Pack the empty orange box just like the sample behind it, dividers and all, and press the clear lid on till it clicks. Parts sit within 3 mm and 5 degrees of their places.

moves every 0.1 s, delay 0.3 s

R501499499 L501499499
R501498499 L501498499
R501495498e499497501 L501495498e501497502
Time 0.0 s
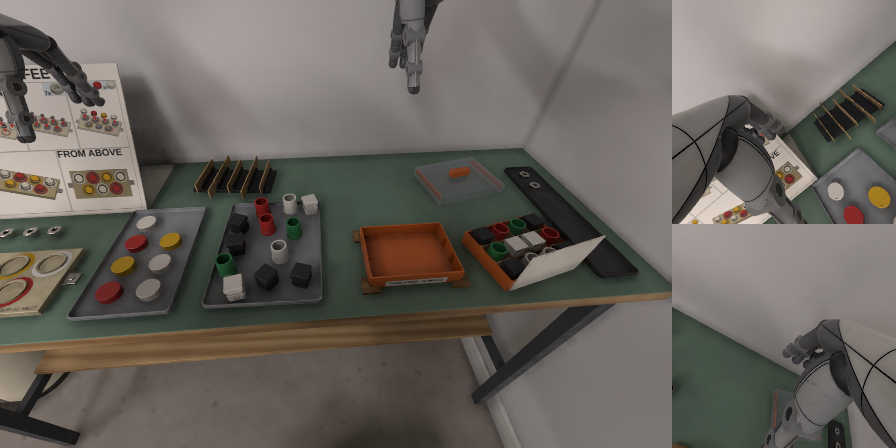C545 R525535366500600500505500600104t509490633i525612635m507613635r489613631e600517314 L400545351500600500495500400103t509510633i525388635m507387635r489387631e350544271

R501491498e500492501 L501490498e500492502
R501486498e500488501 L501486498e500487502
R501483499e499485501 L501482498e501484502
R501479499e499482501 L501478499e501482503
R501475499e499478500 L501475499e501479504
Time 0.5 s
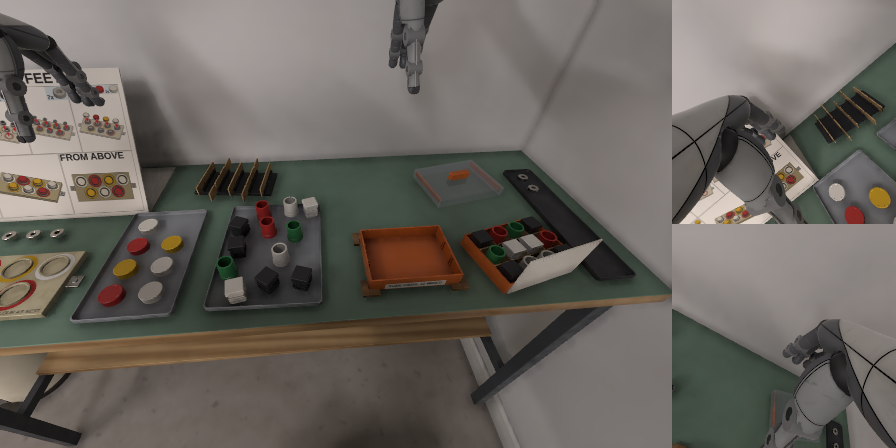C545 R525535366500600500505500600104t509490633i525612635m507613635r489613631e600517314 L400545351500600500495500400103t509510633i525388635m507387635r489387631e350545270

R501473499e498477500 L501474499e501477504
R502475498e498479500 L501475498e501479503
R502479498e499482501 L501479498e501482503
R501481499e499482501 L501480499e501482502
R501481499e499482501 L501480499e501482502
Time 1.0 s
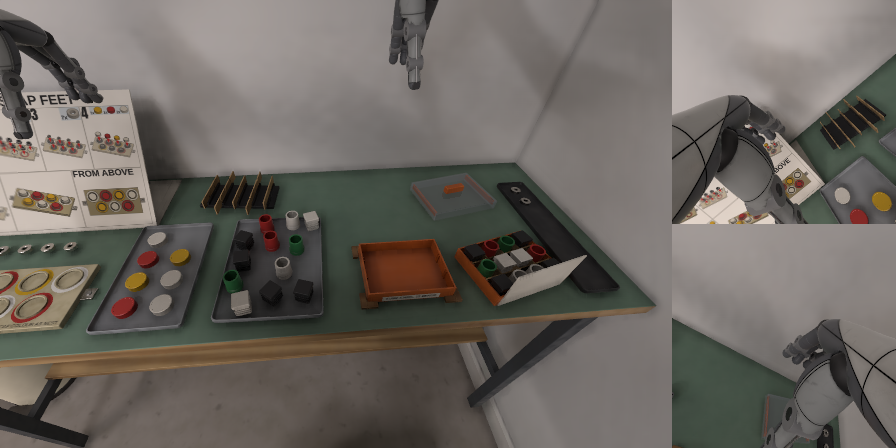C545 R525533366500600500505500600104t509490633i525612635m507613635r489613631e600515314 L400543351500600500495500400103t509510633i525388635m507387635r489387631e351543271

R501481499e499483501 L501481499e501483502
R501482499e499484501 L501482498e501484502
R501481498e499484501 L501481498e501484503
R501482498e500484501 L501482498e501484502
R501482499e500483501 L501481499e501483502
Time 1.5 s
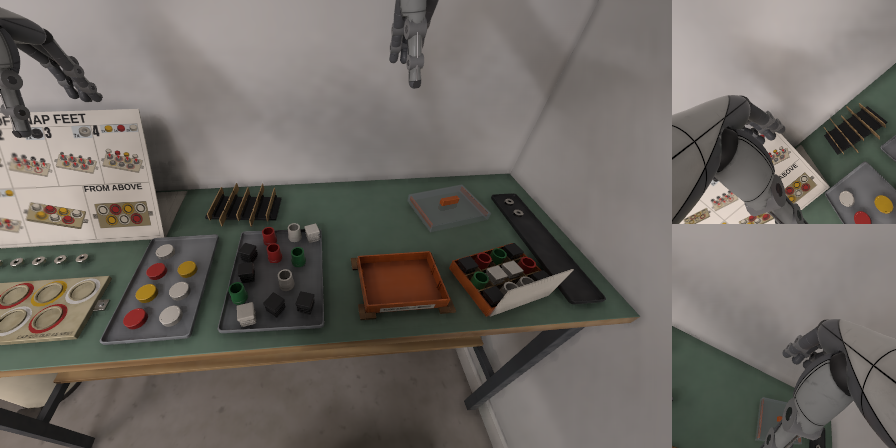C545 R525533367500600500505500600104t509490633i525612635m507613635r489613631e600515314 L400543351500600500495500400103t509510633i525388635m507387635r489387631e351543271

R502480499e499482501 L501479499e501482503
R502480498e500482501 L501480499e501483503
R501480498e499481501 L501480498e501482502
R501480499e499482501 L501479498e501481502
R501480499e499483501 L501480498e501482503
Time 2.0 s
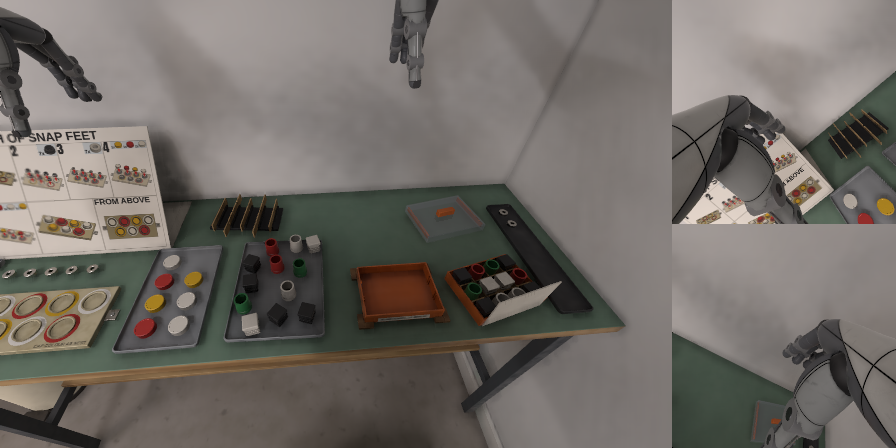C545 R525533366500600500505500600104t509490633i525612635m507613635r489613631e600516314 L400543351500600500495500400103t509510633i525388635m507387635r489387631e351544271

R501481499e499483501 L501481499e501483503
R501481498e499483501 L501481499e501483503
R501480498e499482501 L501479498e501482503
R502479498e499482501 L502479498e501482503
R502480498e499482501 L502480498e501482502
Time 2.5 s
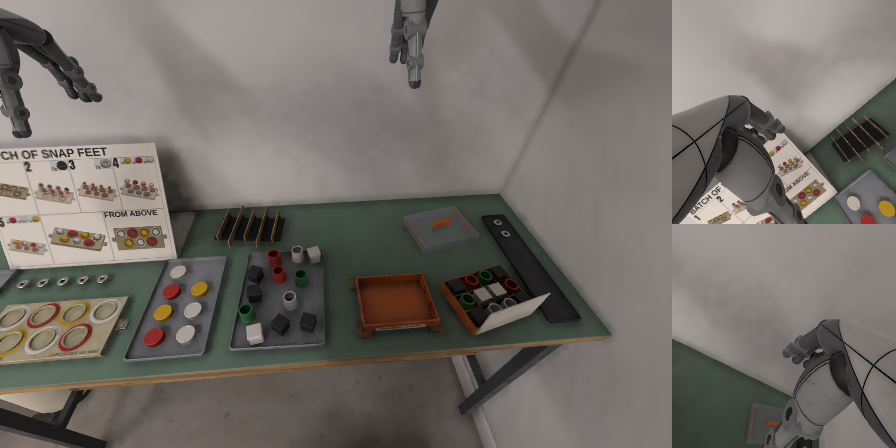C545 R525533366500600500505500600104t509490633i525612635m507613635r489613631e600516314 L400543351500600500495500400103t509510633i525388635m507387635r489387631e351543271

R501482499e499483501 L501481498e501483502
R501482499e499483501 L501481498e501484503
R501481499e499483501 L501481499e501483503
R501480498e499483501 L501481499e501483503
R501482498e499484501 L501481498e501484502
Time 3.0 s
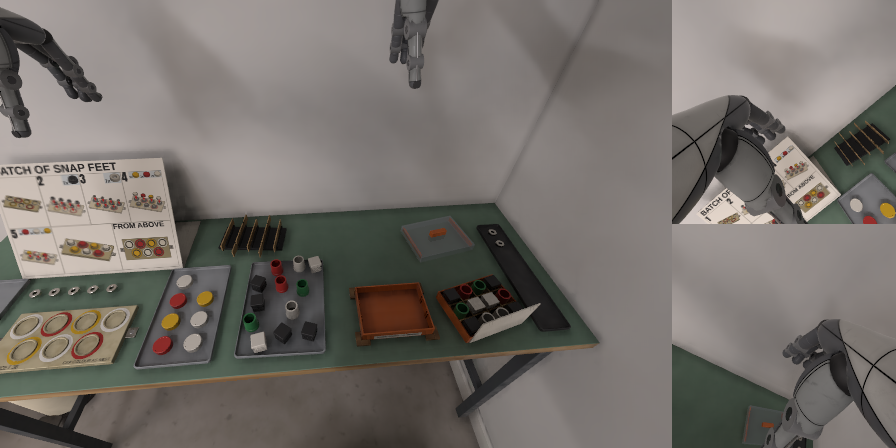C545 R525533366500600500505500600104t509490633i525612635m507613635r489613631e600515314 L400543351500600500495500400103t509510633i525388635m507387635r489387631e351543271

R502483498e500485501 L501482498e501485502
R502483499e500484501 L501482498e501484503
R501484499e500484502 L501484498e500484502
R501488498e500487502 L501488498e500487501
R501492498 L501493499e501493503
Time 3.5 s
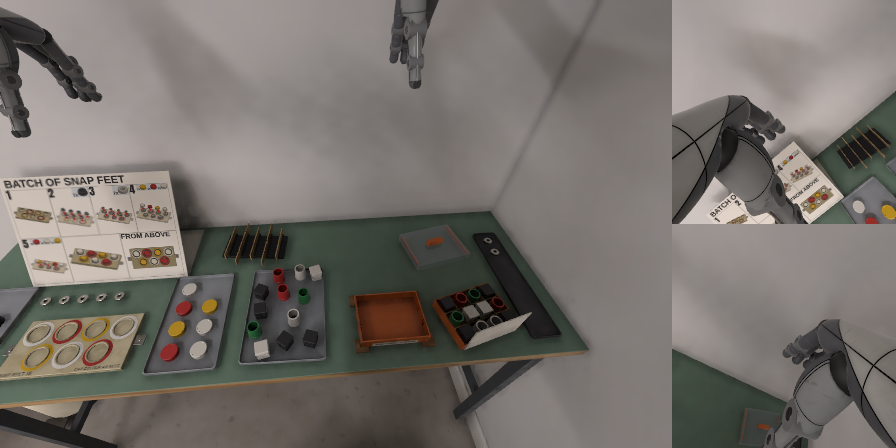C545 R525533366500600500505500600104t509490633i525612635m507613635r489613631e600516314 L400543351500600500495500400103t509510633i525388635m507387635r489387631e351543271

Le501498503
hold
L502498498
hold
hold
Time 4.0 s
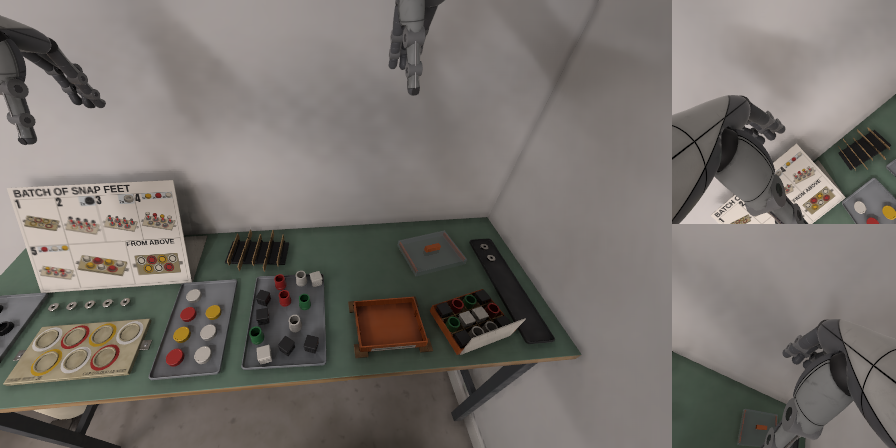C545 R525535366500600500505500600104t509490633i525612635m507613635r489613631e600517314 L400545351500600500495500400103t509510633i525388635m507387635r489387631e350545270

L501498498
Lr500503500
Lr499526500
Li501500500r499558482
Lr500561454
Lr501535447
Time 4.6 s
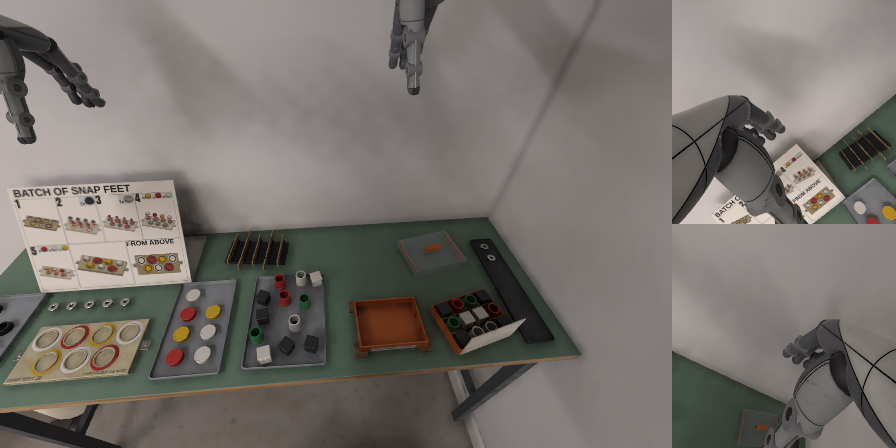C545 R525535366500600500505500600104t509490633i525612635m507613635r489613631e600517314 L400545351500600500495500400103t509510633i525388635m507387635r488396632e350545270

Lr502510466
hold
Lr501500494
hold
Rr500498500
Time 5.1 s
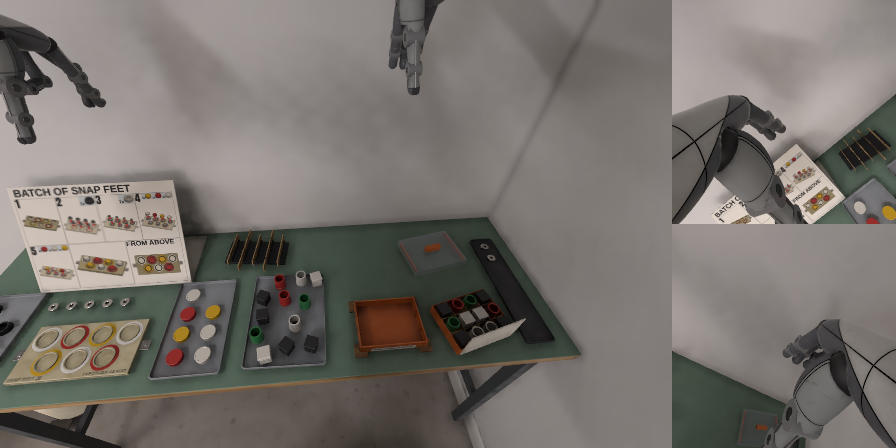C545 R525535366500600500505500600104t509490633i525612635m507613635r489613631e600517314 L400545351500600500495500400103t509510633i526388635m507387635r489457576e350545270

Rr499474500
Ri501500500r499442481
Rr500439454
Rr502464448
Rr502490466
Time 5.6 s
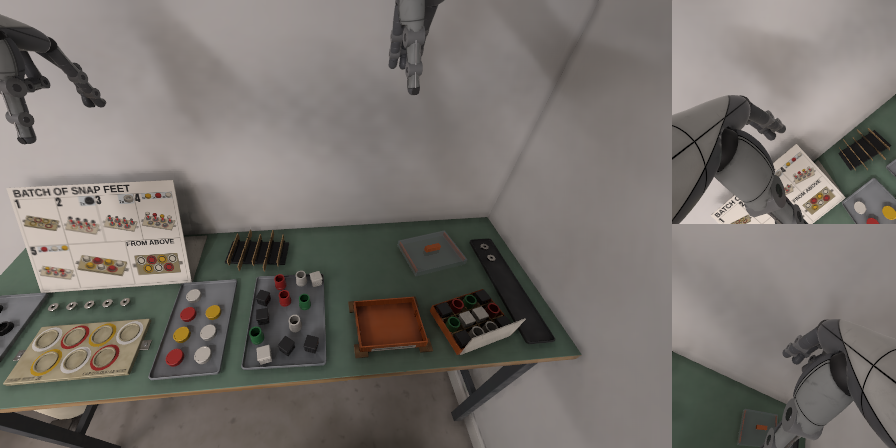C545 R525535366500600500505500600104t509490633i525612635m507613635r487579628e600517314 L400545351500600500495500400103t509510633i526388635m507387635r490456572e350545270

hold
Rr500500494
Rt501504501i500498501m500498500 L502500500500499500500t501496501i500503501m500502500
Rt501507501i500494501m500494500r500500497 L506505507500496500500t501493501i500506501m500506500
Rt502510500i500491500m500491500 L512511516500492500500t502490500i500509500m500509500
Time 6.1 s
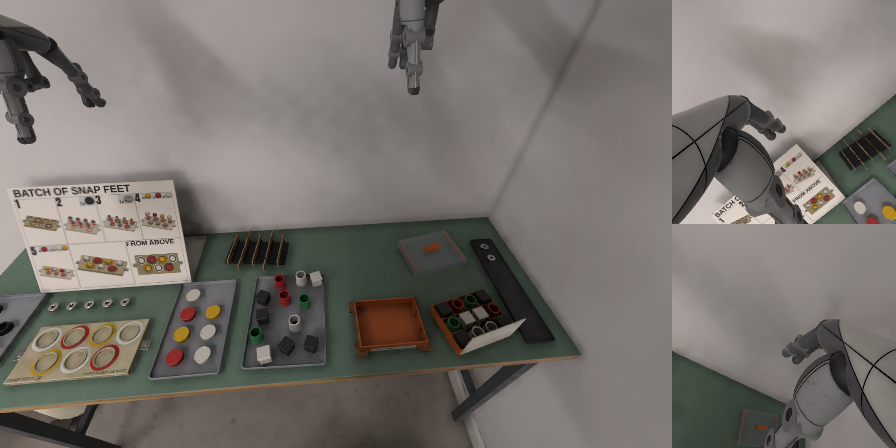C545 R525535366500600500505500600104t509490633i526612635m507613635r490543574e600517314 L400545351500600500495500400103t509510633i526388635m507387635r490456572e350545270

Rt502510500i500493499m500490500 L518517526500488500500t502490500i500510500m500510500
Rt502510500i500496498m500490500 L523520534501485501500t502490500i500509499m500510500
Rt502509500i500495499m500490500 L525525538501483501500t502490500i500509500m500510500e521508541
Rt502510500i500492500m500490500 L525529538501482500500t502490500i500510500m500510500e523507538
Rt502510500i500490500m500490500 L523533534501482500500t502490500i500510500m500510500e522507534
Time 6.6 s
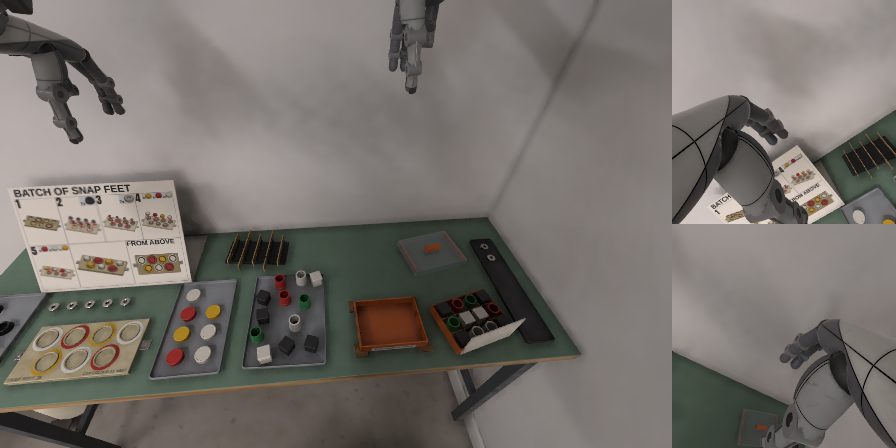C545 R525535366500600500505500600080t511504634i526601635m506600635r490543571e600517314 L407552362500600499513499401078t511496634i526402636m506400635r490456572e356548284

Rt502510500i500490500m500489500 L521537530501482501500t502490500i500511500m500511500e524512534
Rt502509500i500490500m500489500 L518541527501482501500t502491500i500510500m500511500e525518531
Rt501509500i500490500m500489500 L516546524501482500500t501491500i500511500m500511500e522517525
Rt501509500i500489500m500495500 L514549521501482500500t501491500i500510500m500510500e521518521
Rt500502500i500490500m500495500 L512551518501482500500t501491500i500511500m500510500e523524521
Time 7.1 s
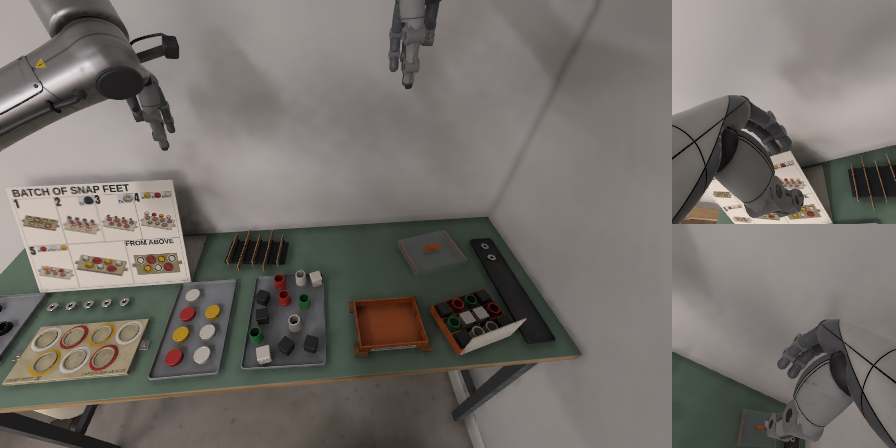C545 R525534366500600500505500600048t514520634i526586635m506582635r490543571e600516314 L418571381500600499546499411045t514480634i526418636m506418635r490456572e368553302

Rt500502500i500495500m500496500 L511552515501482501500t501492500i500506500m500505500
Rt500499500i500500499m500499500 L509553512501482501500t500497500i500504500m500505500
Rt501510498i499496499m500496498r500501499 L507554509501481500500t500497500
Rt500501500i500499500m500499500r500501500 L506555507501481500500t500497499i500503499m500503499r500500499
Rt500502500i500501501m500499500 L505555506501482501500t501489497i499506498m500506498r500500497e526531510
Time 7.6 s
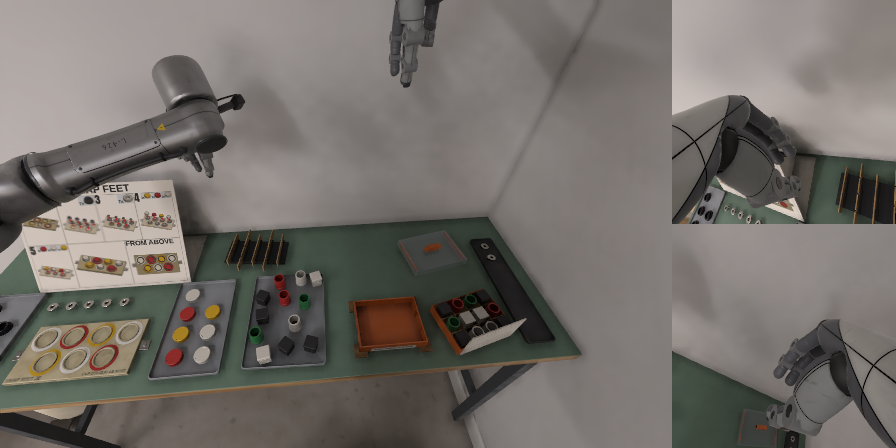C545 R525534366500600500505500600032t515526634i526574635m506574635r490543571e600516313 L424599391500600499573500432020t516468634i526432636m506430635r490456572e380566312

Rt500510498i500496500m500494499r500500498 L504555505501482501500t500501500i500501500m500501500r499500500e526528509
Rt500499500i500499500m501500500r500499501 L504555504501482500500t499503501i500497501m500498501e528530507
Rt499496501 L503555503500482500500e530530506
L502555501500482500500e531528505
Rm500501501 L501553500501482500500e531526504
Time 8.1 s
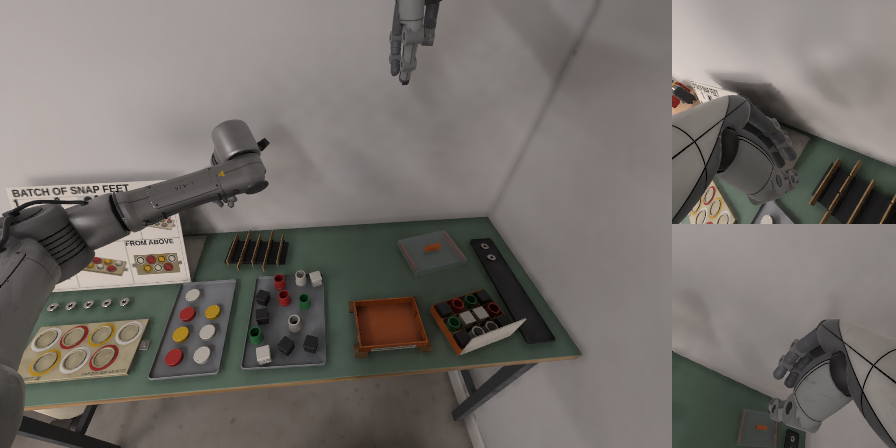C545 R525534366500600500505500600019t516535633i525570635m507569634r490544570e600516313 L427629395500600500592500461014t516465634i526434635m506434635r489456571e393582316

Ri500501500 L501549499501484500500e531523504
L500542498501486501500
L500531498501490500500
L500519498501494500500
L499508498
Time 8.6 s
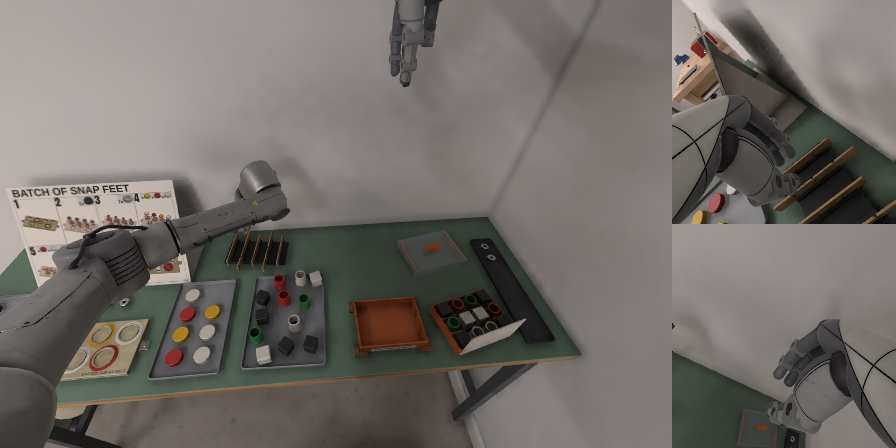C545 R525535366500600500505500600028t515529634i525573635m507572636r490543572e600516313 L427657396499600499600500491017t516466634i525432636m506433635r489456571e408595317

L500502499500499500500
L500499499
Lt500499500i500502500m500502500
Lt500496499i500502499m500502499
Lt501490497i499506498m500505498r500500497
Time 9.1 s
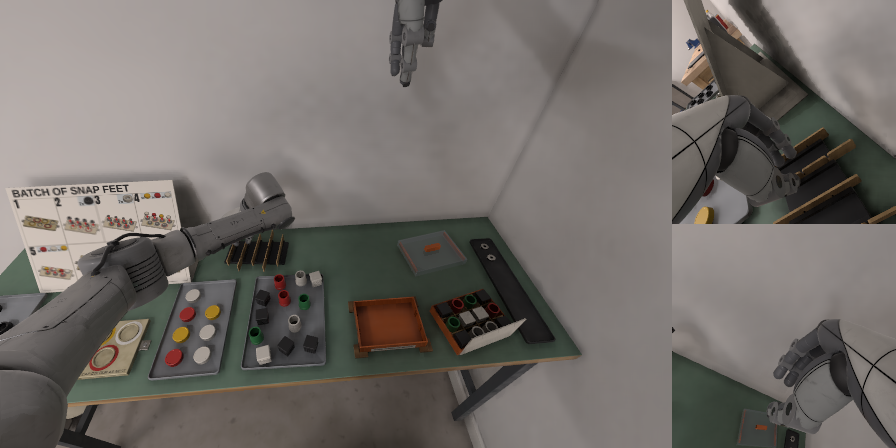C545 R525535366500600500505500600028t515529634i525573635m507572636r490543572e600516313 L427663396500600500600500497017t516466634i525432636m506433635r489456571e412598317

Lt500499500i500501500m500501500r501500500
Lt500496499i500502499m500502499r501500499
Lt500491497i499505498m500505498r500500497
Lt499504501i500498501m500498501r500500501
Li501496502
hold
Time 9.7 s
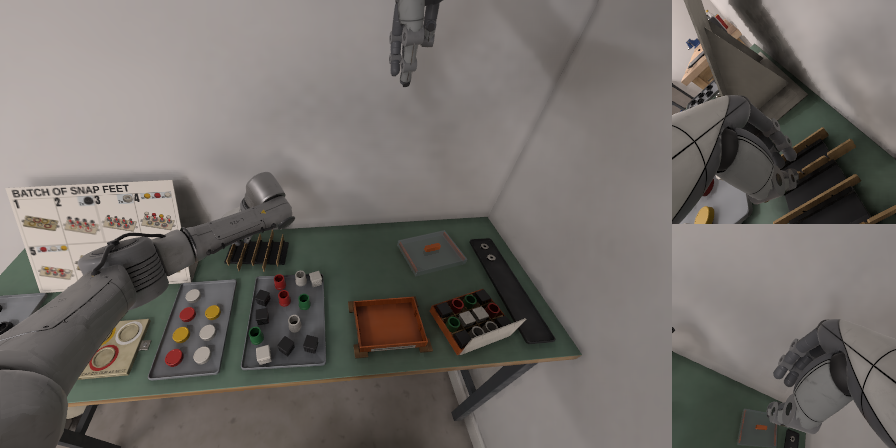C545 R525535366500600500505500600028t515529634i525573635m507572636r490543572e600516313 L427663396500600500600500497006t517460632i525437634m506437634r490456570e412598317

R501499497 L500498498
hold
L500498498
R500499498
hold
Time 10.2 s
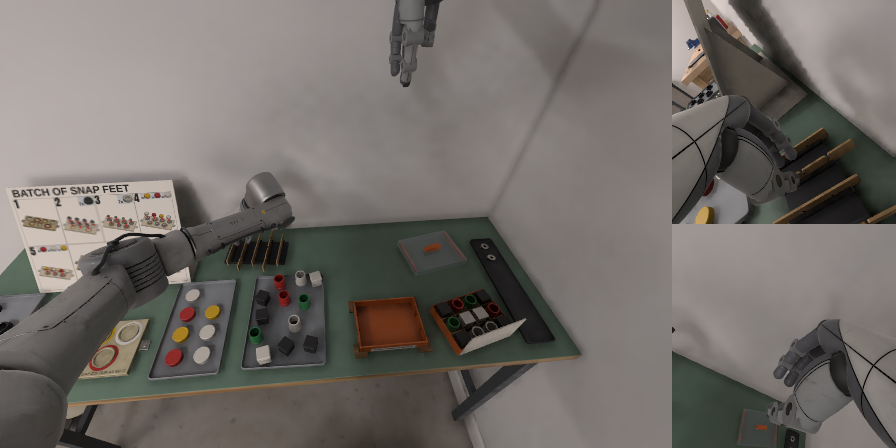C545 R525535366500600500505500600028t515529634i525573635m507572636r490543572e600516313 L427662396500600500600500497014t516465634i526435635m506434635r490456571e412598317

hold
L500500499
L499502499
L498507499
L497514500
L498517499
L500514499
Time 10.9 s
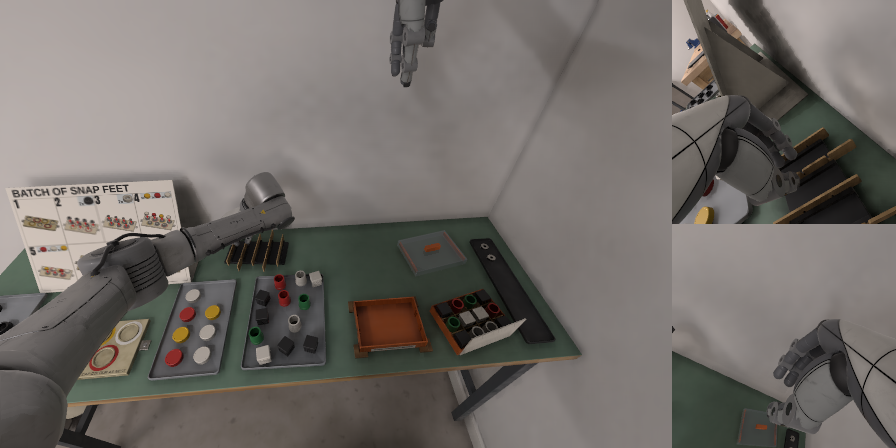C545 R525534365500600500505500600028t515529634i525573635m507572636r490543572e600516313 L427663396500600500600500497014t516465634i526435635m506434635r490456571e412599317

L500509498t500497500i500504500m500504500
L500504498501500500500t501496500i500505500m500505500
L500501498i500505500m500505500
L500500498t500497501i500505500m500505500
Lt500497501i500505500m500505500
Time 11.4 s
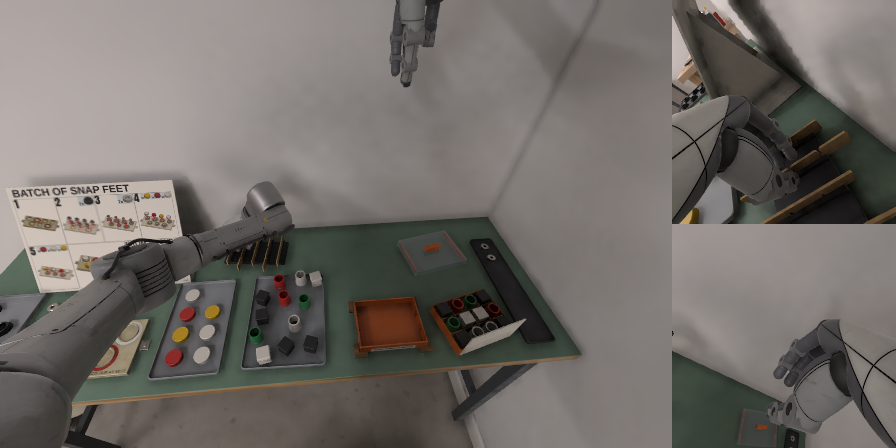C545 R525535365500600500505500600028t515529634i525573635m507572636r490543572e600516313 L426671396500600500600500497010t516463634i526437636m506437635r490456571e415601316

Lt501496500i500505500m500505500
L500499499t501494500
Lt501495498i499502499m500501499
Lt501490497i498504498m500503498r500500497
L500496499t501490496m500504497
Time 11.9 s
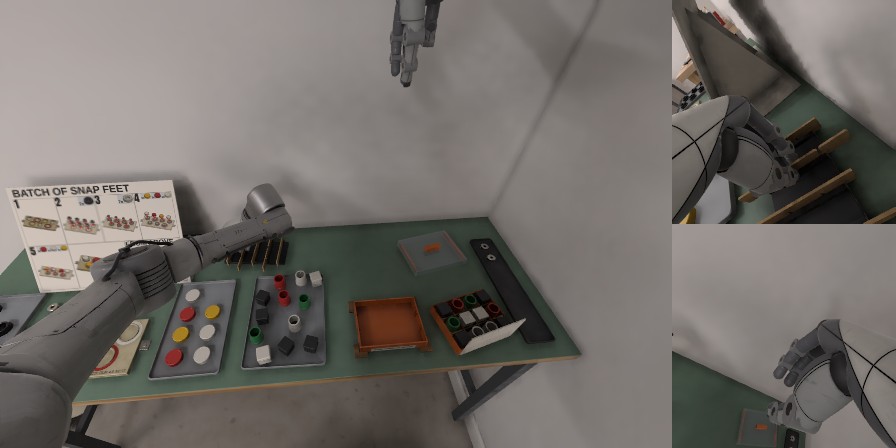C545 R525534365500600500505500600028t515529634i525573635m507572636r490543572e600516313 L426671396500600500600500497000t517460635i526443636m507443636r490456571e415601316

L500490499t501491497i499506498m500505497r500500497
L501484498t500494498i499505498m500504498r500500497
L500480498t500494498r500500497e495490504
L508480494500503500500t500493498i499504499r500500497
L520483487500506500500t501492498r500499497
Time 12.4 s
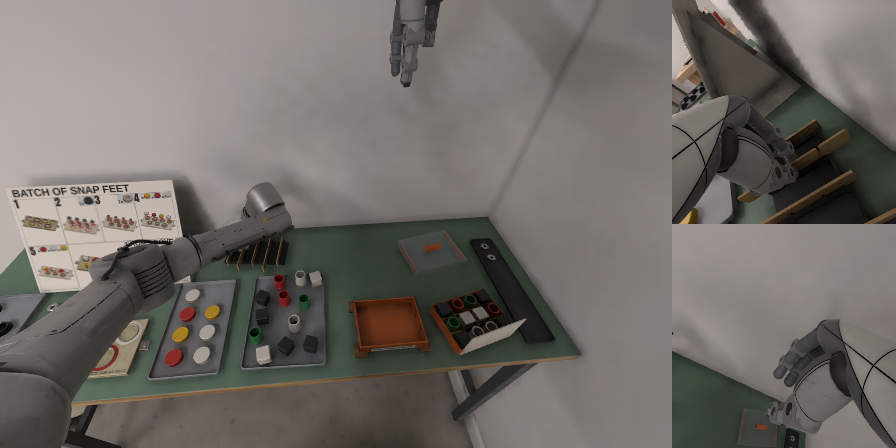C545 R525535365500600500505500600028t515529634i525573635m507572636r490543572e600516313 L426669397500600500600500497000t517458634i526444636m507444635r490456568e413600316

L531487479499510500500t501491497
L540491474499515500500t501490497i499505498m499504498r500499498
L545493471499517500500t501490497m499505498r500499498e499505496
L546495471499518500500t501490497e502504498
L546497471499518500500t501490497r499499498e506506498
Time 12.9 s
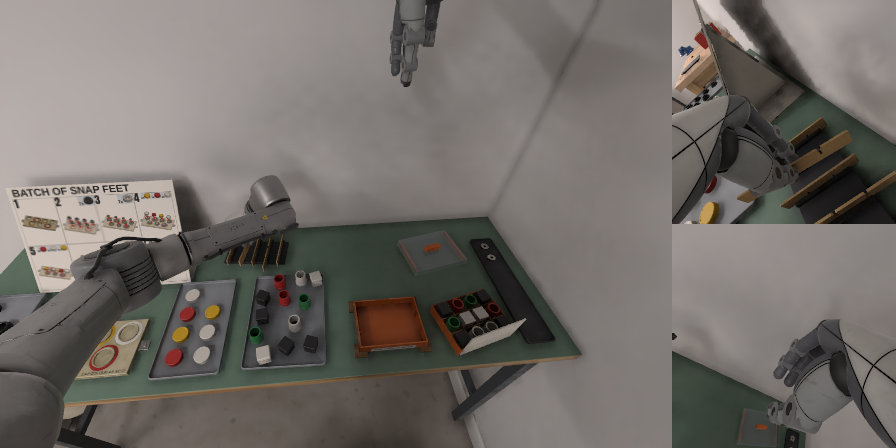C545 R525534365500600500505500600028t515529634i525573635m507572636r490543572e600516313 L436660390500600501599501485000t517458635i526444636m507444635r490455563e408600315

R500499499 L546498471499518499500t501490497e509507499
L547498470499518499500e511506500
L546498470499518500500e514505502
L546499471500518500500e516505503
L546500471500518499500e518505503
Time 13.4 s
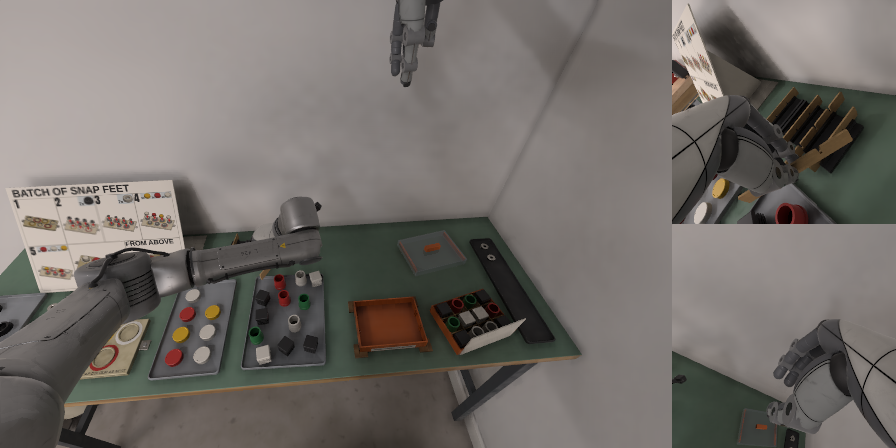C545 R525534366500600500505500600028t515529634i525573635m507572636r490543572e600516313 L461658375500600501588500453000t517458635i526444636m507444635r489454560e410603314

L545500471499518499500e519504503
L546500471499518500500e522503504
L546500471500518500500e523503504
L545501471500518499500e524502504
L545501471499517499500e525502503
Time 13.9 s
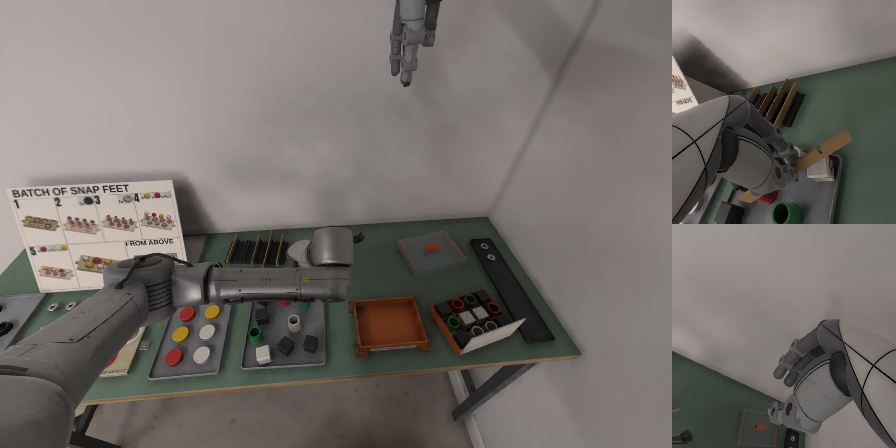C545 R525534366500600500505500600028t515529634i525573635m507572636r490543572e600516313 L486658359500600500567501426000t517458635i526444636m507444635r489454560e420606315

L544502471499517500500e527502503
L545503471500518500500e528501503
L545503471500518499500e528500502
L542505473499517499500e527500500
L538506475500516499500e525500499
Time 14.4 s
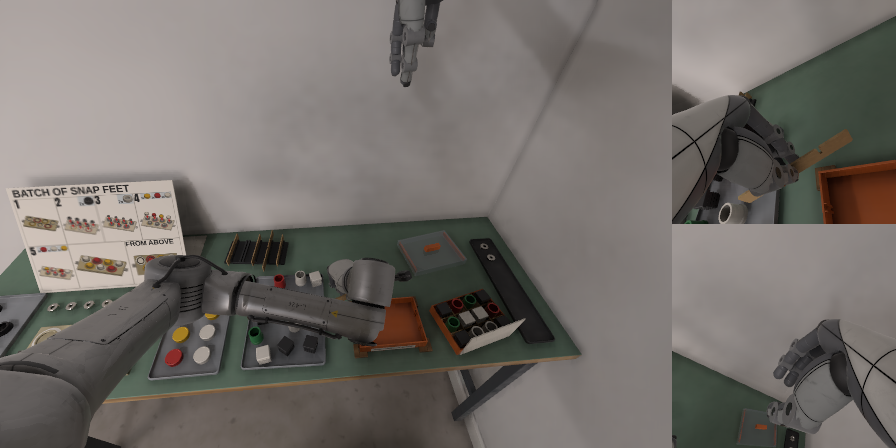C545 R525534366500600500505500600028t515529634i525573635m507572636r490543572e600516313 L511659344499600500538501408000t517458635i526444636m507444635r489454560e435607317

L529508480500513499500e519501499
L519509486500509499500e512502498
L510507492500505499500e506502498
hold
hold
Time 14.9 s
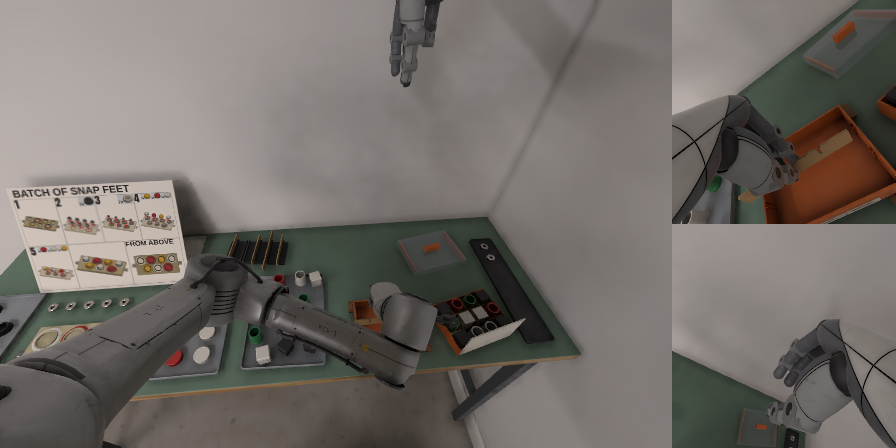C545 R525534366500600500505500600028t515529634i525573635m507572636r490543572e599516314 L531663331499600500511501401000t517458635i526444636m507444635r489454560e447608316

L499499499
hold
hold
L498501499501499500500
L497503500502499500500
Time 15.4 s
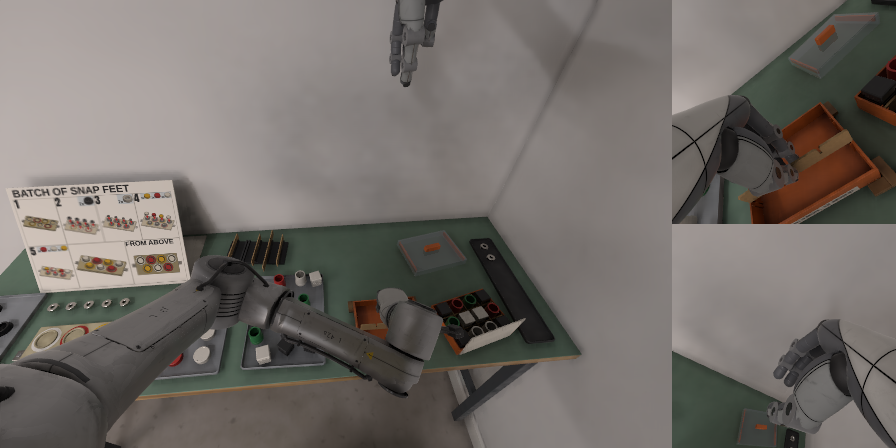C545 R525534366500600500505500600028t515529634i525573635m507572636r490543572e599516313 L533665330500600500508500400000t517458635i526444636m507444635r489454560e448608316

L497505500503499500500
L498506499
L499508499
L499509499501500499500t500492498m500504498
L499508499t500492498r500500501
L499506499t501491497
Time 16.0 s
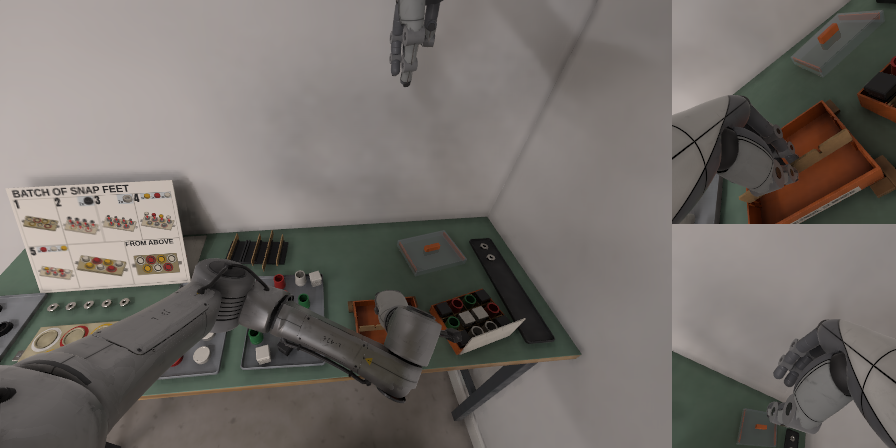C545 R525534366500600500505500600028t515529634i525573635m507572636r490543572e599516313 L533667330500600504509504400000t517458635i526444636m507444636r489454560e448610314

L499506499t501491497
L499507499t500493498i499503499m499503499
L499505499t500498500i500501500m500501500
L499502499500500500500t500501500i500500499m500499500
Li500500499
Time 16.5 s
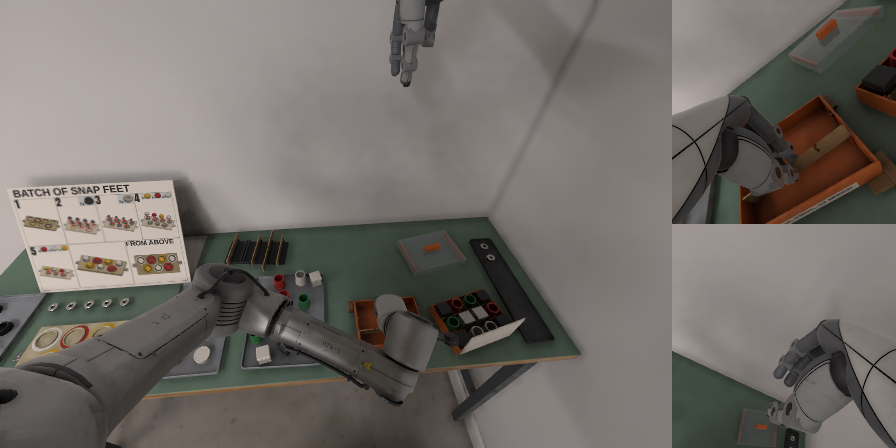C545 R525534366500600500505500600028t515529634i525573635m507572636r490543572e600516314 L533671330501600504509504401000t517459635i526444636m507444635r489454561e447612313

Li500499500m500499500
Lt500501500i500499500m500499500
Lt499503500i500497500m500496500
Lt499506500i499492500m500493500r500501503
Lt500503499i499493500r500501505
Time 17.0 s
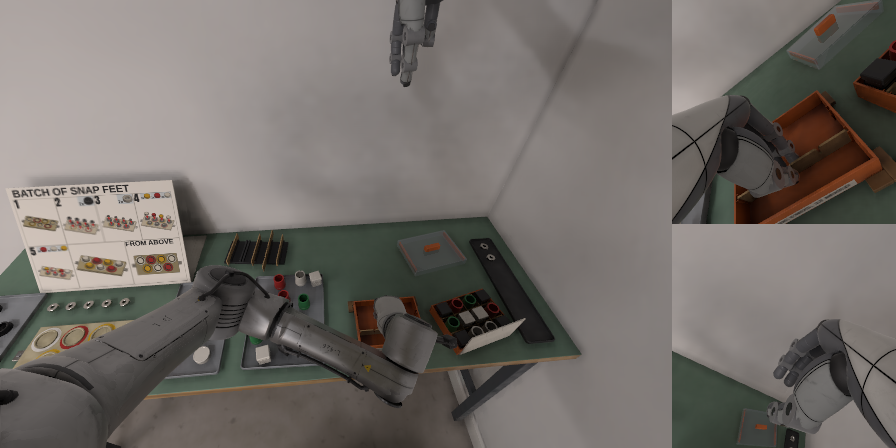C545 R525534366500600500505500600028t515529634i525573635m507572636r490543572e599516313 L533672330500600504509504401001t517460635i527443636m507442635r489454561e447612313

Lr500501506
L498499499t500499500i500499500r501501506
Lt500499500r501501505
hold
hold
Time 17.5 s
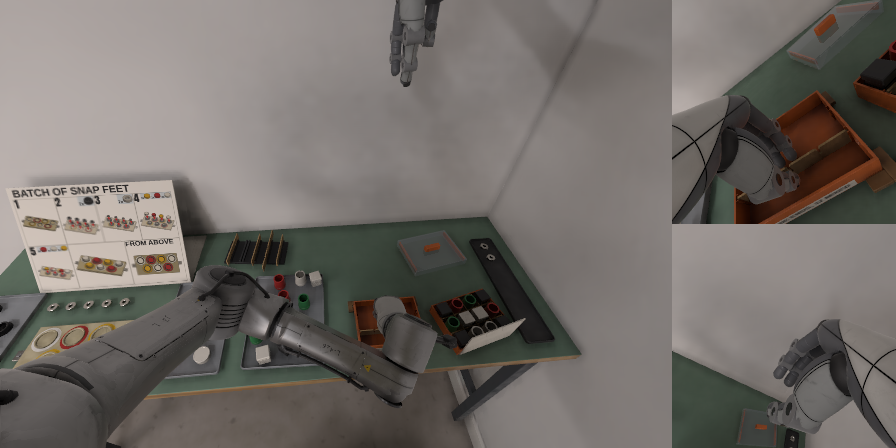C545 R525534366500600500505500600028t515529634i525573635m507572636r490543572e599516313 L533672330501600504509504401013t516464634i526435635m507435635r489455567e447612313

L499488500e500493506
L498478501500499500500t500501500i500499500m500499500e499489508
L489478507500496500500e493491507
L479482514500492500500e485494505
L470486520499487500500e481497504
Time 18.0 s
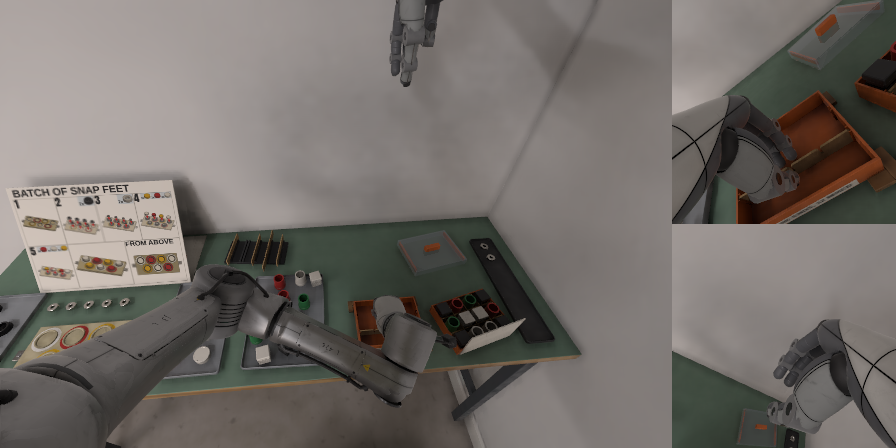C545 R525534366500600500505500600028t515529634i525573635m507572636r490543572e599516313 L532669330501600504510504401012t516464634i526435635m507435635r490456571e447610315

L465490524499484500500e479498502
L463493526500483500500e479499500
L463495527500483500500e480498500
L463496526500482500500e481499500
L463496526500482500500e483499499
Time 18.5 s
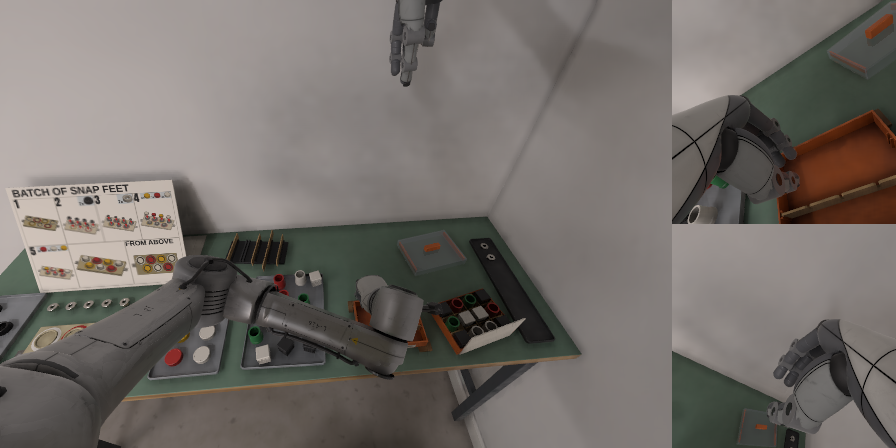C545 R525534366500600500505500600028t515529634i525573635m507572636r490543572e600516313 L519661341500600503531503405014t516465634i526434635m507434636r490456571e436608316

L463496527500483501500e484498499
L463497527500483501500e486497500
L463498526500482500500e487497500
L463498526500482500500e488497500
L463498526500483500500e490496500
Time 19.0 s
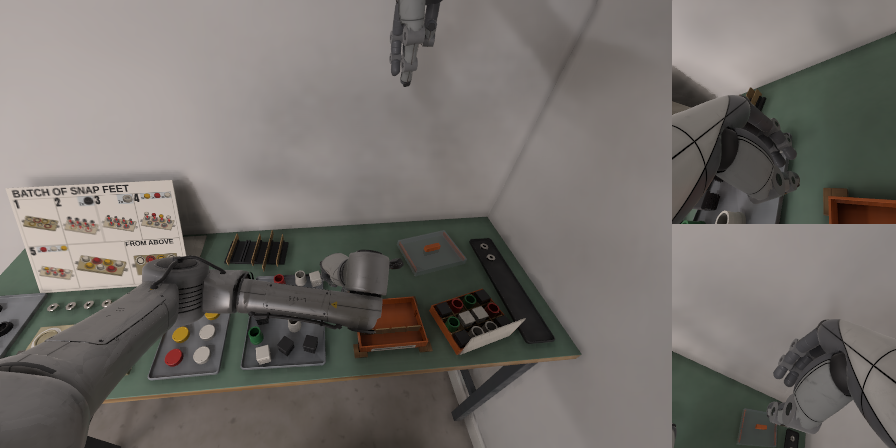C545 R525534366500600500505500600028t515529634i525573635m507572636r490543572e600516313 L499659356500600502560502420014t516465634i526434635m507434636r490456571e427607316

L463499526500483500500e492496501
L463499526500483500500e494495502
L462499527500482500500e496495503
L463499527500482500500e498494503
L463500526500483500500e501493505
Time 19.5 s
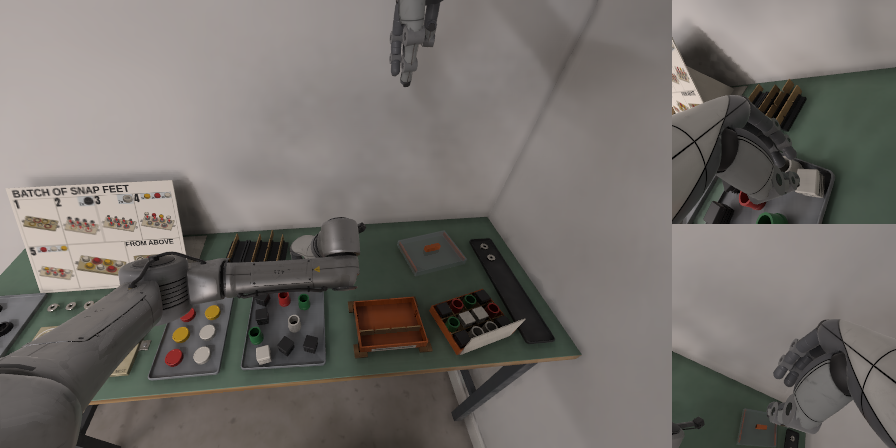C545 R525534366500600500505500600028t515529634i525573635m507572636r490543572e600516313 L478659371500600501583501444014t516465634i526434635m507434636r490456571e420605316

L463500526500483500500e503492506
L463501526501483500500e506492507
L466502524501484500500e509492508
L469503522501485500500
L476504517501489501500
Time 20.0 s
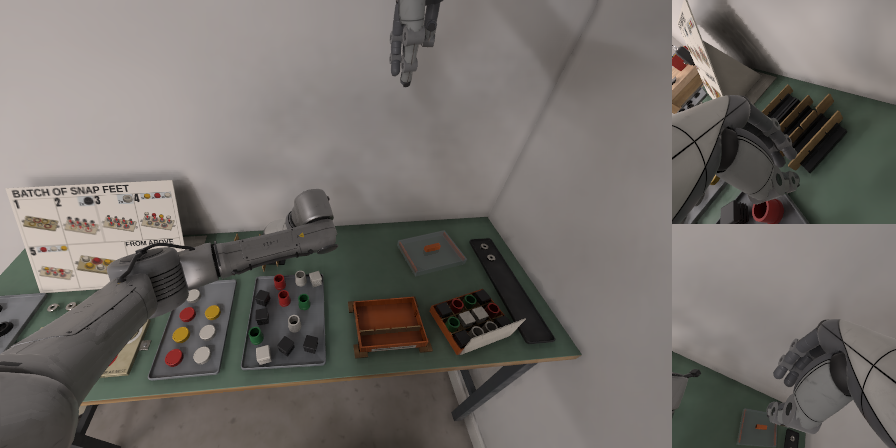C545 R525534366500600500505500600028t515529634i525573635m507572636r490543572e600516313 L458660386501600500597499475014t516465634i526434635m507434636r490456571e420602318

L484504510500493501500
L493502504500496500500
L498500500
hold
hold
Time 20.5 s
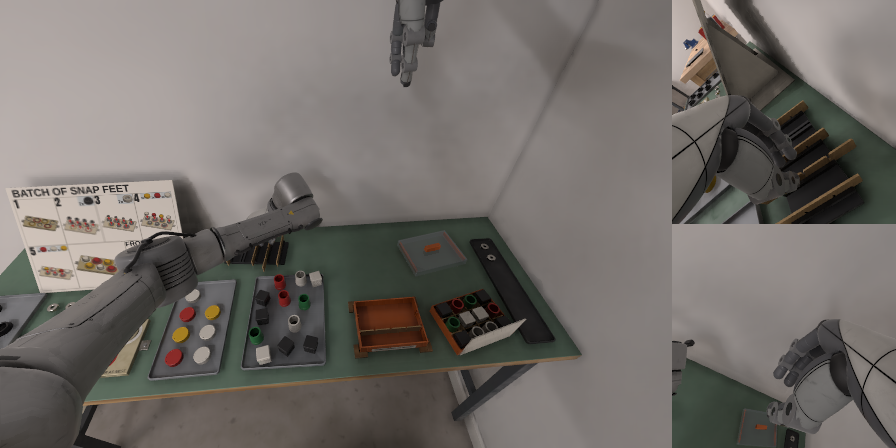C545 R525534365500600500505500600028t515529634i525573635m507572636r490543572e600516313 L445663396501600499600499497014t516465634i526434635m507434636r490456571e424599320

hold
hold
hold
L501499498
hold
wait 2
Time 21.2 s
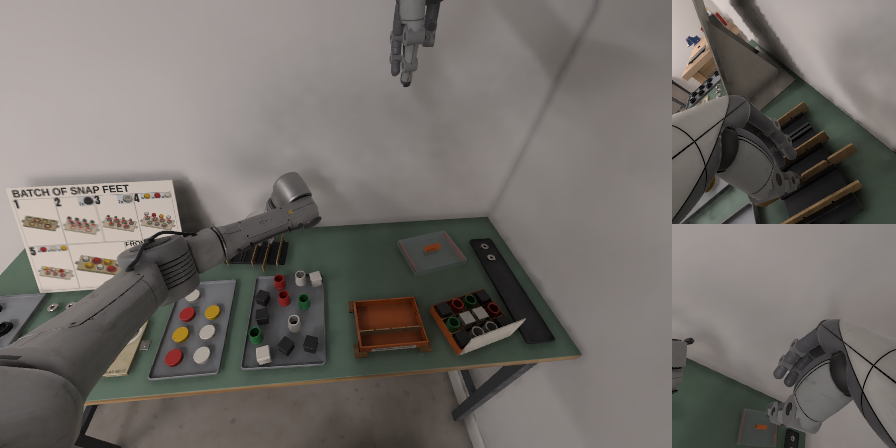C545 R525534365500600500505500600028t515529634i525573635m507572636r490543572e600516313 L445663396500600500600499497014t516465634i526434635m507434636r490456571e424599320

L500506499
L500514499501500501500
L500517498
L500515498t500498500i500502500m500502500
L500509498t501495500i500505500m500505500
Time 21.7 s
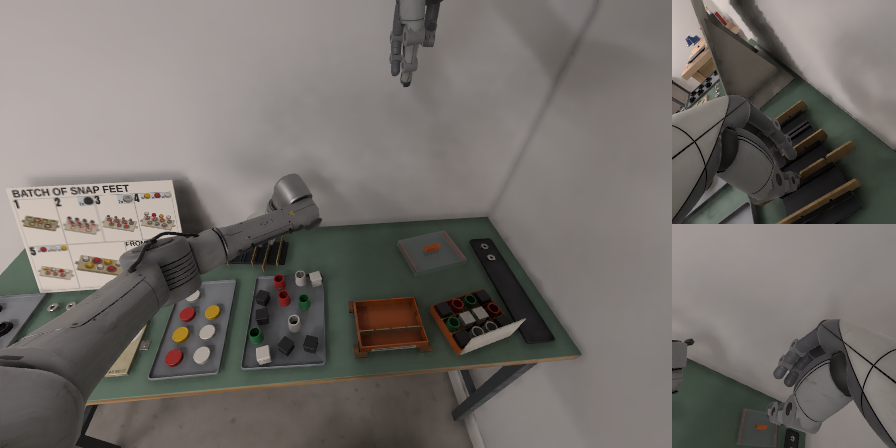C545 R525534365500600500505500600028t515529634i525573635m507572636r490543572e600516313 L445666396500600500600500497014t516465634i526434635m507434636r490456571e426601320

L500504498i500505500m500506500
L500501498t501495500i500505500m500506500
L500501498t501496500i500505500m500506500
Lt501496500i500506500
Lt500498499i500501499m500502499
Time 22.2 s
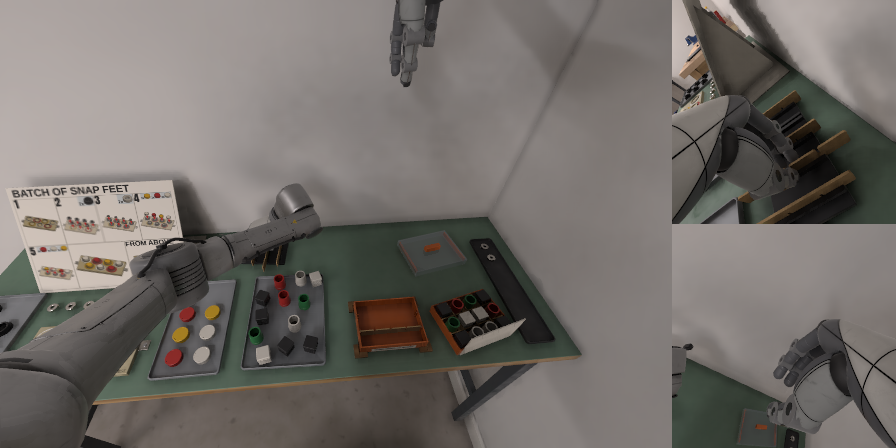C545 R525534365500600500505500600028t515529634i525573635m507572636r490543572e600516313 L445671396500600500600500497003t517459634i526440636m507441636r490456571e428603319

Lt501494498i499502499m499503498r500500499
Lt501491496i499502498m499504497r500500497
L499498499t501492497
L499493499t501492497i499504498m500505498r500500497
L500487498t500492498i499504499r500500497
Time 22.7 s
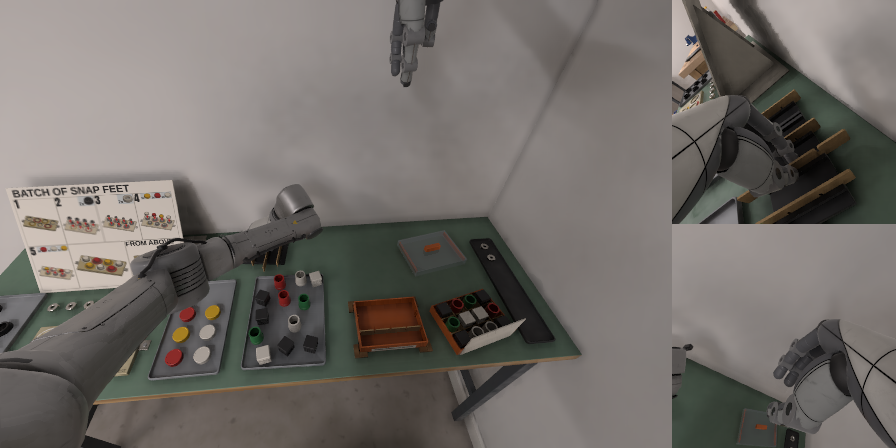C545 R525534366500600500505500600028t515529634i525573635m507572636r490543572e600516313 L445672396500600500600500497000t517458634i526442635m507443635r490456570e428603319

L500482498t500492498r500500497
L501480497500501500500t500492498r500500497e495491505
L510481492500505500500
L522484485500509500500t500492497m499504498r500499497
L530488480499512500500t500492497
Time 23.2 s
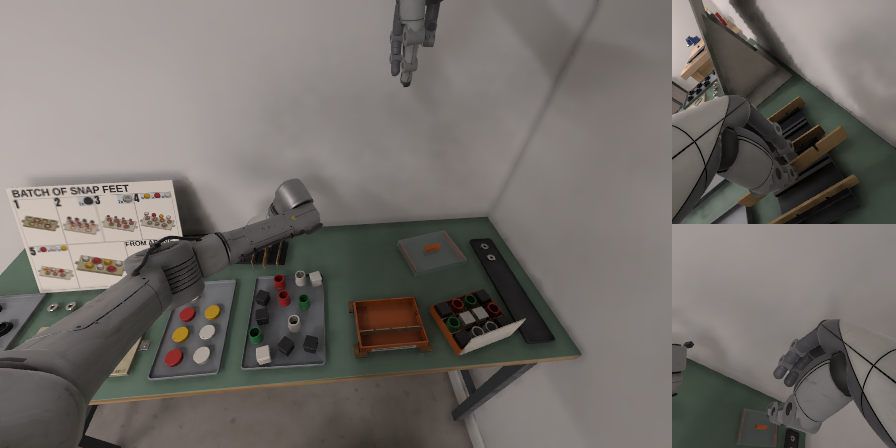C545 R525534365500600500505500600028t515529634i525573635m507572636r490543572e600516313 L445665396500600501600500497000t517457634i526442635m507443635r490456565e425600319

L534492477499515500500t500492497r500499498
L537495475500518500500t500492498r499499498e499504497
L537496475500518500500t500492498e501503499
L536497476499518499500t500492497r500499499e504504499
L537497476499518499500t500492497e506503499
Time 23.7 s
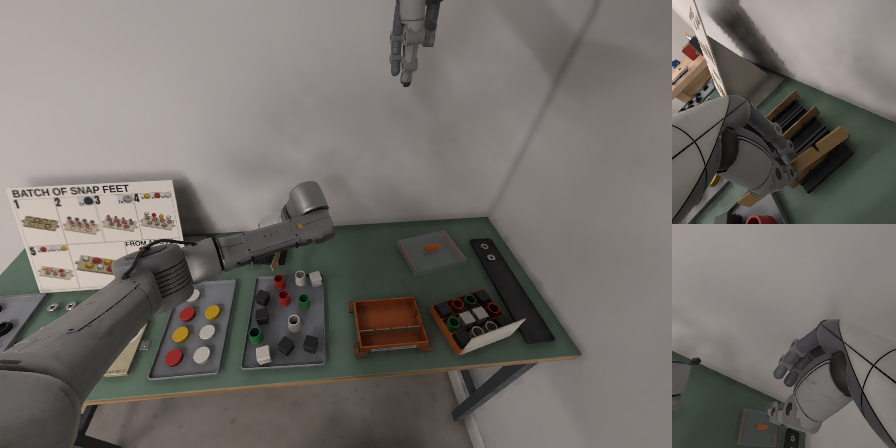C545 R525534365500600500505500600028t515529634i525573635m507572636r490543572e600516313 L461659386499600501596501472000t517457634i526442635m507443635r489455561e421603317

L537498476499517500500t500492497e508502500
L536499476499517500500t500492498e509502501
L536499476500517500500t500492498e509502501
L536499476500518499500t500492497e511501501
L536499476499518499500t500492497e512501501
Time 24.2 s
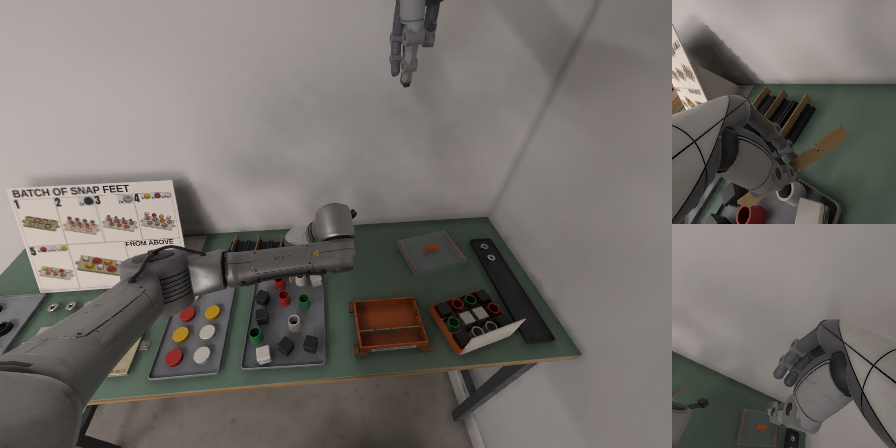C545 R525534366500600500505500600028t515529634i525573635m507572636r490543572e600516313 L481658373500600501581501442000t517457634i526442635m507443635r489454560e423604317

L535499476499517500500t500492497e513501502
L536500476500517500500t499492497e515501502
L536501476500517499500t499492498e515500502
L535502476500517499500t499492498e515499502
L536502476500518499500t499492497e516499502
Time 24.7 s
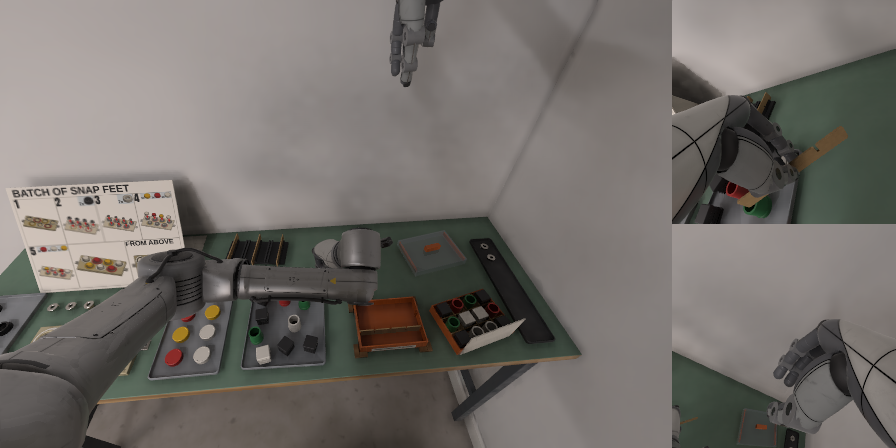C545 R525534366500600500505500600028t515529634i525573635m507572636r490543572e600516313 L501658360500600501557501418000t517457634i526442635m507443635r489454560e430605318

L536502476500518500500t499492497e518499501
L535504476499517500500t499492497e518499501
L533505477499516499500t499492497e517500500
L530507479500515499500t499492497e515500500
L522508484500512499500t499492497
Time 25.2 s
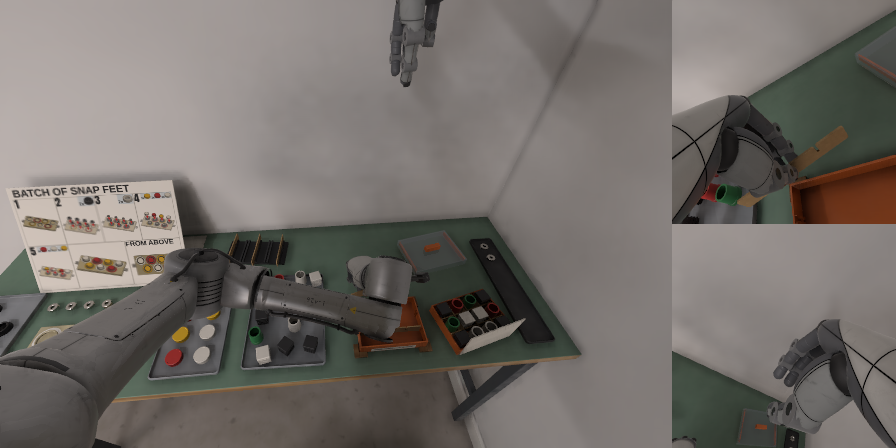C545 R525534366500600500505500600028t515529634i525573635m507572636r490543572e600516313 L521660347499600500527500404000t517457634i526442635m507443635r489454560e440605318

L514508490500508499500t499492498
L506505495500504499500t499492498
Lt499492498
Lt499492497
Lt499492497
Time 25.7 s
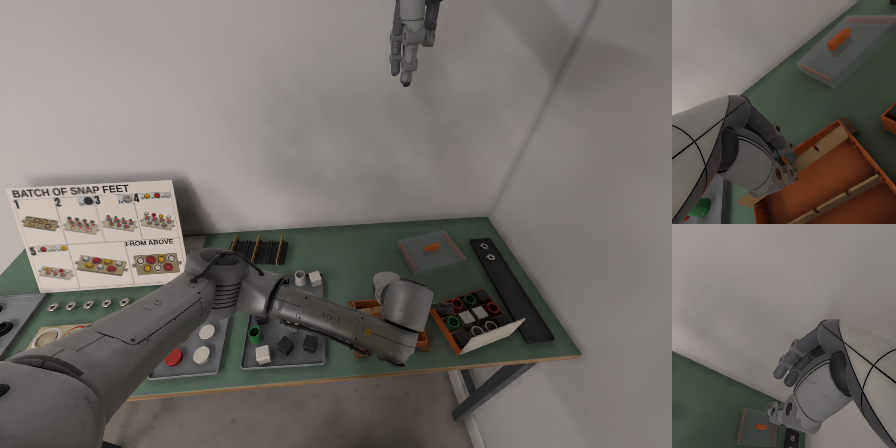C545 R525534366500600500505500600028t515529634i525573635m507572636r490543572e599516313 L532664340500600500508500400000t517458634i526442635m507443635r489454560e446606318

Lt498492497
Lt498492497
Lt498492497
L498499499t498492497
Lt498492498
Lt498492498
Lt498492498
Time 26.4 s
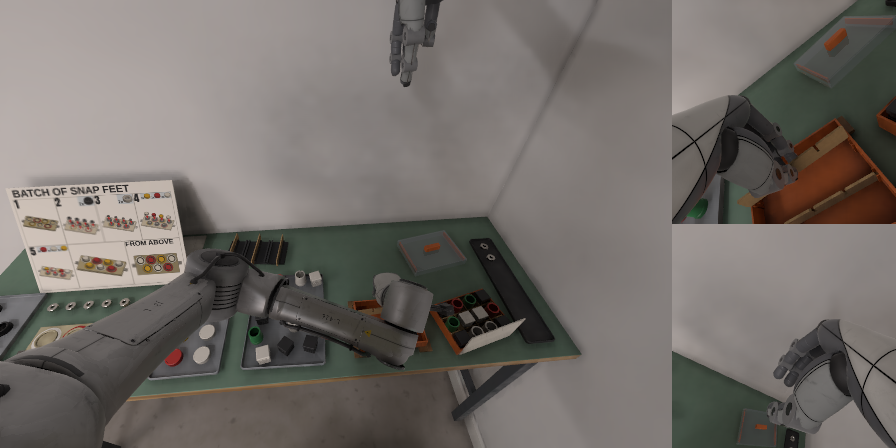C545 R525534366500600500505500600028t515529634i525573635m507572636r490543572e599516313 L532664340501600500508500400000t517458634i526442635m507443635r489454560e445606318

Lt498492497
L499500499501501500500t498492497
L499502498503503501500t498492497
L500504498504504501500t498492497
L500506498504504500500t498492497
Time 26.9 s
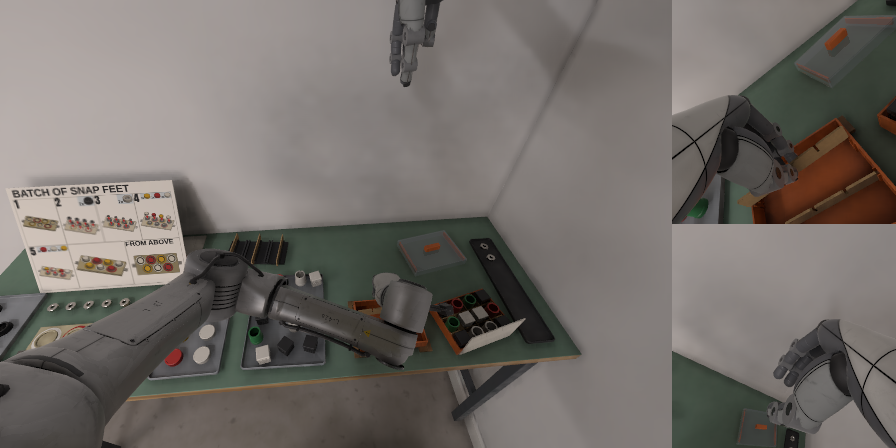C545 R525534366500600500505500600028t515529634i525573635m507572636r490543572e599516313 L532664340501600501508501400000t517458634i526442635m507443635r489454560e445606318

L500507498503503500500t498492497
L499509499t498492498
L499509499t497492498
L499508499t497492498
L499506499t497492497
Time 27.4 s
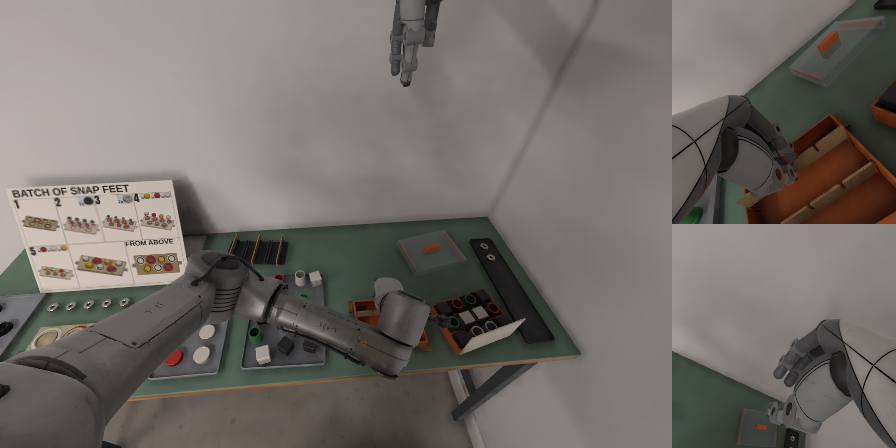C545 R525534366500600500505500600028t515529634i525573635m507572636r490543572e599516313 L532668340499600506502506400000t517458634i526442635m507443635r489454560e445607317

L499505499501500499500t497492497
L499503499t499496498i500502499m500502499
L499502499500500500500t500500501i500501500m500501500
Lt500501500i500499500m500499500
Lm500499500
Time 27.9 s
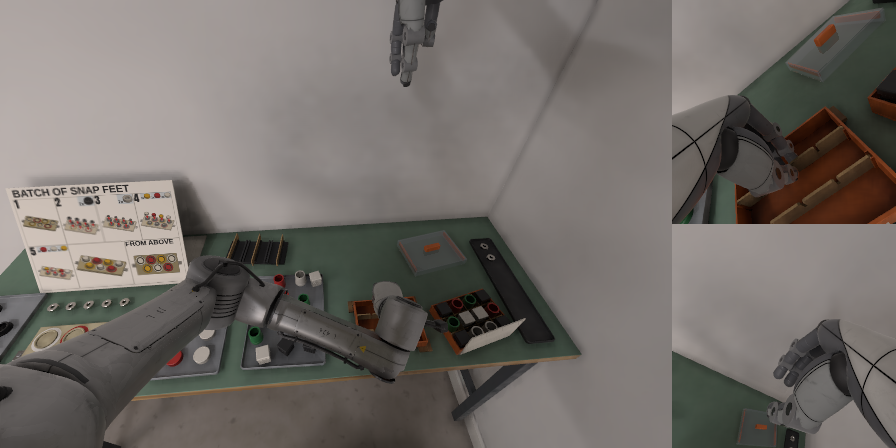C545 R525534366500600500505500600028t515529634i525573635m507572636r490543572e599516313 L532672340500600507502507400000t517458634i526442635m507443635r489454560e445609316

Lt500501500i500498500m500498500
Lt500501500i500498500
Lt499504500i500495500m500495500r500500501
Li500495500m500494500r500502505
Lr500503507
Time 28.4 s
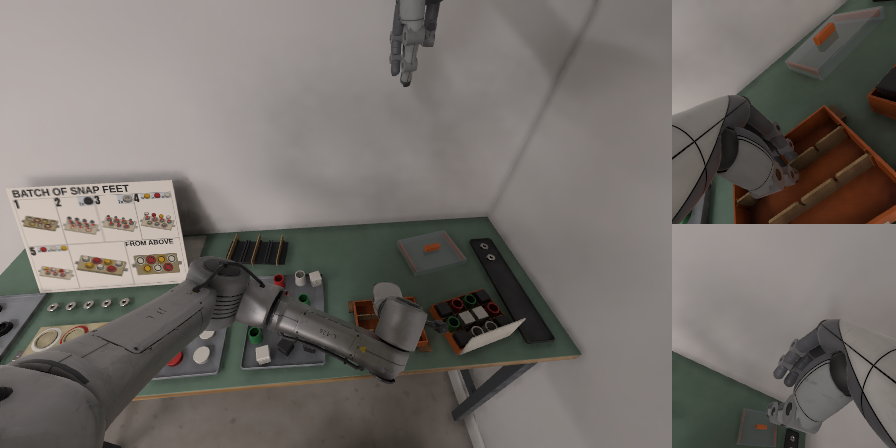C545 R525534366500600500505500600028t515529634i525573635m507572636r490543572e599516313 L532672340500600507502507400003t517460635i526440635m507441636r489454560e445609315

Lr500502507
L499493499r500501505e500495504
L499483499r500500504e499491507
L492478502500498500500t500501500i500499500m500499500e494491507
L480480508500494500500e485492505
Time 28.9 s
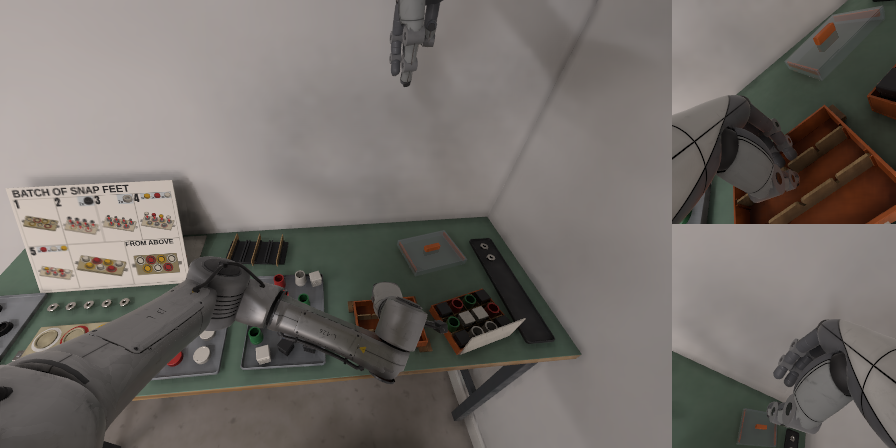C545 R525534366500600500505500600028t515529634i525573635m507572636r490543572e599516313 L532671340500600507502507400012t516463634i526435635m507435636r489457569e445608316

L467484515500489500500e477494503
L457489520499485500500e472497501
L452492523499482499500e470499500
L451493523499481499500e470499498
L451495523500481500500e472498497
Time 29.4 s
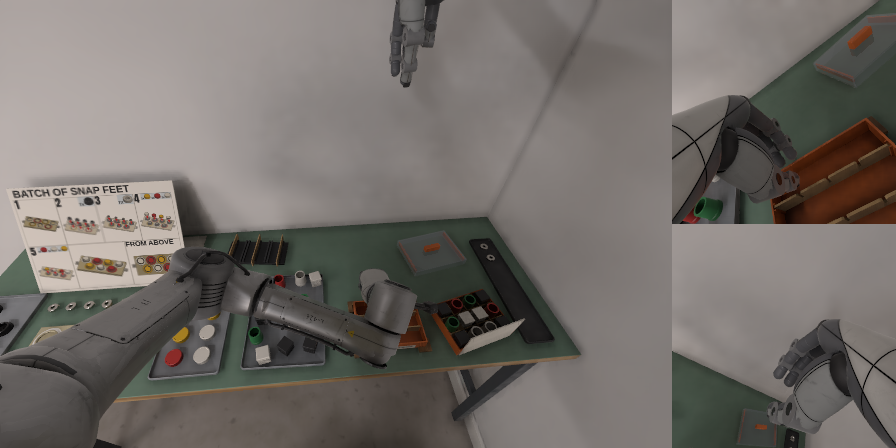C545 R525535366500600500505500600028t515529634i525573635m507572636r490543572e599517314 L519662346500600506517506402013t516464634i526434635m507434636r489456571e435605318

L450496523500481500500e474498496
L451496522499482500500e475498496
L451497522499482501500e477497496
L451497523500481500500e479496496
L450498523500481500500e480496496
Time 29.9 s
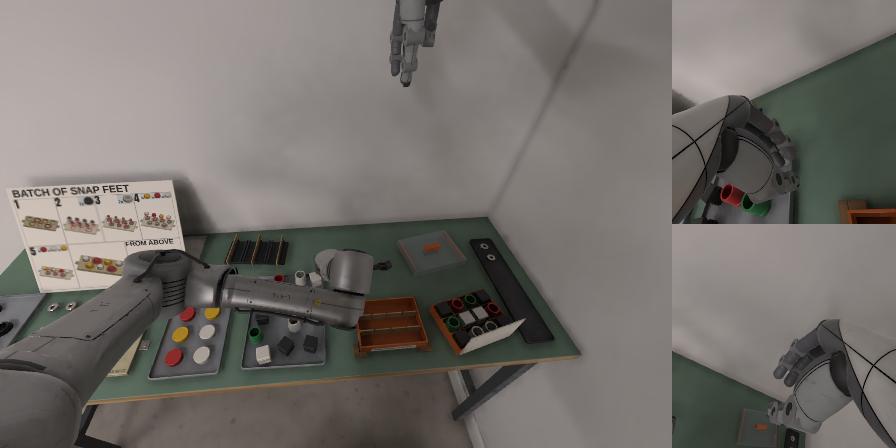C545 R525534366500600500505500600028t515529634i525573635m507572636r490543572e600516313 L493660359500600504551504414013t516464634i526434635m507434636r489456571e419604316

L451498523500482500500e482496496
L451498523500482500500e485495497
L451499523499482500500e487495498
L451500522499481500500e489495499
L452499522500481500500e492495500
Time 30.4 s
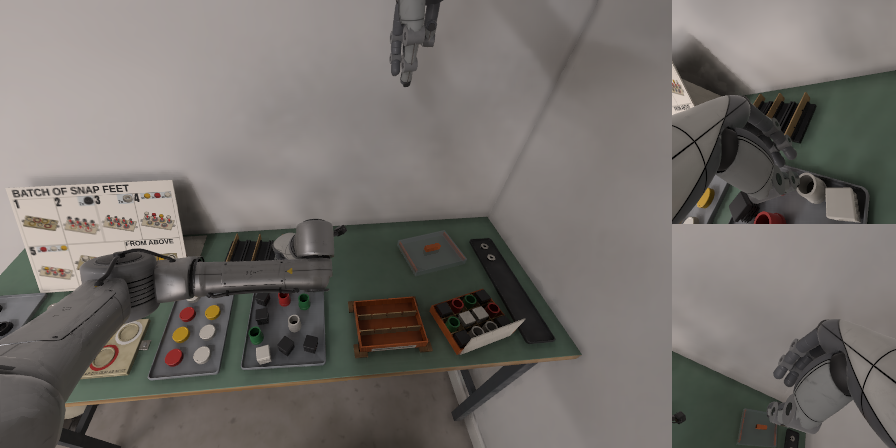C545 R525534366500600500505500600028t515529634i525573635m507572636r490543572e600516313 L466659373499600503577502437013t516464634i526434635m507434636r489456571e408602314

L452499523500482500500e494494501
L452500523500482500500e497494502
L451501523500482500500e501493504
L453501522500482500500e504493506
L456502520500483500500e508494507
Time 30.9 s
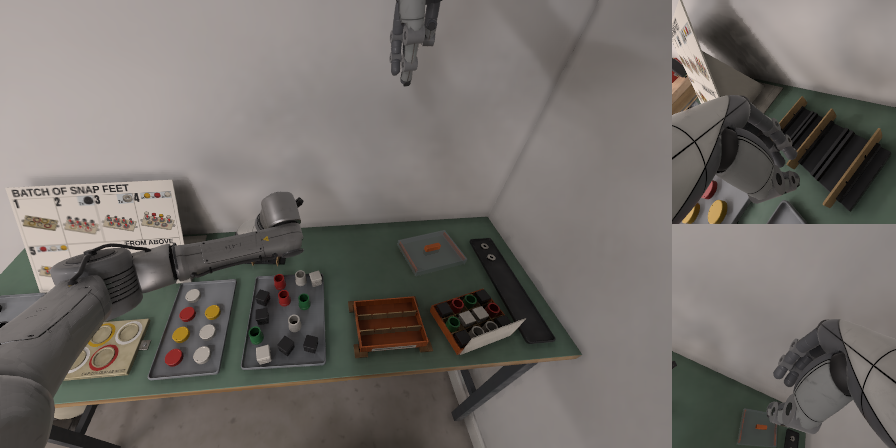C545 R525534366500600500505500600028t515529634i525573635m507572636r490543572e600516313 L439660386500600500595500468013t516464634i526434635m507434636r489456571e402599313

L464503516500487501500e510496507
L475504511501491501500e511497507
L486504505501495501500
L495501501501498501500
hold
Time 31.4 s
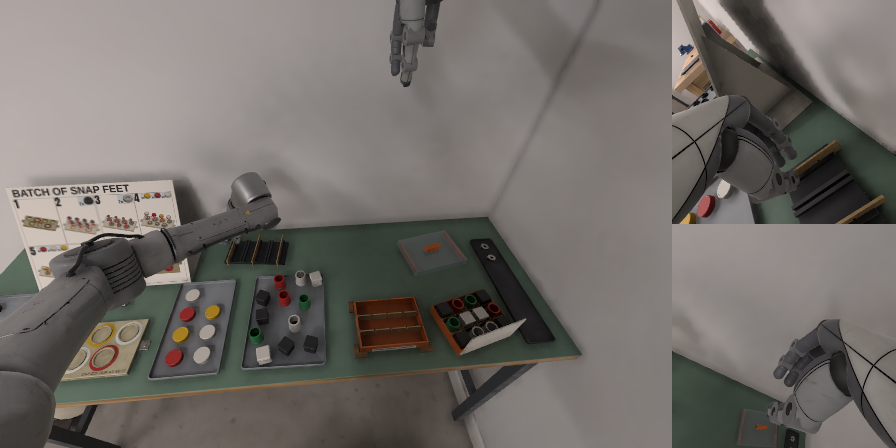C545 R525534365500600500505500600028t515529634i525573635m507572636r490543572e600516313 L418662396501600499600499495014t516464634i526434635m507434636r489456571e404596316

hold
hold
hold
L501499499
L502499499
hold
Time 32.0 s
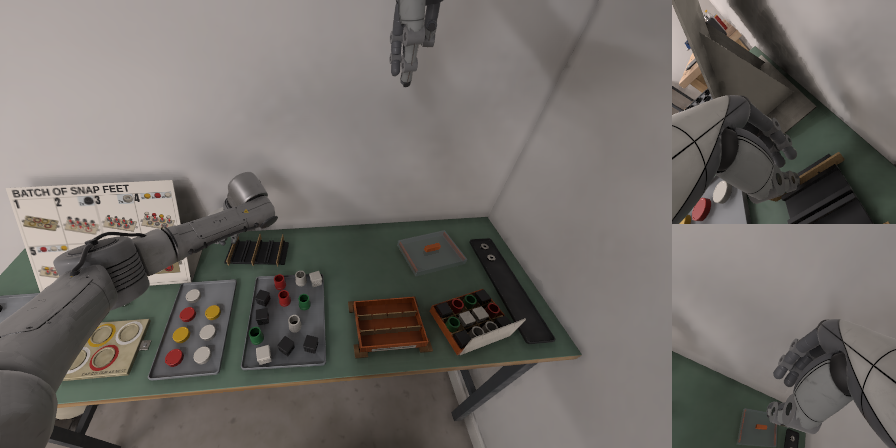C545 R525534365500600500505500600028t515529634i525573635m507572636r490543572e600516313 L416663397500600500600500497014t516464634i526434635m507434636r489456571e405596316

hold
L501498498
hold
L500500499
L500507499
L501513498
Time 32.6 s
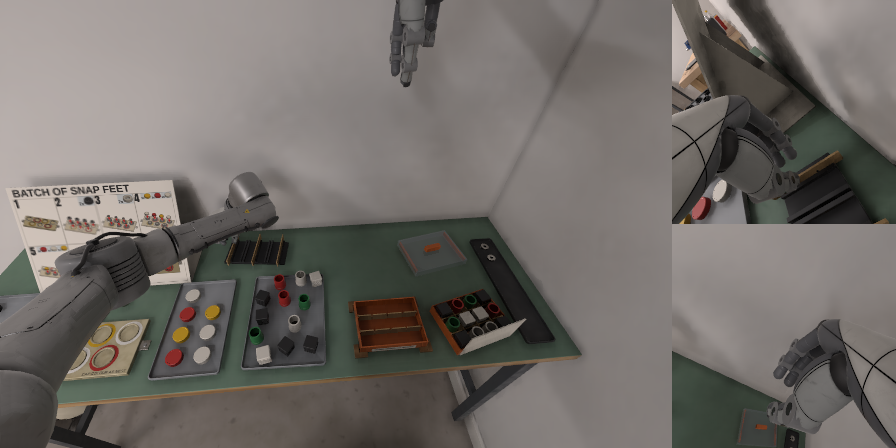C545 R525534365500600500505500600028t515529634i525573635m507572636r490543572e600516313 L417663397500600500600500497014t516464634i526434635m507434636r489456571e405596316

L500516498
L500515498t500498500i500502500m500502500
L500510498t501494500i500505500m500506500
Li500505500
L501500499t501495500i500506500m500506500
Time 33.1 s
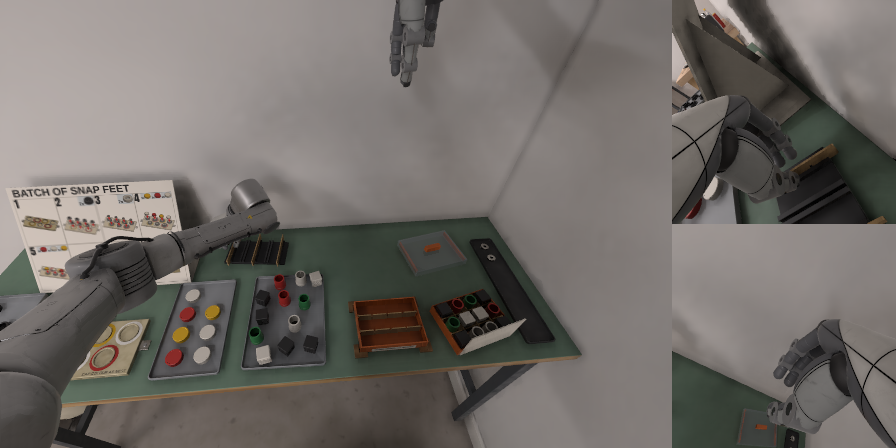C545 R525534365500600500505500600028t515529634i525573635m507572636r490543572e600516313 L417670397500600500600500497013t516464634i526435636m507435636r489456571e408599315

L501500499t501495500i500506500m500506500
Lt501495500i500505500
Lt500496498i499501499m500502498
Lt501491496i498502498m500503497r500500497
L500500498t501491496i498503498
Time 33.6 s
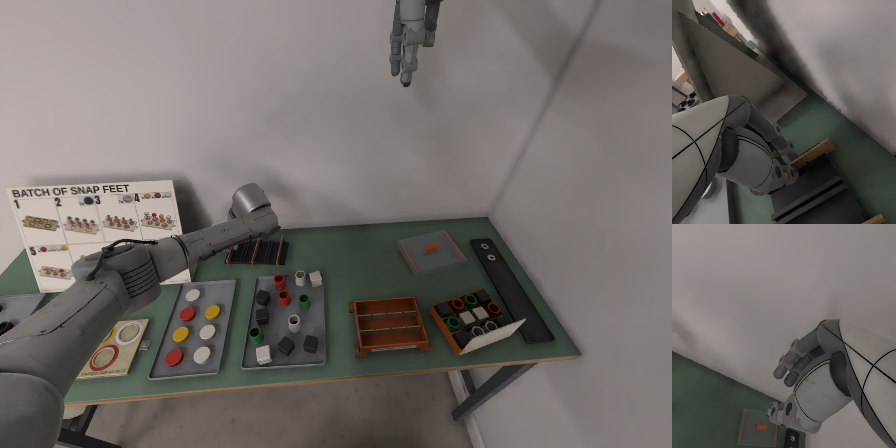C545 R525534365500600500505500600028t515529634i525573635m507572636r490543572e600516313 L417671397500600500600500497000t517458635i526442636m507443637r489456571e409600316

L500498498t501491497i499505498m499505498r500500497
L500493498t501492498r500500497
L500487499t500492498r500500497
L500482499
L502480498t500491497i499504499r500499497
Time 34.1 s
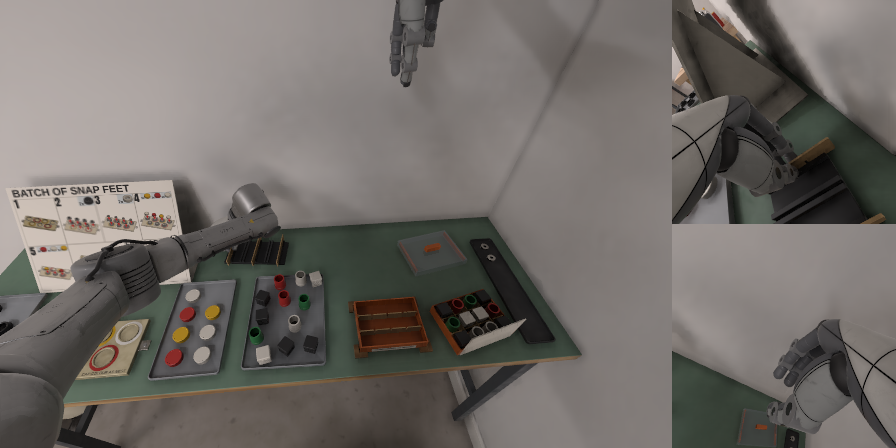C545 R525534365500600500505500600028t515529634i525573635m507572636r490543572e600516313 L417671397500600500600500497000t517457634i526442635m507442636r489456567e408599315

L509483493500504499500t500491497
L516486489500510500500t500491497r500499497e489495498
L520490486499514500500t500492497
L522493486499517500500t500492497r500499498
L523496486500519500500t500492497
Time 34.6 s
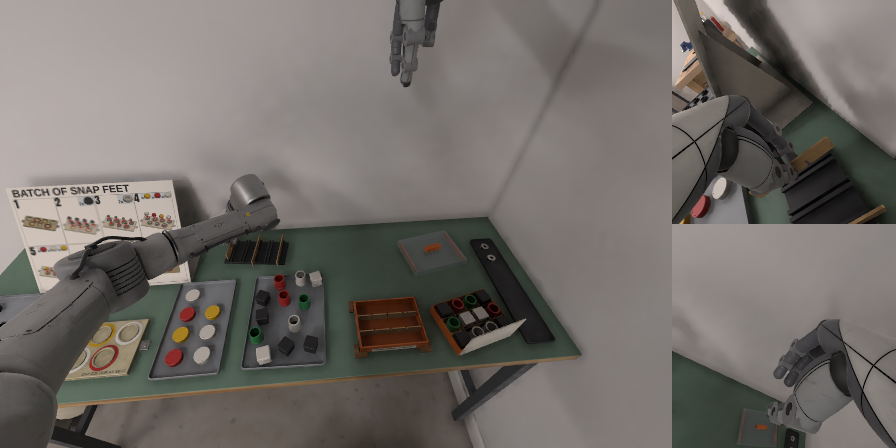C545 R525535365500600500505500600028t515529634i525573635m507572636r490543572e600516313 L420662395500600501599500489000t517457634i526442636m506443636r489455563e403597314

L523496486500519500500t500491497m500504498r500499499
L523497485499518499500t500491497
L523497486499518499500t500491497
L522497486500518500500t500491497e493496498
L523498485500518500500t500491497
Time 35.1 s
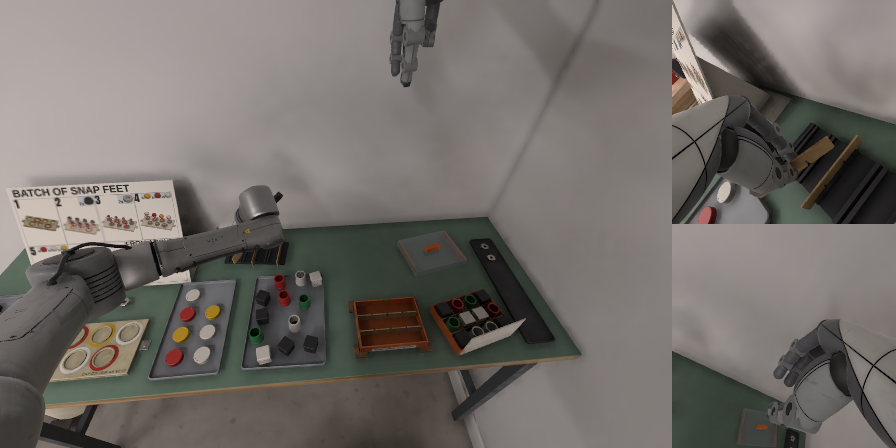C545 R525534366500600500505500600028t515529634i525573635m507572636r490543572e600516313 L433660388500600500590500457000t517457634i526442636m507443635r489454560e396597311

L523498485500519499500t500491497
L523498486499519499500t500491497
L522498486499518500500t499492497
L522498486500518500500t499492497
L522498486500518499500t499492497e496496500
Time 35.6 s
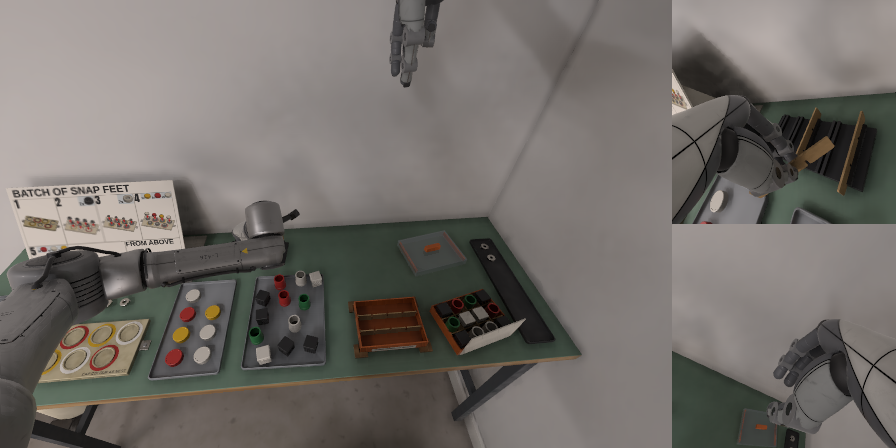C545 R525535366500600500505500600028t515529634i525573635m507572636r490543572e600516313 L445659380500600500569500428000t517457634i526442636m507443635r489454560e392596309

L523498486500518499500t499491497e496495501
L523499486500519499500t499491497e498496501
L522499486500519500500t499491497
L522498486500519500500t499491497
L523498485499518499500t499491497
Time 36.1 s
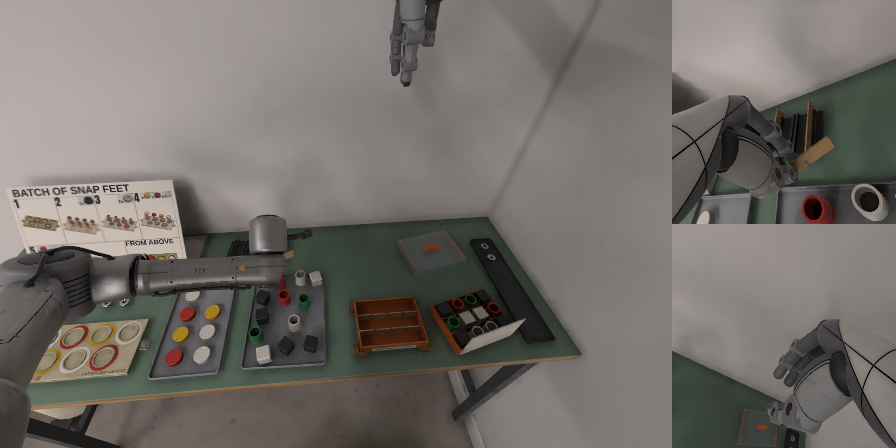C545 R525534366500600500505500600028t515529634i525573635m507572636r490543572e600516313 L458658373500600500540500408000t517457634i526442636m507443635r489454560e389594308

L523498486500518499500t499491497
L523499486500519499500t499492497
L522500486500519499500t499492497e501494504
L522499486500518500500t499492497e502494505
L522499486500518500500t499491498
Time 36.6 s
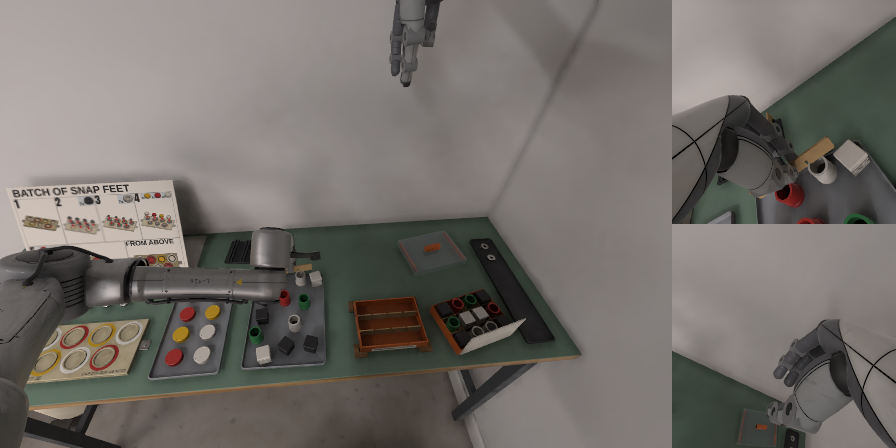C545 R525534366500600500505500600028t515529634i525573635m507572636r490543572e600516313 L470658365500600500505500400000t517457634i526442636m507443635r489454560e389593308

L523499486499518499500t499491498
L523500486499518499500t499491498
L523500485500519499500t499492497
L522500485500519499500t498492497
L522500486500518500500t498492497e507492509
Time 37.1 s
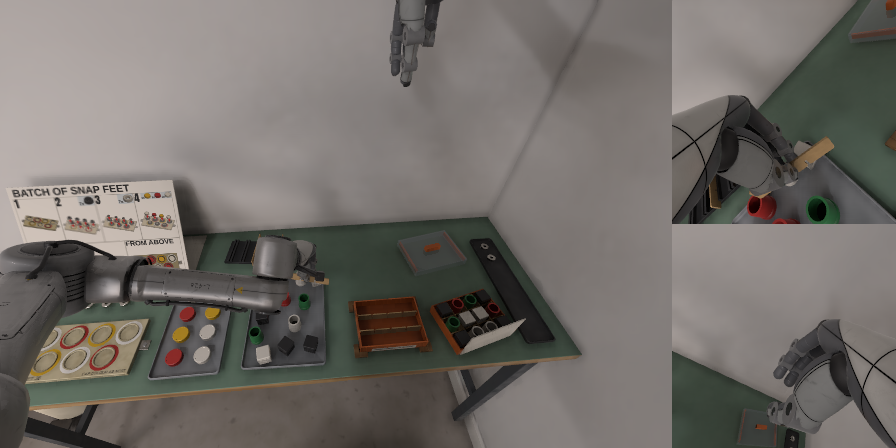C545 R525534366500600500505500600028t515529634i525573635m507572636r490543572e600516313 L483658358499600500471500404000t517457635i526442636m507443635r489454560e390591311

L523500486500518500500t498492497
L523500486499518499500t498492497
L522500486499519499500t498492497
L522500486500519500500t498492497
L522500486500518500500t498492497
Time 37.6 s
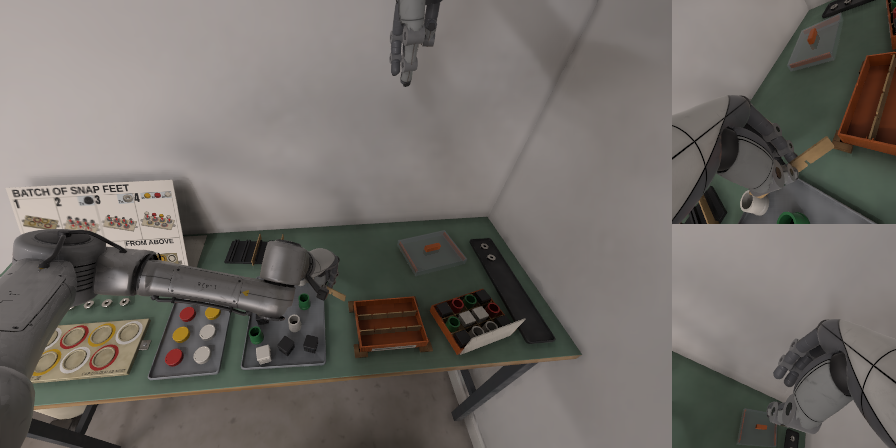C545 R525534366500600500505500600028t515529634i525573635m507572636r490543572e600516313 L495659351499600500439500421000t517457634i526442636m507443635r489454560e394588315

L523501486499518499500t498492498m500503499
L522501487500518499500t498492498
L522502486500518500500t498491497e519487514
L522502486500519500500t498492497
L523502486500519500500t498492497m499504498
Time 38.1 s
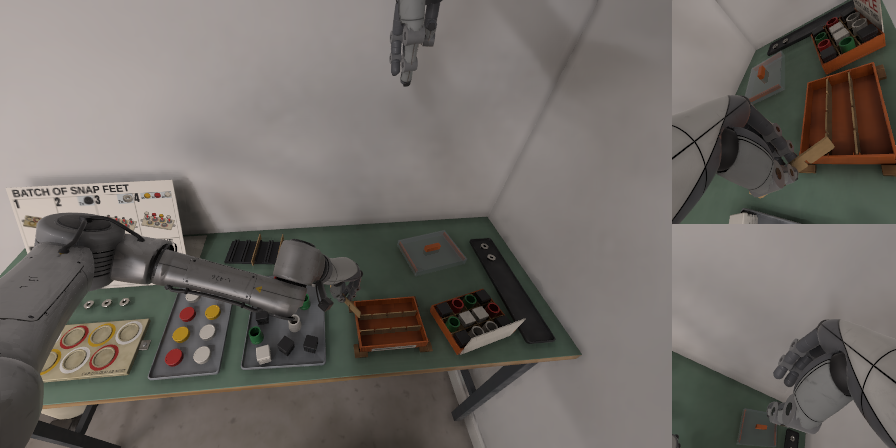C545 R525534366500600500505500600028t515529634i525573635m507572636r490543572e600516313 L507660343500600500415500447000t517457634i526442636m507443636r489454560e401584320

L522503486499518500500t498492498
L521504486499518499500t498492498
L518506488500516499500t498492497
L514507491500512500500t498492497
L507504495500507500500t498492497
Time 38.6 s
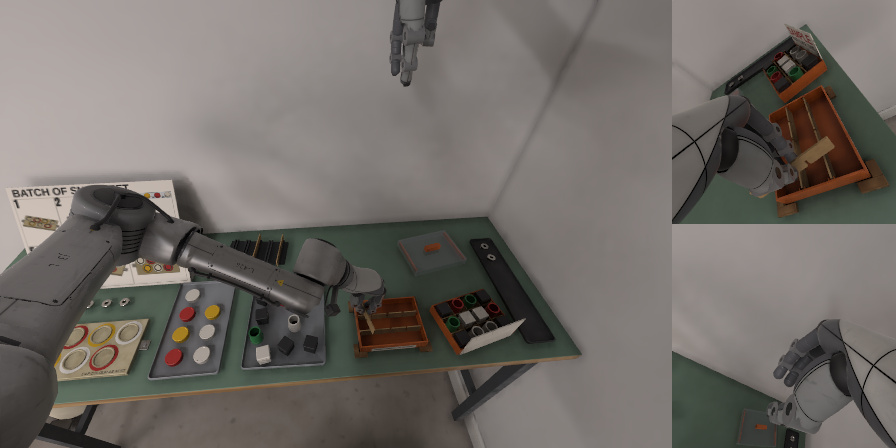C545 R525534366500600500505500600028t515529634i525573635m507572636r490543572e600516313 L520662336500600500402500480000t517457635i526442636m506443636r489454560e414577327

L502501498t497492497
Lt497492497
Lt497492497
Lt497492497
Lt497492497
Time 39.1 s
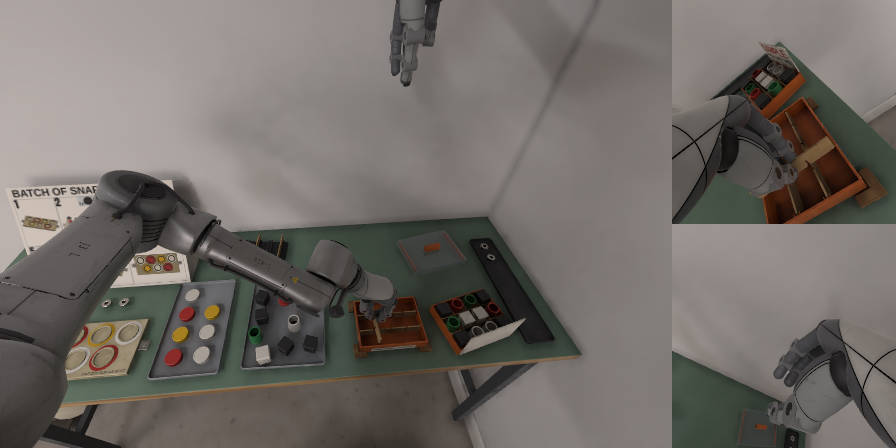C545 R525534366500600500505500600028t515529634i525573635m507572636r490543572e600516313 L524664334500600500400500492000t517457634i526442636m506443636r489454560e420574329

L499499498t497492497
Lt497492497
Lt497492498
Lt497492498
Lt497492498
Lt497491497
L499500499500501499500t497492497
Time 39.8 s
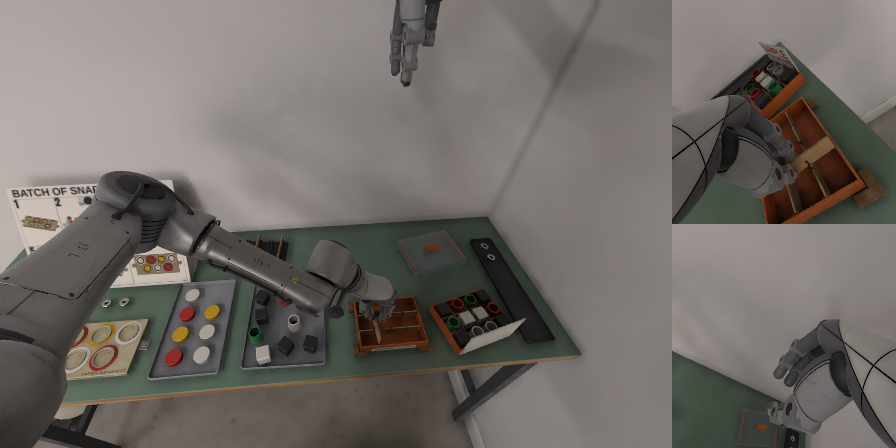C545 R525534366500600500505500600028t515529634i525573635m507572636r490543572e600516313 L523664334500600500400500492000t517458634i526442636m506443635r489454560e419575329

L498502499500502496500t497492497
L497504499500503495500t497492497
L498506499500504494500t497492497
L499508499500503495500t497492497
L499510499t497492497
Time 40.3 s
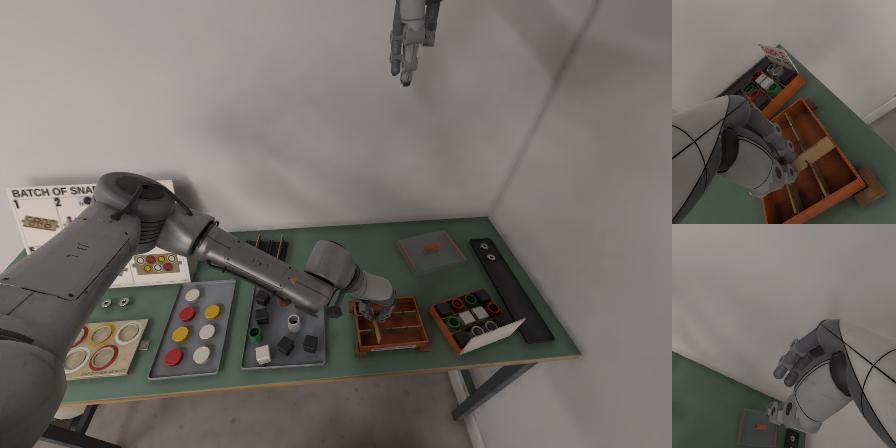C545 R525534366500600500505500600028t515529634i525573635m507572636r490543572e599516313 L523665334503600500400503494000t517457634i526442636m506443635r489454560e417576328

L500509499t497492497
L500507499t497492498
L500506499t497492498
L499505498t497491497
L499504498t498496498i500502499m500502499
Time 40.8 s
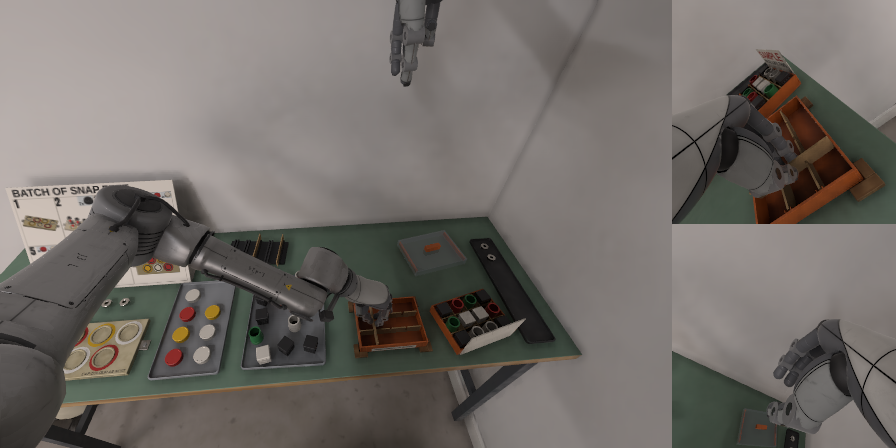C545 R525534366500600500505500600028t515529634i525573635m507572636r490543572e600516313 L523670334509600500400509497000t517457634i526442636m506443635r489454560e417581327

Lt500500499i500501500m500501500
L500500499t500501500i500499500m500499500
hold
Lt500501500i500498500m500498500
Lt500501500
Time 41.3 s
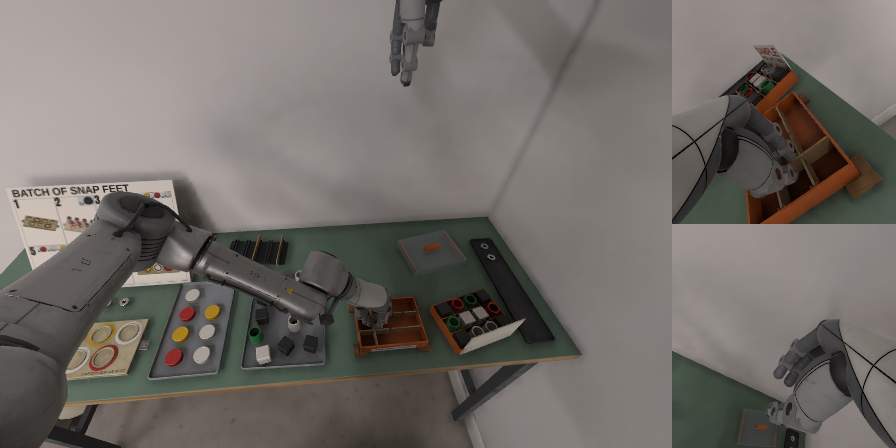C545 R525534366500600500505500600028t515529634i525573635m507572636r490543572e600516313 L523672334509600500400509497000t517459634i526442636m506443636r489454560e417582326

Lt499505500i500495500m500495500r500500501
Lt499504500i500495500m500494500r500502505
Lr500503507
Lr500502507
L499493499r500500505
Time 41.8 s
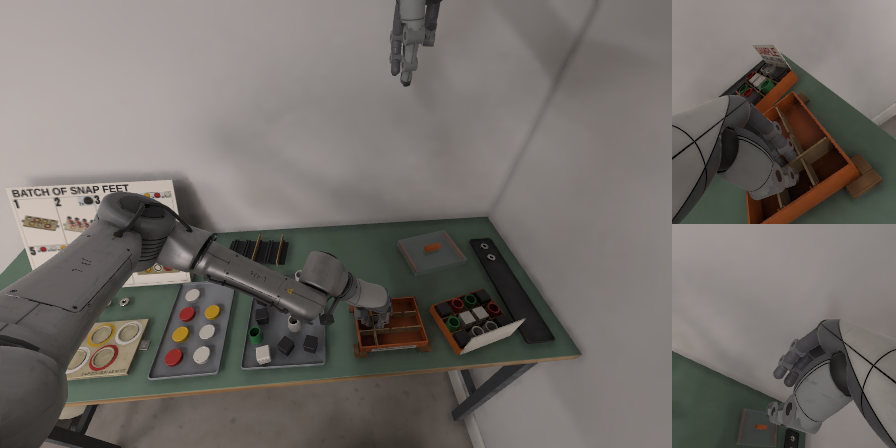C545 R525534366500600500505500600028t515529634i525573635m507572636r490543572e600516313 L523672334508600500400508497008t516462634i526438636m506438636r489454561e417582326

L499481499r500500503
L500472499r500500502
L500470499
L500476499
hold
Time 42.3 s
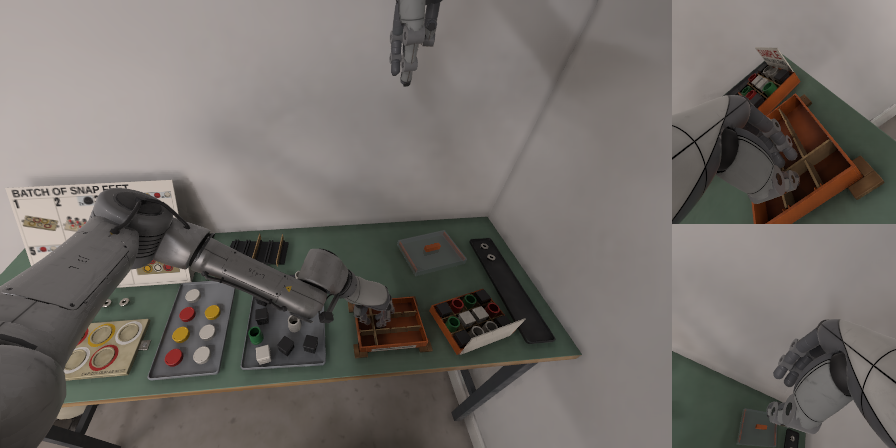C545 R525534366500600500505500600028t515529634i525573635m507572636r490543572e600516313 L523667334509600500400509497012t516464634i526435636m506435636r489457570e416577328

L500497498
hold
hold
hold
Le495514495
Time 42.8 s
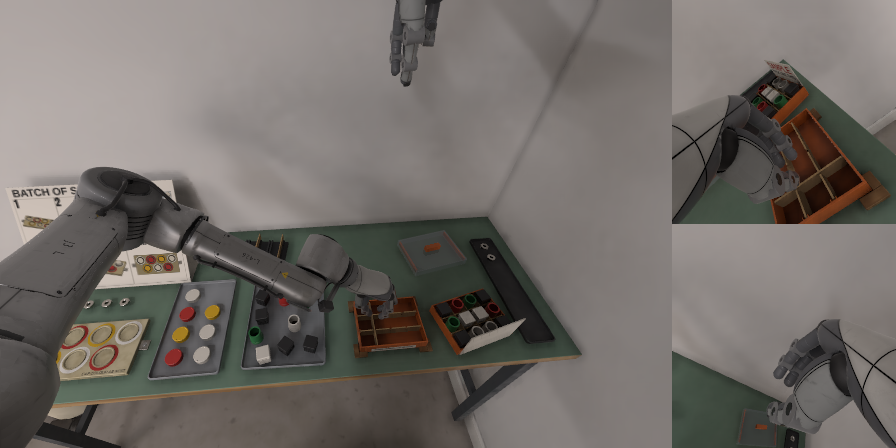C545 R525534366500600500505500600028t515529634i525573635m507572636r490543572e600516313 L523659334508600500400508497012t516464634i526435636m506435636r489457571e415572329

Le490528489
Le489535485
Le491538483
L500500499e494541480
Le497543477
Le500544475
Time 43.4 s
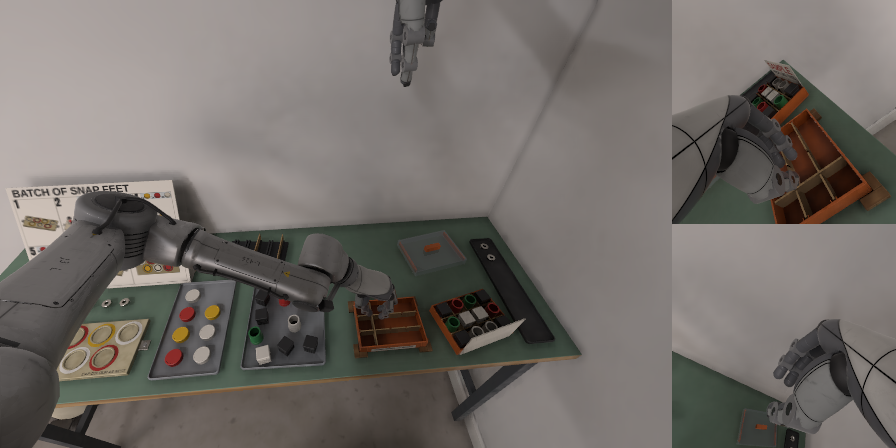C545 R525534366500600500505500600028t515529634i525573635m507572636r490543572e600516313 L523659334509600499400508497012t516464634i526435636m506435636r489457571e410587323

Le502531482
hold
hold
hold
L498499500
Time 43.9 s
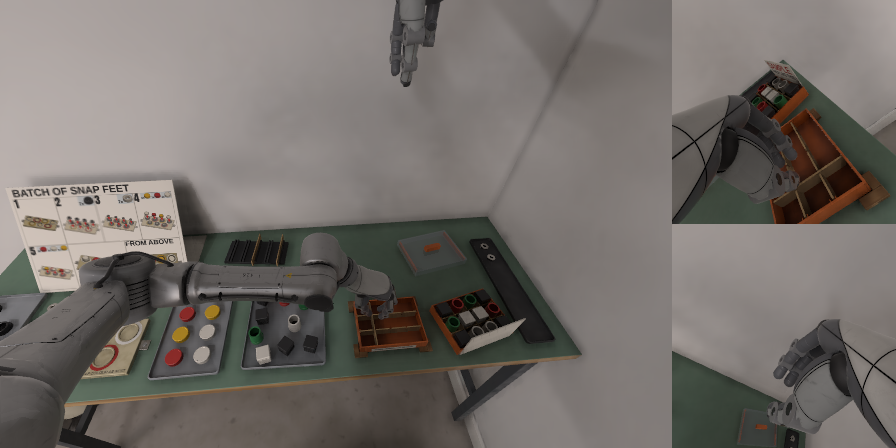C545 R525534366500600500505500600028t515529634i525573635m507572636r490543572e600516313 L523659334509600499400509497012t516464634i526435636m506435636r489457571e409604313

L492498504t500501500
L484496510
L474496517500501501500
L466498523
L462498526500500501500
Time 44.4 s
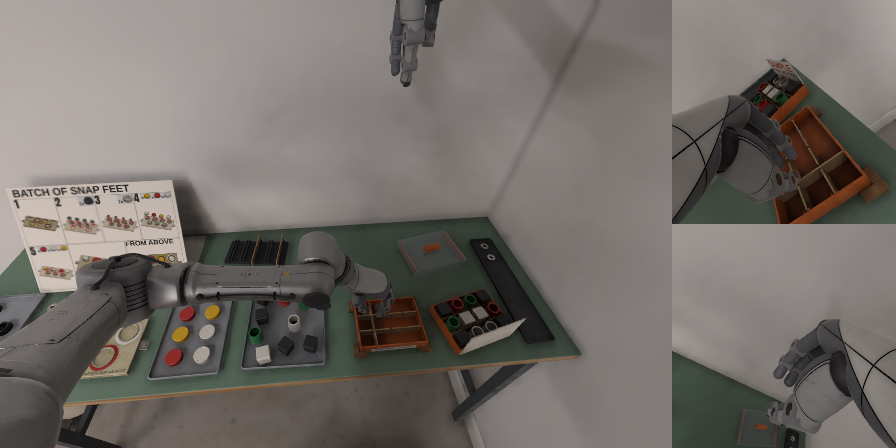C545 R525534366500600500505500600028t515529634i525573635m507572636r490543572e600516313 L519659337509600500400509497013t516464634i526435636m506435636r489457571e406602313

L459498528500500501500
L458499529500501502500
L458499529
L459498529500501501500
L458499529500501502500
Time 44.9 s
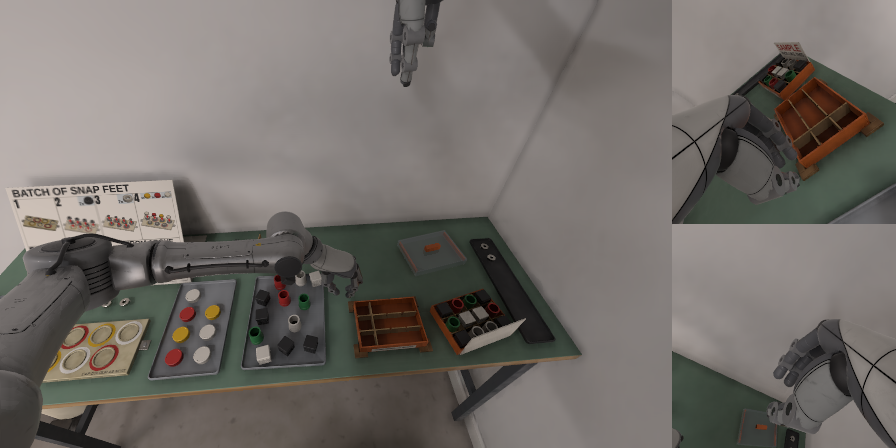C545 R525534366500600500505500600028t515529634i525573635m507572636r490543572e600516313 L499658351506600500400506499013t516465634i526435636m506435636r489457571e395590314

L458500529
L459500529500501502500
L459500528
L459500529500501502500
L458501529
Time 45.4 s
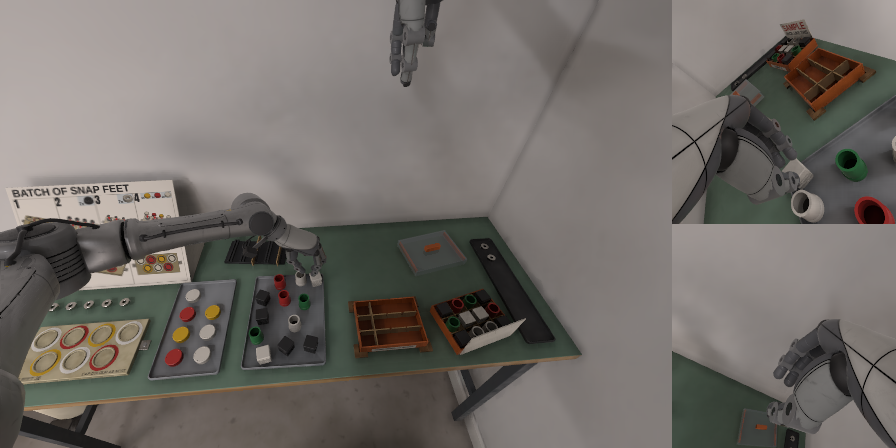C545 R525534366500600500505500600028t515529634i525573635m507572636r490543572e600516313 L476659368504600500400504500013t516465634i526435636m506435636r489457571e388584312

L459501528500501502500
L459502528
L460502529501500502500e517498513
L463502527501500502500
L468503522500501502500
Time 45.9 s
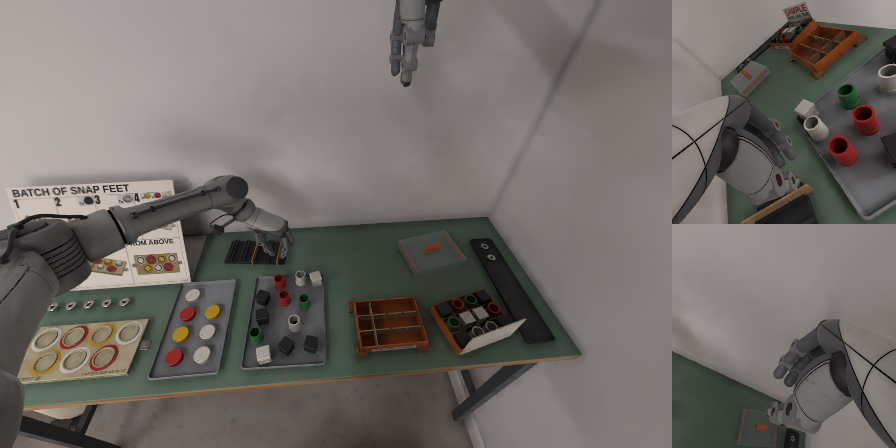C545 R525534366500600500505500600028t515529634i525573635m507572636r490543572e600516313 L453660385503600499400503502013t516465634i526435636m506435636r489457571e390583314

L476505516
L484505510501500502500
L492503504501500502500
hold
hold
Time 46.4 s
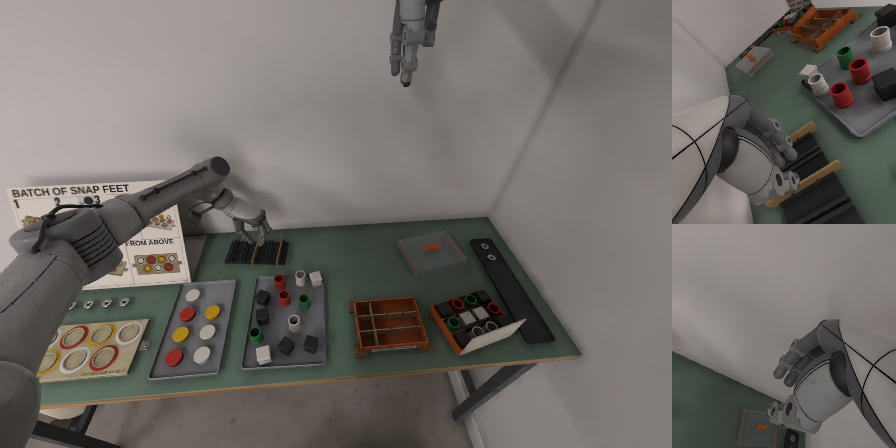C545 R525534365500600500505500600028t515529634i525573635m507572636r490543572e600516313 L437663396501600500400501503013t516465634i526435636m506435636r489457571e399583319

hold
hold
hold
L502498498
hold
hold
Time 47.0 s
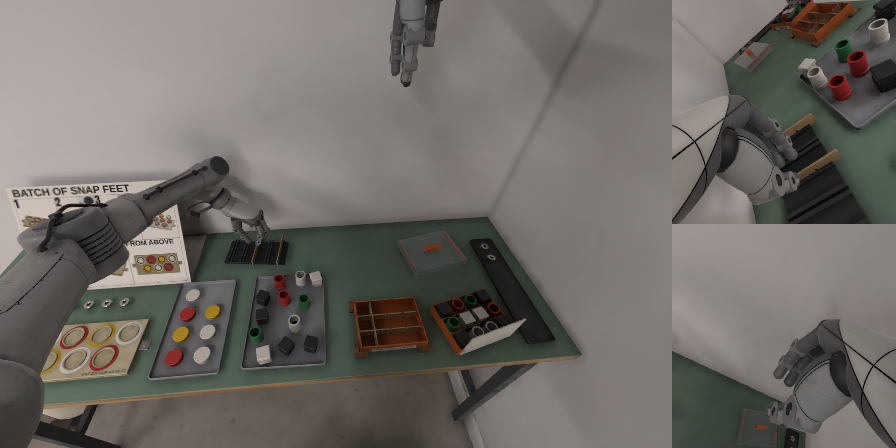C545 R525534365500600500505500600028t515529634i525573635m507572636r490543572e600516313 L436663397500600500400500503013t516465634i526435636m506435636r489457571e400583319

hold
L501506498
L502514499
L502517499
L502515498t500499500i500503499m500503499
L501509497t501495500i500506499m500506499
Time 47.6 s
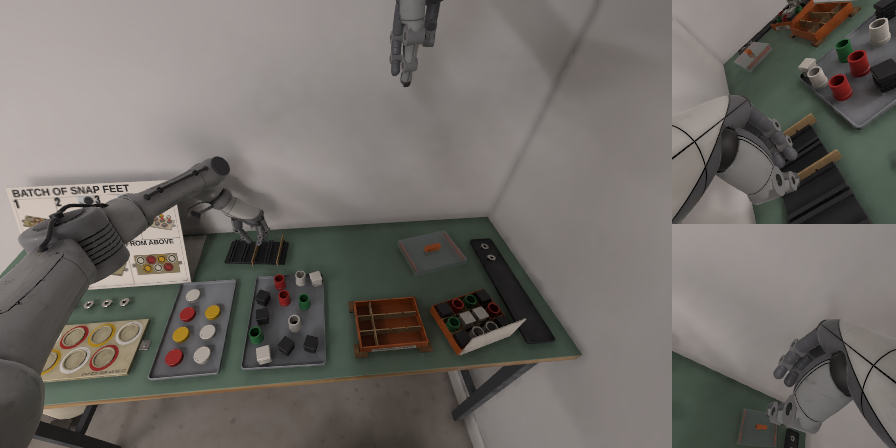C545 R525534365500600500505500600028t515529634i525573635m507572636r490543572e600516313 L436665397500600500400500503013t516465634i526435636m506435636r489457571e403585320

L500503497
L500500497t501496500i500504500m500504500
L501500497t501496500i500504500m500504500
Lt501496500i500504500m500504500
Lt500499500i499500500m501500500
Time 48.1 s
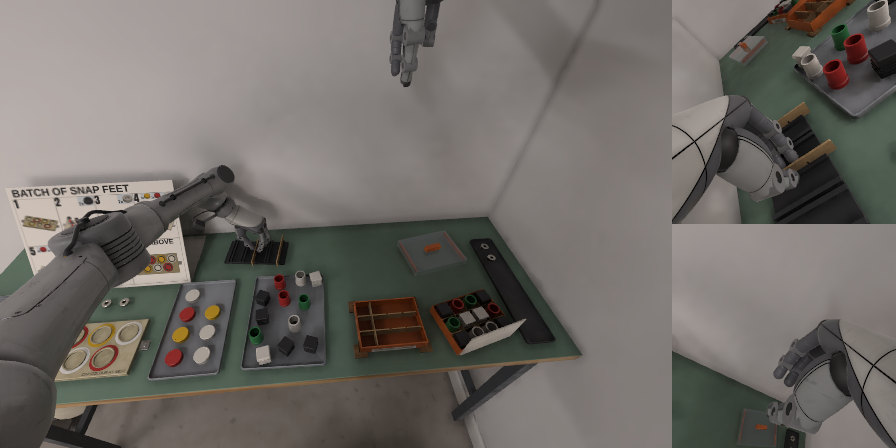C545 R525534365500600500505500600028t515529634i525573635m507572636r490543572e600516313 L436671397500600500400500503003t517460634i526441635m506441635r489457571e407588321

Lt500495498i499501499m500501499r500500499
Lt501492497i499503499m500503498r500500497
Lt501493497i499503499
Lt500493498i499504499m500504498r500500497
Lt500493498r500500497
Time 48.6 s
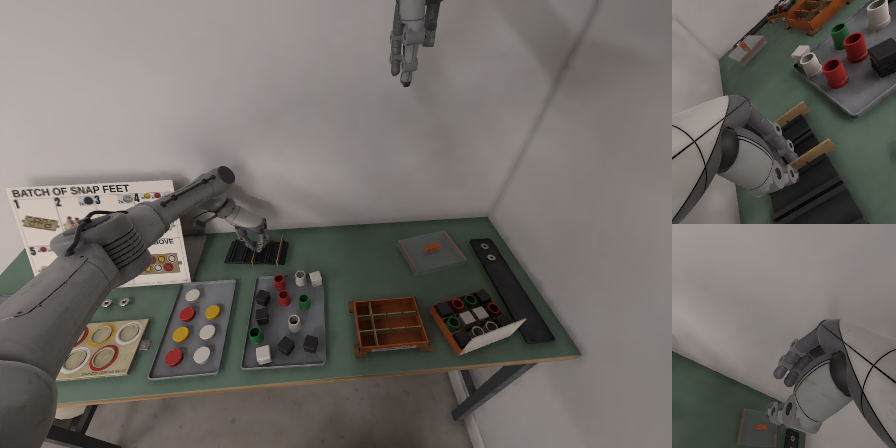C545 R525534365500600500505500600028t515529634i525573635m507572636r490543572e600516313 L436672397500600500400500503000t517458634i525442635m507442635r489457570e407588321

L500498497t500493498r500500497
Lt500493498r500500497
hold
L501498497t500493498r500499497
hold
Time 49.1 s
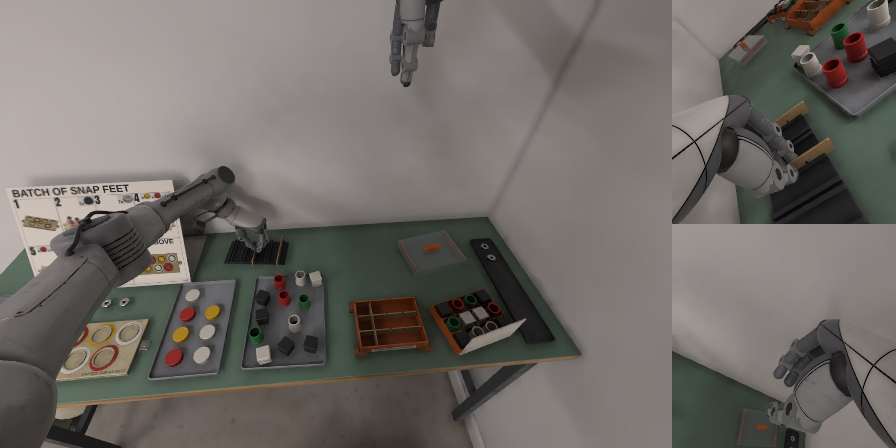C545 R525534365500600500505500600028t515529634i525573635m507572636r490543572e600516313 L436672397500600500400500503000t517458634i525443635m507443635r489456565e407588321

L501495497
L500489497t500493498r500499499
L500484497
L500480497t500493498r500499499e493489502
L507479494t500493498r500499499
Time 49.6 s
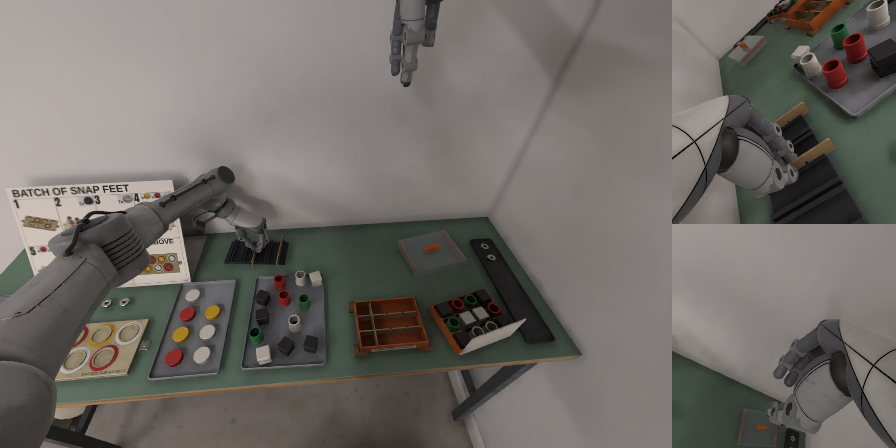C545 R525534365500600500505500600028t515529634i525573635m507572636r490543572e600516313 L437671397500600500400500503000t517458634i525443635m507443635r489455562e405587320

L519481488t500493498
L531486480500499500500t500493498
L540489473500498500500t500493498
L544492470t500493498
L546494470500499499500t500493498e496498498
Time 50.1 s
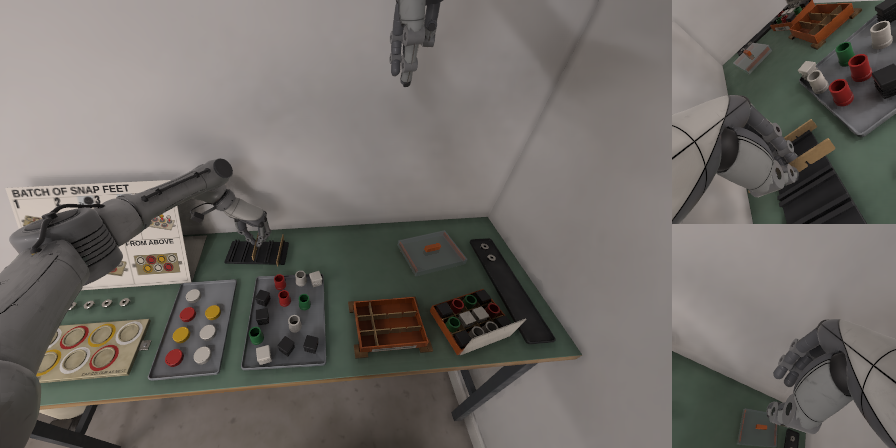C545 R525534365500600500505500600028t515529634i525573635m507572636r490543572e600516313 L442661393499600500400499503000t517458634i525443635m507443635r489454560e394582317

L546496470500498499500t500493498
L546497470t500493498
L546498470500499499500t500493498
L546497470500499499500t500493498
L546498470500498500500t500493498e514506507
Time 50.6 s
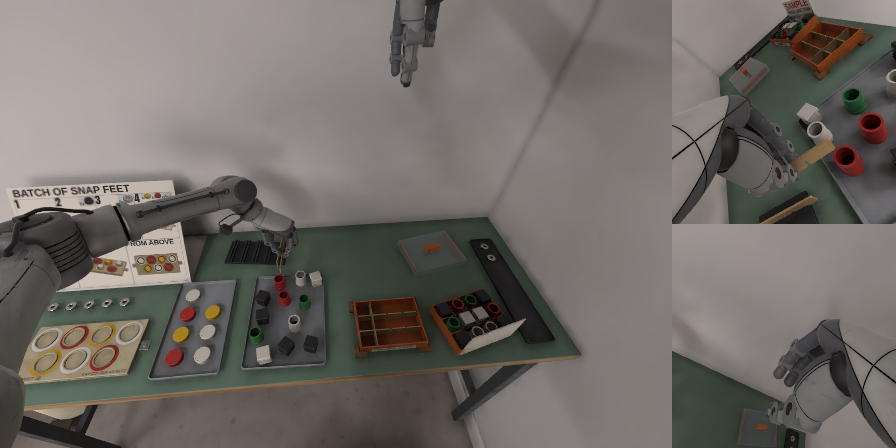C545 R525535366500600500505500600028t515529634i525573635m507572636r490543572e600516313 L466658378499600500400499500000t517458634i525443635m507443635r489454560e390582314

L546499470t500493498e516507507
L546500470500499499500t500493498e519510507
L546501469500499499500t500493498m499503499
L545501470500498499500t500493498
L545502470t500493497
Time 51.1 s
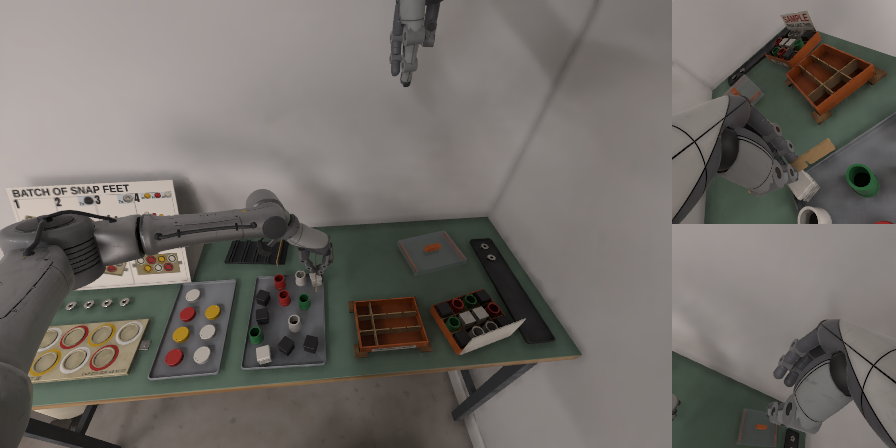C545 R525534366500600500505500600028t515529634i525573635m507572636r490543572e600516313 L491658362499600500400499497000t517458634i525443636m507443635r489454560e397585317

L545503470500499500500t500493497
L545503470500498500500t500493497
L544504471t500493498
L540506473501499499500t500493498
L531508478501499499500t500493498
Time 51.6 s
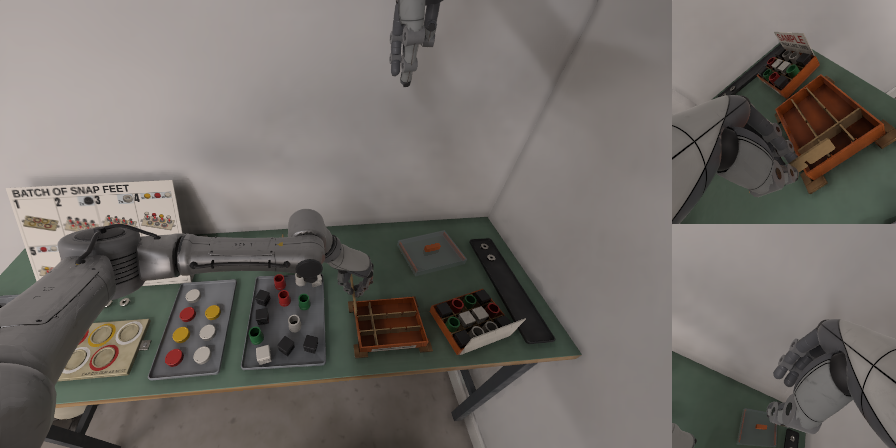C545 R525534366500600500505500600028t515529634i525573635m507572636r490543572e600516313 L516659346499600499400499494000t517458634i525443636m506443635r489454560e411595319

L521510485t500493498
L512508491t499493498
Lt499493498
Lt499493498
L499499499t499493498
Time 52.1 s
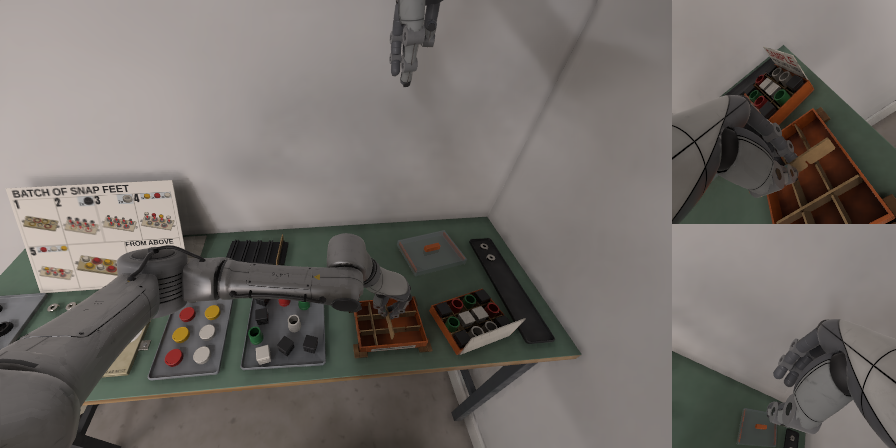C545 R525534366500600500505500600028t515529634i525573635m507572636r490543572e599516313 L533664335500600499400500492000t517458634i525443636m506443635r489454560e423605317

Lt499493498
Lt499493498
Lt499493498
L498500500t499493497
L498500501t499493497
Lt499493498
L499499499t499493498
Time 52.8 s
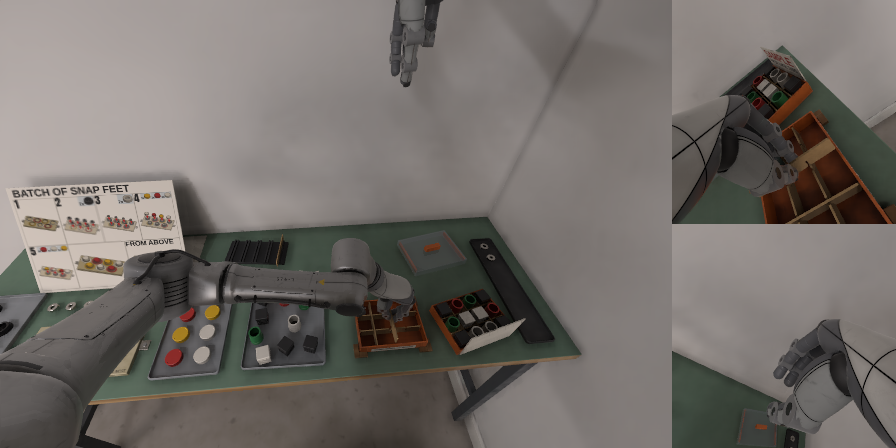C545 R525534366500600500505500600028t515529634i525573635m507572636r490543572e600516313 L534664334500600500400500492000t517458634i525443636m506443635r489454560e423605317

Lt499493498
Lt499493498
L499501499500500499500t499493498
L498503499500500496500t499493498
L498504499500501495500t499493498
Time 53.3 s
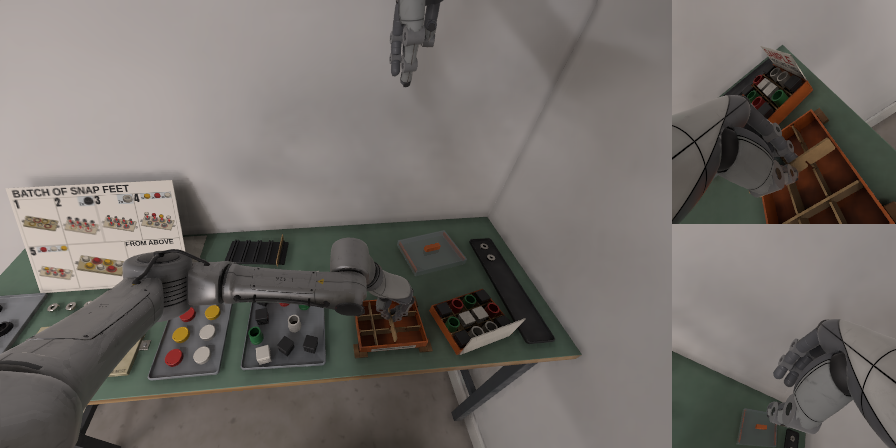C545 R525534366500600500505500600028t515529634i525573635m507572636r490543572e600516313 L533665335500600500400500492000t517458634i525443636m506443635r489454560e423605317

L498505498500501495500t499493498
L498508498500501496500t499493498
L499510499t499493497
L500509499t498493497
L500506499t498493498
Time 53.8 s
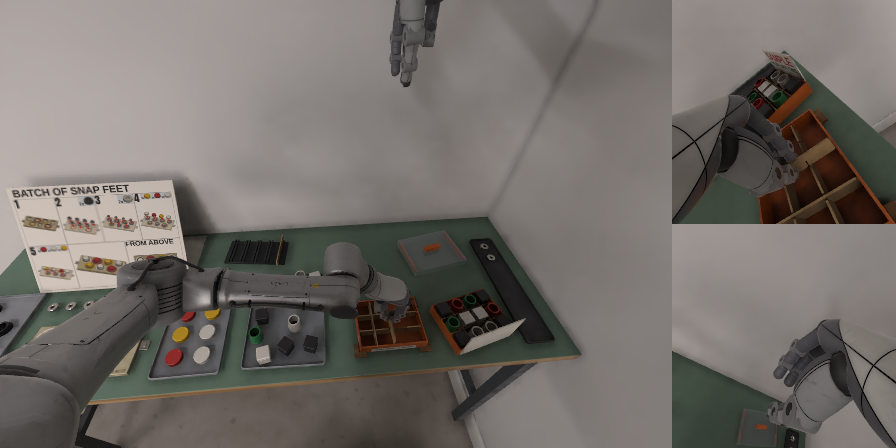C545 R525534366500600500505500600028t515529634i525573635m507572636r490543572e600516313 L533668335507600499400507493000t517458634i525443636m506443635r489454560e420608314

L500505499t498493498
L499504499t499494498
L499503499t499497499i500501499m500501499
L499502499t500500499i500499500m500499500
Lt500501500
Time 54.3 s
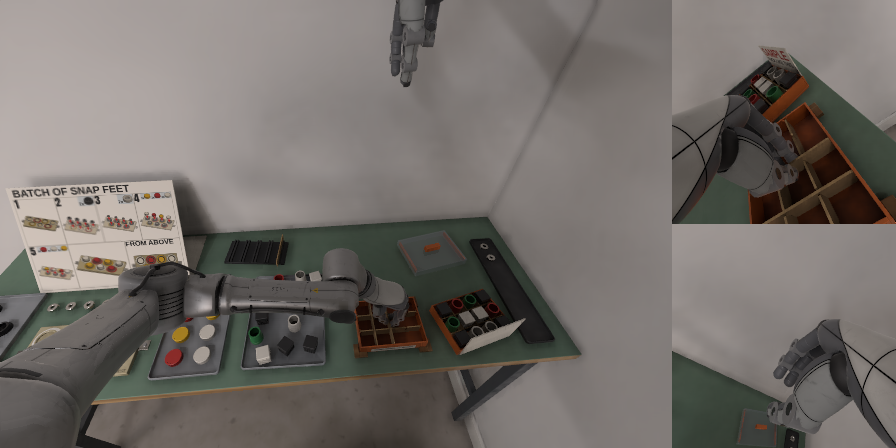C545 R525534366500600500505500600028t515529634i525573635m507572636r490543572e600516313 L533672335508600499401508494000t517458634i525443636m506443635r489454560e420609313

Li500499500m500499500
Lt500501500i500499500m500499500
Lt500502500i500498500m500498500
Lt499504500i500496500m500496500
Li500495500m500495500r500502505
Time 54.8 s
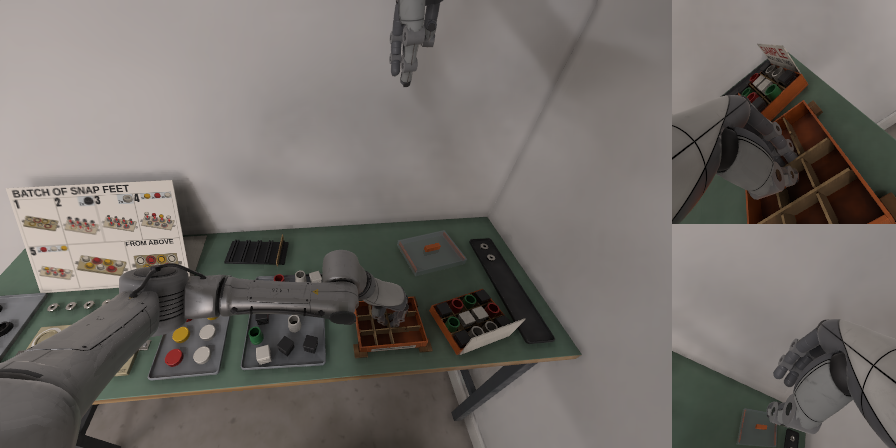C545 R525534366500600500505500600028t515529634i525573635m507572636r490543572e600516313 L533672335508600499401508494002t517459634i526441635m507441635r489454560e420610312

Lr500503507
L500491499r500502507
L499480499i500499500m500499500r500500505
L491477505t500501500i500499500m500499500r500500504
L482480513m500499500
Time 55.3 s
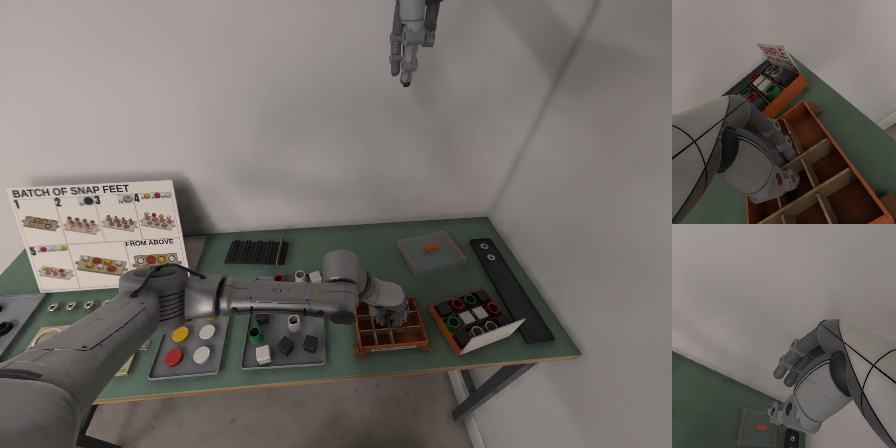C545 R525534366500600500505500600028t515529634i525573635m507572636r490543572e600516313 L533671335508600499401508494011t516463634i525436635m507436635r489457567e420609313

L471485522500501501500
L463489527500502502500
L459491530
L459493531500501501500
L460495531500502501500
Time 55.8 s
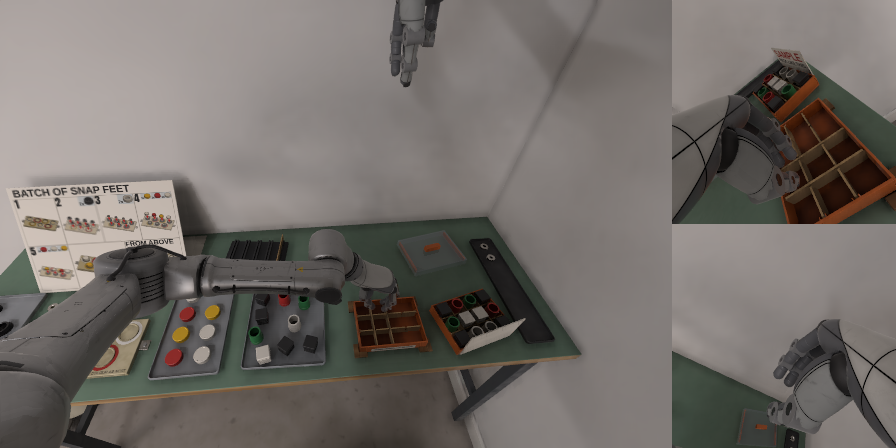C545 R525534366500600500505500600028t515529634i525573635m507572636r490543572e600516313 L521662344506600500400506495013t516464634i525435635m507435635r489457571e411598317

L460496531500502502500
L459496531
L459497531500501502500
L459498531
L460498531500501501500
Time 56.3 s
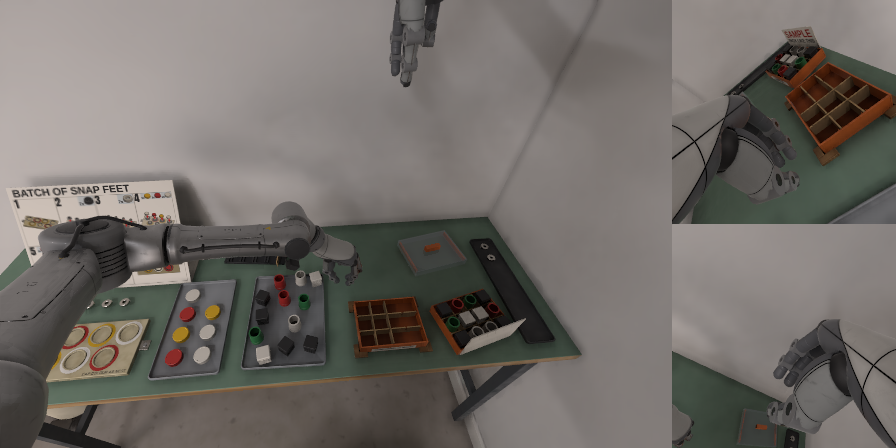C545 R525534366500600500505500600028t515529634i525573635m507572636r490543572e600516313 L499660362505600500400505498013t516464634i525435635m507435635r489457571e400586319

L460499530500502502500
L460500530
L460500531500501502500e508497506
L460501531500501502500e512497508
L463502529500501502500
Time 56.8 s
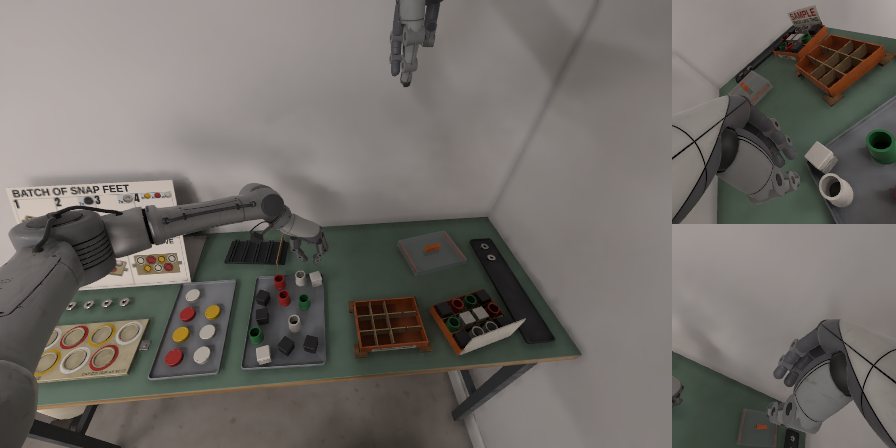C545 R525534366500600500505500600028t515529634i525573635m507572636r490543572e600516313 L477659379503600500400503500013t516464634i525435635m507435635r489457571e397583318

L467504525500501502500
L474505518
L483505512501501502500
L492503506
hold
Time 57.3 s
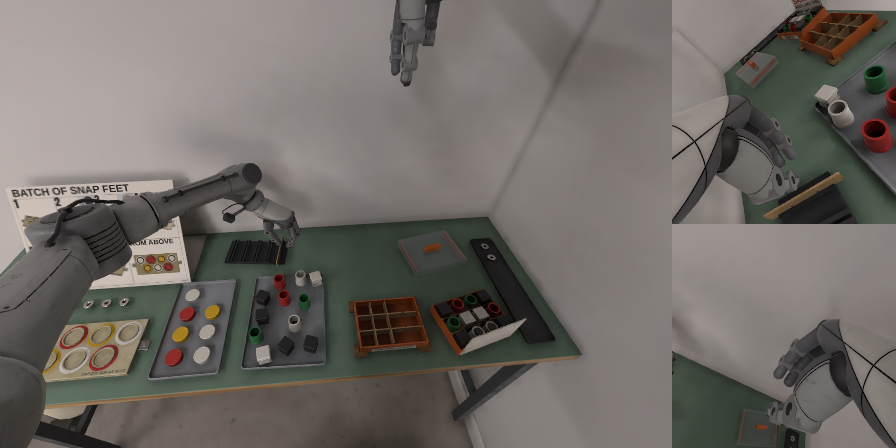C545 R525534365500600500505500600028t515529634i525573635m507572636r490543572e600516313 L457662394501600499400501502013t516464634i525435635m507435635r489457571e403583321

L500499498
hold
hold
hold
hold
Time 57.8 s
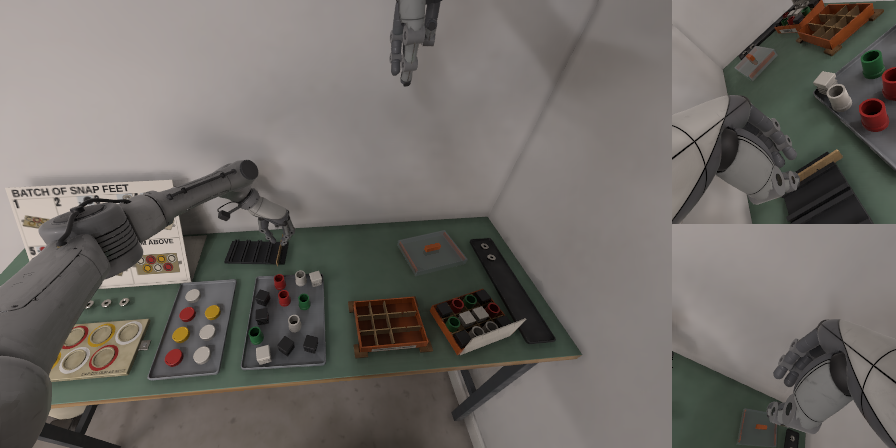C545 R525534365500600500505500600028t515529634i525573635m507572636r490543572e600516313 L455663396500600500400500503013t516464634i525435635m507435635r489457571e405583322

L501498499
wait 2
L501499498
hold
L501501498
L501508497500500499500
L501515497
L501517498
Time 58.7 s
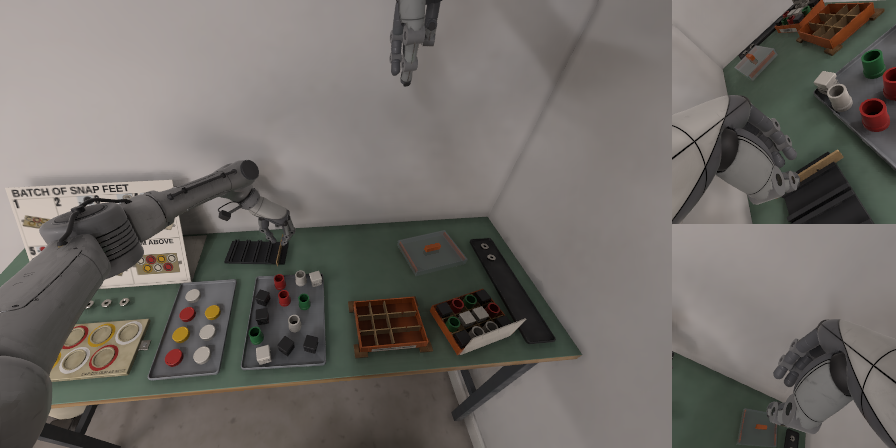C545 R525534365500600500505500600028t515529634i525573635m507572636r490543572e600516313 L455663396499600500400499503013t516464634i525435635m507435635r489457571e405583322

L500514498t500498500i500503500m500502500
L500507498t501496500i500505500m500505500
L500502498t501496500i500505500
L501500498t501496500i500506500m500505500
L500500498t501496500i500506500m500505500
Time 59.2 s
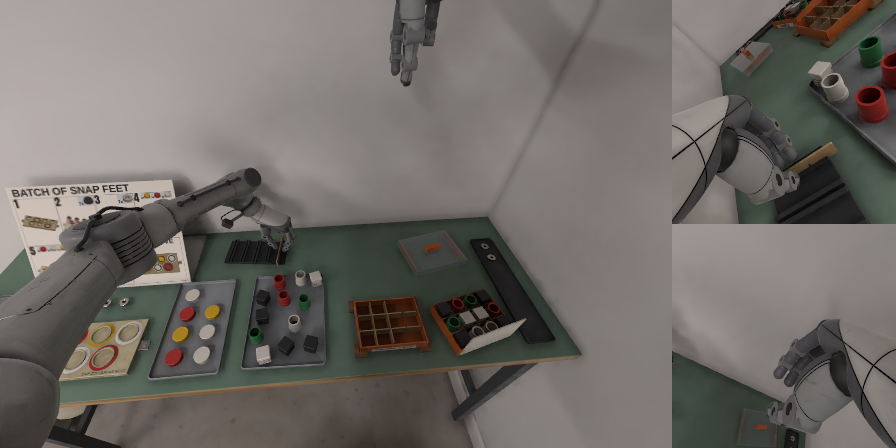C545 R525534365500600500505500600028t515529634i525573635m507572636r490543572e600516313 L455671396501600500400501503011t516463634i526436636m507436635r489457571e410588322

Lm500505500
Lt500499500i500502499m500500499
Lt500495498i499503499m500501499r500500499
Lt501491497i499504498m500502498r500500497
Lt501492497
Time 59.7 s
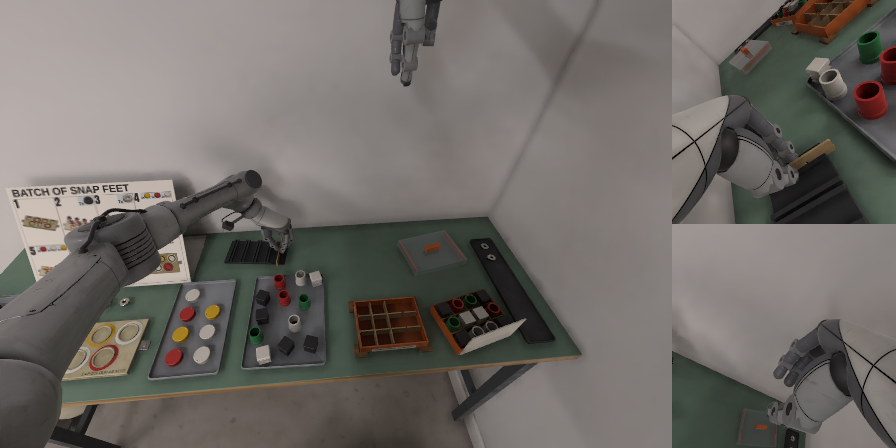C545 R525534365500600500505500600028t515529634i525573635m507572636r490543572e600516313 L456671396501600500400501503000t517459635i526443636m507443636r489457571e410588322

Lt501492498i499505498m500504499r500500497
L500498497t500493498r500500497
Lt500493498r500500497
Lt501492497r500500497
hold
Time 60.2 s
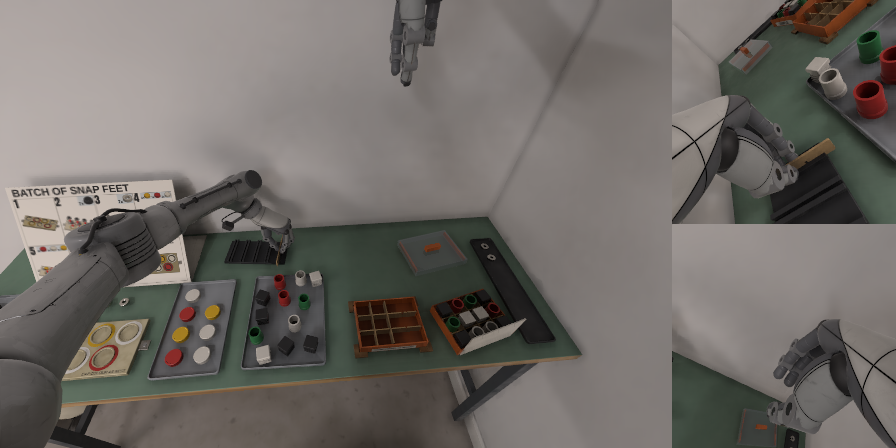C545 R525534365500600500505500600028t515529634i525573635m507572636r490543572e600516313 L455671396500600500400500503000t517458634i526443636m507443635r489457567e410588322

Lt501492497r500499497
L501498498
L501494498
L500488498r500499499
L500482498e496489503
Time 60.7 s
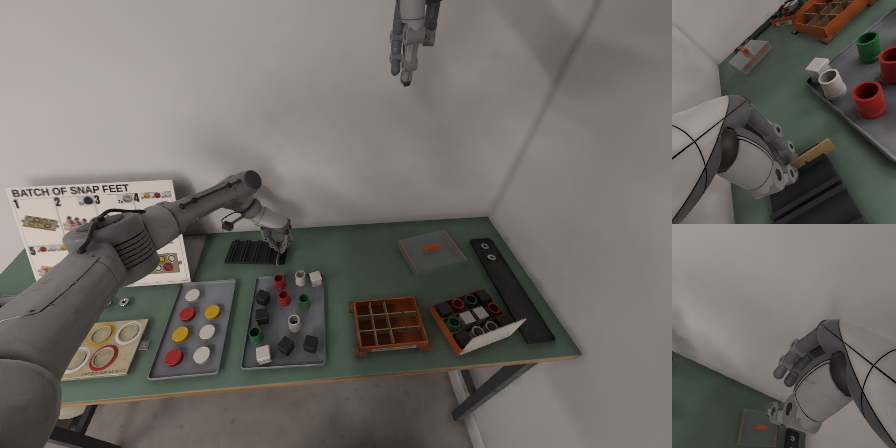C545 R525534365500600500505500600028t515529634i525573635m507572636r490543572e600516313 L455671396500600500400500503000t517458634i526443636m507443635r489456562e410588322

L501479497
L510480491t501492498r500499499
L522483484500499500500
L534486476
L542490470500499500500
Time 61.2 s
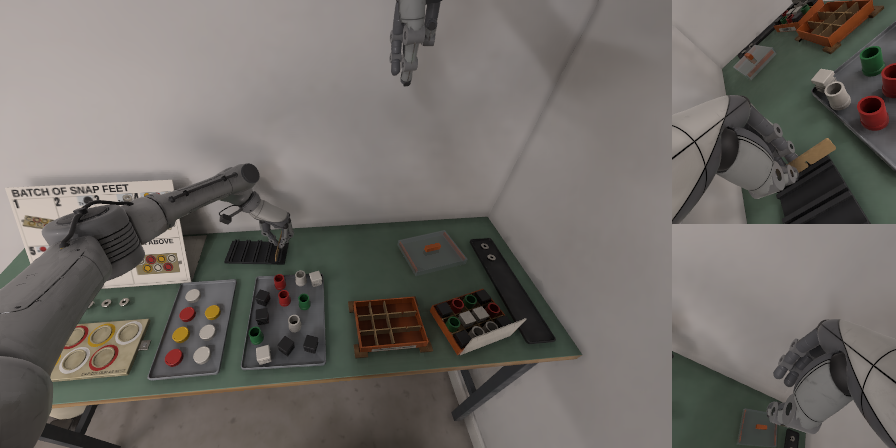C545 R525534365500600500505500600028t515529634i525573635m507572636r490543572e600516313 L457663395500600500400500503000t517458634i526444636m507443635r489454561e404583321

L545493467500498500500e498497500
L547495467500498499500e503496503
L546496468500498499500e506499503
L546498467
L546498467500499499500
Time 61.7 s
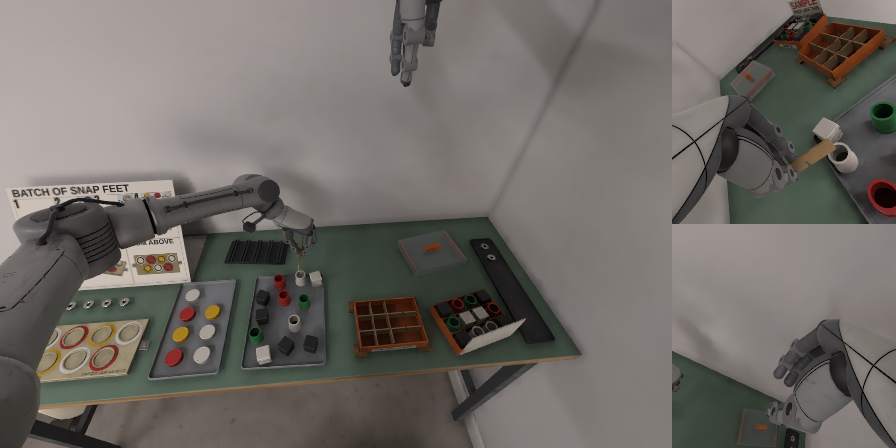C545 R525534365500600500505500600028t515529634i525573635m507572636r490543572e600516313 L479658380499600500400499500000t517458634i526444636m507443635r489454560e399580320

L546498468500498499500
L546499467
L546500467500498499500
L545501467
L545502467500498500500
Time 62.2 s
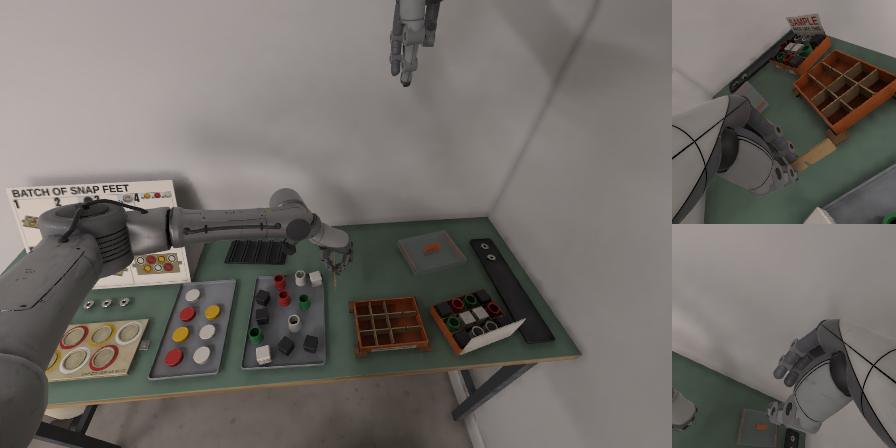C545 R525534366500600500505500600028t515529634i525573635m507572636r490543572e600516313 L504658362500600500400500497000t517458634i526444636m507443635r489454560e406583322

L546503467
L545504468500499499500
L542505470501498499500
L539507472
L529509478500499500500
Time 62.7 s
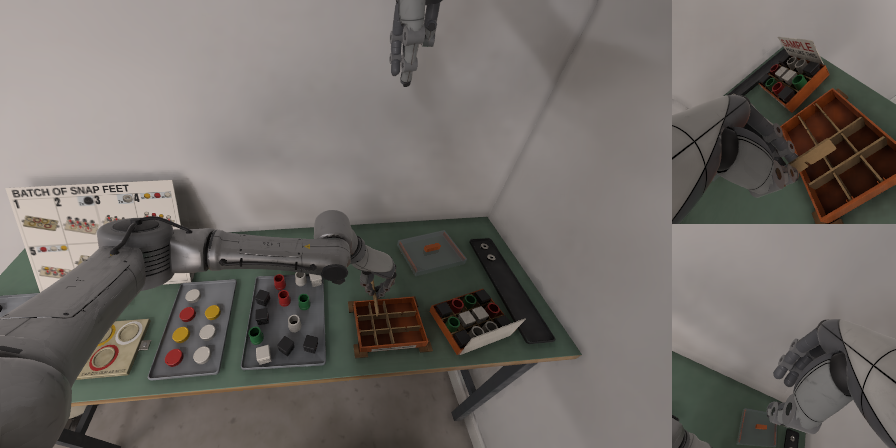C545 R525534366500600500505500600028t515529634i525573635m507572636r490543572e600516313 L529660345500600499400500494000t517458634i526444636m507443635r489454560e421593323

L519509485e518509497
L509507492
L502502497
hold
hold
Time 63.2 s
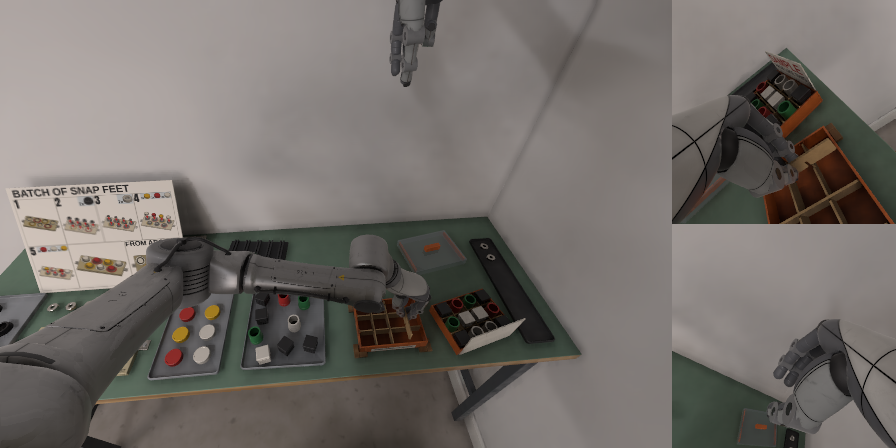C545 R525534366500600500505500600028t515529634i525573635m507572636r490543572e599516313 L543664335500600500400499492000t517458634i526444636m507443635r489454560e432601320

hold
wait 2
L499500500
hold
hold
L499499499
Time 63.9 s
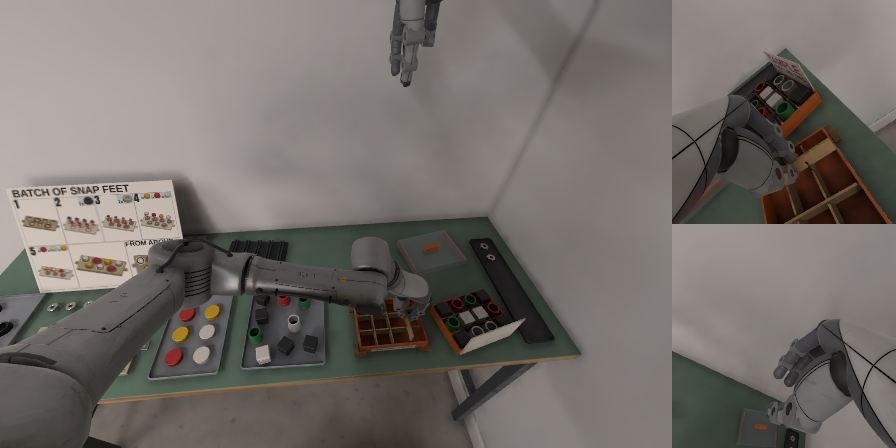C545 R525534366500600500505500600028t515529634i525573635m507572636r490543572e600516313 L543664335500600500400500492000t517458634i526444636m507443635r489454560e432601320

hold
L499499499501500499500
L498501499501499497500
L498503499502499495500
L498505499502499495500
L498507498501500496500
L498510499501500497500
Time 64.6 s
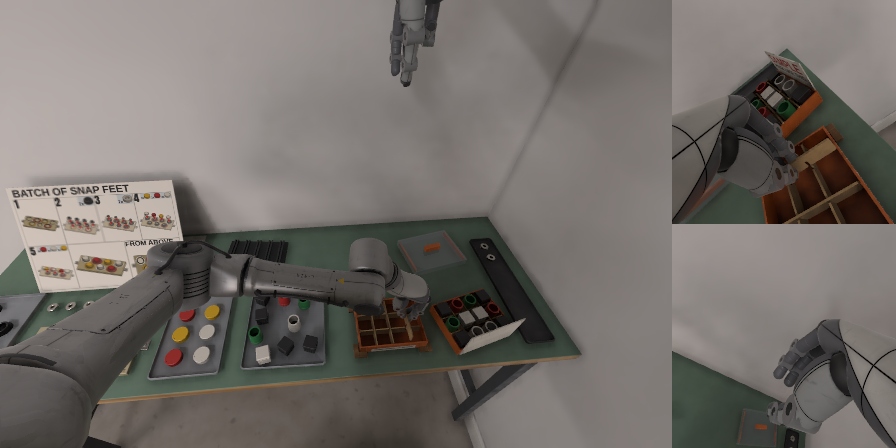C545 R525534366500600500505500600028t515529634i525573635m507572636r490543572e599516313 L543665336503600501400503491000t517458634i526444636m507443635r489454560e430604318

L499510499
L500508499i499504499m499504497
L500506499
L499505499
L499503498t501495498i499503499m500502499
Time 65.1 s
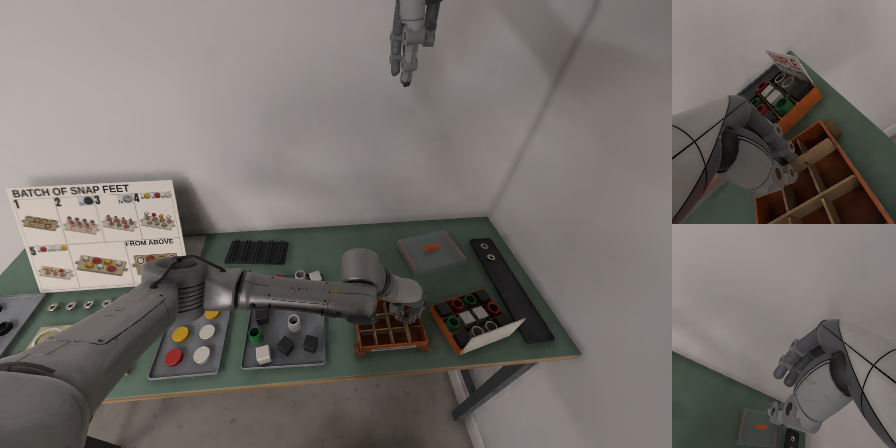C545 R525534366500600500505500600028t515529634i525573635m507572636r490543572e600516313 L543670336508600502401509491000t517458634i526443636m507443635r489454560e429608315

L499502499t500499500i500501500m500501500
Lt500501500i500499500m500500501
Lm500499500
Lt500501500i500499500
Lt500501500i500498500m500499500
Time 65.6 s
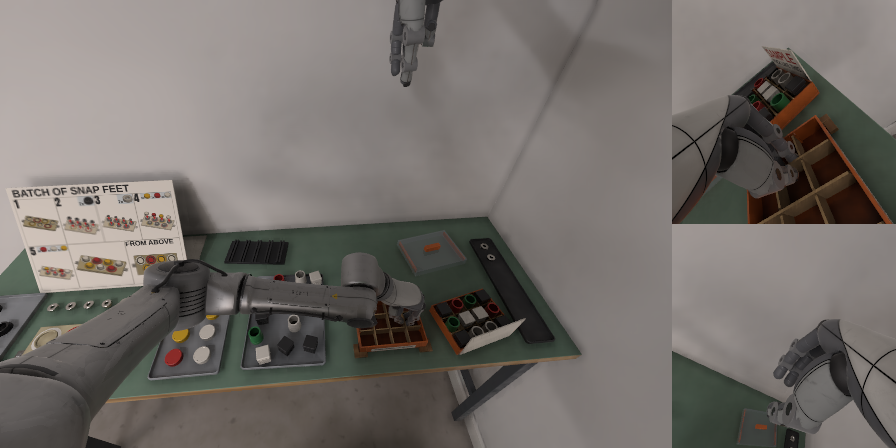C545 R525534366500600500505500600028t515529634i525573635m507572636r490543572e600516313 L543672336508600503401509491000t517459634i526443636m507442635r489454560e429609315

Lt499504500i500496500m500496500
Lt499504500i500493500m500494500r500502504
Lr500503507
Lt500501500i499497499r500502507
L500496498r500500506
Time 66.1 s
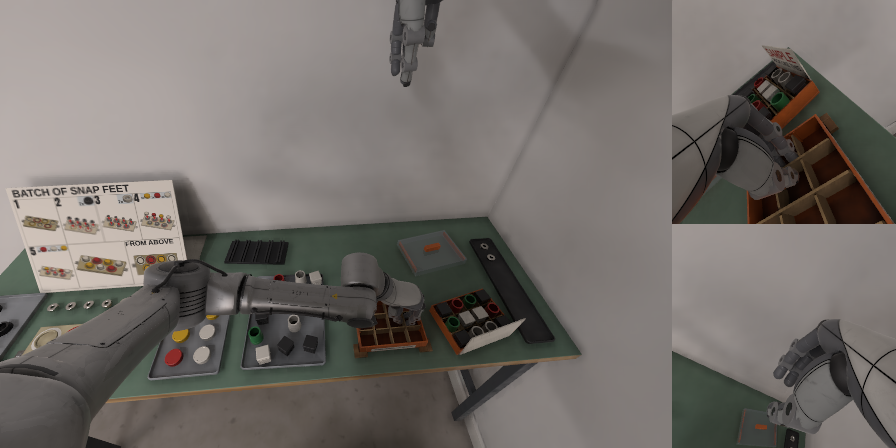C545 R525534366500600500505500600028t515529634i525573635m507572636r490543572e600516313 L543672336508600503401509491006t516462634i526439636m507439635r489454561e429609315

L500488498r500500504
L499482499
L499480499
L499480499
L499479499
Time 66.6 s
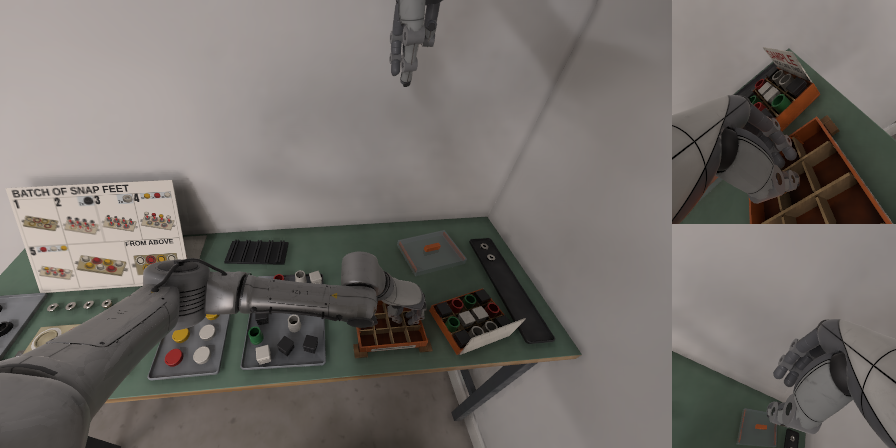C545 R525534366500600500505500600028t515529634i525573635m507572636r490543572e600516313 L543669336508600503401509491012t516464634i525435635m507435635r489457571e429607316

L500482499
L500491499
hold
hold
Li500499501
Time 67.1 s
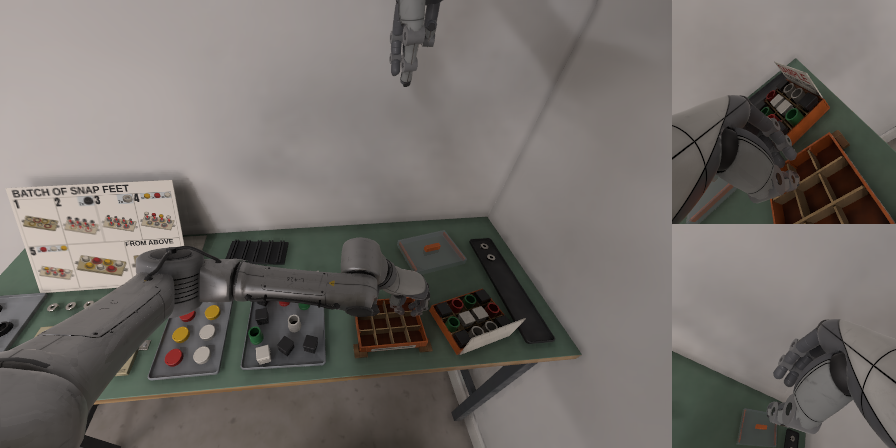C545 R525534366500600500505500600028t515529634i525573635m507572636r490543572e600516313 L543659336508600503401509491012t516464634i525435635m507435635r489457571e428603318

Lt499508502i500489503m500506495
Lt496524503i498473504m499517478
Lt494535501i493463500m499517460
Lt495536496i494467495m501507458
Li494481495m501501474
Lm501500489
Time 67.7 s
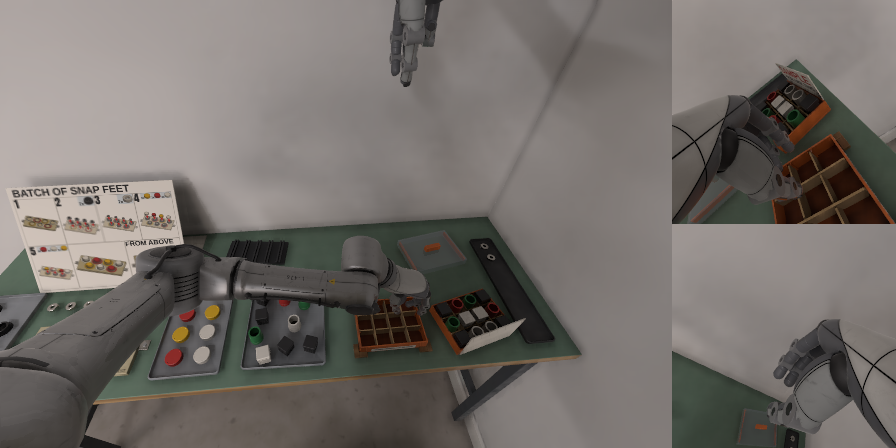C545 R525534366500600500505500600028t515529634i525573635m507572636r490543572e600516313 L543659336508600503401509491041t512487637i523406639m506453609r489457571e428603318

Lm500500495
hold
L496498498500501500500t501494501i499503501
L487495496500503501500t501491501i499506501
L476493494500506501500t502489501i500509501
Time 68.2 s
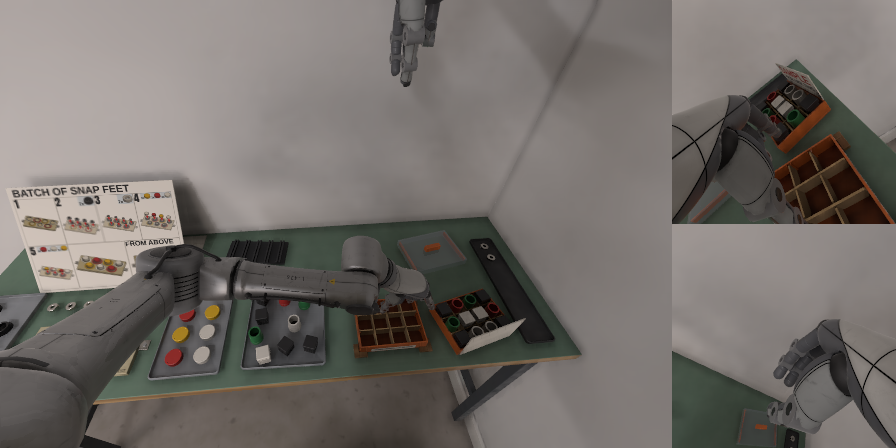C545 R525534366500600500505500600028t515529634i525573635m507572636r490543572e600516313 L543659336508600503401509491072t509510633i517389635m506453581r489457571e428603318

L464493491500509501500t502490500i500508499
L455495489500512501500t502490500
L450497487499513502500t502490500i500501498
L448498487499514502500t502489500i500503499e462463503
L447499487499514502500t502489500i500507500
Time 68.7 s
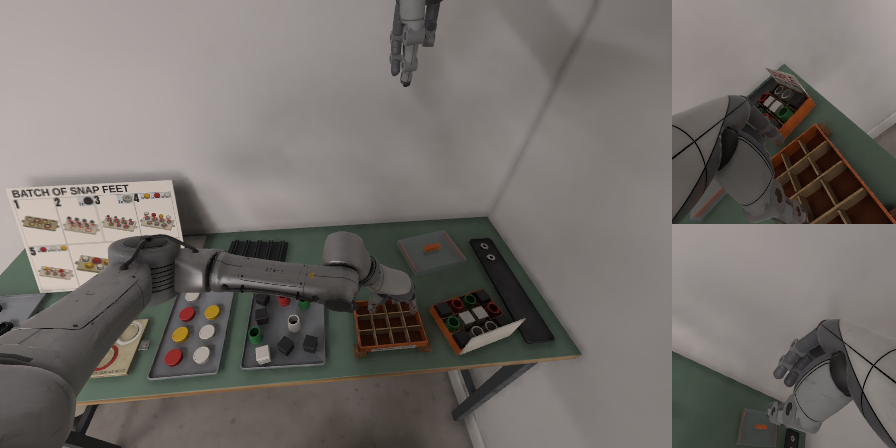C545 R525534366500600500505500600028t515529634i525573635m507572636r490543572e600516313 L528657332507600503400507504050t511494634i516403636m506453581r489457571e414596320

L447499487499514502500t502490500i500510500
L447500486499514503500t501493500i500510500
L447500487499514503500t500499500i500510500
L447502486499514503500t500501500i500505500
L449503487499513503500t500501500i500505500
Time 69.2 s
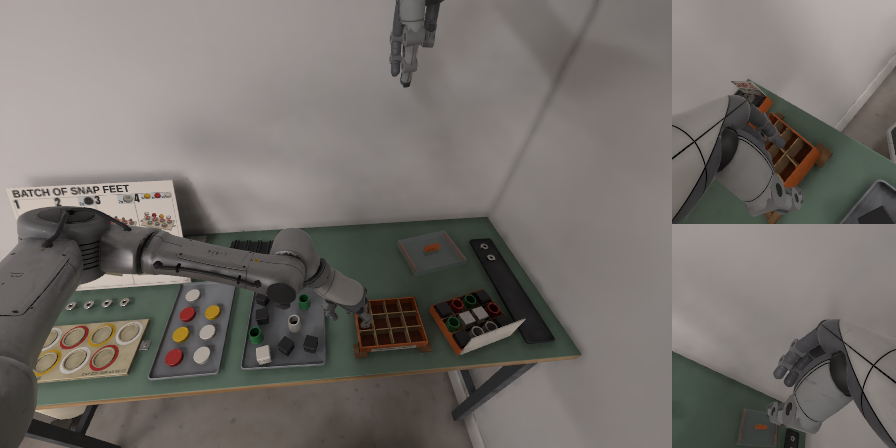C545 R525535366500600500505500600028t515529634i525573635m507572636r490543572e600516313 L500657326505600501404504529029t514478634i516413635m506453581r489457571e393578318

L453504488499512502500t500498500i500504500
L460506489499511502500t500499500i500503500m500500499
L471507491499509502500t500494499i500507499m500500497r500500498
L482506494499506502500t500499500i500501500m501500500r500500501
L492504497t500498500i500502500m500500501r500500501
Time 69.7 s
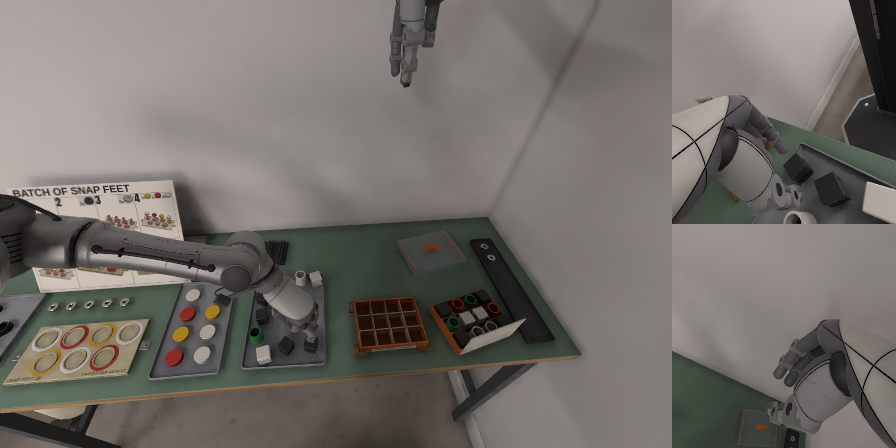C545 R525535366500600500505500600028t515529634i525573635m507572636r490543572e600516313 L474659320502600501414501551024t514478634i516421635m506453580r489457571e379569310

L499501499t500501500i500498500
Lt500501500
hold
Lt500496500i500505500m500500499r500500499
Lt500500501i500499500m500500501r500499500
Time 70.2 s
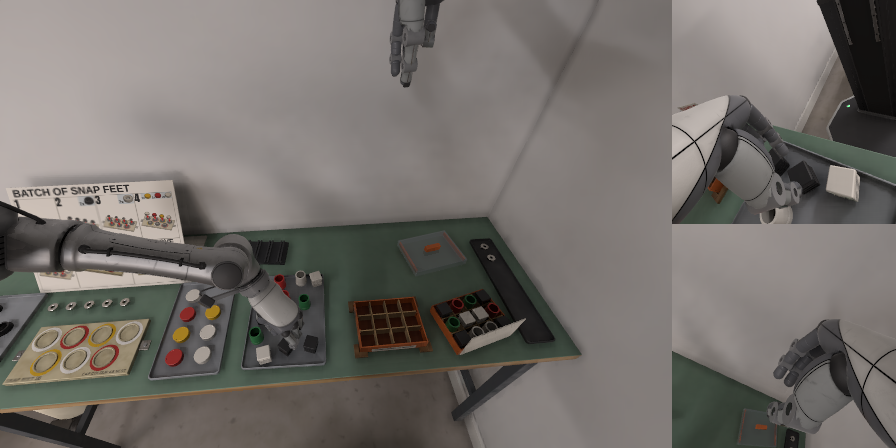C545 R525535366500600500505500600028t515529634i525573635m507572636r490543572e600516313 L469661319501600500417501555022t514476634i517423635m507453580r489457571e377569309

Li500499500m500500501r500500501
Lt500501500i499500500r500500501
hold
hold
hold
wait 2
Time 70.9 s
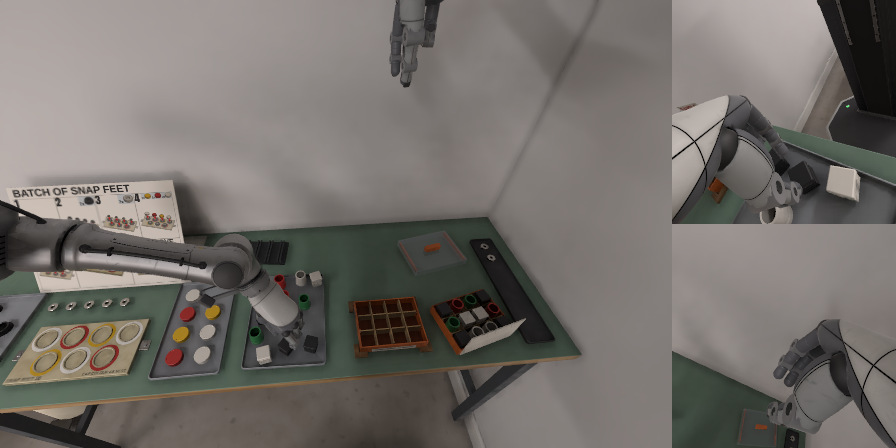C545 R525535366500600500505500600028t515529634i525573635m507572636r490543572e600516313 L469661319501600500416501555020t514475634i516424635m507453580r489457572e378569309

L501500498
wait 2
L501506500
L501513501e506506504
L501516500
L501514499t500498500i500501500
L501509499t501495500i500505500
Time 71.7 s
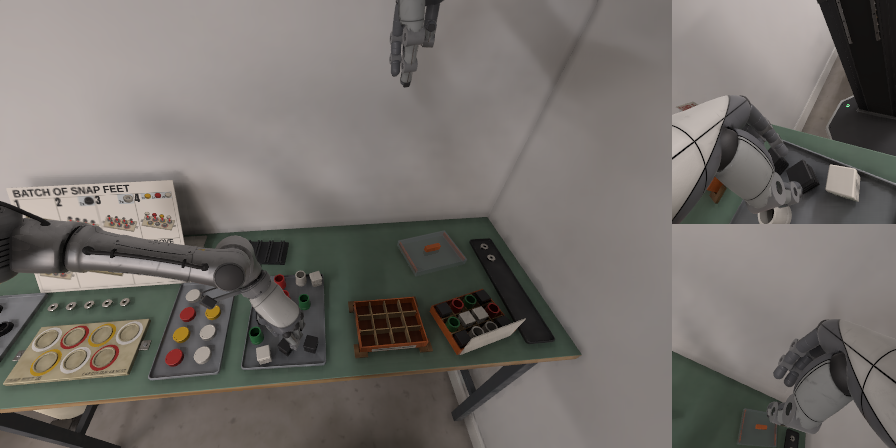C545 R525534366500600500505500600028t515529634i525573635m507572636r490543572e600516314 L469664319501600500416501555020t514475634i516424635m507453580r489457572e379570310

L500504499501500500500
Lt501496500i500505500
Lt500499500i500501500
Lt500497499i501504499m500500499r500500499
L501499499t500494498i501507498m500500496r500500497
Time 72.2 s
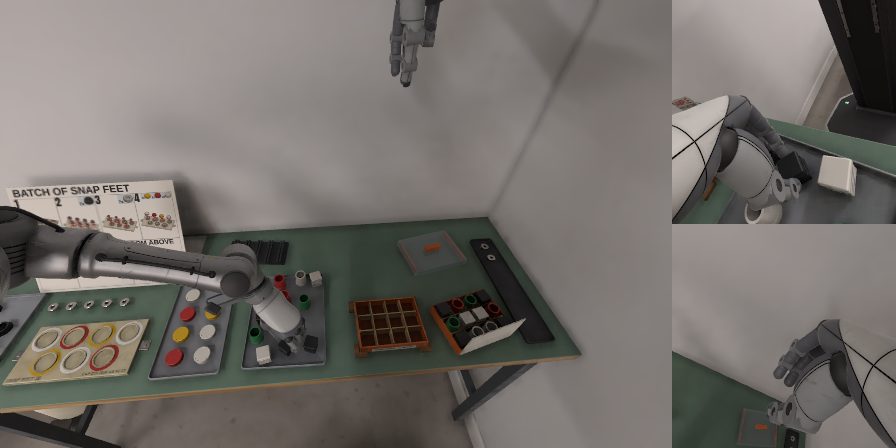C545 R525534366500600500505500600028t515529634i525573635m507572636r490543572e600516313 L470668319501600500417500555015t515471634i516427636m507453580r489457572e380573310

L501498499t500494498r500500497
L501491499t500493499m500500496r500500497
L500482498t500493499m500500497r500500497
L500474498t500493499m500500497r500500497
L503471500500499500500t500494499m500500497r500500497
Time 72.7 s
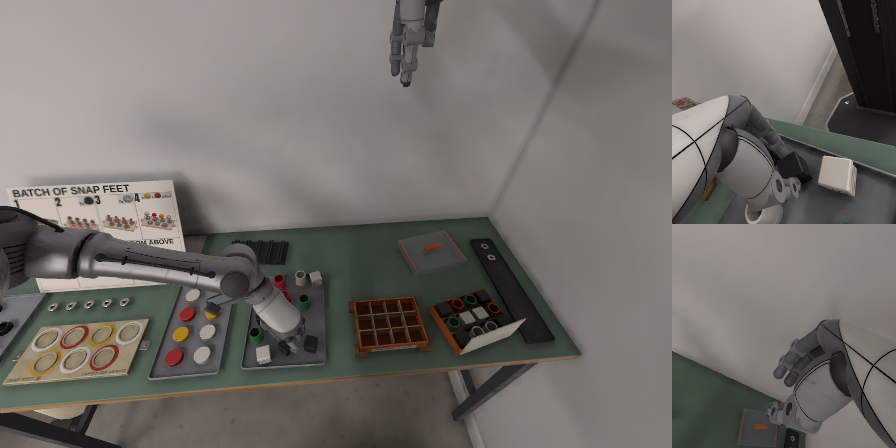C545 R525534366500600500505500600028t515529634i525573635m507572636r490543572e600516313 L470667319501600500416500555013t515471634i517428635m507453576r489456568e380572310

L512474505500496500500
L524479511500492500500t500494499m500500497r500499497
L536486517500487500500e521500517
L544491521500483500500e527504520
L548495522500482500500m500499499r500499499
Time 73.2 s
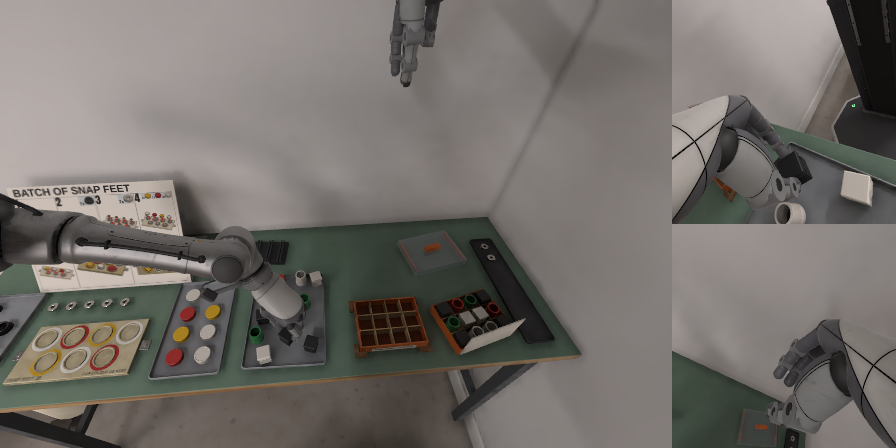C545 R525534366500600500505500600028t515529634i525573635m507572636r490543572e600516314 L475654322501600501413500550013t515471634i517428635m507453572r489456564e380566312

L548497523500481500500
L547500522501481499500
L547503522501482499500
L543507520501483499500
L538510518502484499500
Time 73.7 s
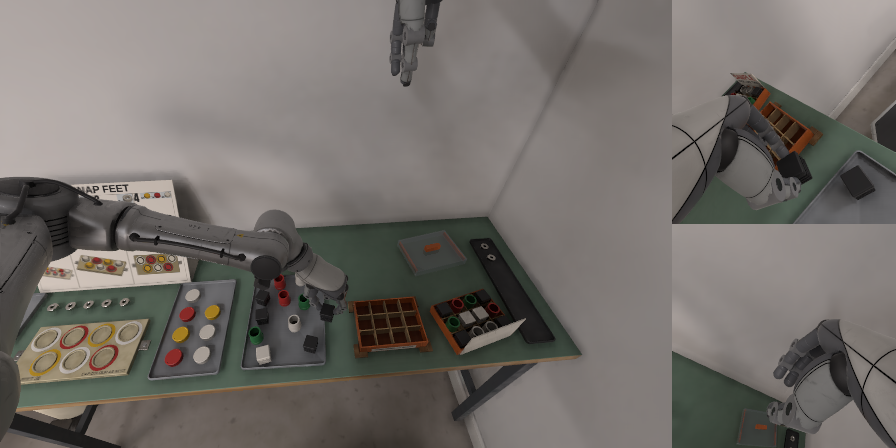C545 R525534366500600500505500600028t515529634i525573635m507572636r490543572e600516313 L499651334499600499402500518014t515471634i516428635m507452569r489455562e395571321

L527512513502488499500
L516513507501492499500
L507508502501495500500
L501503499
hold
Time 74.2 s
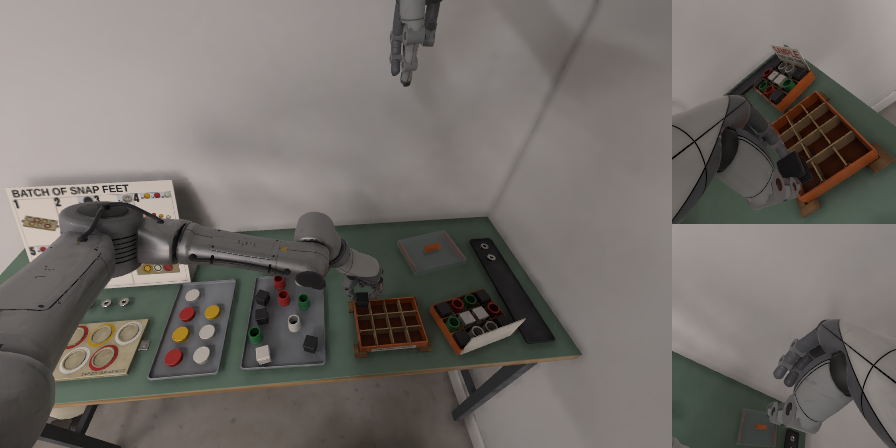C545 R525534366500600500505500600028t515529634i525573635m507572636r490543572e599516313 L517657343500600499400500493014t515471634i516428635m507452569r489455562e409585323

L499500499
L500500499501500499500
hold
L499503499
L498509500
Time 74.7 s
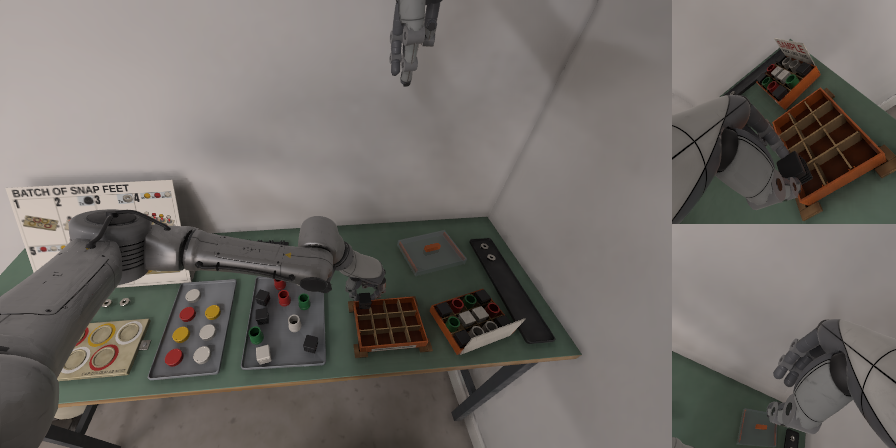C545 R525534366500600500505500600028t515529634i525573635m507572636r490543572e600516313 L518658343500600500400500491014t515471634i516428635m507452569r489455562e409587322

L499514500500500501500
L500517499
L500516499
L500513498
L499509499t500497499i500503499
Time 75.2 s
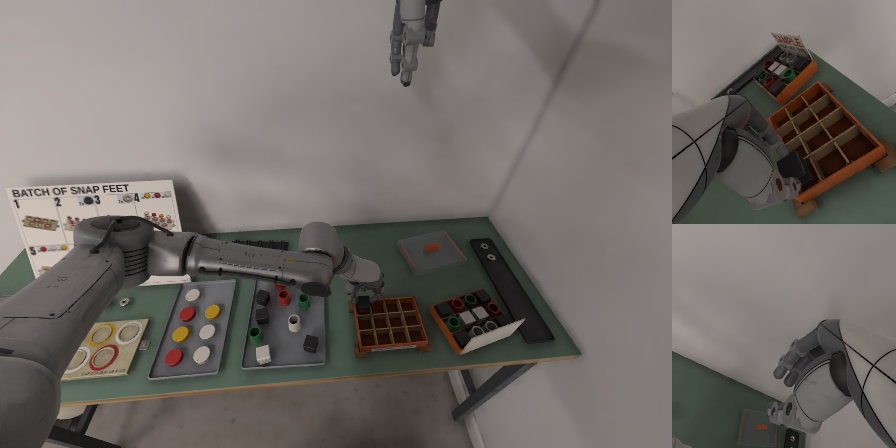C545 R525534366500600500505500600028t515529634i525573635m507572636r490543572e600516313 L517664344499600500400499491014t515471634i516428635m507452569r489455562e410590321

L499504499t500501500i500501500
Li500499500
hold
Lt500501500i500499500
Li500499500
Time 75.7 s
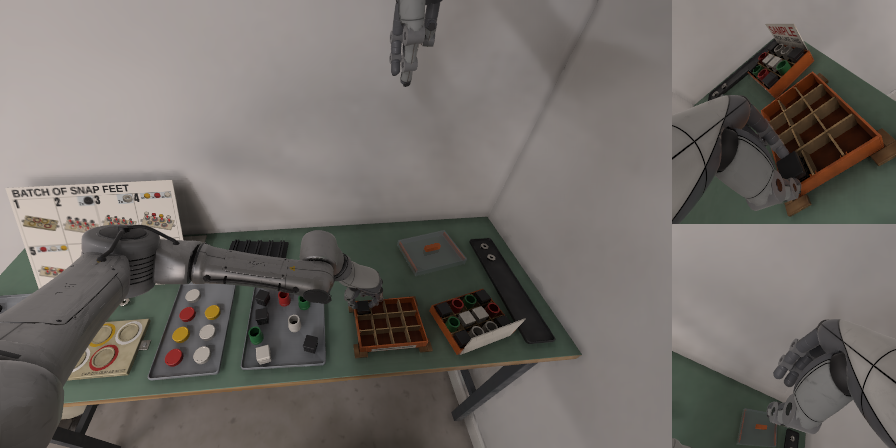C545 R525534366500600500505500600028t515529634i525573635m507572636r490543572e600516313 L517668344500600500400500491016t515472634i516427635m507452569r489455562e411593320

Lt500502500i500498500
L500494499t500502500m500500502r500501502
L500484499m500501506r500501505
L493477497500498500500m500500507r500501506
L482478495500494500500i500499500m500500503r500501506
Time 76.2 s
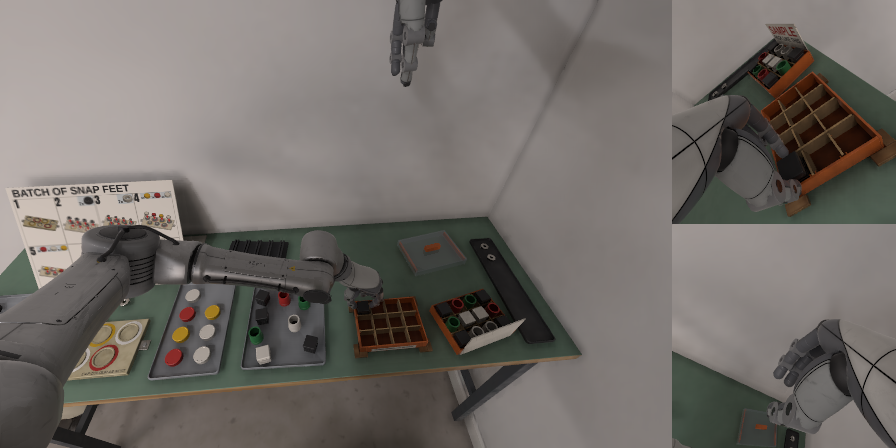C545 R525534366500600500505500600028t515529634i525573635m507572636r490543572e600516313 L517667344500600500400500491019t515474634i516425635m507452570r489455562e411592320

L472483492500489500500m500500502
L464489490500485500500m500500502r500500503
L459494490500483500500
L458497490500483500500m500500502
L459499490500483500500m500500502
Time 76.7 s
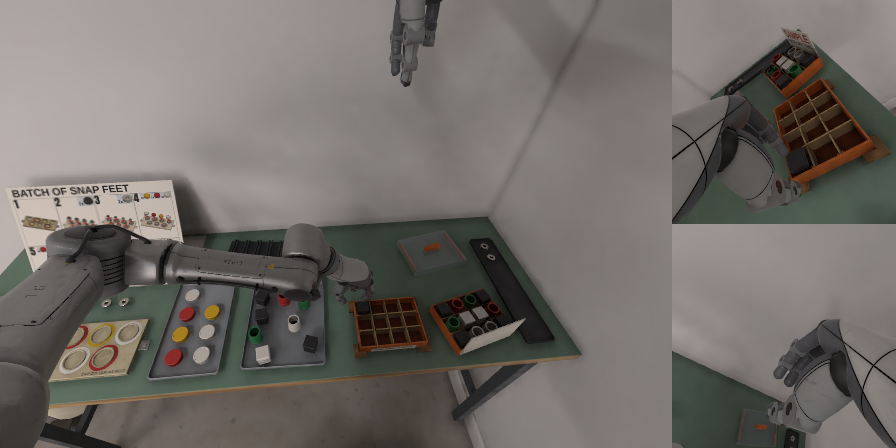C545 R525534366500600500505500600028t515529634i525573635m507572636r490543572e600516313 L506658341500600501403500476020t514474634i516424635m507453577r489456570e397591315

L459501489500483500500m500500502
L460502489500483500500
L462504490500483500500e474505469
L468507492500486501500
L477510494500490501500
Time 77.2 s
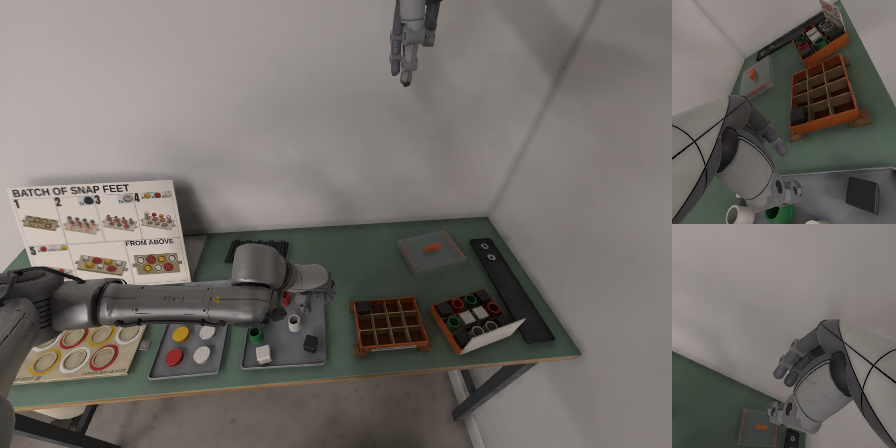C545 R525534366500600500505500600028t515529634i525573635m507572636r490543572e600516313 L484657336501600501416501446020t514474634i516423635m507453580r489456571e378597296

L487508496500494501500
hold
L500501499500499500500
L501500499
hold
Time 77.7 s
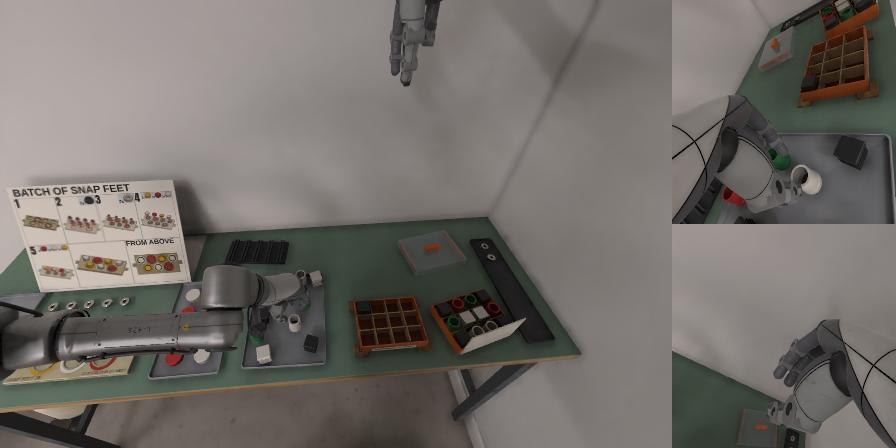C545 R525534366500600500505500600028t515529634i525573635m507572636r490543572e600516314 L473660334500600501426500433020t514474634i516423635m507453580r489456571e372599287

L500502498
L500510499
L501515499
L501515499
L500512499t501497500i500502500
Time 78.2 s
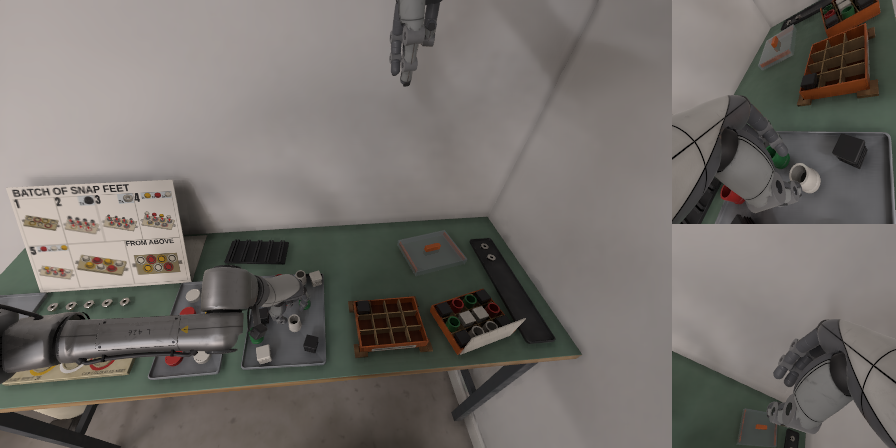C545 R525534366500600500505500600028t515529634i525573635m507572636r490543572e600516314 L473663334500600500426500433020t514474634i516423635m507453580r489456571e372601286

L500506499t501495500i500504500
L501502499500500500500
Lt501496500i500504500
Lt501496500i500504500
L500499499t500501500i500501500
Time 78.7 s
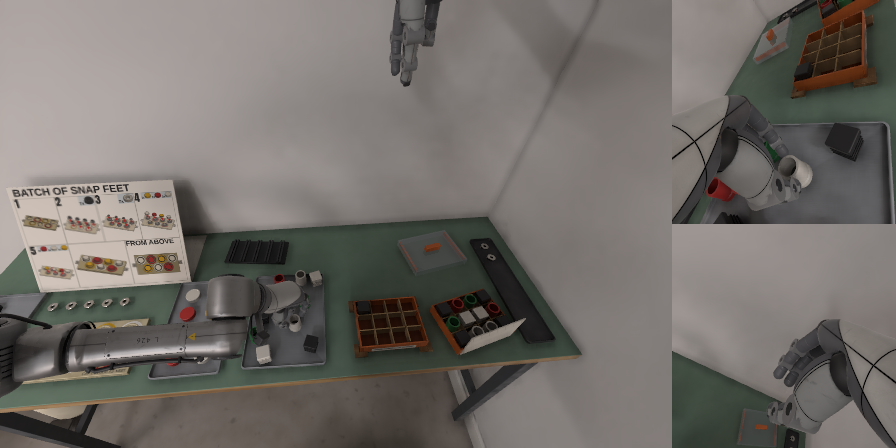C545 R525534366500600500505500600028t515529634i525573635m507572636r490543572e600516314 L473668334500600500426500433014t515470634i516426635m507453580r489456571e373604285

Lt500496499i500504499m500500499r500500499
L500494499t501494498i501506498m500500496r500500497
L500486499
L501478499t501493499i501506499m500500497r500500497
L501472499t500493499m500500497r500500497
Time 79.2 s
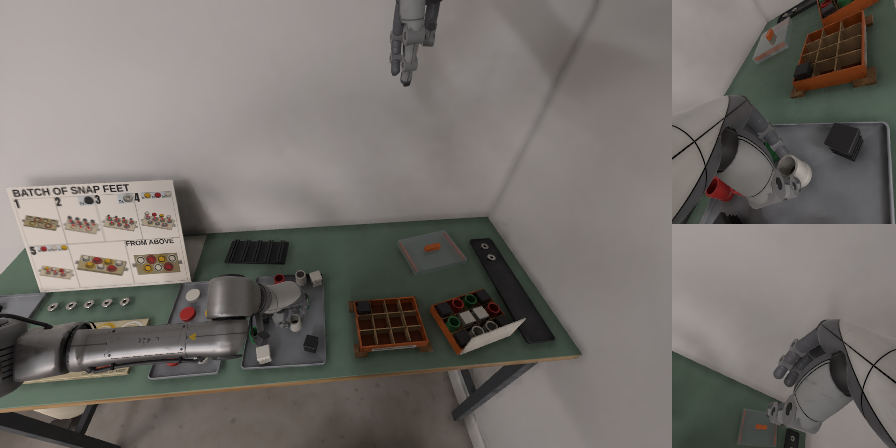C545 R525534366500600500505500600028t515529634i525573635m507572636r490543572e600516314 L473667334500600500426500433012t515469634i516428635m507453578r489456570e373603285

L508472500500498500500t500493499m500500497r500500497
L520477503500494500500t500494498m500500497r500500497
L534483505500490501500t500494498m500500497r500499497e532515525
L547488508500485501500e548524529
L553493509500483500500t500494499m500499498r500499498
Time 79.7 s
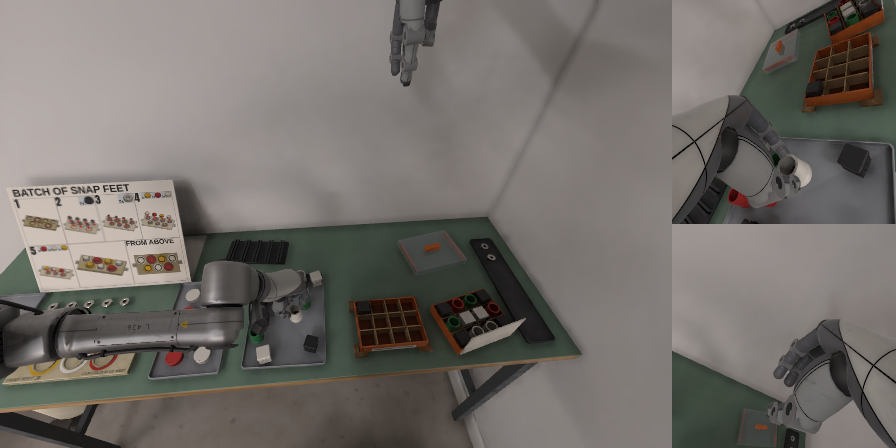C545 R525534366500600500505500600028t515529634i525573635m507572636r490543572e600516314 L477655335500600500429501430011t515468634i517428635m507453573r490456565e375600290

L555496509500482500500
L555499509501482501500
L555501509501482501500e571521517
L552505508501482500500e568516512
L548508507501483500500e563512506
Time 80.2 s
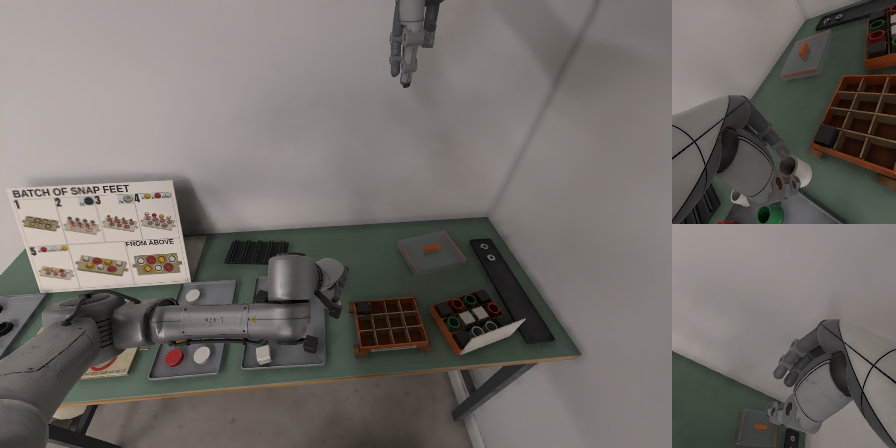C545 R525535366500600500505500600028t515529634i525573635m507572636r490543572e600516313 L504652340500600499454499411012t515468634i517428635m507452570r489455562e406615302

L538511505501486500500e550509501
L525513503501490500500
L512511502501495500500
L503505500501498500500
L499501499
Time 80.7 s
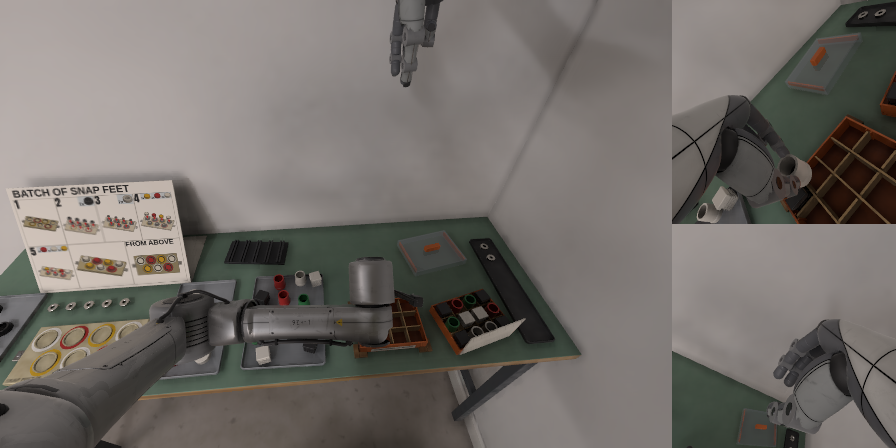C545 R525534366500600500505500600028t515529634i525573635m507572636r490543572e599516313 L526657344499600499480499402012t515468634i517428635m507452570r489455562e434621305

hold
hold
hold
hold
L498499499
hold
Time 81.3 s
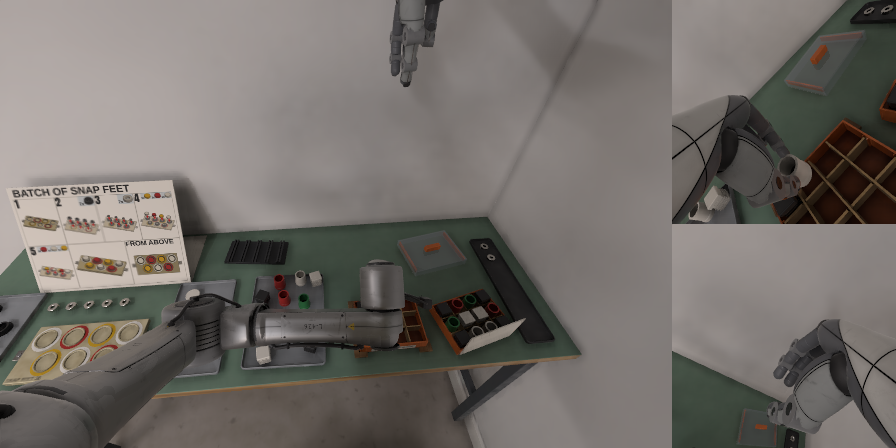C545 R525534366500600500505500600028t515529634i525573635m507572636r490543572e600516313 L528658344499600500482500402012t515468634i517428635m507452570r489455562e436622304

hold
hold
L499506499
L498512498
L498516498
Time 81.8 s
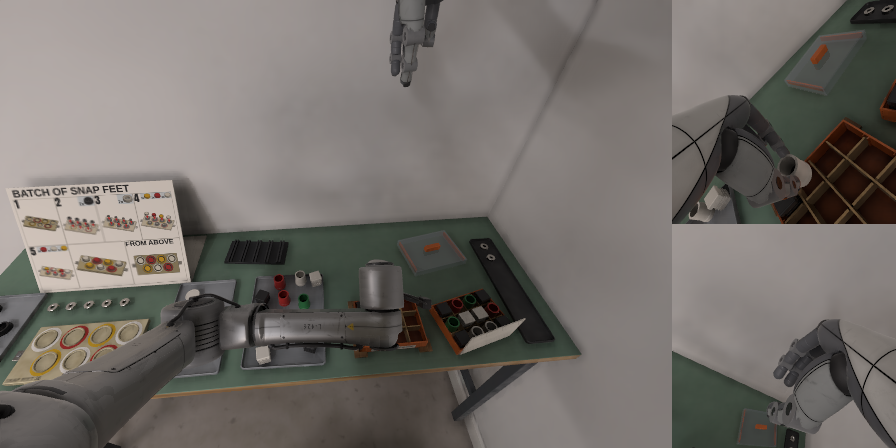C545 R525534366500600500505500600028t515529634i525573635m507572636r490543572e600516313 L527658344499600500482500402012t515468634i517428635m507452570r489455562e436622304

L499517499
L500515499
L499511499t500495499i500505499
L499505499t500498500i500502500
L499502499t500501500i500499500
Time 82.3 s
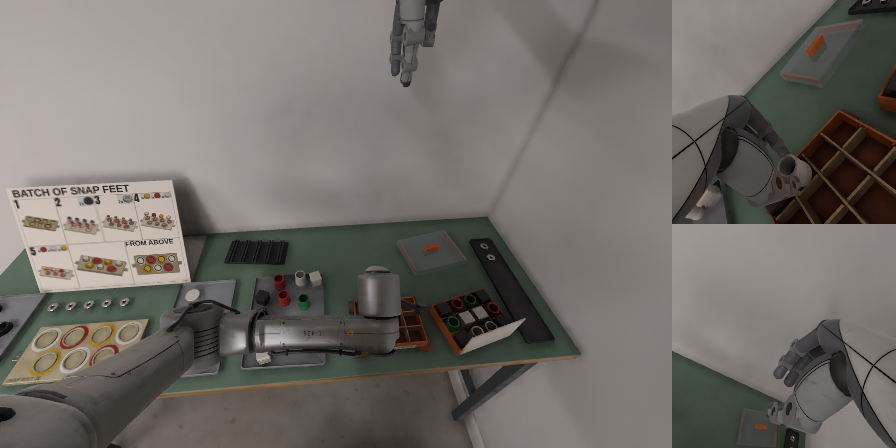C545 R525534366500600500505500600028t515529634i525573635m507572636r490543572e600516313 L527666344499600500482500402012t515468634i517428635m507452570r489455562e436625301

hold
Li500498500
Lt500501500
Lt499503500i500496500
Li500494500
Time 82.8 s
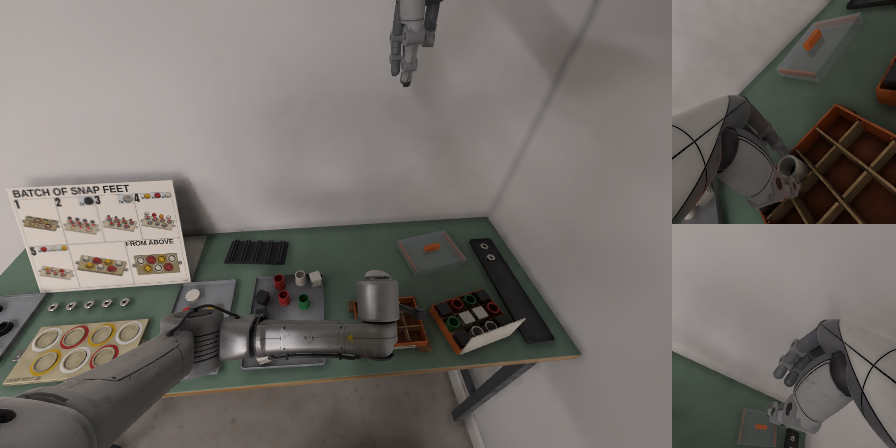C545 R525534366500600500505500600028t515529634i525573635m507572636r490543572e600516314 L527668344500600500482500402014t515470634i517428635m507452570r489455562e436625301

hold
L499498499i500495501
L499488499t500501500i500500501m500501505r500501504
L497479498500501500500i500502500m500501507r500501506e498492509
L488478494500505500500t500501500m499501507r500501506e484491508
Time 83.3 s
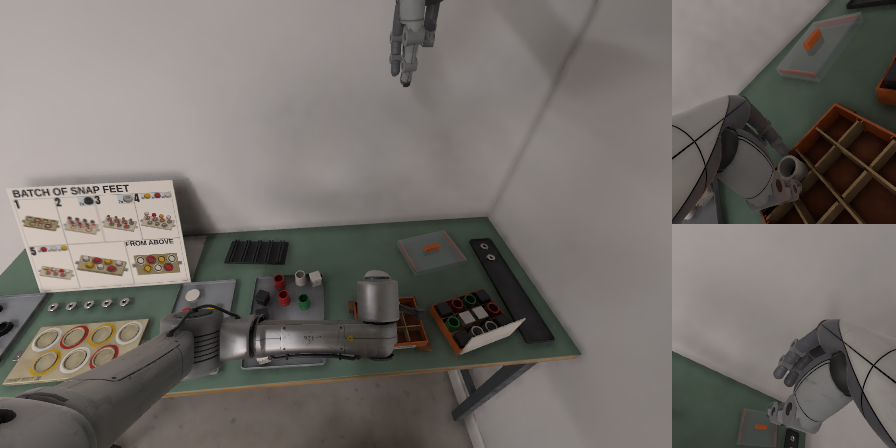C545 R525534366500600500505500600028t515529634i525573635m507572636r490543572e599516313 L527668344499600500482500402020t515473634i517422635m507452570r489455562e435625301

L475482489500509500500t500501500m499500505r500501505e468493504
L466488485500513500500e455492499
L461492483499517500500m500500502e447489497
L460494482499518500500e444485494
L459496482499518500500e444482492
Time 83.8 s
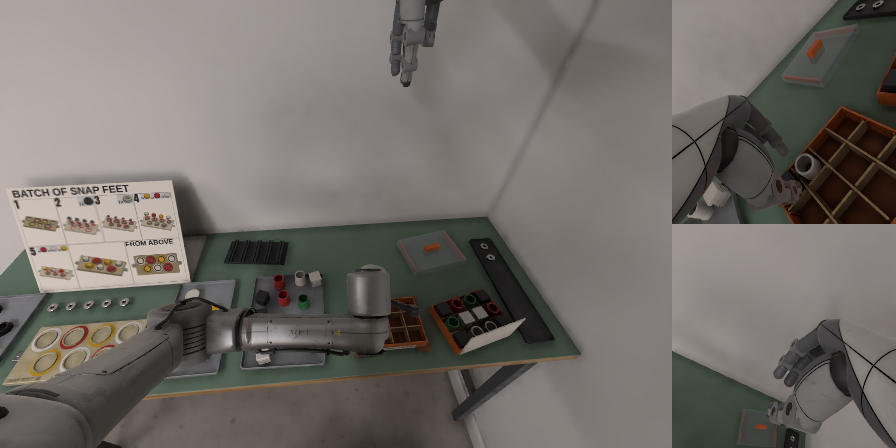C545 R525534366500600500505500600028t515529634i525573635m507572636r490543572e599516313 L520659341500600501473501404019t514474634i517424635m506453578r490457570e422621303

L459498481499519500500e444479489
L460498481499519500500r500500501e445475488
L460498482499518500500e448471487
L459500482499518500500e450468485
L460501482499519500500e453465483
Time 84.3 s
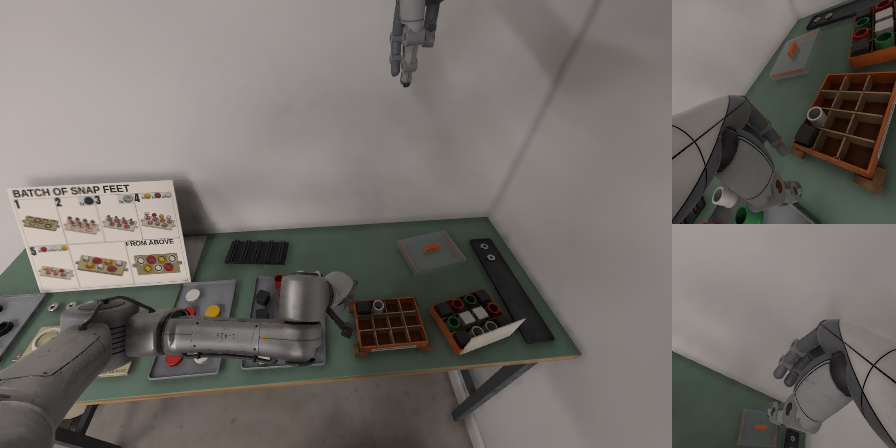C545 R525534366500600500505500600028t515529634i525573635m507572636r490543572e600516313 L498657332500600501442500419020t514475634i517424635m507453580r490457571e393612298

L460501482499519500500e456461483
L460501482499518500500e460458483
L460502482499518499500e465456484
L461503482499518499500
L464504484499517500500
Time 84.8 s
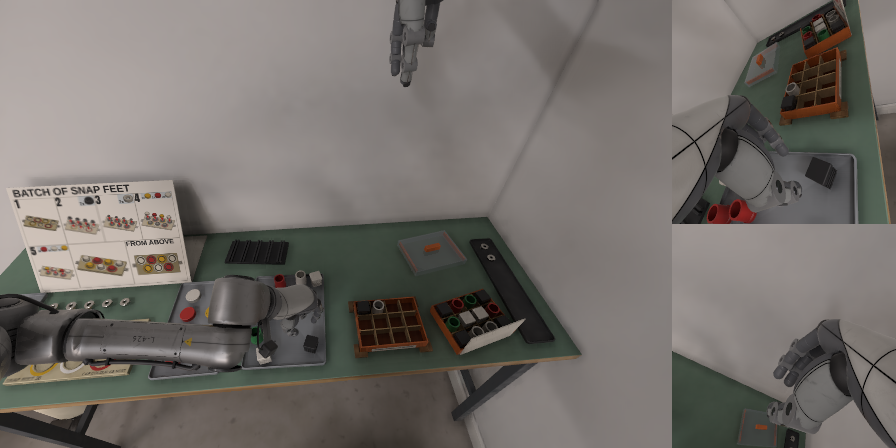C545 R525534366500600500505500600028t515529634i525573635m507572636r490543572e600516314 L477657323500600501417500444020t514475634i517424635m507453580r490457572e369593288

L471506487499513500500
L481507491499509500500
L490505495
hold
hold
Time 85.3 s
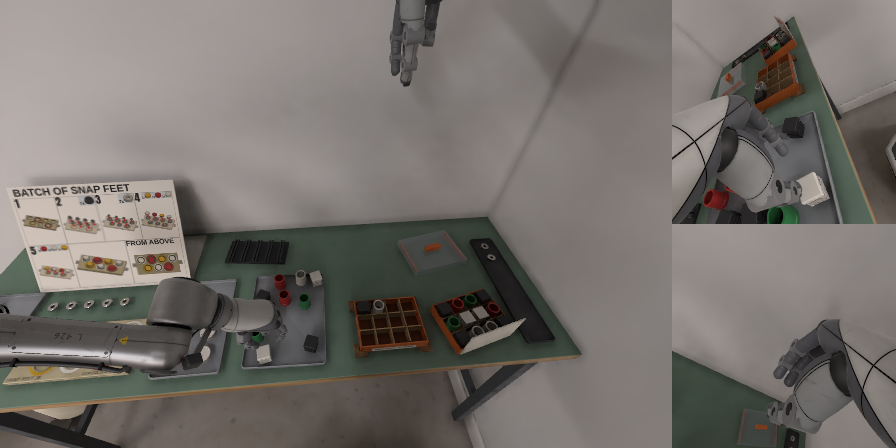C545 R525534366500600500505500600028t515529634i525573635m507572636r490543572e600516314 L458660315501600500405501470020t514475634i517424635m507453580r490457572e357575281

hold
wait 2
L502499499
hold
hold
L501500498
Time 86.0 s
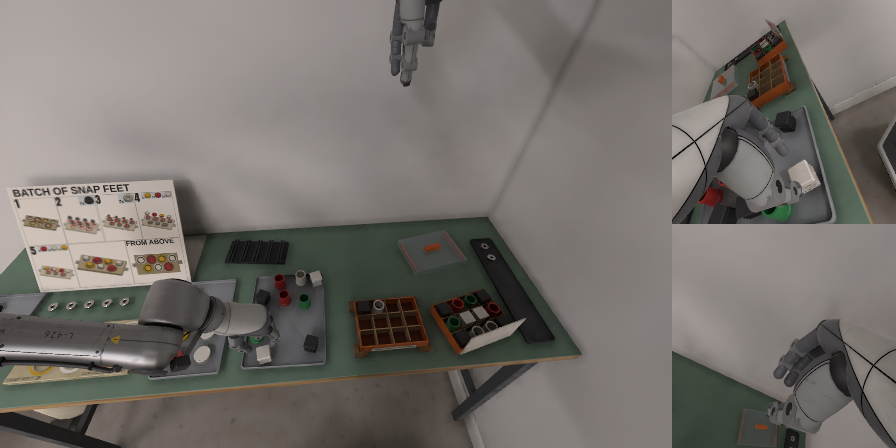C545 R525534366500600500505500600028t515529634i525573635m507572636r490543572e600516314 L457660314500600500404500472020t514475634i517424635m507453580r490457572e357574282

hold
L501500499500501500500
L501506499
L501513499500501501500
L501516499
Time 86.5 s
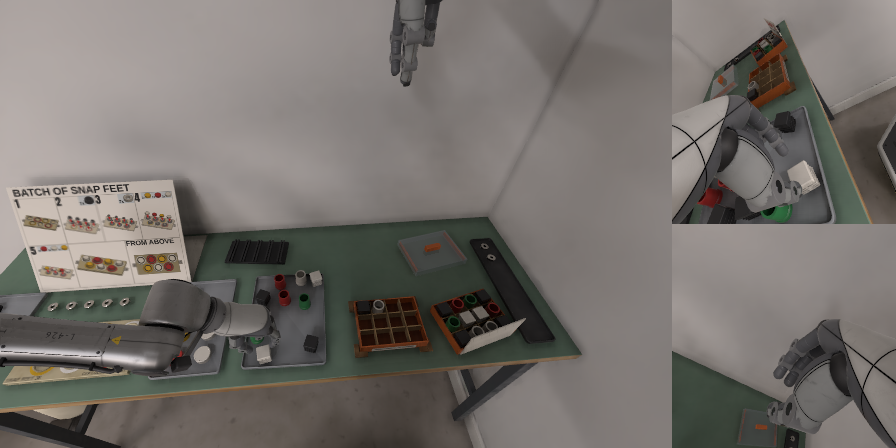C545 R525534366500600500505500600028t515529634i525573635m507572636r490543572e600516314 L457661314500600500404500472020t514475634i517424635m507453580r490457572e357574282

L501515499t500498500i499501500
L501509499t501494500i500504500
L501503499i500505500
L501500499t501495500i500505500
Lt500499500i500501500
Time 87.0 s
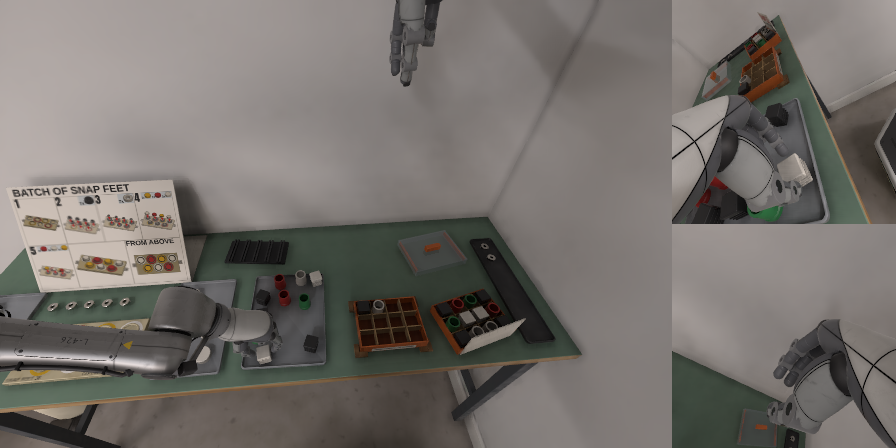C545 R525534366500600500505500600028t515529634i525573635m507572636r490543572e600516314 L457668314500600499404499473017t515472634i516425635m507453580r490457572e359579282

Lt500495499i500505499m500500499r500500498
Lt501493498i501507498m500500496r500500497
L501498499t501491498i501509498r500500497
L501491499t501492498m500500497r500500497
L501482499t501492498m500500497r500500497
L501475498t501492498m500500497r500500497
L502471499t500492498m500500497r500500497
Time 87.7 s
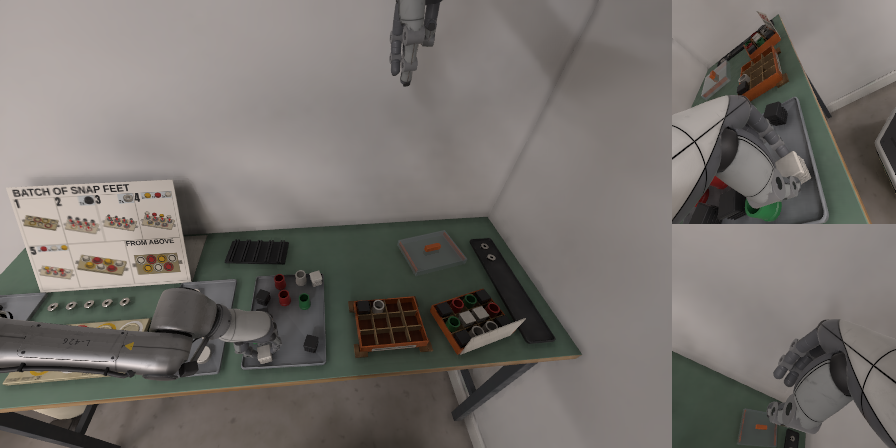C545 R525534366500600500505500600028t515529634i525573635m507572636r490543572e600516314 L457668314500600500404500473012t515469634i517427635m507453576r490457568e359578282

L513475503500501500500
L526481506500502500500t500492498m500499498r500499498
L538487510500503500500
L546491512500503500500
L549494513500504500500t500492498m500499499r499499499e536513541
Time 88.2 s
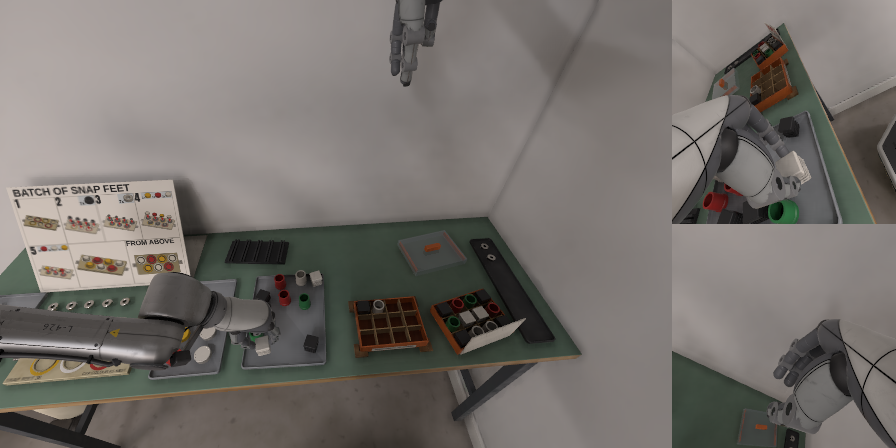C545 R525534366500600500505500600028t515529634i525573635m507572636r490543572e600516314 L461655316500600500403500474012t515469634i517427635m507453572r490457564e360573287

L550495512500504500500e539511540
L550496512501504500500e542511537
L549498513501504500500
L549500513500503500500
L549501513500503499500t500492498r500499500
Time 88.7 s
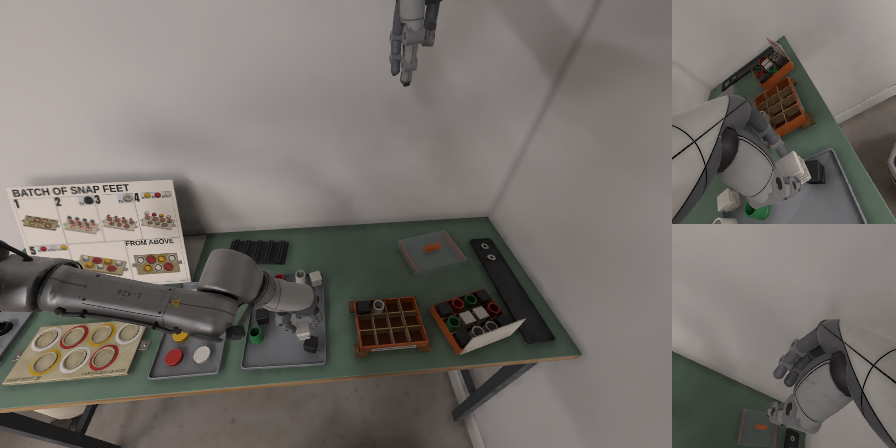C545 R525534366500600500505500600028t515529634i525573635m507572636r490543572e600516313 L486652322500600499402499481013t515469634i517427635m507452570r489455562e379580307

L549502512501504499500t500492498
L548503512501504499500t500493498
L544506511501503499500t500493498
L538508510501503499500t500492498
L526510507t500492498
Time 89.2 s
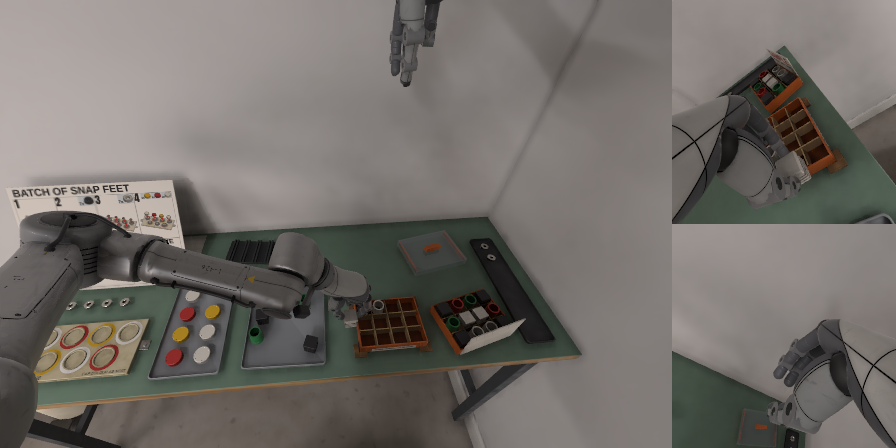C545 R525534366500600500505500600028t515529634i525573635m507572636r490543572e600516313 L513653330499600499401499488013t515469634i517427635m507451570r489454562e405584322

L515511504501501500500t500492498
L506507501t500492498
Lt500492498
Lt500492498
Lt500492498
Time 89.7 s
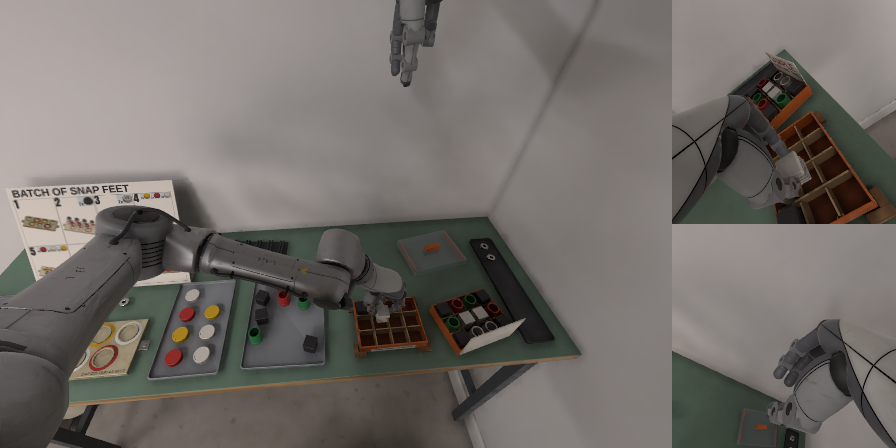C545 R525534366500600500505500600028t515529634i525573635m507572636r490543572e599516313 L528658334499600500400499492013t515469634i517428635m507452570r489454562e418587325

Lt500492498
Lt500492498
L499499499t500492498
Lt500492498
L499499499t500492498
Lt500492498
Lt500493498
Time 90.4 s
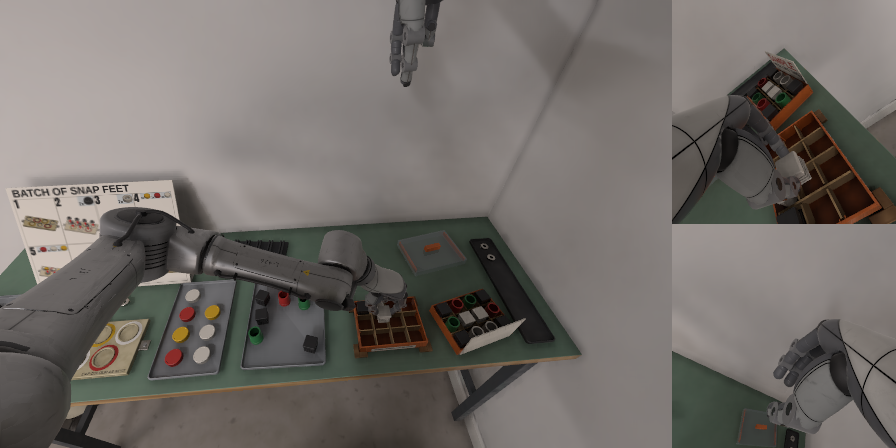C545 R525534366500600500505500600028t515529634i525573635m507572636r490543572e600516313 L528658334500600500400500492013t515469634i517428635m507452570r489454562e418587325

Lt500493498
L499503499t500492498
L499509499t500492499
L499514498t500492499
L499516498t500492498
L499516499500499500500t500492498
L500513499t500492498
L500508499t500496499i500504499
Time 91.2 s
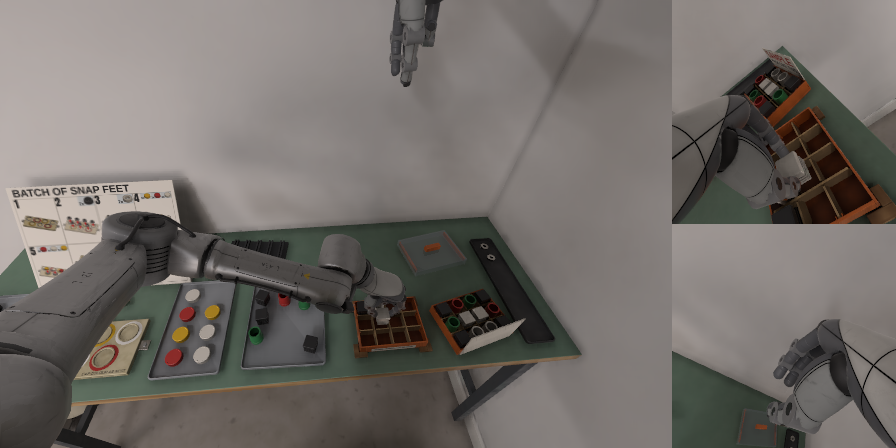C545 R525534366500600500505500600028t515529634i525573635m507572636r490543572e600516313 L528663334500600500400500492013t515469634i517428635m507452570r489454562e418591323

L500503498t500500501i500501500
L499501498t500501500i500499500
L499500499
Lt500500499i500499500
Lt500501500i500499500
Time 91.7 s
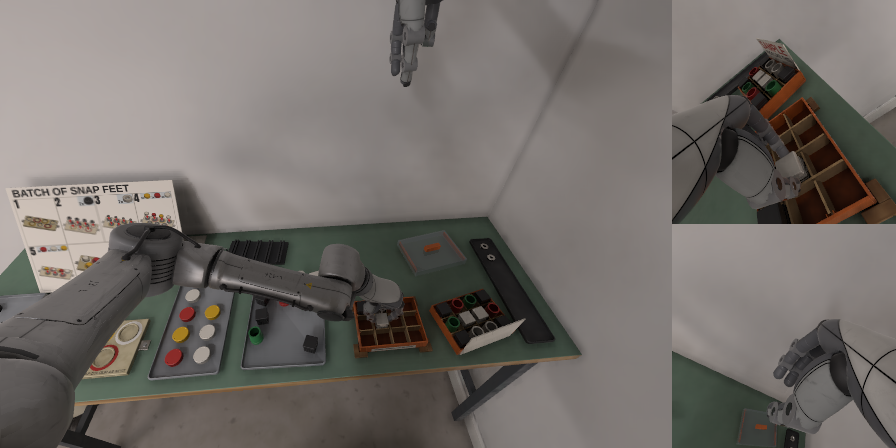C545 R525534366500600500505500600028t515529634i525573635m507572636r490543572e600516313 L528668334499600500400499491015t515471635i516427636m507452570r489454562e419594322

Lt499503500i500497500
hold
Lt500503500i500499500m500501504r500501503
L500493499m500501506r500501505e501492504
L500483499m500500506r501502507
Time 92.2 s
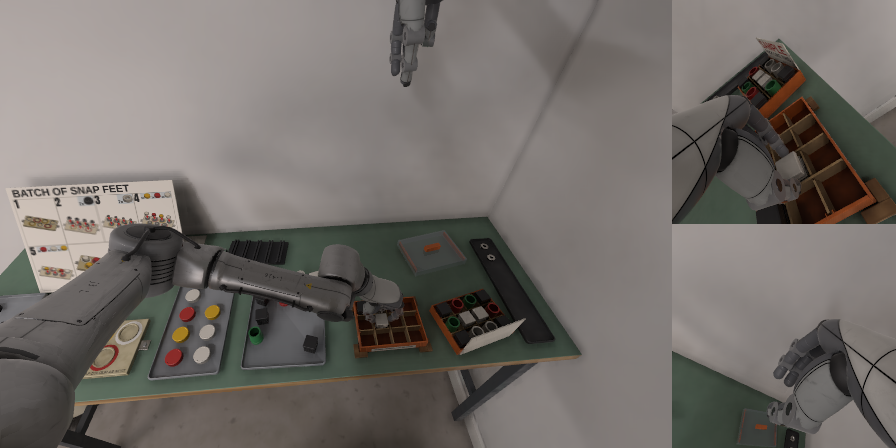C545 R525534366500600500505500600028t515529634i525573635m507572636r490543572e600516313 L528668334500600500400500491019t515473634i516424636m507452570r489454562e419594322

L492478500500502500500m500500502
L480480504500505500500m500500502r500501503
L466484508500509500500m500500502r500500502
L455489511500512500500m500500502
L449493512499514500500m500500502
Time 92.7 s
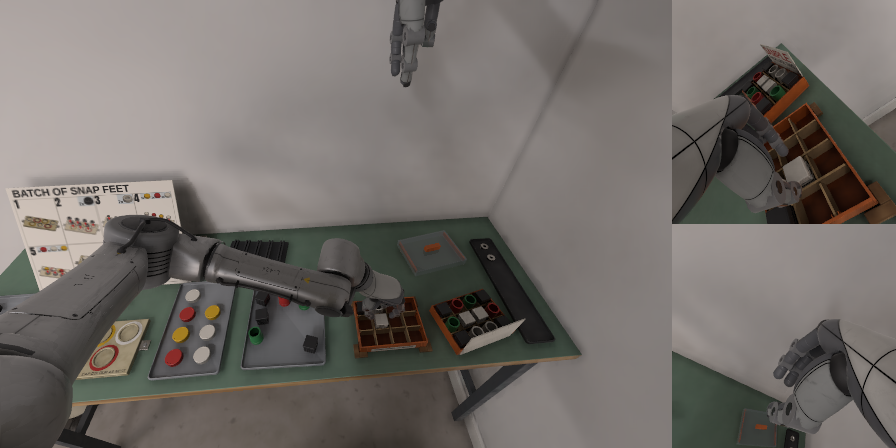C545 R525534366500600500505500600028t515529634i525573635m507572636r490543572e599516313 L525662335500600500400500493021t514475634i516423636m507452576r489456570e415586324

L448495513499516500500m500500502
L448496514500516500500
L448497513500515501500
L449499512499515501500
L448501512498516501500
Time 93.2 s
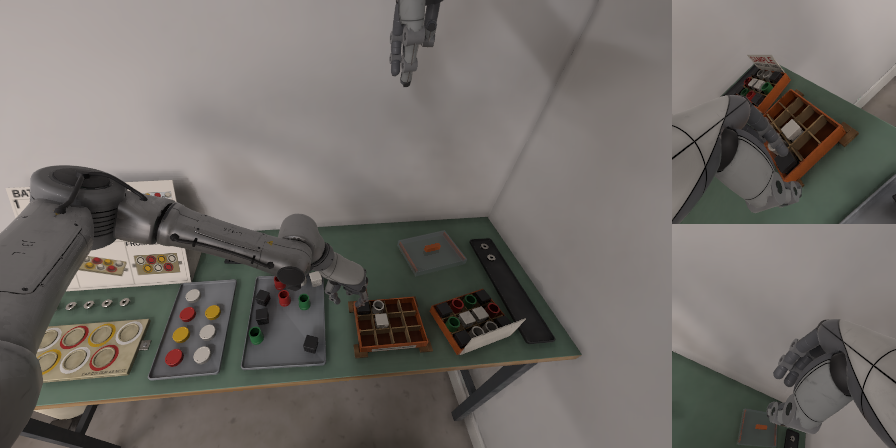C545 R525534366500600500505500600028t515529634i525573635m507572636r490543572e600516313 L501657342501600501402500519020t514475634i516423636m507453579r489456571e401563325

L450502512499515501500
L454504511499514501500e489508492
L463506508499511501500e494507495
L474507506499508501500e498508497
L485506503500505501500e502507500
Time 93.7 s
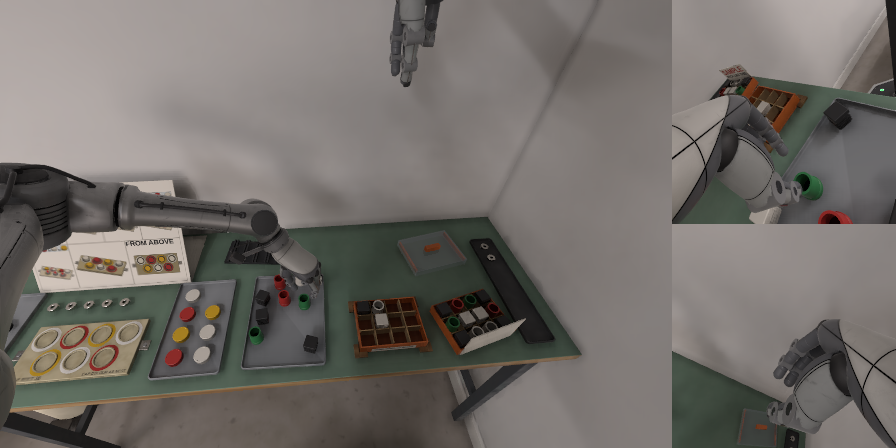C545 R525534366500600500505500600028t515529634i525573635m507572636r490543572e600516313 L474658349501600501411500545020t514475634i516423636m507453580r489456571e389565319

L494503501
hold
hold
L501499498500500500500
L501503498
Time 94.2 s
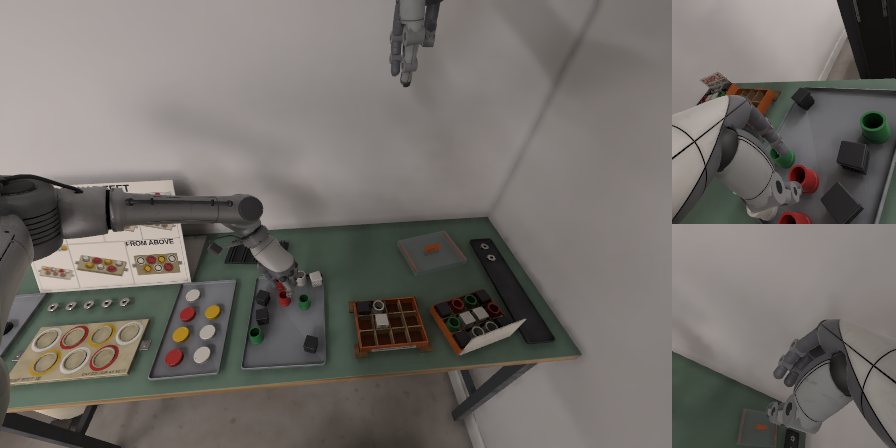C545 R525535366500600500505500600028t515529634i525573635m507572636r490543572e600516313 L463661351500600500416500554020t514475634i516423636m507453580r489456571e388567317

L501510499
L501514499
L501515499
L501512499t501496500i500504500
L500506499t501495500i500505500
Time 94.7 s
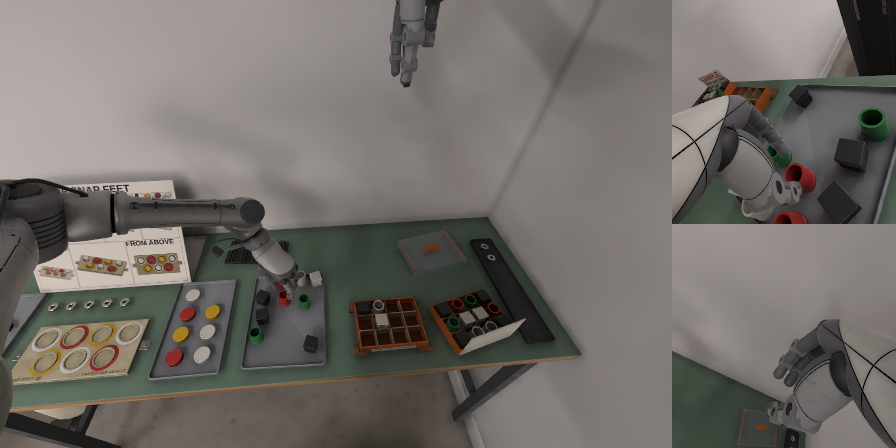C545 R525534366500600500505500600028t515529634i525573635m507572636r490543572e600516313 L464665351500600500416501554020t514475634i516423636m507453580r489456571e389570317

L500501498t501495500i500506500
Lt501496500i500506500
Lt500499500i500503500
Lt500496499i500504499r500500499
Lt501493498i501507498m500500497r500500497
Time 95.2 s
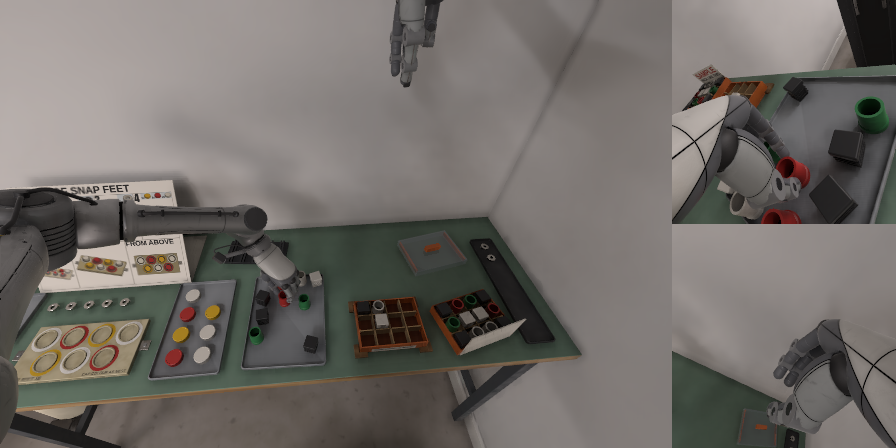C545 R525534366500600500505500600028t515529634i525573635m507572636r490543572e600516313 L464668351500600500416500554013t515470634i516429636m507453580r489456571e390572317

L501495499t501493498
L501486499t501492498i501508498m500500497r500500497e501491503
L500478499t501492498m500500497r500500497
L500472499t501492498m500500497r500500497
L506472497t501492499m500500497r500500497
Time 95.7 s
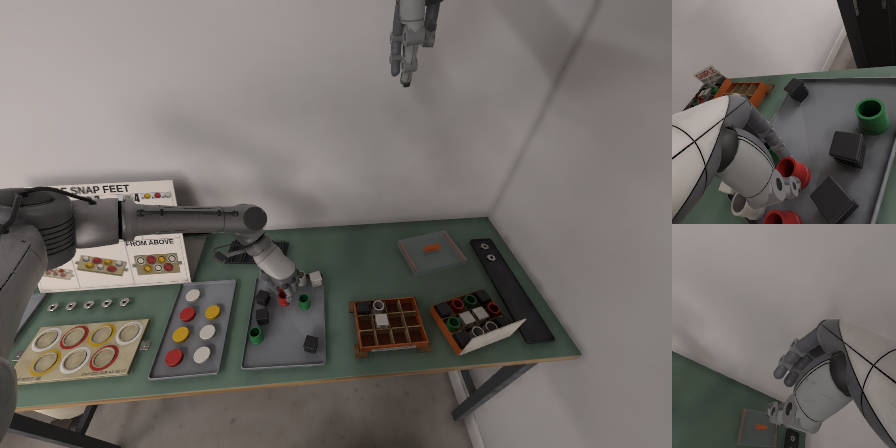C545 R525535366500600500505500600028t515529634i525573635m507572636r490543572e600516313 L464666351500600500416500554012t515470634i517430636m507453577r489456568e389570317

L516477493499501500500t500493499m500500497r500499497
L527483490500502500500e513491510
L538488487500502500500t501492498m500500497r500499498
L544492485500503500500
L546495484500503500500
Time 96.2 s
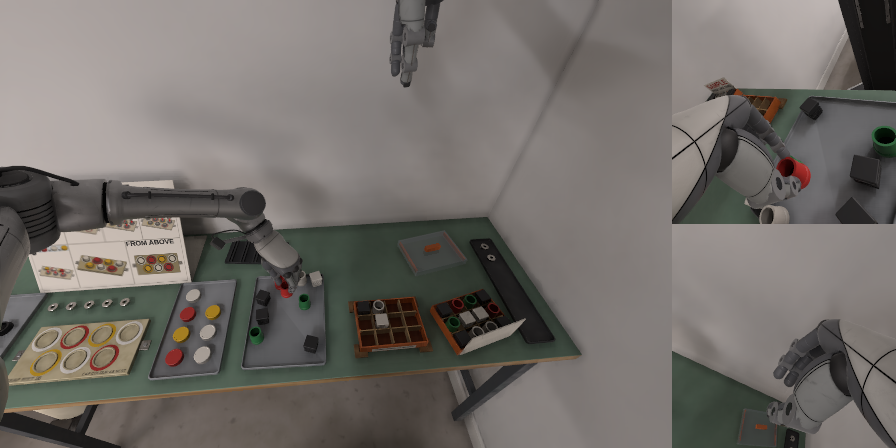C545 R525534366500600500505500600028t515529634i525573635m507572636r490543572e600516313 L470653349500600500417500555012t515470634i517430636m507452572r489455563e390562319

L545498483500503500500e531503515
L545499483500503500500e534503515
L545501483500503500500e535507513
L544503483500503499500e535509511
L541505484500503499500e534509509
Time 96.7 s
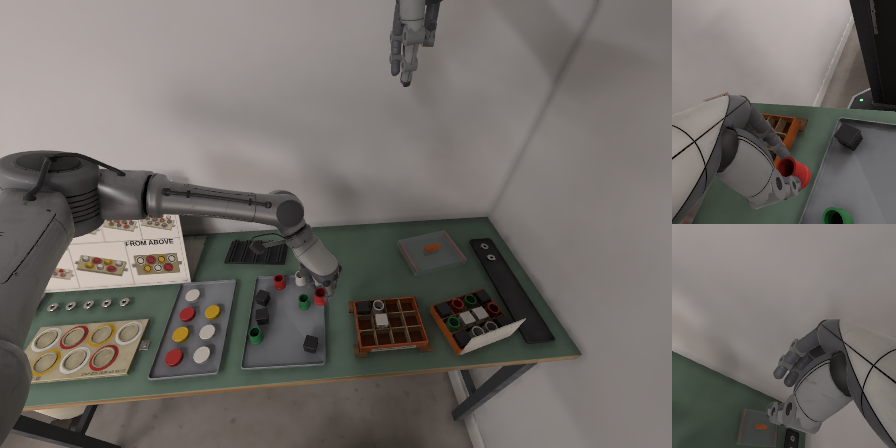C545 R525534366500600500505500600028t515529634i525573635m507572636r490543572e600516313 L494651341499600500420500560012t515469634i517430636m507452570r489455562e405563327

L536508486500503499500e533512507
L528510489501502499500t500493498r500499500
L517511493t500493498
L508509496t500492498
L502504497500501500500
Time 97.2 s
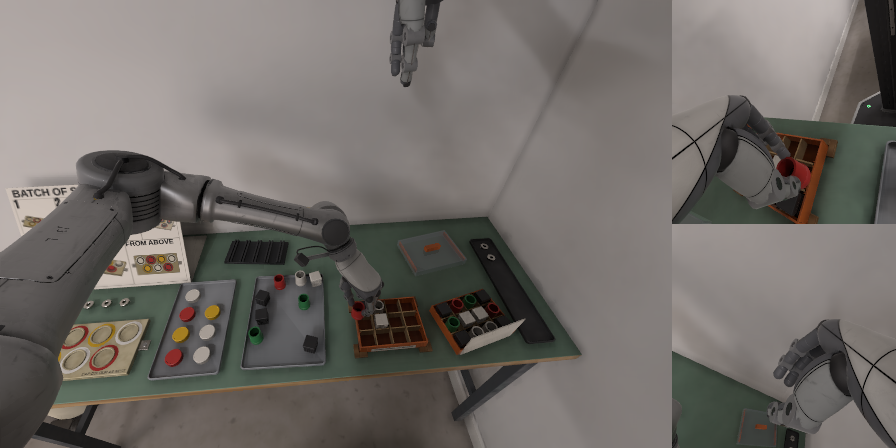C545 R525534366500600500505500600028t515529634i525573635m507572636r490543572e599516313 L515655333500600499423500564012t515469634i517430636m507452570r489455562e422567332

Lt500492498
Lt500492498
Lt500492498
L500502499t500492499
L500508499t500492499
L500514500t500492498
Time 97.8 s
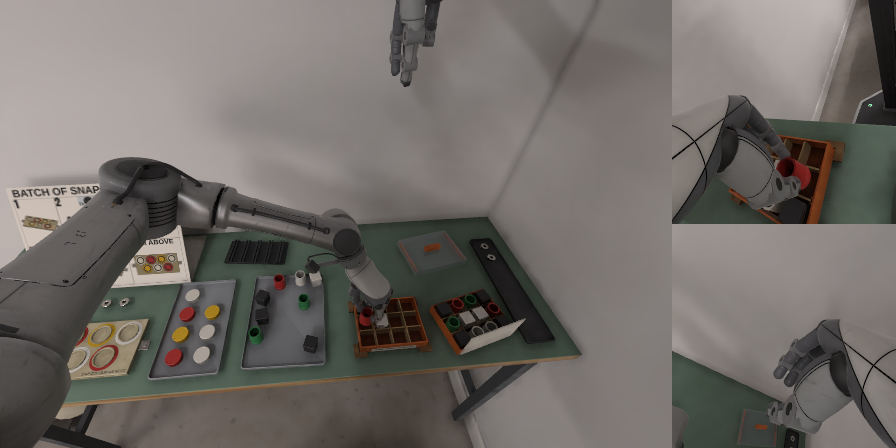C545 R525534366500600500505500600028t515529634i525573635m507572636r490543572e600516313 L518658332500600499424500565012t515469634i517430636m507452570r489454562e425569332

L500517499t500492498
L499516498t500492498
L499512499t500493498
L499508499t500496499i500504499
Lt500499500i500500501
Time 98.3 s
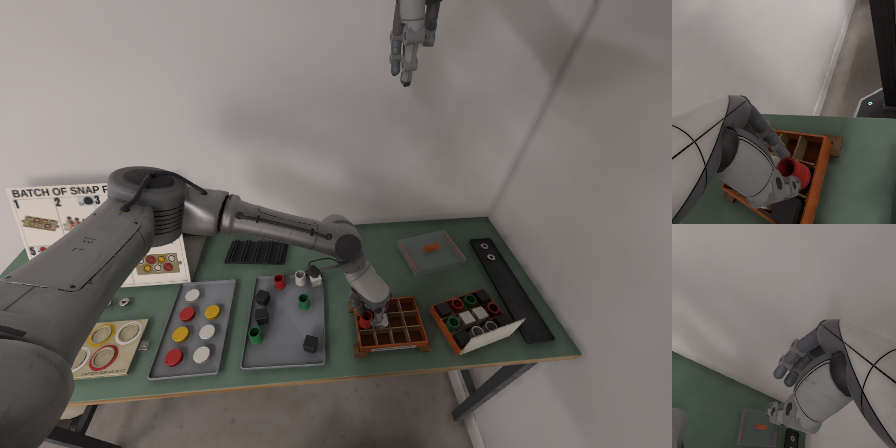C545 R525534366500600500505500600028t515529634i525573635m507572636r490543572e600516313 L518665332500600499424500565012t515469634i517430636m507452570r489454562e426575331

L500501499t500501500i500499500
hold
Lt500501500i500499499
Lt500501500
Lt499505500i500495500m500500501
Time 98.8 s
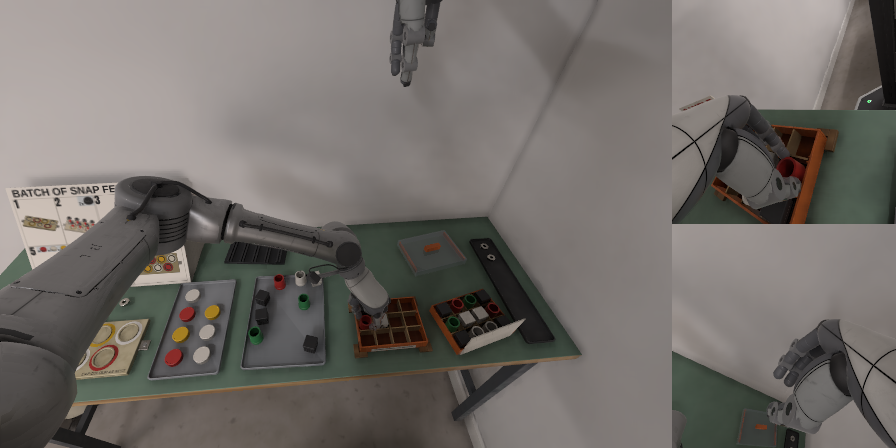C545 R525534366500600500505500600028t515529634i525573635m507572636r490543572e600516313 L518668333500600499424500565014t515470634i516428636m507452570r489454562e427577330

Lt499506500i500496500m500500502r500502504
Lt499506500m500500507r500501506
L499493498m500501508r500501506e500496501
L499483498t500499500m499500506r500501505e498488503
L494477497500498500500e492483503
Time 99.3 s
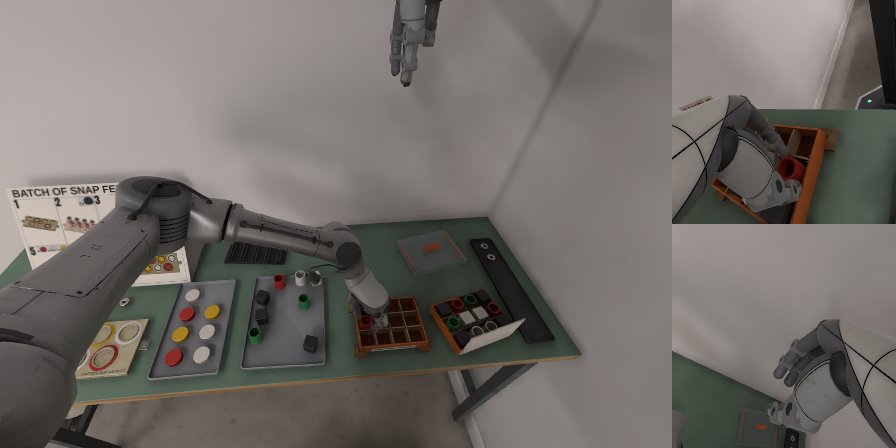C545 R525534366500600500505500600028t515529634i525573635m507572636r490543572e600516313 L518668333500600500424500565021t514475634i516424636m507453572r489455564e427577330

L485478494500495500500m500500502
L474483489500491500500t500499500r500500501
L464489486500486500500m500500501
L458493484500484499500
L457497482500484499500
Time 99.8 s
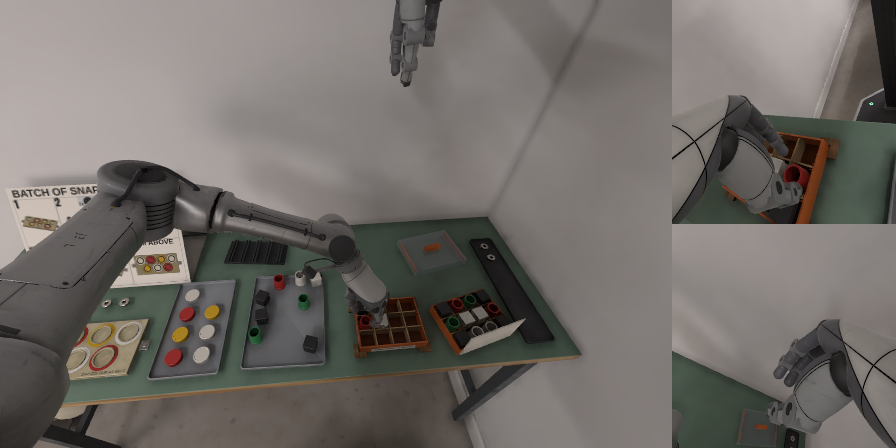C545 R525534366500600500505500600028t515529634i525573635m507572636r490543572e599516313 L513659331500600500421500561021t514475634i516423636m507453579r489456571e417567331

L460501483500484500500
L464504484500485500500
L471507486500488500500
L480509490500492500500
L489508494500495500500
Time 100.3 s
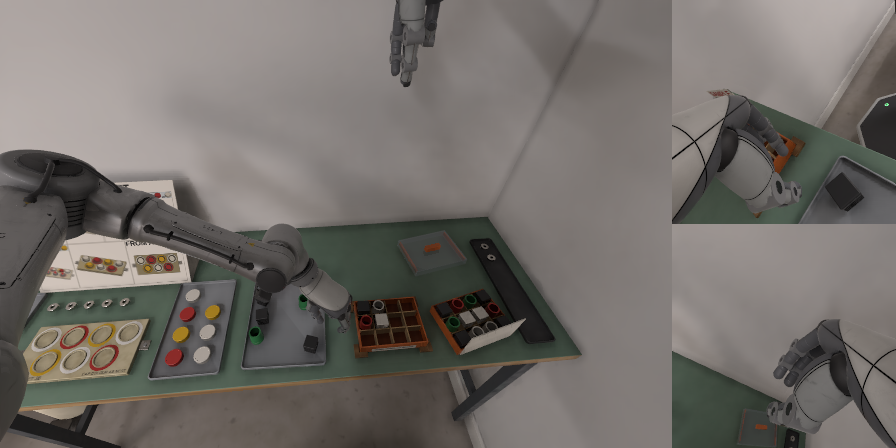C545 R525534366500600500505500600028t515529634i525573635m507572636r490543572e600516313 L492657323500600501406500534020t514475634i516423636m507453580r489456571e392564321

hold
hold
hold
hold
hold
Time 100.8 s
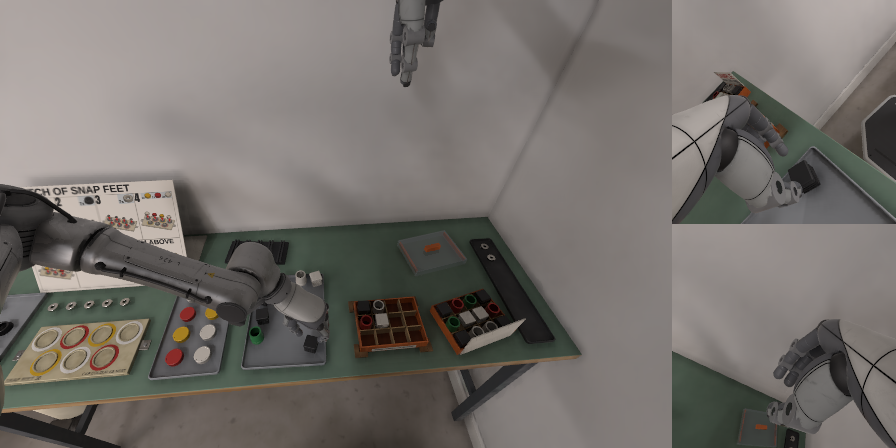C545 R525534366500600500505500600028t515529634i525573635m507572636r490543572e600516313 L484661320500600500403500524020t514475634i516423636m507453580r489456571e385568315

L500506499500501500500
L501514499
L501517498
L500515499t500498500i500502500
L500509498t501495500i500505500
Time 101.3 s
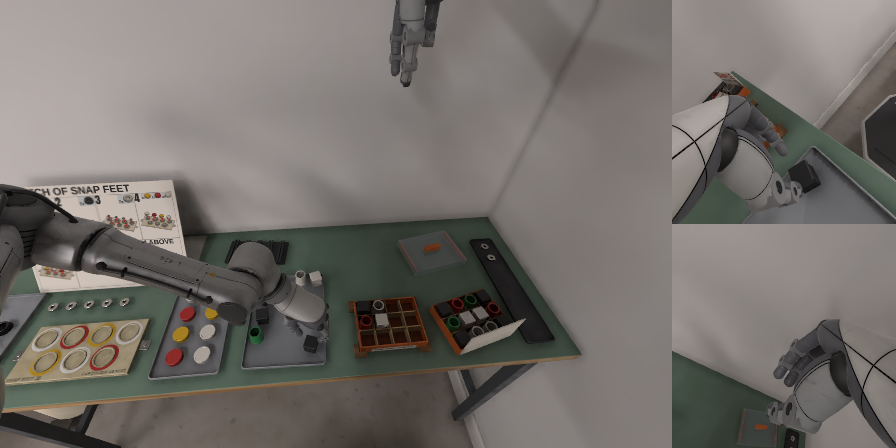C545 R525534366500600500505500600028t515529634i525573635m507572636r490543572e600516314 L484663320500600500403500524020t514475634i516423636m507453580r489456571e386570315

L501503499i500505500
Lt501496500i500505500
Lt500500499i500501500
L500499498t500496499i500505499m500500499r500500499
Lt501493499i501508498m500500496r500500497
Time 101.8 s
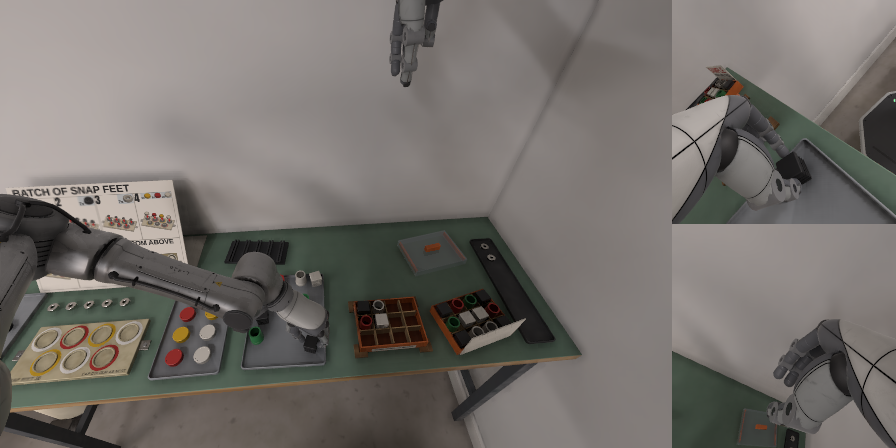C545 R525534366500600500505500600028t515529634i525573635m507572636r490543572e600516313 L484668320500600500403500524015t515471634i517427636m507453580r489456571e386573315

Li501507498
Lt501492498i501507498m500500497r500500497
Lt500492498m500500497r500500497
L501499498t500492498m500500497r500500497
Lt500493499m500500497r500500497
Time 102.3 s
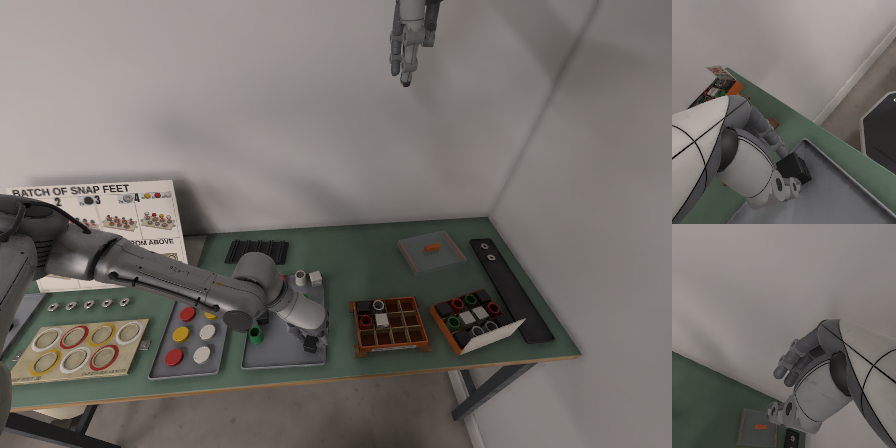C545 R525534366500600500505500600028t515529634i525573635m507572636r490543572e600516313 L484668320500600500403500524013t515471634i517429635m507453576r489456568e386573315

Lt500493499m500500497r500499497
hold
Lt500492498m500499498r500499498
L501495499e504492505
L501487499e503485506
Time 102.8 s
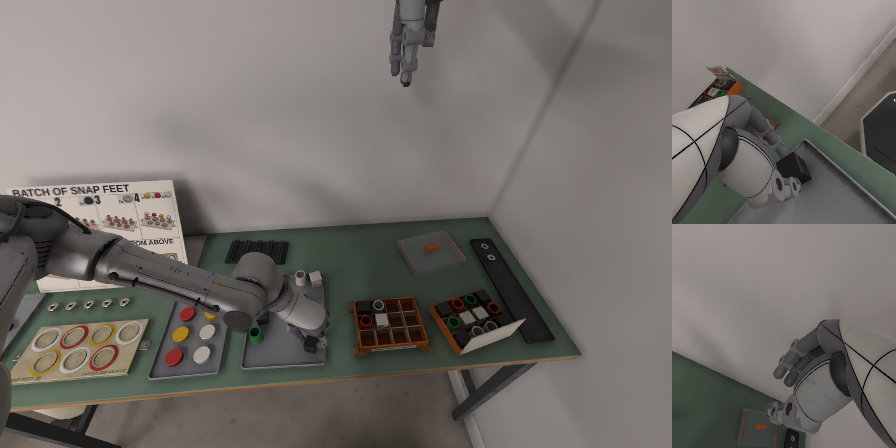C545 R525534366500600500505500600028t515529634i525573635m507572636r490543572e600516313 L484668320500600500403500524013t515471634i517429635m507453571r489456563e386573315

L500478499e500482504
L500472498e498479503
L505472499e501483504
L515476500499497500500e507493506
L527482501499493500500
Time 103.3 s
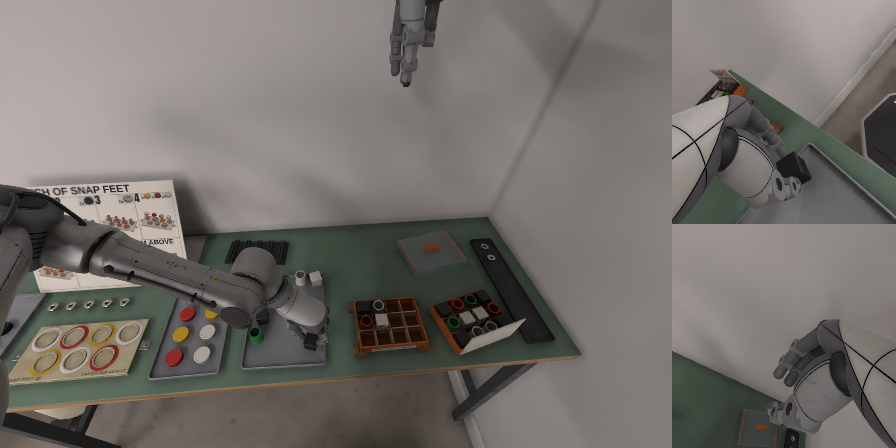C545 R525535366500600500505500600028t515529634i525573635m507572636r490543572e600516313 L484662320500600501403500524013t515470634i517428635m507452570r489455562e385566316

L539488502500490500500
L546494503500488500500
L548499503501487500500
L545504503501488500500
L539509502501489500500
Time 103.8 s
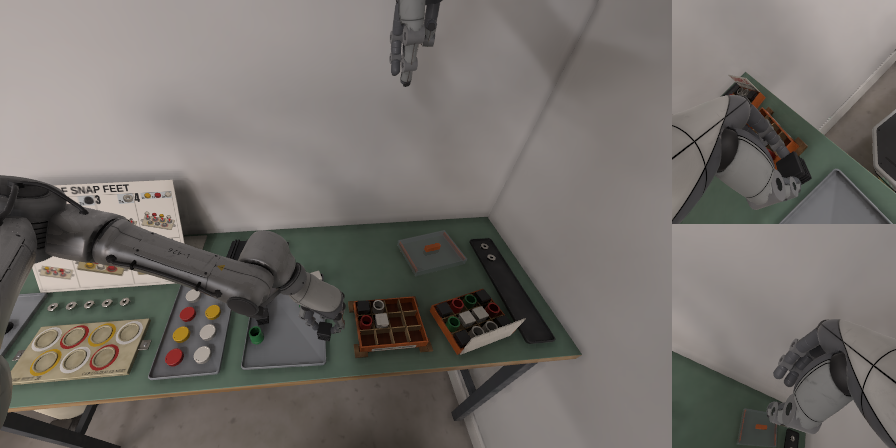C545 R525534366500600500505500600028t515529634i525573635m507572636r490543572e600516313 L498651321500600500401500513013t515470634i517428635m507452570r489455562e393573319

L529512501501491499500
L518514501501494499500
L508511500501497499500
L502506499
L500501499
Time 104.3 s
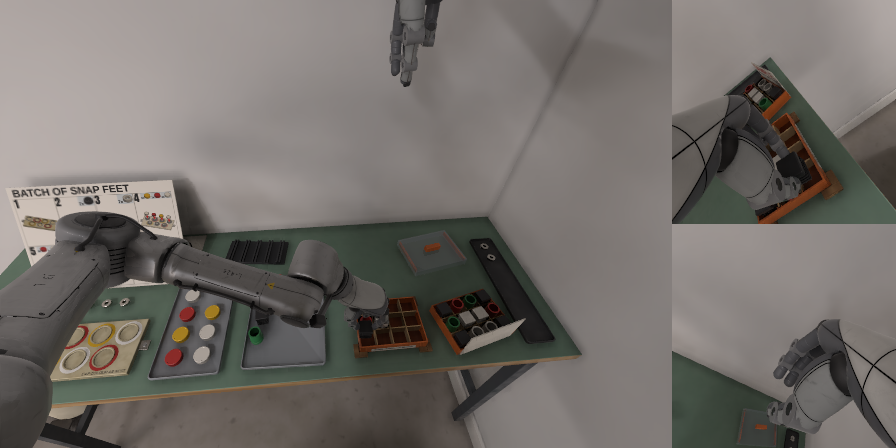C545 R525534366500600500505500600028t515529634i525573635m507572636r490543572e599516313 L518656323499600499400499493013t515470634i517428635m507452570r489455562e407590320

hold
hold
L499506499
L498512500
L498516499
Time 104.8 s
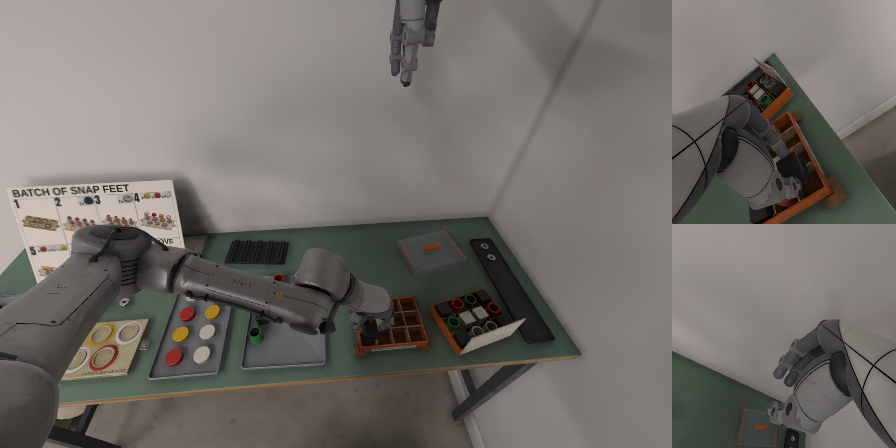C545 R525534366500600500505500600028t515529634i525573635m507572636r490543572e600516313 L520658323500600500400500492013t515470634i517428635m507452570r489455562e408592319

L499517499
L499515499
L500511498t500495499i500505499r500499500
L500506499t500498500i500502500r500499500
Lt500501500i500499500r500501500
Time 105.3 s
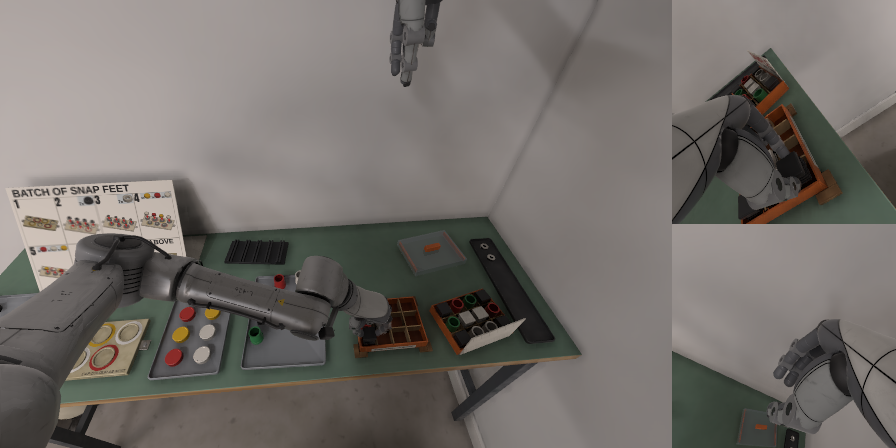C545 R525534366500600500505500600028t515529634i525573635m507572636r490543572e600516313 L519666323500600500400500492013t515470634i517428635m507452570r489455562e408597317

Lr500501500
Lt500501500i500499500
Lt500501500
Lt499502500i500498500
hold
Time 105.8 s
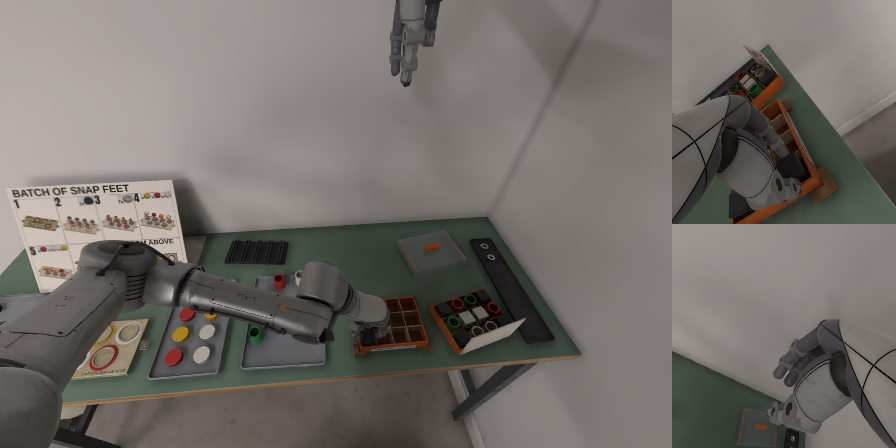C545 R525534366500600500505500600028t515529634i525573635m507572636r490543572e600516313 L519668323500600500400500492016t515472634i517427635m507452570r489455562e408598316

Lt500502500m500501503r500501503
Lm500501506r500501506
L499500499m500500507r500501506
Lm500500503r500500505
Lm500500502r500500503
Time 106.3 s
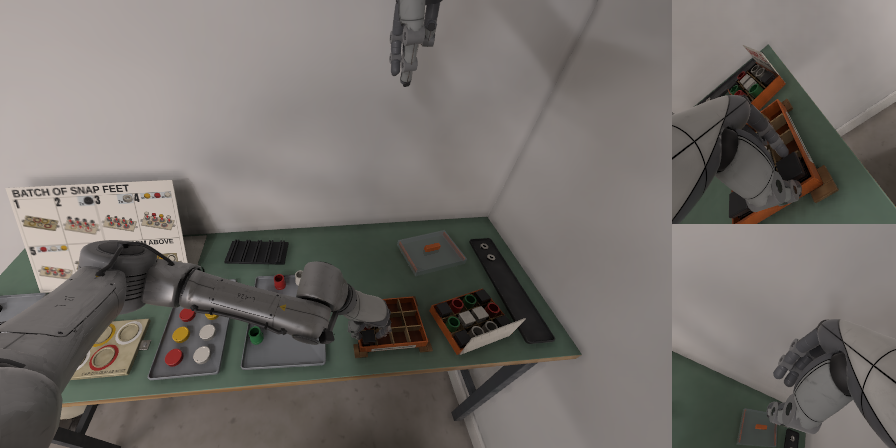C545 R525534366500600500505500600028t515529634i525573635m507572636r490543572e600516313 L519668323500600500400500492019t514474634i517425636m507453573r490456565e408598316

Lm500500502r500500502
hold
L500493499m500500502r500500501
L500483499m500500502
L492478499
L479480499500499500500
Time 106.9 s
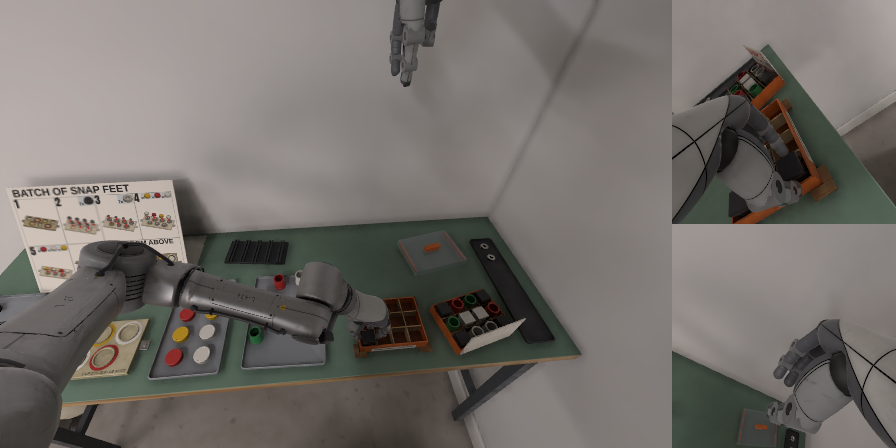C545 R525534366500600500505500600028t515529634i525573635m507572636r490543572e600516313 L519668323500600500400500492019t514474634i517424636m507453578r489457571e408597317

L464485500500498500500e468479495
L453489500500497500500
L447493500500497500500
L445496500500497501500
L446497501499497501500
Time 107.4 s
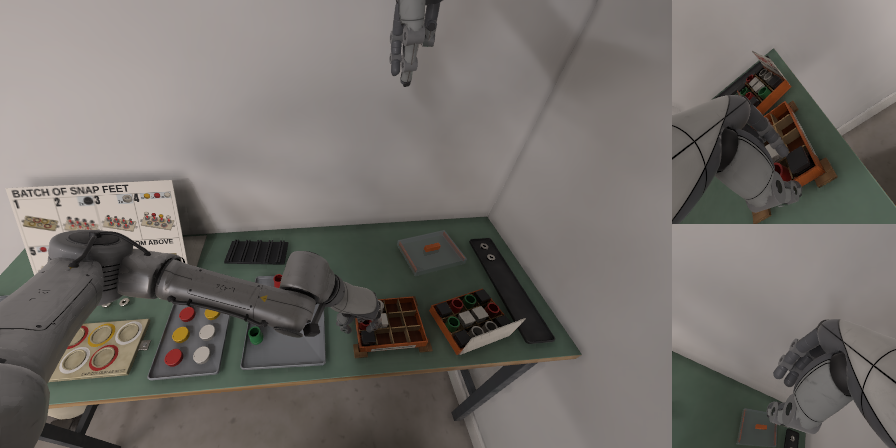C545 R525534366500600500505500600028t515529634i525573635m507572636r490543572e600516313 L507658324500600501401500490019t514474634i517424636m507453580r489456571e394588314

L446499501499497500500
L446500501500497500500
L446501500500497501500
L448503500500497501500
L452504500
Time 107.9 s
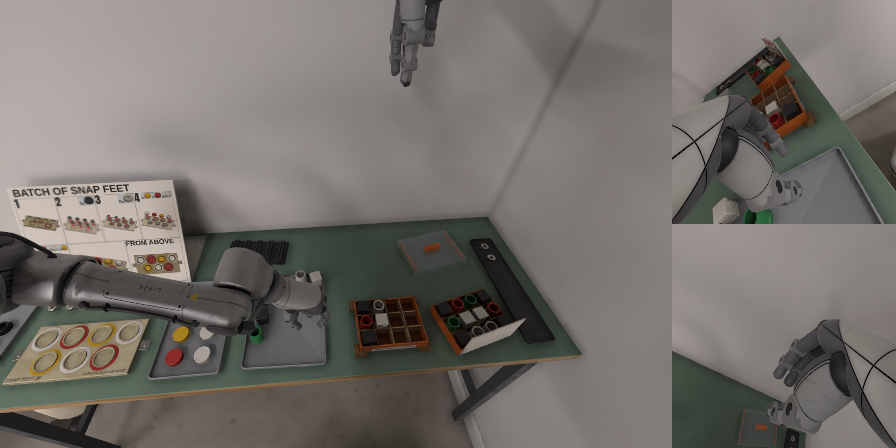C545 R525534366500600500505500600028t515529634i525573635m507572636r490543572e600516313 L478657325501600500401501484019t514474634i517424636m507453580r489456571e370576300

L462506500499498501500
L474507500
L485506499500499500500
L494502499
L499500499
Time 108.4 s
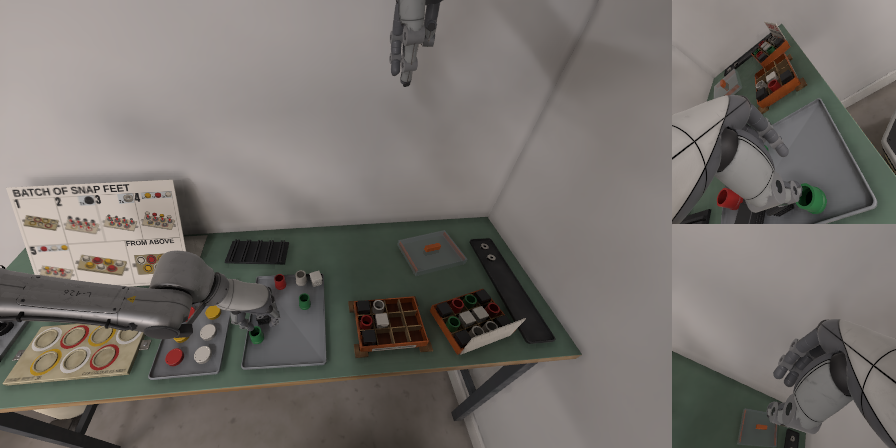C545 R525534366500600500505500600028t515529634i525573635m507572636r490543572e600516314 L453659326500600500402500479019t514474634i517424636m507453580r489456571e359564289

L501499499500500501500
hold
hold
hold
L502499499
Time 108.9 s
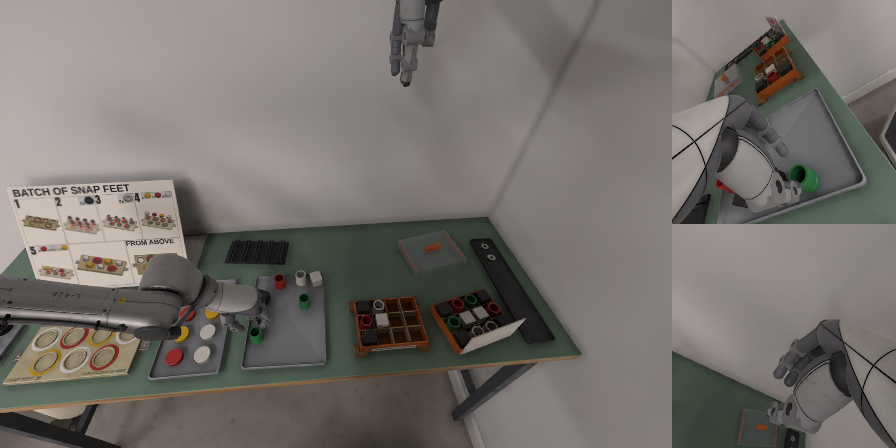C545 R525534366500600500505500600028t515529634i525573635m507572636r490543572e600516314 L450661326500600501402500479019t514474634i517424636m507453580r489456571e359564287

L503499499
hold
hold
hold
L501507498
L501514499
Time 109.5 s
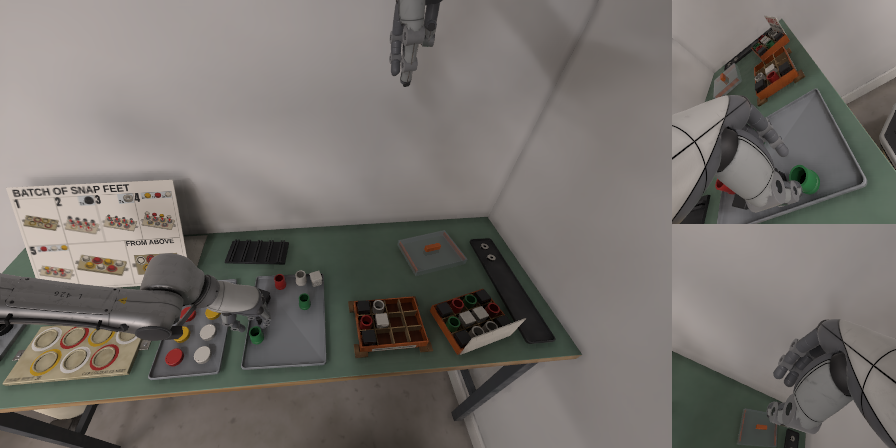C545 R525534366500600500505500600028t515529634i525573635m507572636r490543572e600516314 L450661326500600500402500479019t514474634i517424636m507453580r489456571e359564288

L501516499500500500500
L501514499t500498500i499502500
L500509499500500500500t501495500i500505500
L501503499t501495500i500505500
Lt501495500i500506500
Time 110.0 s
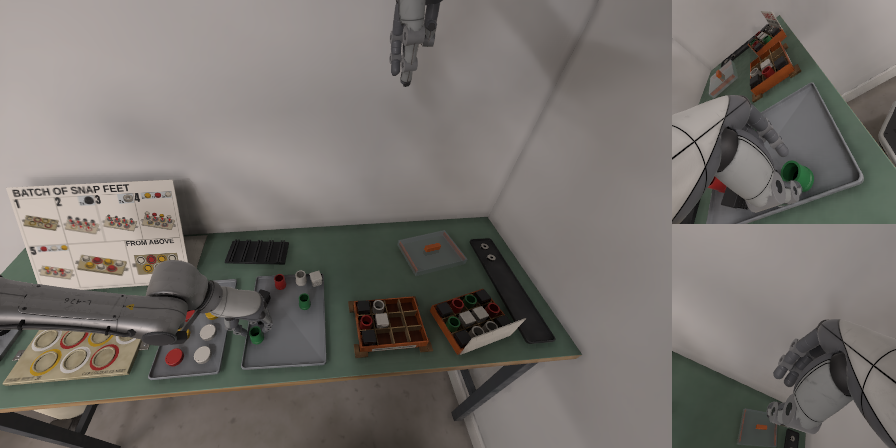C545 R525534366500600500505500600028t515529634i525573635m507572636r490543572e600516313 L450667326500600500402500479019t515474634i516425636m507453580r489456571e360569288

L501500498t500499500i500506500
Lt500497499i500504499
Lt500493498i501507498m500500497r500500497
L501498499t501492498i501506498
L501491499t501491498i501507498m500500496r500500497e501490505
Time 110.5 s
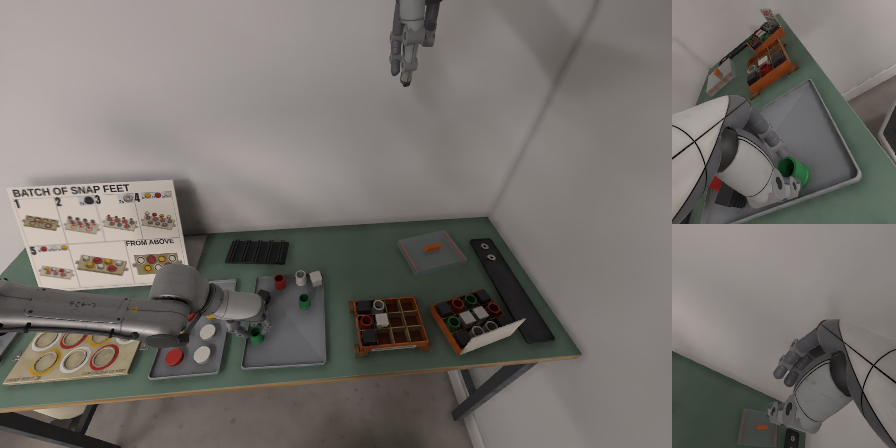C545 R525534366500600500505500600028t515529634i525573635m507572636r490543572e600516314 L450668326500600500402500479012t515471634i516430636m507453580r489456571e360570288

L501482499t500491498m500500497r500500497
L501474499t500492498i501508498m500500497r500500497
L503471499t500492498m500500497r500500497
L516475498500497500500
L529481498500494500500t500492498m500500497r500499498
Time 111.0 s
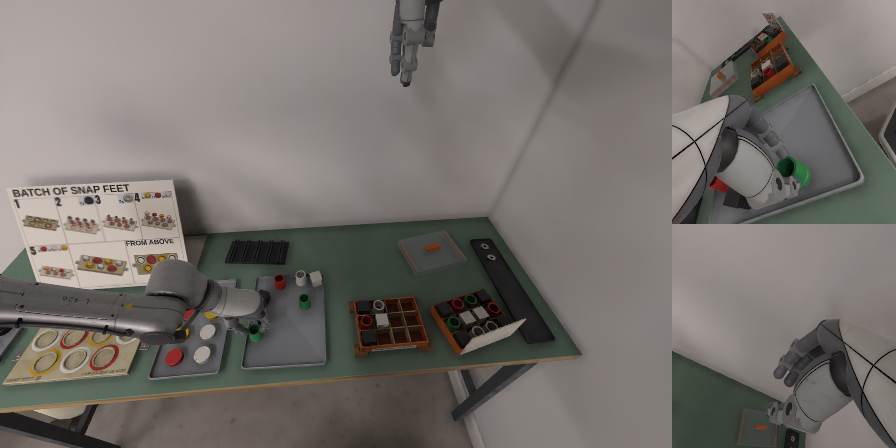C545 R525534366500600500505500600028t515529634i525573635m507572636r490543572e600516313 L450662326500600500402500479011t515469634i516430636m507453575r490456566e359564288

L542487498499491500500
L552491498500489500500t500492498m500499497r500499498
L556494498501488500500t500492498r500499498
L556496498501487500500t500492499
L556497497501487500500t500492499e542546523
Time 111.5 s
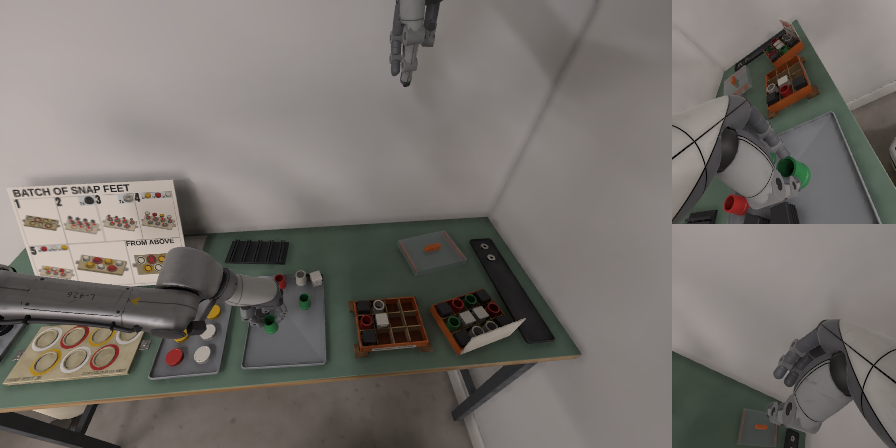C545 R525534366500600500505500600028t515529634i525573635m507572636r490543572e600516314 L467652325500600499406500467011t515469634i516430636m507452571r489455563e364574293

L556498497501487500500t500492498e548543523
L556500498501487500500t500492498e554542521
L556502498501487500500t500492498e557538518
L556503497501487500500t500492498
L555505497501488500500t500492498
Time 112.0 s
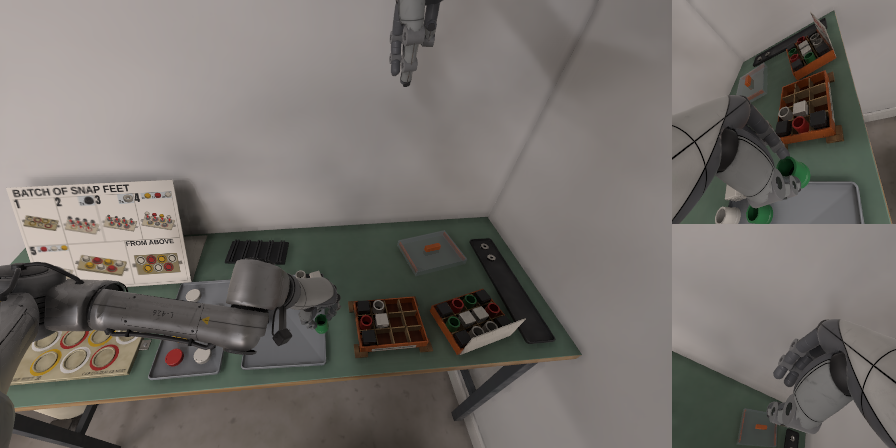C545 R525534366500600500505500600028t515529634i525573635m507572636r490543572e600516314 L497651325500600499417499444012t515469634i516430636m507452569r489455562e388599304

L551507497501488500500t500492498
L545509497501489500500t500492498e553521502
L532512497501492500500t500492498
L520512498501495500500t500492498
L509508498t500492498
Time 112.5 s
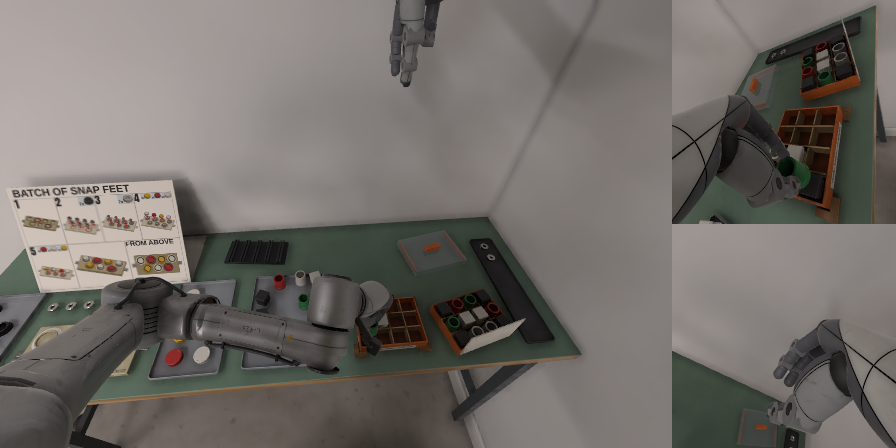C545 R525534366500600500505500600028t515529634i525573635m507572636r490543572e599516313 L525655324500600499432499427012t515469634i516430636m507452569r489455562e419615308

Lt500492498
Lt500492498
L499499499t500492498
Lt499492498
Lt499492498
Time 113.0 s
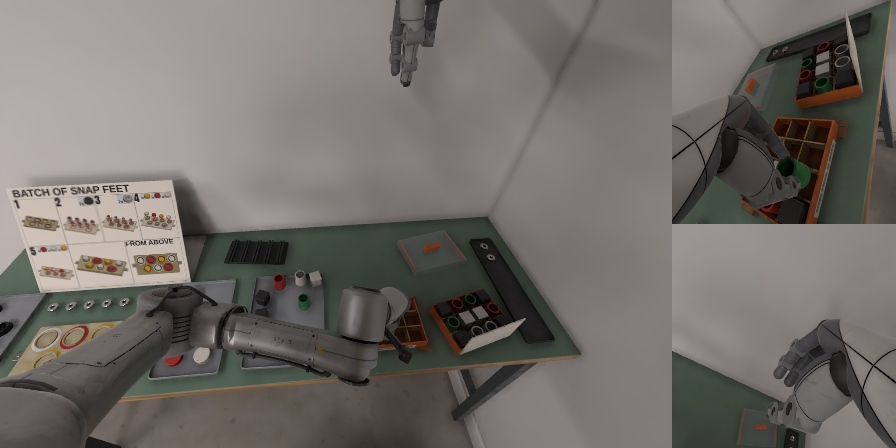C545 R525534366500600500505500600028t515529634i525573635m507572636r490543572e600516314 L530658324500600500435500424012t515469634i516430636m507452569r489455562e426618307

L499499499t499492498
L498499500t499492498
Lt499492498
Lt499492498
Lt499492498
Lt499492498
L499503499t499492498
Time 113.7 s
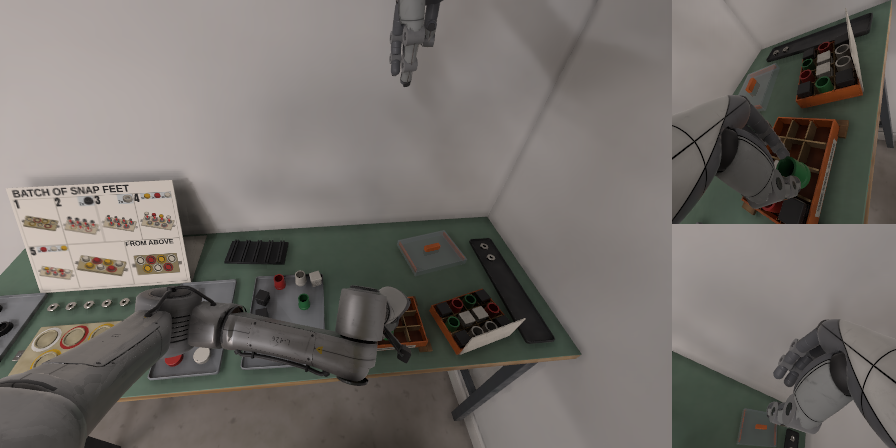C545 R525534366500600500505500600028t515529634i525573635m507572636r490543572e600516313 L530658324500600500435500424012t515469634i516430636m507452569r489455562e425618307

L498509499t499492498
L497514499t499492498
L498516499t499492498
L499516499t499492498
L499513499t499492498
L500508499t500496499i501504499
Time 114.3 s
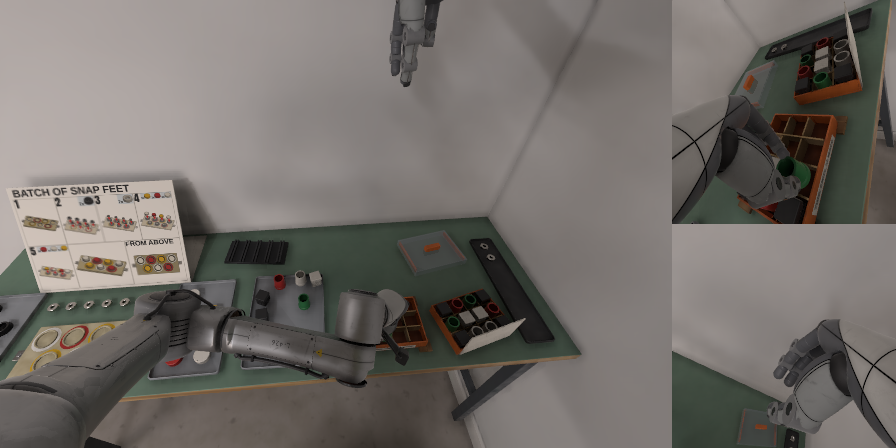C545 R525534366500600500505500600028t515529634i525573635m507572636r490543572e600516314 L529663324500600500435500424012t515469634i516430636m507452569r489455562e424620305

Lt500499500i500501500
L499501499t500501500i500499500
Le499497503
Lt500501500i500499500
Lt500502500i500499500
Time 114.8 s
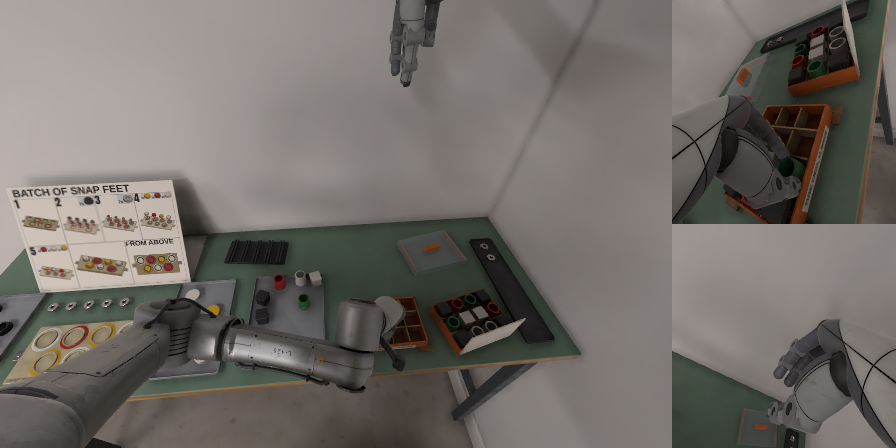C545 R525534366500600500505500600028t515529634i525573635m507572636r490543572e600516314 L529668324500600500435500424013t515470634i516429636m507452569r489455562e424622303

Lt499506500i500495500m500500501
Lt499507500m500502504r500501505
Lt499506500i500497500m499500506r500501506
Lt499504500m499500507r500501506
Lm500500503r500501505
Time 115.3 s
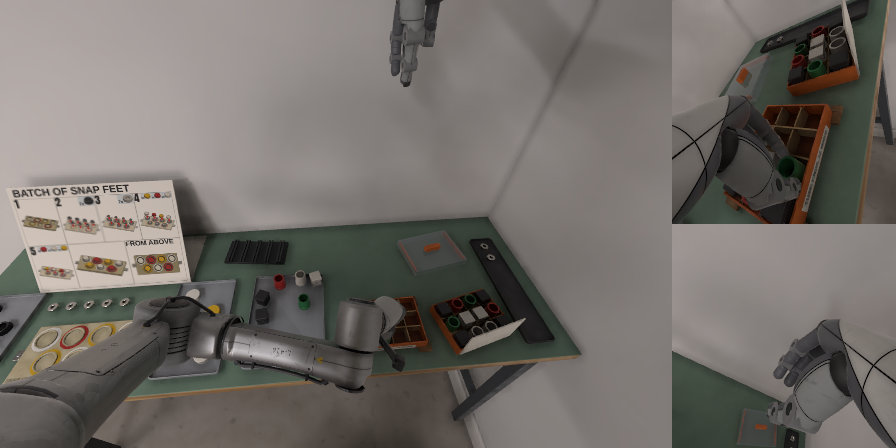C545 R525534366500600500505500600028t515529634i525573635m507572636r490543572e600516314 L529668324500600500435500424018t515473634i516425636m507452570r489455562e424621304

L500493499t500501500m500500502
L500483499m500500502
L495478503500497500500t501497500
L487480511500493500500m500500502
L481485517500489500500m500500502r500500501
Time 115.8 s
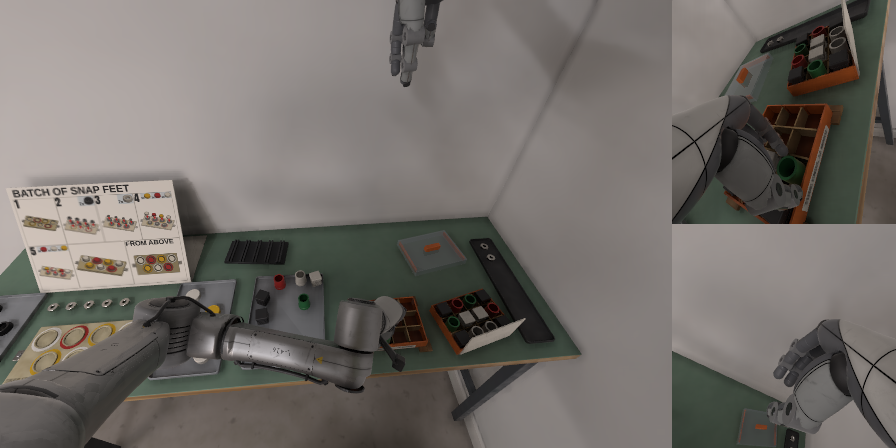C545 R525534366500600500505500600028t515529634i525573635m507572636r490543572e600516314 L529666324500600500435500424024t514478634i516423636m507453577r490457571e424620305

L477490521500486500500
L475494522500484500500e490497499
L474495523500483500500e491498499
L475496523501483500500e493500498
L475498523501483501500e494500498
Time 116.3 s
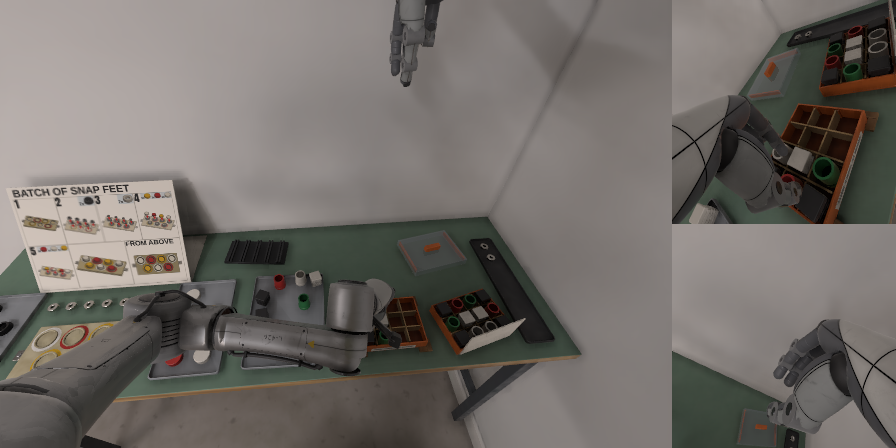C545 R525534366500600500505500600028t515529634i525573635m507572636r490543572e600516314 L521658332500600499451500413021t514475634i516423636m507453580r490457572e419618305

L475498524500483501500e496500498
L475498524500482501500e496500498
L475499523501483501500e497500499
L475500523501483500500e497500499
L475500523501483500500
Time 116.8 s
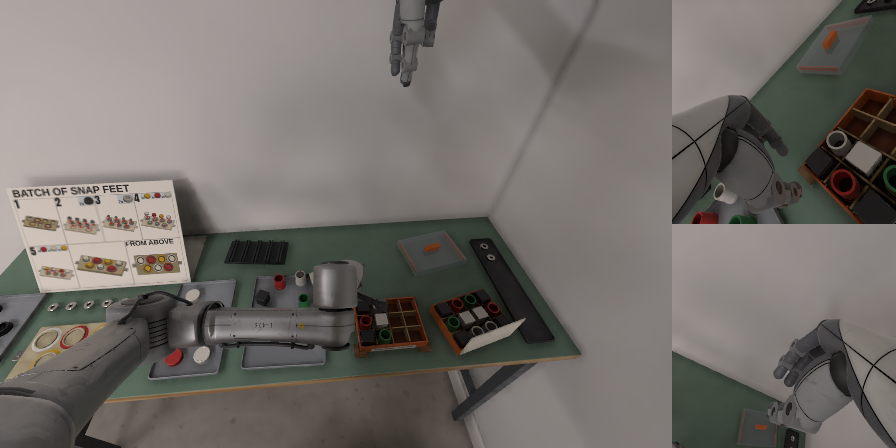C545 R525534366500600500505500600028t515529634i525573635m507572636r490543572e600516313 L507657346500600499481499402021t514475634i516423636m507453580r490457572e415619303

L474501523501483501500
L475502522500483501500
L476503522500483500500
L479505520501485500500
L484507514501489501500e502499502
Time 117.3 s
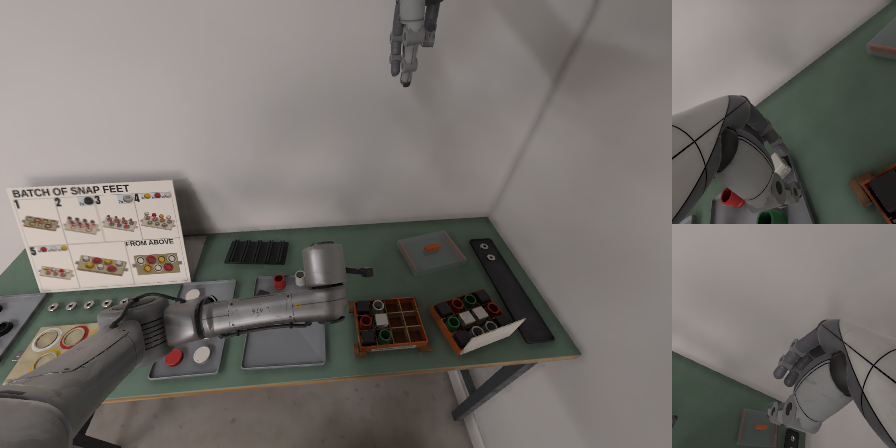C545 R525534366500600500505500600028t515529634i525573635m507572636r490543572e600516313 L493658359500600500514500401021t514475634i516423636m507453580r490457572e414619302

L491506508501493501500
L496502503
hold
hold
hold
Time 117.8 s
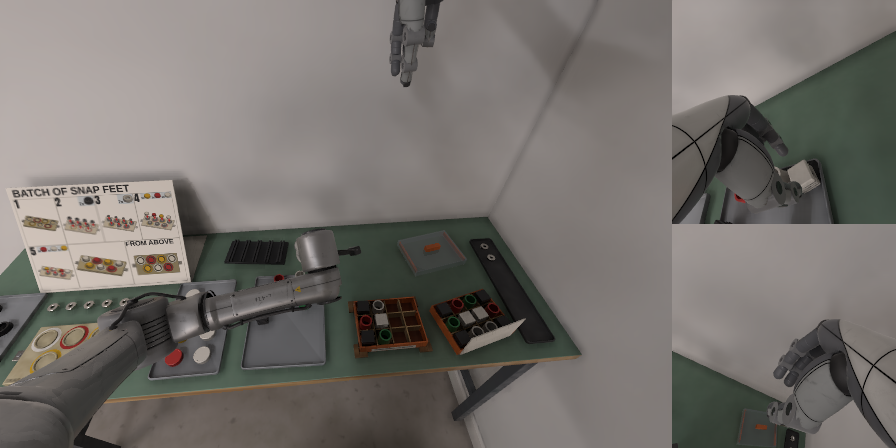C545 R525534366500600500505500600028t515529634i525573635m507572636r490543572e600516313 L485661368500600500535500406021t514475634i516423636m507453580r490457572e415619302

L500506499
L500513499500501500500
L500516499
L500514499t500499500i500503499
L500509499t501496500i500507499
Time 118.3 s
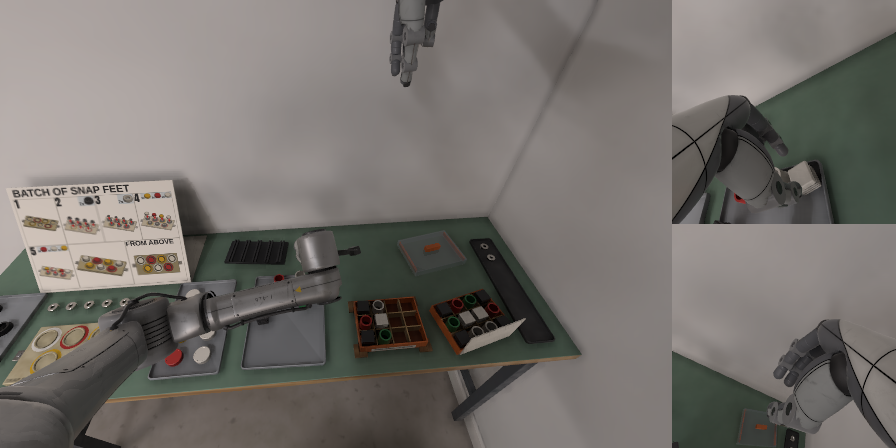C545 R525534366500600500505500600028t515529634i525573635m507572636r490543572e600516313 L484663368500600500535500406021t514475634i516423636m507453580r490457572e415620301

L500504498i500505500
Lt501496500i500504500
Lt500501500i500501500
Lt500496499i500505499m500500499r500500499
Lt500494498i501507498m500500496r500500497
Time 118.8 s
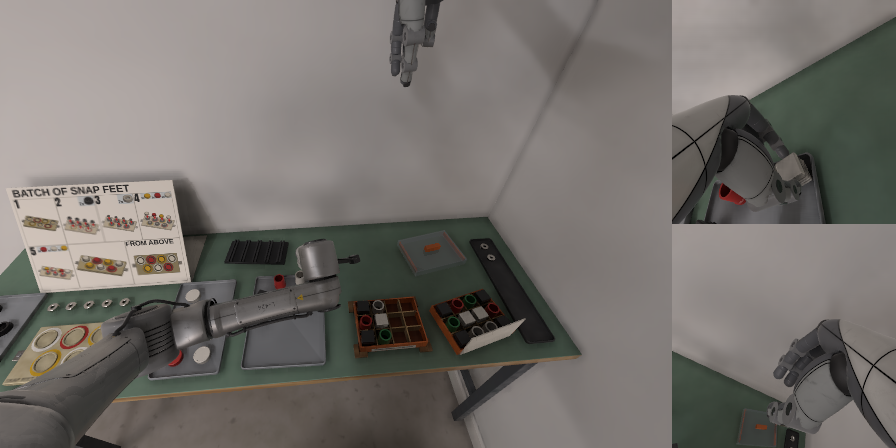C545 R525534366500600500505500600028t515529634i525573635m507572636r490543572e600516313 L485668368500600500534500406015t515472634i516428636m507453580r490457572e415622300

L500498499t500493499
L500490499t500493499m500500497r500500497
L500482499t500493499m500500497r500500497
L500475499t500493499m500500497r500500497e499490510
L501471498t500493499m500500497r500500497
L511473493500501500500t500494499m500500497r500500497
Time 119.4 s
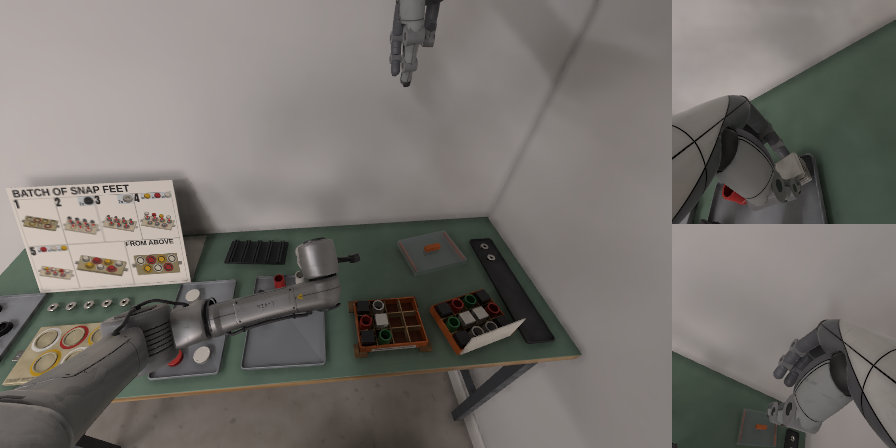C545 R525534366500600500505500600028t515529634i525573635m507572636r490543572e600516313 L485665368500600500534500406014t515471634i517429635m507453575r490457567e415621301

L522480486499503500500
L533486480500505500500m500499498r500499498
L540490476500506501500e527502506
L543494473500506501500e531502506
L543497473500506500500m500500499r499498499e532503503
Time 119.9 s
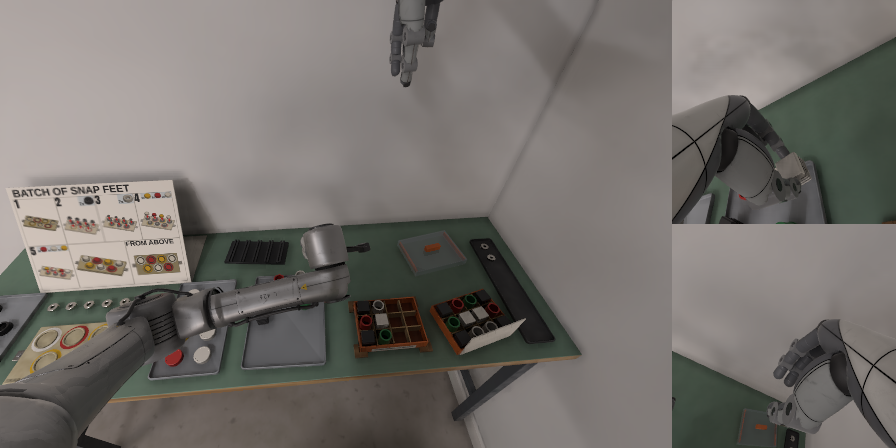C545 R525534366500600500505500600028t515529634i525573635m507572636r490543572e600516313 L493653362501600500530500405014t515471634i517429635m507453571r490456563e420619304

L544498473499506500500e533503501
L543500473499506500500e534503500
L543502473500507499500e533503498
L542504473500507499500e532502497
L538507475500506500500e530502496
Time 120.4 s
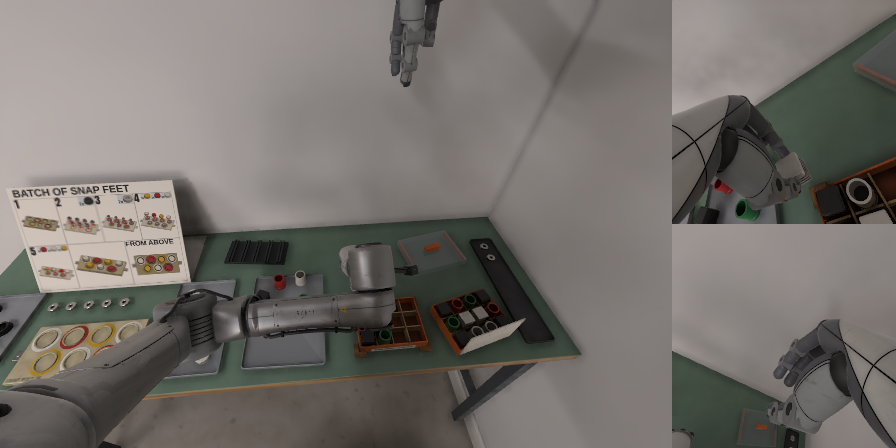C545 R525534366500600500505500600028t515529634i525573635m507572636r490543572e600516313 L517652348499600500519500402014t515471634i517429635m507452569r489454561e438621305

L533509479500505500500e526502495
L523510485500504499500e517502495
L513510490e509502496
L505507495500501499500
hold
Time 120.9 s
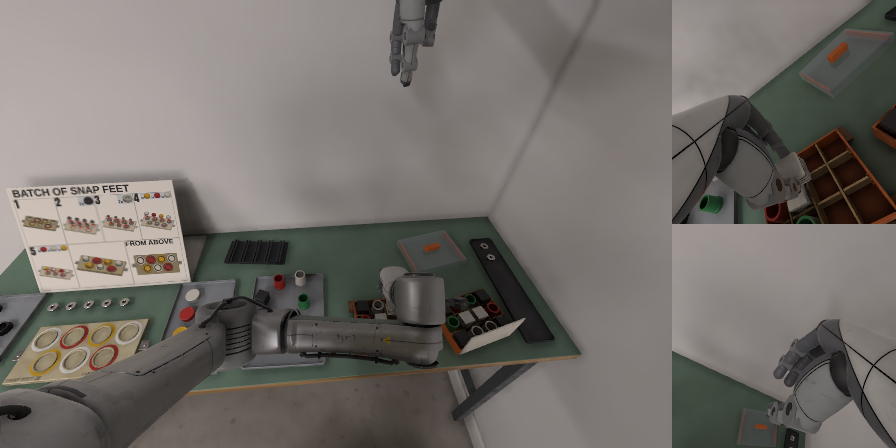C545 R525534366500600500505500600028t515529634i525573635m507572636r490543572e599516314 L536656337499600500509500400014t515471634i517429635m507452569r489454561e452622303

hold
hold
hold
hold
L498506499
L498513500
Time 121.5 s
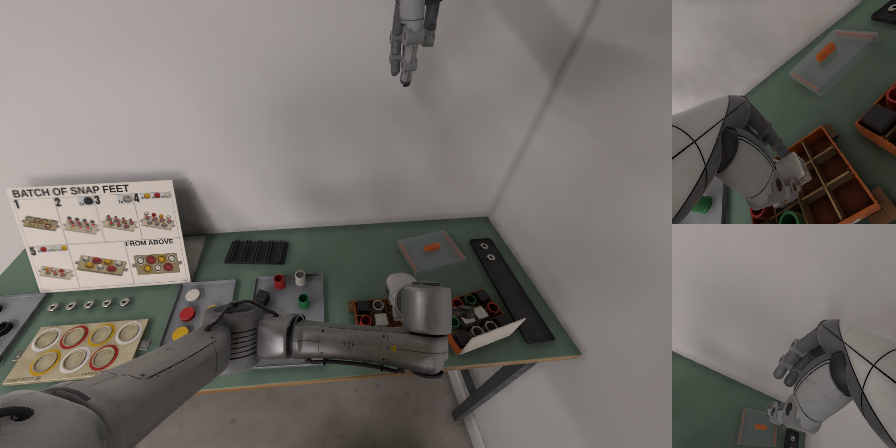C545 R525534366500600500505500600028t515529634i525573635m507572636r490543572e599516313 L538658335500600500508500400014t515471634i517429635m507452569r489454561e453623302

L498516500
L499517499
L499515499
L499510499t500495499i500505499
L499506499t500498500i500502500
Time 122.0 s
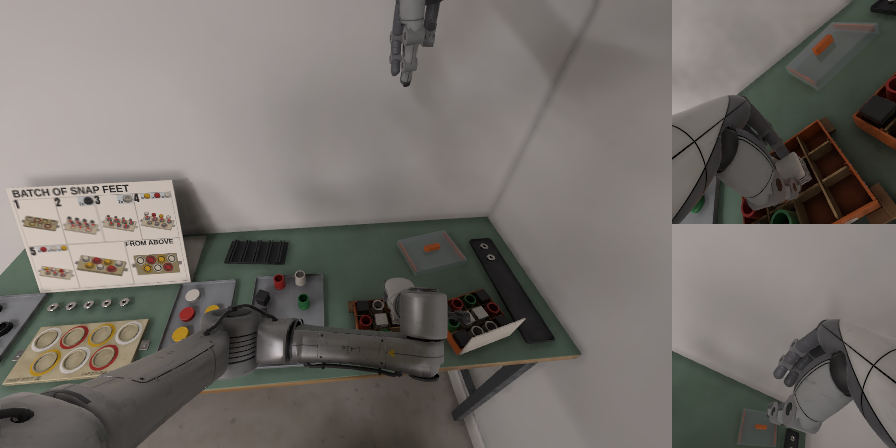C545 R525534366500600500505500600028t515529634i525573635m507572636r490543572e599516313 L538665336500600500508500400014t515471634i517429635m507452569r489454561e452625300

Lt500501500i500499500
hold
Lt500501500i500499500
L499500499t500501500
Lt499502500i500498500
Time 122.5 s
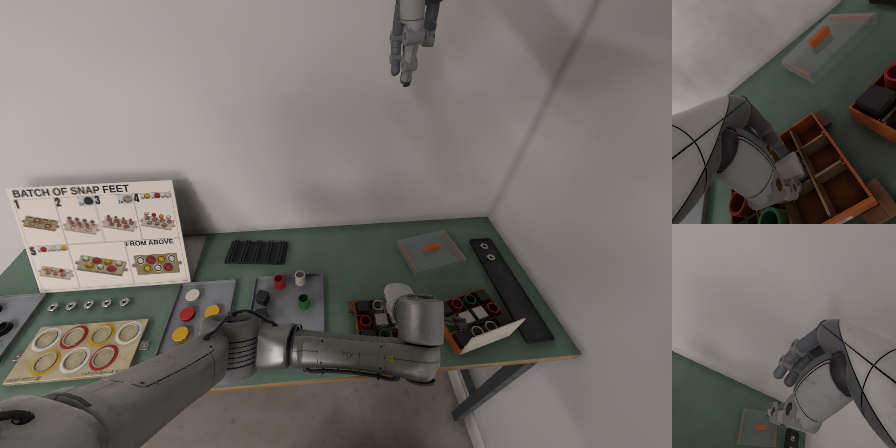C545 R525534366500600500505500600028t515529634i525573635m507572636r490543572e599516314 L538668336500600500508500400016t515472634i516427635m507452569r489454561e452626299

hold
Lt500502500m500501503r500501503
L499493499i500499500m500500506r500501505
L499483499i500499500m500500507r501502507e501494506
L492478501m500500506e495493509
L481480506m500500502r500501504e485495509
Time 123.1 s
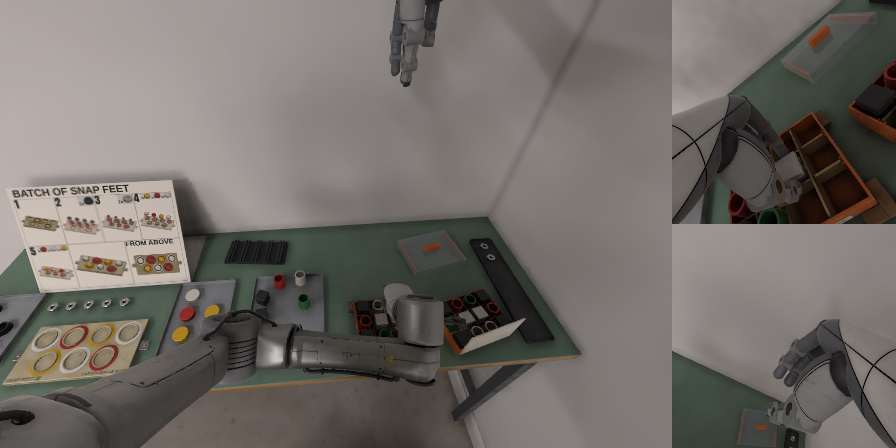C545 R525534366500600500505500600028t515529634i525573635m507572636r490543572e599516314 L538668336500600500508500400019t514475634i516425635m507453571r489454563e452626299

L470485511m499500502e474496507
L460490514m499500502e465496506
L454493515m500500502r500500501e459496505
L453495516e457495503
L453495517m500500501e458493501
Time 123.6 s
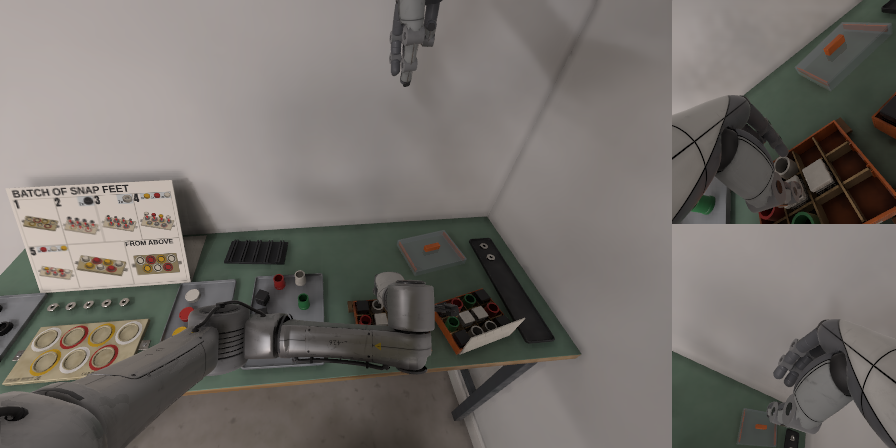C545 R525535366500600500505500600028t515529634i525573635m507572636r490543572e599516314 L528659339500600500508500400020t514475634i517424635m507453578r489456571e441623303

L453497517e458492499
L453498516e458491498
L453498516e459490496
L453499517e460489494
L453500517e461487493
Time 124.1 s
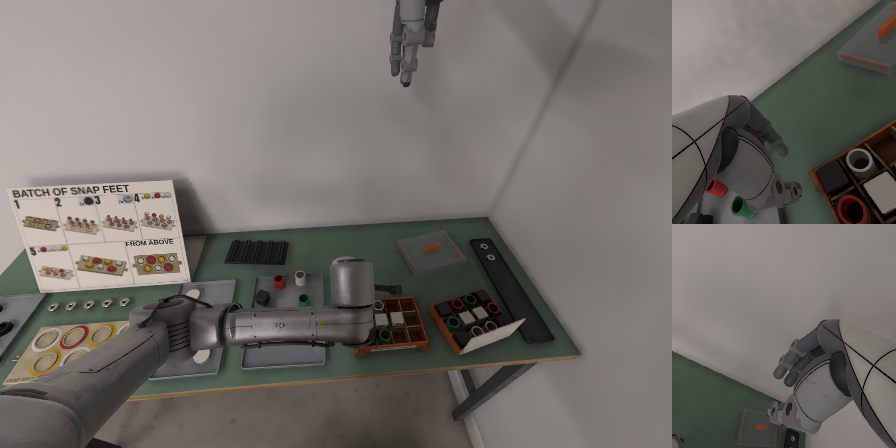C545 R525534366500600500505500600028t515529634i525573635m507572636r490543572e600517313 L503657349500600500508500400020t514475634i517424635m507453580r489456571e417620303

L453501517e463486492
L453501516e465486490
L456502515e468487490
L461503514e473488491
L469505511e481491492
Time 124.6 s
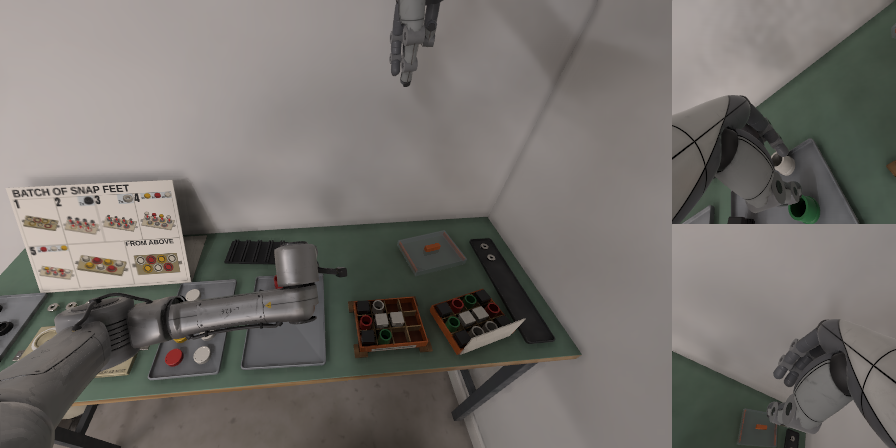C545 R525534366500600500505500600028t515529634i525573635m507572636r490543572e600516313 L478657359500600500508500400020t514475634i517424635m507453580r489456571e395613298

L478506507e488494494
L487505504
L495502501
hold
hold
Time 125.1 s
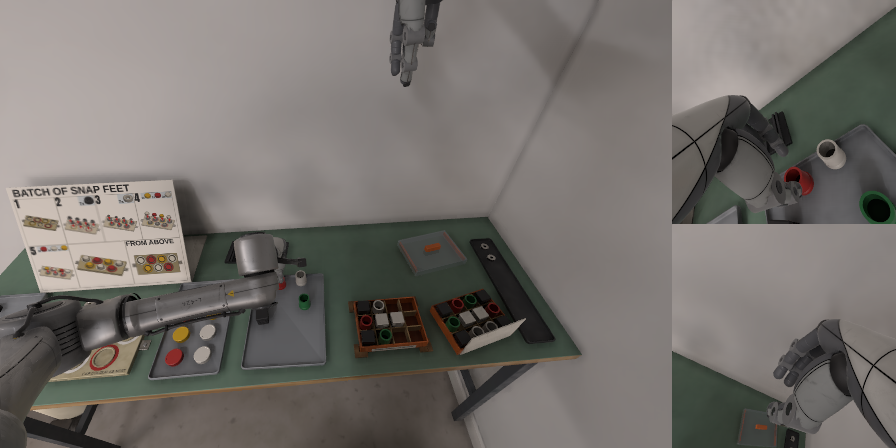C545 R525534366500600500505500600028t515529634i525573635m507572636r490543572e600516313 L461660365500600500508500400020t514475634i517424635m507453580r489456571e385608294

hold
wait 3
L500506499
L500513499500499500500
L500515499
L500514499t501498500i500501500
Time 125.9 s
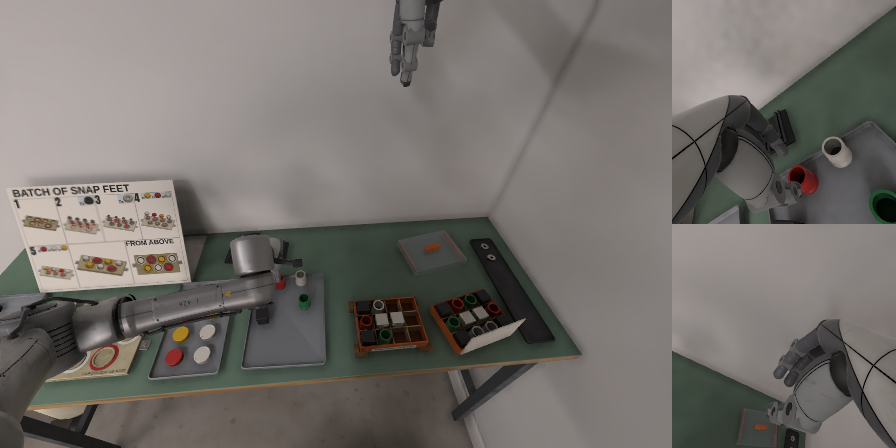C545 R525534366500600500505500600028t515529634i525573635m507572636r490543572e600516313 L460661366500600500508500400020t514475634i517424635m507453580r489456571e385609293

L500510499t501494500i500504500
hold
L500500499t501495500i500504500
Lt501496500i500504500
Lt500499500i500501500
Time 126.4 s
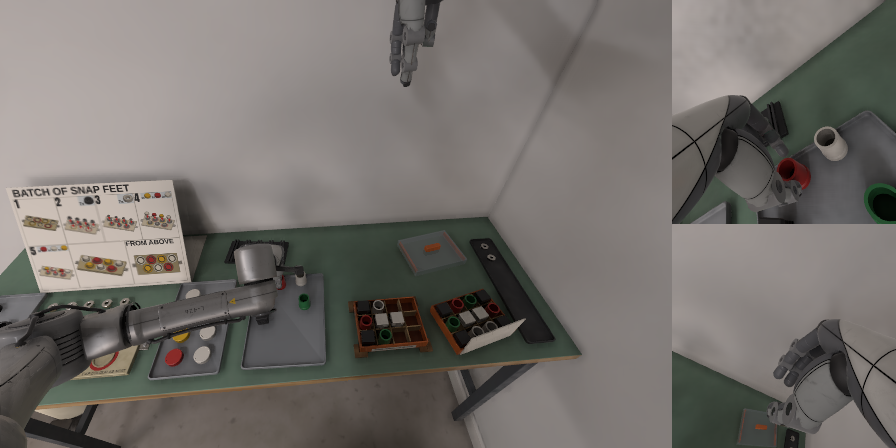C545 R525534366500600500505500600028t515529634i525573635m507572636r490543572e600516313 L460668366500600500509500400015t515471634i517426635m507453580r489456571e387612292

Lt500496499i500505499m500500499r500500498
L500498499t500494498i500506498m500500496r500500497
L500491499t501493498i501508498r500500497
L501482499t501493498m500500497r500500497
L501474499t500493499m500500497r500500497
L502471497t500493499m500500497r500500497e497486511
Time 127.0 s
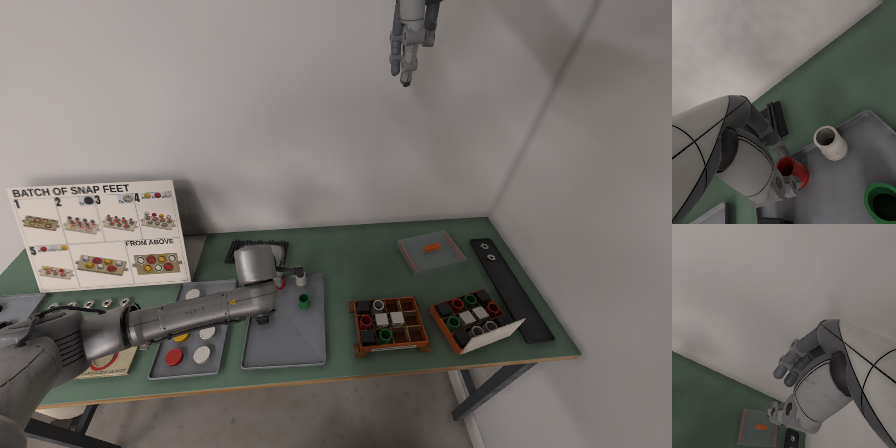C545 R525534366500600500505500600028t515529634i525573635m507572636r490543572e600516313 L460668366500600500509500400011t515469634i516429635m507453577r489456569e386611292

L512475492499503501500t500493499m500500497r500499497e502489512
L525481487499506501500t500493498m500500497r500499497e510497512
L538487481500510500500e516503512
L545490477500512500500t500493498m500499498r500499498e520505513
L548493475500513500500e524507513
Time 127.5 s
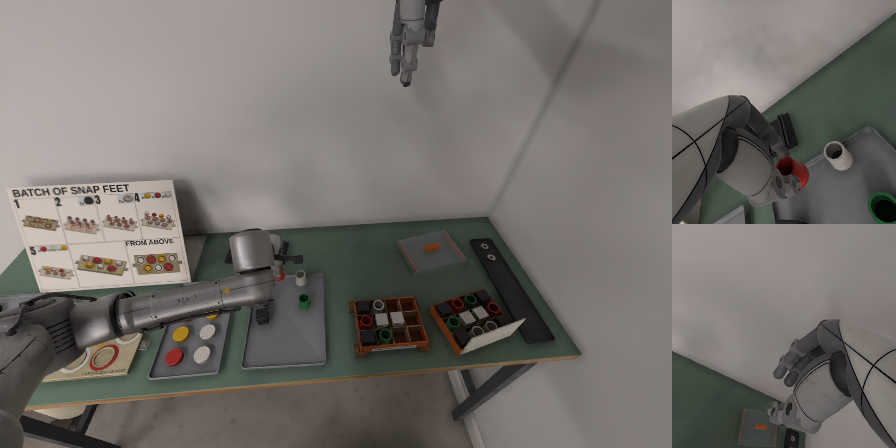C545 R525534366500600500505500600028t515529634i525573635m507572636r490543572e600516313 L463655364500600500506500400011t515468634i517429635m507453572r489456564e387607296

L548496475500514500500e526507512
L548497475499514500500e528507512
L548498475499513500500e529507512
L548499475500513499500e530506512
L547500475500513499500e531505510
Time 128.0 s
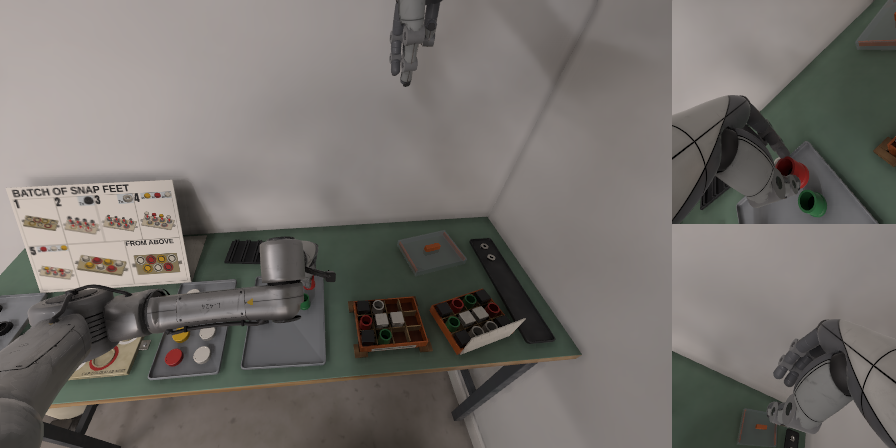C545 R525534366500600500505500600028t515529634i525573635m507572636r490543572e600516313 L488651351499600500482500402011t515468634i517429635m507452570r489454562e400611303

L547500475500514500500e533505510
L547501474500514500500e534504509
L547503475500513499500e534504508
L546504476499513499500e534503506
L543506477499512499500e532503504
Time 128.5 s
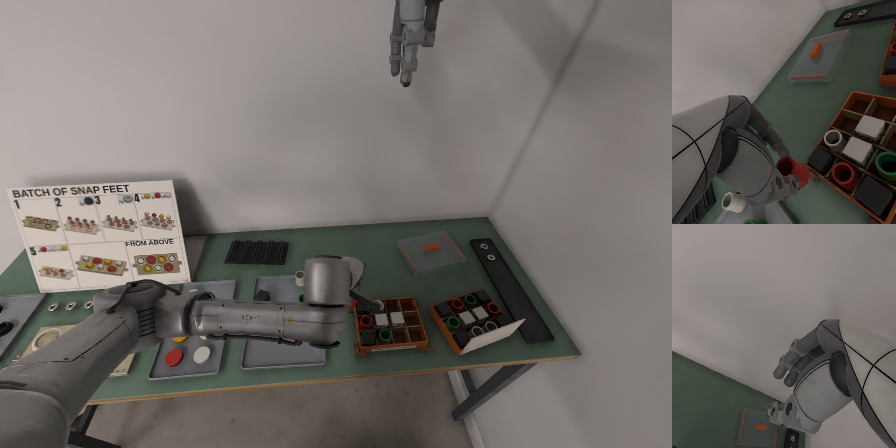C545 R525534366500600500505500600028t515529634i525573635m507572636r490543572e600516313 L514652338499600500458500409011t515468634i517429635m507452570r489454562e418614308

L538508479500511499500
L527510485500509499500
L516510490500506499500
L506506495
hold
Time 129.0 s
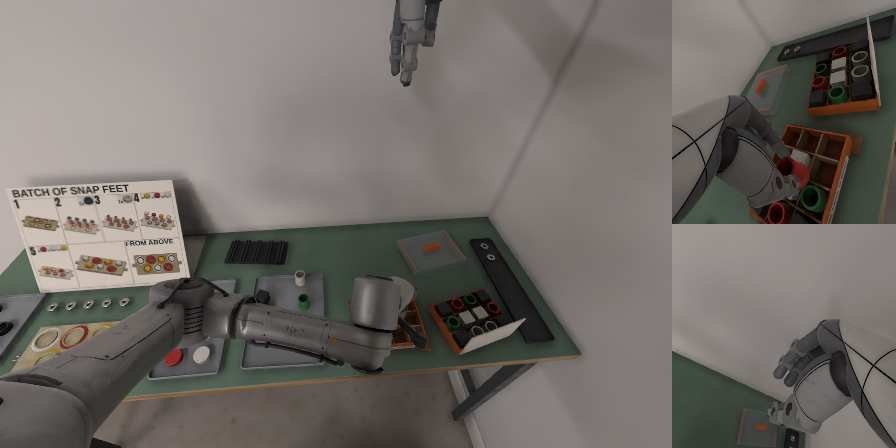C545 R525534366500600500505500600028t515529634i525573635m507572636r490543572e599516313 L537655326499600500438499421011t515468634i517429635m507452570r489454562e434616310

hold
L499499499
hold
hold
hold
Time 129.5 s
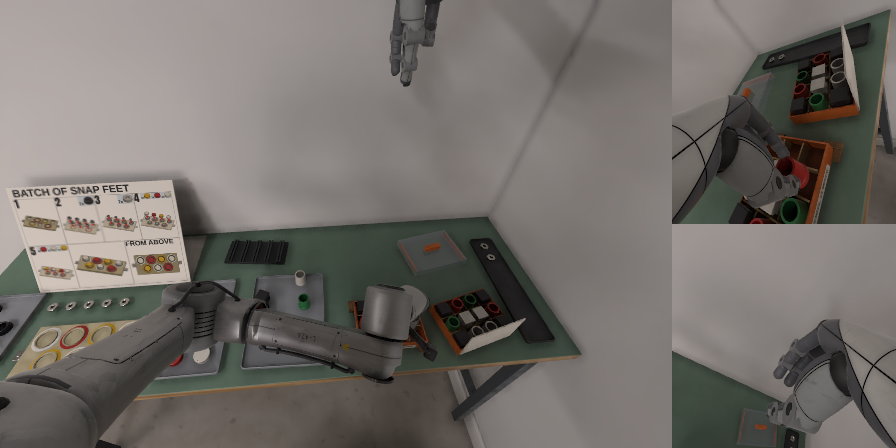C545 R525534366500600500505500600028t515529634i525573635m507572636r490543572e599516313 L540658324500600500436500423011t515468634i517429635m507452570r489454562e435617309

L498499499
hold
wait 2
L498506499
L497512499
L498516499
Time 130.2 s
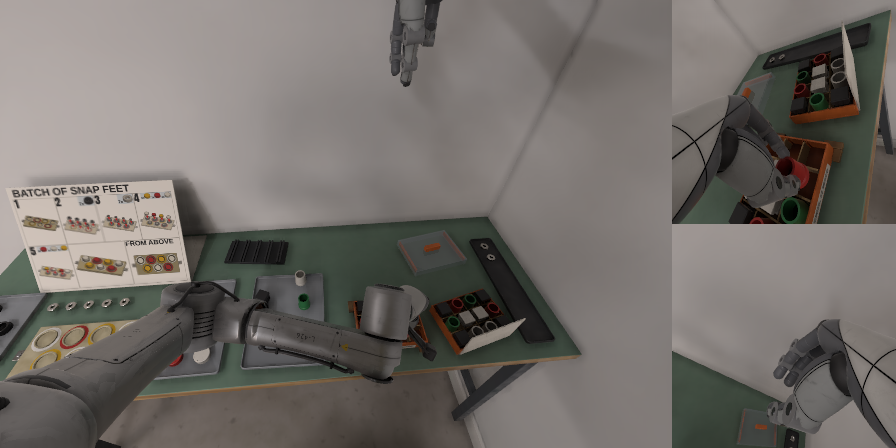C545 R525534366500600500505500600028t515529634i525573635m507572636r490543572e600516313 L540658324500600500436500423011t515468634i517429635m507452570r489454562e435617309

L498517499
L499514499e499502497
L499511499t500495499i500505499
L499506499t500498500i500502500
L499502499t500501500i500499500
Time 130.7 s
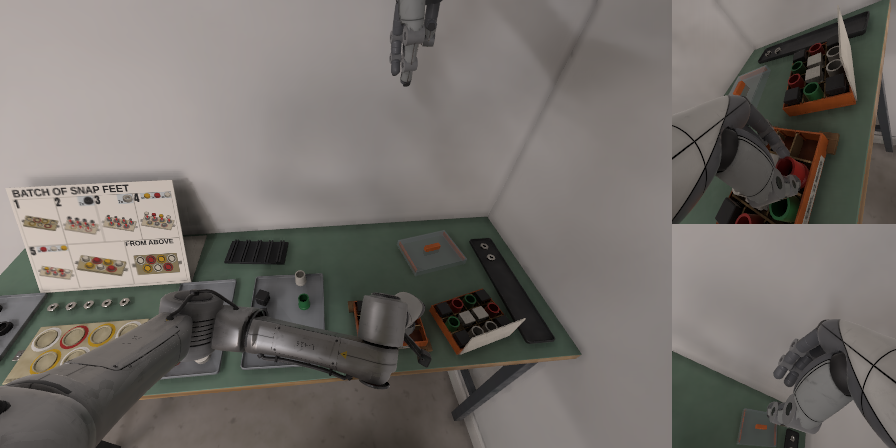C545 R525534366500600500505500600028t515529634i525573635m507572636r490543572e600516314 L539666324500600500436500423011t515468634i517429635m507452570r489454562e434620306

hold
Lt500501500i500499500
Lt500501500
Lt499503500i500497500
Lt499505500m500500503r500501502
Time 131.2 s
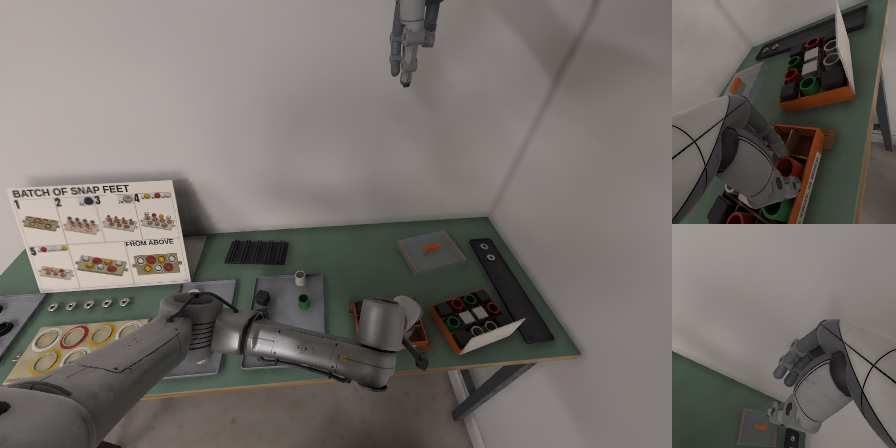C545 R525535366500600500505500600028t515529634i525573635m507572636r490543572e600516314 L539668324500600500436500423014t515470634i517427635m507452570r489454562e434620306

Lm500501506r500501505
L500497499m500500506r500501506
L500489499m500500506r500501506
L497480499500501500500m500501503r500501504
L486479503500504500500m500500502r500501503
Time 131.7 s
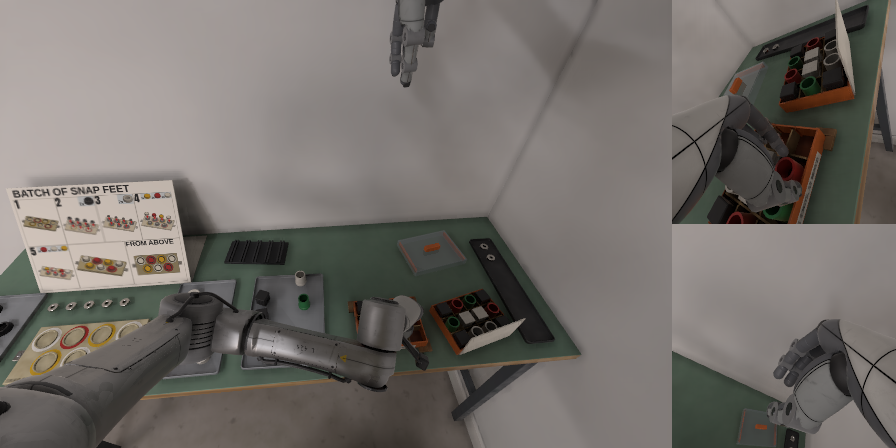C545 R525535366500600500505500600028t515529634i525573635m507572636r490543572e600516314 L539668324500600500436500423020t514475634i517424635m507453575r489456566e434620306

L473484507500508500500m500500502
L462488511500513500500r500500501e455476513
L455492512500517500500e447469512
L452494513500518500500e445465508
L452495513499518500500
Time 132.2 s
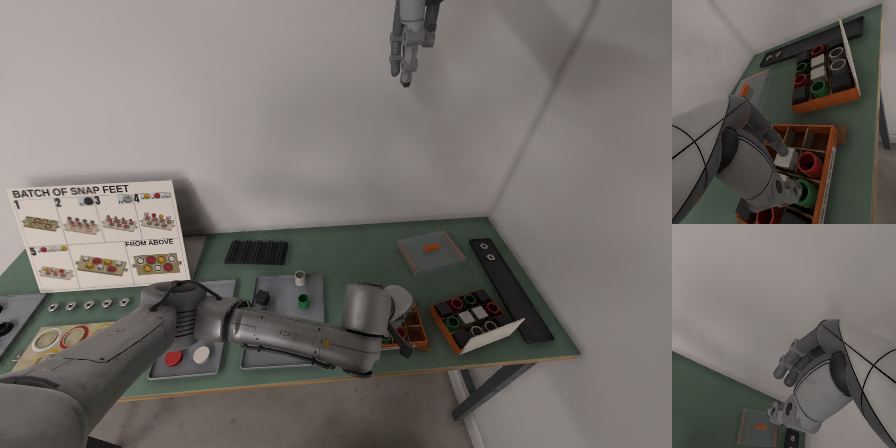C545 R525534366500600500505500600028t515529634i525573635m507572636r490543572e599516314 L529659328500600500427500432020t514475634i517424635m507453580r489457571e421613311

L453497513499518500500
L453497513499518500500
L453498513499518500500
L453499513499518500500
L453500514499518500500e477441506
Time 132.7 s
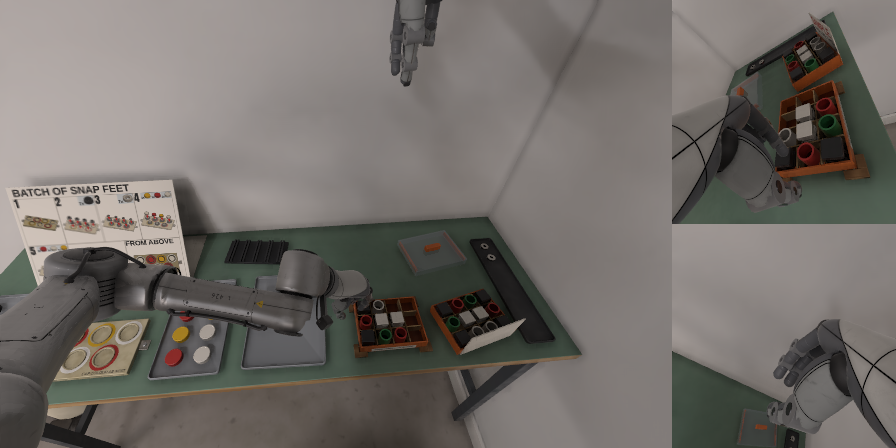C545 R525534366500600500505500600028t515529634i525573635m507572636r490543572e600516313 L504657335500600501408500460020t514475634i517424635m507453580r489457571e394593312

L453500514499518500500
L456499513499517500500
L457499514500516501500e505445512
L456500515500516501500e497471501
L456501513500517501500
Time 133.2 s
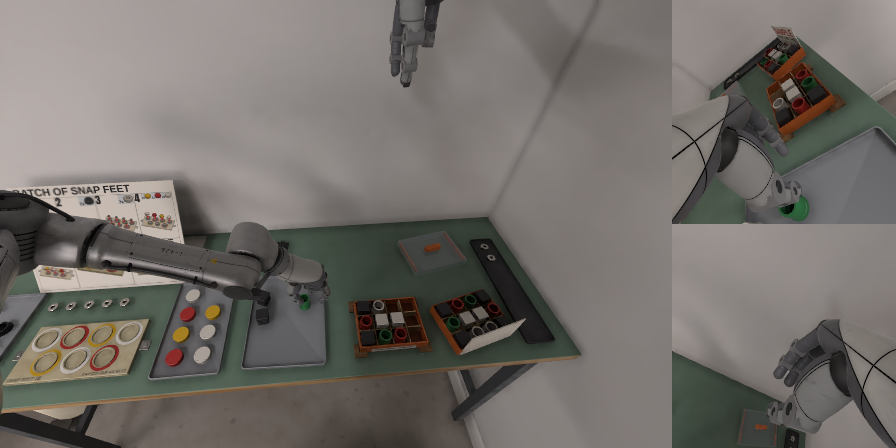C545 R525535366500600500505500600028t515529634i525573635m507572636r490543572e600516313 L479658342500600500400500493020t514475634i517424635m507453580r489457571e383563315

L457502510499517501500
L459503510499516501500
L467505509499513500500
L478507506499510500500
L488505503499506501500
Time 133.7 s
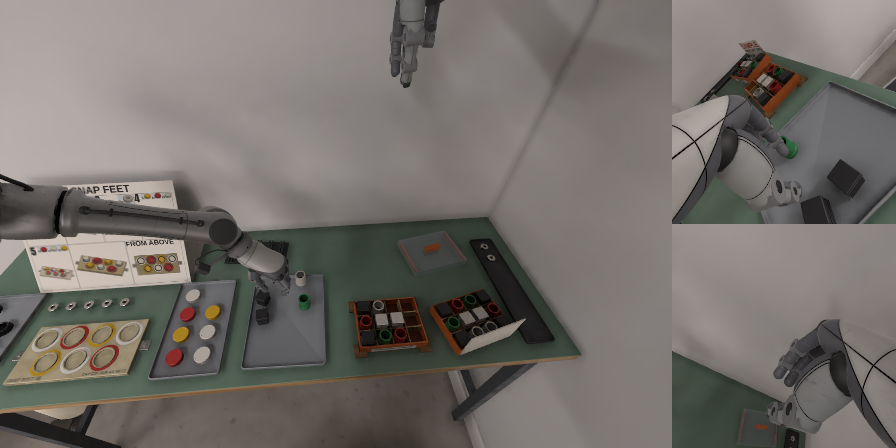C545 R525535366500600500505500600028t515529634i525573635m507572636r490543572e600516313 L455659350500600501403500524020t514475634i517424635m507453580r489457571e377559310

hold
hold
hold
hold
hold
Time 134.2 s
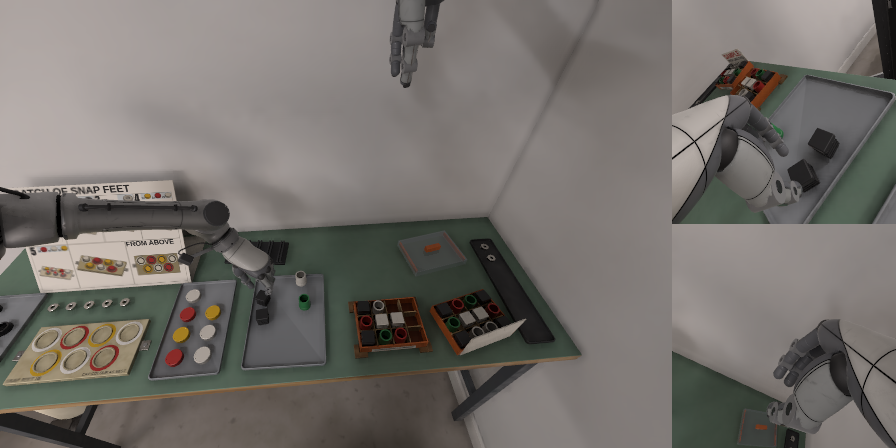C545 R525535366500600500505500600028t515529634i525573635m507572636r490543572e600516313 L449661352500600500406500533020t514475634i517424635m507453580r489457571e376563309

hold
L501500499
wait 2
L502506499e506503505
L503513498
L502515499
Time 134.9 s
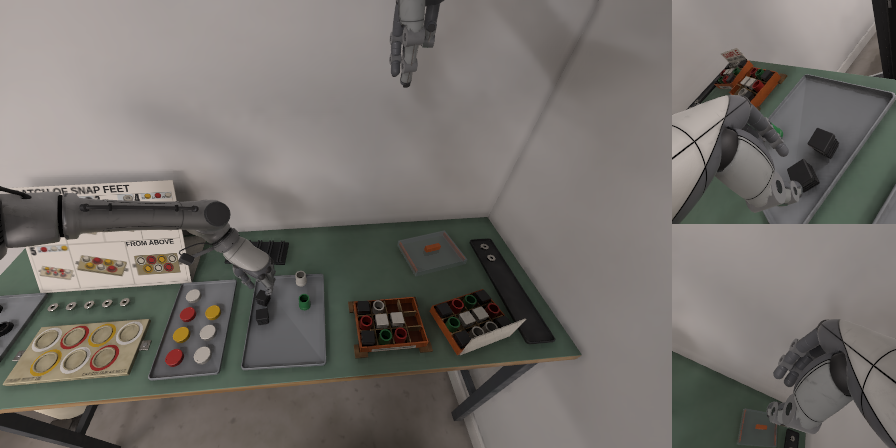C545 R525535366500600500505500600028t515529634i525573635m507572636r490543572e600516313 L449661352500600500406500533020t514475634i517424635m507453580r489457571e377563309

L501514499t500497500i499501500
L501509499t501494500i499505500
hold
Lt501495500i500506500
L501499498t500498499i501503499
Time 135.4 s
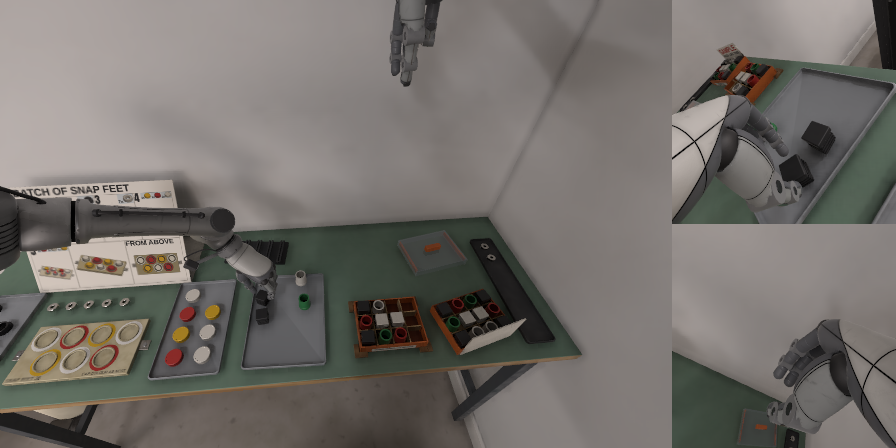C545 R525534366500600500505500600028t515529634i525573635m507572636r490543572e600516313 L450668352500600500406500533018t515473634i516424635m507453580r489457571e379567311

Lt500493498i501507498m500500497r500499498
Lt500492498i501507498r500500497
L500498499t501492498m500500496r500500497
L500490499t501493498m500500497r500500497
L501481499t501493498m500500497r500500497
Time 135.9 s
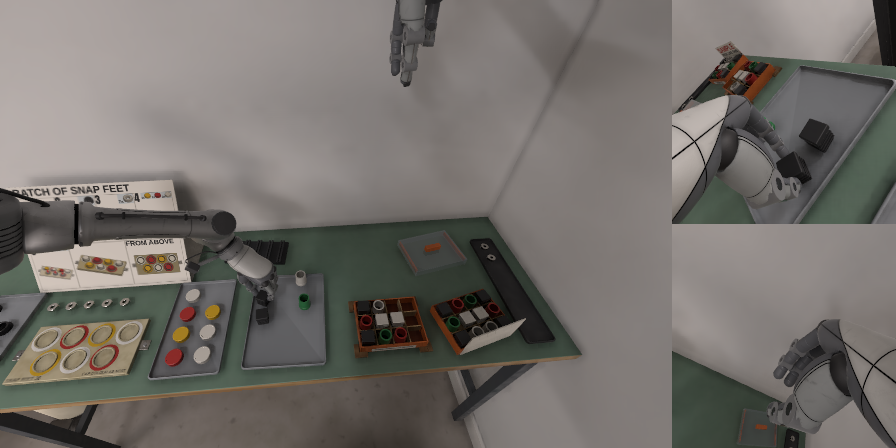C545 R525534366500600500505500600028t515529634i525573635m507572636r490543572e600516313 L450668352500600500406500533013t515470634i516428635m507453579r489456570e379567311

L501474499t500493499i501507499m500500497r500500497
L503472498e498483501
L514476495500503500500m500500497r500499497
L528482492500508500500
L541487489500513501500
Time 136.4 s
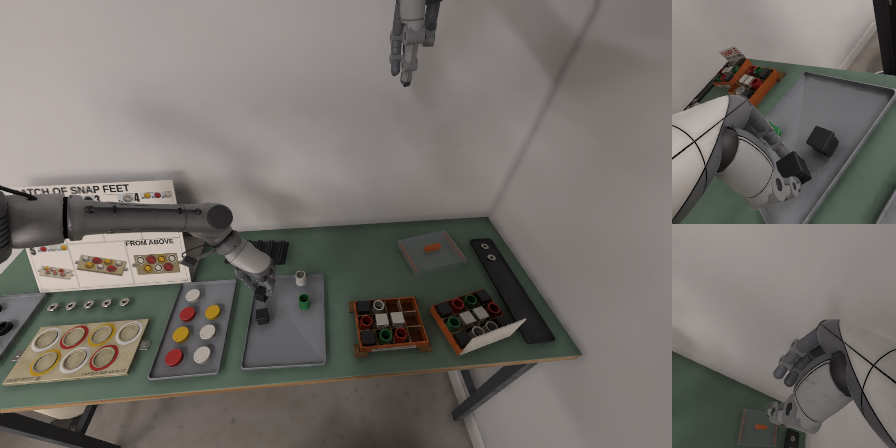C545 R525534366500600500505500600028t515529634i525573635m507572636r490543572e600516313 L450660352500600501406500533013t515470634i516428636m507453573r489456565e377560310

L550491487499516501500t501493498i501507498m500499498r500499499e532503524
L553493486499517500500e540506527
L553495486500517500500e543506526
L552497485500517500500e544509523
L552497485500517499500e547511521
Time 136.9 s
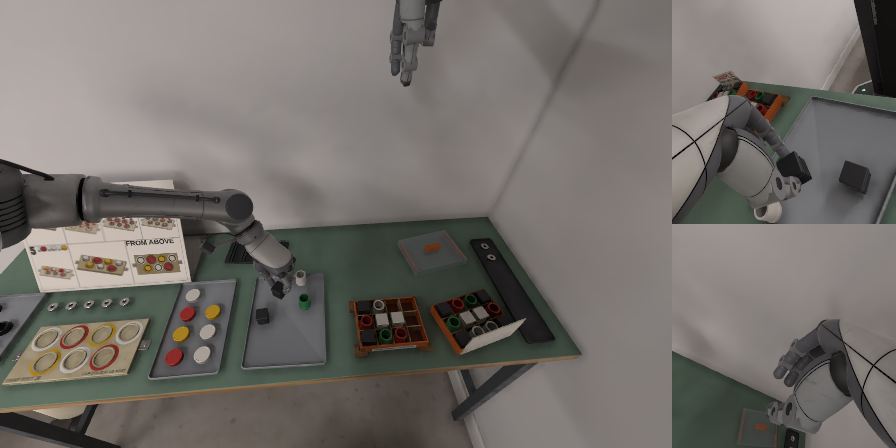C545 R525534366500600500505500600028t515529634i525573635m507572636r490543572e600516313 L469652347500600500414500552013t515470634i517428636m507452570r489455562e390559320

L552498486500517499500e550510519
L552498486500517500500e554509517
L552499485501517500500e554511513
L552500486501517499500e558512510
L551501486500517500500e561513506
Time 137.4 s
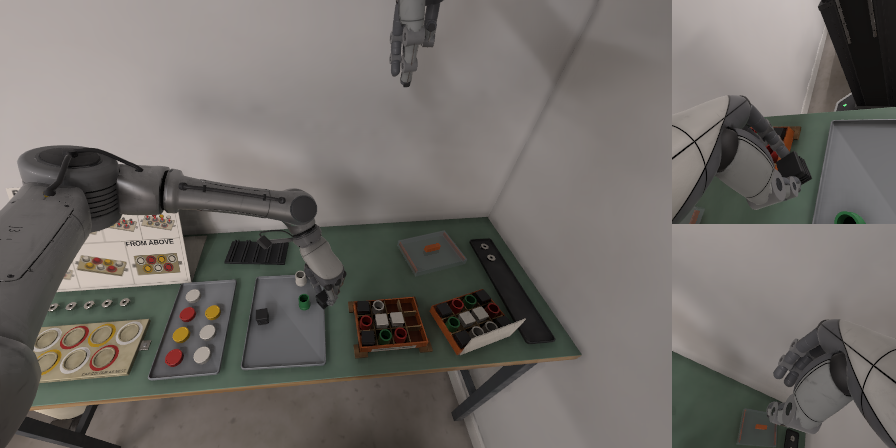C545 R525534366500600500505500600028t515529634i525573635m507572636r490543572e600516313 L498651339500600500436500577013t515470634i517428635m507452569r489455562e416563331

L551502485500517500500e561514501
L551503485501517499500e562512497
L550504486501517499500e566511493
L546506487501516500500e564512488
L540507488501514500500e557512484
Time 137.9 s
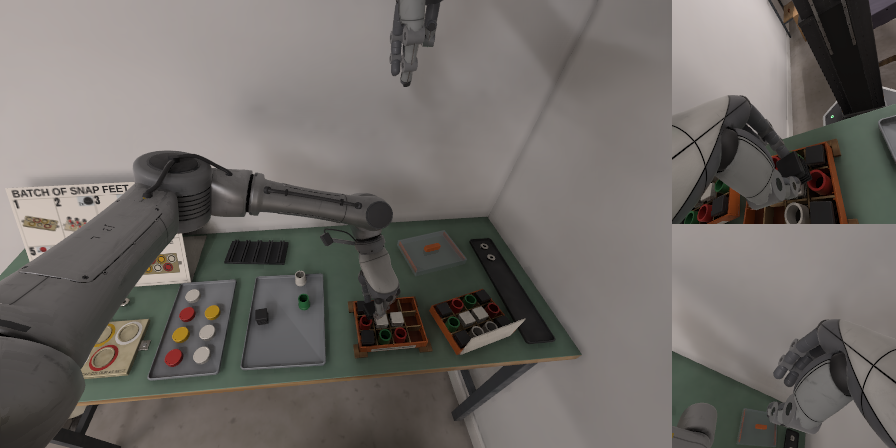C545 R525534365500600500505500600028t515529634i525573635m507572636r490543572e600516313 L526652332500600500465500594013t515470634i517428635m507452569r489455562e448569333

L529508490501511500500
L518509493501507499500
L507506497501503499500
hold
hold
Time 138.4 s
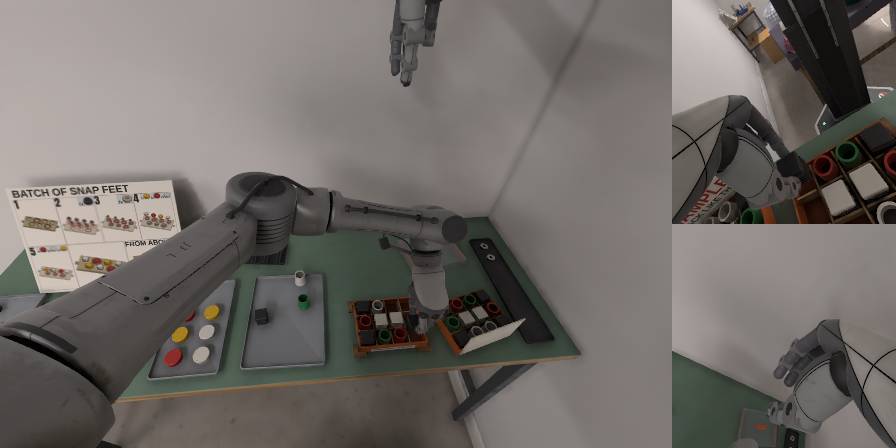C545 R525534366500600500505500600028t515529634i525573635m507572636r490543572e599516313 L547657326500600500490500600013t515470634i517428635m507452569r489455562e473575325

hold
hold
hold
hold
hold
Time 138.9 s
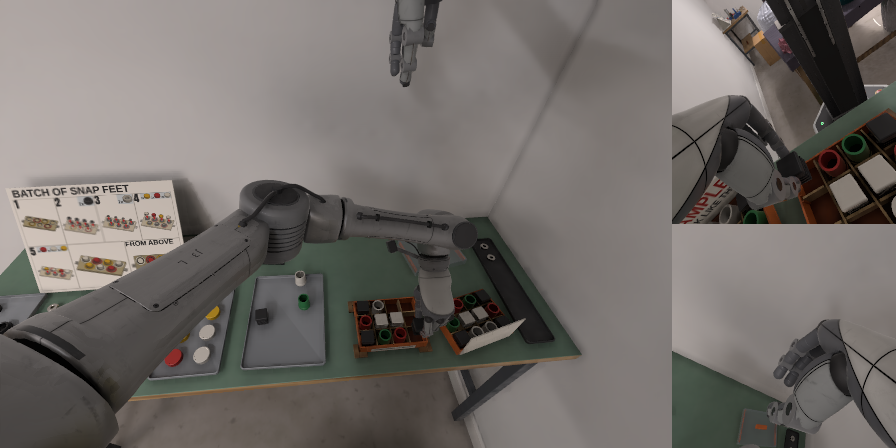C545 R525534366500600500505500600028t515529634i525573635m507572636r490543572e599516313 L549658326500600500492500600013t515470634i517428635m507452569r489455562e475575325

hold
L498505498
L498512498500499500500
L499516498
L499517498
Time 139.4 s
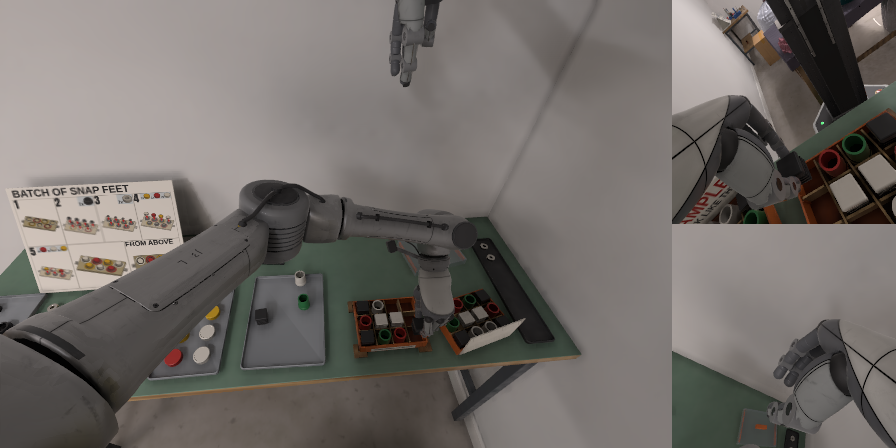C545 R525534366500600500505500600028t515529634i525573635m507572636r490543572e599516313 L549659326500600500492500600013t515470634i517428635m507452569r489455562e475576325

L499514498
L499510499t501495499i500505499
L498505499t500498500i500502500
L498502499t500501500i500499500
hold
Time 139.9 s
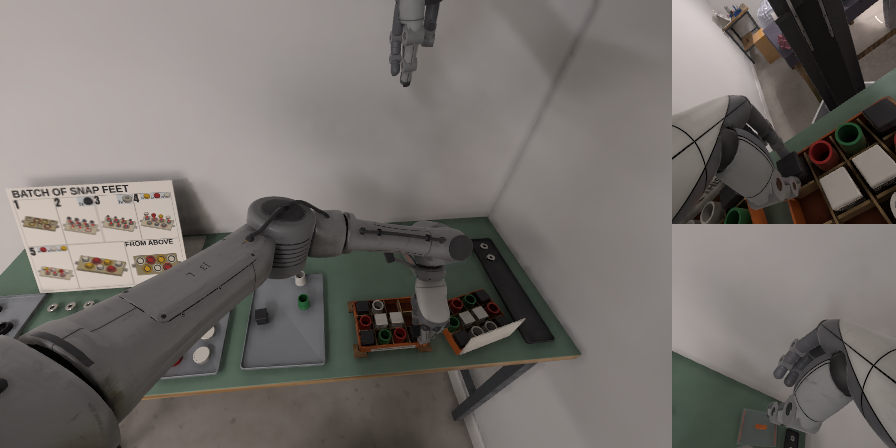C545 R525534366500600500505500600028t515529634i525573635m507572636r490543572e599516313 L549667326500600500491500600014t515470634i516428635m507452569r489455562e477582322

Lt500501500i500499500
Lt500501500
Lt499502500i500498500
hold
L499497498t500502500m500501504r500501503
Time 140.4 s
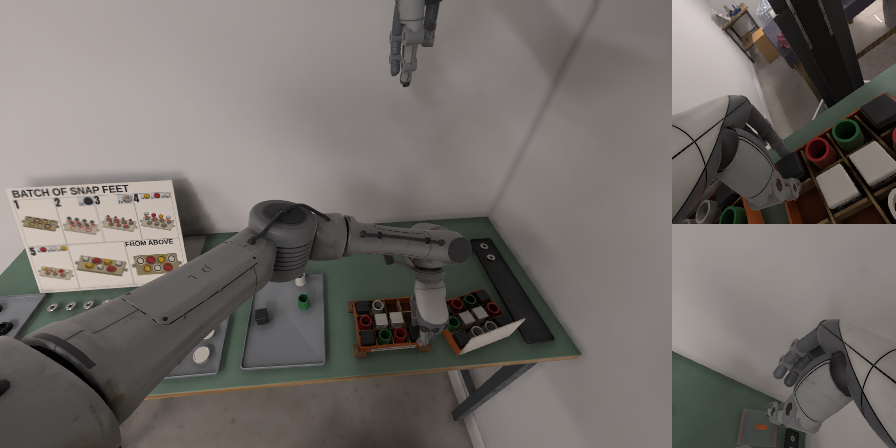C545 R525534366500600500505500600028t515529634i525573635m507572636r490543572e599516313 L549668326500600500491500600016t515472634i516426636m507452569r489455562e477582322

L499488498m500500506r500501506e500491503
L497479500500499500500t500501500m500500507r500501506e495485507
L486478503500497500500m499500506r500501505e482486512
L474483507500495500500m499501504r500501503e469489514
L462487512500491500500m500500502e456492515
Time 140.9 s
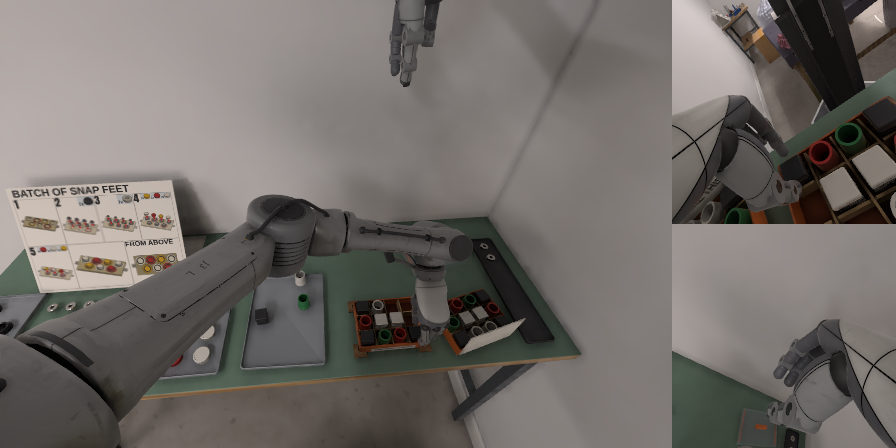C545 R525534366500600500505500600028t515529634i525573635m507572636r490543572e599516313 L548664326500600501490499600019t515474634i516424636m507452575r489456568e475578324

L454491514499488500500m500500501r500500501e449492514
L451494514499488500500m500500501e446493510
L451496515499488500500m500500501e448494506
L451497515499487500500e450494503
L451498515499487500500e452495500
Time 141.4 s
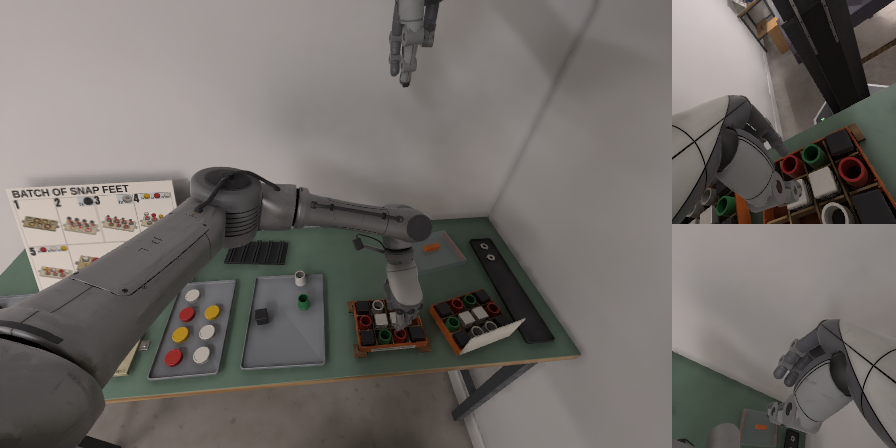C545 R525534366500600500505500600028t515529634i525573635m507572636r490543572e599516313 L528657332500600501473499596019t514474634i516424636m507453579r489457571e450572332

L451499515500488500500e454496497
L451500515500488500500e455497494
L451501515499488500500e458497492
L451502514499488501500
L456503513500488501500
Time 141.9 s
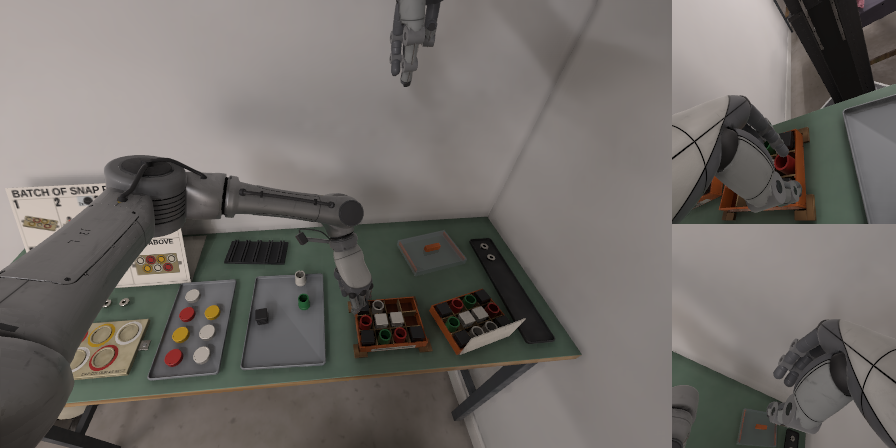C545 R525534365500600500505500600028t515529634i525573635m507572636r490543572e600516313 L502657342501600501451500587019t514474634i516424636m507453580r489457571e422568331

L462504512500490500500
L472505508500493500500
L481507505500495501500
L491504503
L498501500500499500500
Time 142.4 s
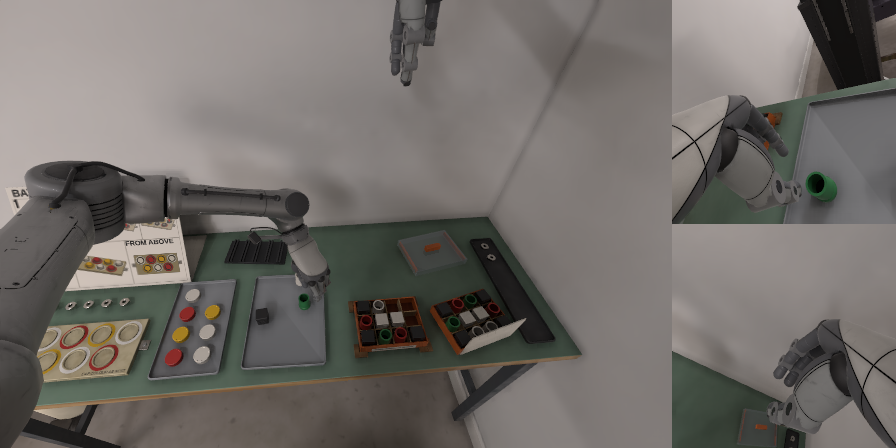C545 R525534366500600500505500600028t515529634i525573635m507572636r490543572e600516313 L480659349500600500435500576019t514474634i516424636m507453580r489457571e404568326

Le504499502
hold
hold
hold
hold
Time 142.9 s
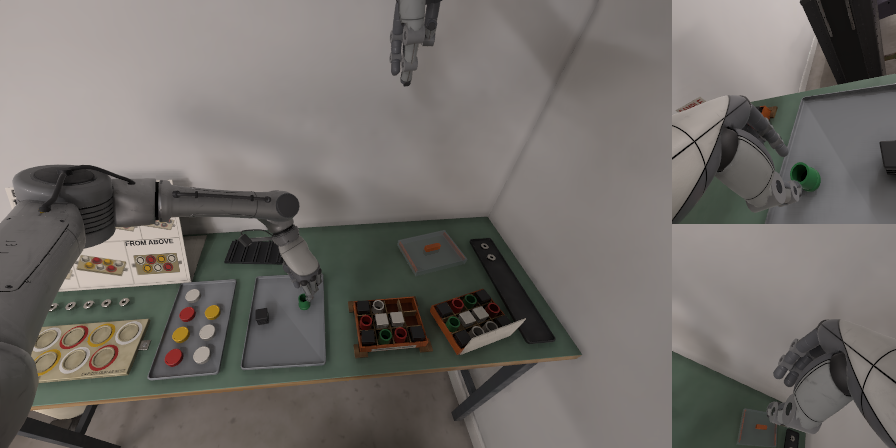C545 R525534366500600500505500600028t515529634i525573635m507572636r490543572e600516313 L478661350500600500433500574019t514474634i516424636m507453580r489457571e403568325

L501499499
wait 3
L501506498
L502513498
L501516499
L500515499t501498500i500502500
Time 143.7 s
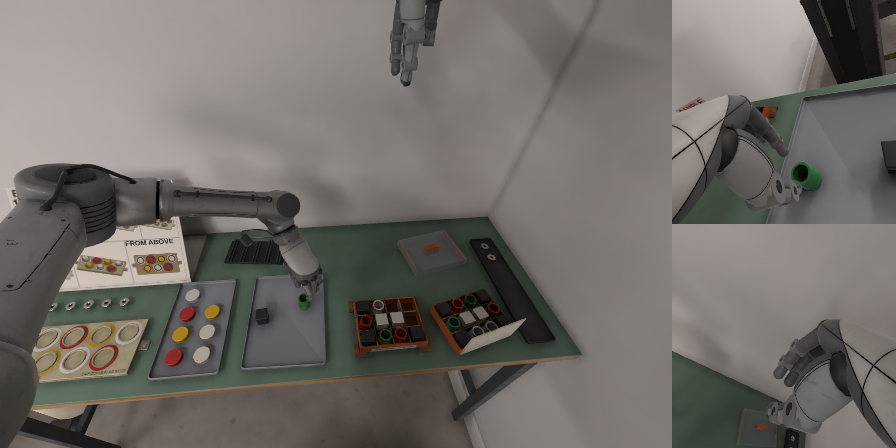C545 R525534366500600500505500600028t515529634i525573635m507572636r490543572e600516313 L478661350500600500433500574019t514474634i516424636m507453580r489457571e403568325

L500509498t501495500i500506500
L500503499
Lt501496500i500506500
Lt500501500i500502500
Lt500496499i500505498m500500499r500500499
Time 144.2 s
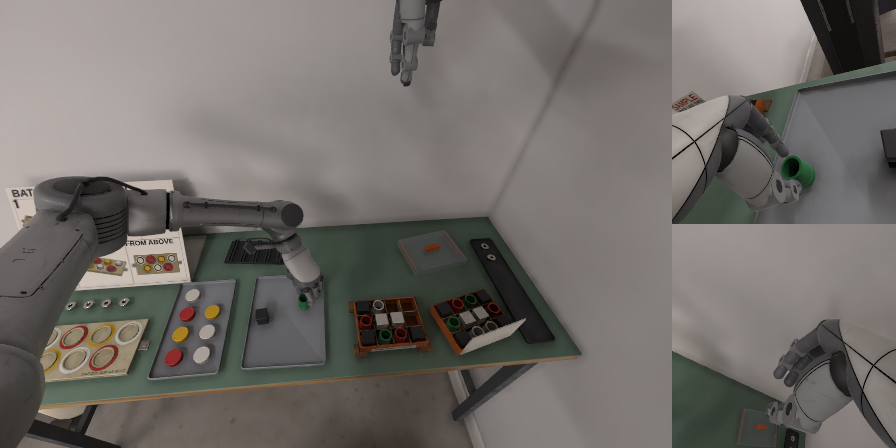C545 R525534366500600500505500600028t515529634i525573635m507572636r490543572e600516313 L478668349500600500433500574014t515471634i517428636m507453580r489457571e405573325

Lt501494498i501507498m500500497r500500497
L499498499t501492498m500500496
L499491498t501492499r500500497
L500482498t500493499i500507499m500500497r500500497
L501474499t500493499m500500497r500500497e497483502
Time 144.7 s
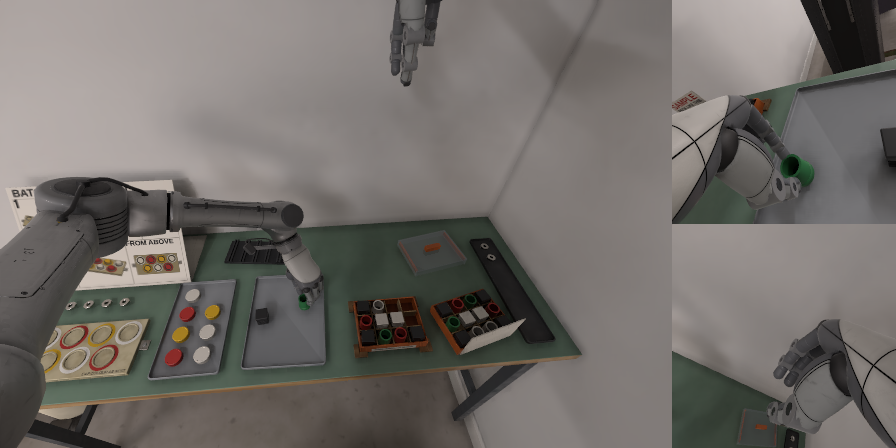C545 R525534366500600500505500600028t515529634i525573635m507572636r490543572e600516313 L478668350500600500433500574012t515470634i517430635m507453578r489457569e405573325

L503471499t500493498i501508498m500500497r500499497
L512475497t500493498m500500497
L524481494500499500500t500493498m500500497r500499498
L537487492500498500500e523495510
L545490491500498500500t500492498m500499498r500499498
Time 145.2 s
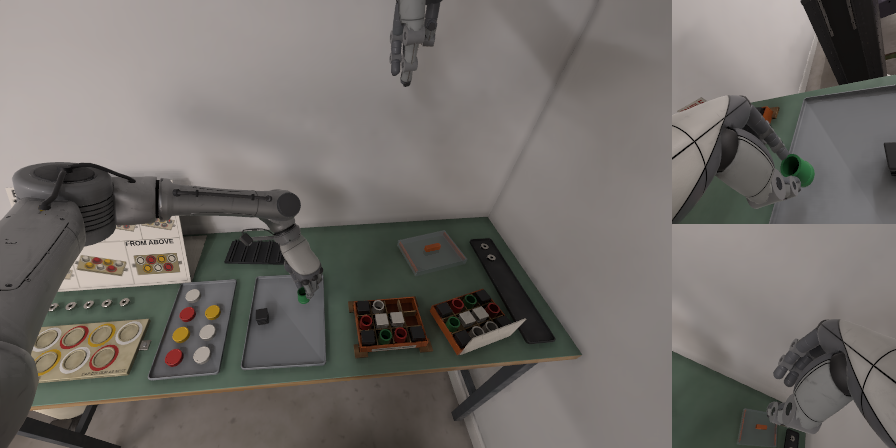C545 R525534365500600500505500600028t515529634i525573635m507572636r490543572e600516313 L479657350500600500433500574011t515470634i516431636m507453573r489456564e403565326

L549493490500498500500
L549495490500497500500e534503509
L549497489500497499500e536503508
L549499490501497499500t500493498i501507498e539504507
L548501490t500493498e540506505
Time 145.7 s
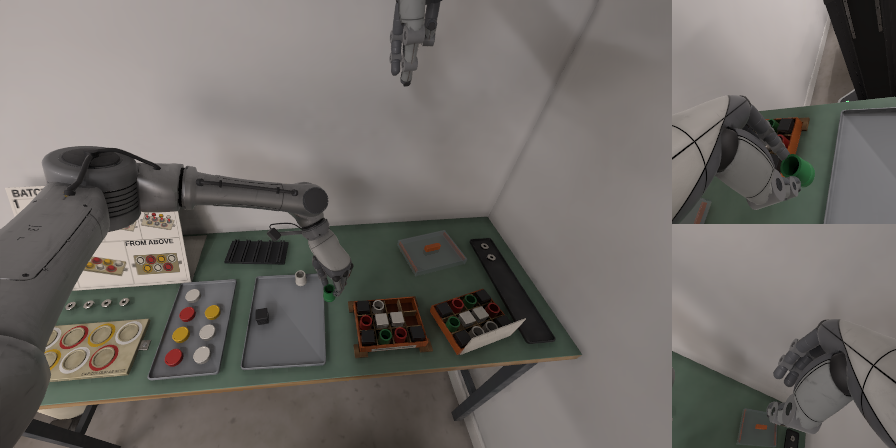C545 R525534366500600500505500600028t515529634i525573635m507572636r490543572e600516313 L501651345499600500430500572012t515470634i516431636m507452570r489454562e418564331

L548501490500498499500t500493498e541508503
L549502490500497499500t500492499
L547504490501497499500t500492499
L542507490501497499500t500492498
L536508491t500492498e534511495
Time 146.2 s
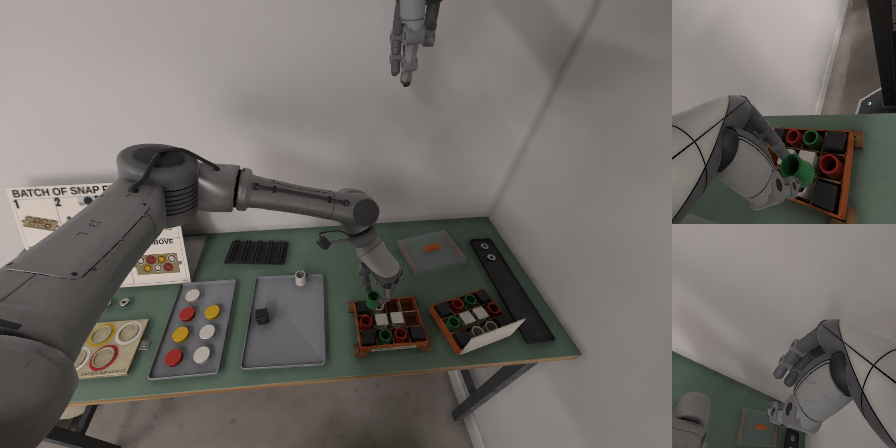C545 R525534366500600500505500600028t515529634i525573635m507572636r490543572e600516313 L528652340500600499427500568012t515470634i517431635m507452569r489454562e440566333

L525510494501498499500t500493498e526510495
L515510497t500493498e519509496
L506506498t500493498e509507497
Lt500493498
Lt500493498
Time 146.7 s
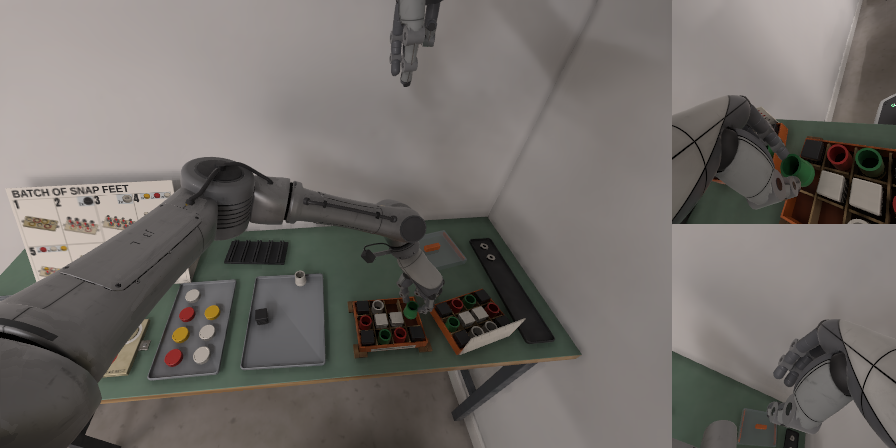C545 R525534366500600500505500600028t515529634i525573635m507572636r490543572e599516313 L548657336500600500424500565012t515470634i516430635m507452569r489454561e456571331

Lt500493499
Lt500493499
Lt500493499
L498500499t500492498
Lt500492498
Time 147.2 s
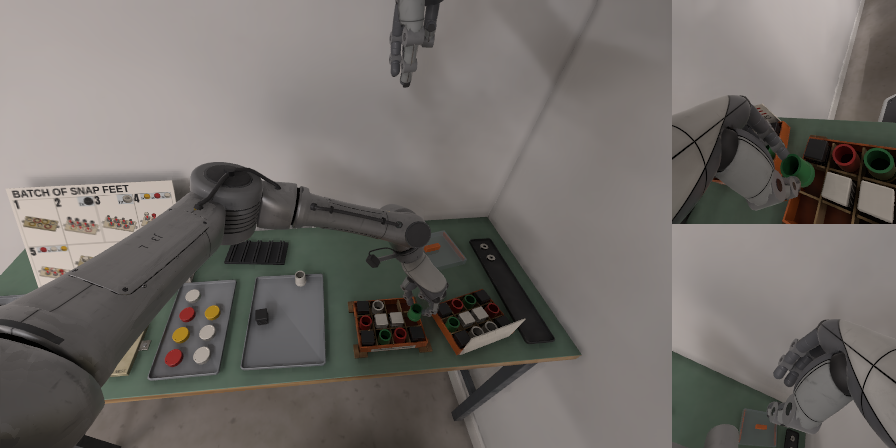C545 R525535366500600500505500600028t515529634i525573635m507572636r490543572e600516313 L549658336500600500424500565012t515470634i517431635m507452569r489454561e456571331

Lt500493498
L498498498t500493498
Lt500493498
Lt500493498
L499503499t500493499
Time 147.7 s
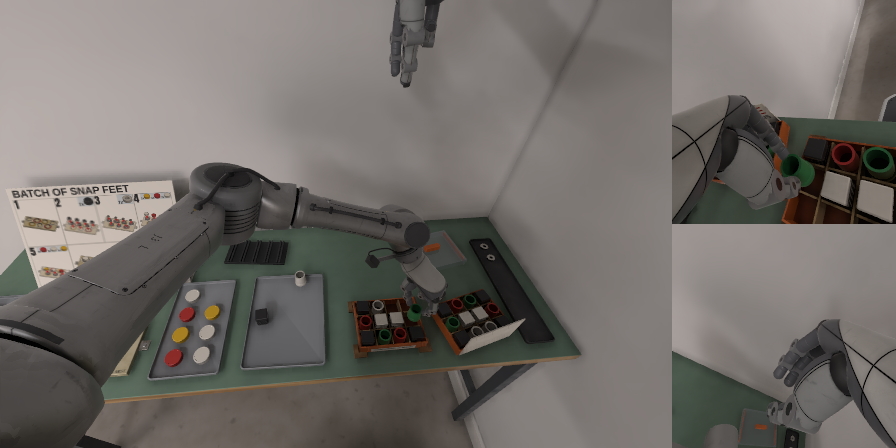C545 R525535366500600500505500600028t515529634i525573635m507572636r490543572e599516313 L549658336500600500424500565012t515470634i517430635m507452569r489454561e456571331

L498509500t500493499
L498514499t500493499
L499516499t500492498
L499515498t500492498
L499512499t500493498
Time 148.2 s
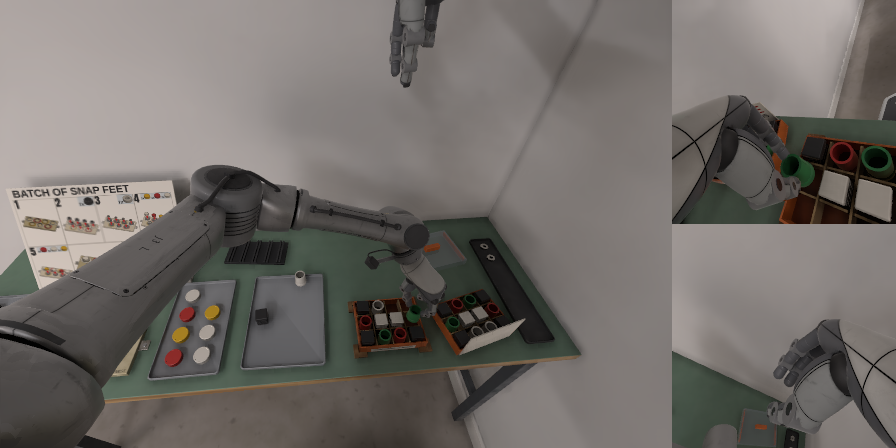C545 R525535366500600500505500600028t515529634i525573635m507572636r490543572e599516313 L548661336500600500424500565012t515470634i517431635m507452569r489454561e456575330

L499508499t500496499i501504499
Lt500500501i500501500
Lt500501500i500499500
hold
Lt500501500i500499500
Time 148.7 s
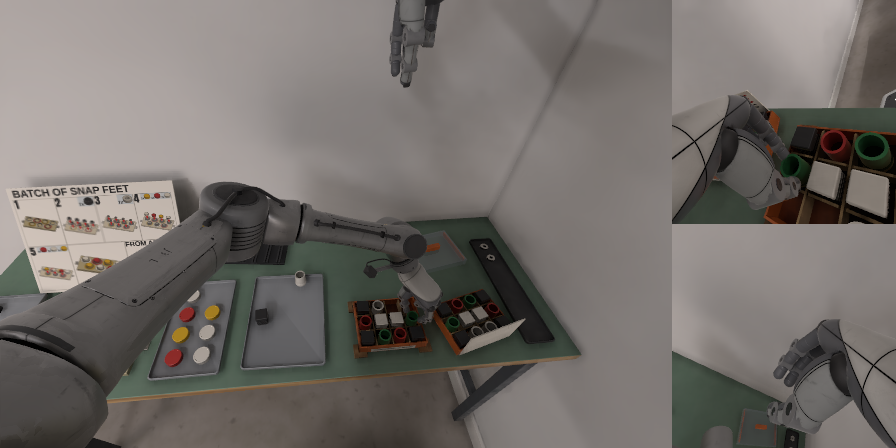C545 R525535366500600500505500600028t515529634i525573635m507572636r490543572e599516313 L548668336500600500424500565013t515470634i517430635m507452569r489454561e457579329

Lt500501500i500499500
Lt500502500i500497500
Lm500500502r500501502
Lm500501506r500501505
Lm500500507r500501506
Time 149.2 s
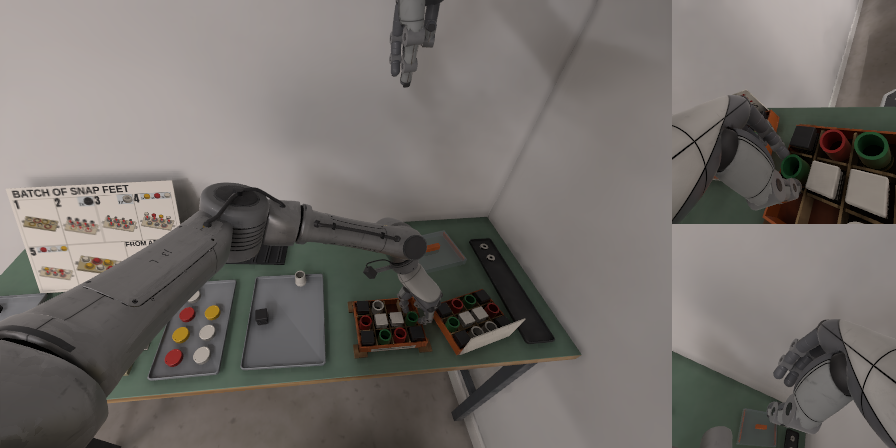C545 R525535366500600500505500600028t515529634i525573635m507572636r490543572e599516313 L549668336500600500424500565016t515472634i517428636m507452569r489454561e457579329

Lm500500506r500501506
Lm500501504r500501504
Lm499500502r500500503
Lm499500502
Lr500500501
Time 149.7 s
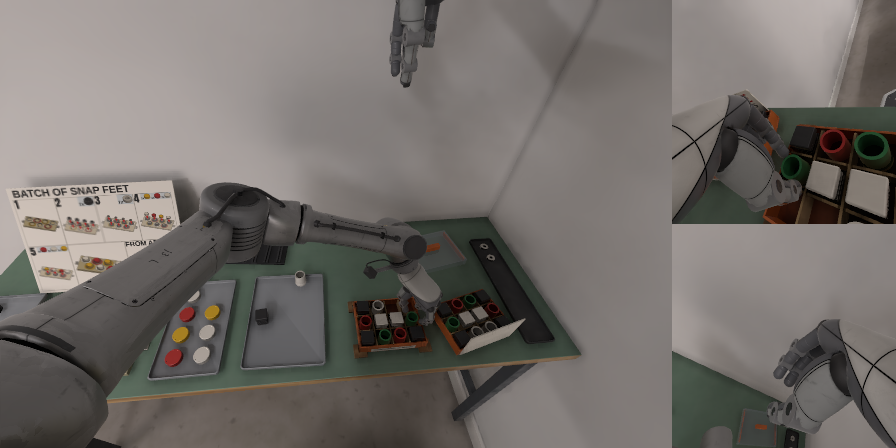C545 R525535366500600500505500600028t515529634i525573635m507572636r490543572e599516313 L549668336500600500424500565018t515473634i517426636m507453577r489456569e457579329

L498493499
L498483499e498489504
L492478499500499500500t500501500i500498500e492482507
L479482499500496500500e477483508
L466486499500492500500t500501500
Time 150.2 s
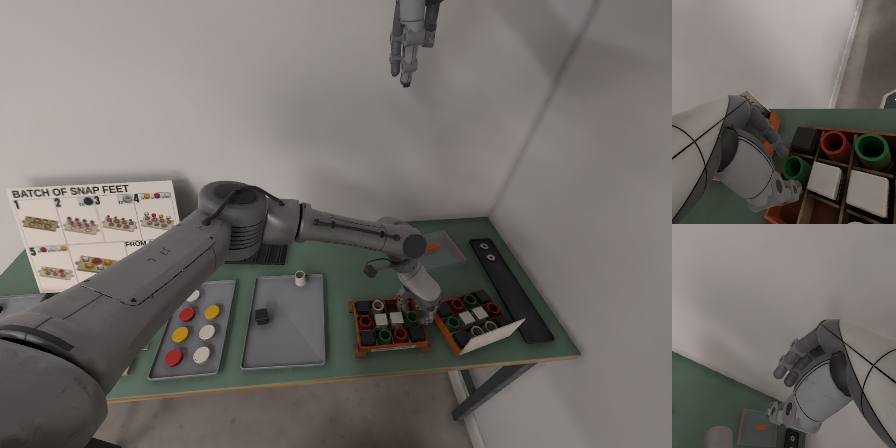C545 R525535366500600500505500600028t515529634i525573635m507572636r490543572e599516313 L548665336500600500424500565018t515473634i517425636m506453580r489456571e457576330

L455490500500489500500i499500500
L450493500499488500500e451482503
L448495499499487500500
L449496499500487500500
L449498499500487500500
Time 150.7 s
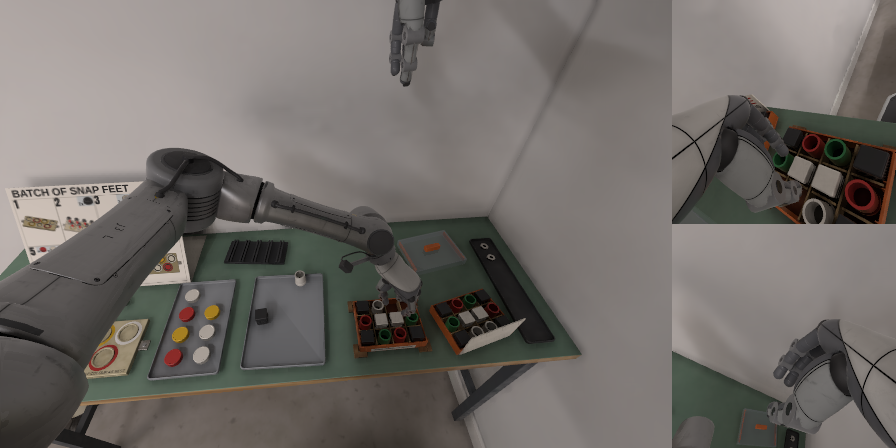C545 R525534366500600500505500600028t515529634i525573635m507572636r490543572e600516313 L530658337500600500415500552019t514474634i516424636m506453580r489456571e436564334

L449498499499487500500e456484491
L449498499499486500500e459484489
L450499500500486501500e460485487
L449500499500487501500e458493483
L449501498500487500500e456498480
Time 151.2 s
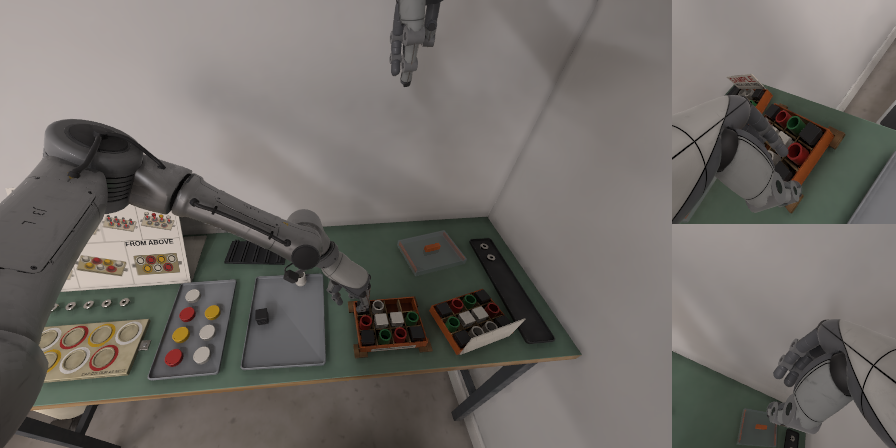C545 R525535366500600500505500600028t515529634i525573635m507572636r490543572e600517313 L502657337500600500404500528019t514474634i516424636m506453580r489456571e410554330

L449501498500487500500e455502475
L450502498500487500500e455505471
L451502499500487500500
L453504499500487500500
L458504499500488500500
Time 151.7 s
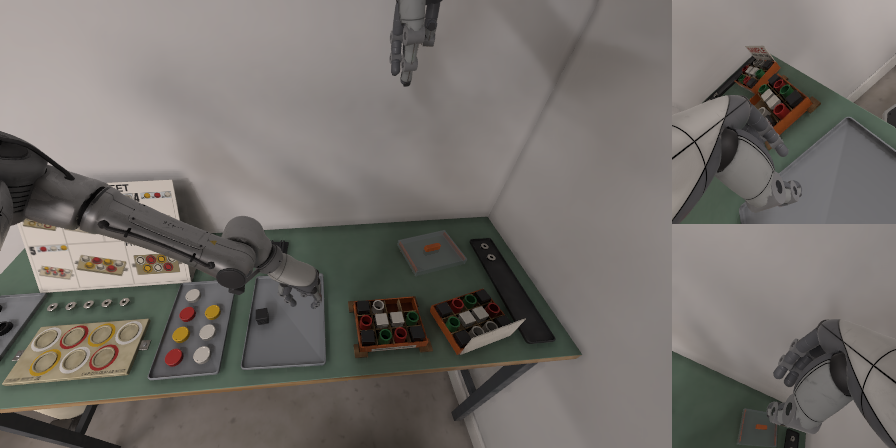C545 R525534366500600500505500600028t515529634i525573635m507572636r490543572e600516313 L474657338500600500400500503019t514474634i516424636m506453580r489456571e384552316

L466505499500491500500
L476507499499494501500
L487506499500496501500
hold
L500499499
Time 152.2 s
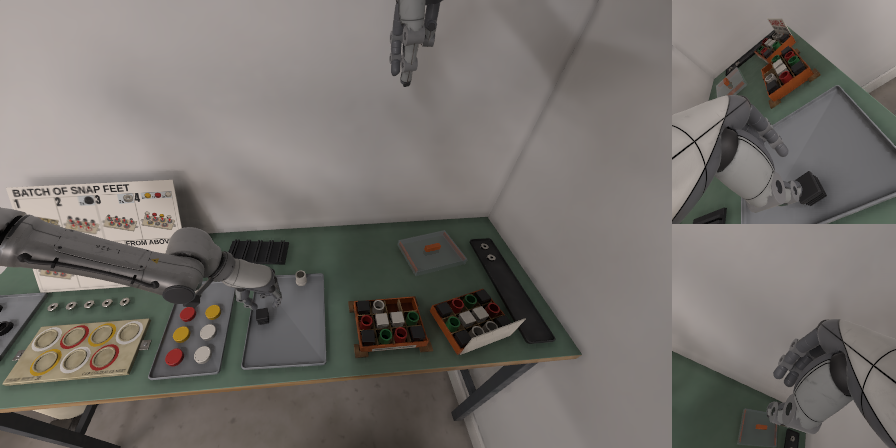C545 R525534366500600500505500600028t515529634i525573635m507572636r490543572e600516314 L453660339500600500401500484019t514474634i516424636m506453580r489456571e369553303

L501499499500500500500
L501499498
hold
hold
hold
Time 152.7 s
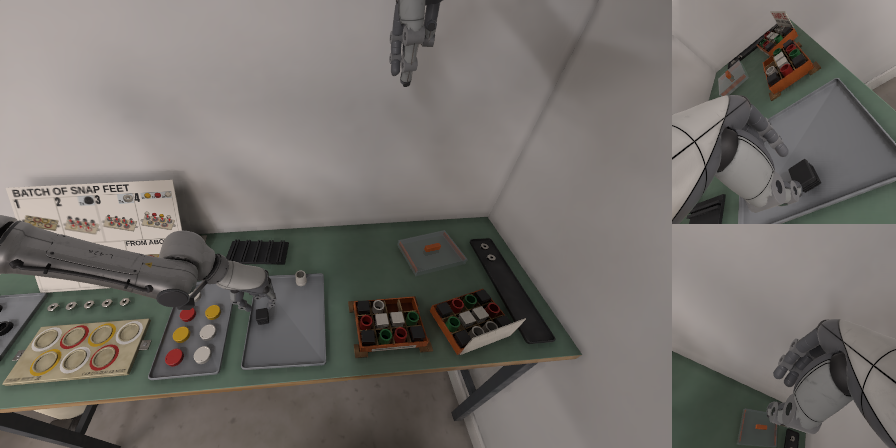C545 R525534366500600500505500600028t515529634i525573635m507572636r490543572e600516313 L451660338500600500402500482019t514474634i516424636m506453580r489456571e368554301

L503499499
L504499499
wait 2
L500507497
L500514497
L501516498
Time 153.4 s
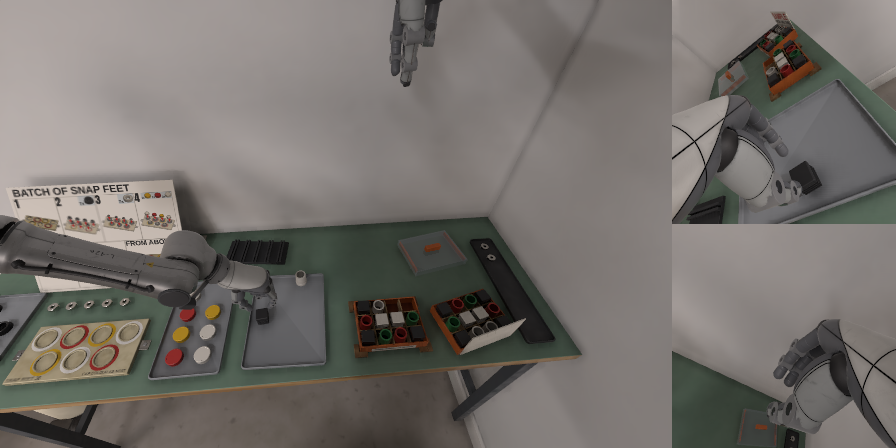C545 R525534366500600500505500600028t515529634i525573635m507572636r490543572e600516313 L452660339500600500402500482019t514474634i516424636m506453580r489456571e368554302

L501515498t500498500i500503500
L501510499t501495500i500506500
Li500506500
L501500498t501496500i500507500
Li500504499
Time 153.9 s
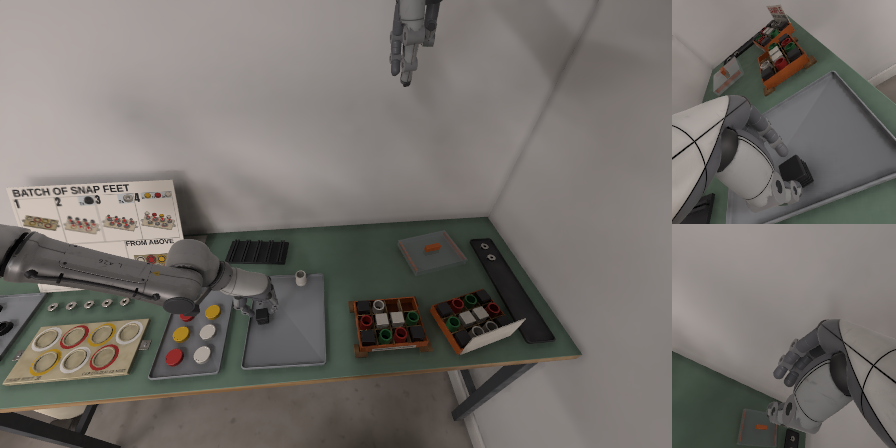C545 R525534366500600500505500600028t515529634i525573635m507572636r490543572e600516313 L452668338500600500402500482018t515473634i516425636m506453580r489456571e369561302

Lt500493498i501508497m500500497r500500497
Lt500492498
L501498499t501491498i501509498m500500496r500500497
L501491499t501491498m500500497r500500497
L501482499t501491498m500500497r500500497
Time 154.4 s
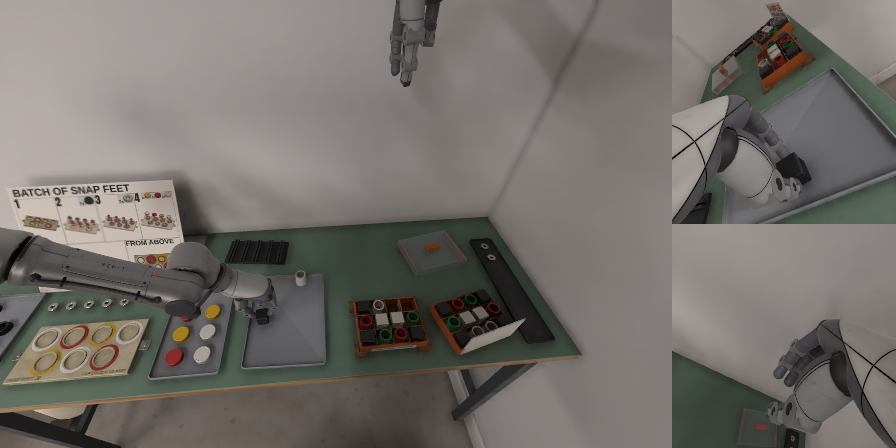C545 R525534366500600500505500600028t515529634i525573635m507572636r490543572e600516314 L452668338500600500402500482014t515471634i516429635m506453578r489456569e369561302

L501474498t501491498i501508498m500500497r500500497
L503471498
L514476499t501492498m500500497r500499498
L528482500
L541488502500501500500t501492498m500499498r500499498
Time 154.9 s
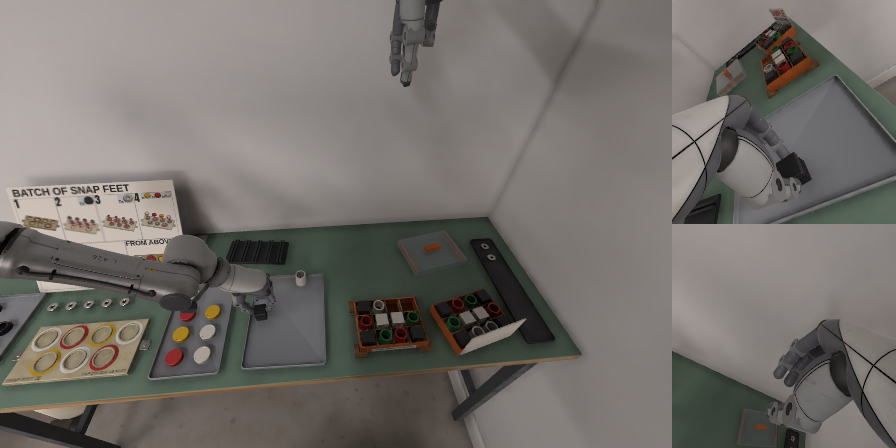C545 R525534366500600500505500600028t515529634i525573635m507572636r490543572e600516313 L452660338500600500402500482013t515471634i516429636m507453573r489456565e367553301

L548492503500502500500
L551494503
L551495502500501500500e533516527
L551496502501502500500
L551496503
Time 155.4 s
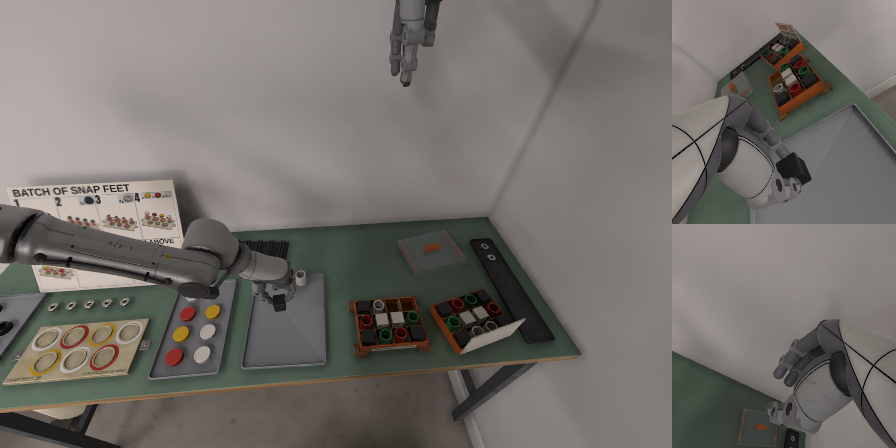C545 R525534366500600500505500600028t515529634i525573635m507572636r490543572e600516313 L470652340500600500401500484014t515471634i516429636m507452570r489455562e377559310

L551498503501501499500
L551499503500502499500
L551500503
L551500503501502500500
L550501503
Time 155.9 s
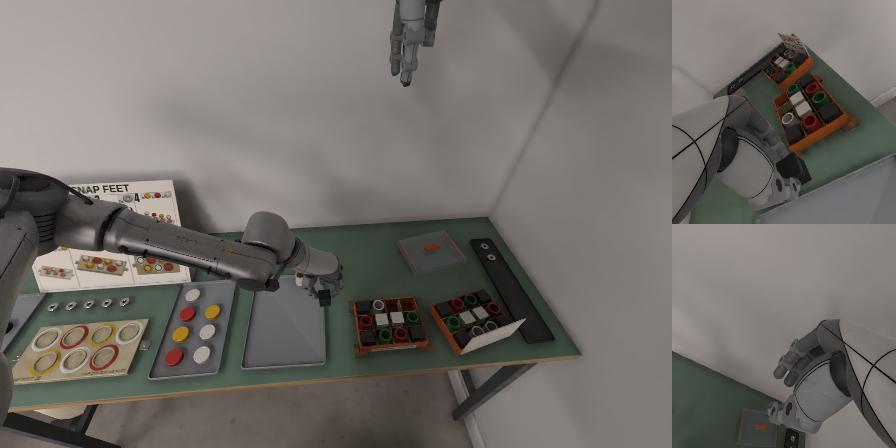C545 R525534366500600500505500600028t515529634i525573635m507572636r490543572e600516313 L498651342500600500401500486014t515471634i516429636m507452570r489455562e397567323

L550501503501501499500
L549503503501502499500e548506511
L549504503e550504509
L545506503501501500500
L538508502501501500500
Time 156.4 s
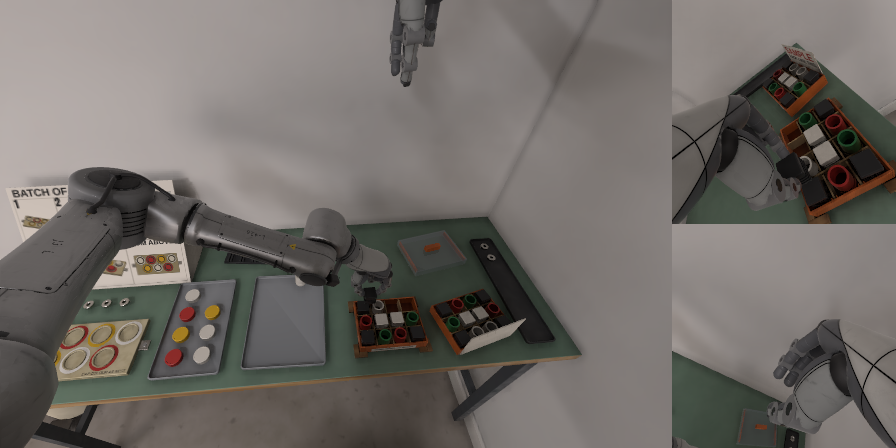C545 R525534366500600500505500600028t515529634i525573635m507572636r490543572e600516313 L526652344500600499401499490014t515471634i516429636m507452570r489455562e422572330

L527509501501501499500
L515509501
L505506500
L500501499
hold
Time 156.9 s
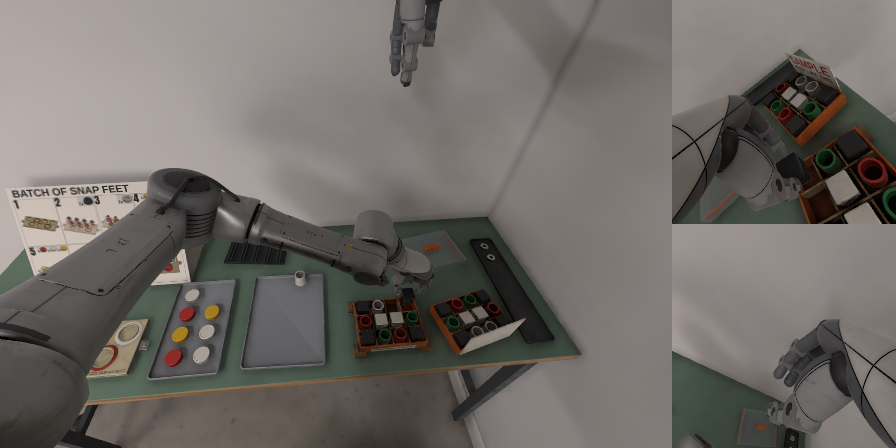C545 R525534366500600500505500600028t515529634i525573635m507572636r490543572e599516313 L547657345499600499400499492014t515471634i516429636m507452570r489455562e440576331

L499499499
hold
hold
L498499499t500491498r500499500
L497499499t500491498
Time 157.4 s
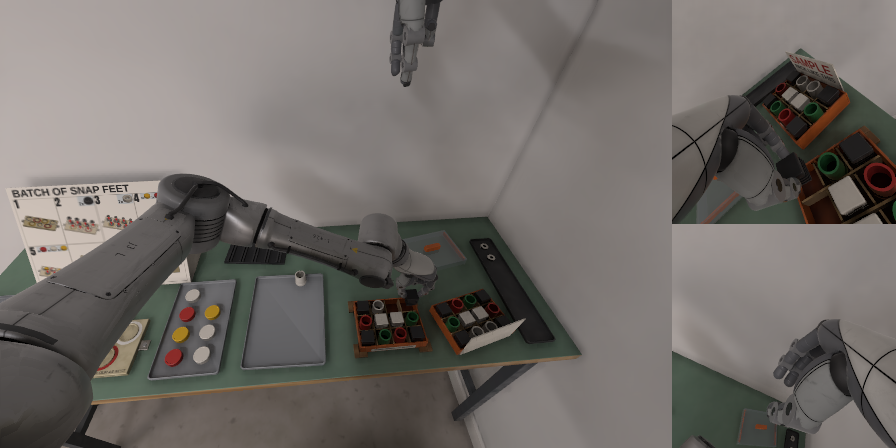C545 R525534366500600500505500600028t515529634i525573635m507572636r490543572e600516313 L548658346500600500400500492014t515471634i516429636m507452570r489455562e441577331

Lt500491498
Lt500491498
Lt500491498
Lt500491498
L499502499t500491498
L499508499t500491498
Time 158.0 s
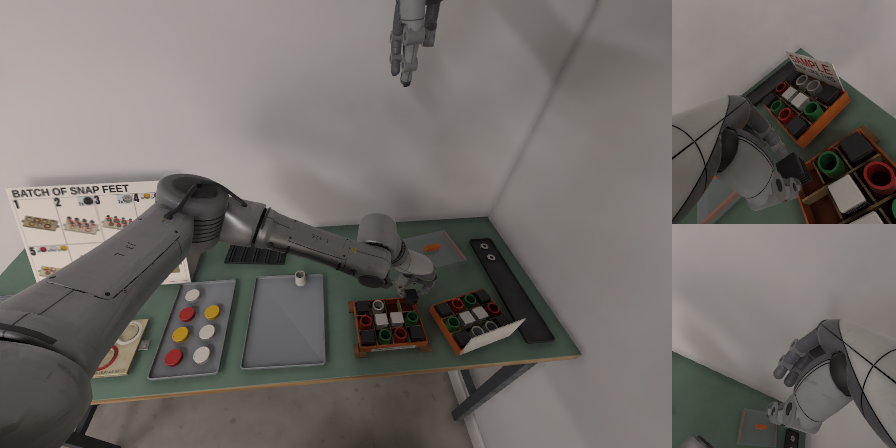C545 R525534366500600500505500600028t515529634i525573635m507572636r490543572e600516313 L547658346500600500400500492014t515471634i516429636m507452570r489454562e441577331

L499514499t500491498
L499517499t500491498
L499516498t500491498
L499512498t500491498
L499508498t500496499i500504499
L499503499t500501500i500501500
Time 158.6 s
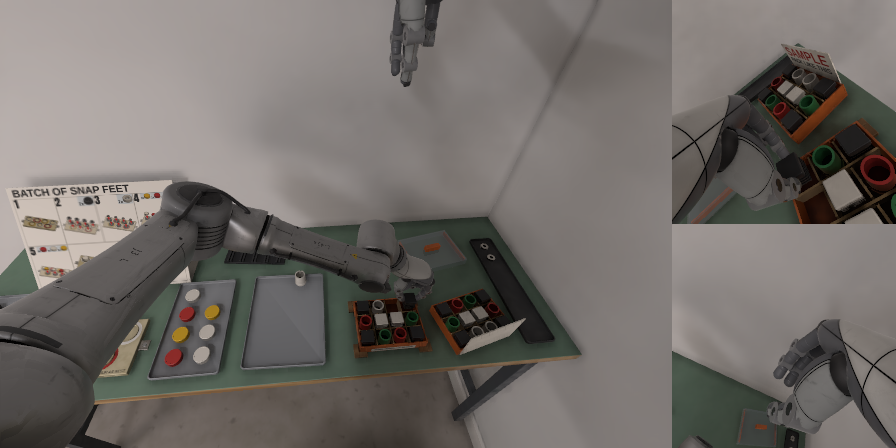C545 R525534366500600500505500600028t515529634i525573635m507572636r490543572e600516313 L547665346500600500400500492014t515471634i516429636m507452570r489454562e442582330

Li500499500
L499499499
Lt500501500i500499500
Li500499500
Lt499503500i500497500
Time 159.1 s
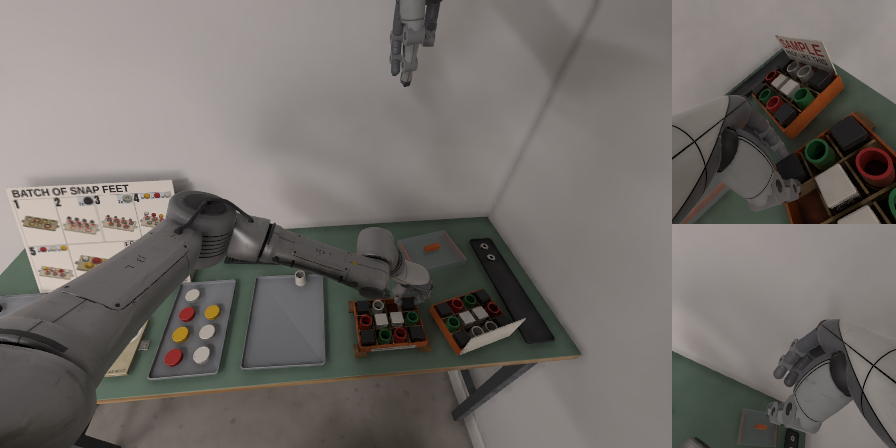C545 R525534366500600500505500600028t515529634i525573635m507572636r490543572e600516313 L547668346500600500400500492016t515473634i516428636m507452570r489454562e442584329

Li500497500m500500501r500500501
Lt500501500m500501505r500502505
L499494499m500501507r500501506
L499483499m500501506r500501506
L492478501500499500500m500500505r500501504
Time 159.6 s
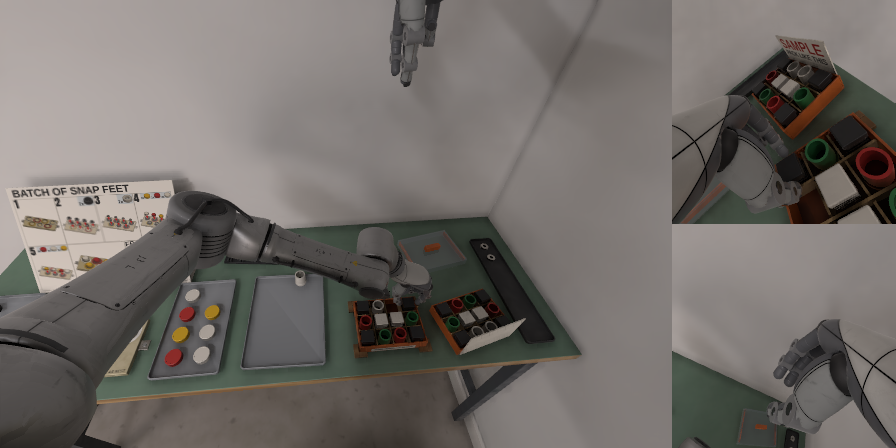C545 R525534366500600500505500600028t515529634i525573635m507572636r490543572e600516313 L547668346500600500400500492020t514475634i516424636m507452572r489455564e442584329

L480480504500497500500
L466486508500495500500r500500501e469488502
L456490511500494500500r500500501
L450493513499493500500m500500501
L449495514499493500500
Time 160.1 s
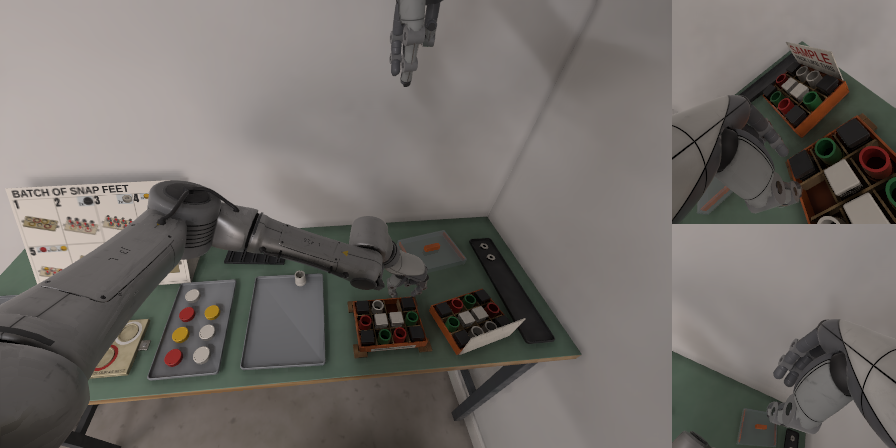C545 R525534366500600500505500600028t515529634i525573635m507572636r490543572e599516313 L539659348500600501401500488020t514475634i516424636m507453579r489457571e433578331

L449496515500493500500
L450498514500492500500
L450499514500492501500
L450500514499492501500e468488490
L450500514499493500500e471487490
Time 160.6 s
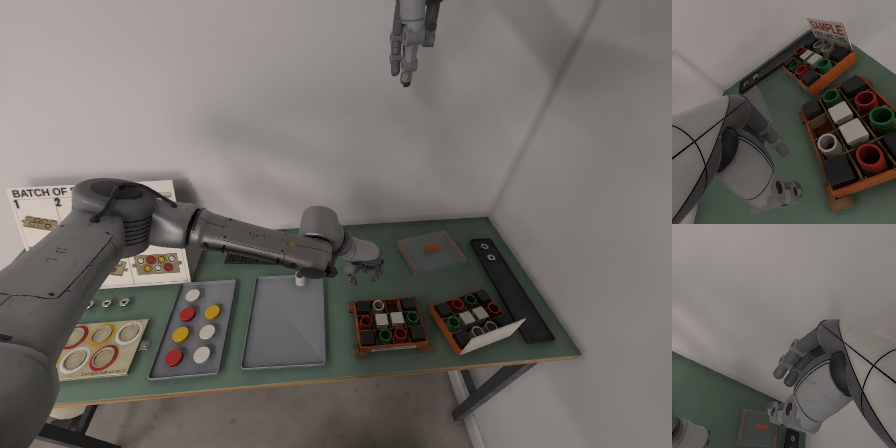C545 R525534366500600500505500600028t515529634i525573635m507572636r490543572e600516313 L512657357501600500403501474020t514475634i516424636m507453580r489457571e409575326

L450501514500493500500e470489487
L452503513500492501500e474491487
L456504512500493501500
L465505510500495500500
L476507507500496500500
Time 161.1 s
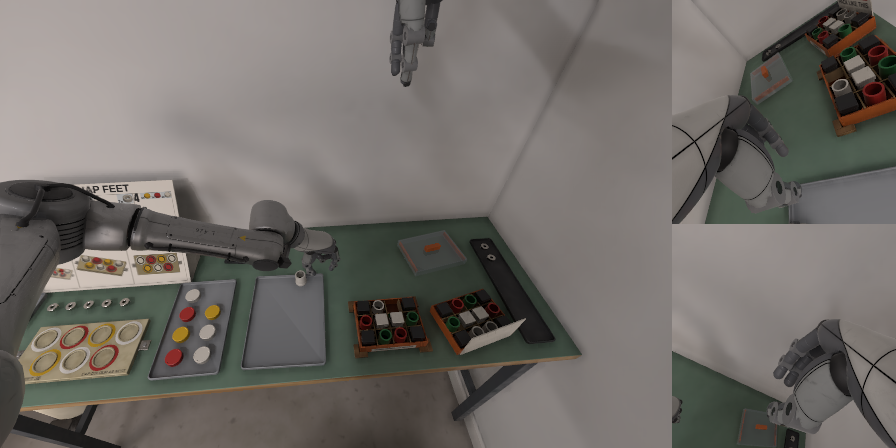C545 R525534366500600500505500600028t515529634i525573635m507572636r490543572e600516313 L485658365500600500408500460020t514475634i516424636m507453580r489457571e391570318

L487506503
L495502500
hold
hold
hold
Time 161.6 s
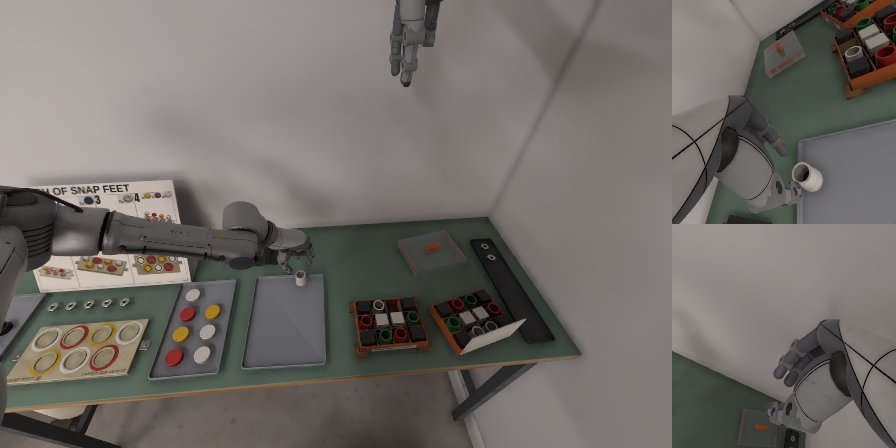C545 R525534366500600500505500600028t515529634i525573635m507572636r490543572e600516313 L473661369500600500411500455020t514475634i516424636m507453580r489457571e385569315

hold
hold
L502499499
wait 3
L501506498500499500500
L501513498
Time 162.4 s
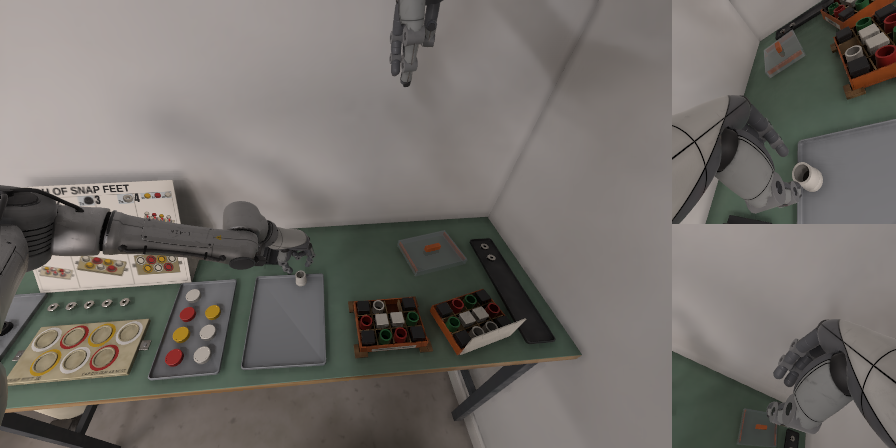C545 R525534366500600500505500600028t515529634i525573635m507572636r490543572e600516313 L474661369500600500411500455020t514475634i516424636m507453580r489457571e386569315

L501516498
L501515499501500500500t500498500i500503500
L500510499t501495500i500506499
L500503499i500507499
Lt501496500i500506500
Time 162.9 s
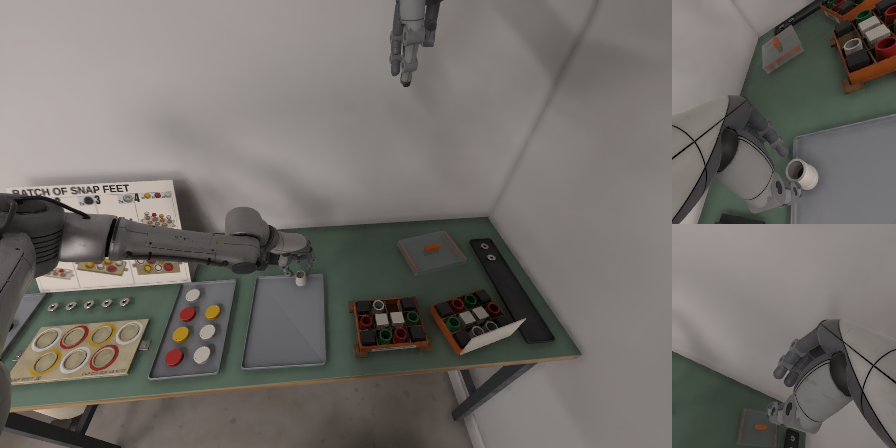C545 R525534366500600500505500600028t515529634i525573635m507572636r490543572e600516313 L474666369500600499411500454020t514475634i516424636m507453580r489457571e387575315

Lt501496500
Lt500497499i500502499m500500499
Lt500494498i501505498m500500497r500500497
L500498498t500494498m500500496
L501491498t501493499i501507499r500500497
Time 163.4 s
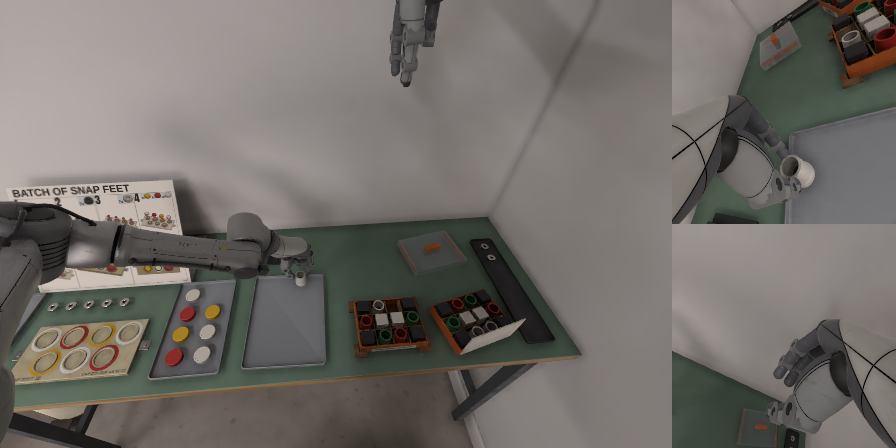C545 R525534366500600500505500600028t515529634i525573635m507572636r490543572e600516313 L474668369500600500411500454012t515470634i516430636m507453580r489457571e387576314

L501482499t500493499m500500497r500500497
L500474499t500493499m500500497r500500497
L503470498t500493499m500500497r500500497
L513474494500498500500t500493499m500500497r500499497
L527480489500496500500
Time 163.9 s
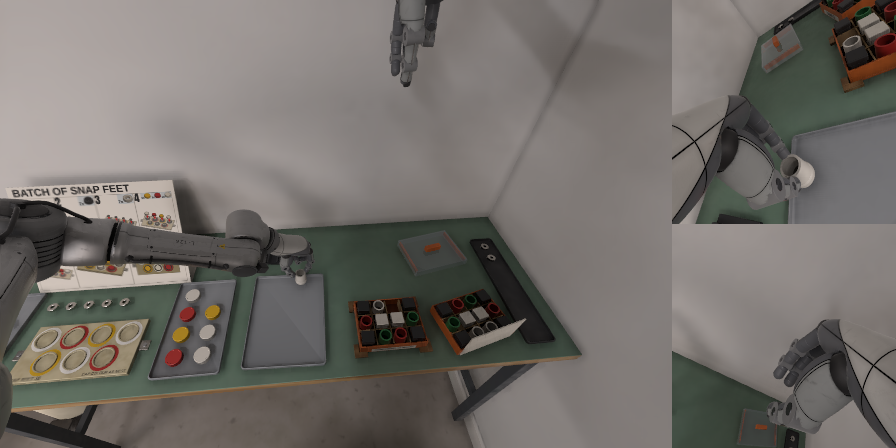C545 R525534366500600500505500600028t515529634i525573635m507572636r490543572e600516313 L474663369500600500411500454011t515470634i517430636m507453575r489457567e385571314

L540487484500494500500t500493498m500499497r500499498e517516508
L548491482500492500500
L551494481500491500500
L551496480500491500500
L551498480500491500500
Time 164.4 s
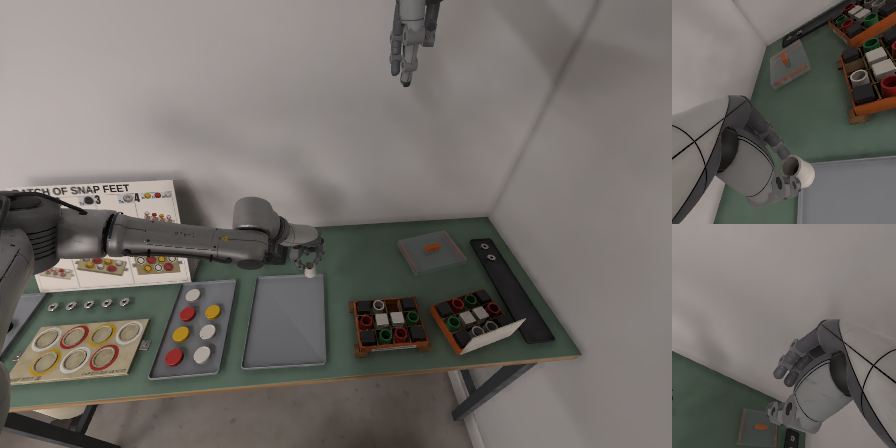C545 R525534366500600500505500600028t515529634i525573635m507572636r490543572e600516313 L487652364500600500415500447012t515469634i517430636m507452570r489455563e390575317

L551500480501491500500e544527509
L551502480501491500500e547524508
L551505480500491500500e549524505
L546507482501492500500e547523502
L541509484501493500500e543520499
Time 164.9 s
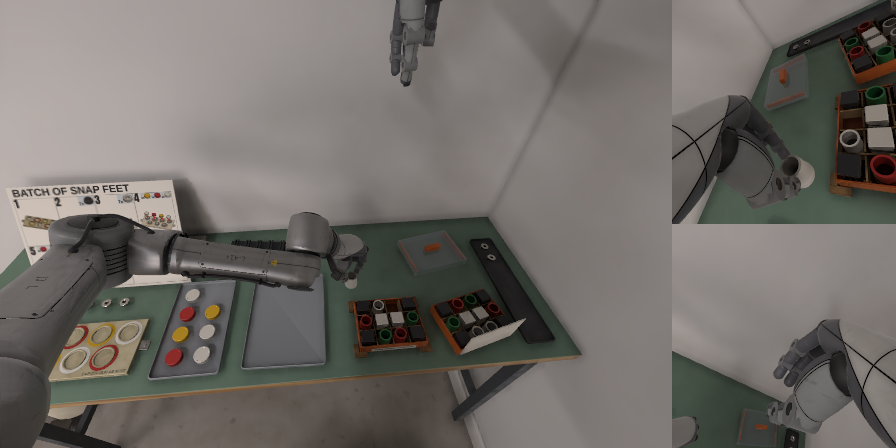C545 R525534366500600500505500600028t515529634i525573635m507572636r490543572e600516313 L515651354500600500426500433012t515469634i517430636m507452570r489455562e411590321

L529511488501495500500
L517511492501497500500
L506507495500498500500
hold
L499500499
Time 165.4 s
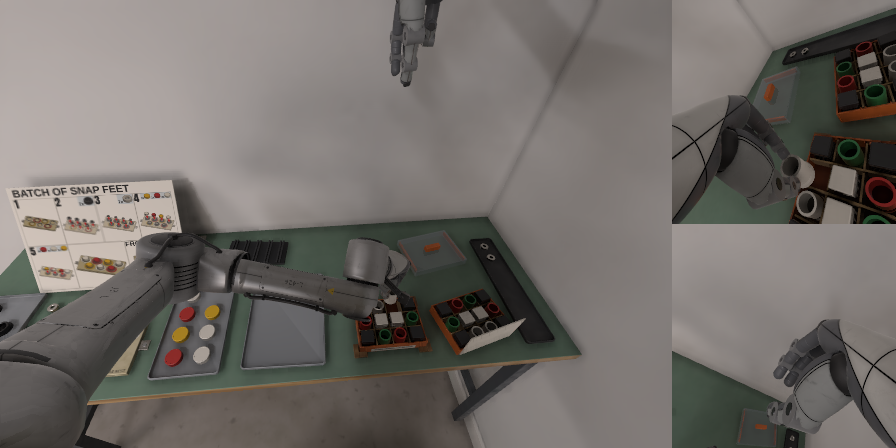C545 R525534366500600500505500600028t515529634i525573635m507572636r490543572e599516313 L536657346499600500435500424012t515469634i517430636m507452570r489455562e431600321

hold
L500500499
L500505500
L499511501
L499516500
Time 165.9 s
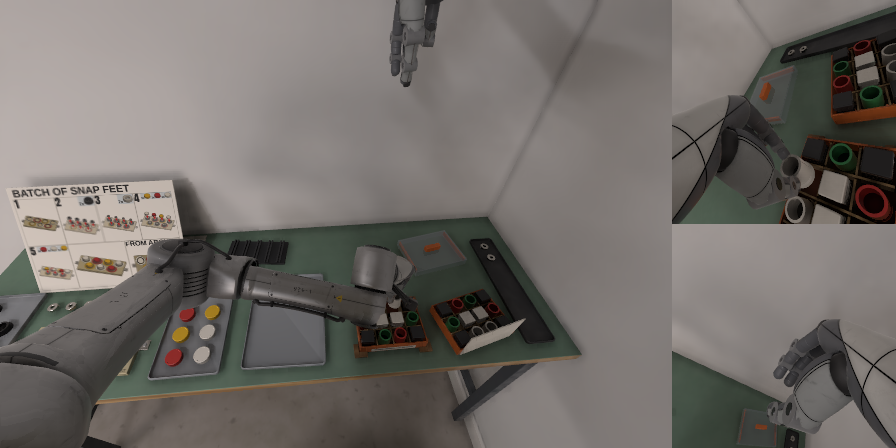C545 R525534366500600500505500600028t515529634i525573635m507572636r490543572e600516313 L537658346499600500436499423012t515469634i517430636m507452570r489455562e432601320

L499517499
L499515499
L499511499t500495499i500506498r500499500
Lt500498500i500502500
L499501499t500501500i500499500r500501500
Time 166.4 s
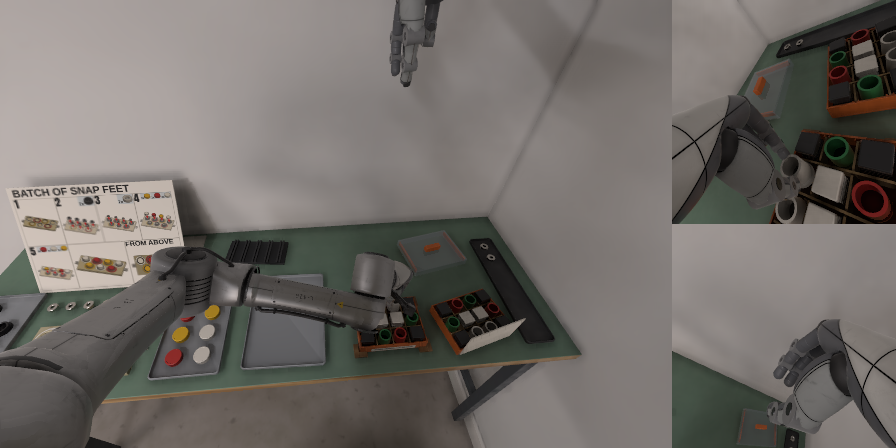C545 R525534366500600500505500600028t515529634i525573635m507572636r490543572e600516313 L537666346499600500436499423012t515469634i517430636m507452570r489455562e433606317

Lr500501500
L499499499t500501500i500499500
Li500499500
Lt499503500i500497500
Li500496500
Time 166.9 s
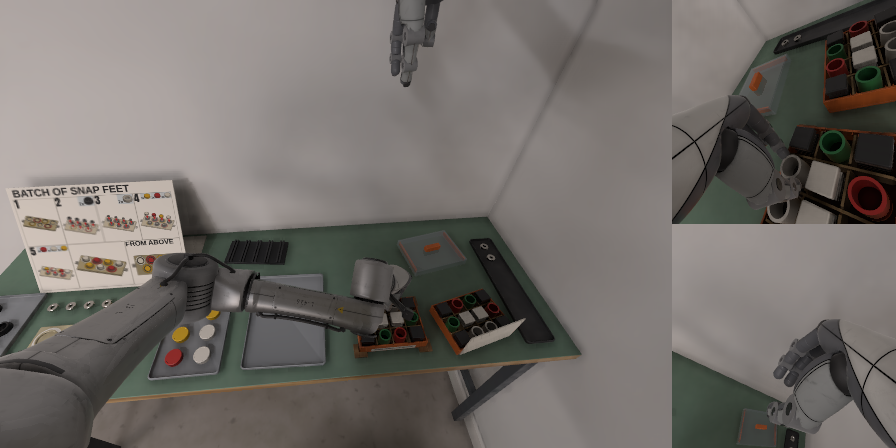C545 R525534366500600500505500600028t515529634i525573635m507572636r490543572e600516313 L537668346500600500436499423014t515471634i517429636m507452570r489455562e433607317

Li500497500
Lt500499500i500498500
Lt500499500
hold
hold
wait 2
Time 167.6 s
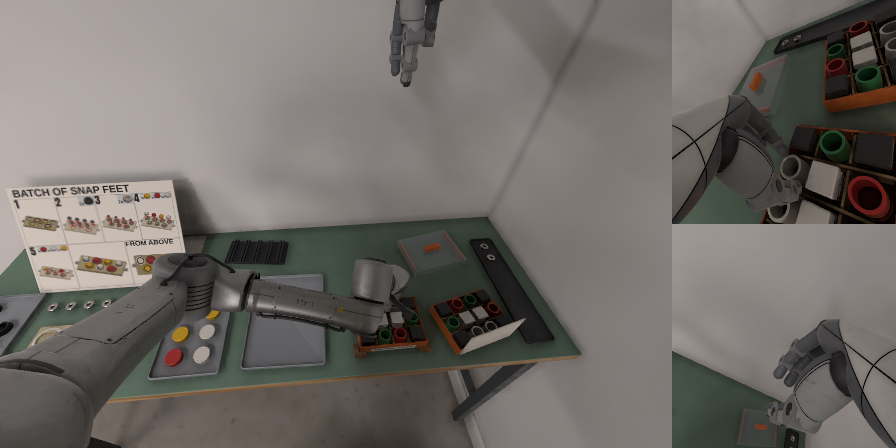C545 R525534366500600500505500600028t515529634i525573635m507572636r490543572e600516313 L537668346500600500436500423018t515473634i517425636m507452570r489455562e433607317

L498499499
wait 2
Lm500500501
Lr500500501
R500500499 L499498500
R507505503 L499489499e500492506
R516510508500499500500 L499478499m500501503r500501502e498487509
R526515514500498500500 L497471500m500501506r500501505e496484510
R534519518500498500500 L494468501m500500506r500501506e493482510
R539523520500498500500 L486465503m500500502r500500505e484478510
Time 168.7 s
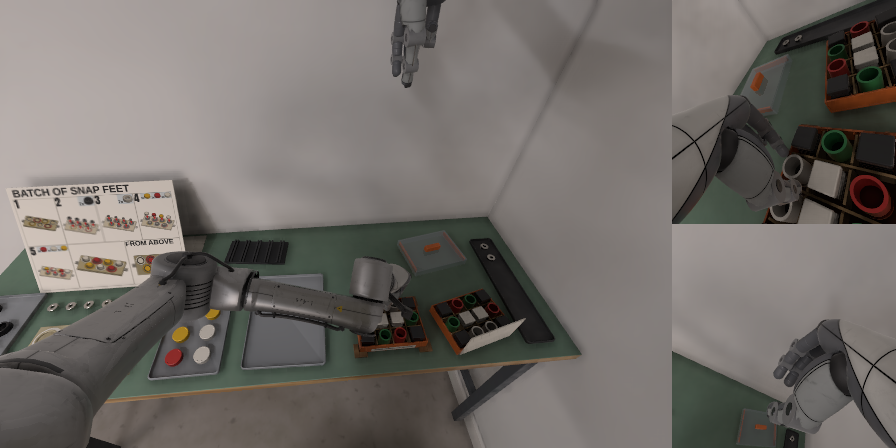C545 R527536367500600500505500600028t515529634i525573635m507572636r490543572e603518313 L537665346500600500436500423018t515473634i517425636m507452571r489455563e432604319

R539526521501498500500 L475464505500501500500i500501500m500500502r500500503
R537530520501497500500 L466468507m500500502
R534534519 L459475509r500500501
R530538517500498500500 L456481510500501500500m500500502
R527542515500497500500 L454485511e458479494
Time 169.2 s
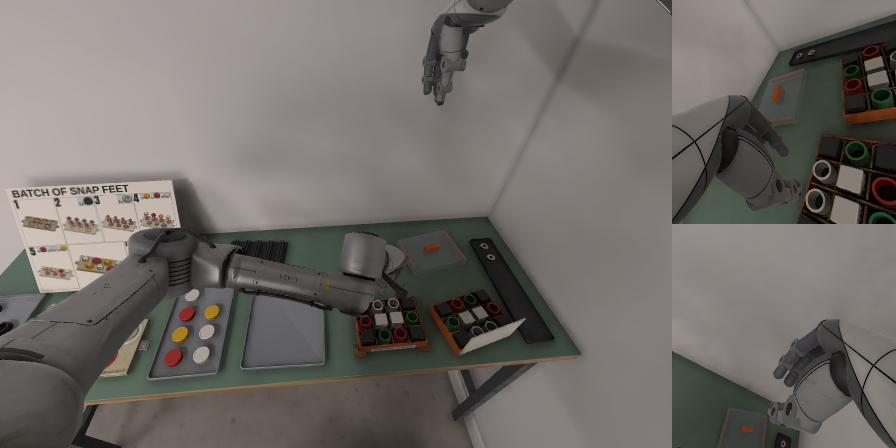C545 R547549378500600500500500600028t515529634i525573635m507572636r490543572e616530307 L528647348500600500435500424018t515473634i517425636m507453577r489457571e420593323

R524545513501497500500 L453490511e459479492
R521547511501498500500 L454494511499501500500
R518549509500498500500 L458499509
R516550508501498500500 L463502508
R513551506501498500500 L473506506
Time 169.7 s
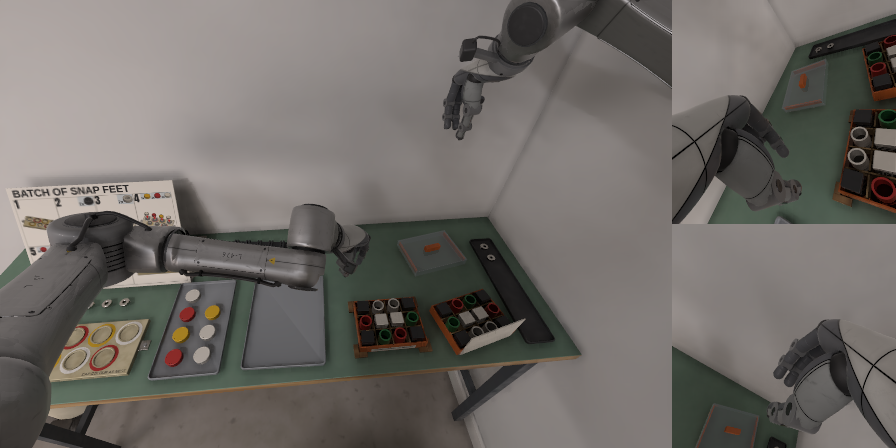C545 R563572387500600500495500600028t515529634i525573635m507572636r490543572e625543301 L504639355500600501434501425017t515473634i517425636m507453579r489457571e397583318

R511552505500498500500 L483507504
R510552505500497500500 L492505501
R509553504
R507553502501498501500 L499499499501501500500
R505553501501497500500
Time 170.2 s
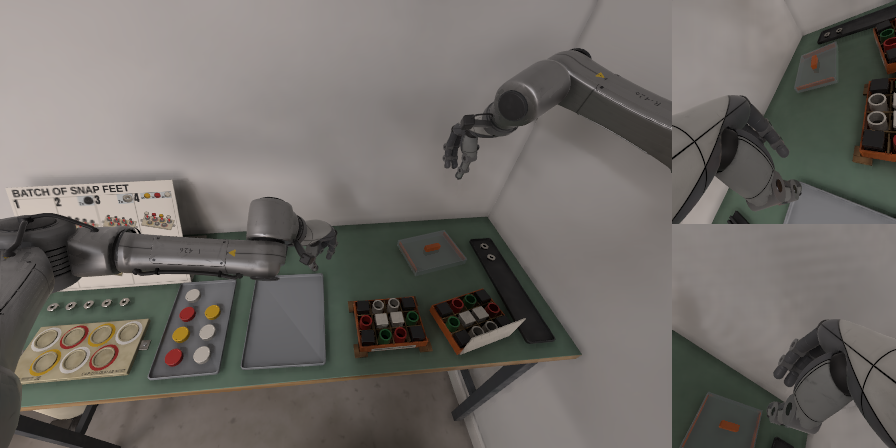C545 R571601392500600499491501600028t515529634i525573635m507572636r490543572e628557298 L490641359500600500434500425017t515473634i517425636m507453580r489457571e388581313

R504553501501498500500 L500499499500500500500
R502553501501498500500 L500499499
R502553501501497500500e490533500
R501553500
R500548499501498500500
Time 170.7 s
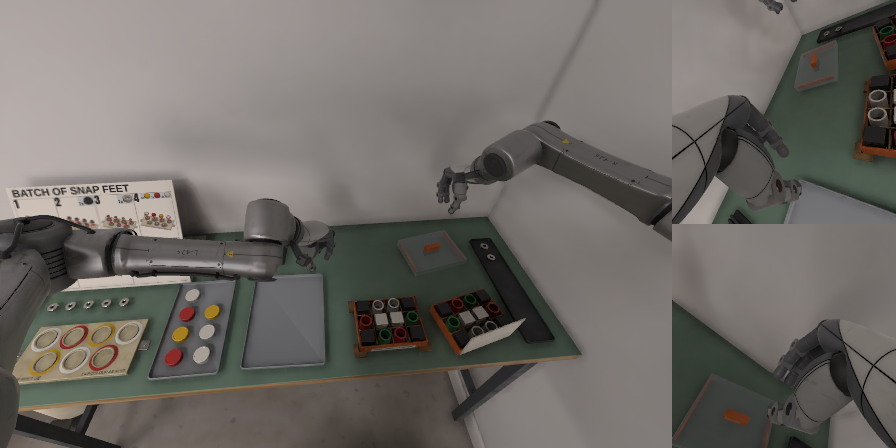C545 R575630394500600499486500599028t515529634i525573635m507572636r490543572e627572297 L490641359500600500433500425017t515473634i517425636m507453580r489457571e387581313

R500540499501498500500
R499529499
R499518499
R499509498
R499502499500499500500
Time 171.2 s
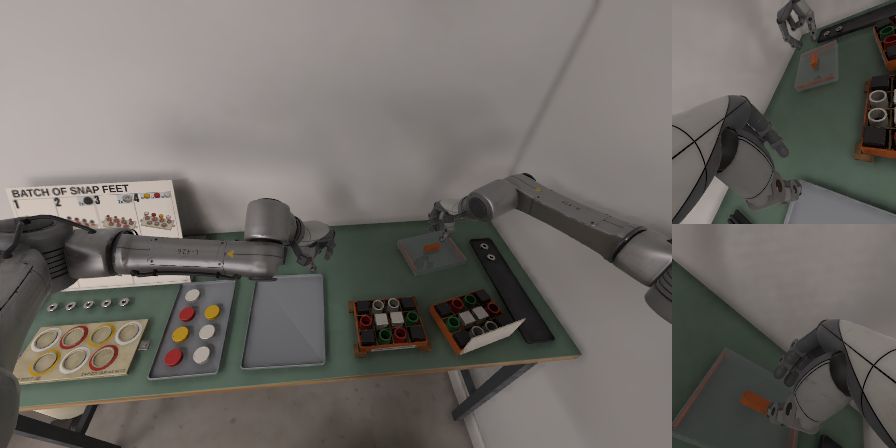C545 R576657394500600500482500598028t515529634i525573635m507572636r490543572e622585296 L490641359500600500433500425017t515473634i517425636m507453580r489457571e387581313

R499498499
hold
hold
hold
hold
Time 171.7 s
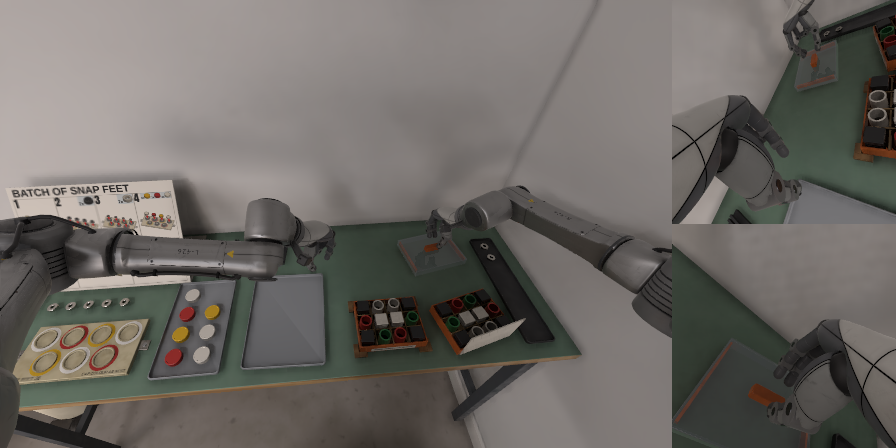C545 R576660394500600500481500598028t515529634i525573635m507572636r490543572e621586296 L490641359500600500433500425017t515473634i517425636m507453580r489457571e387581313

R499498499
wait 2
R499499499
hold
L502500495500504500500t499503500i499497500
L507501490500511500500t499506500i499494500
L510502486500517500500t499509500i500491500
L511503484500519500500
L512502484500519500500e505486508
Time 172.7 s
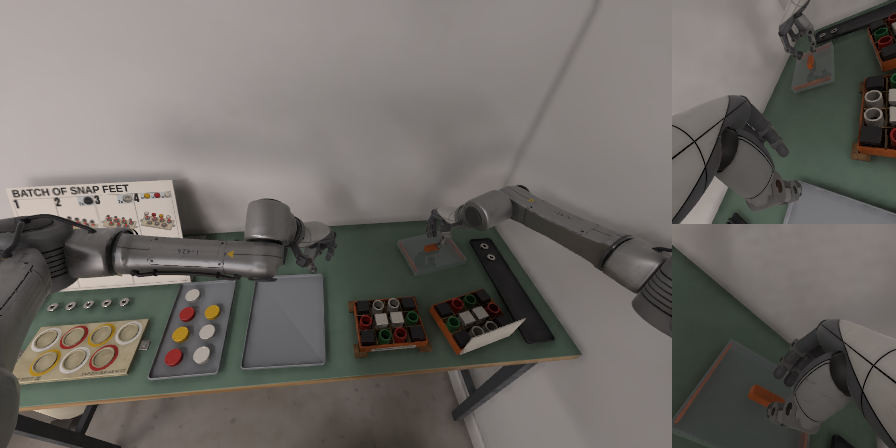C545 R576660394500600500481500598028t515529634i525573635m507572636r490543572e621586296 L491642357500600500428500431022t514476634i516422636m507453580r489457571e388580314

L512503484500519500500e507484510
L511503484500519499500
L511504484499519499500
L511504484499519500500
L512504484500519500500
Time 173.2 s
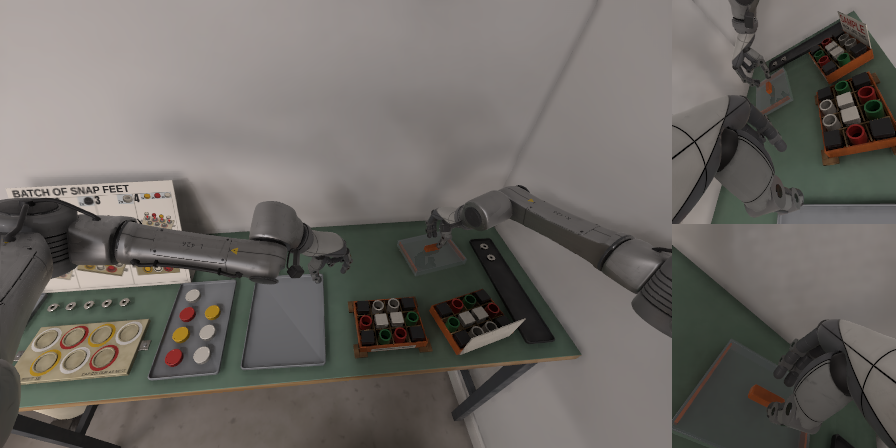C545 R576660394500600500481500598028t515529634i525573635m507572636r490543572e621586296 L498644349500600501408501461031t513482634i517416636m507453580r489457571e390574317

L512504485500519500500
L511504485500519500500
L511504484499519500500
L511505484499519500500
L511505485500519500500
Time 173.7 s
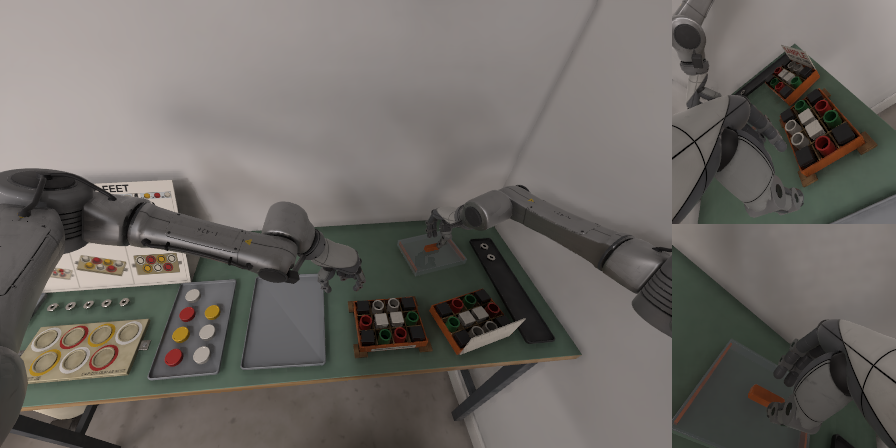C545 R576660394500600500481500598028t515529634i525573635m507572636r490543572e621586296 L504647341500600501400500497032t513482634i517416636m507453580r489457571e398566324

L511505485500519500500
L511506484500519500500
L511507484500519500500
L511507485500520500500
L510508485500519501500
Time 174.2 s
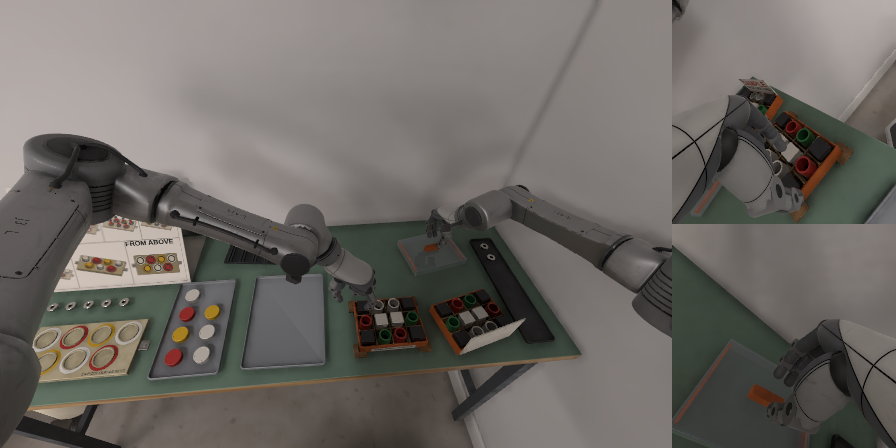C545 R576660394500600500481500598028t515529634i525573635m507572636r490543572e621586296 L510650333501600500405501532032t513482634i517416636m507453580r489457571e411559330

L509509486499519501500
L509511487499519500500
L508512488500518500500
L505514491500517500500
L502511494500512500500e516512500
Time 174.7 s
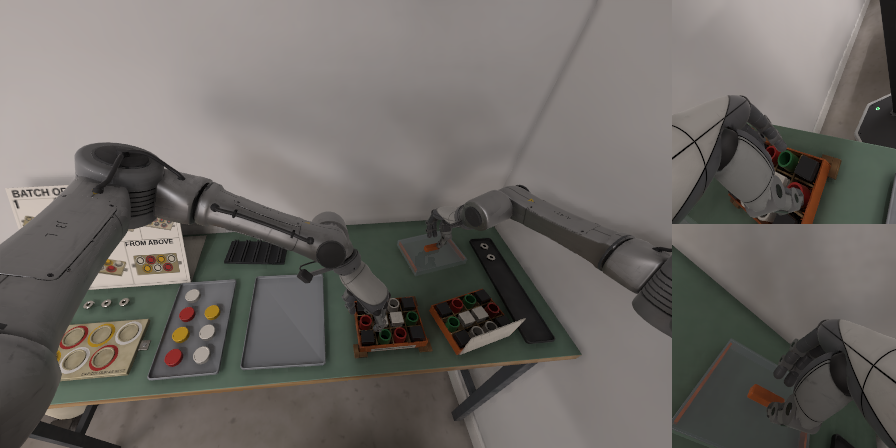C545 R575660394500600500481500598028t515529634i525573635m507572636r490543572e621586296 L516656325501600499424501564032t513482634i517416636m507453580r489457571e422566332

L500505497
L499500499501501500500
hold
hold
hold
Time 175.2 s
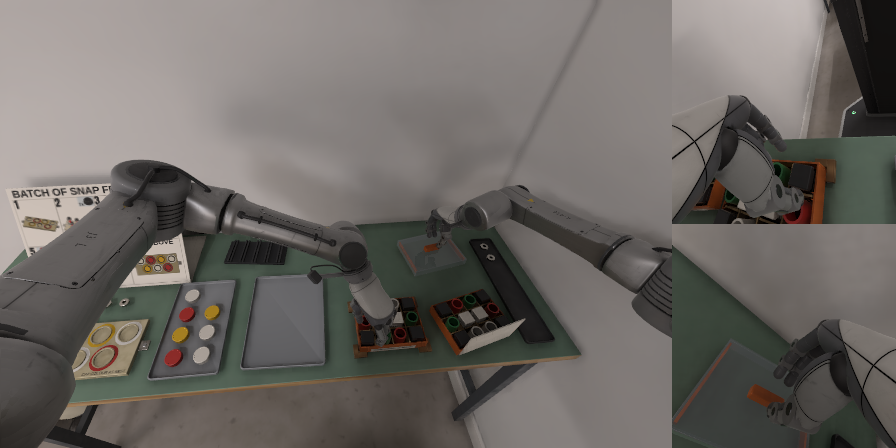C545 R575660394500600500481500598028t515529634i525573635m507572636r490543572e621586296 L518661323501600499436501577032t513482634i517416636m507453580r489457571e427571332

L499501499500496500500
L499504499500491500500
L499509499500490500500
L499514499500491500500
L499514499501494500500
L499511499
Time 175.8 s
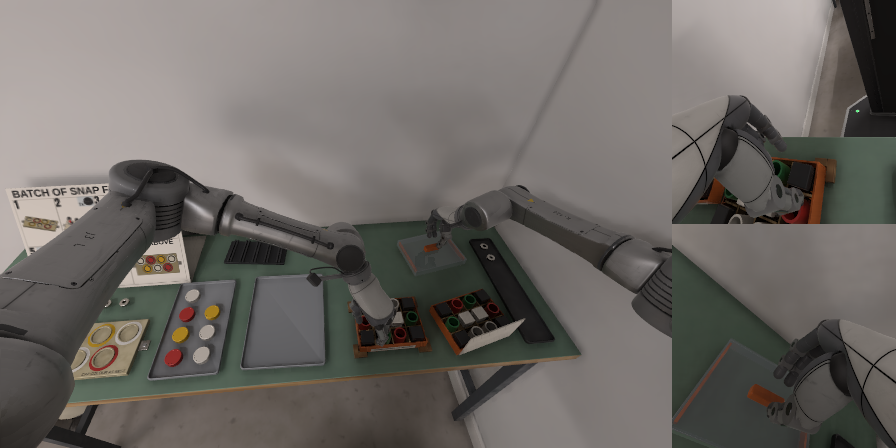C545 R575660394500600500481500598028t515529634i525573635m507572636r490543572e621586296 L518662323500600500430500571032t513482634i517416636m507453580r489457571e426571331

L499506499
L499502499
hold
hold
Lt501494500i500504500
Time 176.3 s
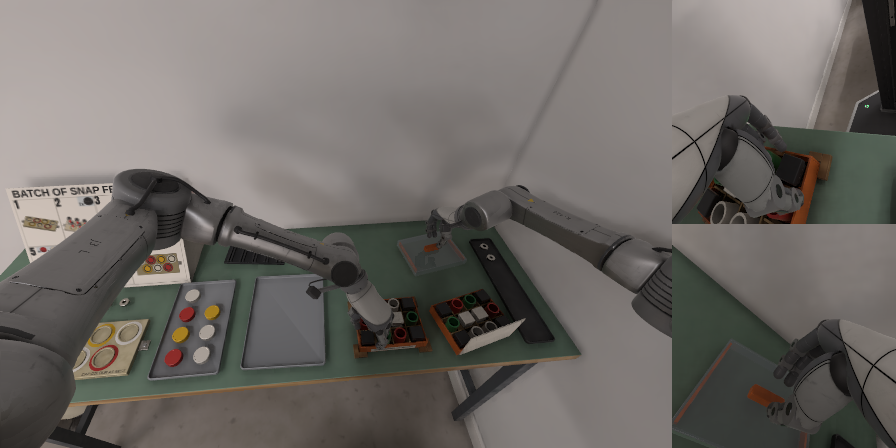C545 R575660394500600500481500598028t515529634i525573635m507572636r490543572e621586296 L518668323500600500425500566032t513482634i517416636m507453580r489457571e426574331

Lt501493500i499506500
Lt501494500i500506500
Lt501496500i500506500
Lt500499499i500504499
Lt501494498i501508498m500500498r500500498
Lt501492498m500500496r500500497
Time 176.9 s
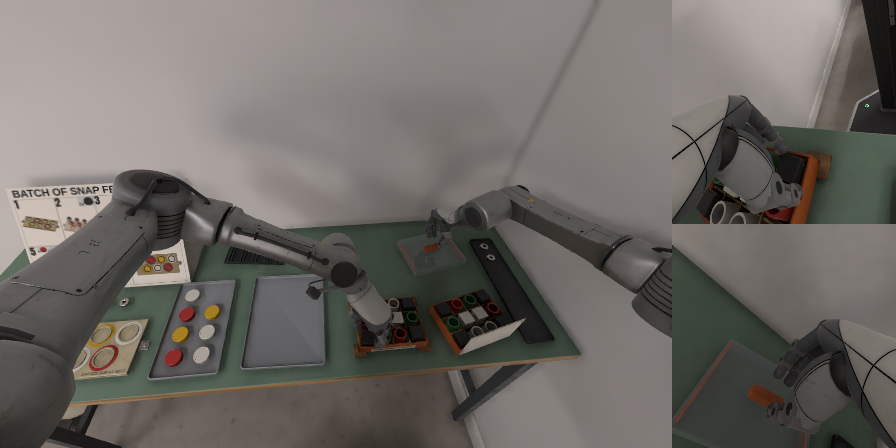C545 R575660394500600500481500598028t515529634i525573635m507572636r490543572e621586296 L518668323500600500425500566023t514477634i516420636m507453580r489457571e426574331

Lt501492499r500500497
Lt500492499m500500497r500500497
Lt500497500m500500497r500500497
Lt500499500i500503500m500500497r500500497
Lt500499500i500501500m500500499r500500499
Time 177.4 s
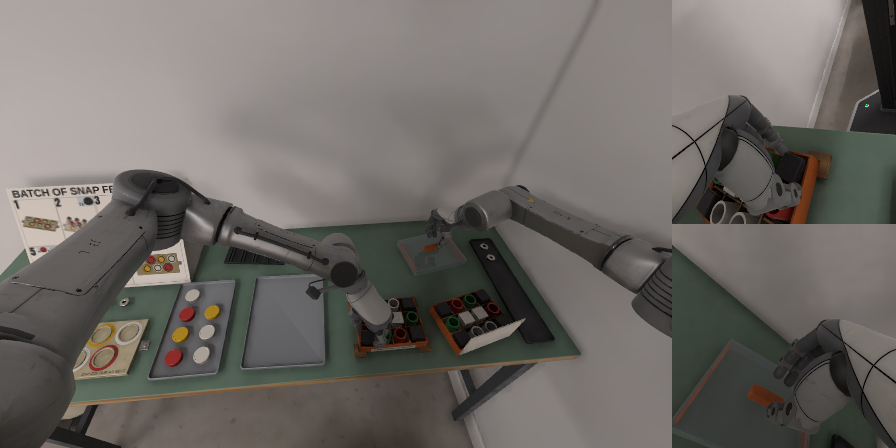C545 R575660394500600500481500598028t515529634i525573635m507572636r490543572e621586296 L518668323500600500425500566019t515474633i517424635m507453576r489457568e426574331

Lt500499500i501500500m500500502r500500502
Lt500500499i500499500
hold
Lt500501500i500499500
Li500499500
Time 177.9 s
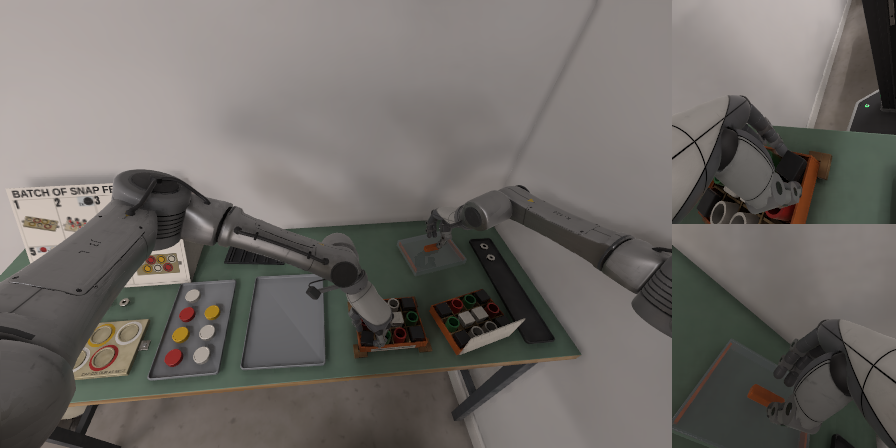C545 R575660394500600500481500598028t515529634i525573635m507572636r490543572e621586296 L518668323500600500425500566021t514475634i517423635m507453574r489457566e426574331

Lt499505501i500495500
Lt499505500i500495500m500500503r500500502
Lt499505500i500496500m500500504r500500503
Lr500500503
Li500499500m500500502
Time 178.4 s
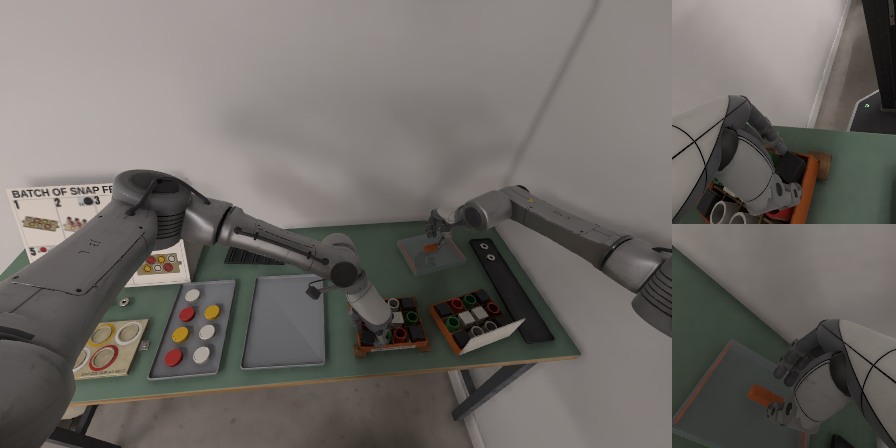C545 R575660394500600500481500598028t515529634i525573635m507572636r490543572e621586296 L518668323500600500425500566026t514479634i516419635m507453575r489457567e426574331

Lr500500501
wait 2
L497499495e501498501
L494499492
L491499493
L488499494
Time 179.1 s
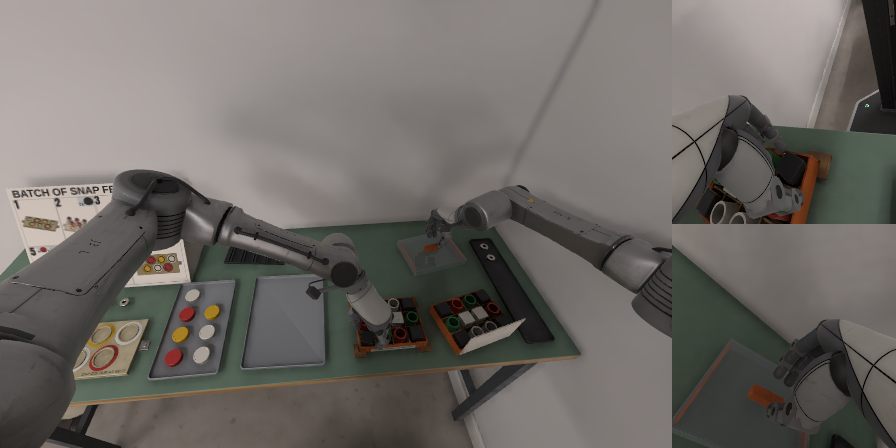C545 R575660394500600500481500598028t515529634i525573635m507572636r490543572e621586296 L518668323500600500425500566031t513482634i516416635m507453580r489457571e426574331

L488500498
L489500501
L494499502
L499499502
L501499502
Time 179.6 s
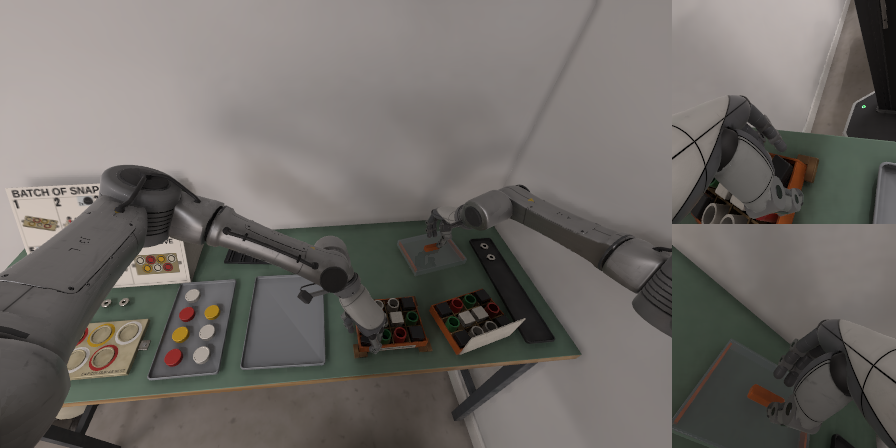C545 R575660394500600500481500598028t515529634i525573635m507572636r490543572e621586296 L513668321500600500425500566031t513482634i516416635m507453580r489457571e421572330

L502499501
L502499500
L502499500
hold
hold
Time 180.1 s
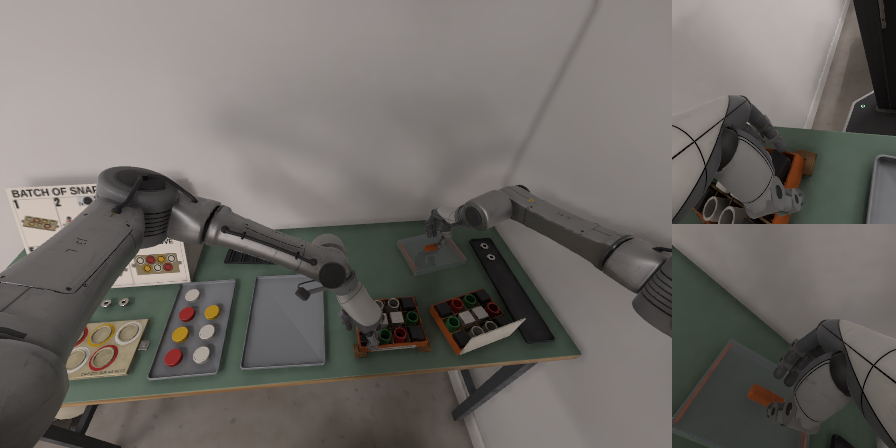C545 R575660394500600500481500598028t515529634i525573635m507572636r490543572e621586296 L513668323500600500425500566031t513482634i516416635m507453580r489457571e422573330

hold
L500499499
L501499500
L502500500
hold
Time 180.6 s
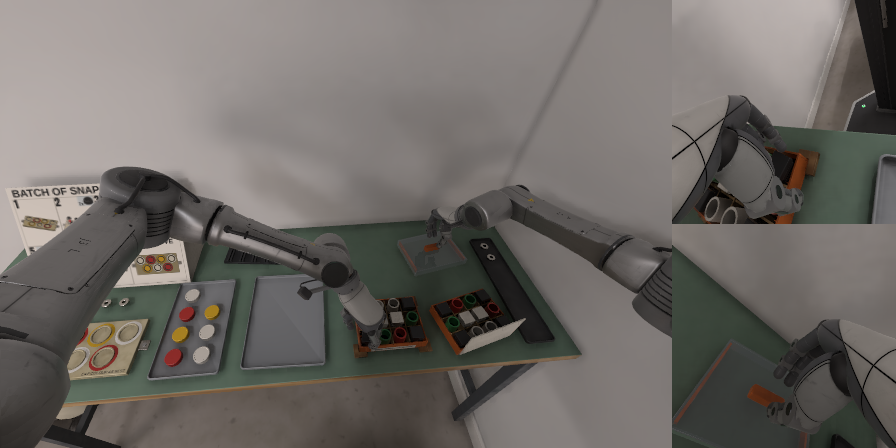C545 R575660394500600500481500598028t515529634i525573635m507572636r490543572e621586296 L514668323500600500425500566031t513482634i516416635m507453580r489457571e422573330

L500499499
hold
L501499494
L503499489
L505499485
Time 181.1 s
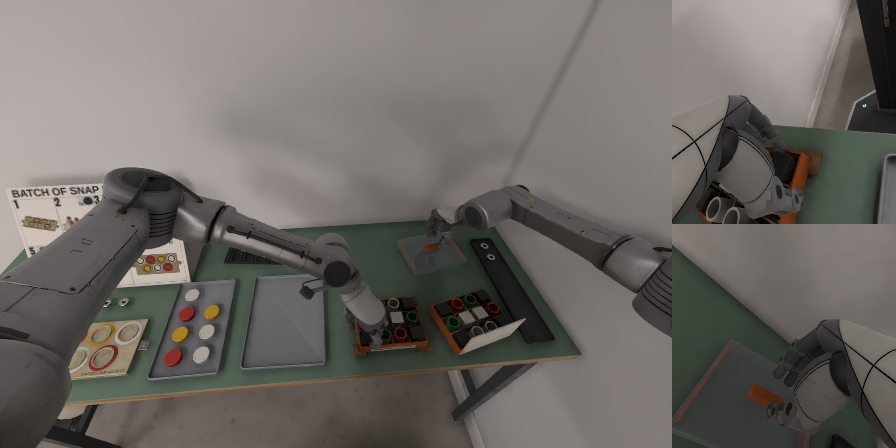C545 R575660394500600500481500598028t515529634i525573635m507572636r490543572e621586296 L515668323500600500425500566031t513482634i516416635m507453580r489457571e423573331

L505500483e507500501
L505500486e507500501
L503500491e506500501
L502499494e503502500
L501499496e502502500
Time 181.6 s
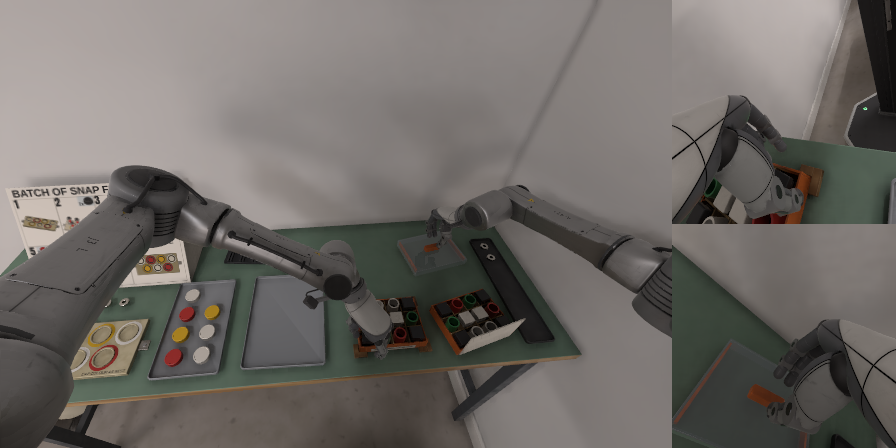C545 R575660394500600500481500598028t515529634i525573635m507572636r490543572e621586296 L517668317500600500425500566031t513482634i516416635m507453580r489457571e426573331

L501499497
L501499497
L501499496
L500499496
hold
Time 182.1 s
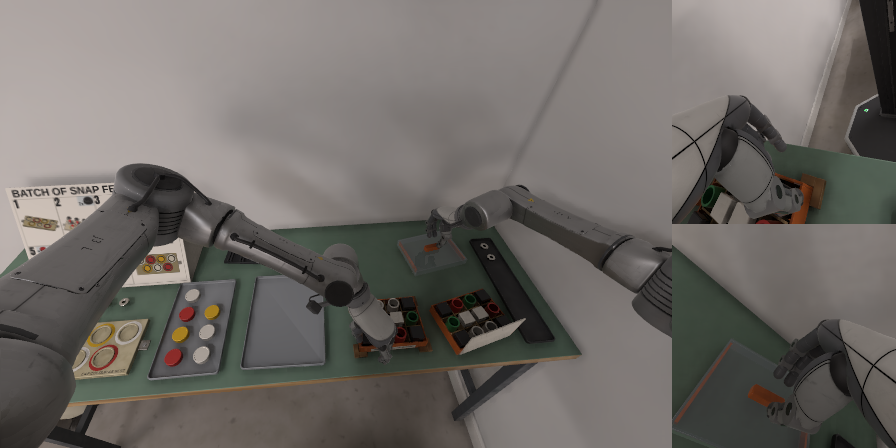C545 R575660394500600500481500598028t515529634i525573635m507572636r490543572e621586296 L519668315500600500425500566031t513482634i516416635m507453580r489457571e427572331

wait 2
L498499499
L496499501
L494500507
L495500514
L499499517
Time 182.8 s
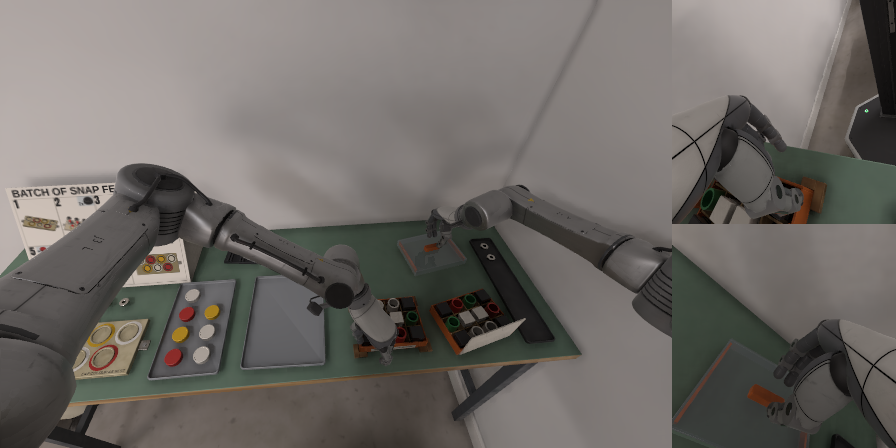C545 R575660394500600500481500598028t515529634i525573635m507572636r490543572e621586296 L519668314500600500425500566031t513482634i516416635m507453580r489457571e427572331

L503499517
L502499510
hold
L499499499500500500500
hold
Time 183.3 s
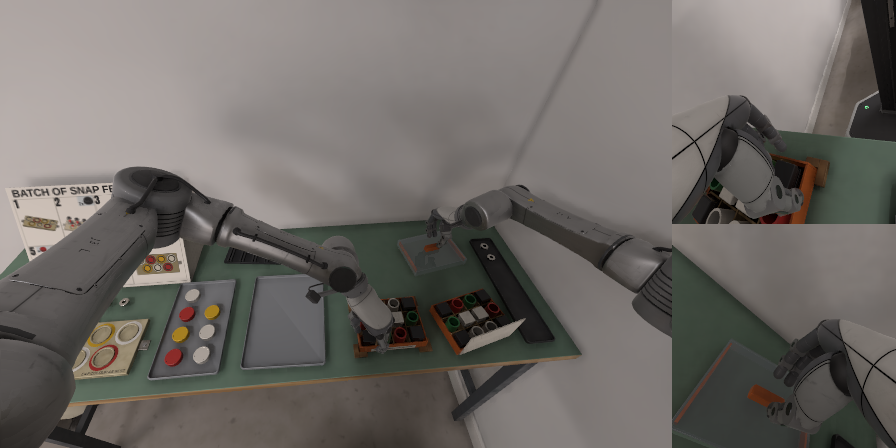C545 R575660394500600500481500598028t515529634i525573635m507572636r490543572e621586296 L519668323500600500425500566031t513482634i516416635m507453580r489457571e427574331

hold
L500499501
L501499503
L500499504
L498499504
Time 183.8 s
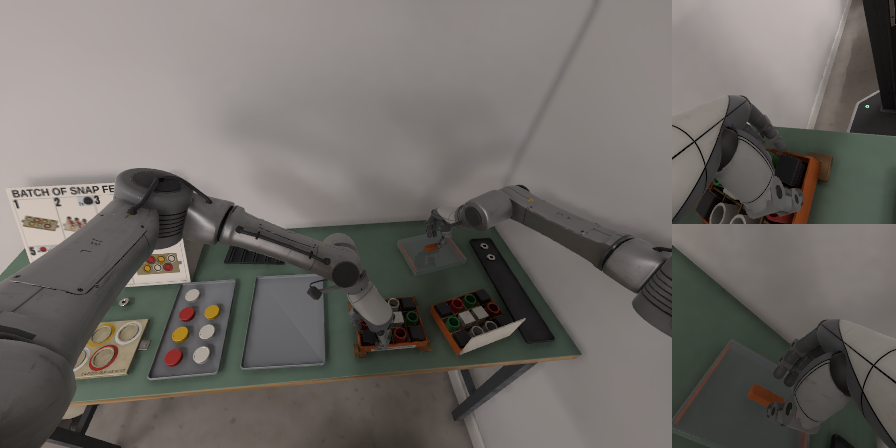C545 R575660394500600500481500598028t515529634i525573635m507572636r490543572e621586296 L519668323500600500425500566031t513482634i516416635m507453580r489457571e427574331

hold
L497499499
L496499498
hold
L498500499
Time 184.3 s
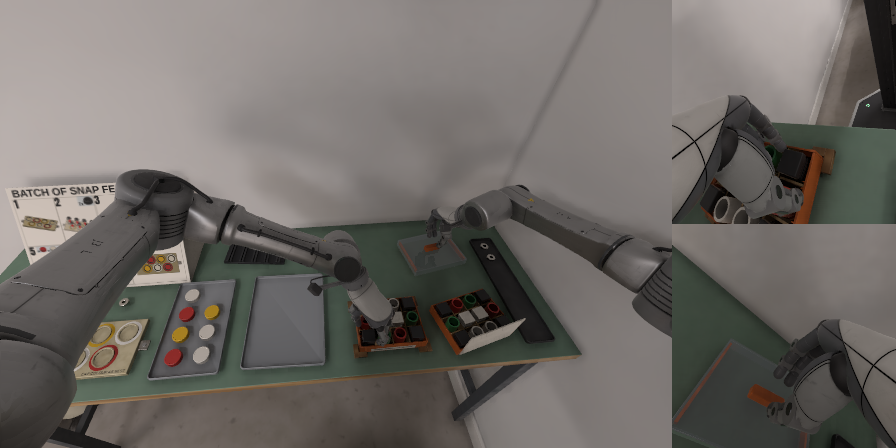C545 R575660394500600500481500598028t515529634i525573635m507572636r490543572e621586296 L519668325500600500425500566031t513482634i516416635m507453580r489457571e427574331

hold
hold
L500499498
L502499496
L504499496
L504499496
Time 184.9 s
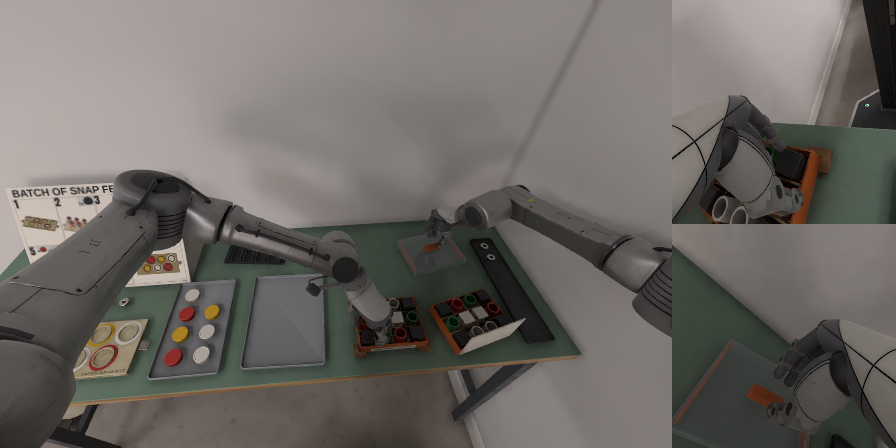C545 R575660394500600500481500598028t515529634i525573635m507572636r490543572e621586296 L518668325500600500425500566031t513482634i516416635m507453580r489457571e426574331

L502499496e505498501
L499499495
L499499495
L498500496
hold
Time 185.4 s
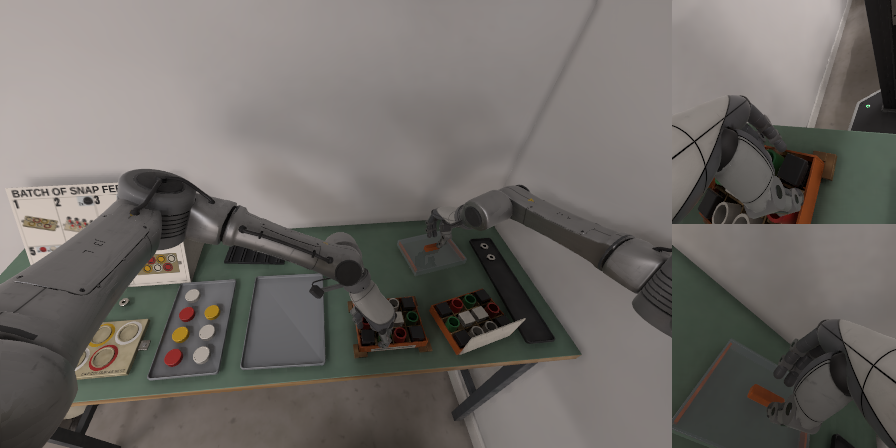C545 R575660394500600500481500598028t515529634i525573635m507572636r490543572e621586296 L520668323500600500425500566031t513482634i516416635m507453580r489457571e428573331

L499499498
hold
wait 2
L495499497
L491499496
L489499497
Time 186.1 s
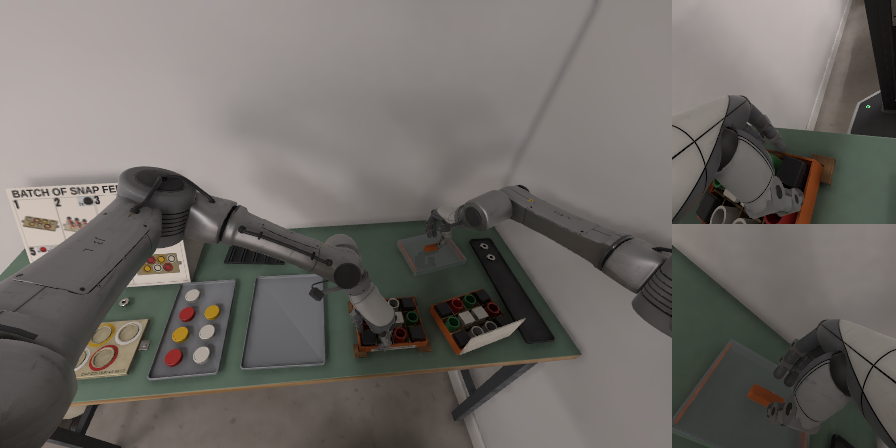C545 R575660394500600500481500598028t515529634i525573635m507572636r490543572e621586296 L520668322500600500425500566031t513482634i516416635m507453580r489457571e428573331

L489500499
L494500501
L498499502
L500499502
L500499502
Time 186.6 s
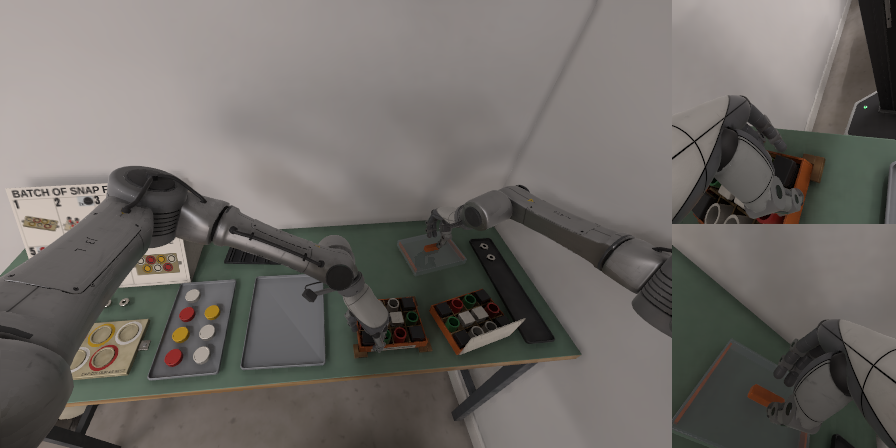C545 R575660394500600500481500598028t515529634i525573635m507572636r490543572e621586296 L515668322500600500425500566031t513482634i516416635m507453580r489457571e424573331

hold
hold
hold
L500499497
L500497496
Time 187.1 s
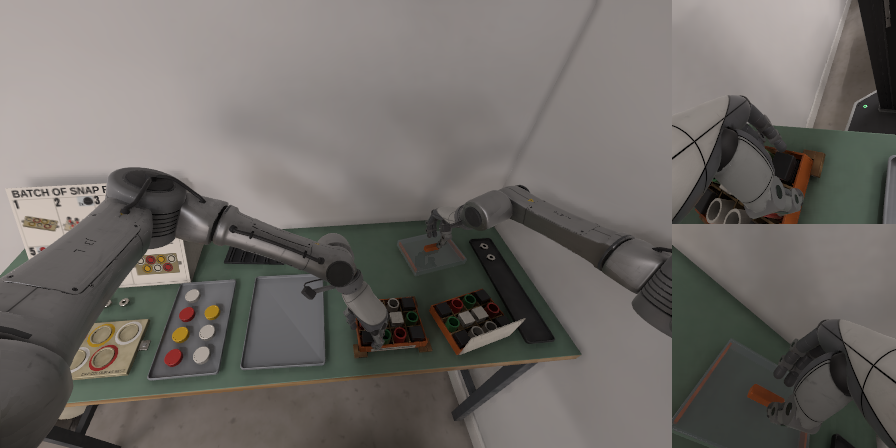C545 R575660394500600500481500598028t515529634i525573635m507572636r490543572e621586296 L516668323500600500425500566031t513482634i516416635m507453580r489457571e424573331

L499492497
L499487500
L498484505
L496484512
L493487523e499495501
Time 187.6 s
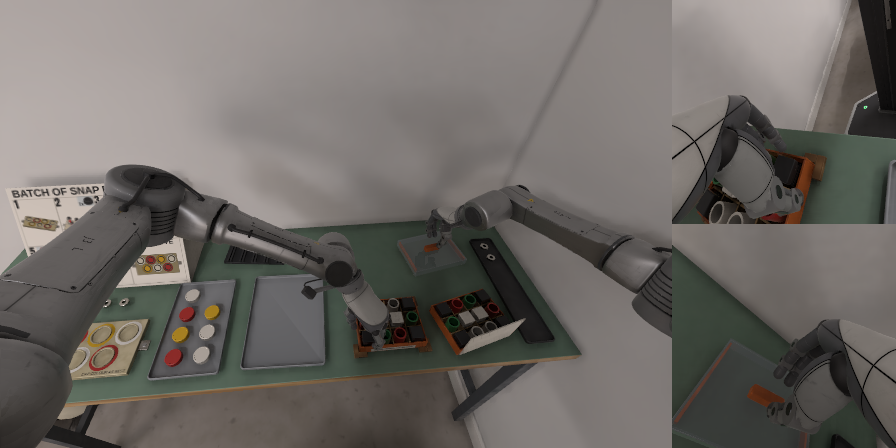C545 R575660394500600500481500598028t515529634i525573635m507572636r490543572e621586296 L516665323500600500425500566031t513482634i516416635m507453580r489457571e424571331

L491493531e500499500
L491499531
L492504524
L495503513
hold
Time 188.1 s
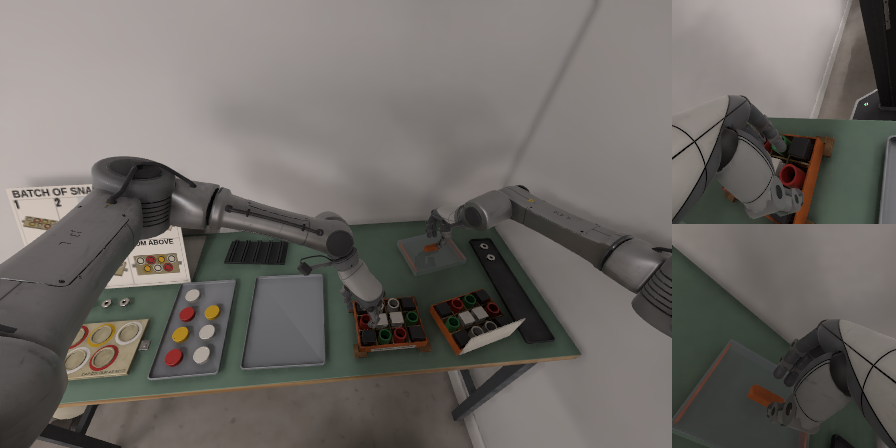C545 R575660394500600500481500598028t515529634i525573635m507572636r490543572e621586296 L513661336500600500425500566031t513482634i516416635m507453580r489457571e422570331

hold
hold
L499507499
L500513500
L500513500
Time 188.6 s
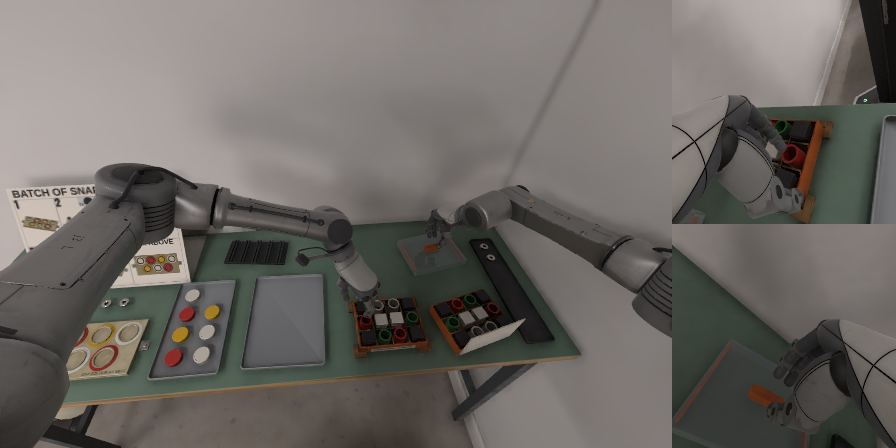C545 R575660394500600500481500598028t515529634i525573635m507572636r490543572e621586296 L512662339500600500425500566031t513482634i516416635m507453580r489457571e422571331

L499510499
L498507498
L499503498
L498500497
L497500496
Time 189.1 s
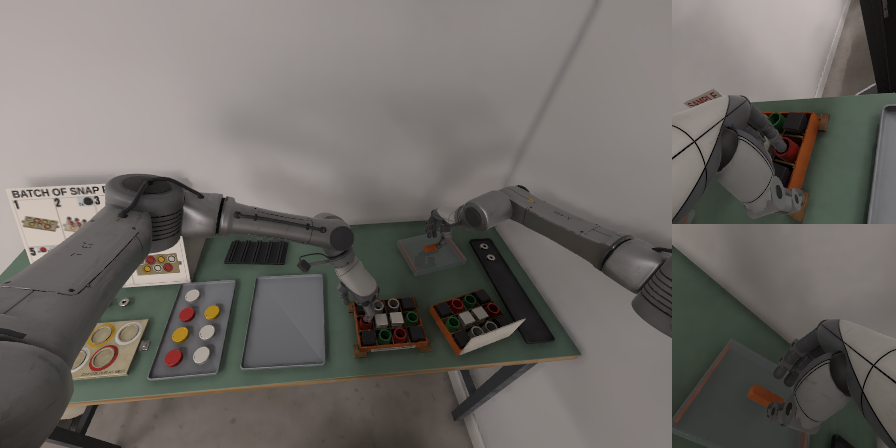C545 R575660394500600500481500598028t515529634i525573635m507572636r490543572e621586296 L512668339500600500425500566031t513482634i516416635m507453580r489457571e424576330

L497499496
L497499496
hold
hold
hold
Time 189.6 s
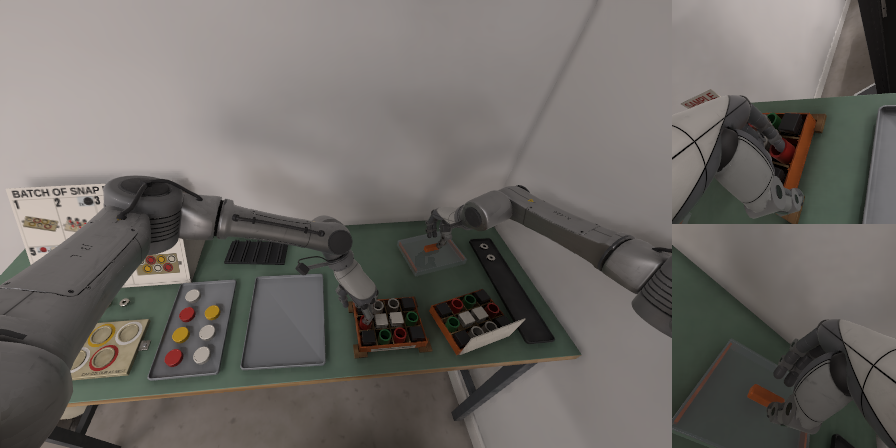C545 R575660394500600500481500598028t515529634i525573635m507572636r490543572e621586296 L511668338500600500425500566031t513482634i516416635m507453580r489457571e423576330

L500498500e505497502
L501498501e506498502
L501495501e504500501
L500492500
L499489499
L498486499
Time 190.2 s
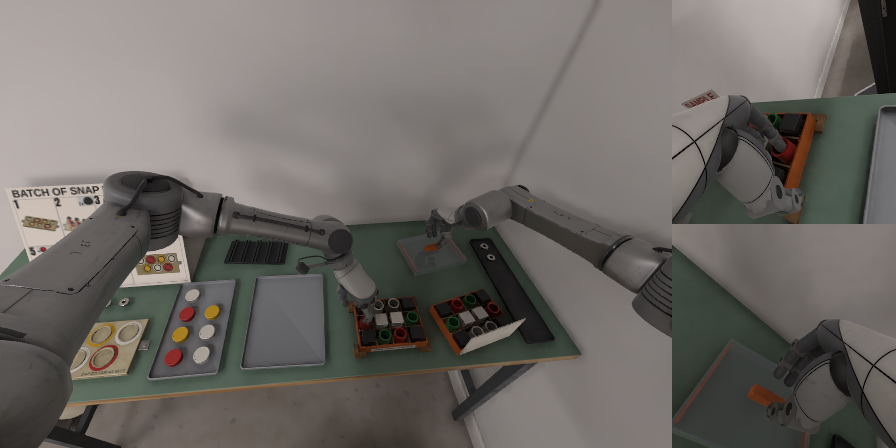C545 R575660394500600500481500598028t515529634i525573635m507572636r490543572e621586296 L511668339500600500425500566031t513482634i516416635m507453580r489457571e424574330

L498482499
L498479500
L496472502
L491466506e492479502
L485464511e489477501
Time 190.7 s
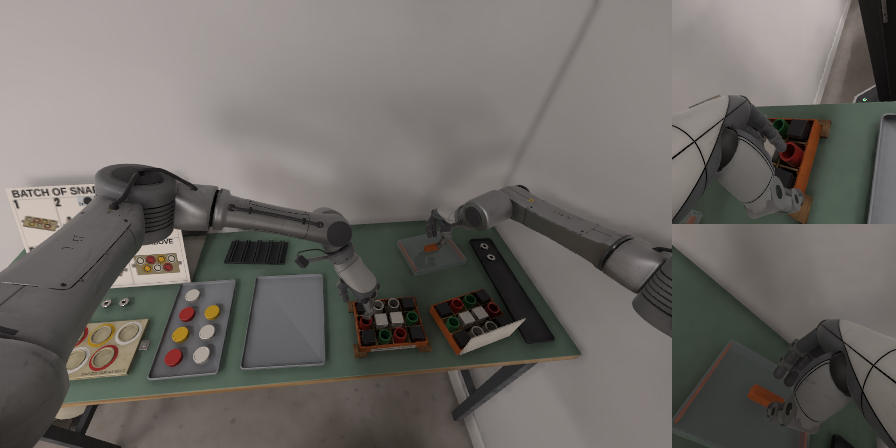C545 R575660394500600500481500598028t515529634i525573635m507572636r490543572e621586296 L511660339500600500425500566031t513482634i516416635m507453580r489457571e421569331

L479465517
L472472522
L468479526
L469489526
L473498523e495501498
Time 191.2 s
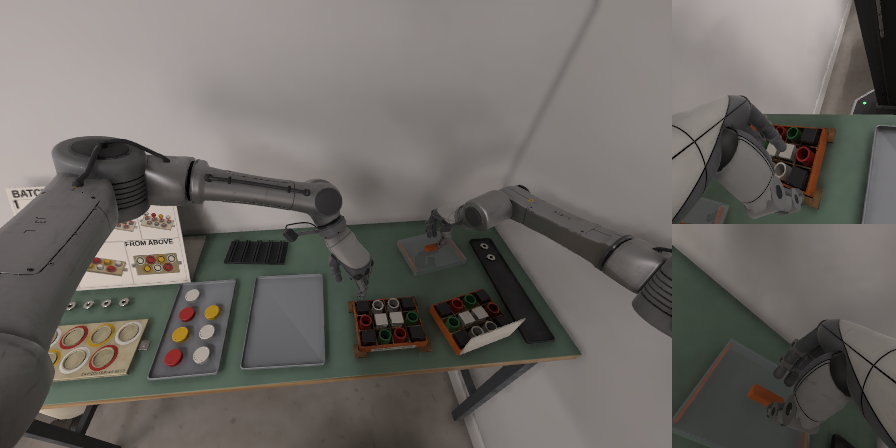C545 R575660394500600500481500598028t515529634i525573635m507572636r490543572e621586296 L504643346500600500425500566031t513482634i516416635m507453580r489457571e413558331

L481504515
L488507509
L494506503
hold
L499499499
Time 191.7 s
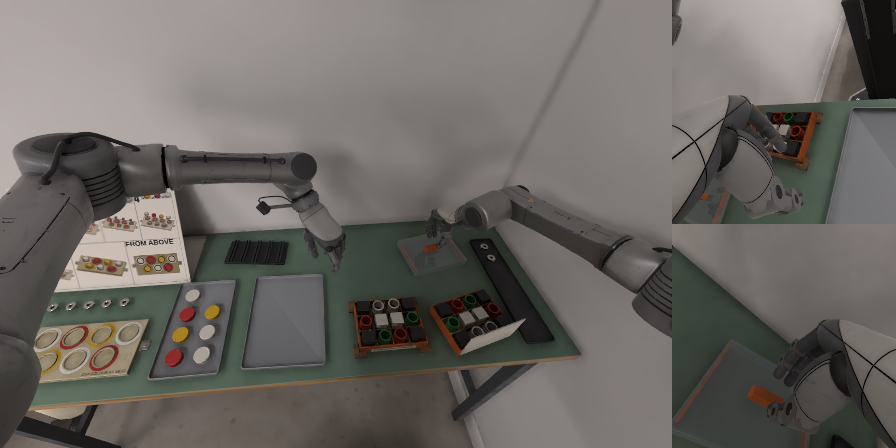C545 R576660394500600500481500598028t515529634i525573635m507572636r490543572e621586296 L491640357500600500425501566031t513482634i516416635m507453580r489457571e408559329

hold
R499500499
R499506499
R499512500
R499515500
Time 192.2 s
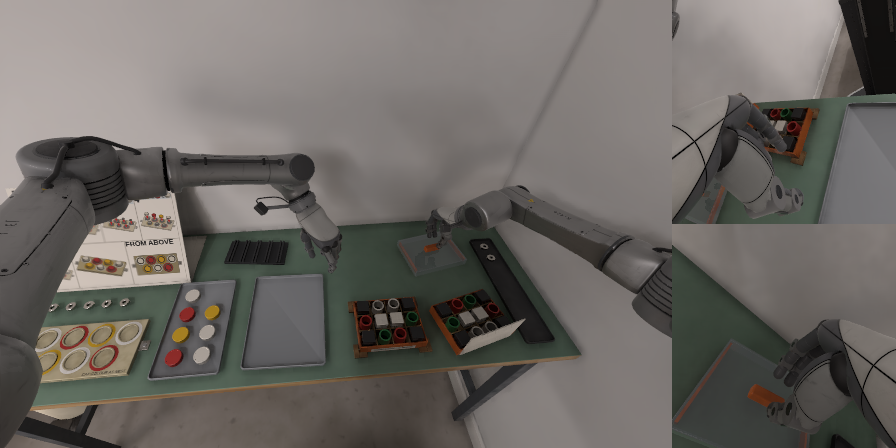C545 R576660394500600500481500598028t515529634i525573635m507572636r490543572e621586296 L490641358500600500425500566031t513482634i516416635m507453580r489457571e408559329

R498514499t500502500i500499500m500497500
R499509498501500499500t501505500i500496500m500494499
R499503498t501505500
R499501499t501504500i500496500m500495500
Rt501504500i500496500m499500500
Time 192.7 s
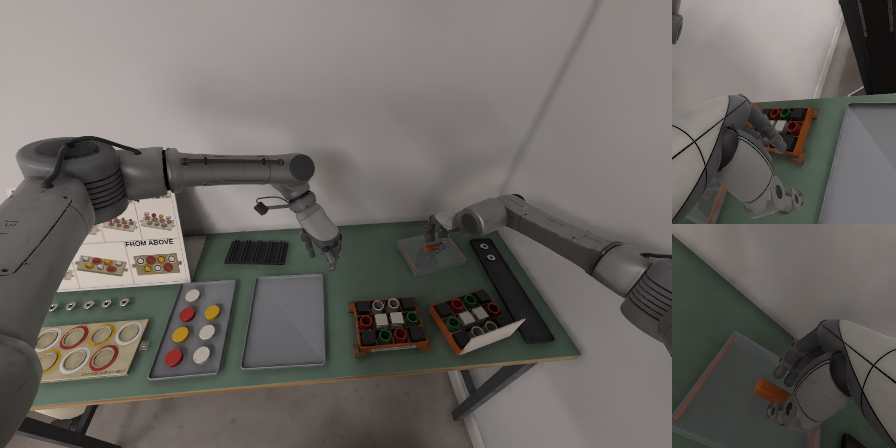C545 R575668395500600500481500598026t515530634i525572635m507571636r490543572e619590296 L490642358500600500425500566031t513482634i516416635m507453580r489457571e408559329

R499500498t501504500i500496500m500501500
Rt500499500i500496500
Ri500496500
Rt500504499i500499500m500498500r500500499
R499497499t501512497i499497498m499495498r500500497
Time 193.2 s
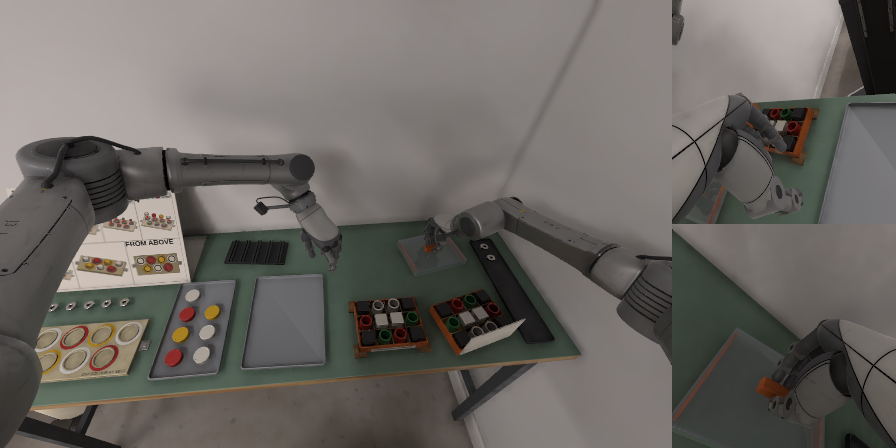C545 R576669395500600500481500598015t516536634i525566635m507568635r490543572e618590296 L490641358500600500425500566031t513482634i516416635m507453580r489457571e408559329

R499489499t502518495i499494497m499493497
R498479497t501516495i499492497m499493497r500500497
R494473491500501500500t501515495i499491497m500493497r500500497
R489471483500502500500t501515495r500500497
R480474472500502500500t501515495r500500497e511492493
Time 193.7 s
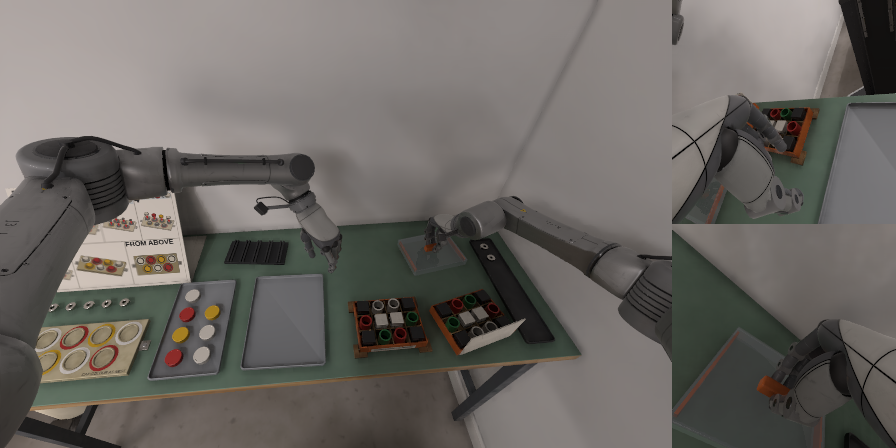C545 R576666395500600500481500598012t517538634i526565635m506566635r490543569e620588296 L490642358500600500425500566031t513482634i516416635m507453580r489457571e408559329

R474479463499503500500t501515495r500500497
R471484458499504500500t501515495r500501497
R470488457499504500500t501515495r500501497
R469492456499504500500t500515495
R469495456499504500500t500515495r500501498
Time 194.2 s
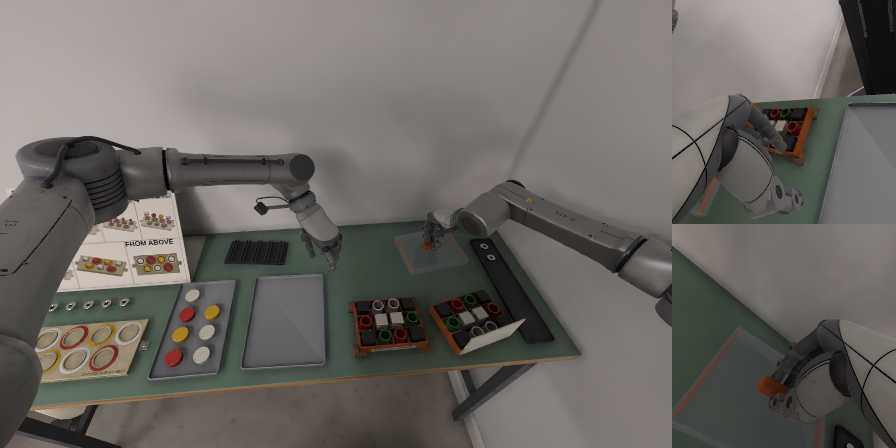C545 R566653381500600501485499599012t516538634i526565635m507566635r490543564e627583291 L490641358500600500425500566031t513482634i516416635m507453580r489457571e408559329

R469497456499504500500t500515495
R468498455499503500500t500515495r499502499e492517500
R468500455499503499500t500515495
R469502456499504499500t500515495
R472504460500504500500t500515495
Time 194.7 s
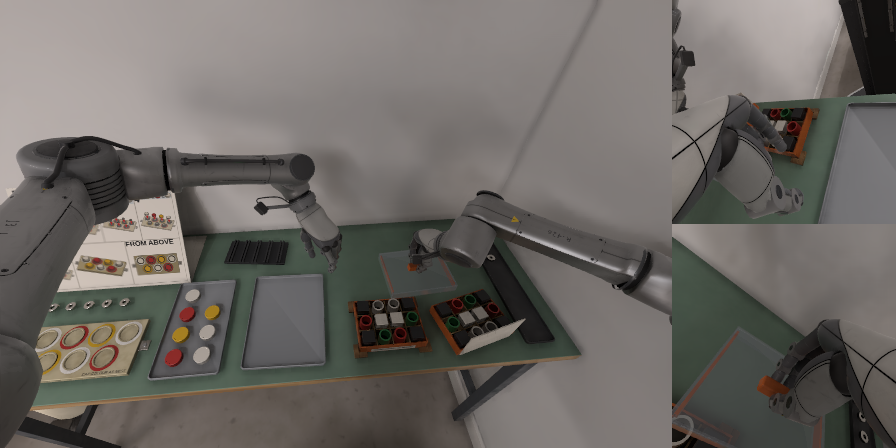C545 R550651358500600501493499600012t516538634i526565635m507566635r489545561e627587289 L490641358500600500425500566031t513482634i516416635m507453580r489457571e408560329

R475507465500503500500t500515495
R481510474499502500500t500515495
R488510483t500515494
R494506491t500515494
Rt500515495
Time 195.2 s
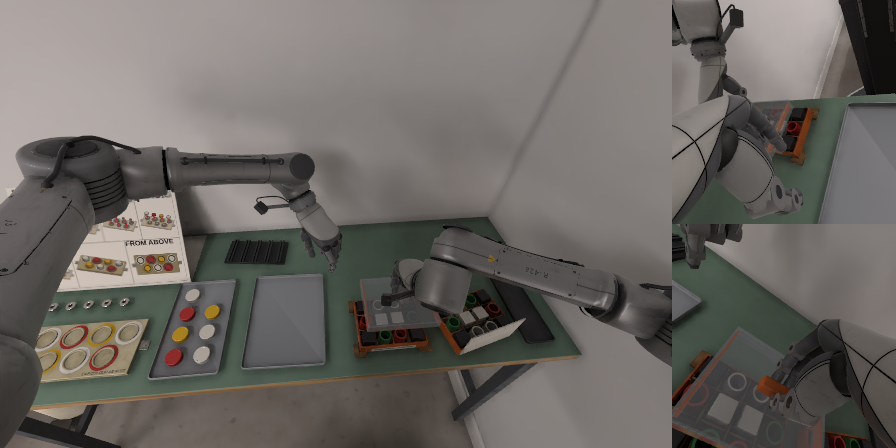C545 R536653337500600501499499600012t516538634i526565635m507566635r489546560e621598290 L490641359500600500425500566031t513482634i516416635m507453580r489457571e409559329

Rt500515495
Rt500515495
R499499499t500515495
R498504497503499498500t500515495
R496509496505498497500t500515495
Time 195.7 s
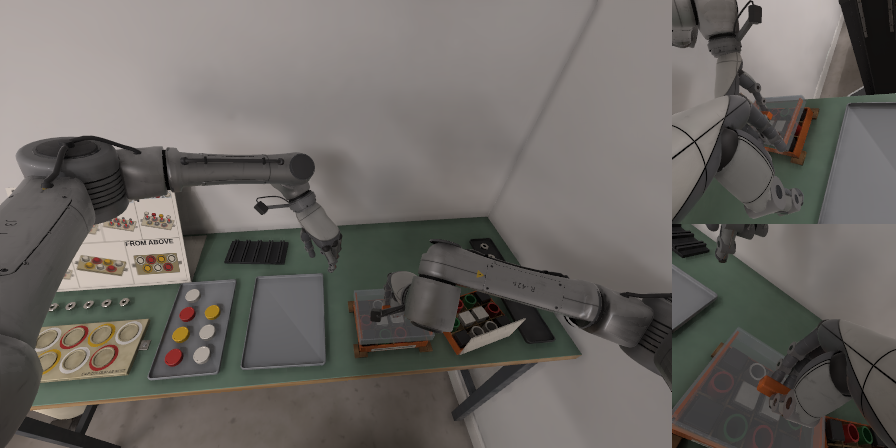C545 R533655334500600500500500600012t517538634i526565635m507566635r489546560e619599289 L490641359500600500425500566031t513482634i516416635m507453580r489457571e409559329

R496510496504499498500t499515495
R498508498502500499500t499515495
R500505499501500499500t499515495
R501503500t499515495
R501501501t499515495
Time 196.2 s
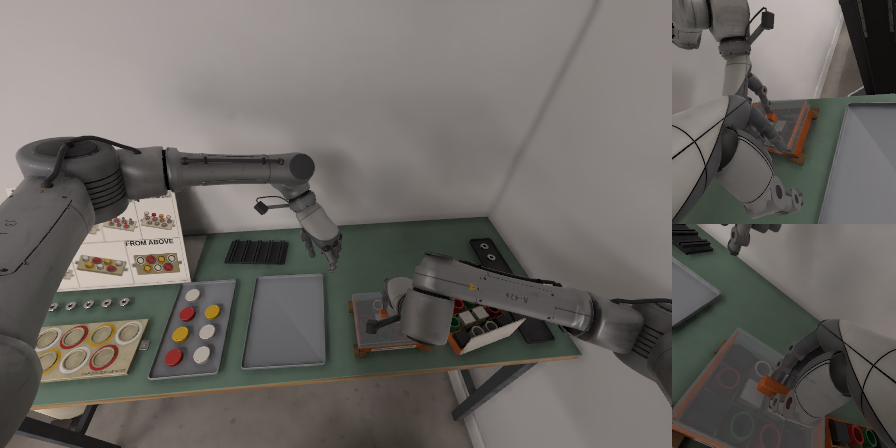C545 R532660334503600505498495600012t517538634i526565635m507566635r489546560e618602289 L490641359500600500425500566031t513482634i516416635m507453580r489457571e409559329

R501500501t499515495
R501501501499500501500t499515495
R501502500498500502500t499515495
R501503500498500502500t499515495
R500503499498500501500t499515495
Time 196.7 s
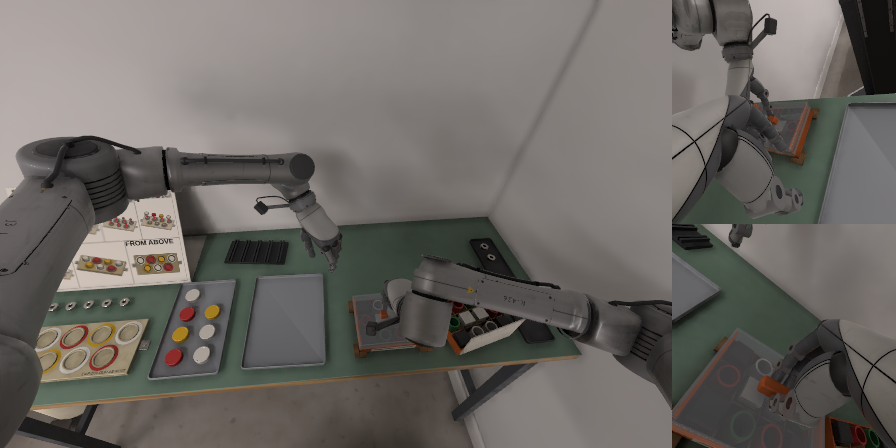C545 R533661335503600505498495600011t517538634i526565635m507566635r489546560e618602288 L490641359500600500425500566031t513482634i516416635m507453580r489457571e409559329

R499502499t499515495
R499500499t499515495
Rt499515495
Rt499515495
Rt499515495
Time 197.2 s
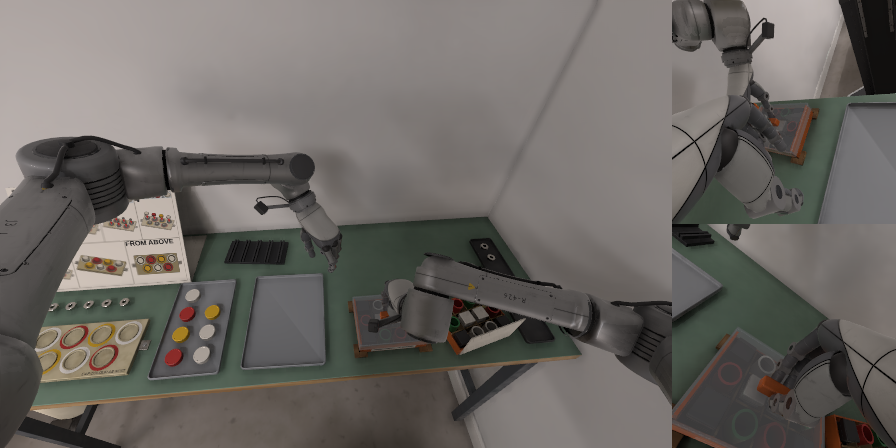C545 R533663335501600502498498600011t516538634i526564635m507566635r489546560e619602288 L490641359500600500425500566031t513482634i516416635m507453580r489457571e409559329

Rt499515495
Rt499515495
Rt499515495
R500500499t498515495
Rt498515495
Rt498515495i498492498
Rt498515495
R500501499t498515495
R500505499t498515495e499505497
R500508498t498515495
R500510498t498515495
R500512499t498515495
R500513499t501516495i499493497
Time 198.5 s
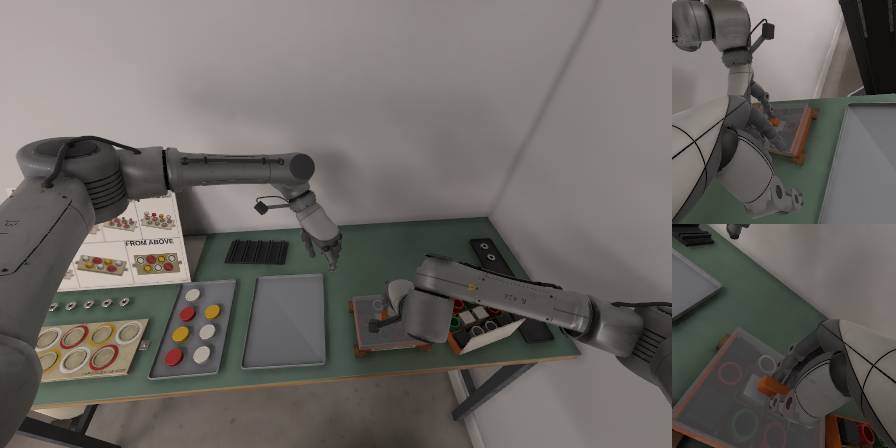C545 R533664335501600503498498600011t517538634i525564635m507566634r489546560e619603287 L490641359500600500425500566031t513482634i516416635m507453580r489457571e409559329

Rt501516495
R500513499t501516495i499493498
R500510499t501516495
R500506499t501516495
R500502499t501516495
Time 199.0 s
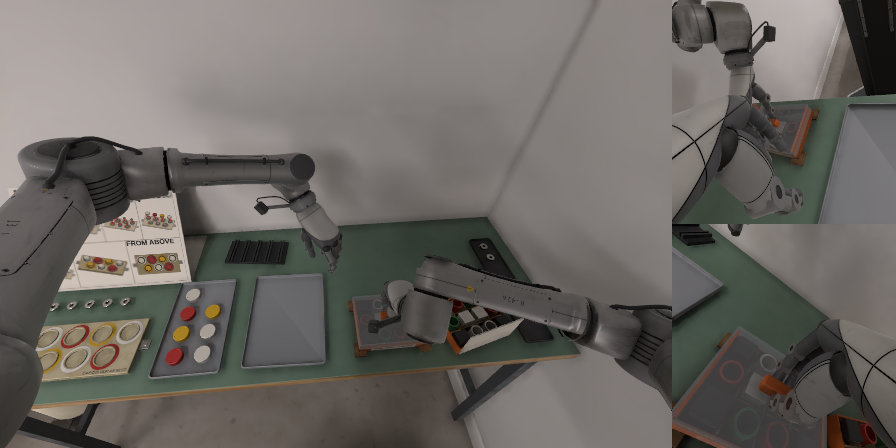C545 R533665336501600503498498600011t517538633i525564635m507566634r489546560e618604288 L490641359500600500425500566031t513482634i516416635m507453580r489457571e409560330

R500499499t501516495
R500497499t501516495
R500495499t501516495
R500495499t501516495
Rt501516495
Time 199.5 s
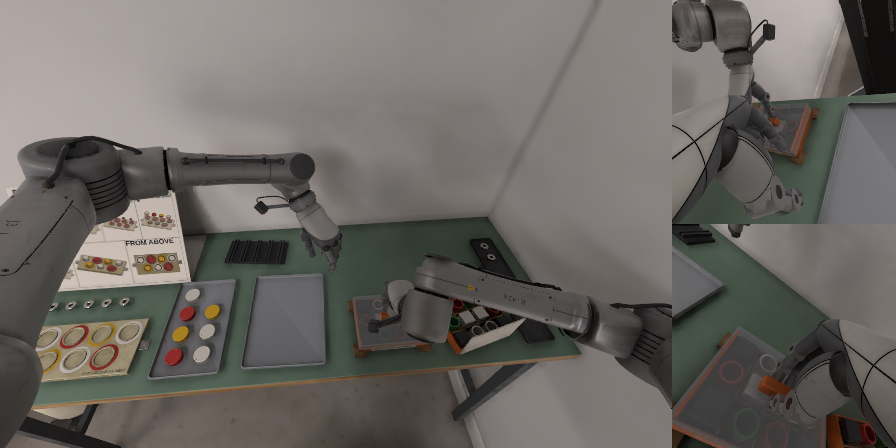C545 R533664335501600502498498600011t516538634i525564635m507566634r489546560e619603288 L490641359500600500425500566031t513482634i516416635m507453580r489457571e409559329

R499497498t501516495
R499497498t501516495i499492497
Rt501515495
Rt501515494
Rt501516494
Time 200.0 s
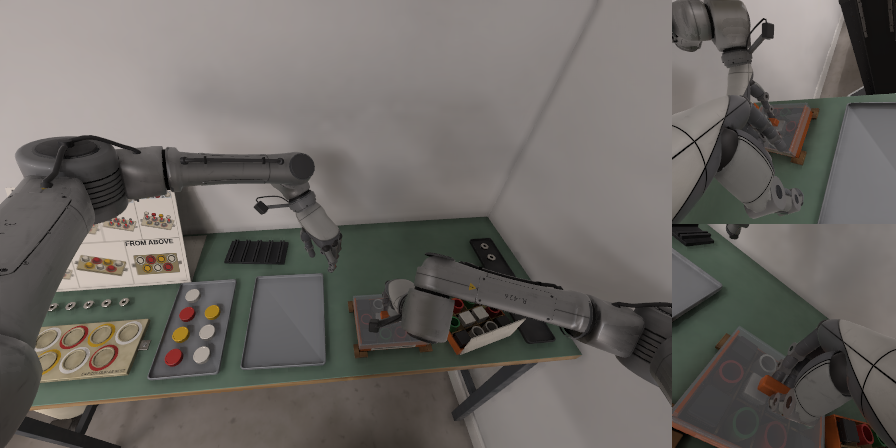C545 R533663335501600502498498600012t517538634i525565636m507566635r489546560e619603287 L490641359500600500425500566031t513482634i516416635m507453580r489457571e409559329

Rt501516494m499492497
Rt501515495
Rt501515495
Rt501515495
Rt502516495
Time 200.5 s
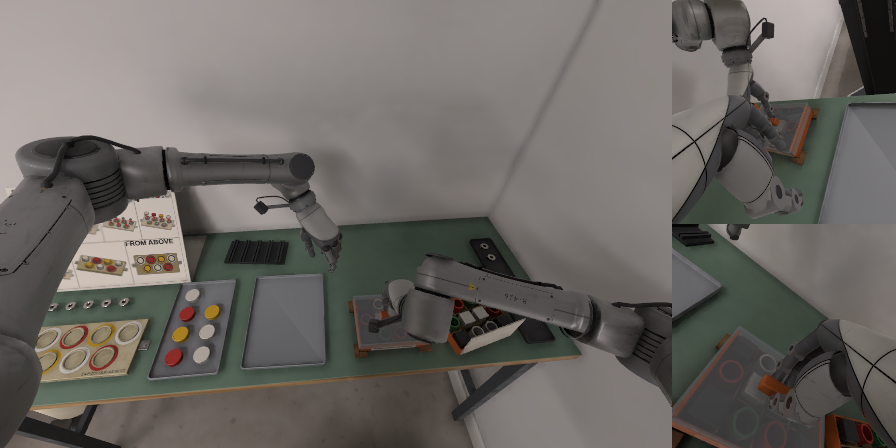C545 R533663334501600502498498600011t517538634i526565635m507566635r489546560e619603287 L490641359500600500425500566031t513482634i516416635m507453580r489457571e409559329

R499499499t502516495
R499501499t502516495
R500502499t501510497i499495498m500495498
Rt500502500i500499500m500499500
Rt500499500i500501500m500501500
hold
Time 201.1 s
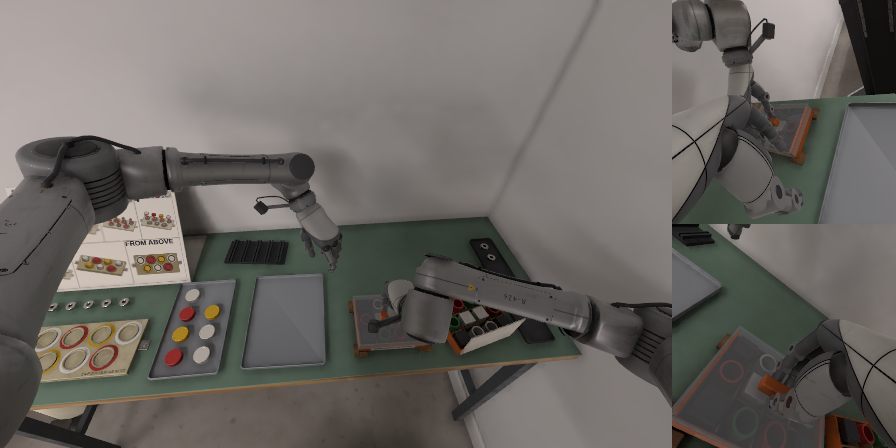C545 R533664335501600502498498600011t516538634i526565635m506566635r489546560e618603287 L490641359500600500425500566031t513482634i516416635m507453580r489457571e409559329

Rt500499500i500501500m500501500
Ri500501500m500501500
Rt499496500i500504500m500504500
Rt499492499i500506500m500507500r500498504
Rt499493500m500505500r500499506
Ri500503500r500499506
Rr501499506
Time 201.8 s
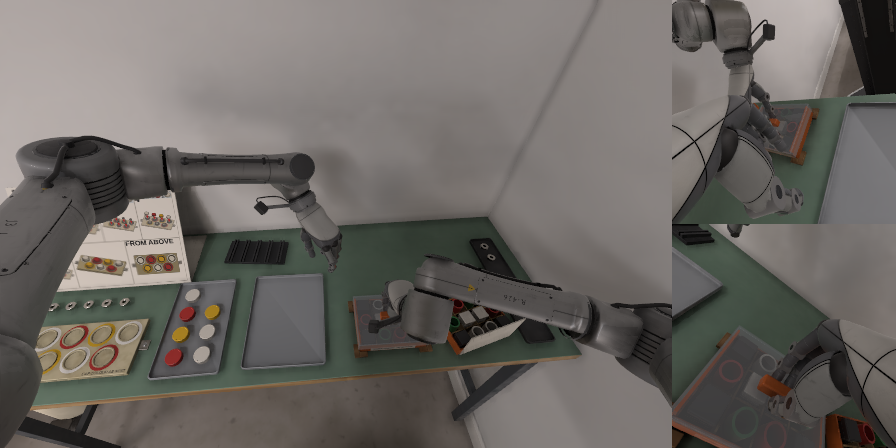C545 R533664335501600502498498600020t516534634i526569635m506570635r489546560e619603287 L490641359500600500425500566031t513482634i516416635m507453580r489457571e409559329

Rr501499505
R499497499
R499493499
R500489499
R500485499
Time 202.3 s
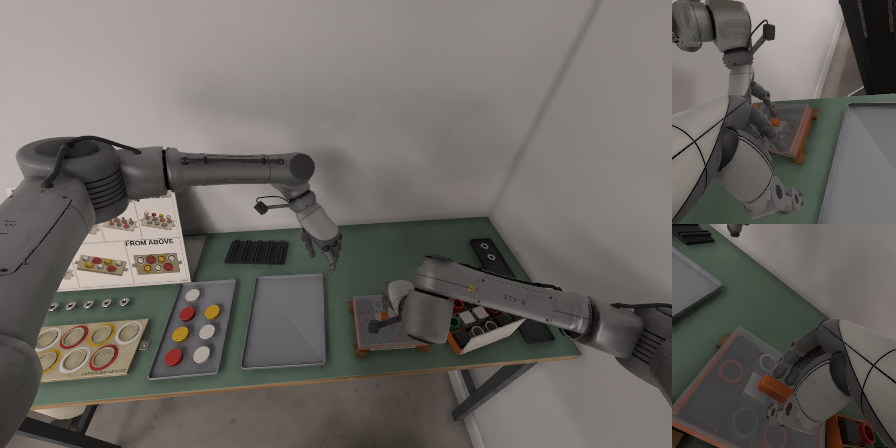C545 R533664335501600502498498600030t515528634i526573635m507574635r490544570e619603288 L490641359500600500425500566031t513482634i516416635m507453580r489457571e409559329

R499480498t500498500i500502500m500502500
R500476498t499494500i500506500m500506500
R501472494t499491500i500509500m500509500e503490505
R502468489t498490499i500510500m500510500e504488504
R503468484e505487504
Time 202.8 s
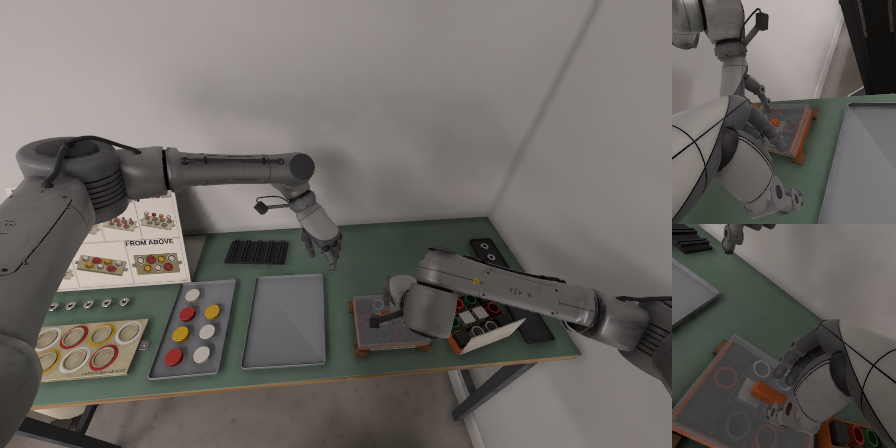C545 R533656334501600502498498600032t515527634i526575635m507575635r490544571e620599290 L490641359500600500425500566031t513482634i516416635m507453580r489457571e409559329

R504475479
R504484478t500499500
R503491482
R502496487
R501499493
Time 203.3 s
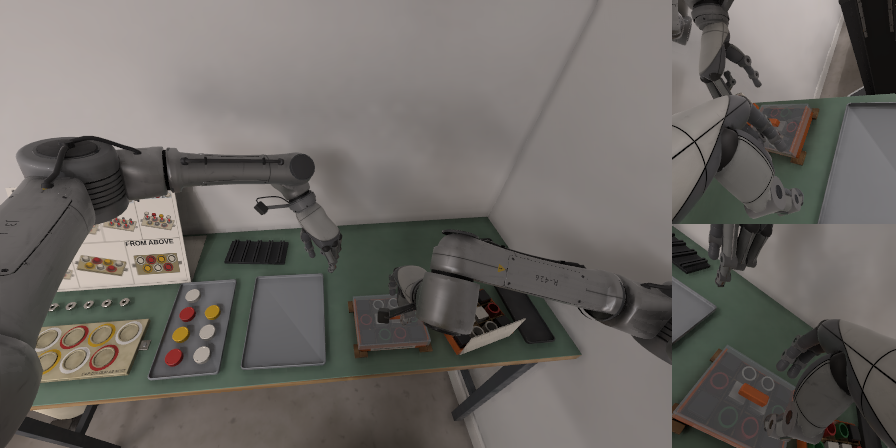C545 R535641327501600503498497600054t513516634i526586635m507586635r490544571e623593290 L490641359500600500425500566031t513482634i516416635m507453580r489457571e409559329

hold
hold
hold
hold
hold
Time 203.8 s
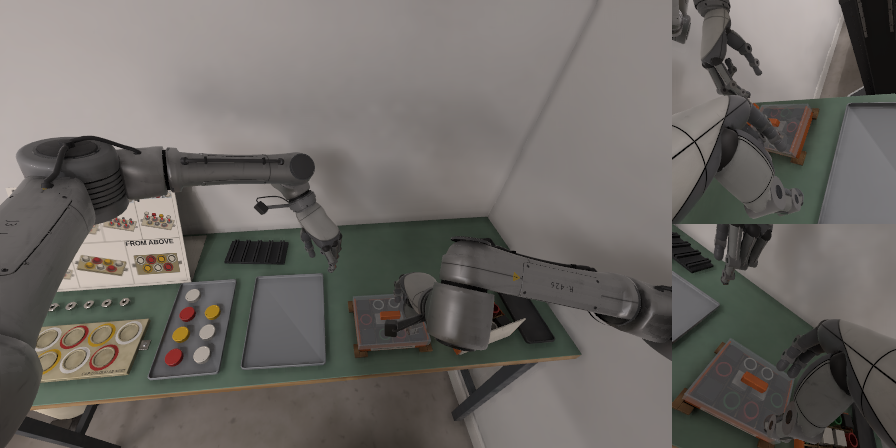C545 R536640323501600502498498600055t513515634i526586635m507586635r490544571e623593290 L490641359500600500425500566031t513482634i516416635m507453580r489457571e409559329

hold
hold
hold
hold
hold
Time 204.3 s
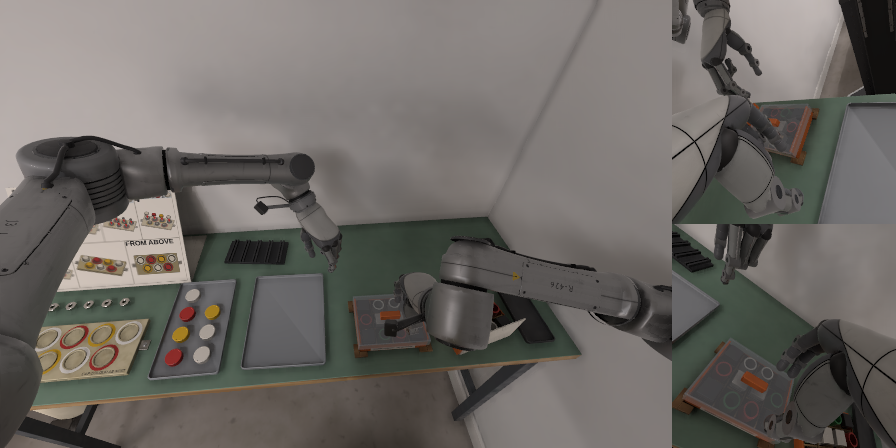C545 R536640323501600502498498600055t513515634i526586635m507586635r490544571e623593290 L490641359500600500425500566031t513482634i516416635m507453580r489457571e409559329

hold
hold
hold
hold
hold
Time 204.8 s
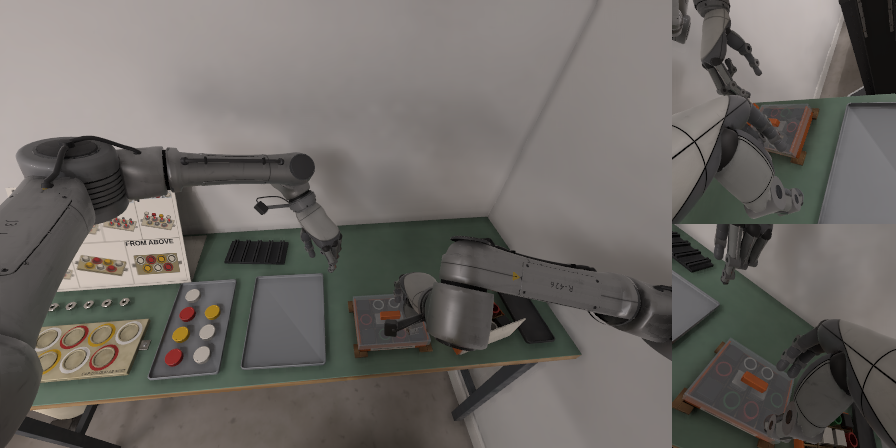C545 R536640323501600502498498600055t513515634i526586635m507586635r490544571e623593290 L490641359500600500425500566031t513482634i516416635m507453580r489457571e409559329

done
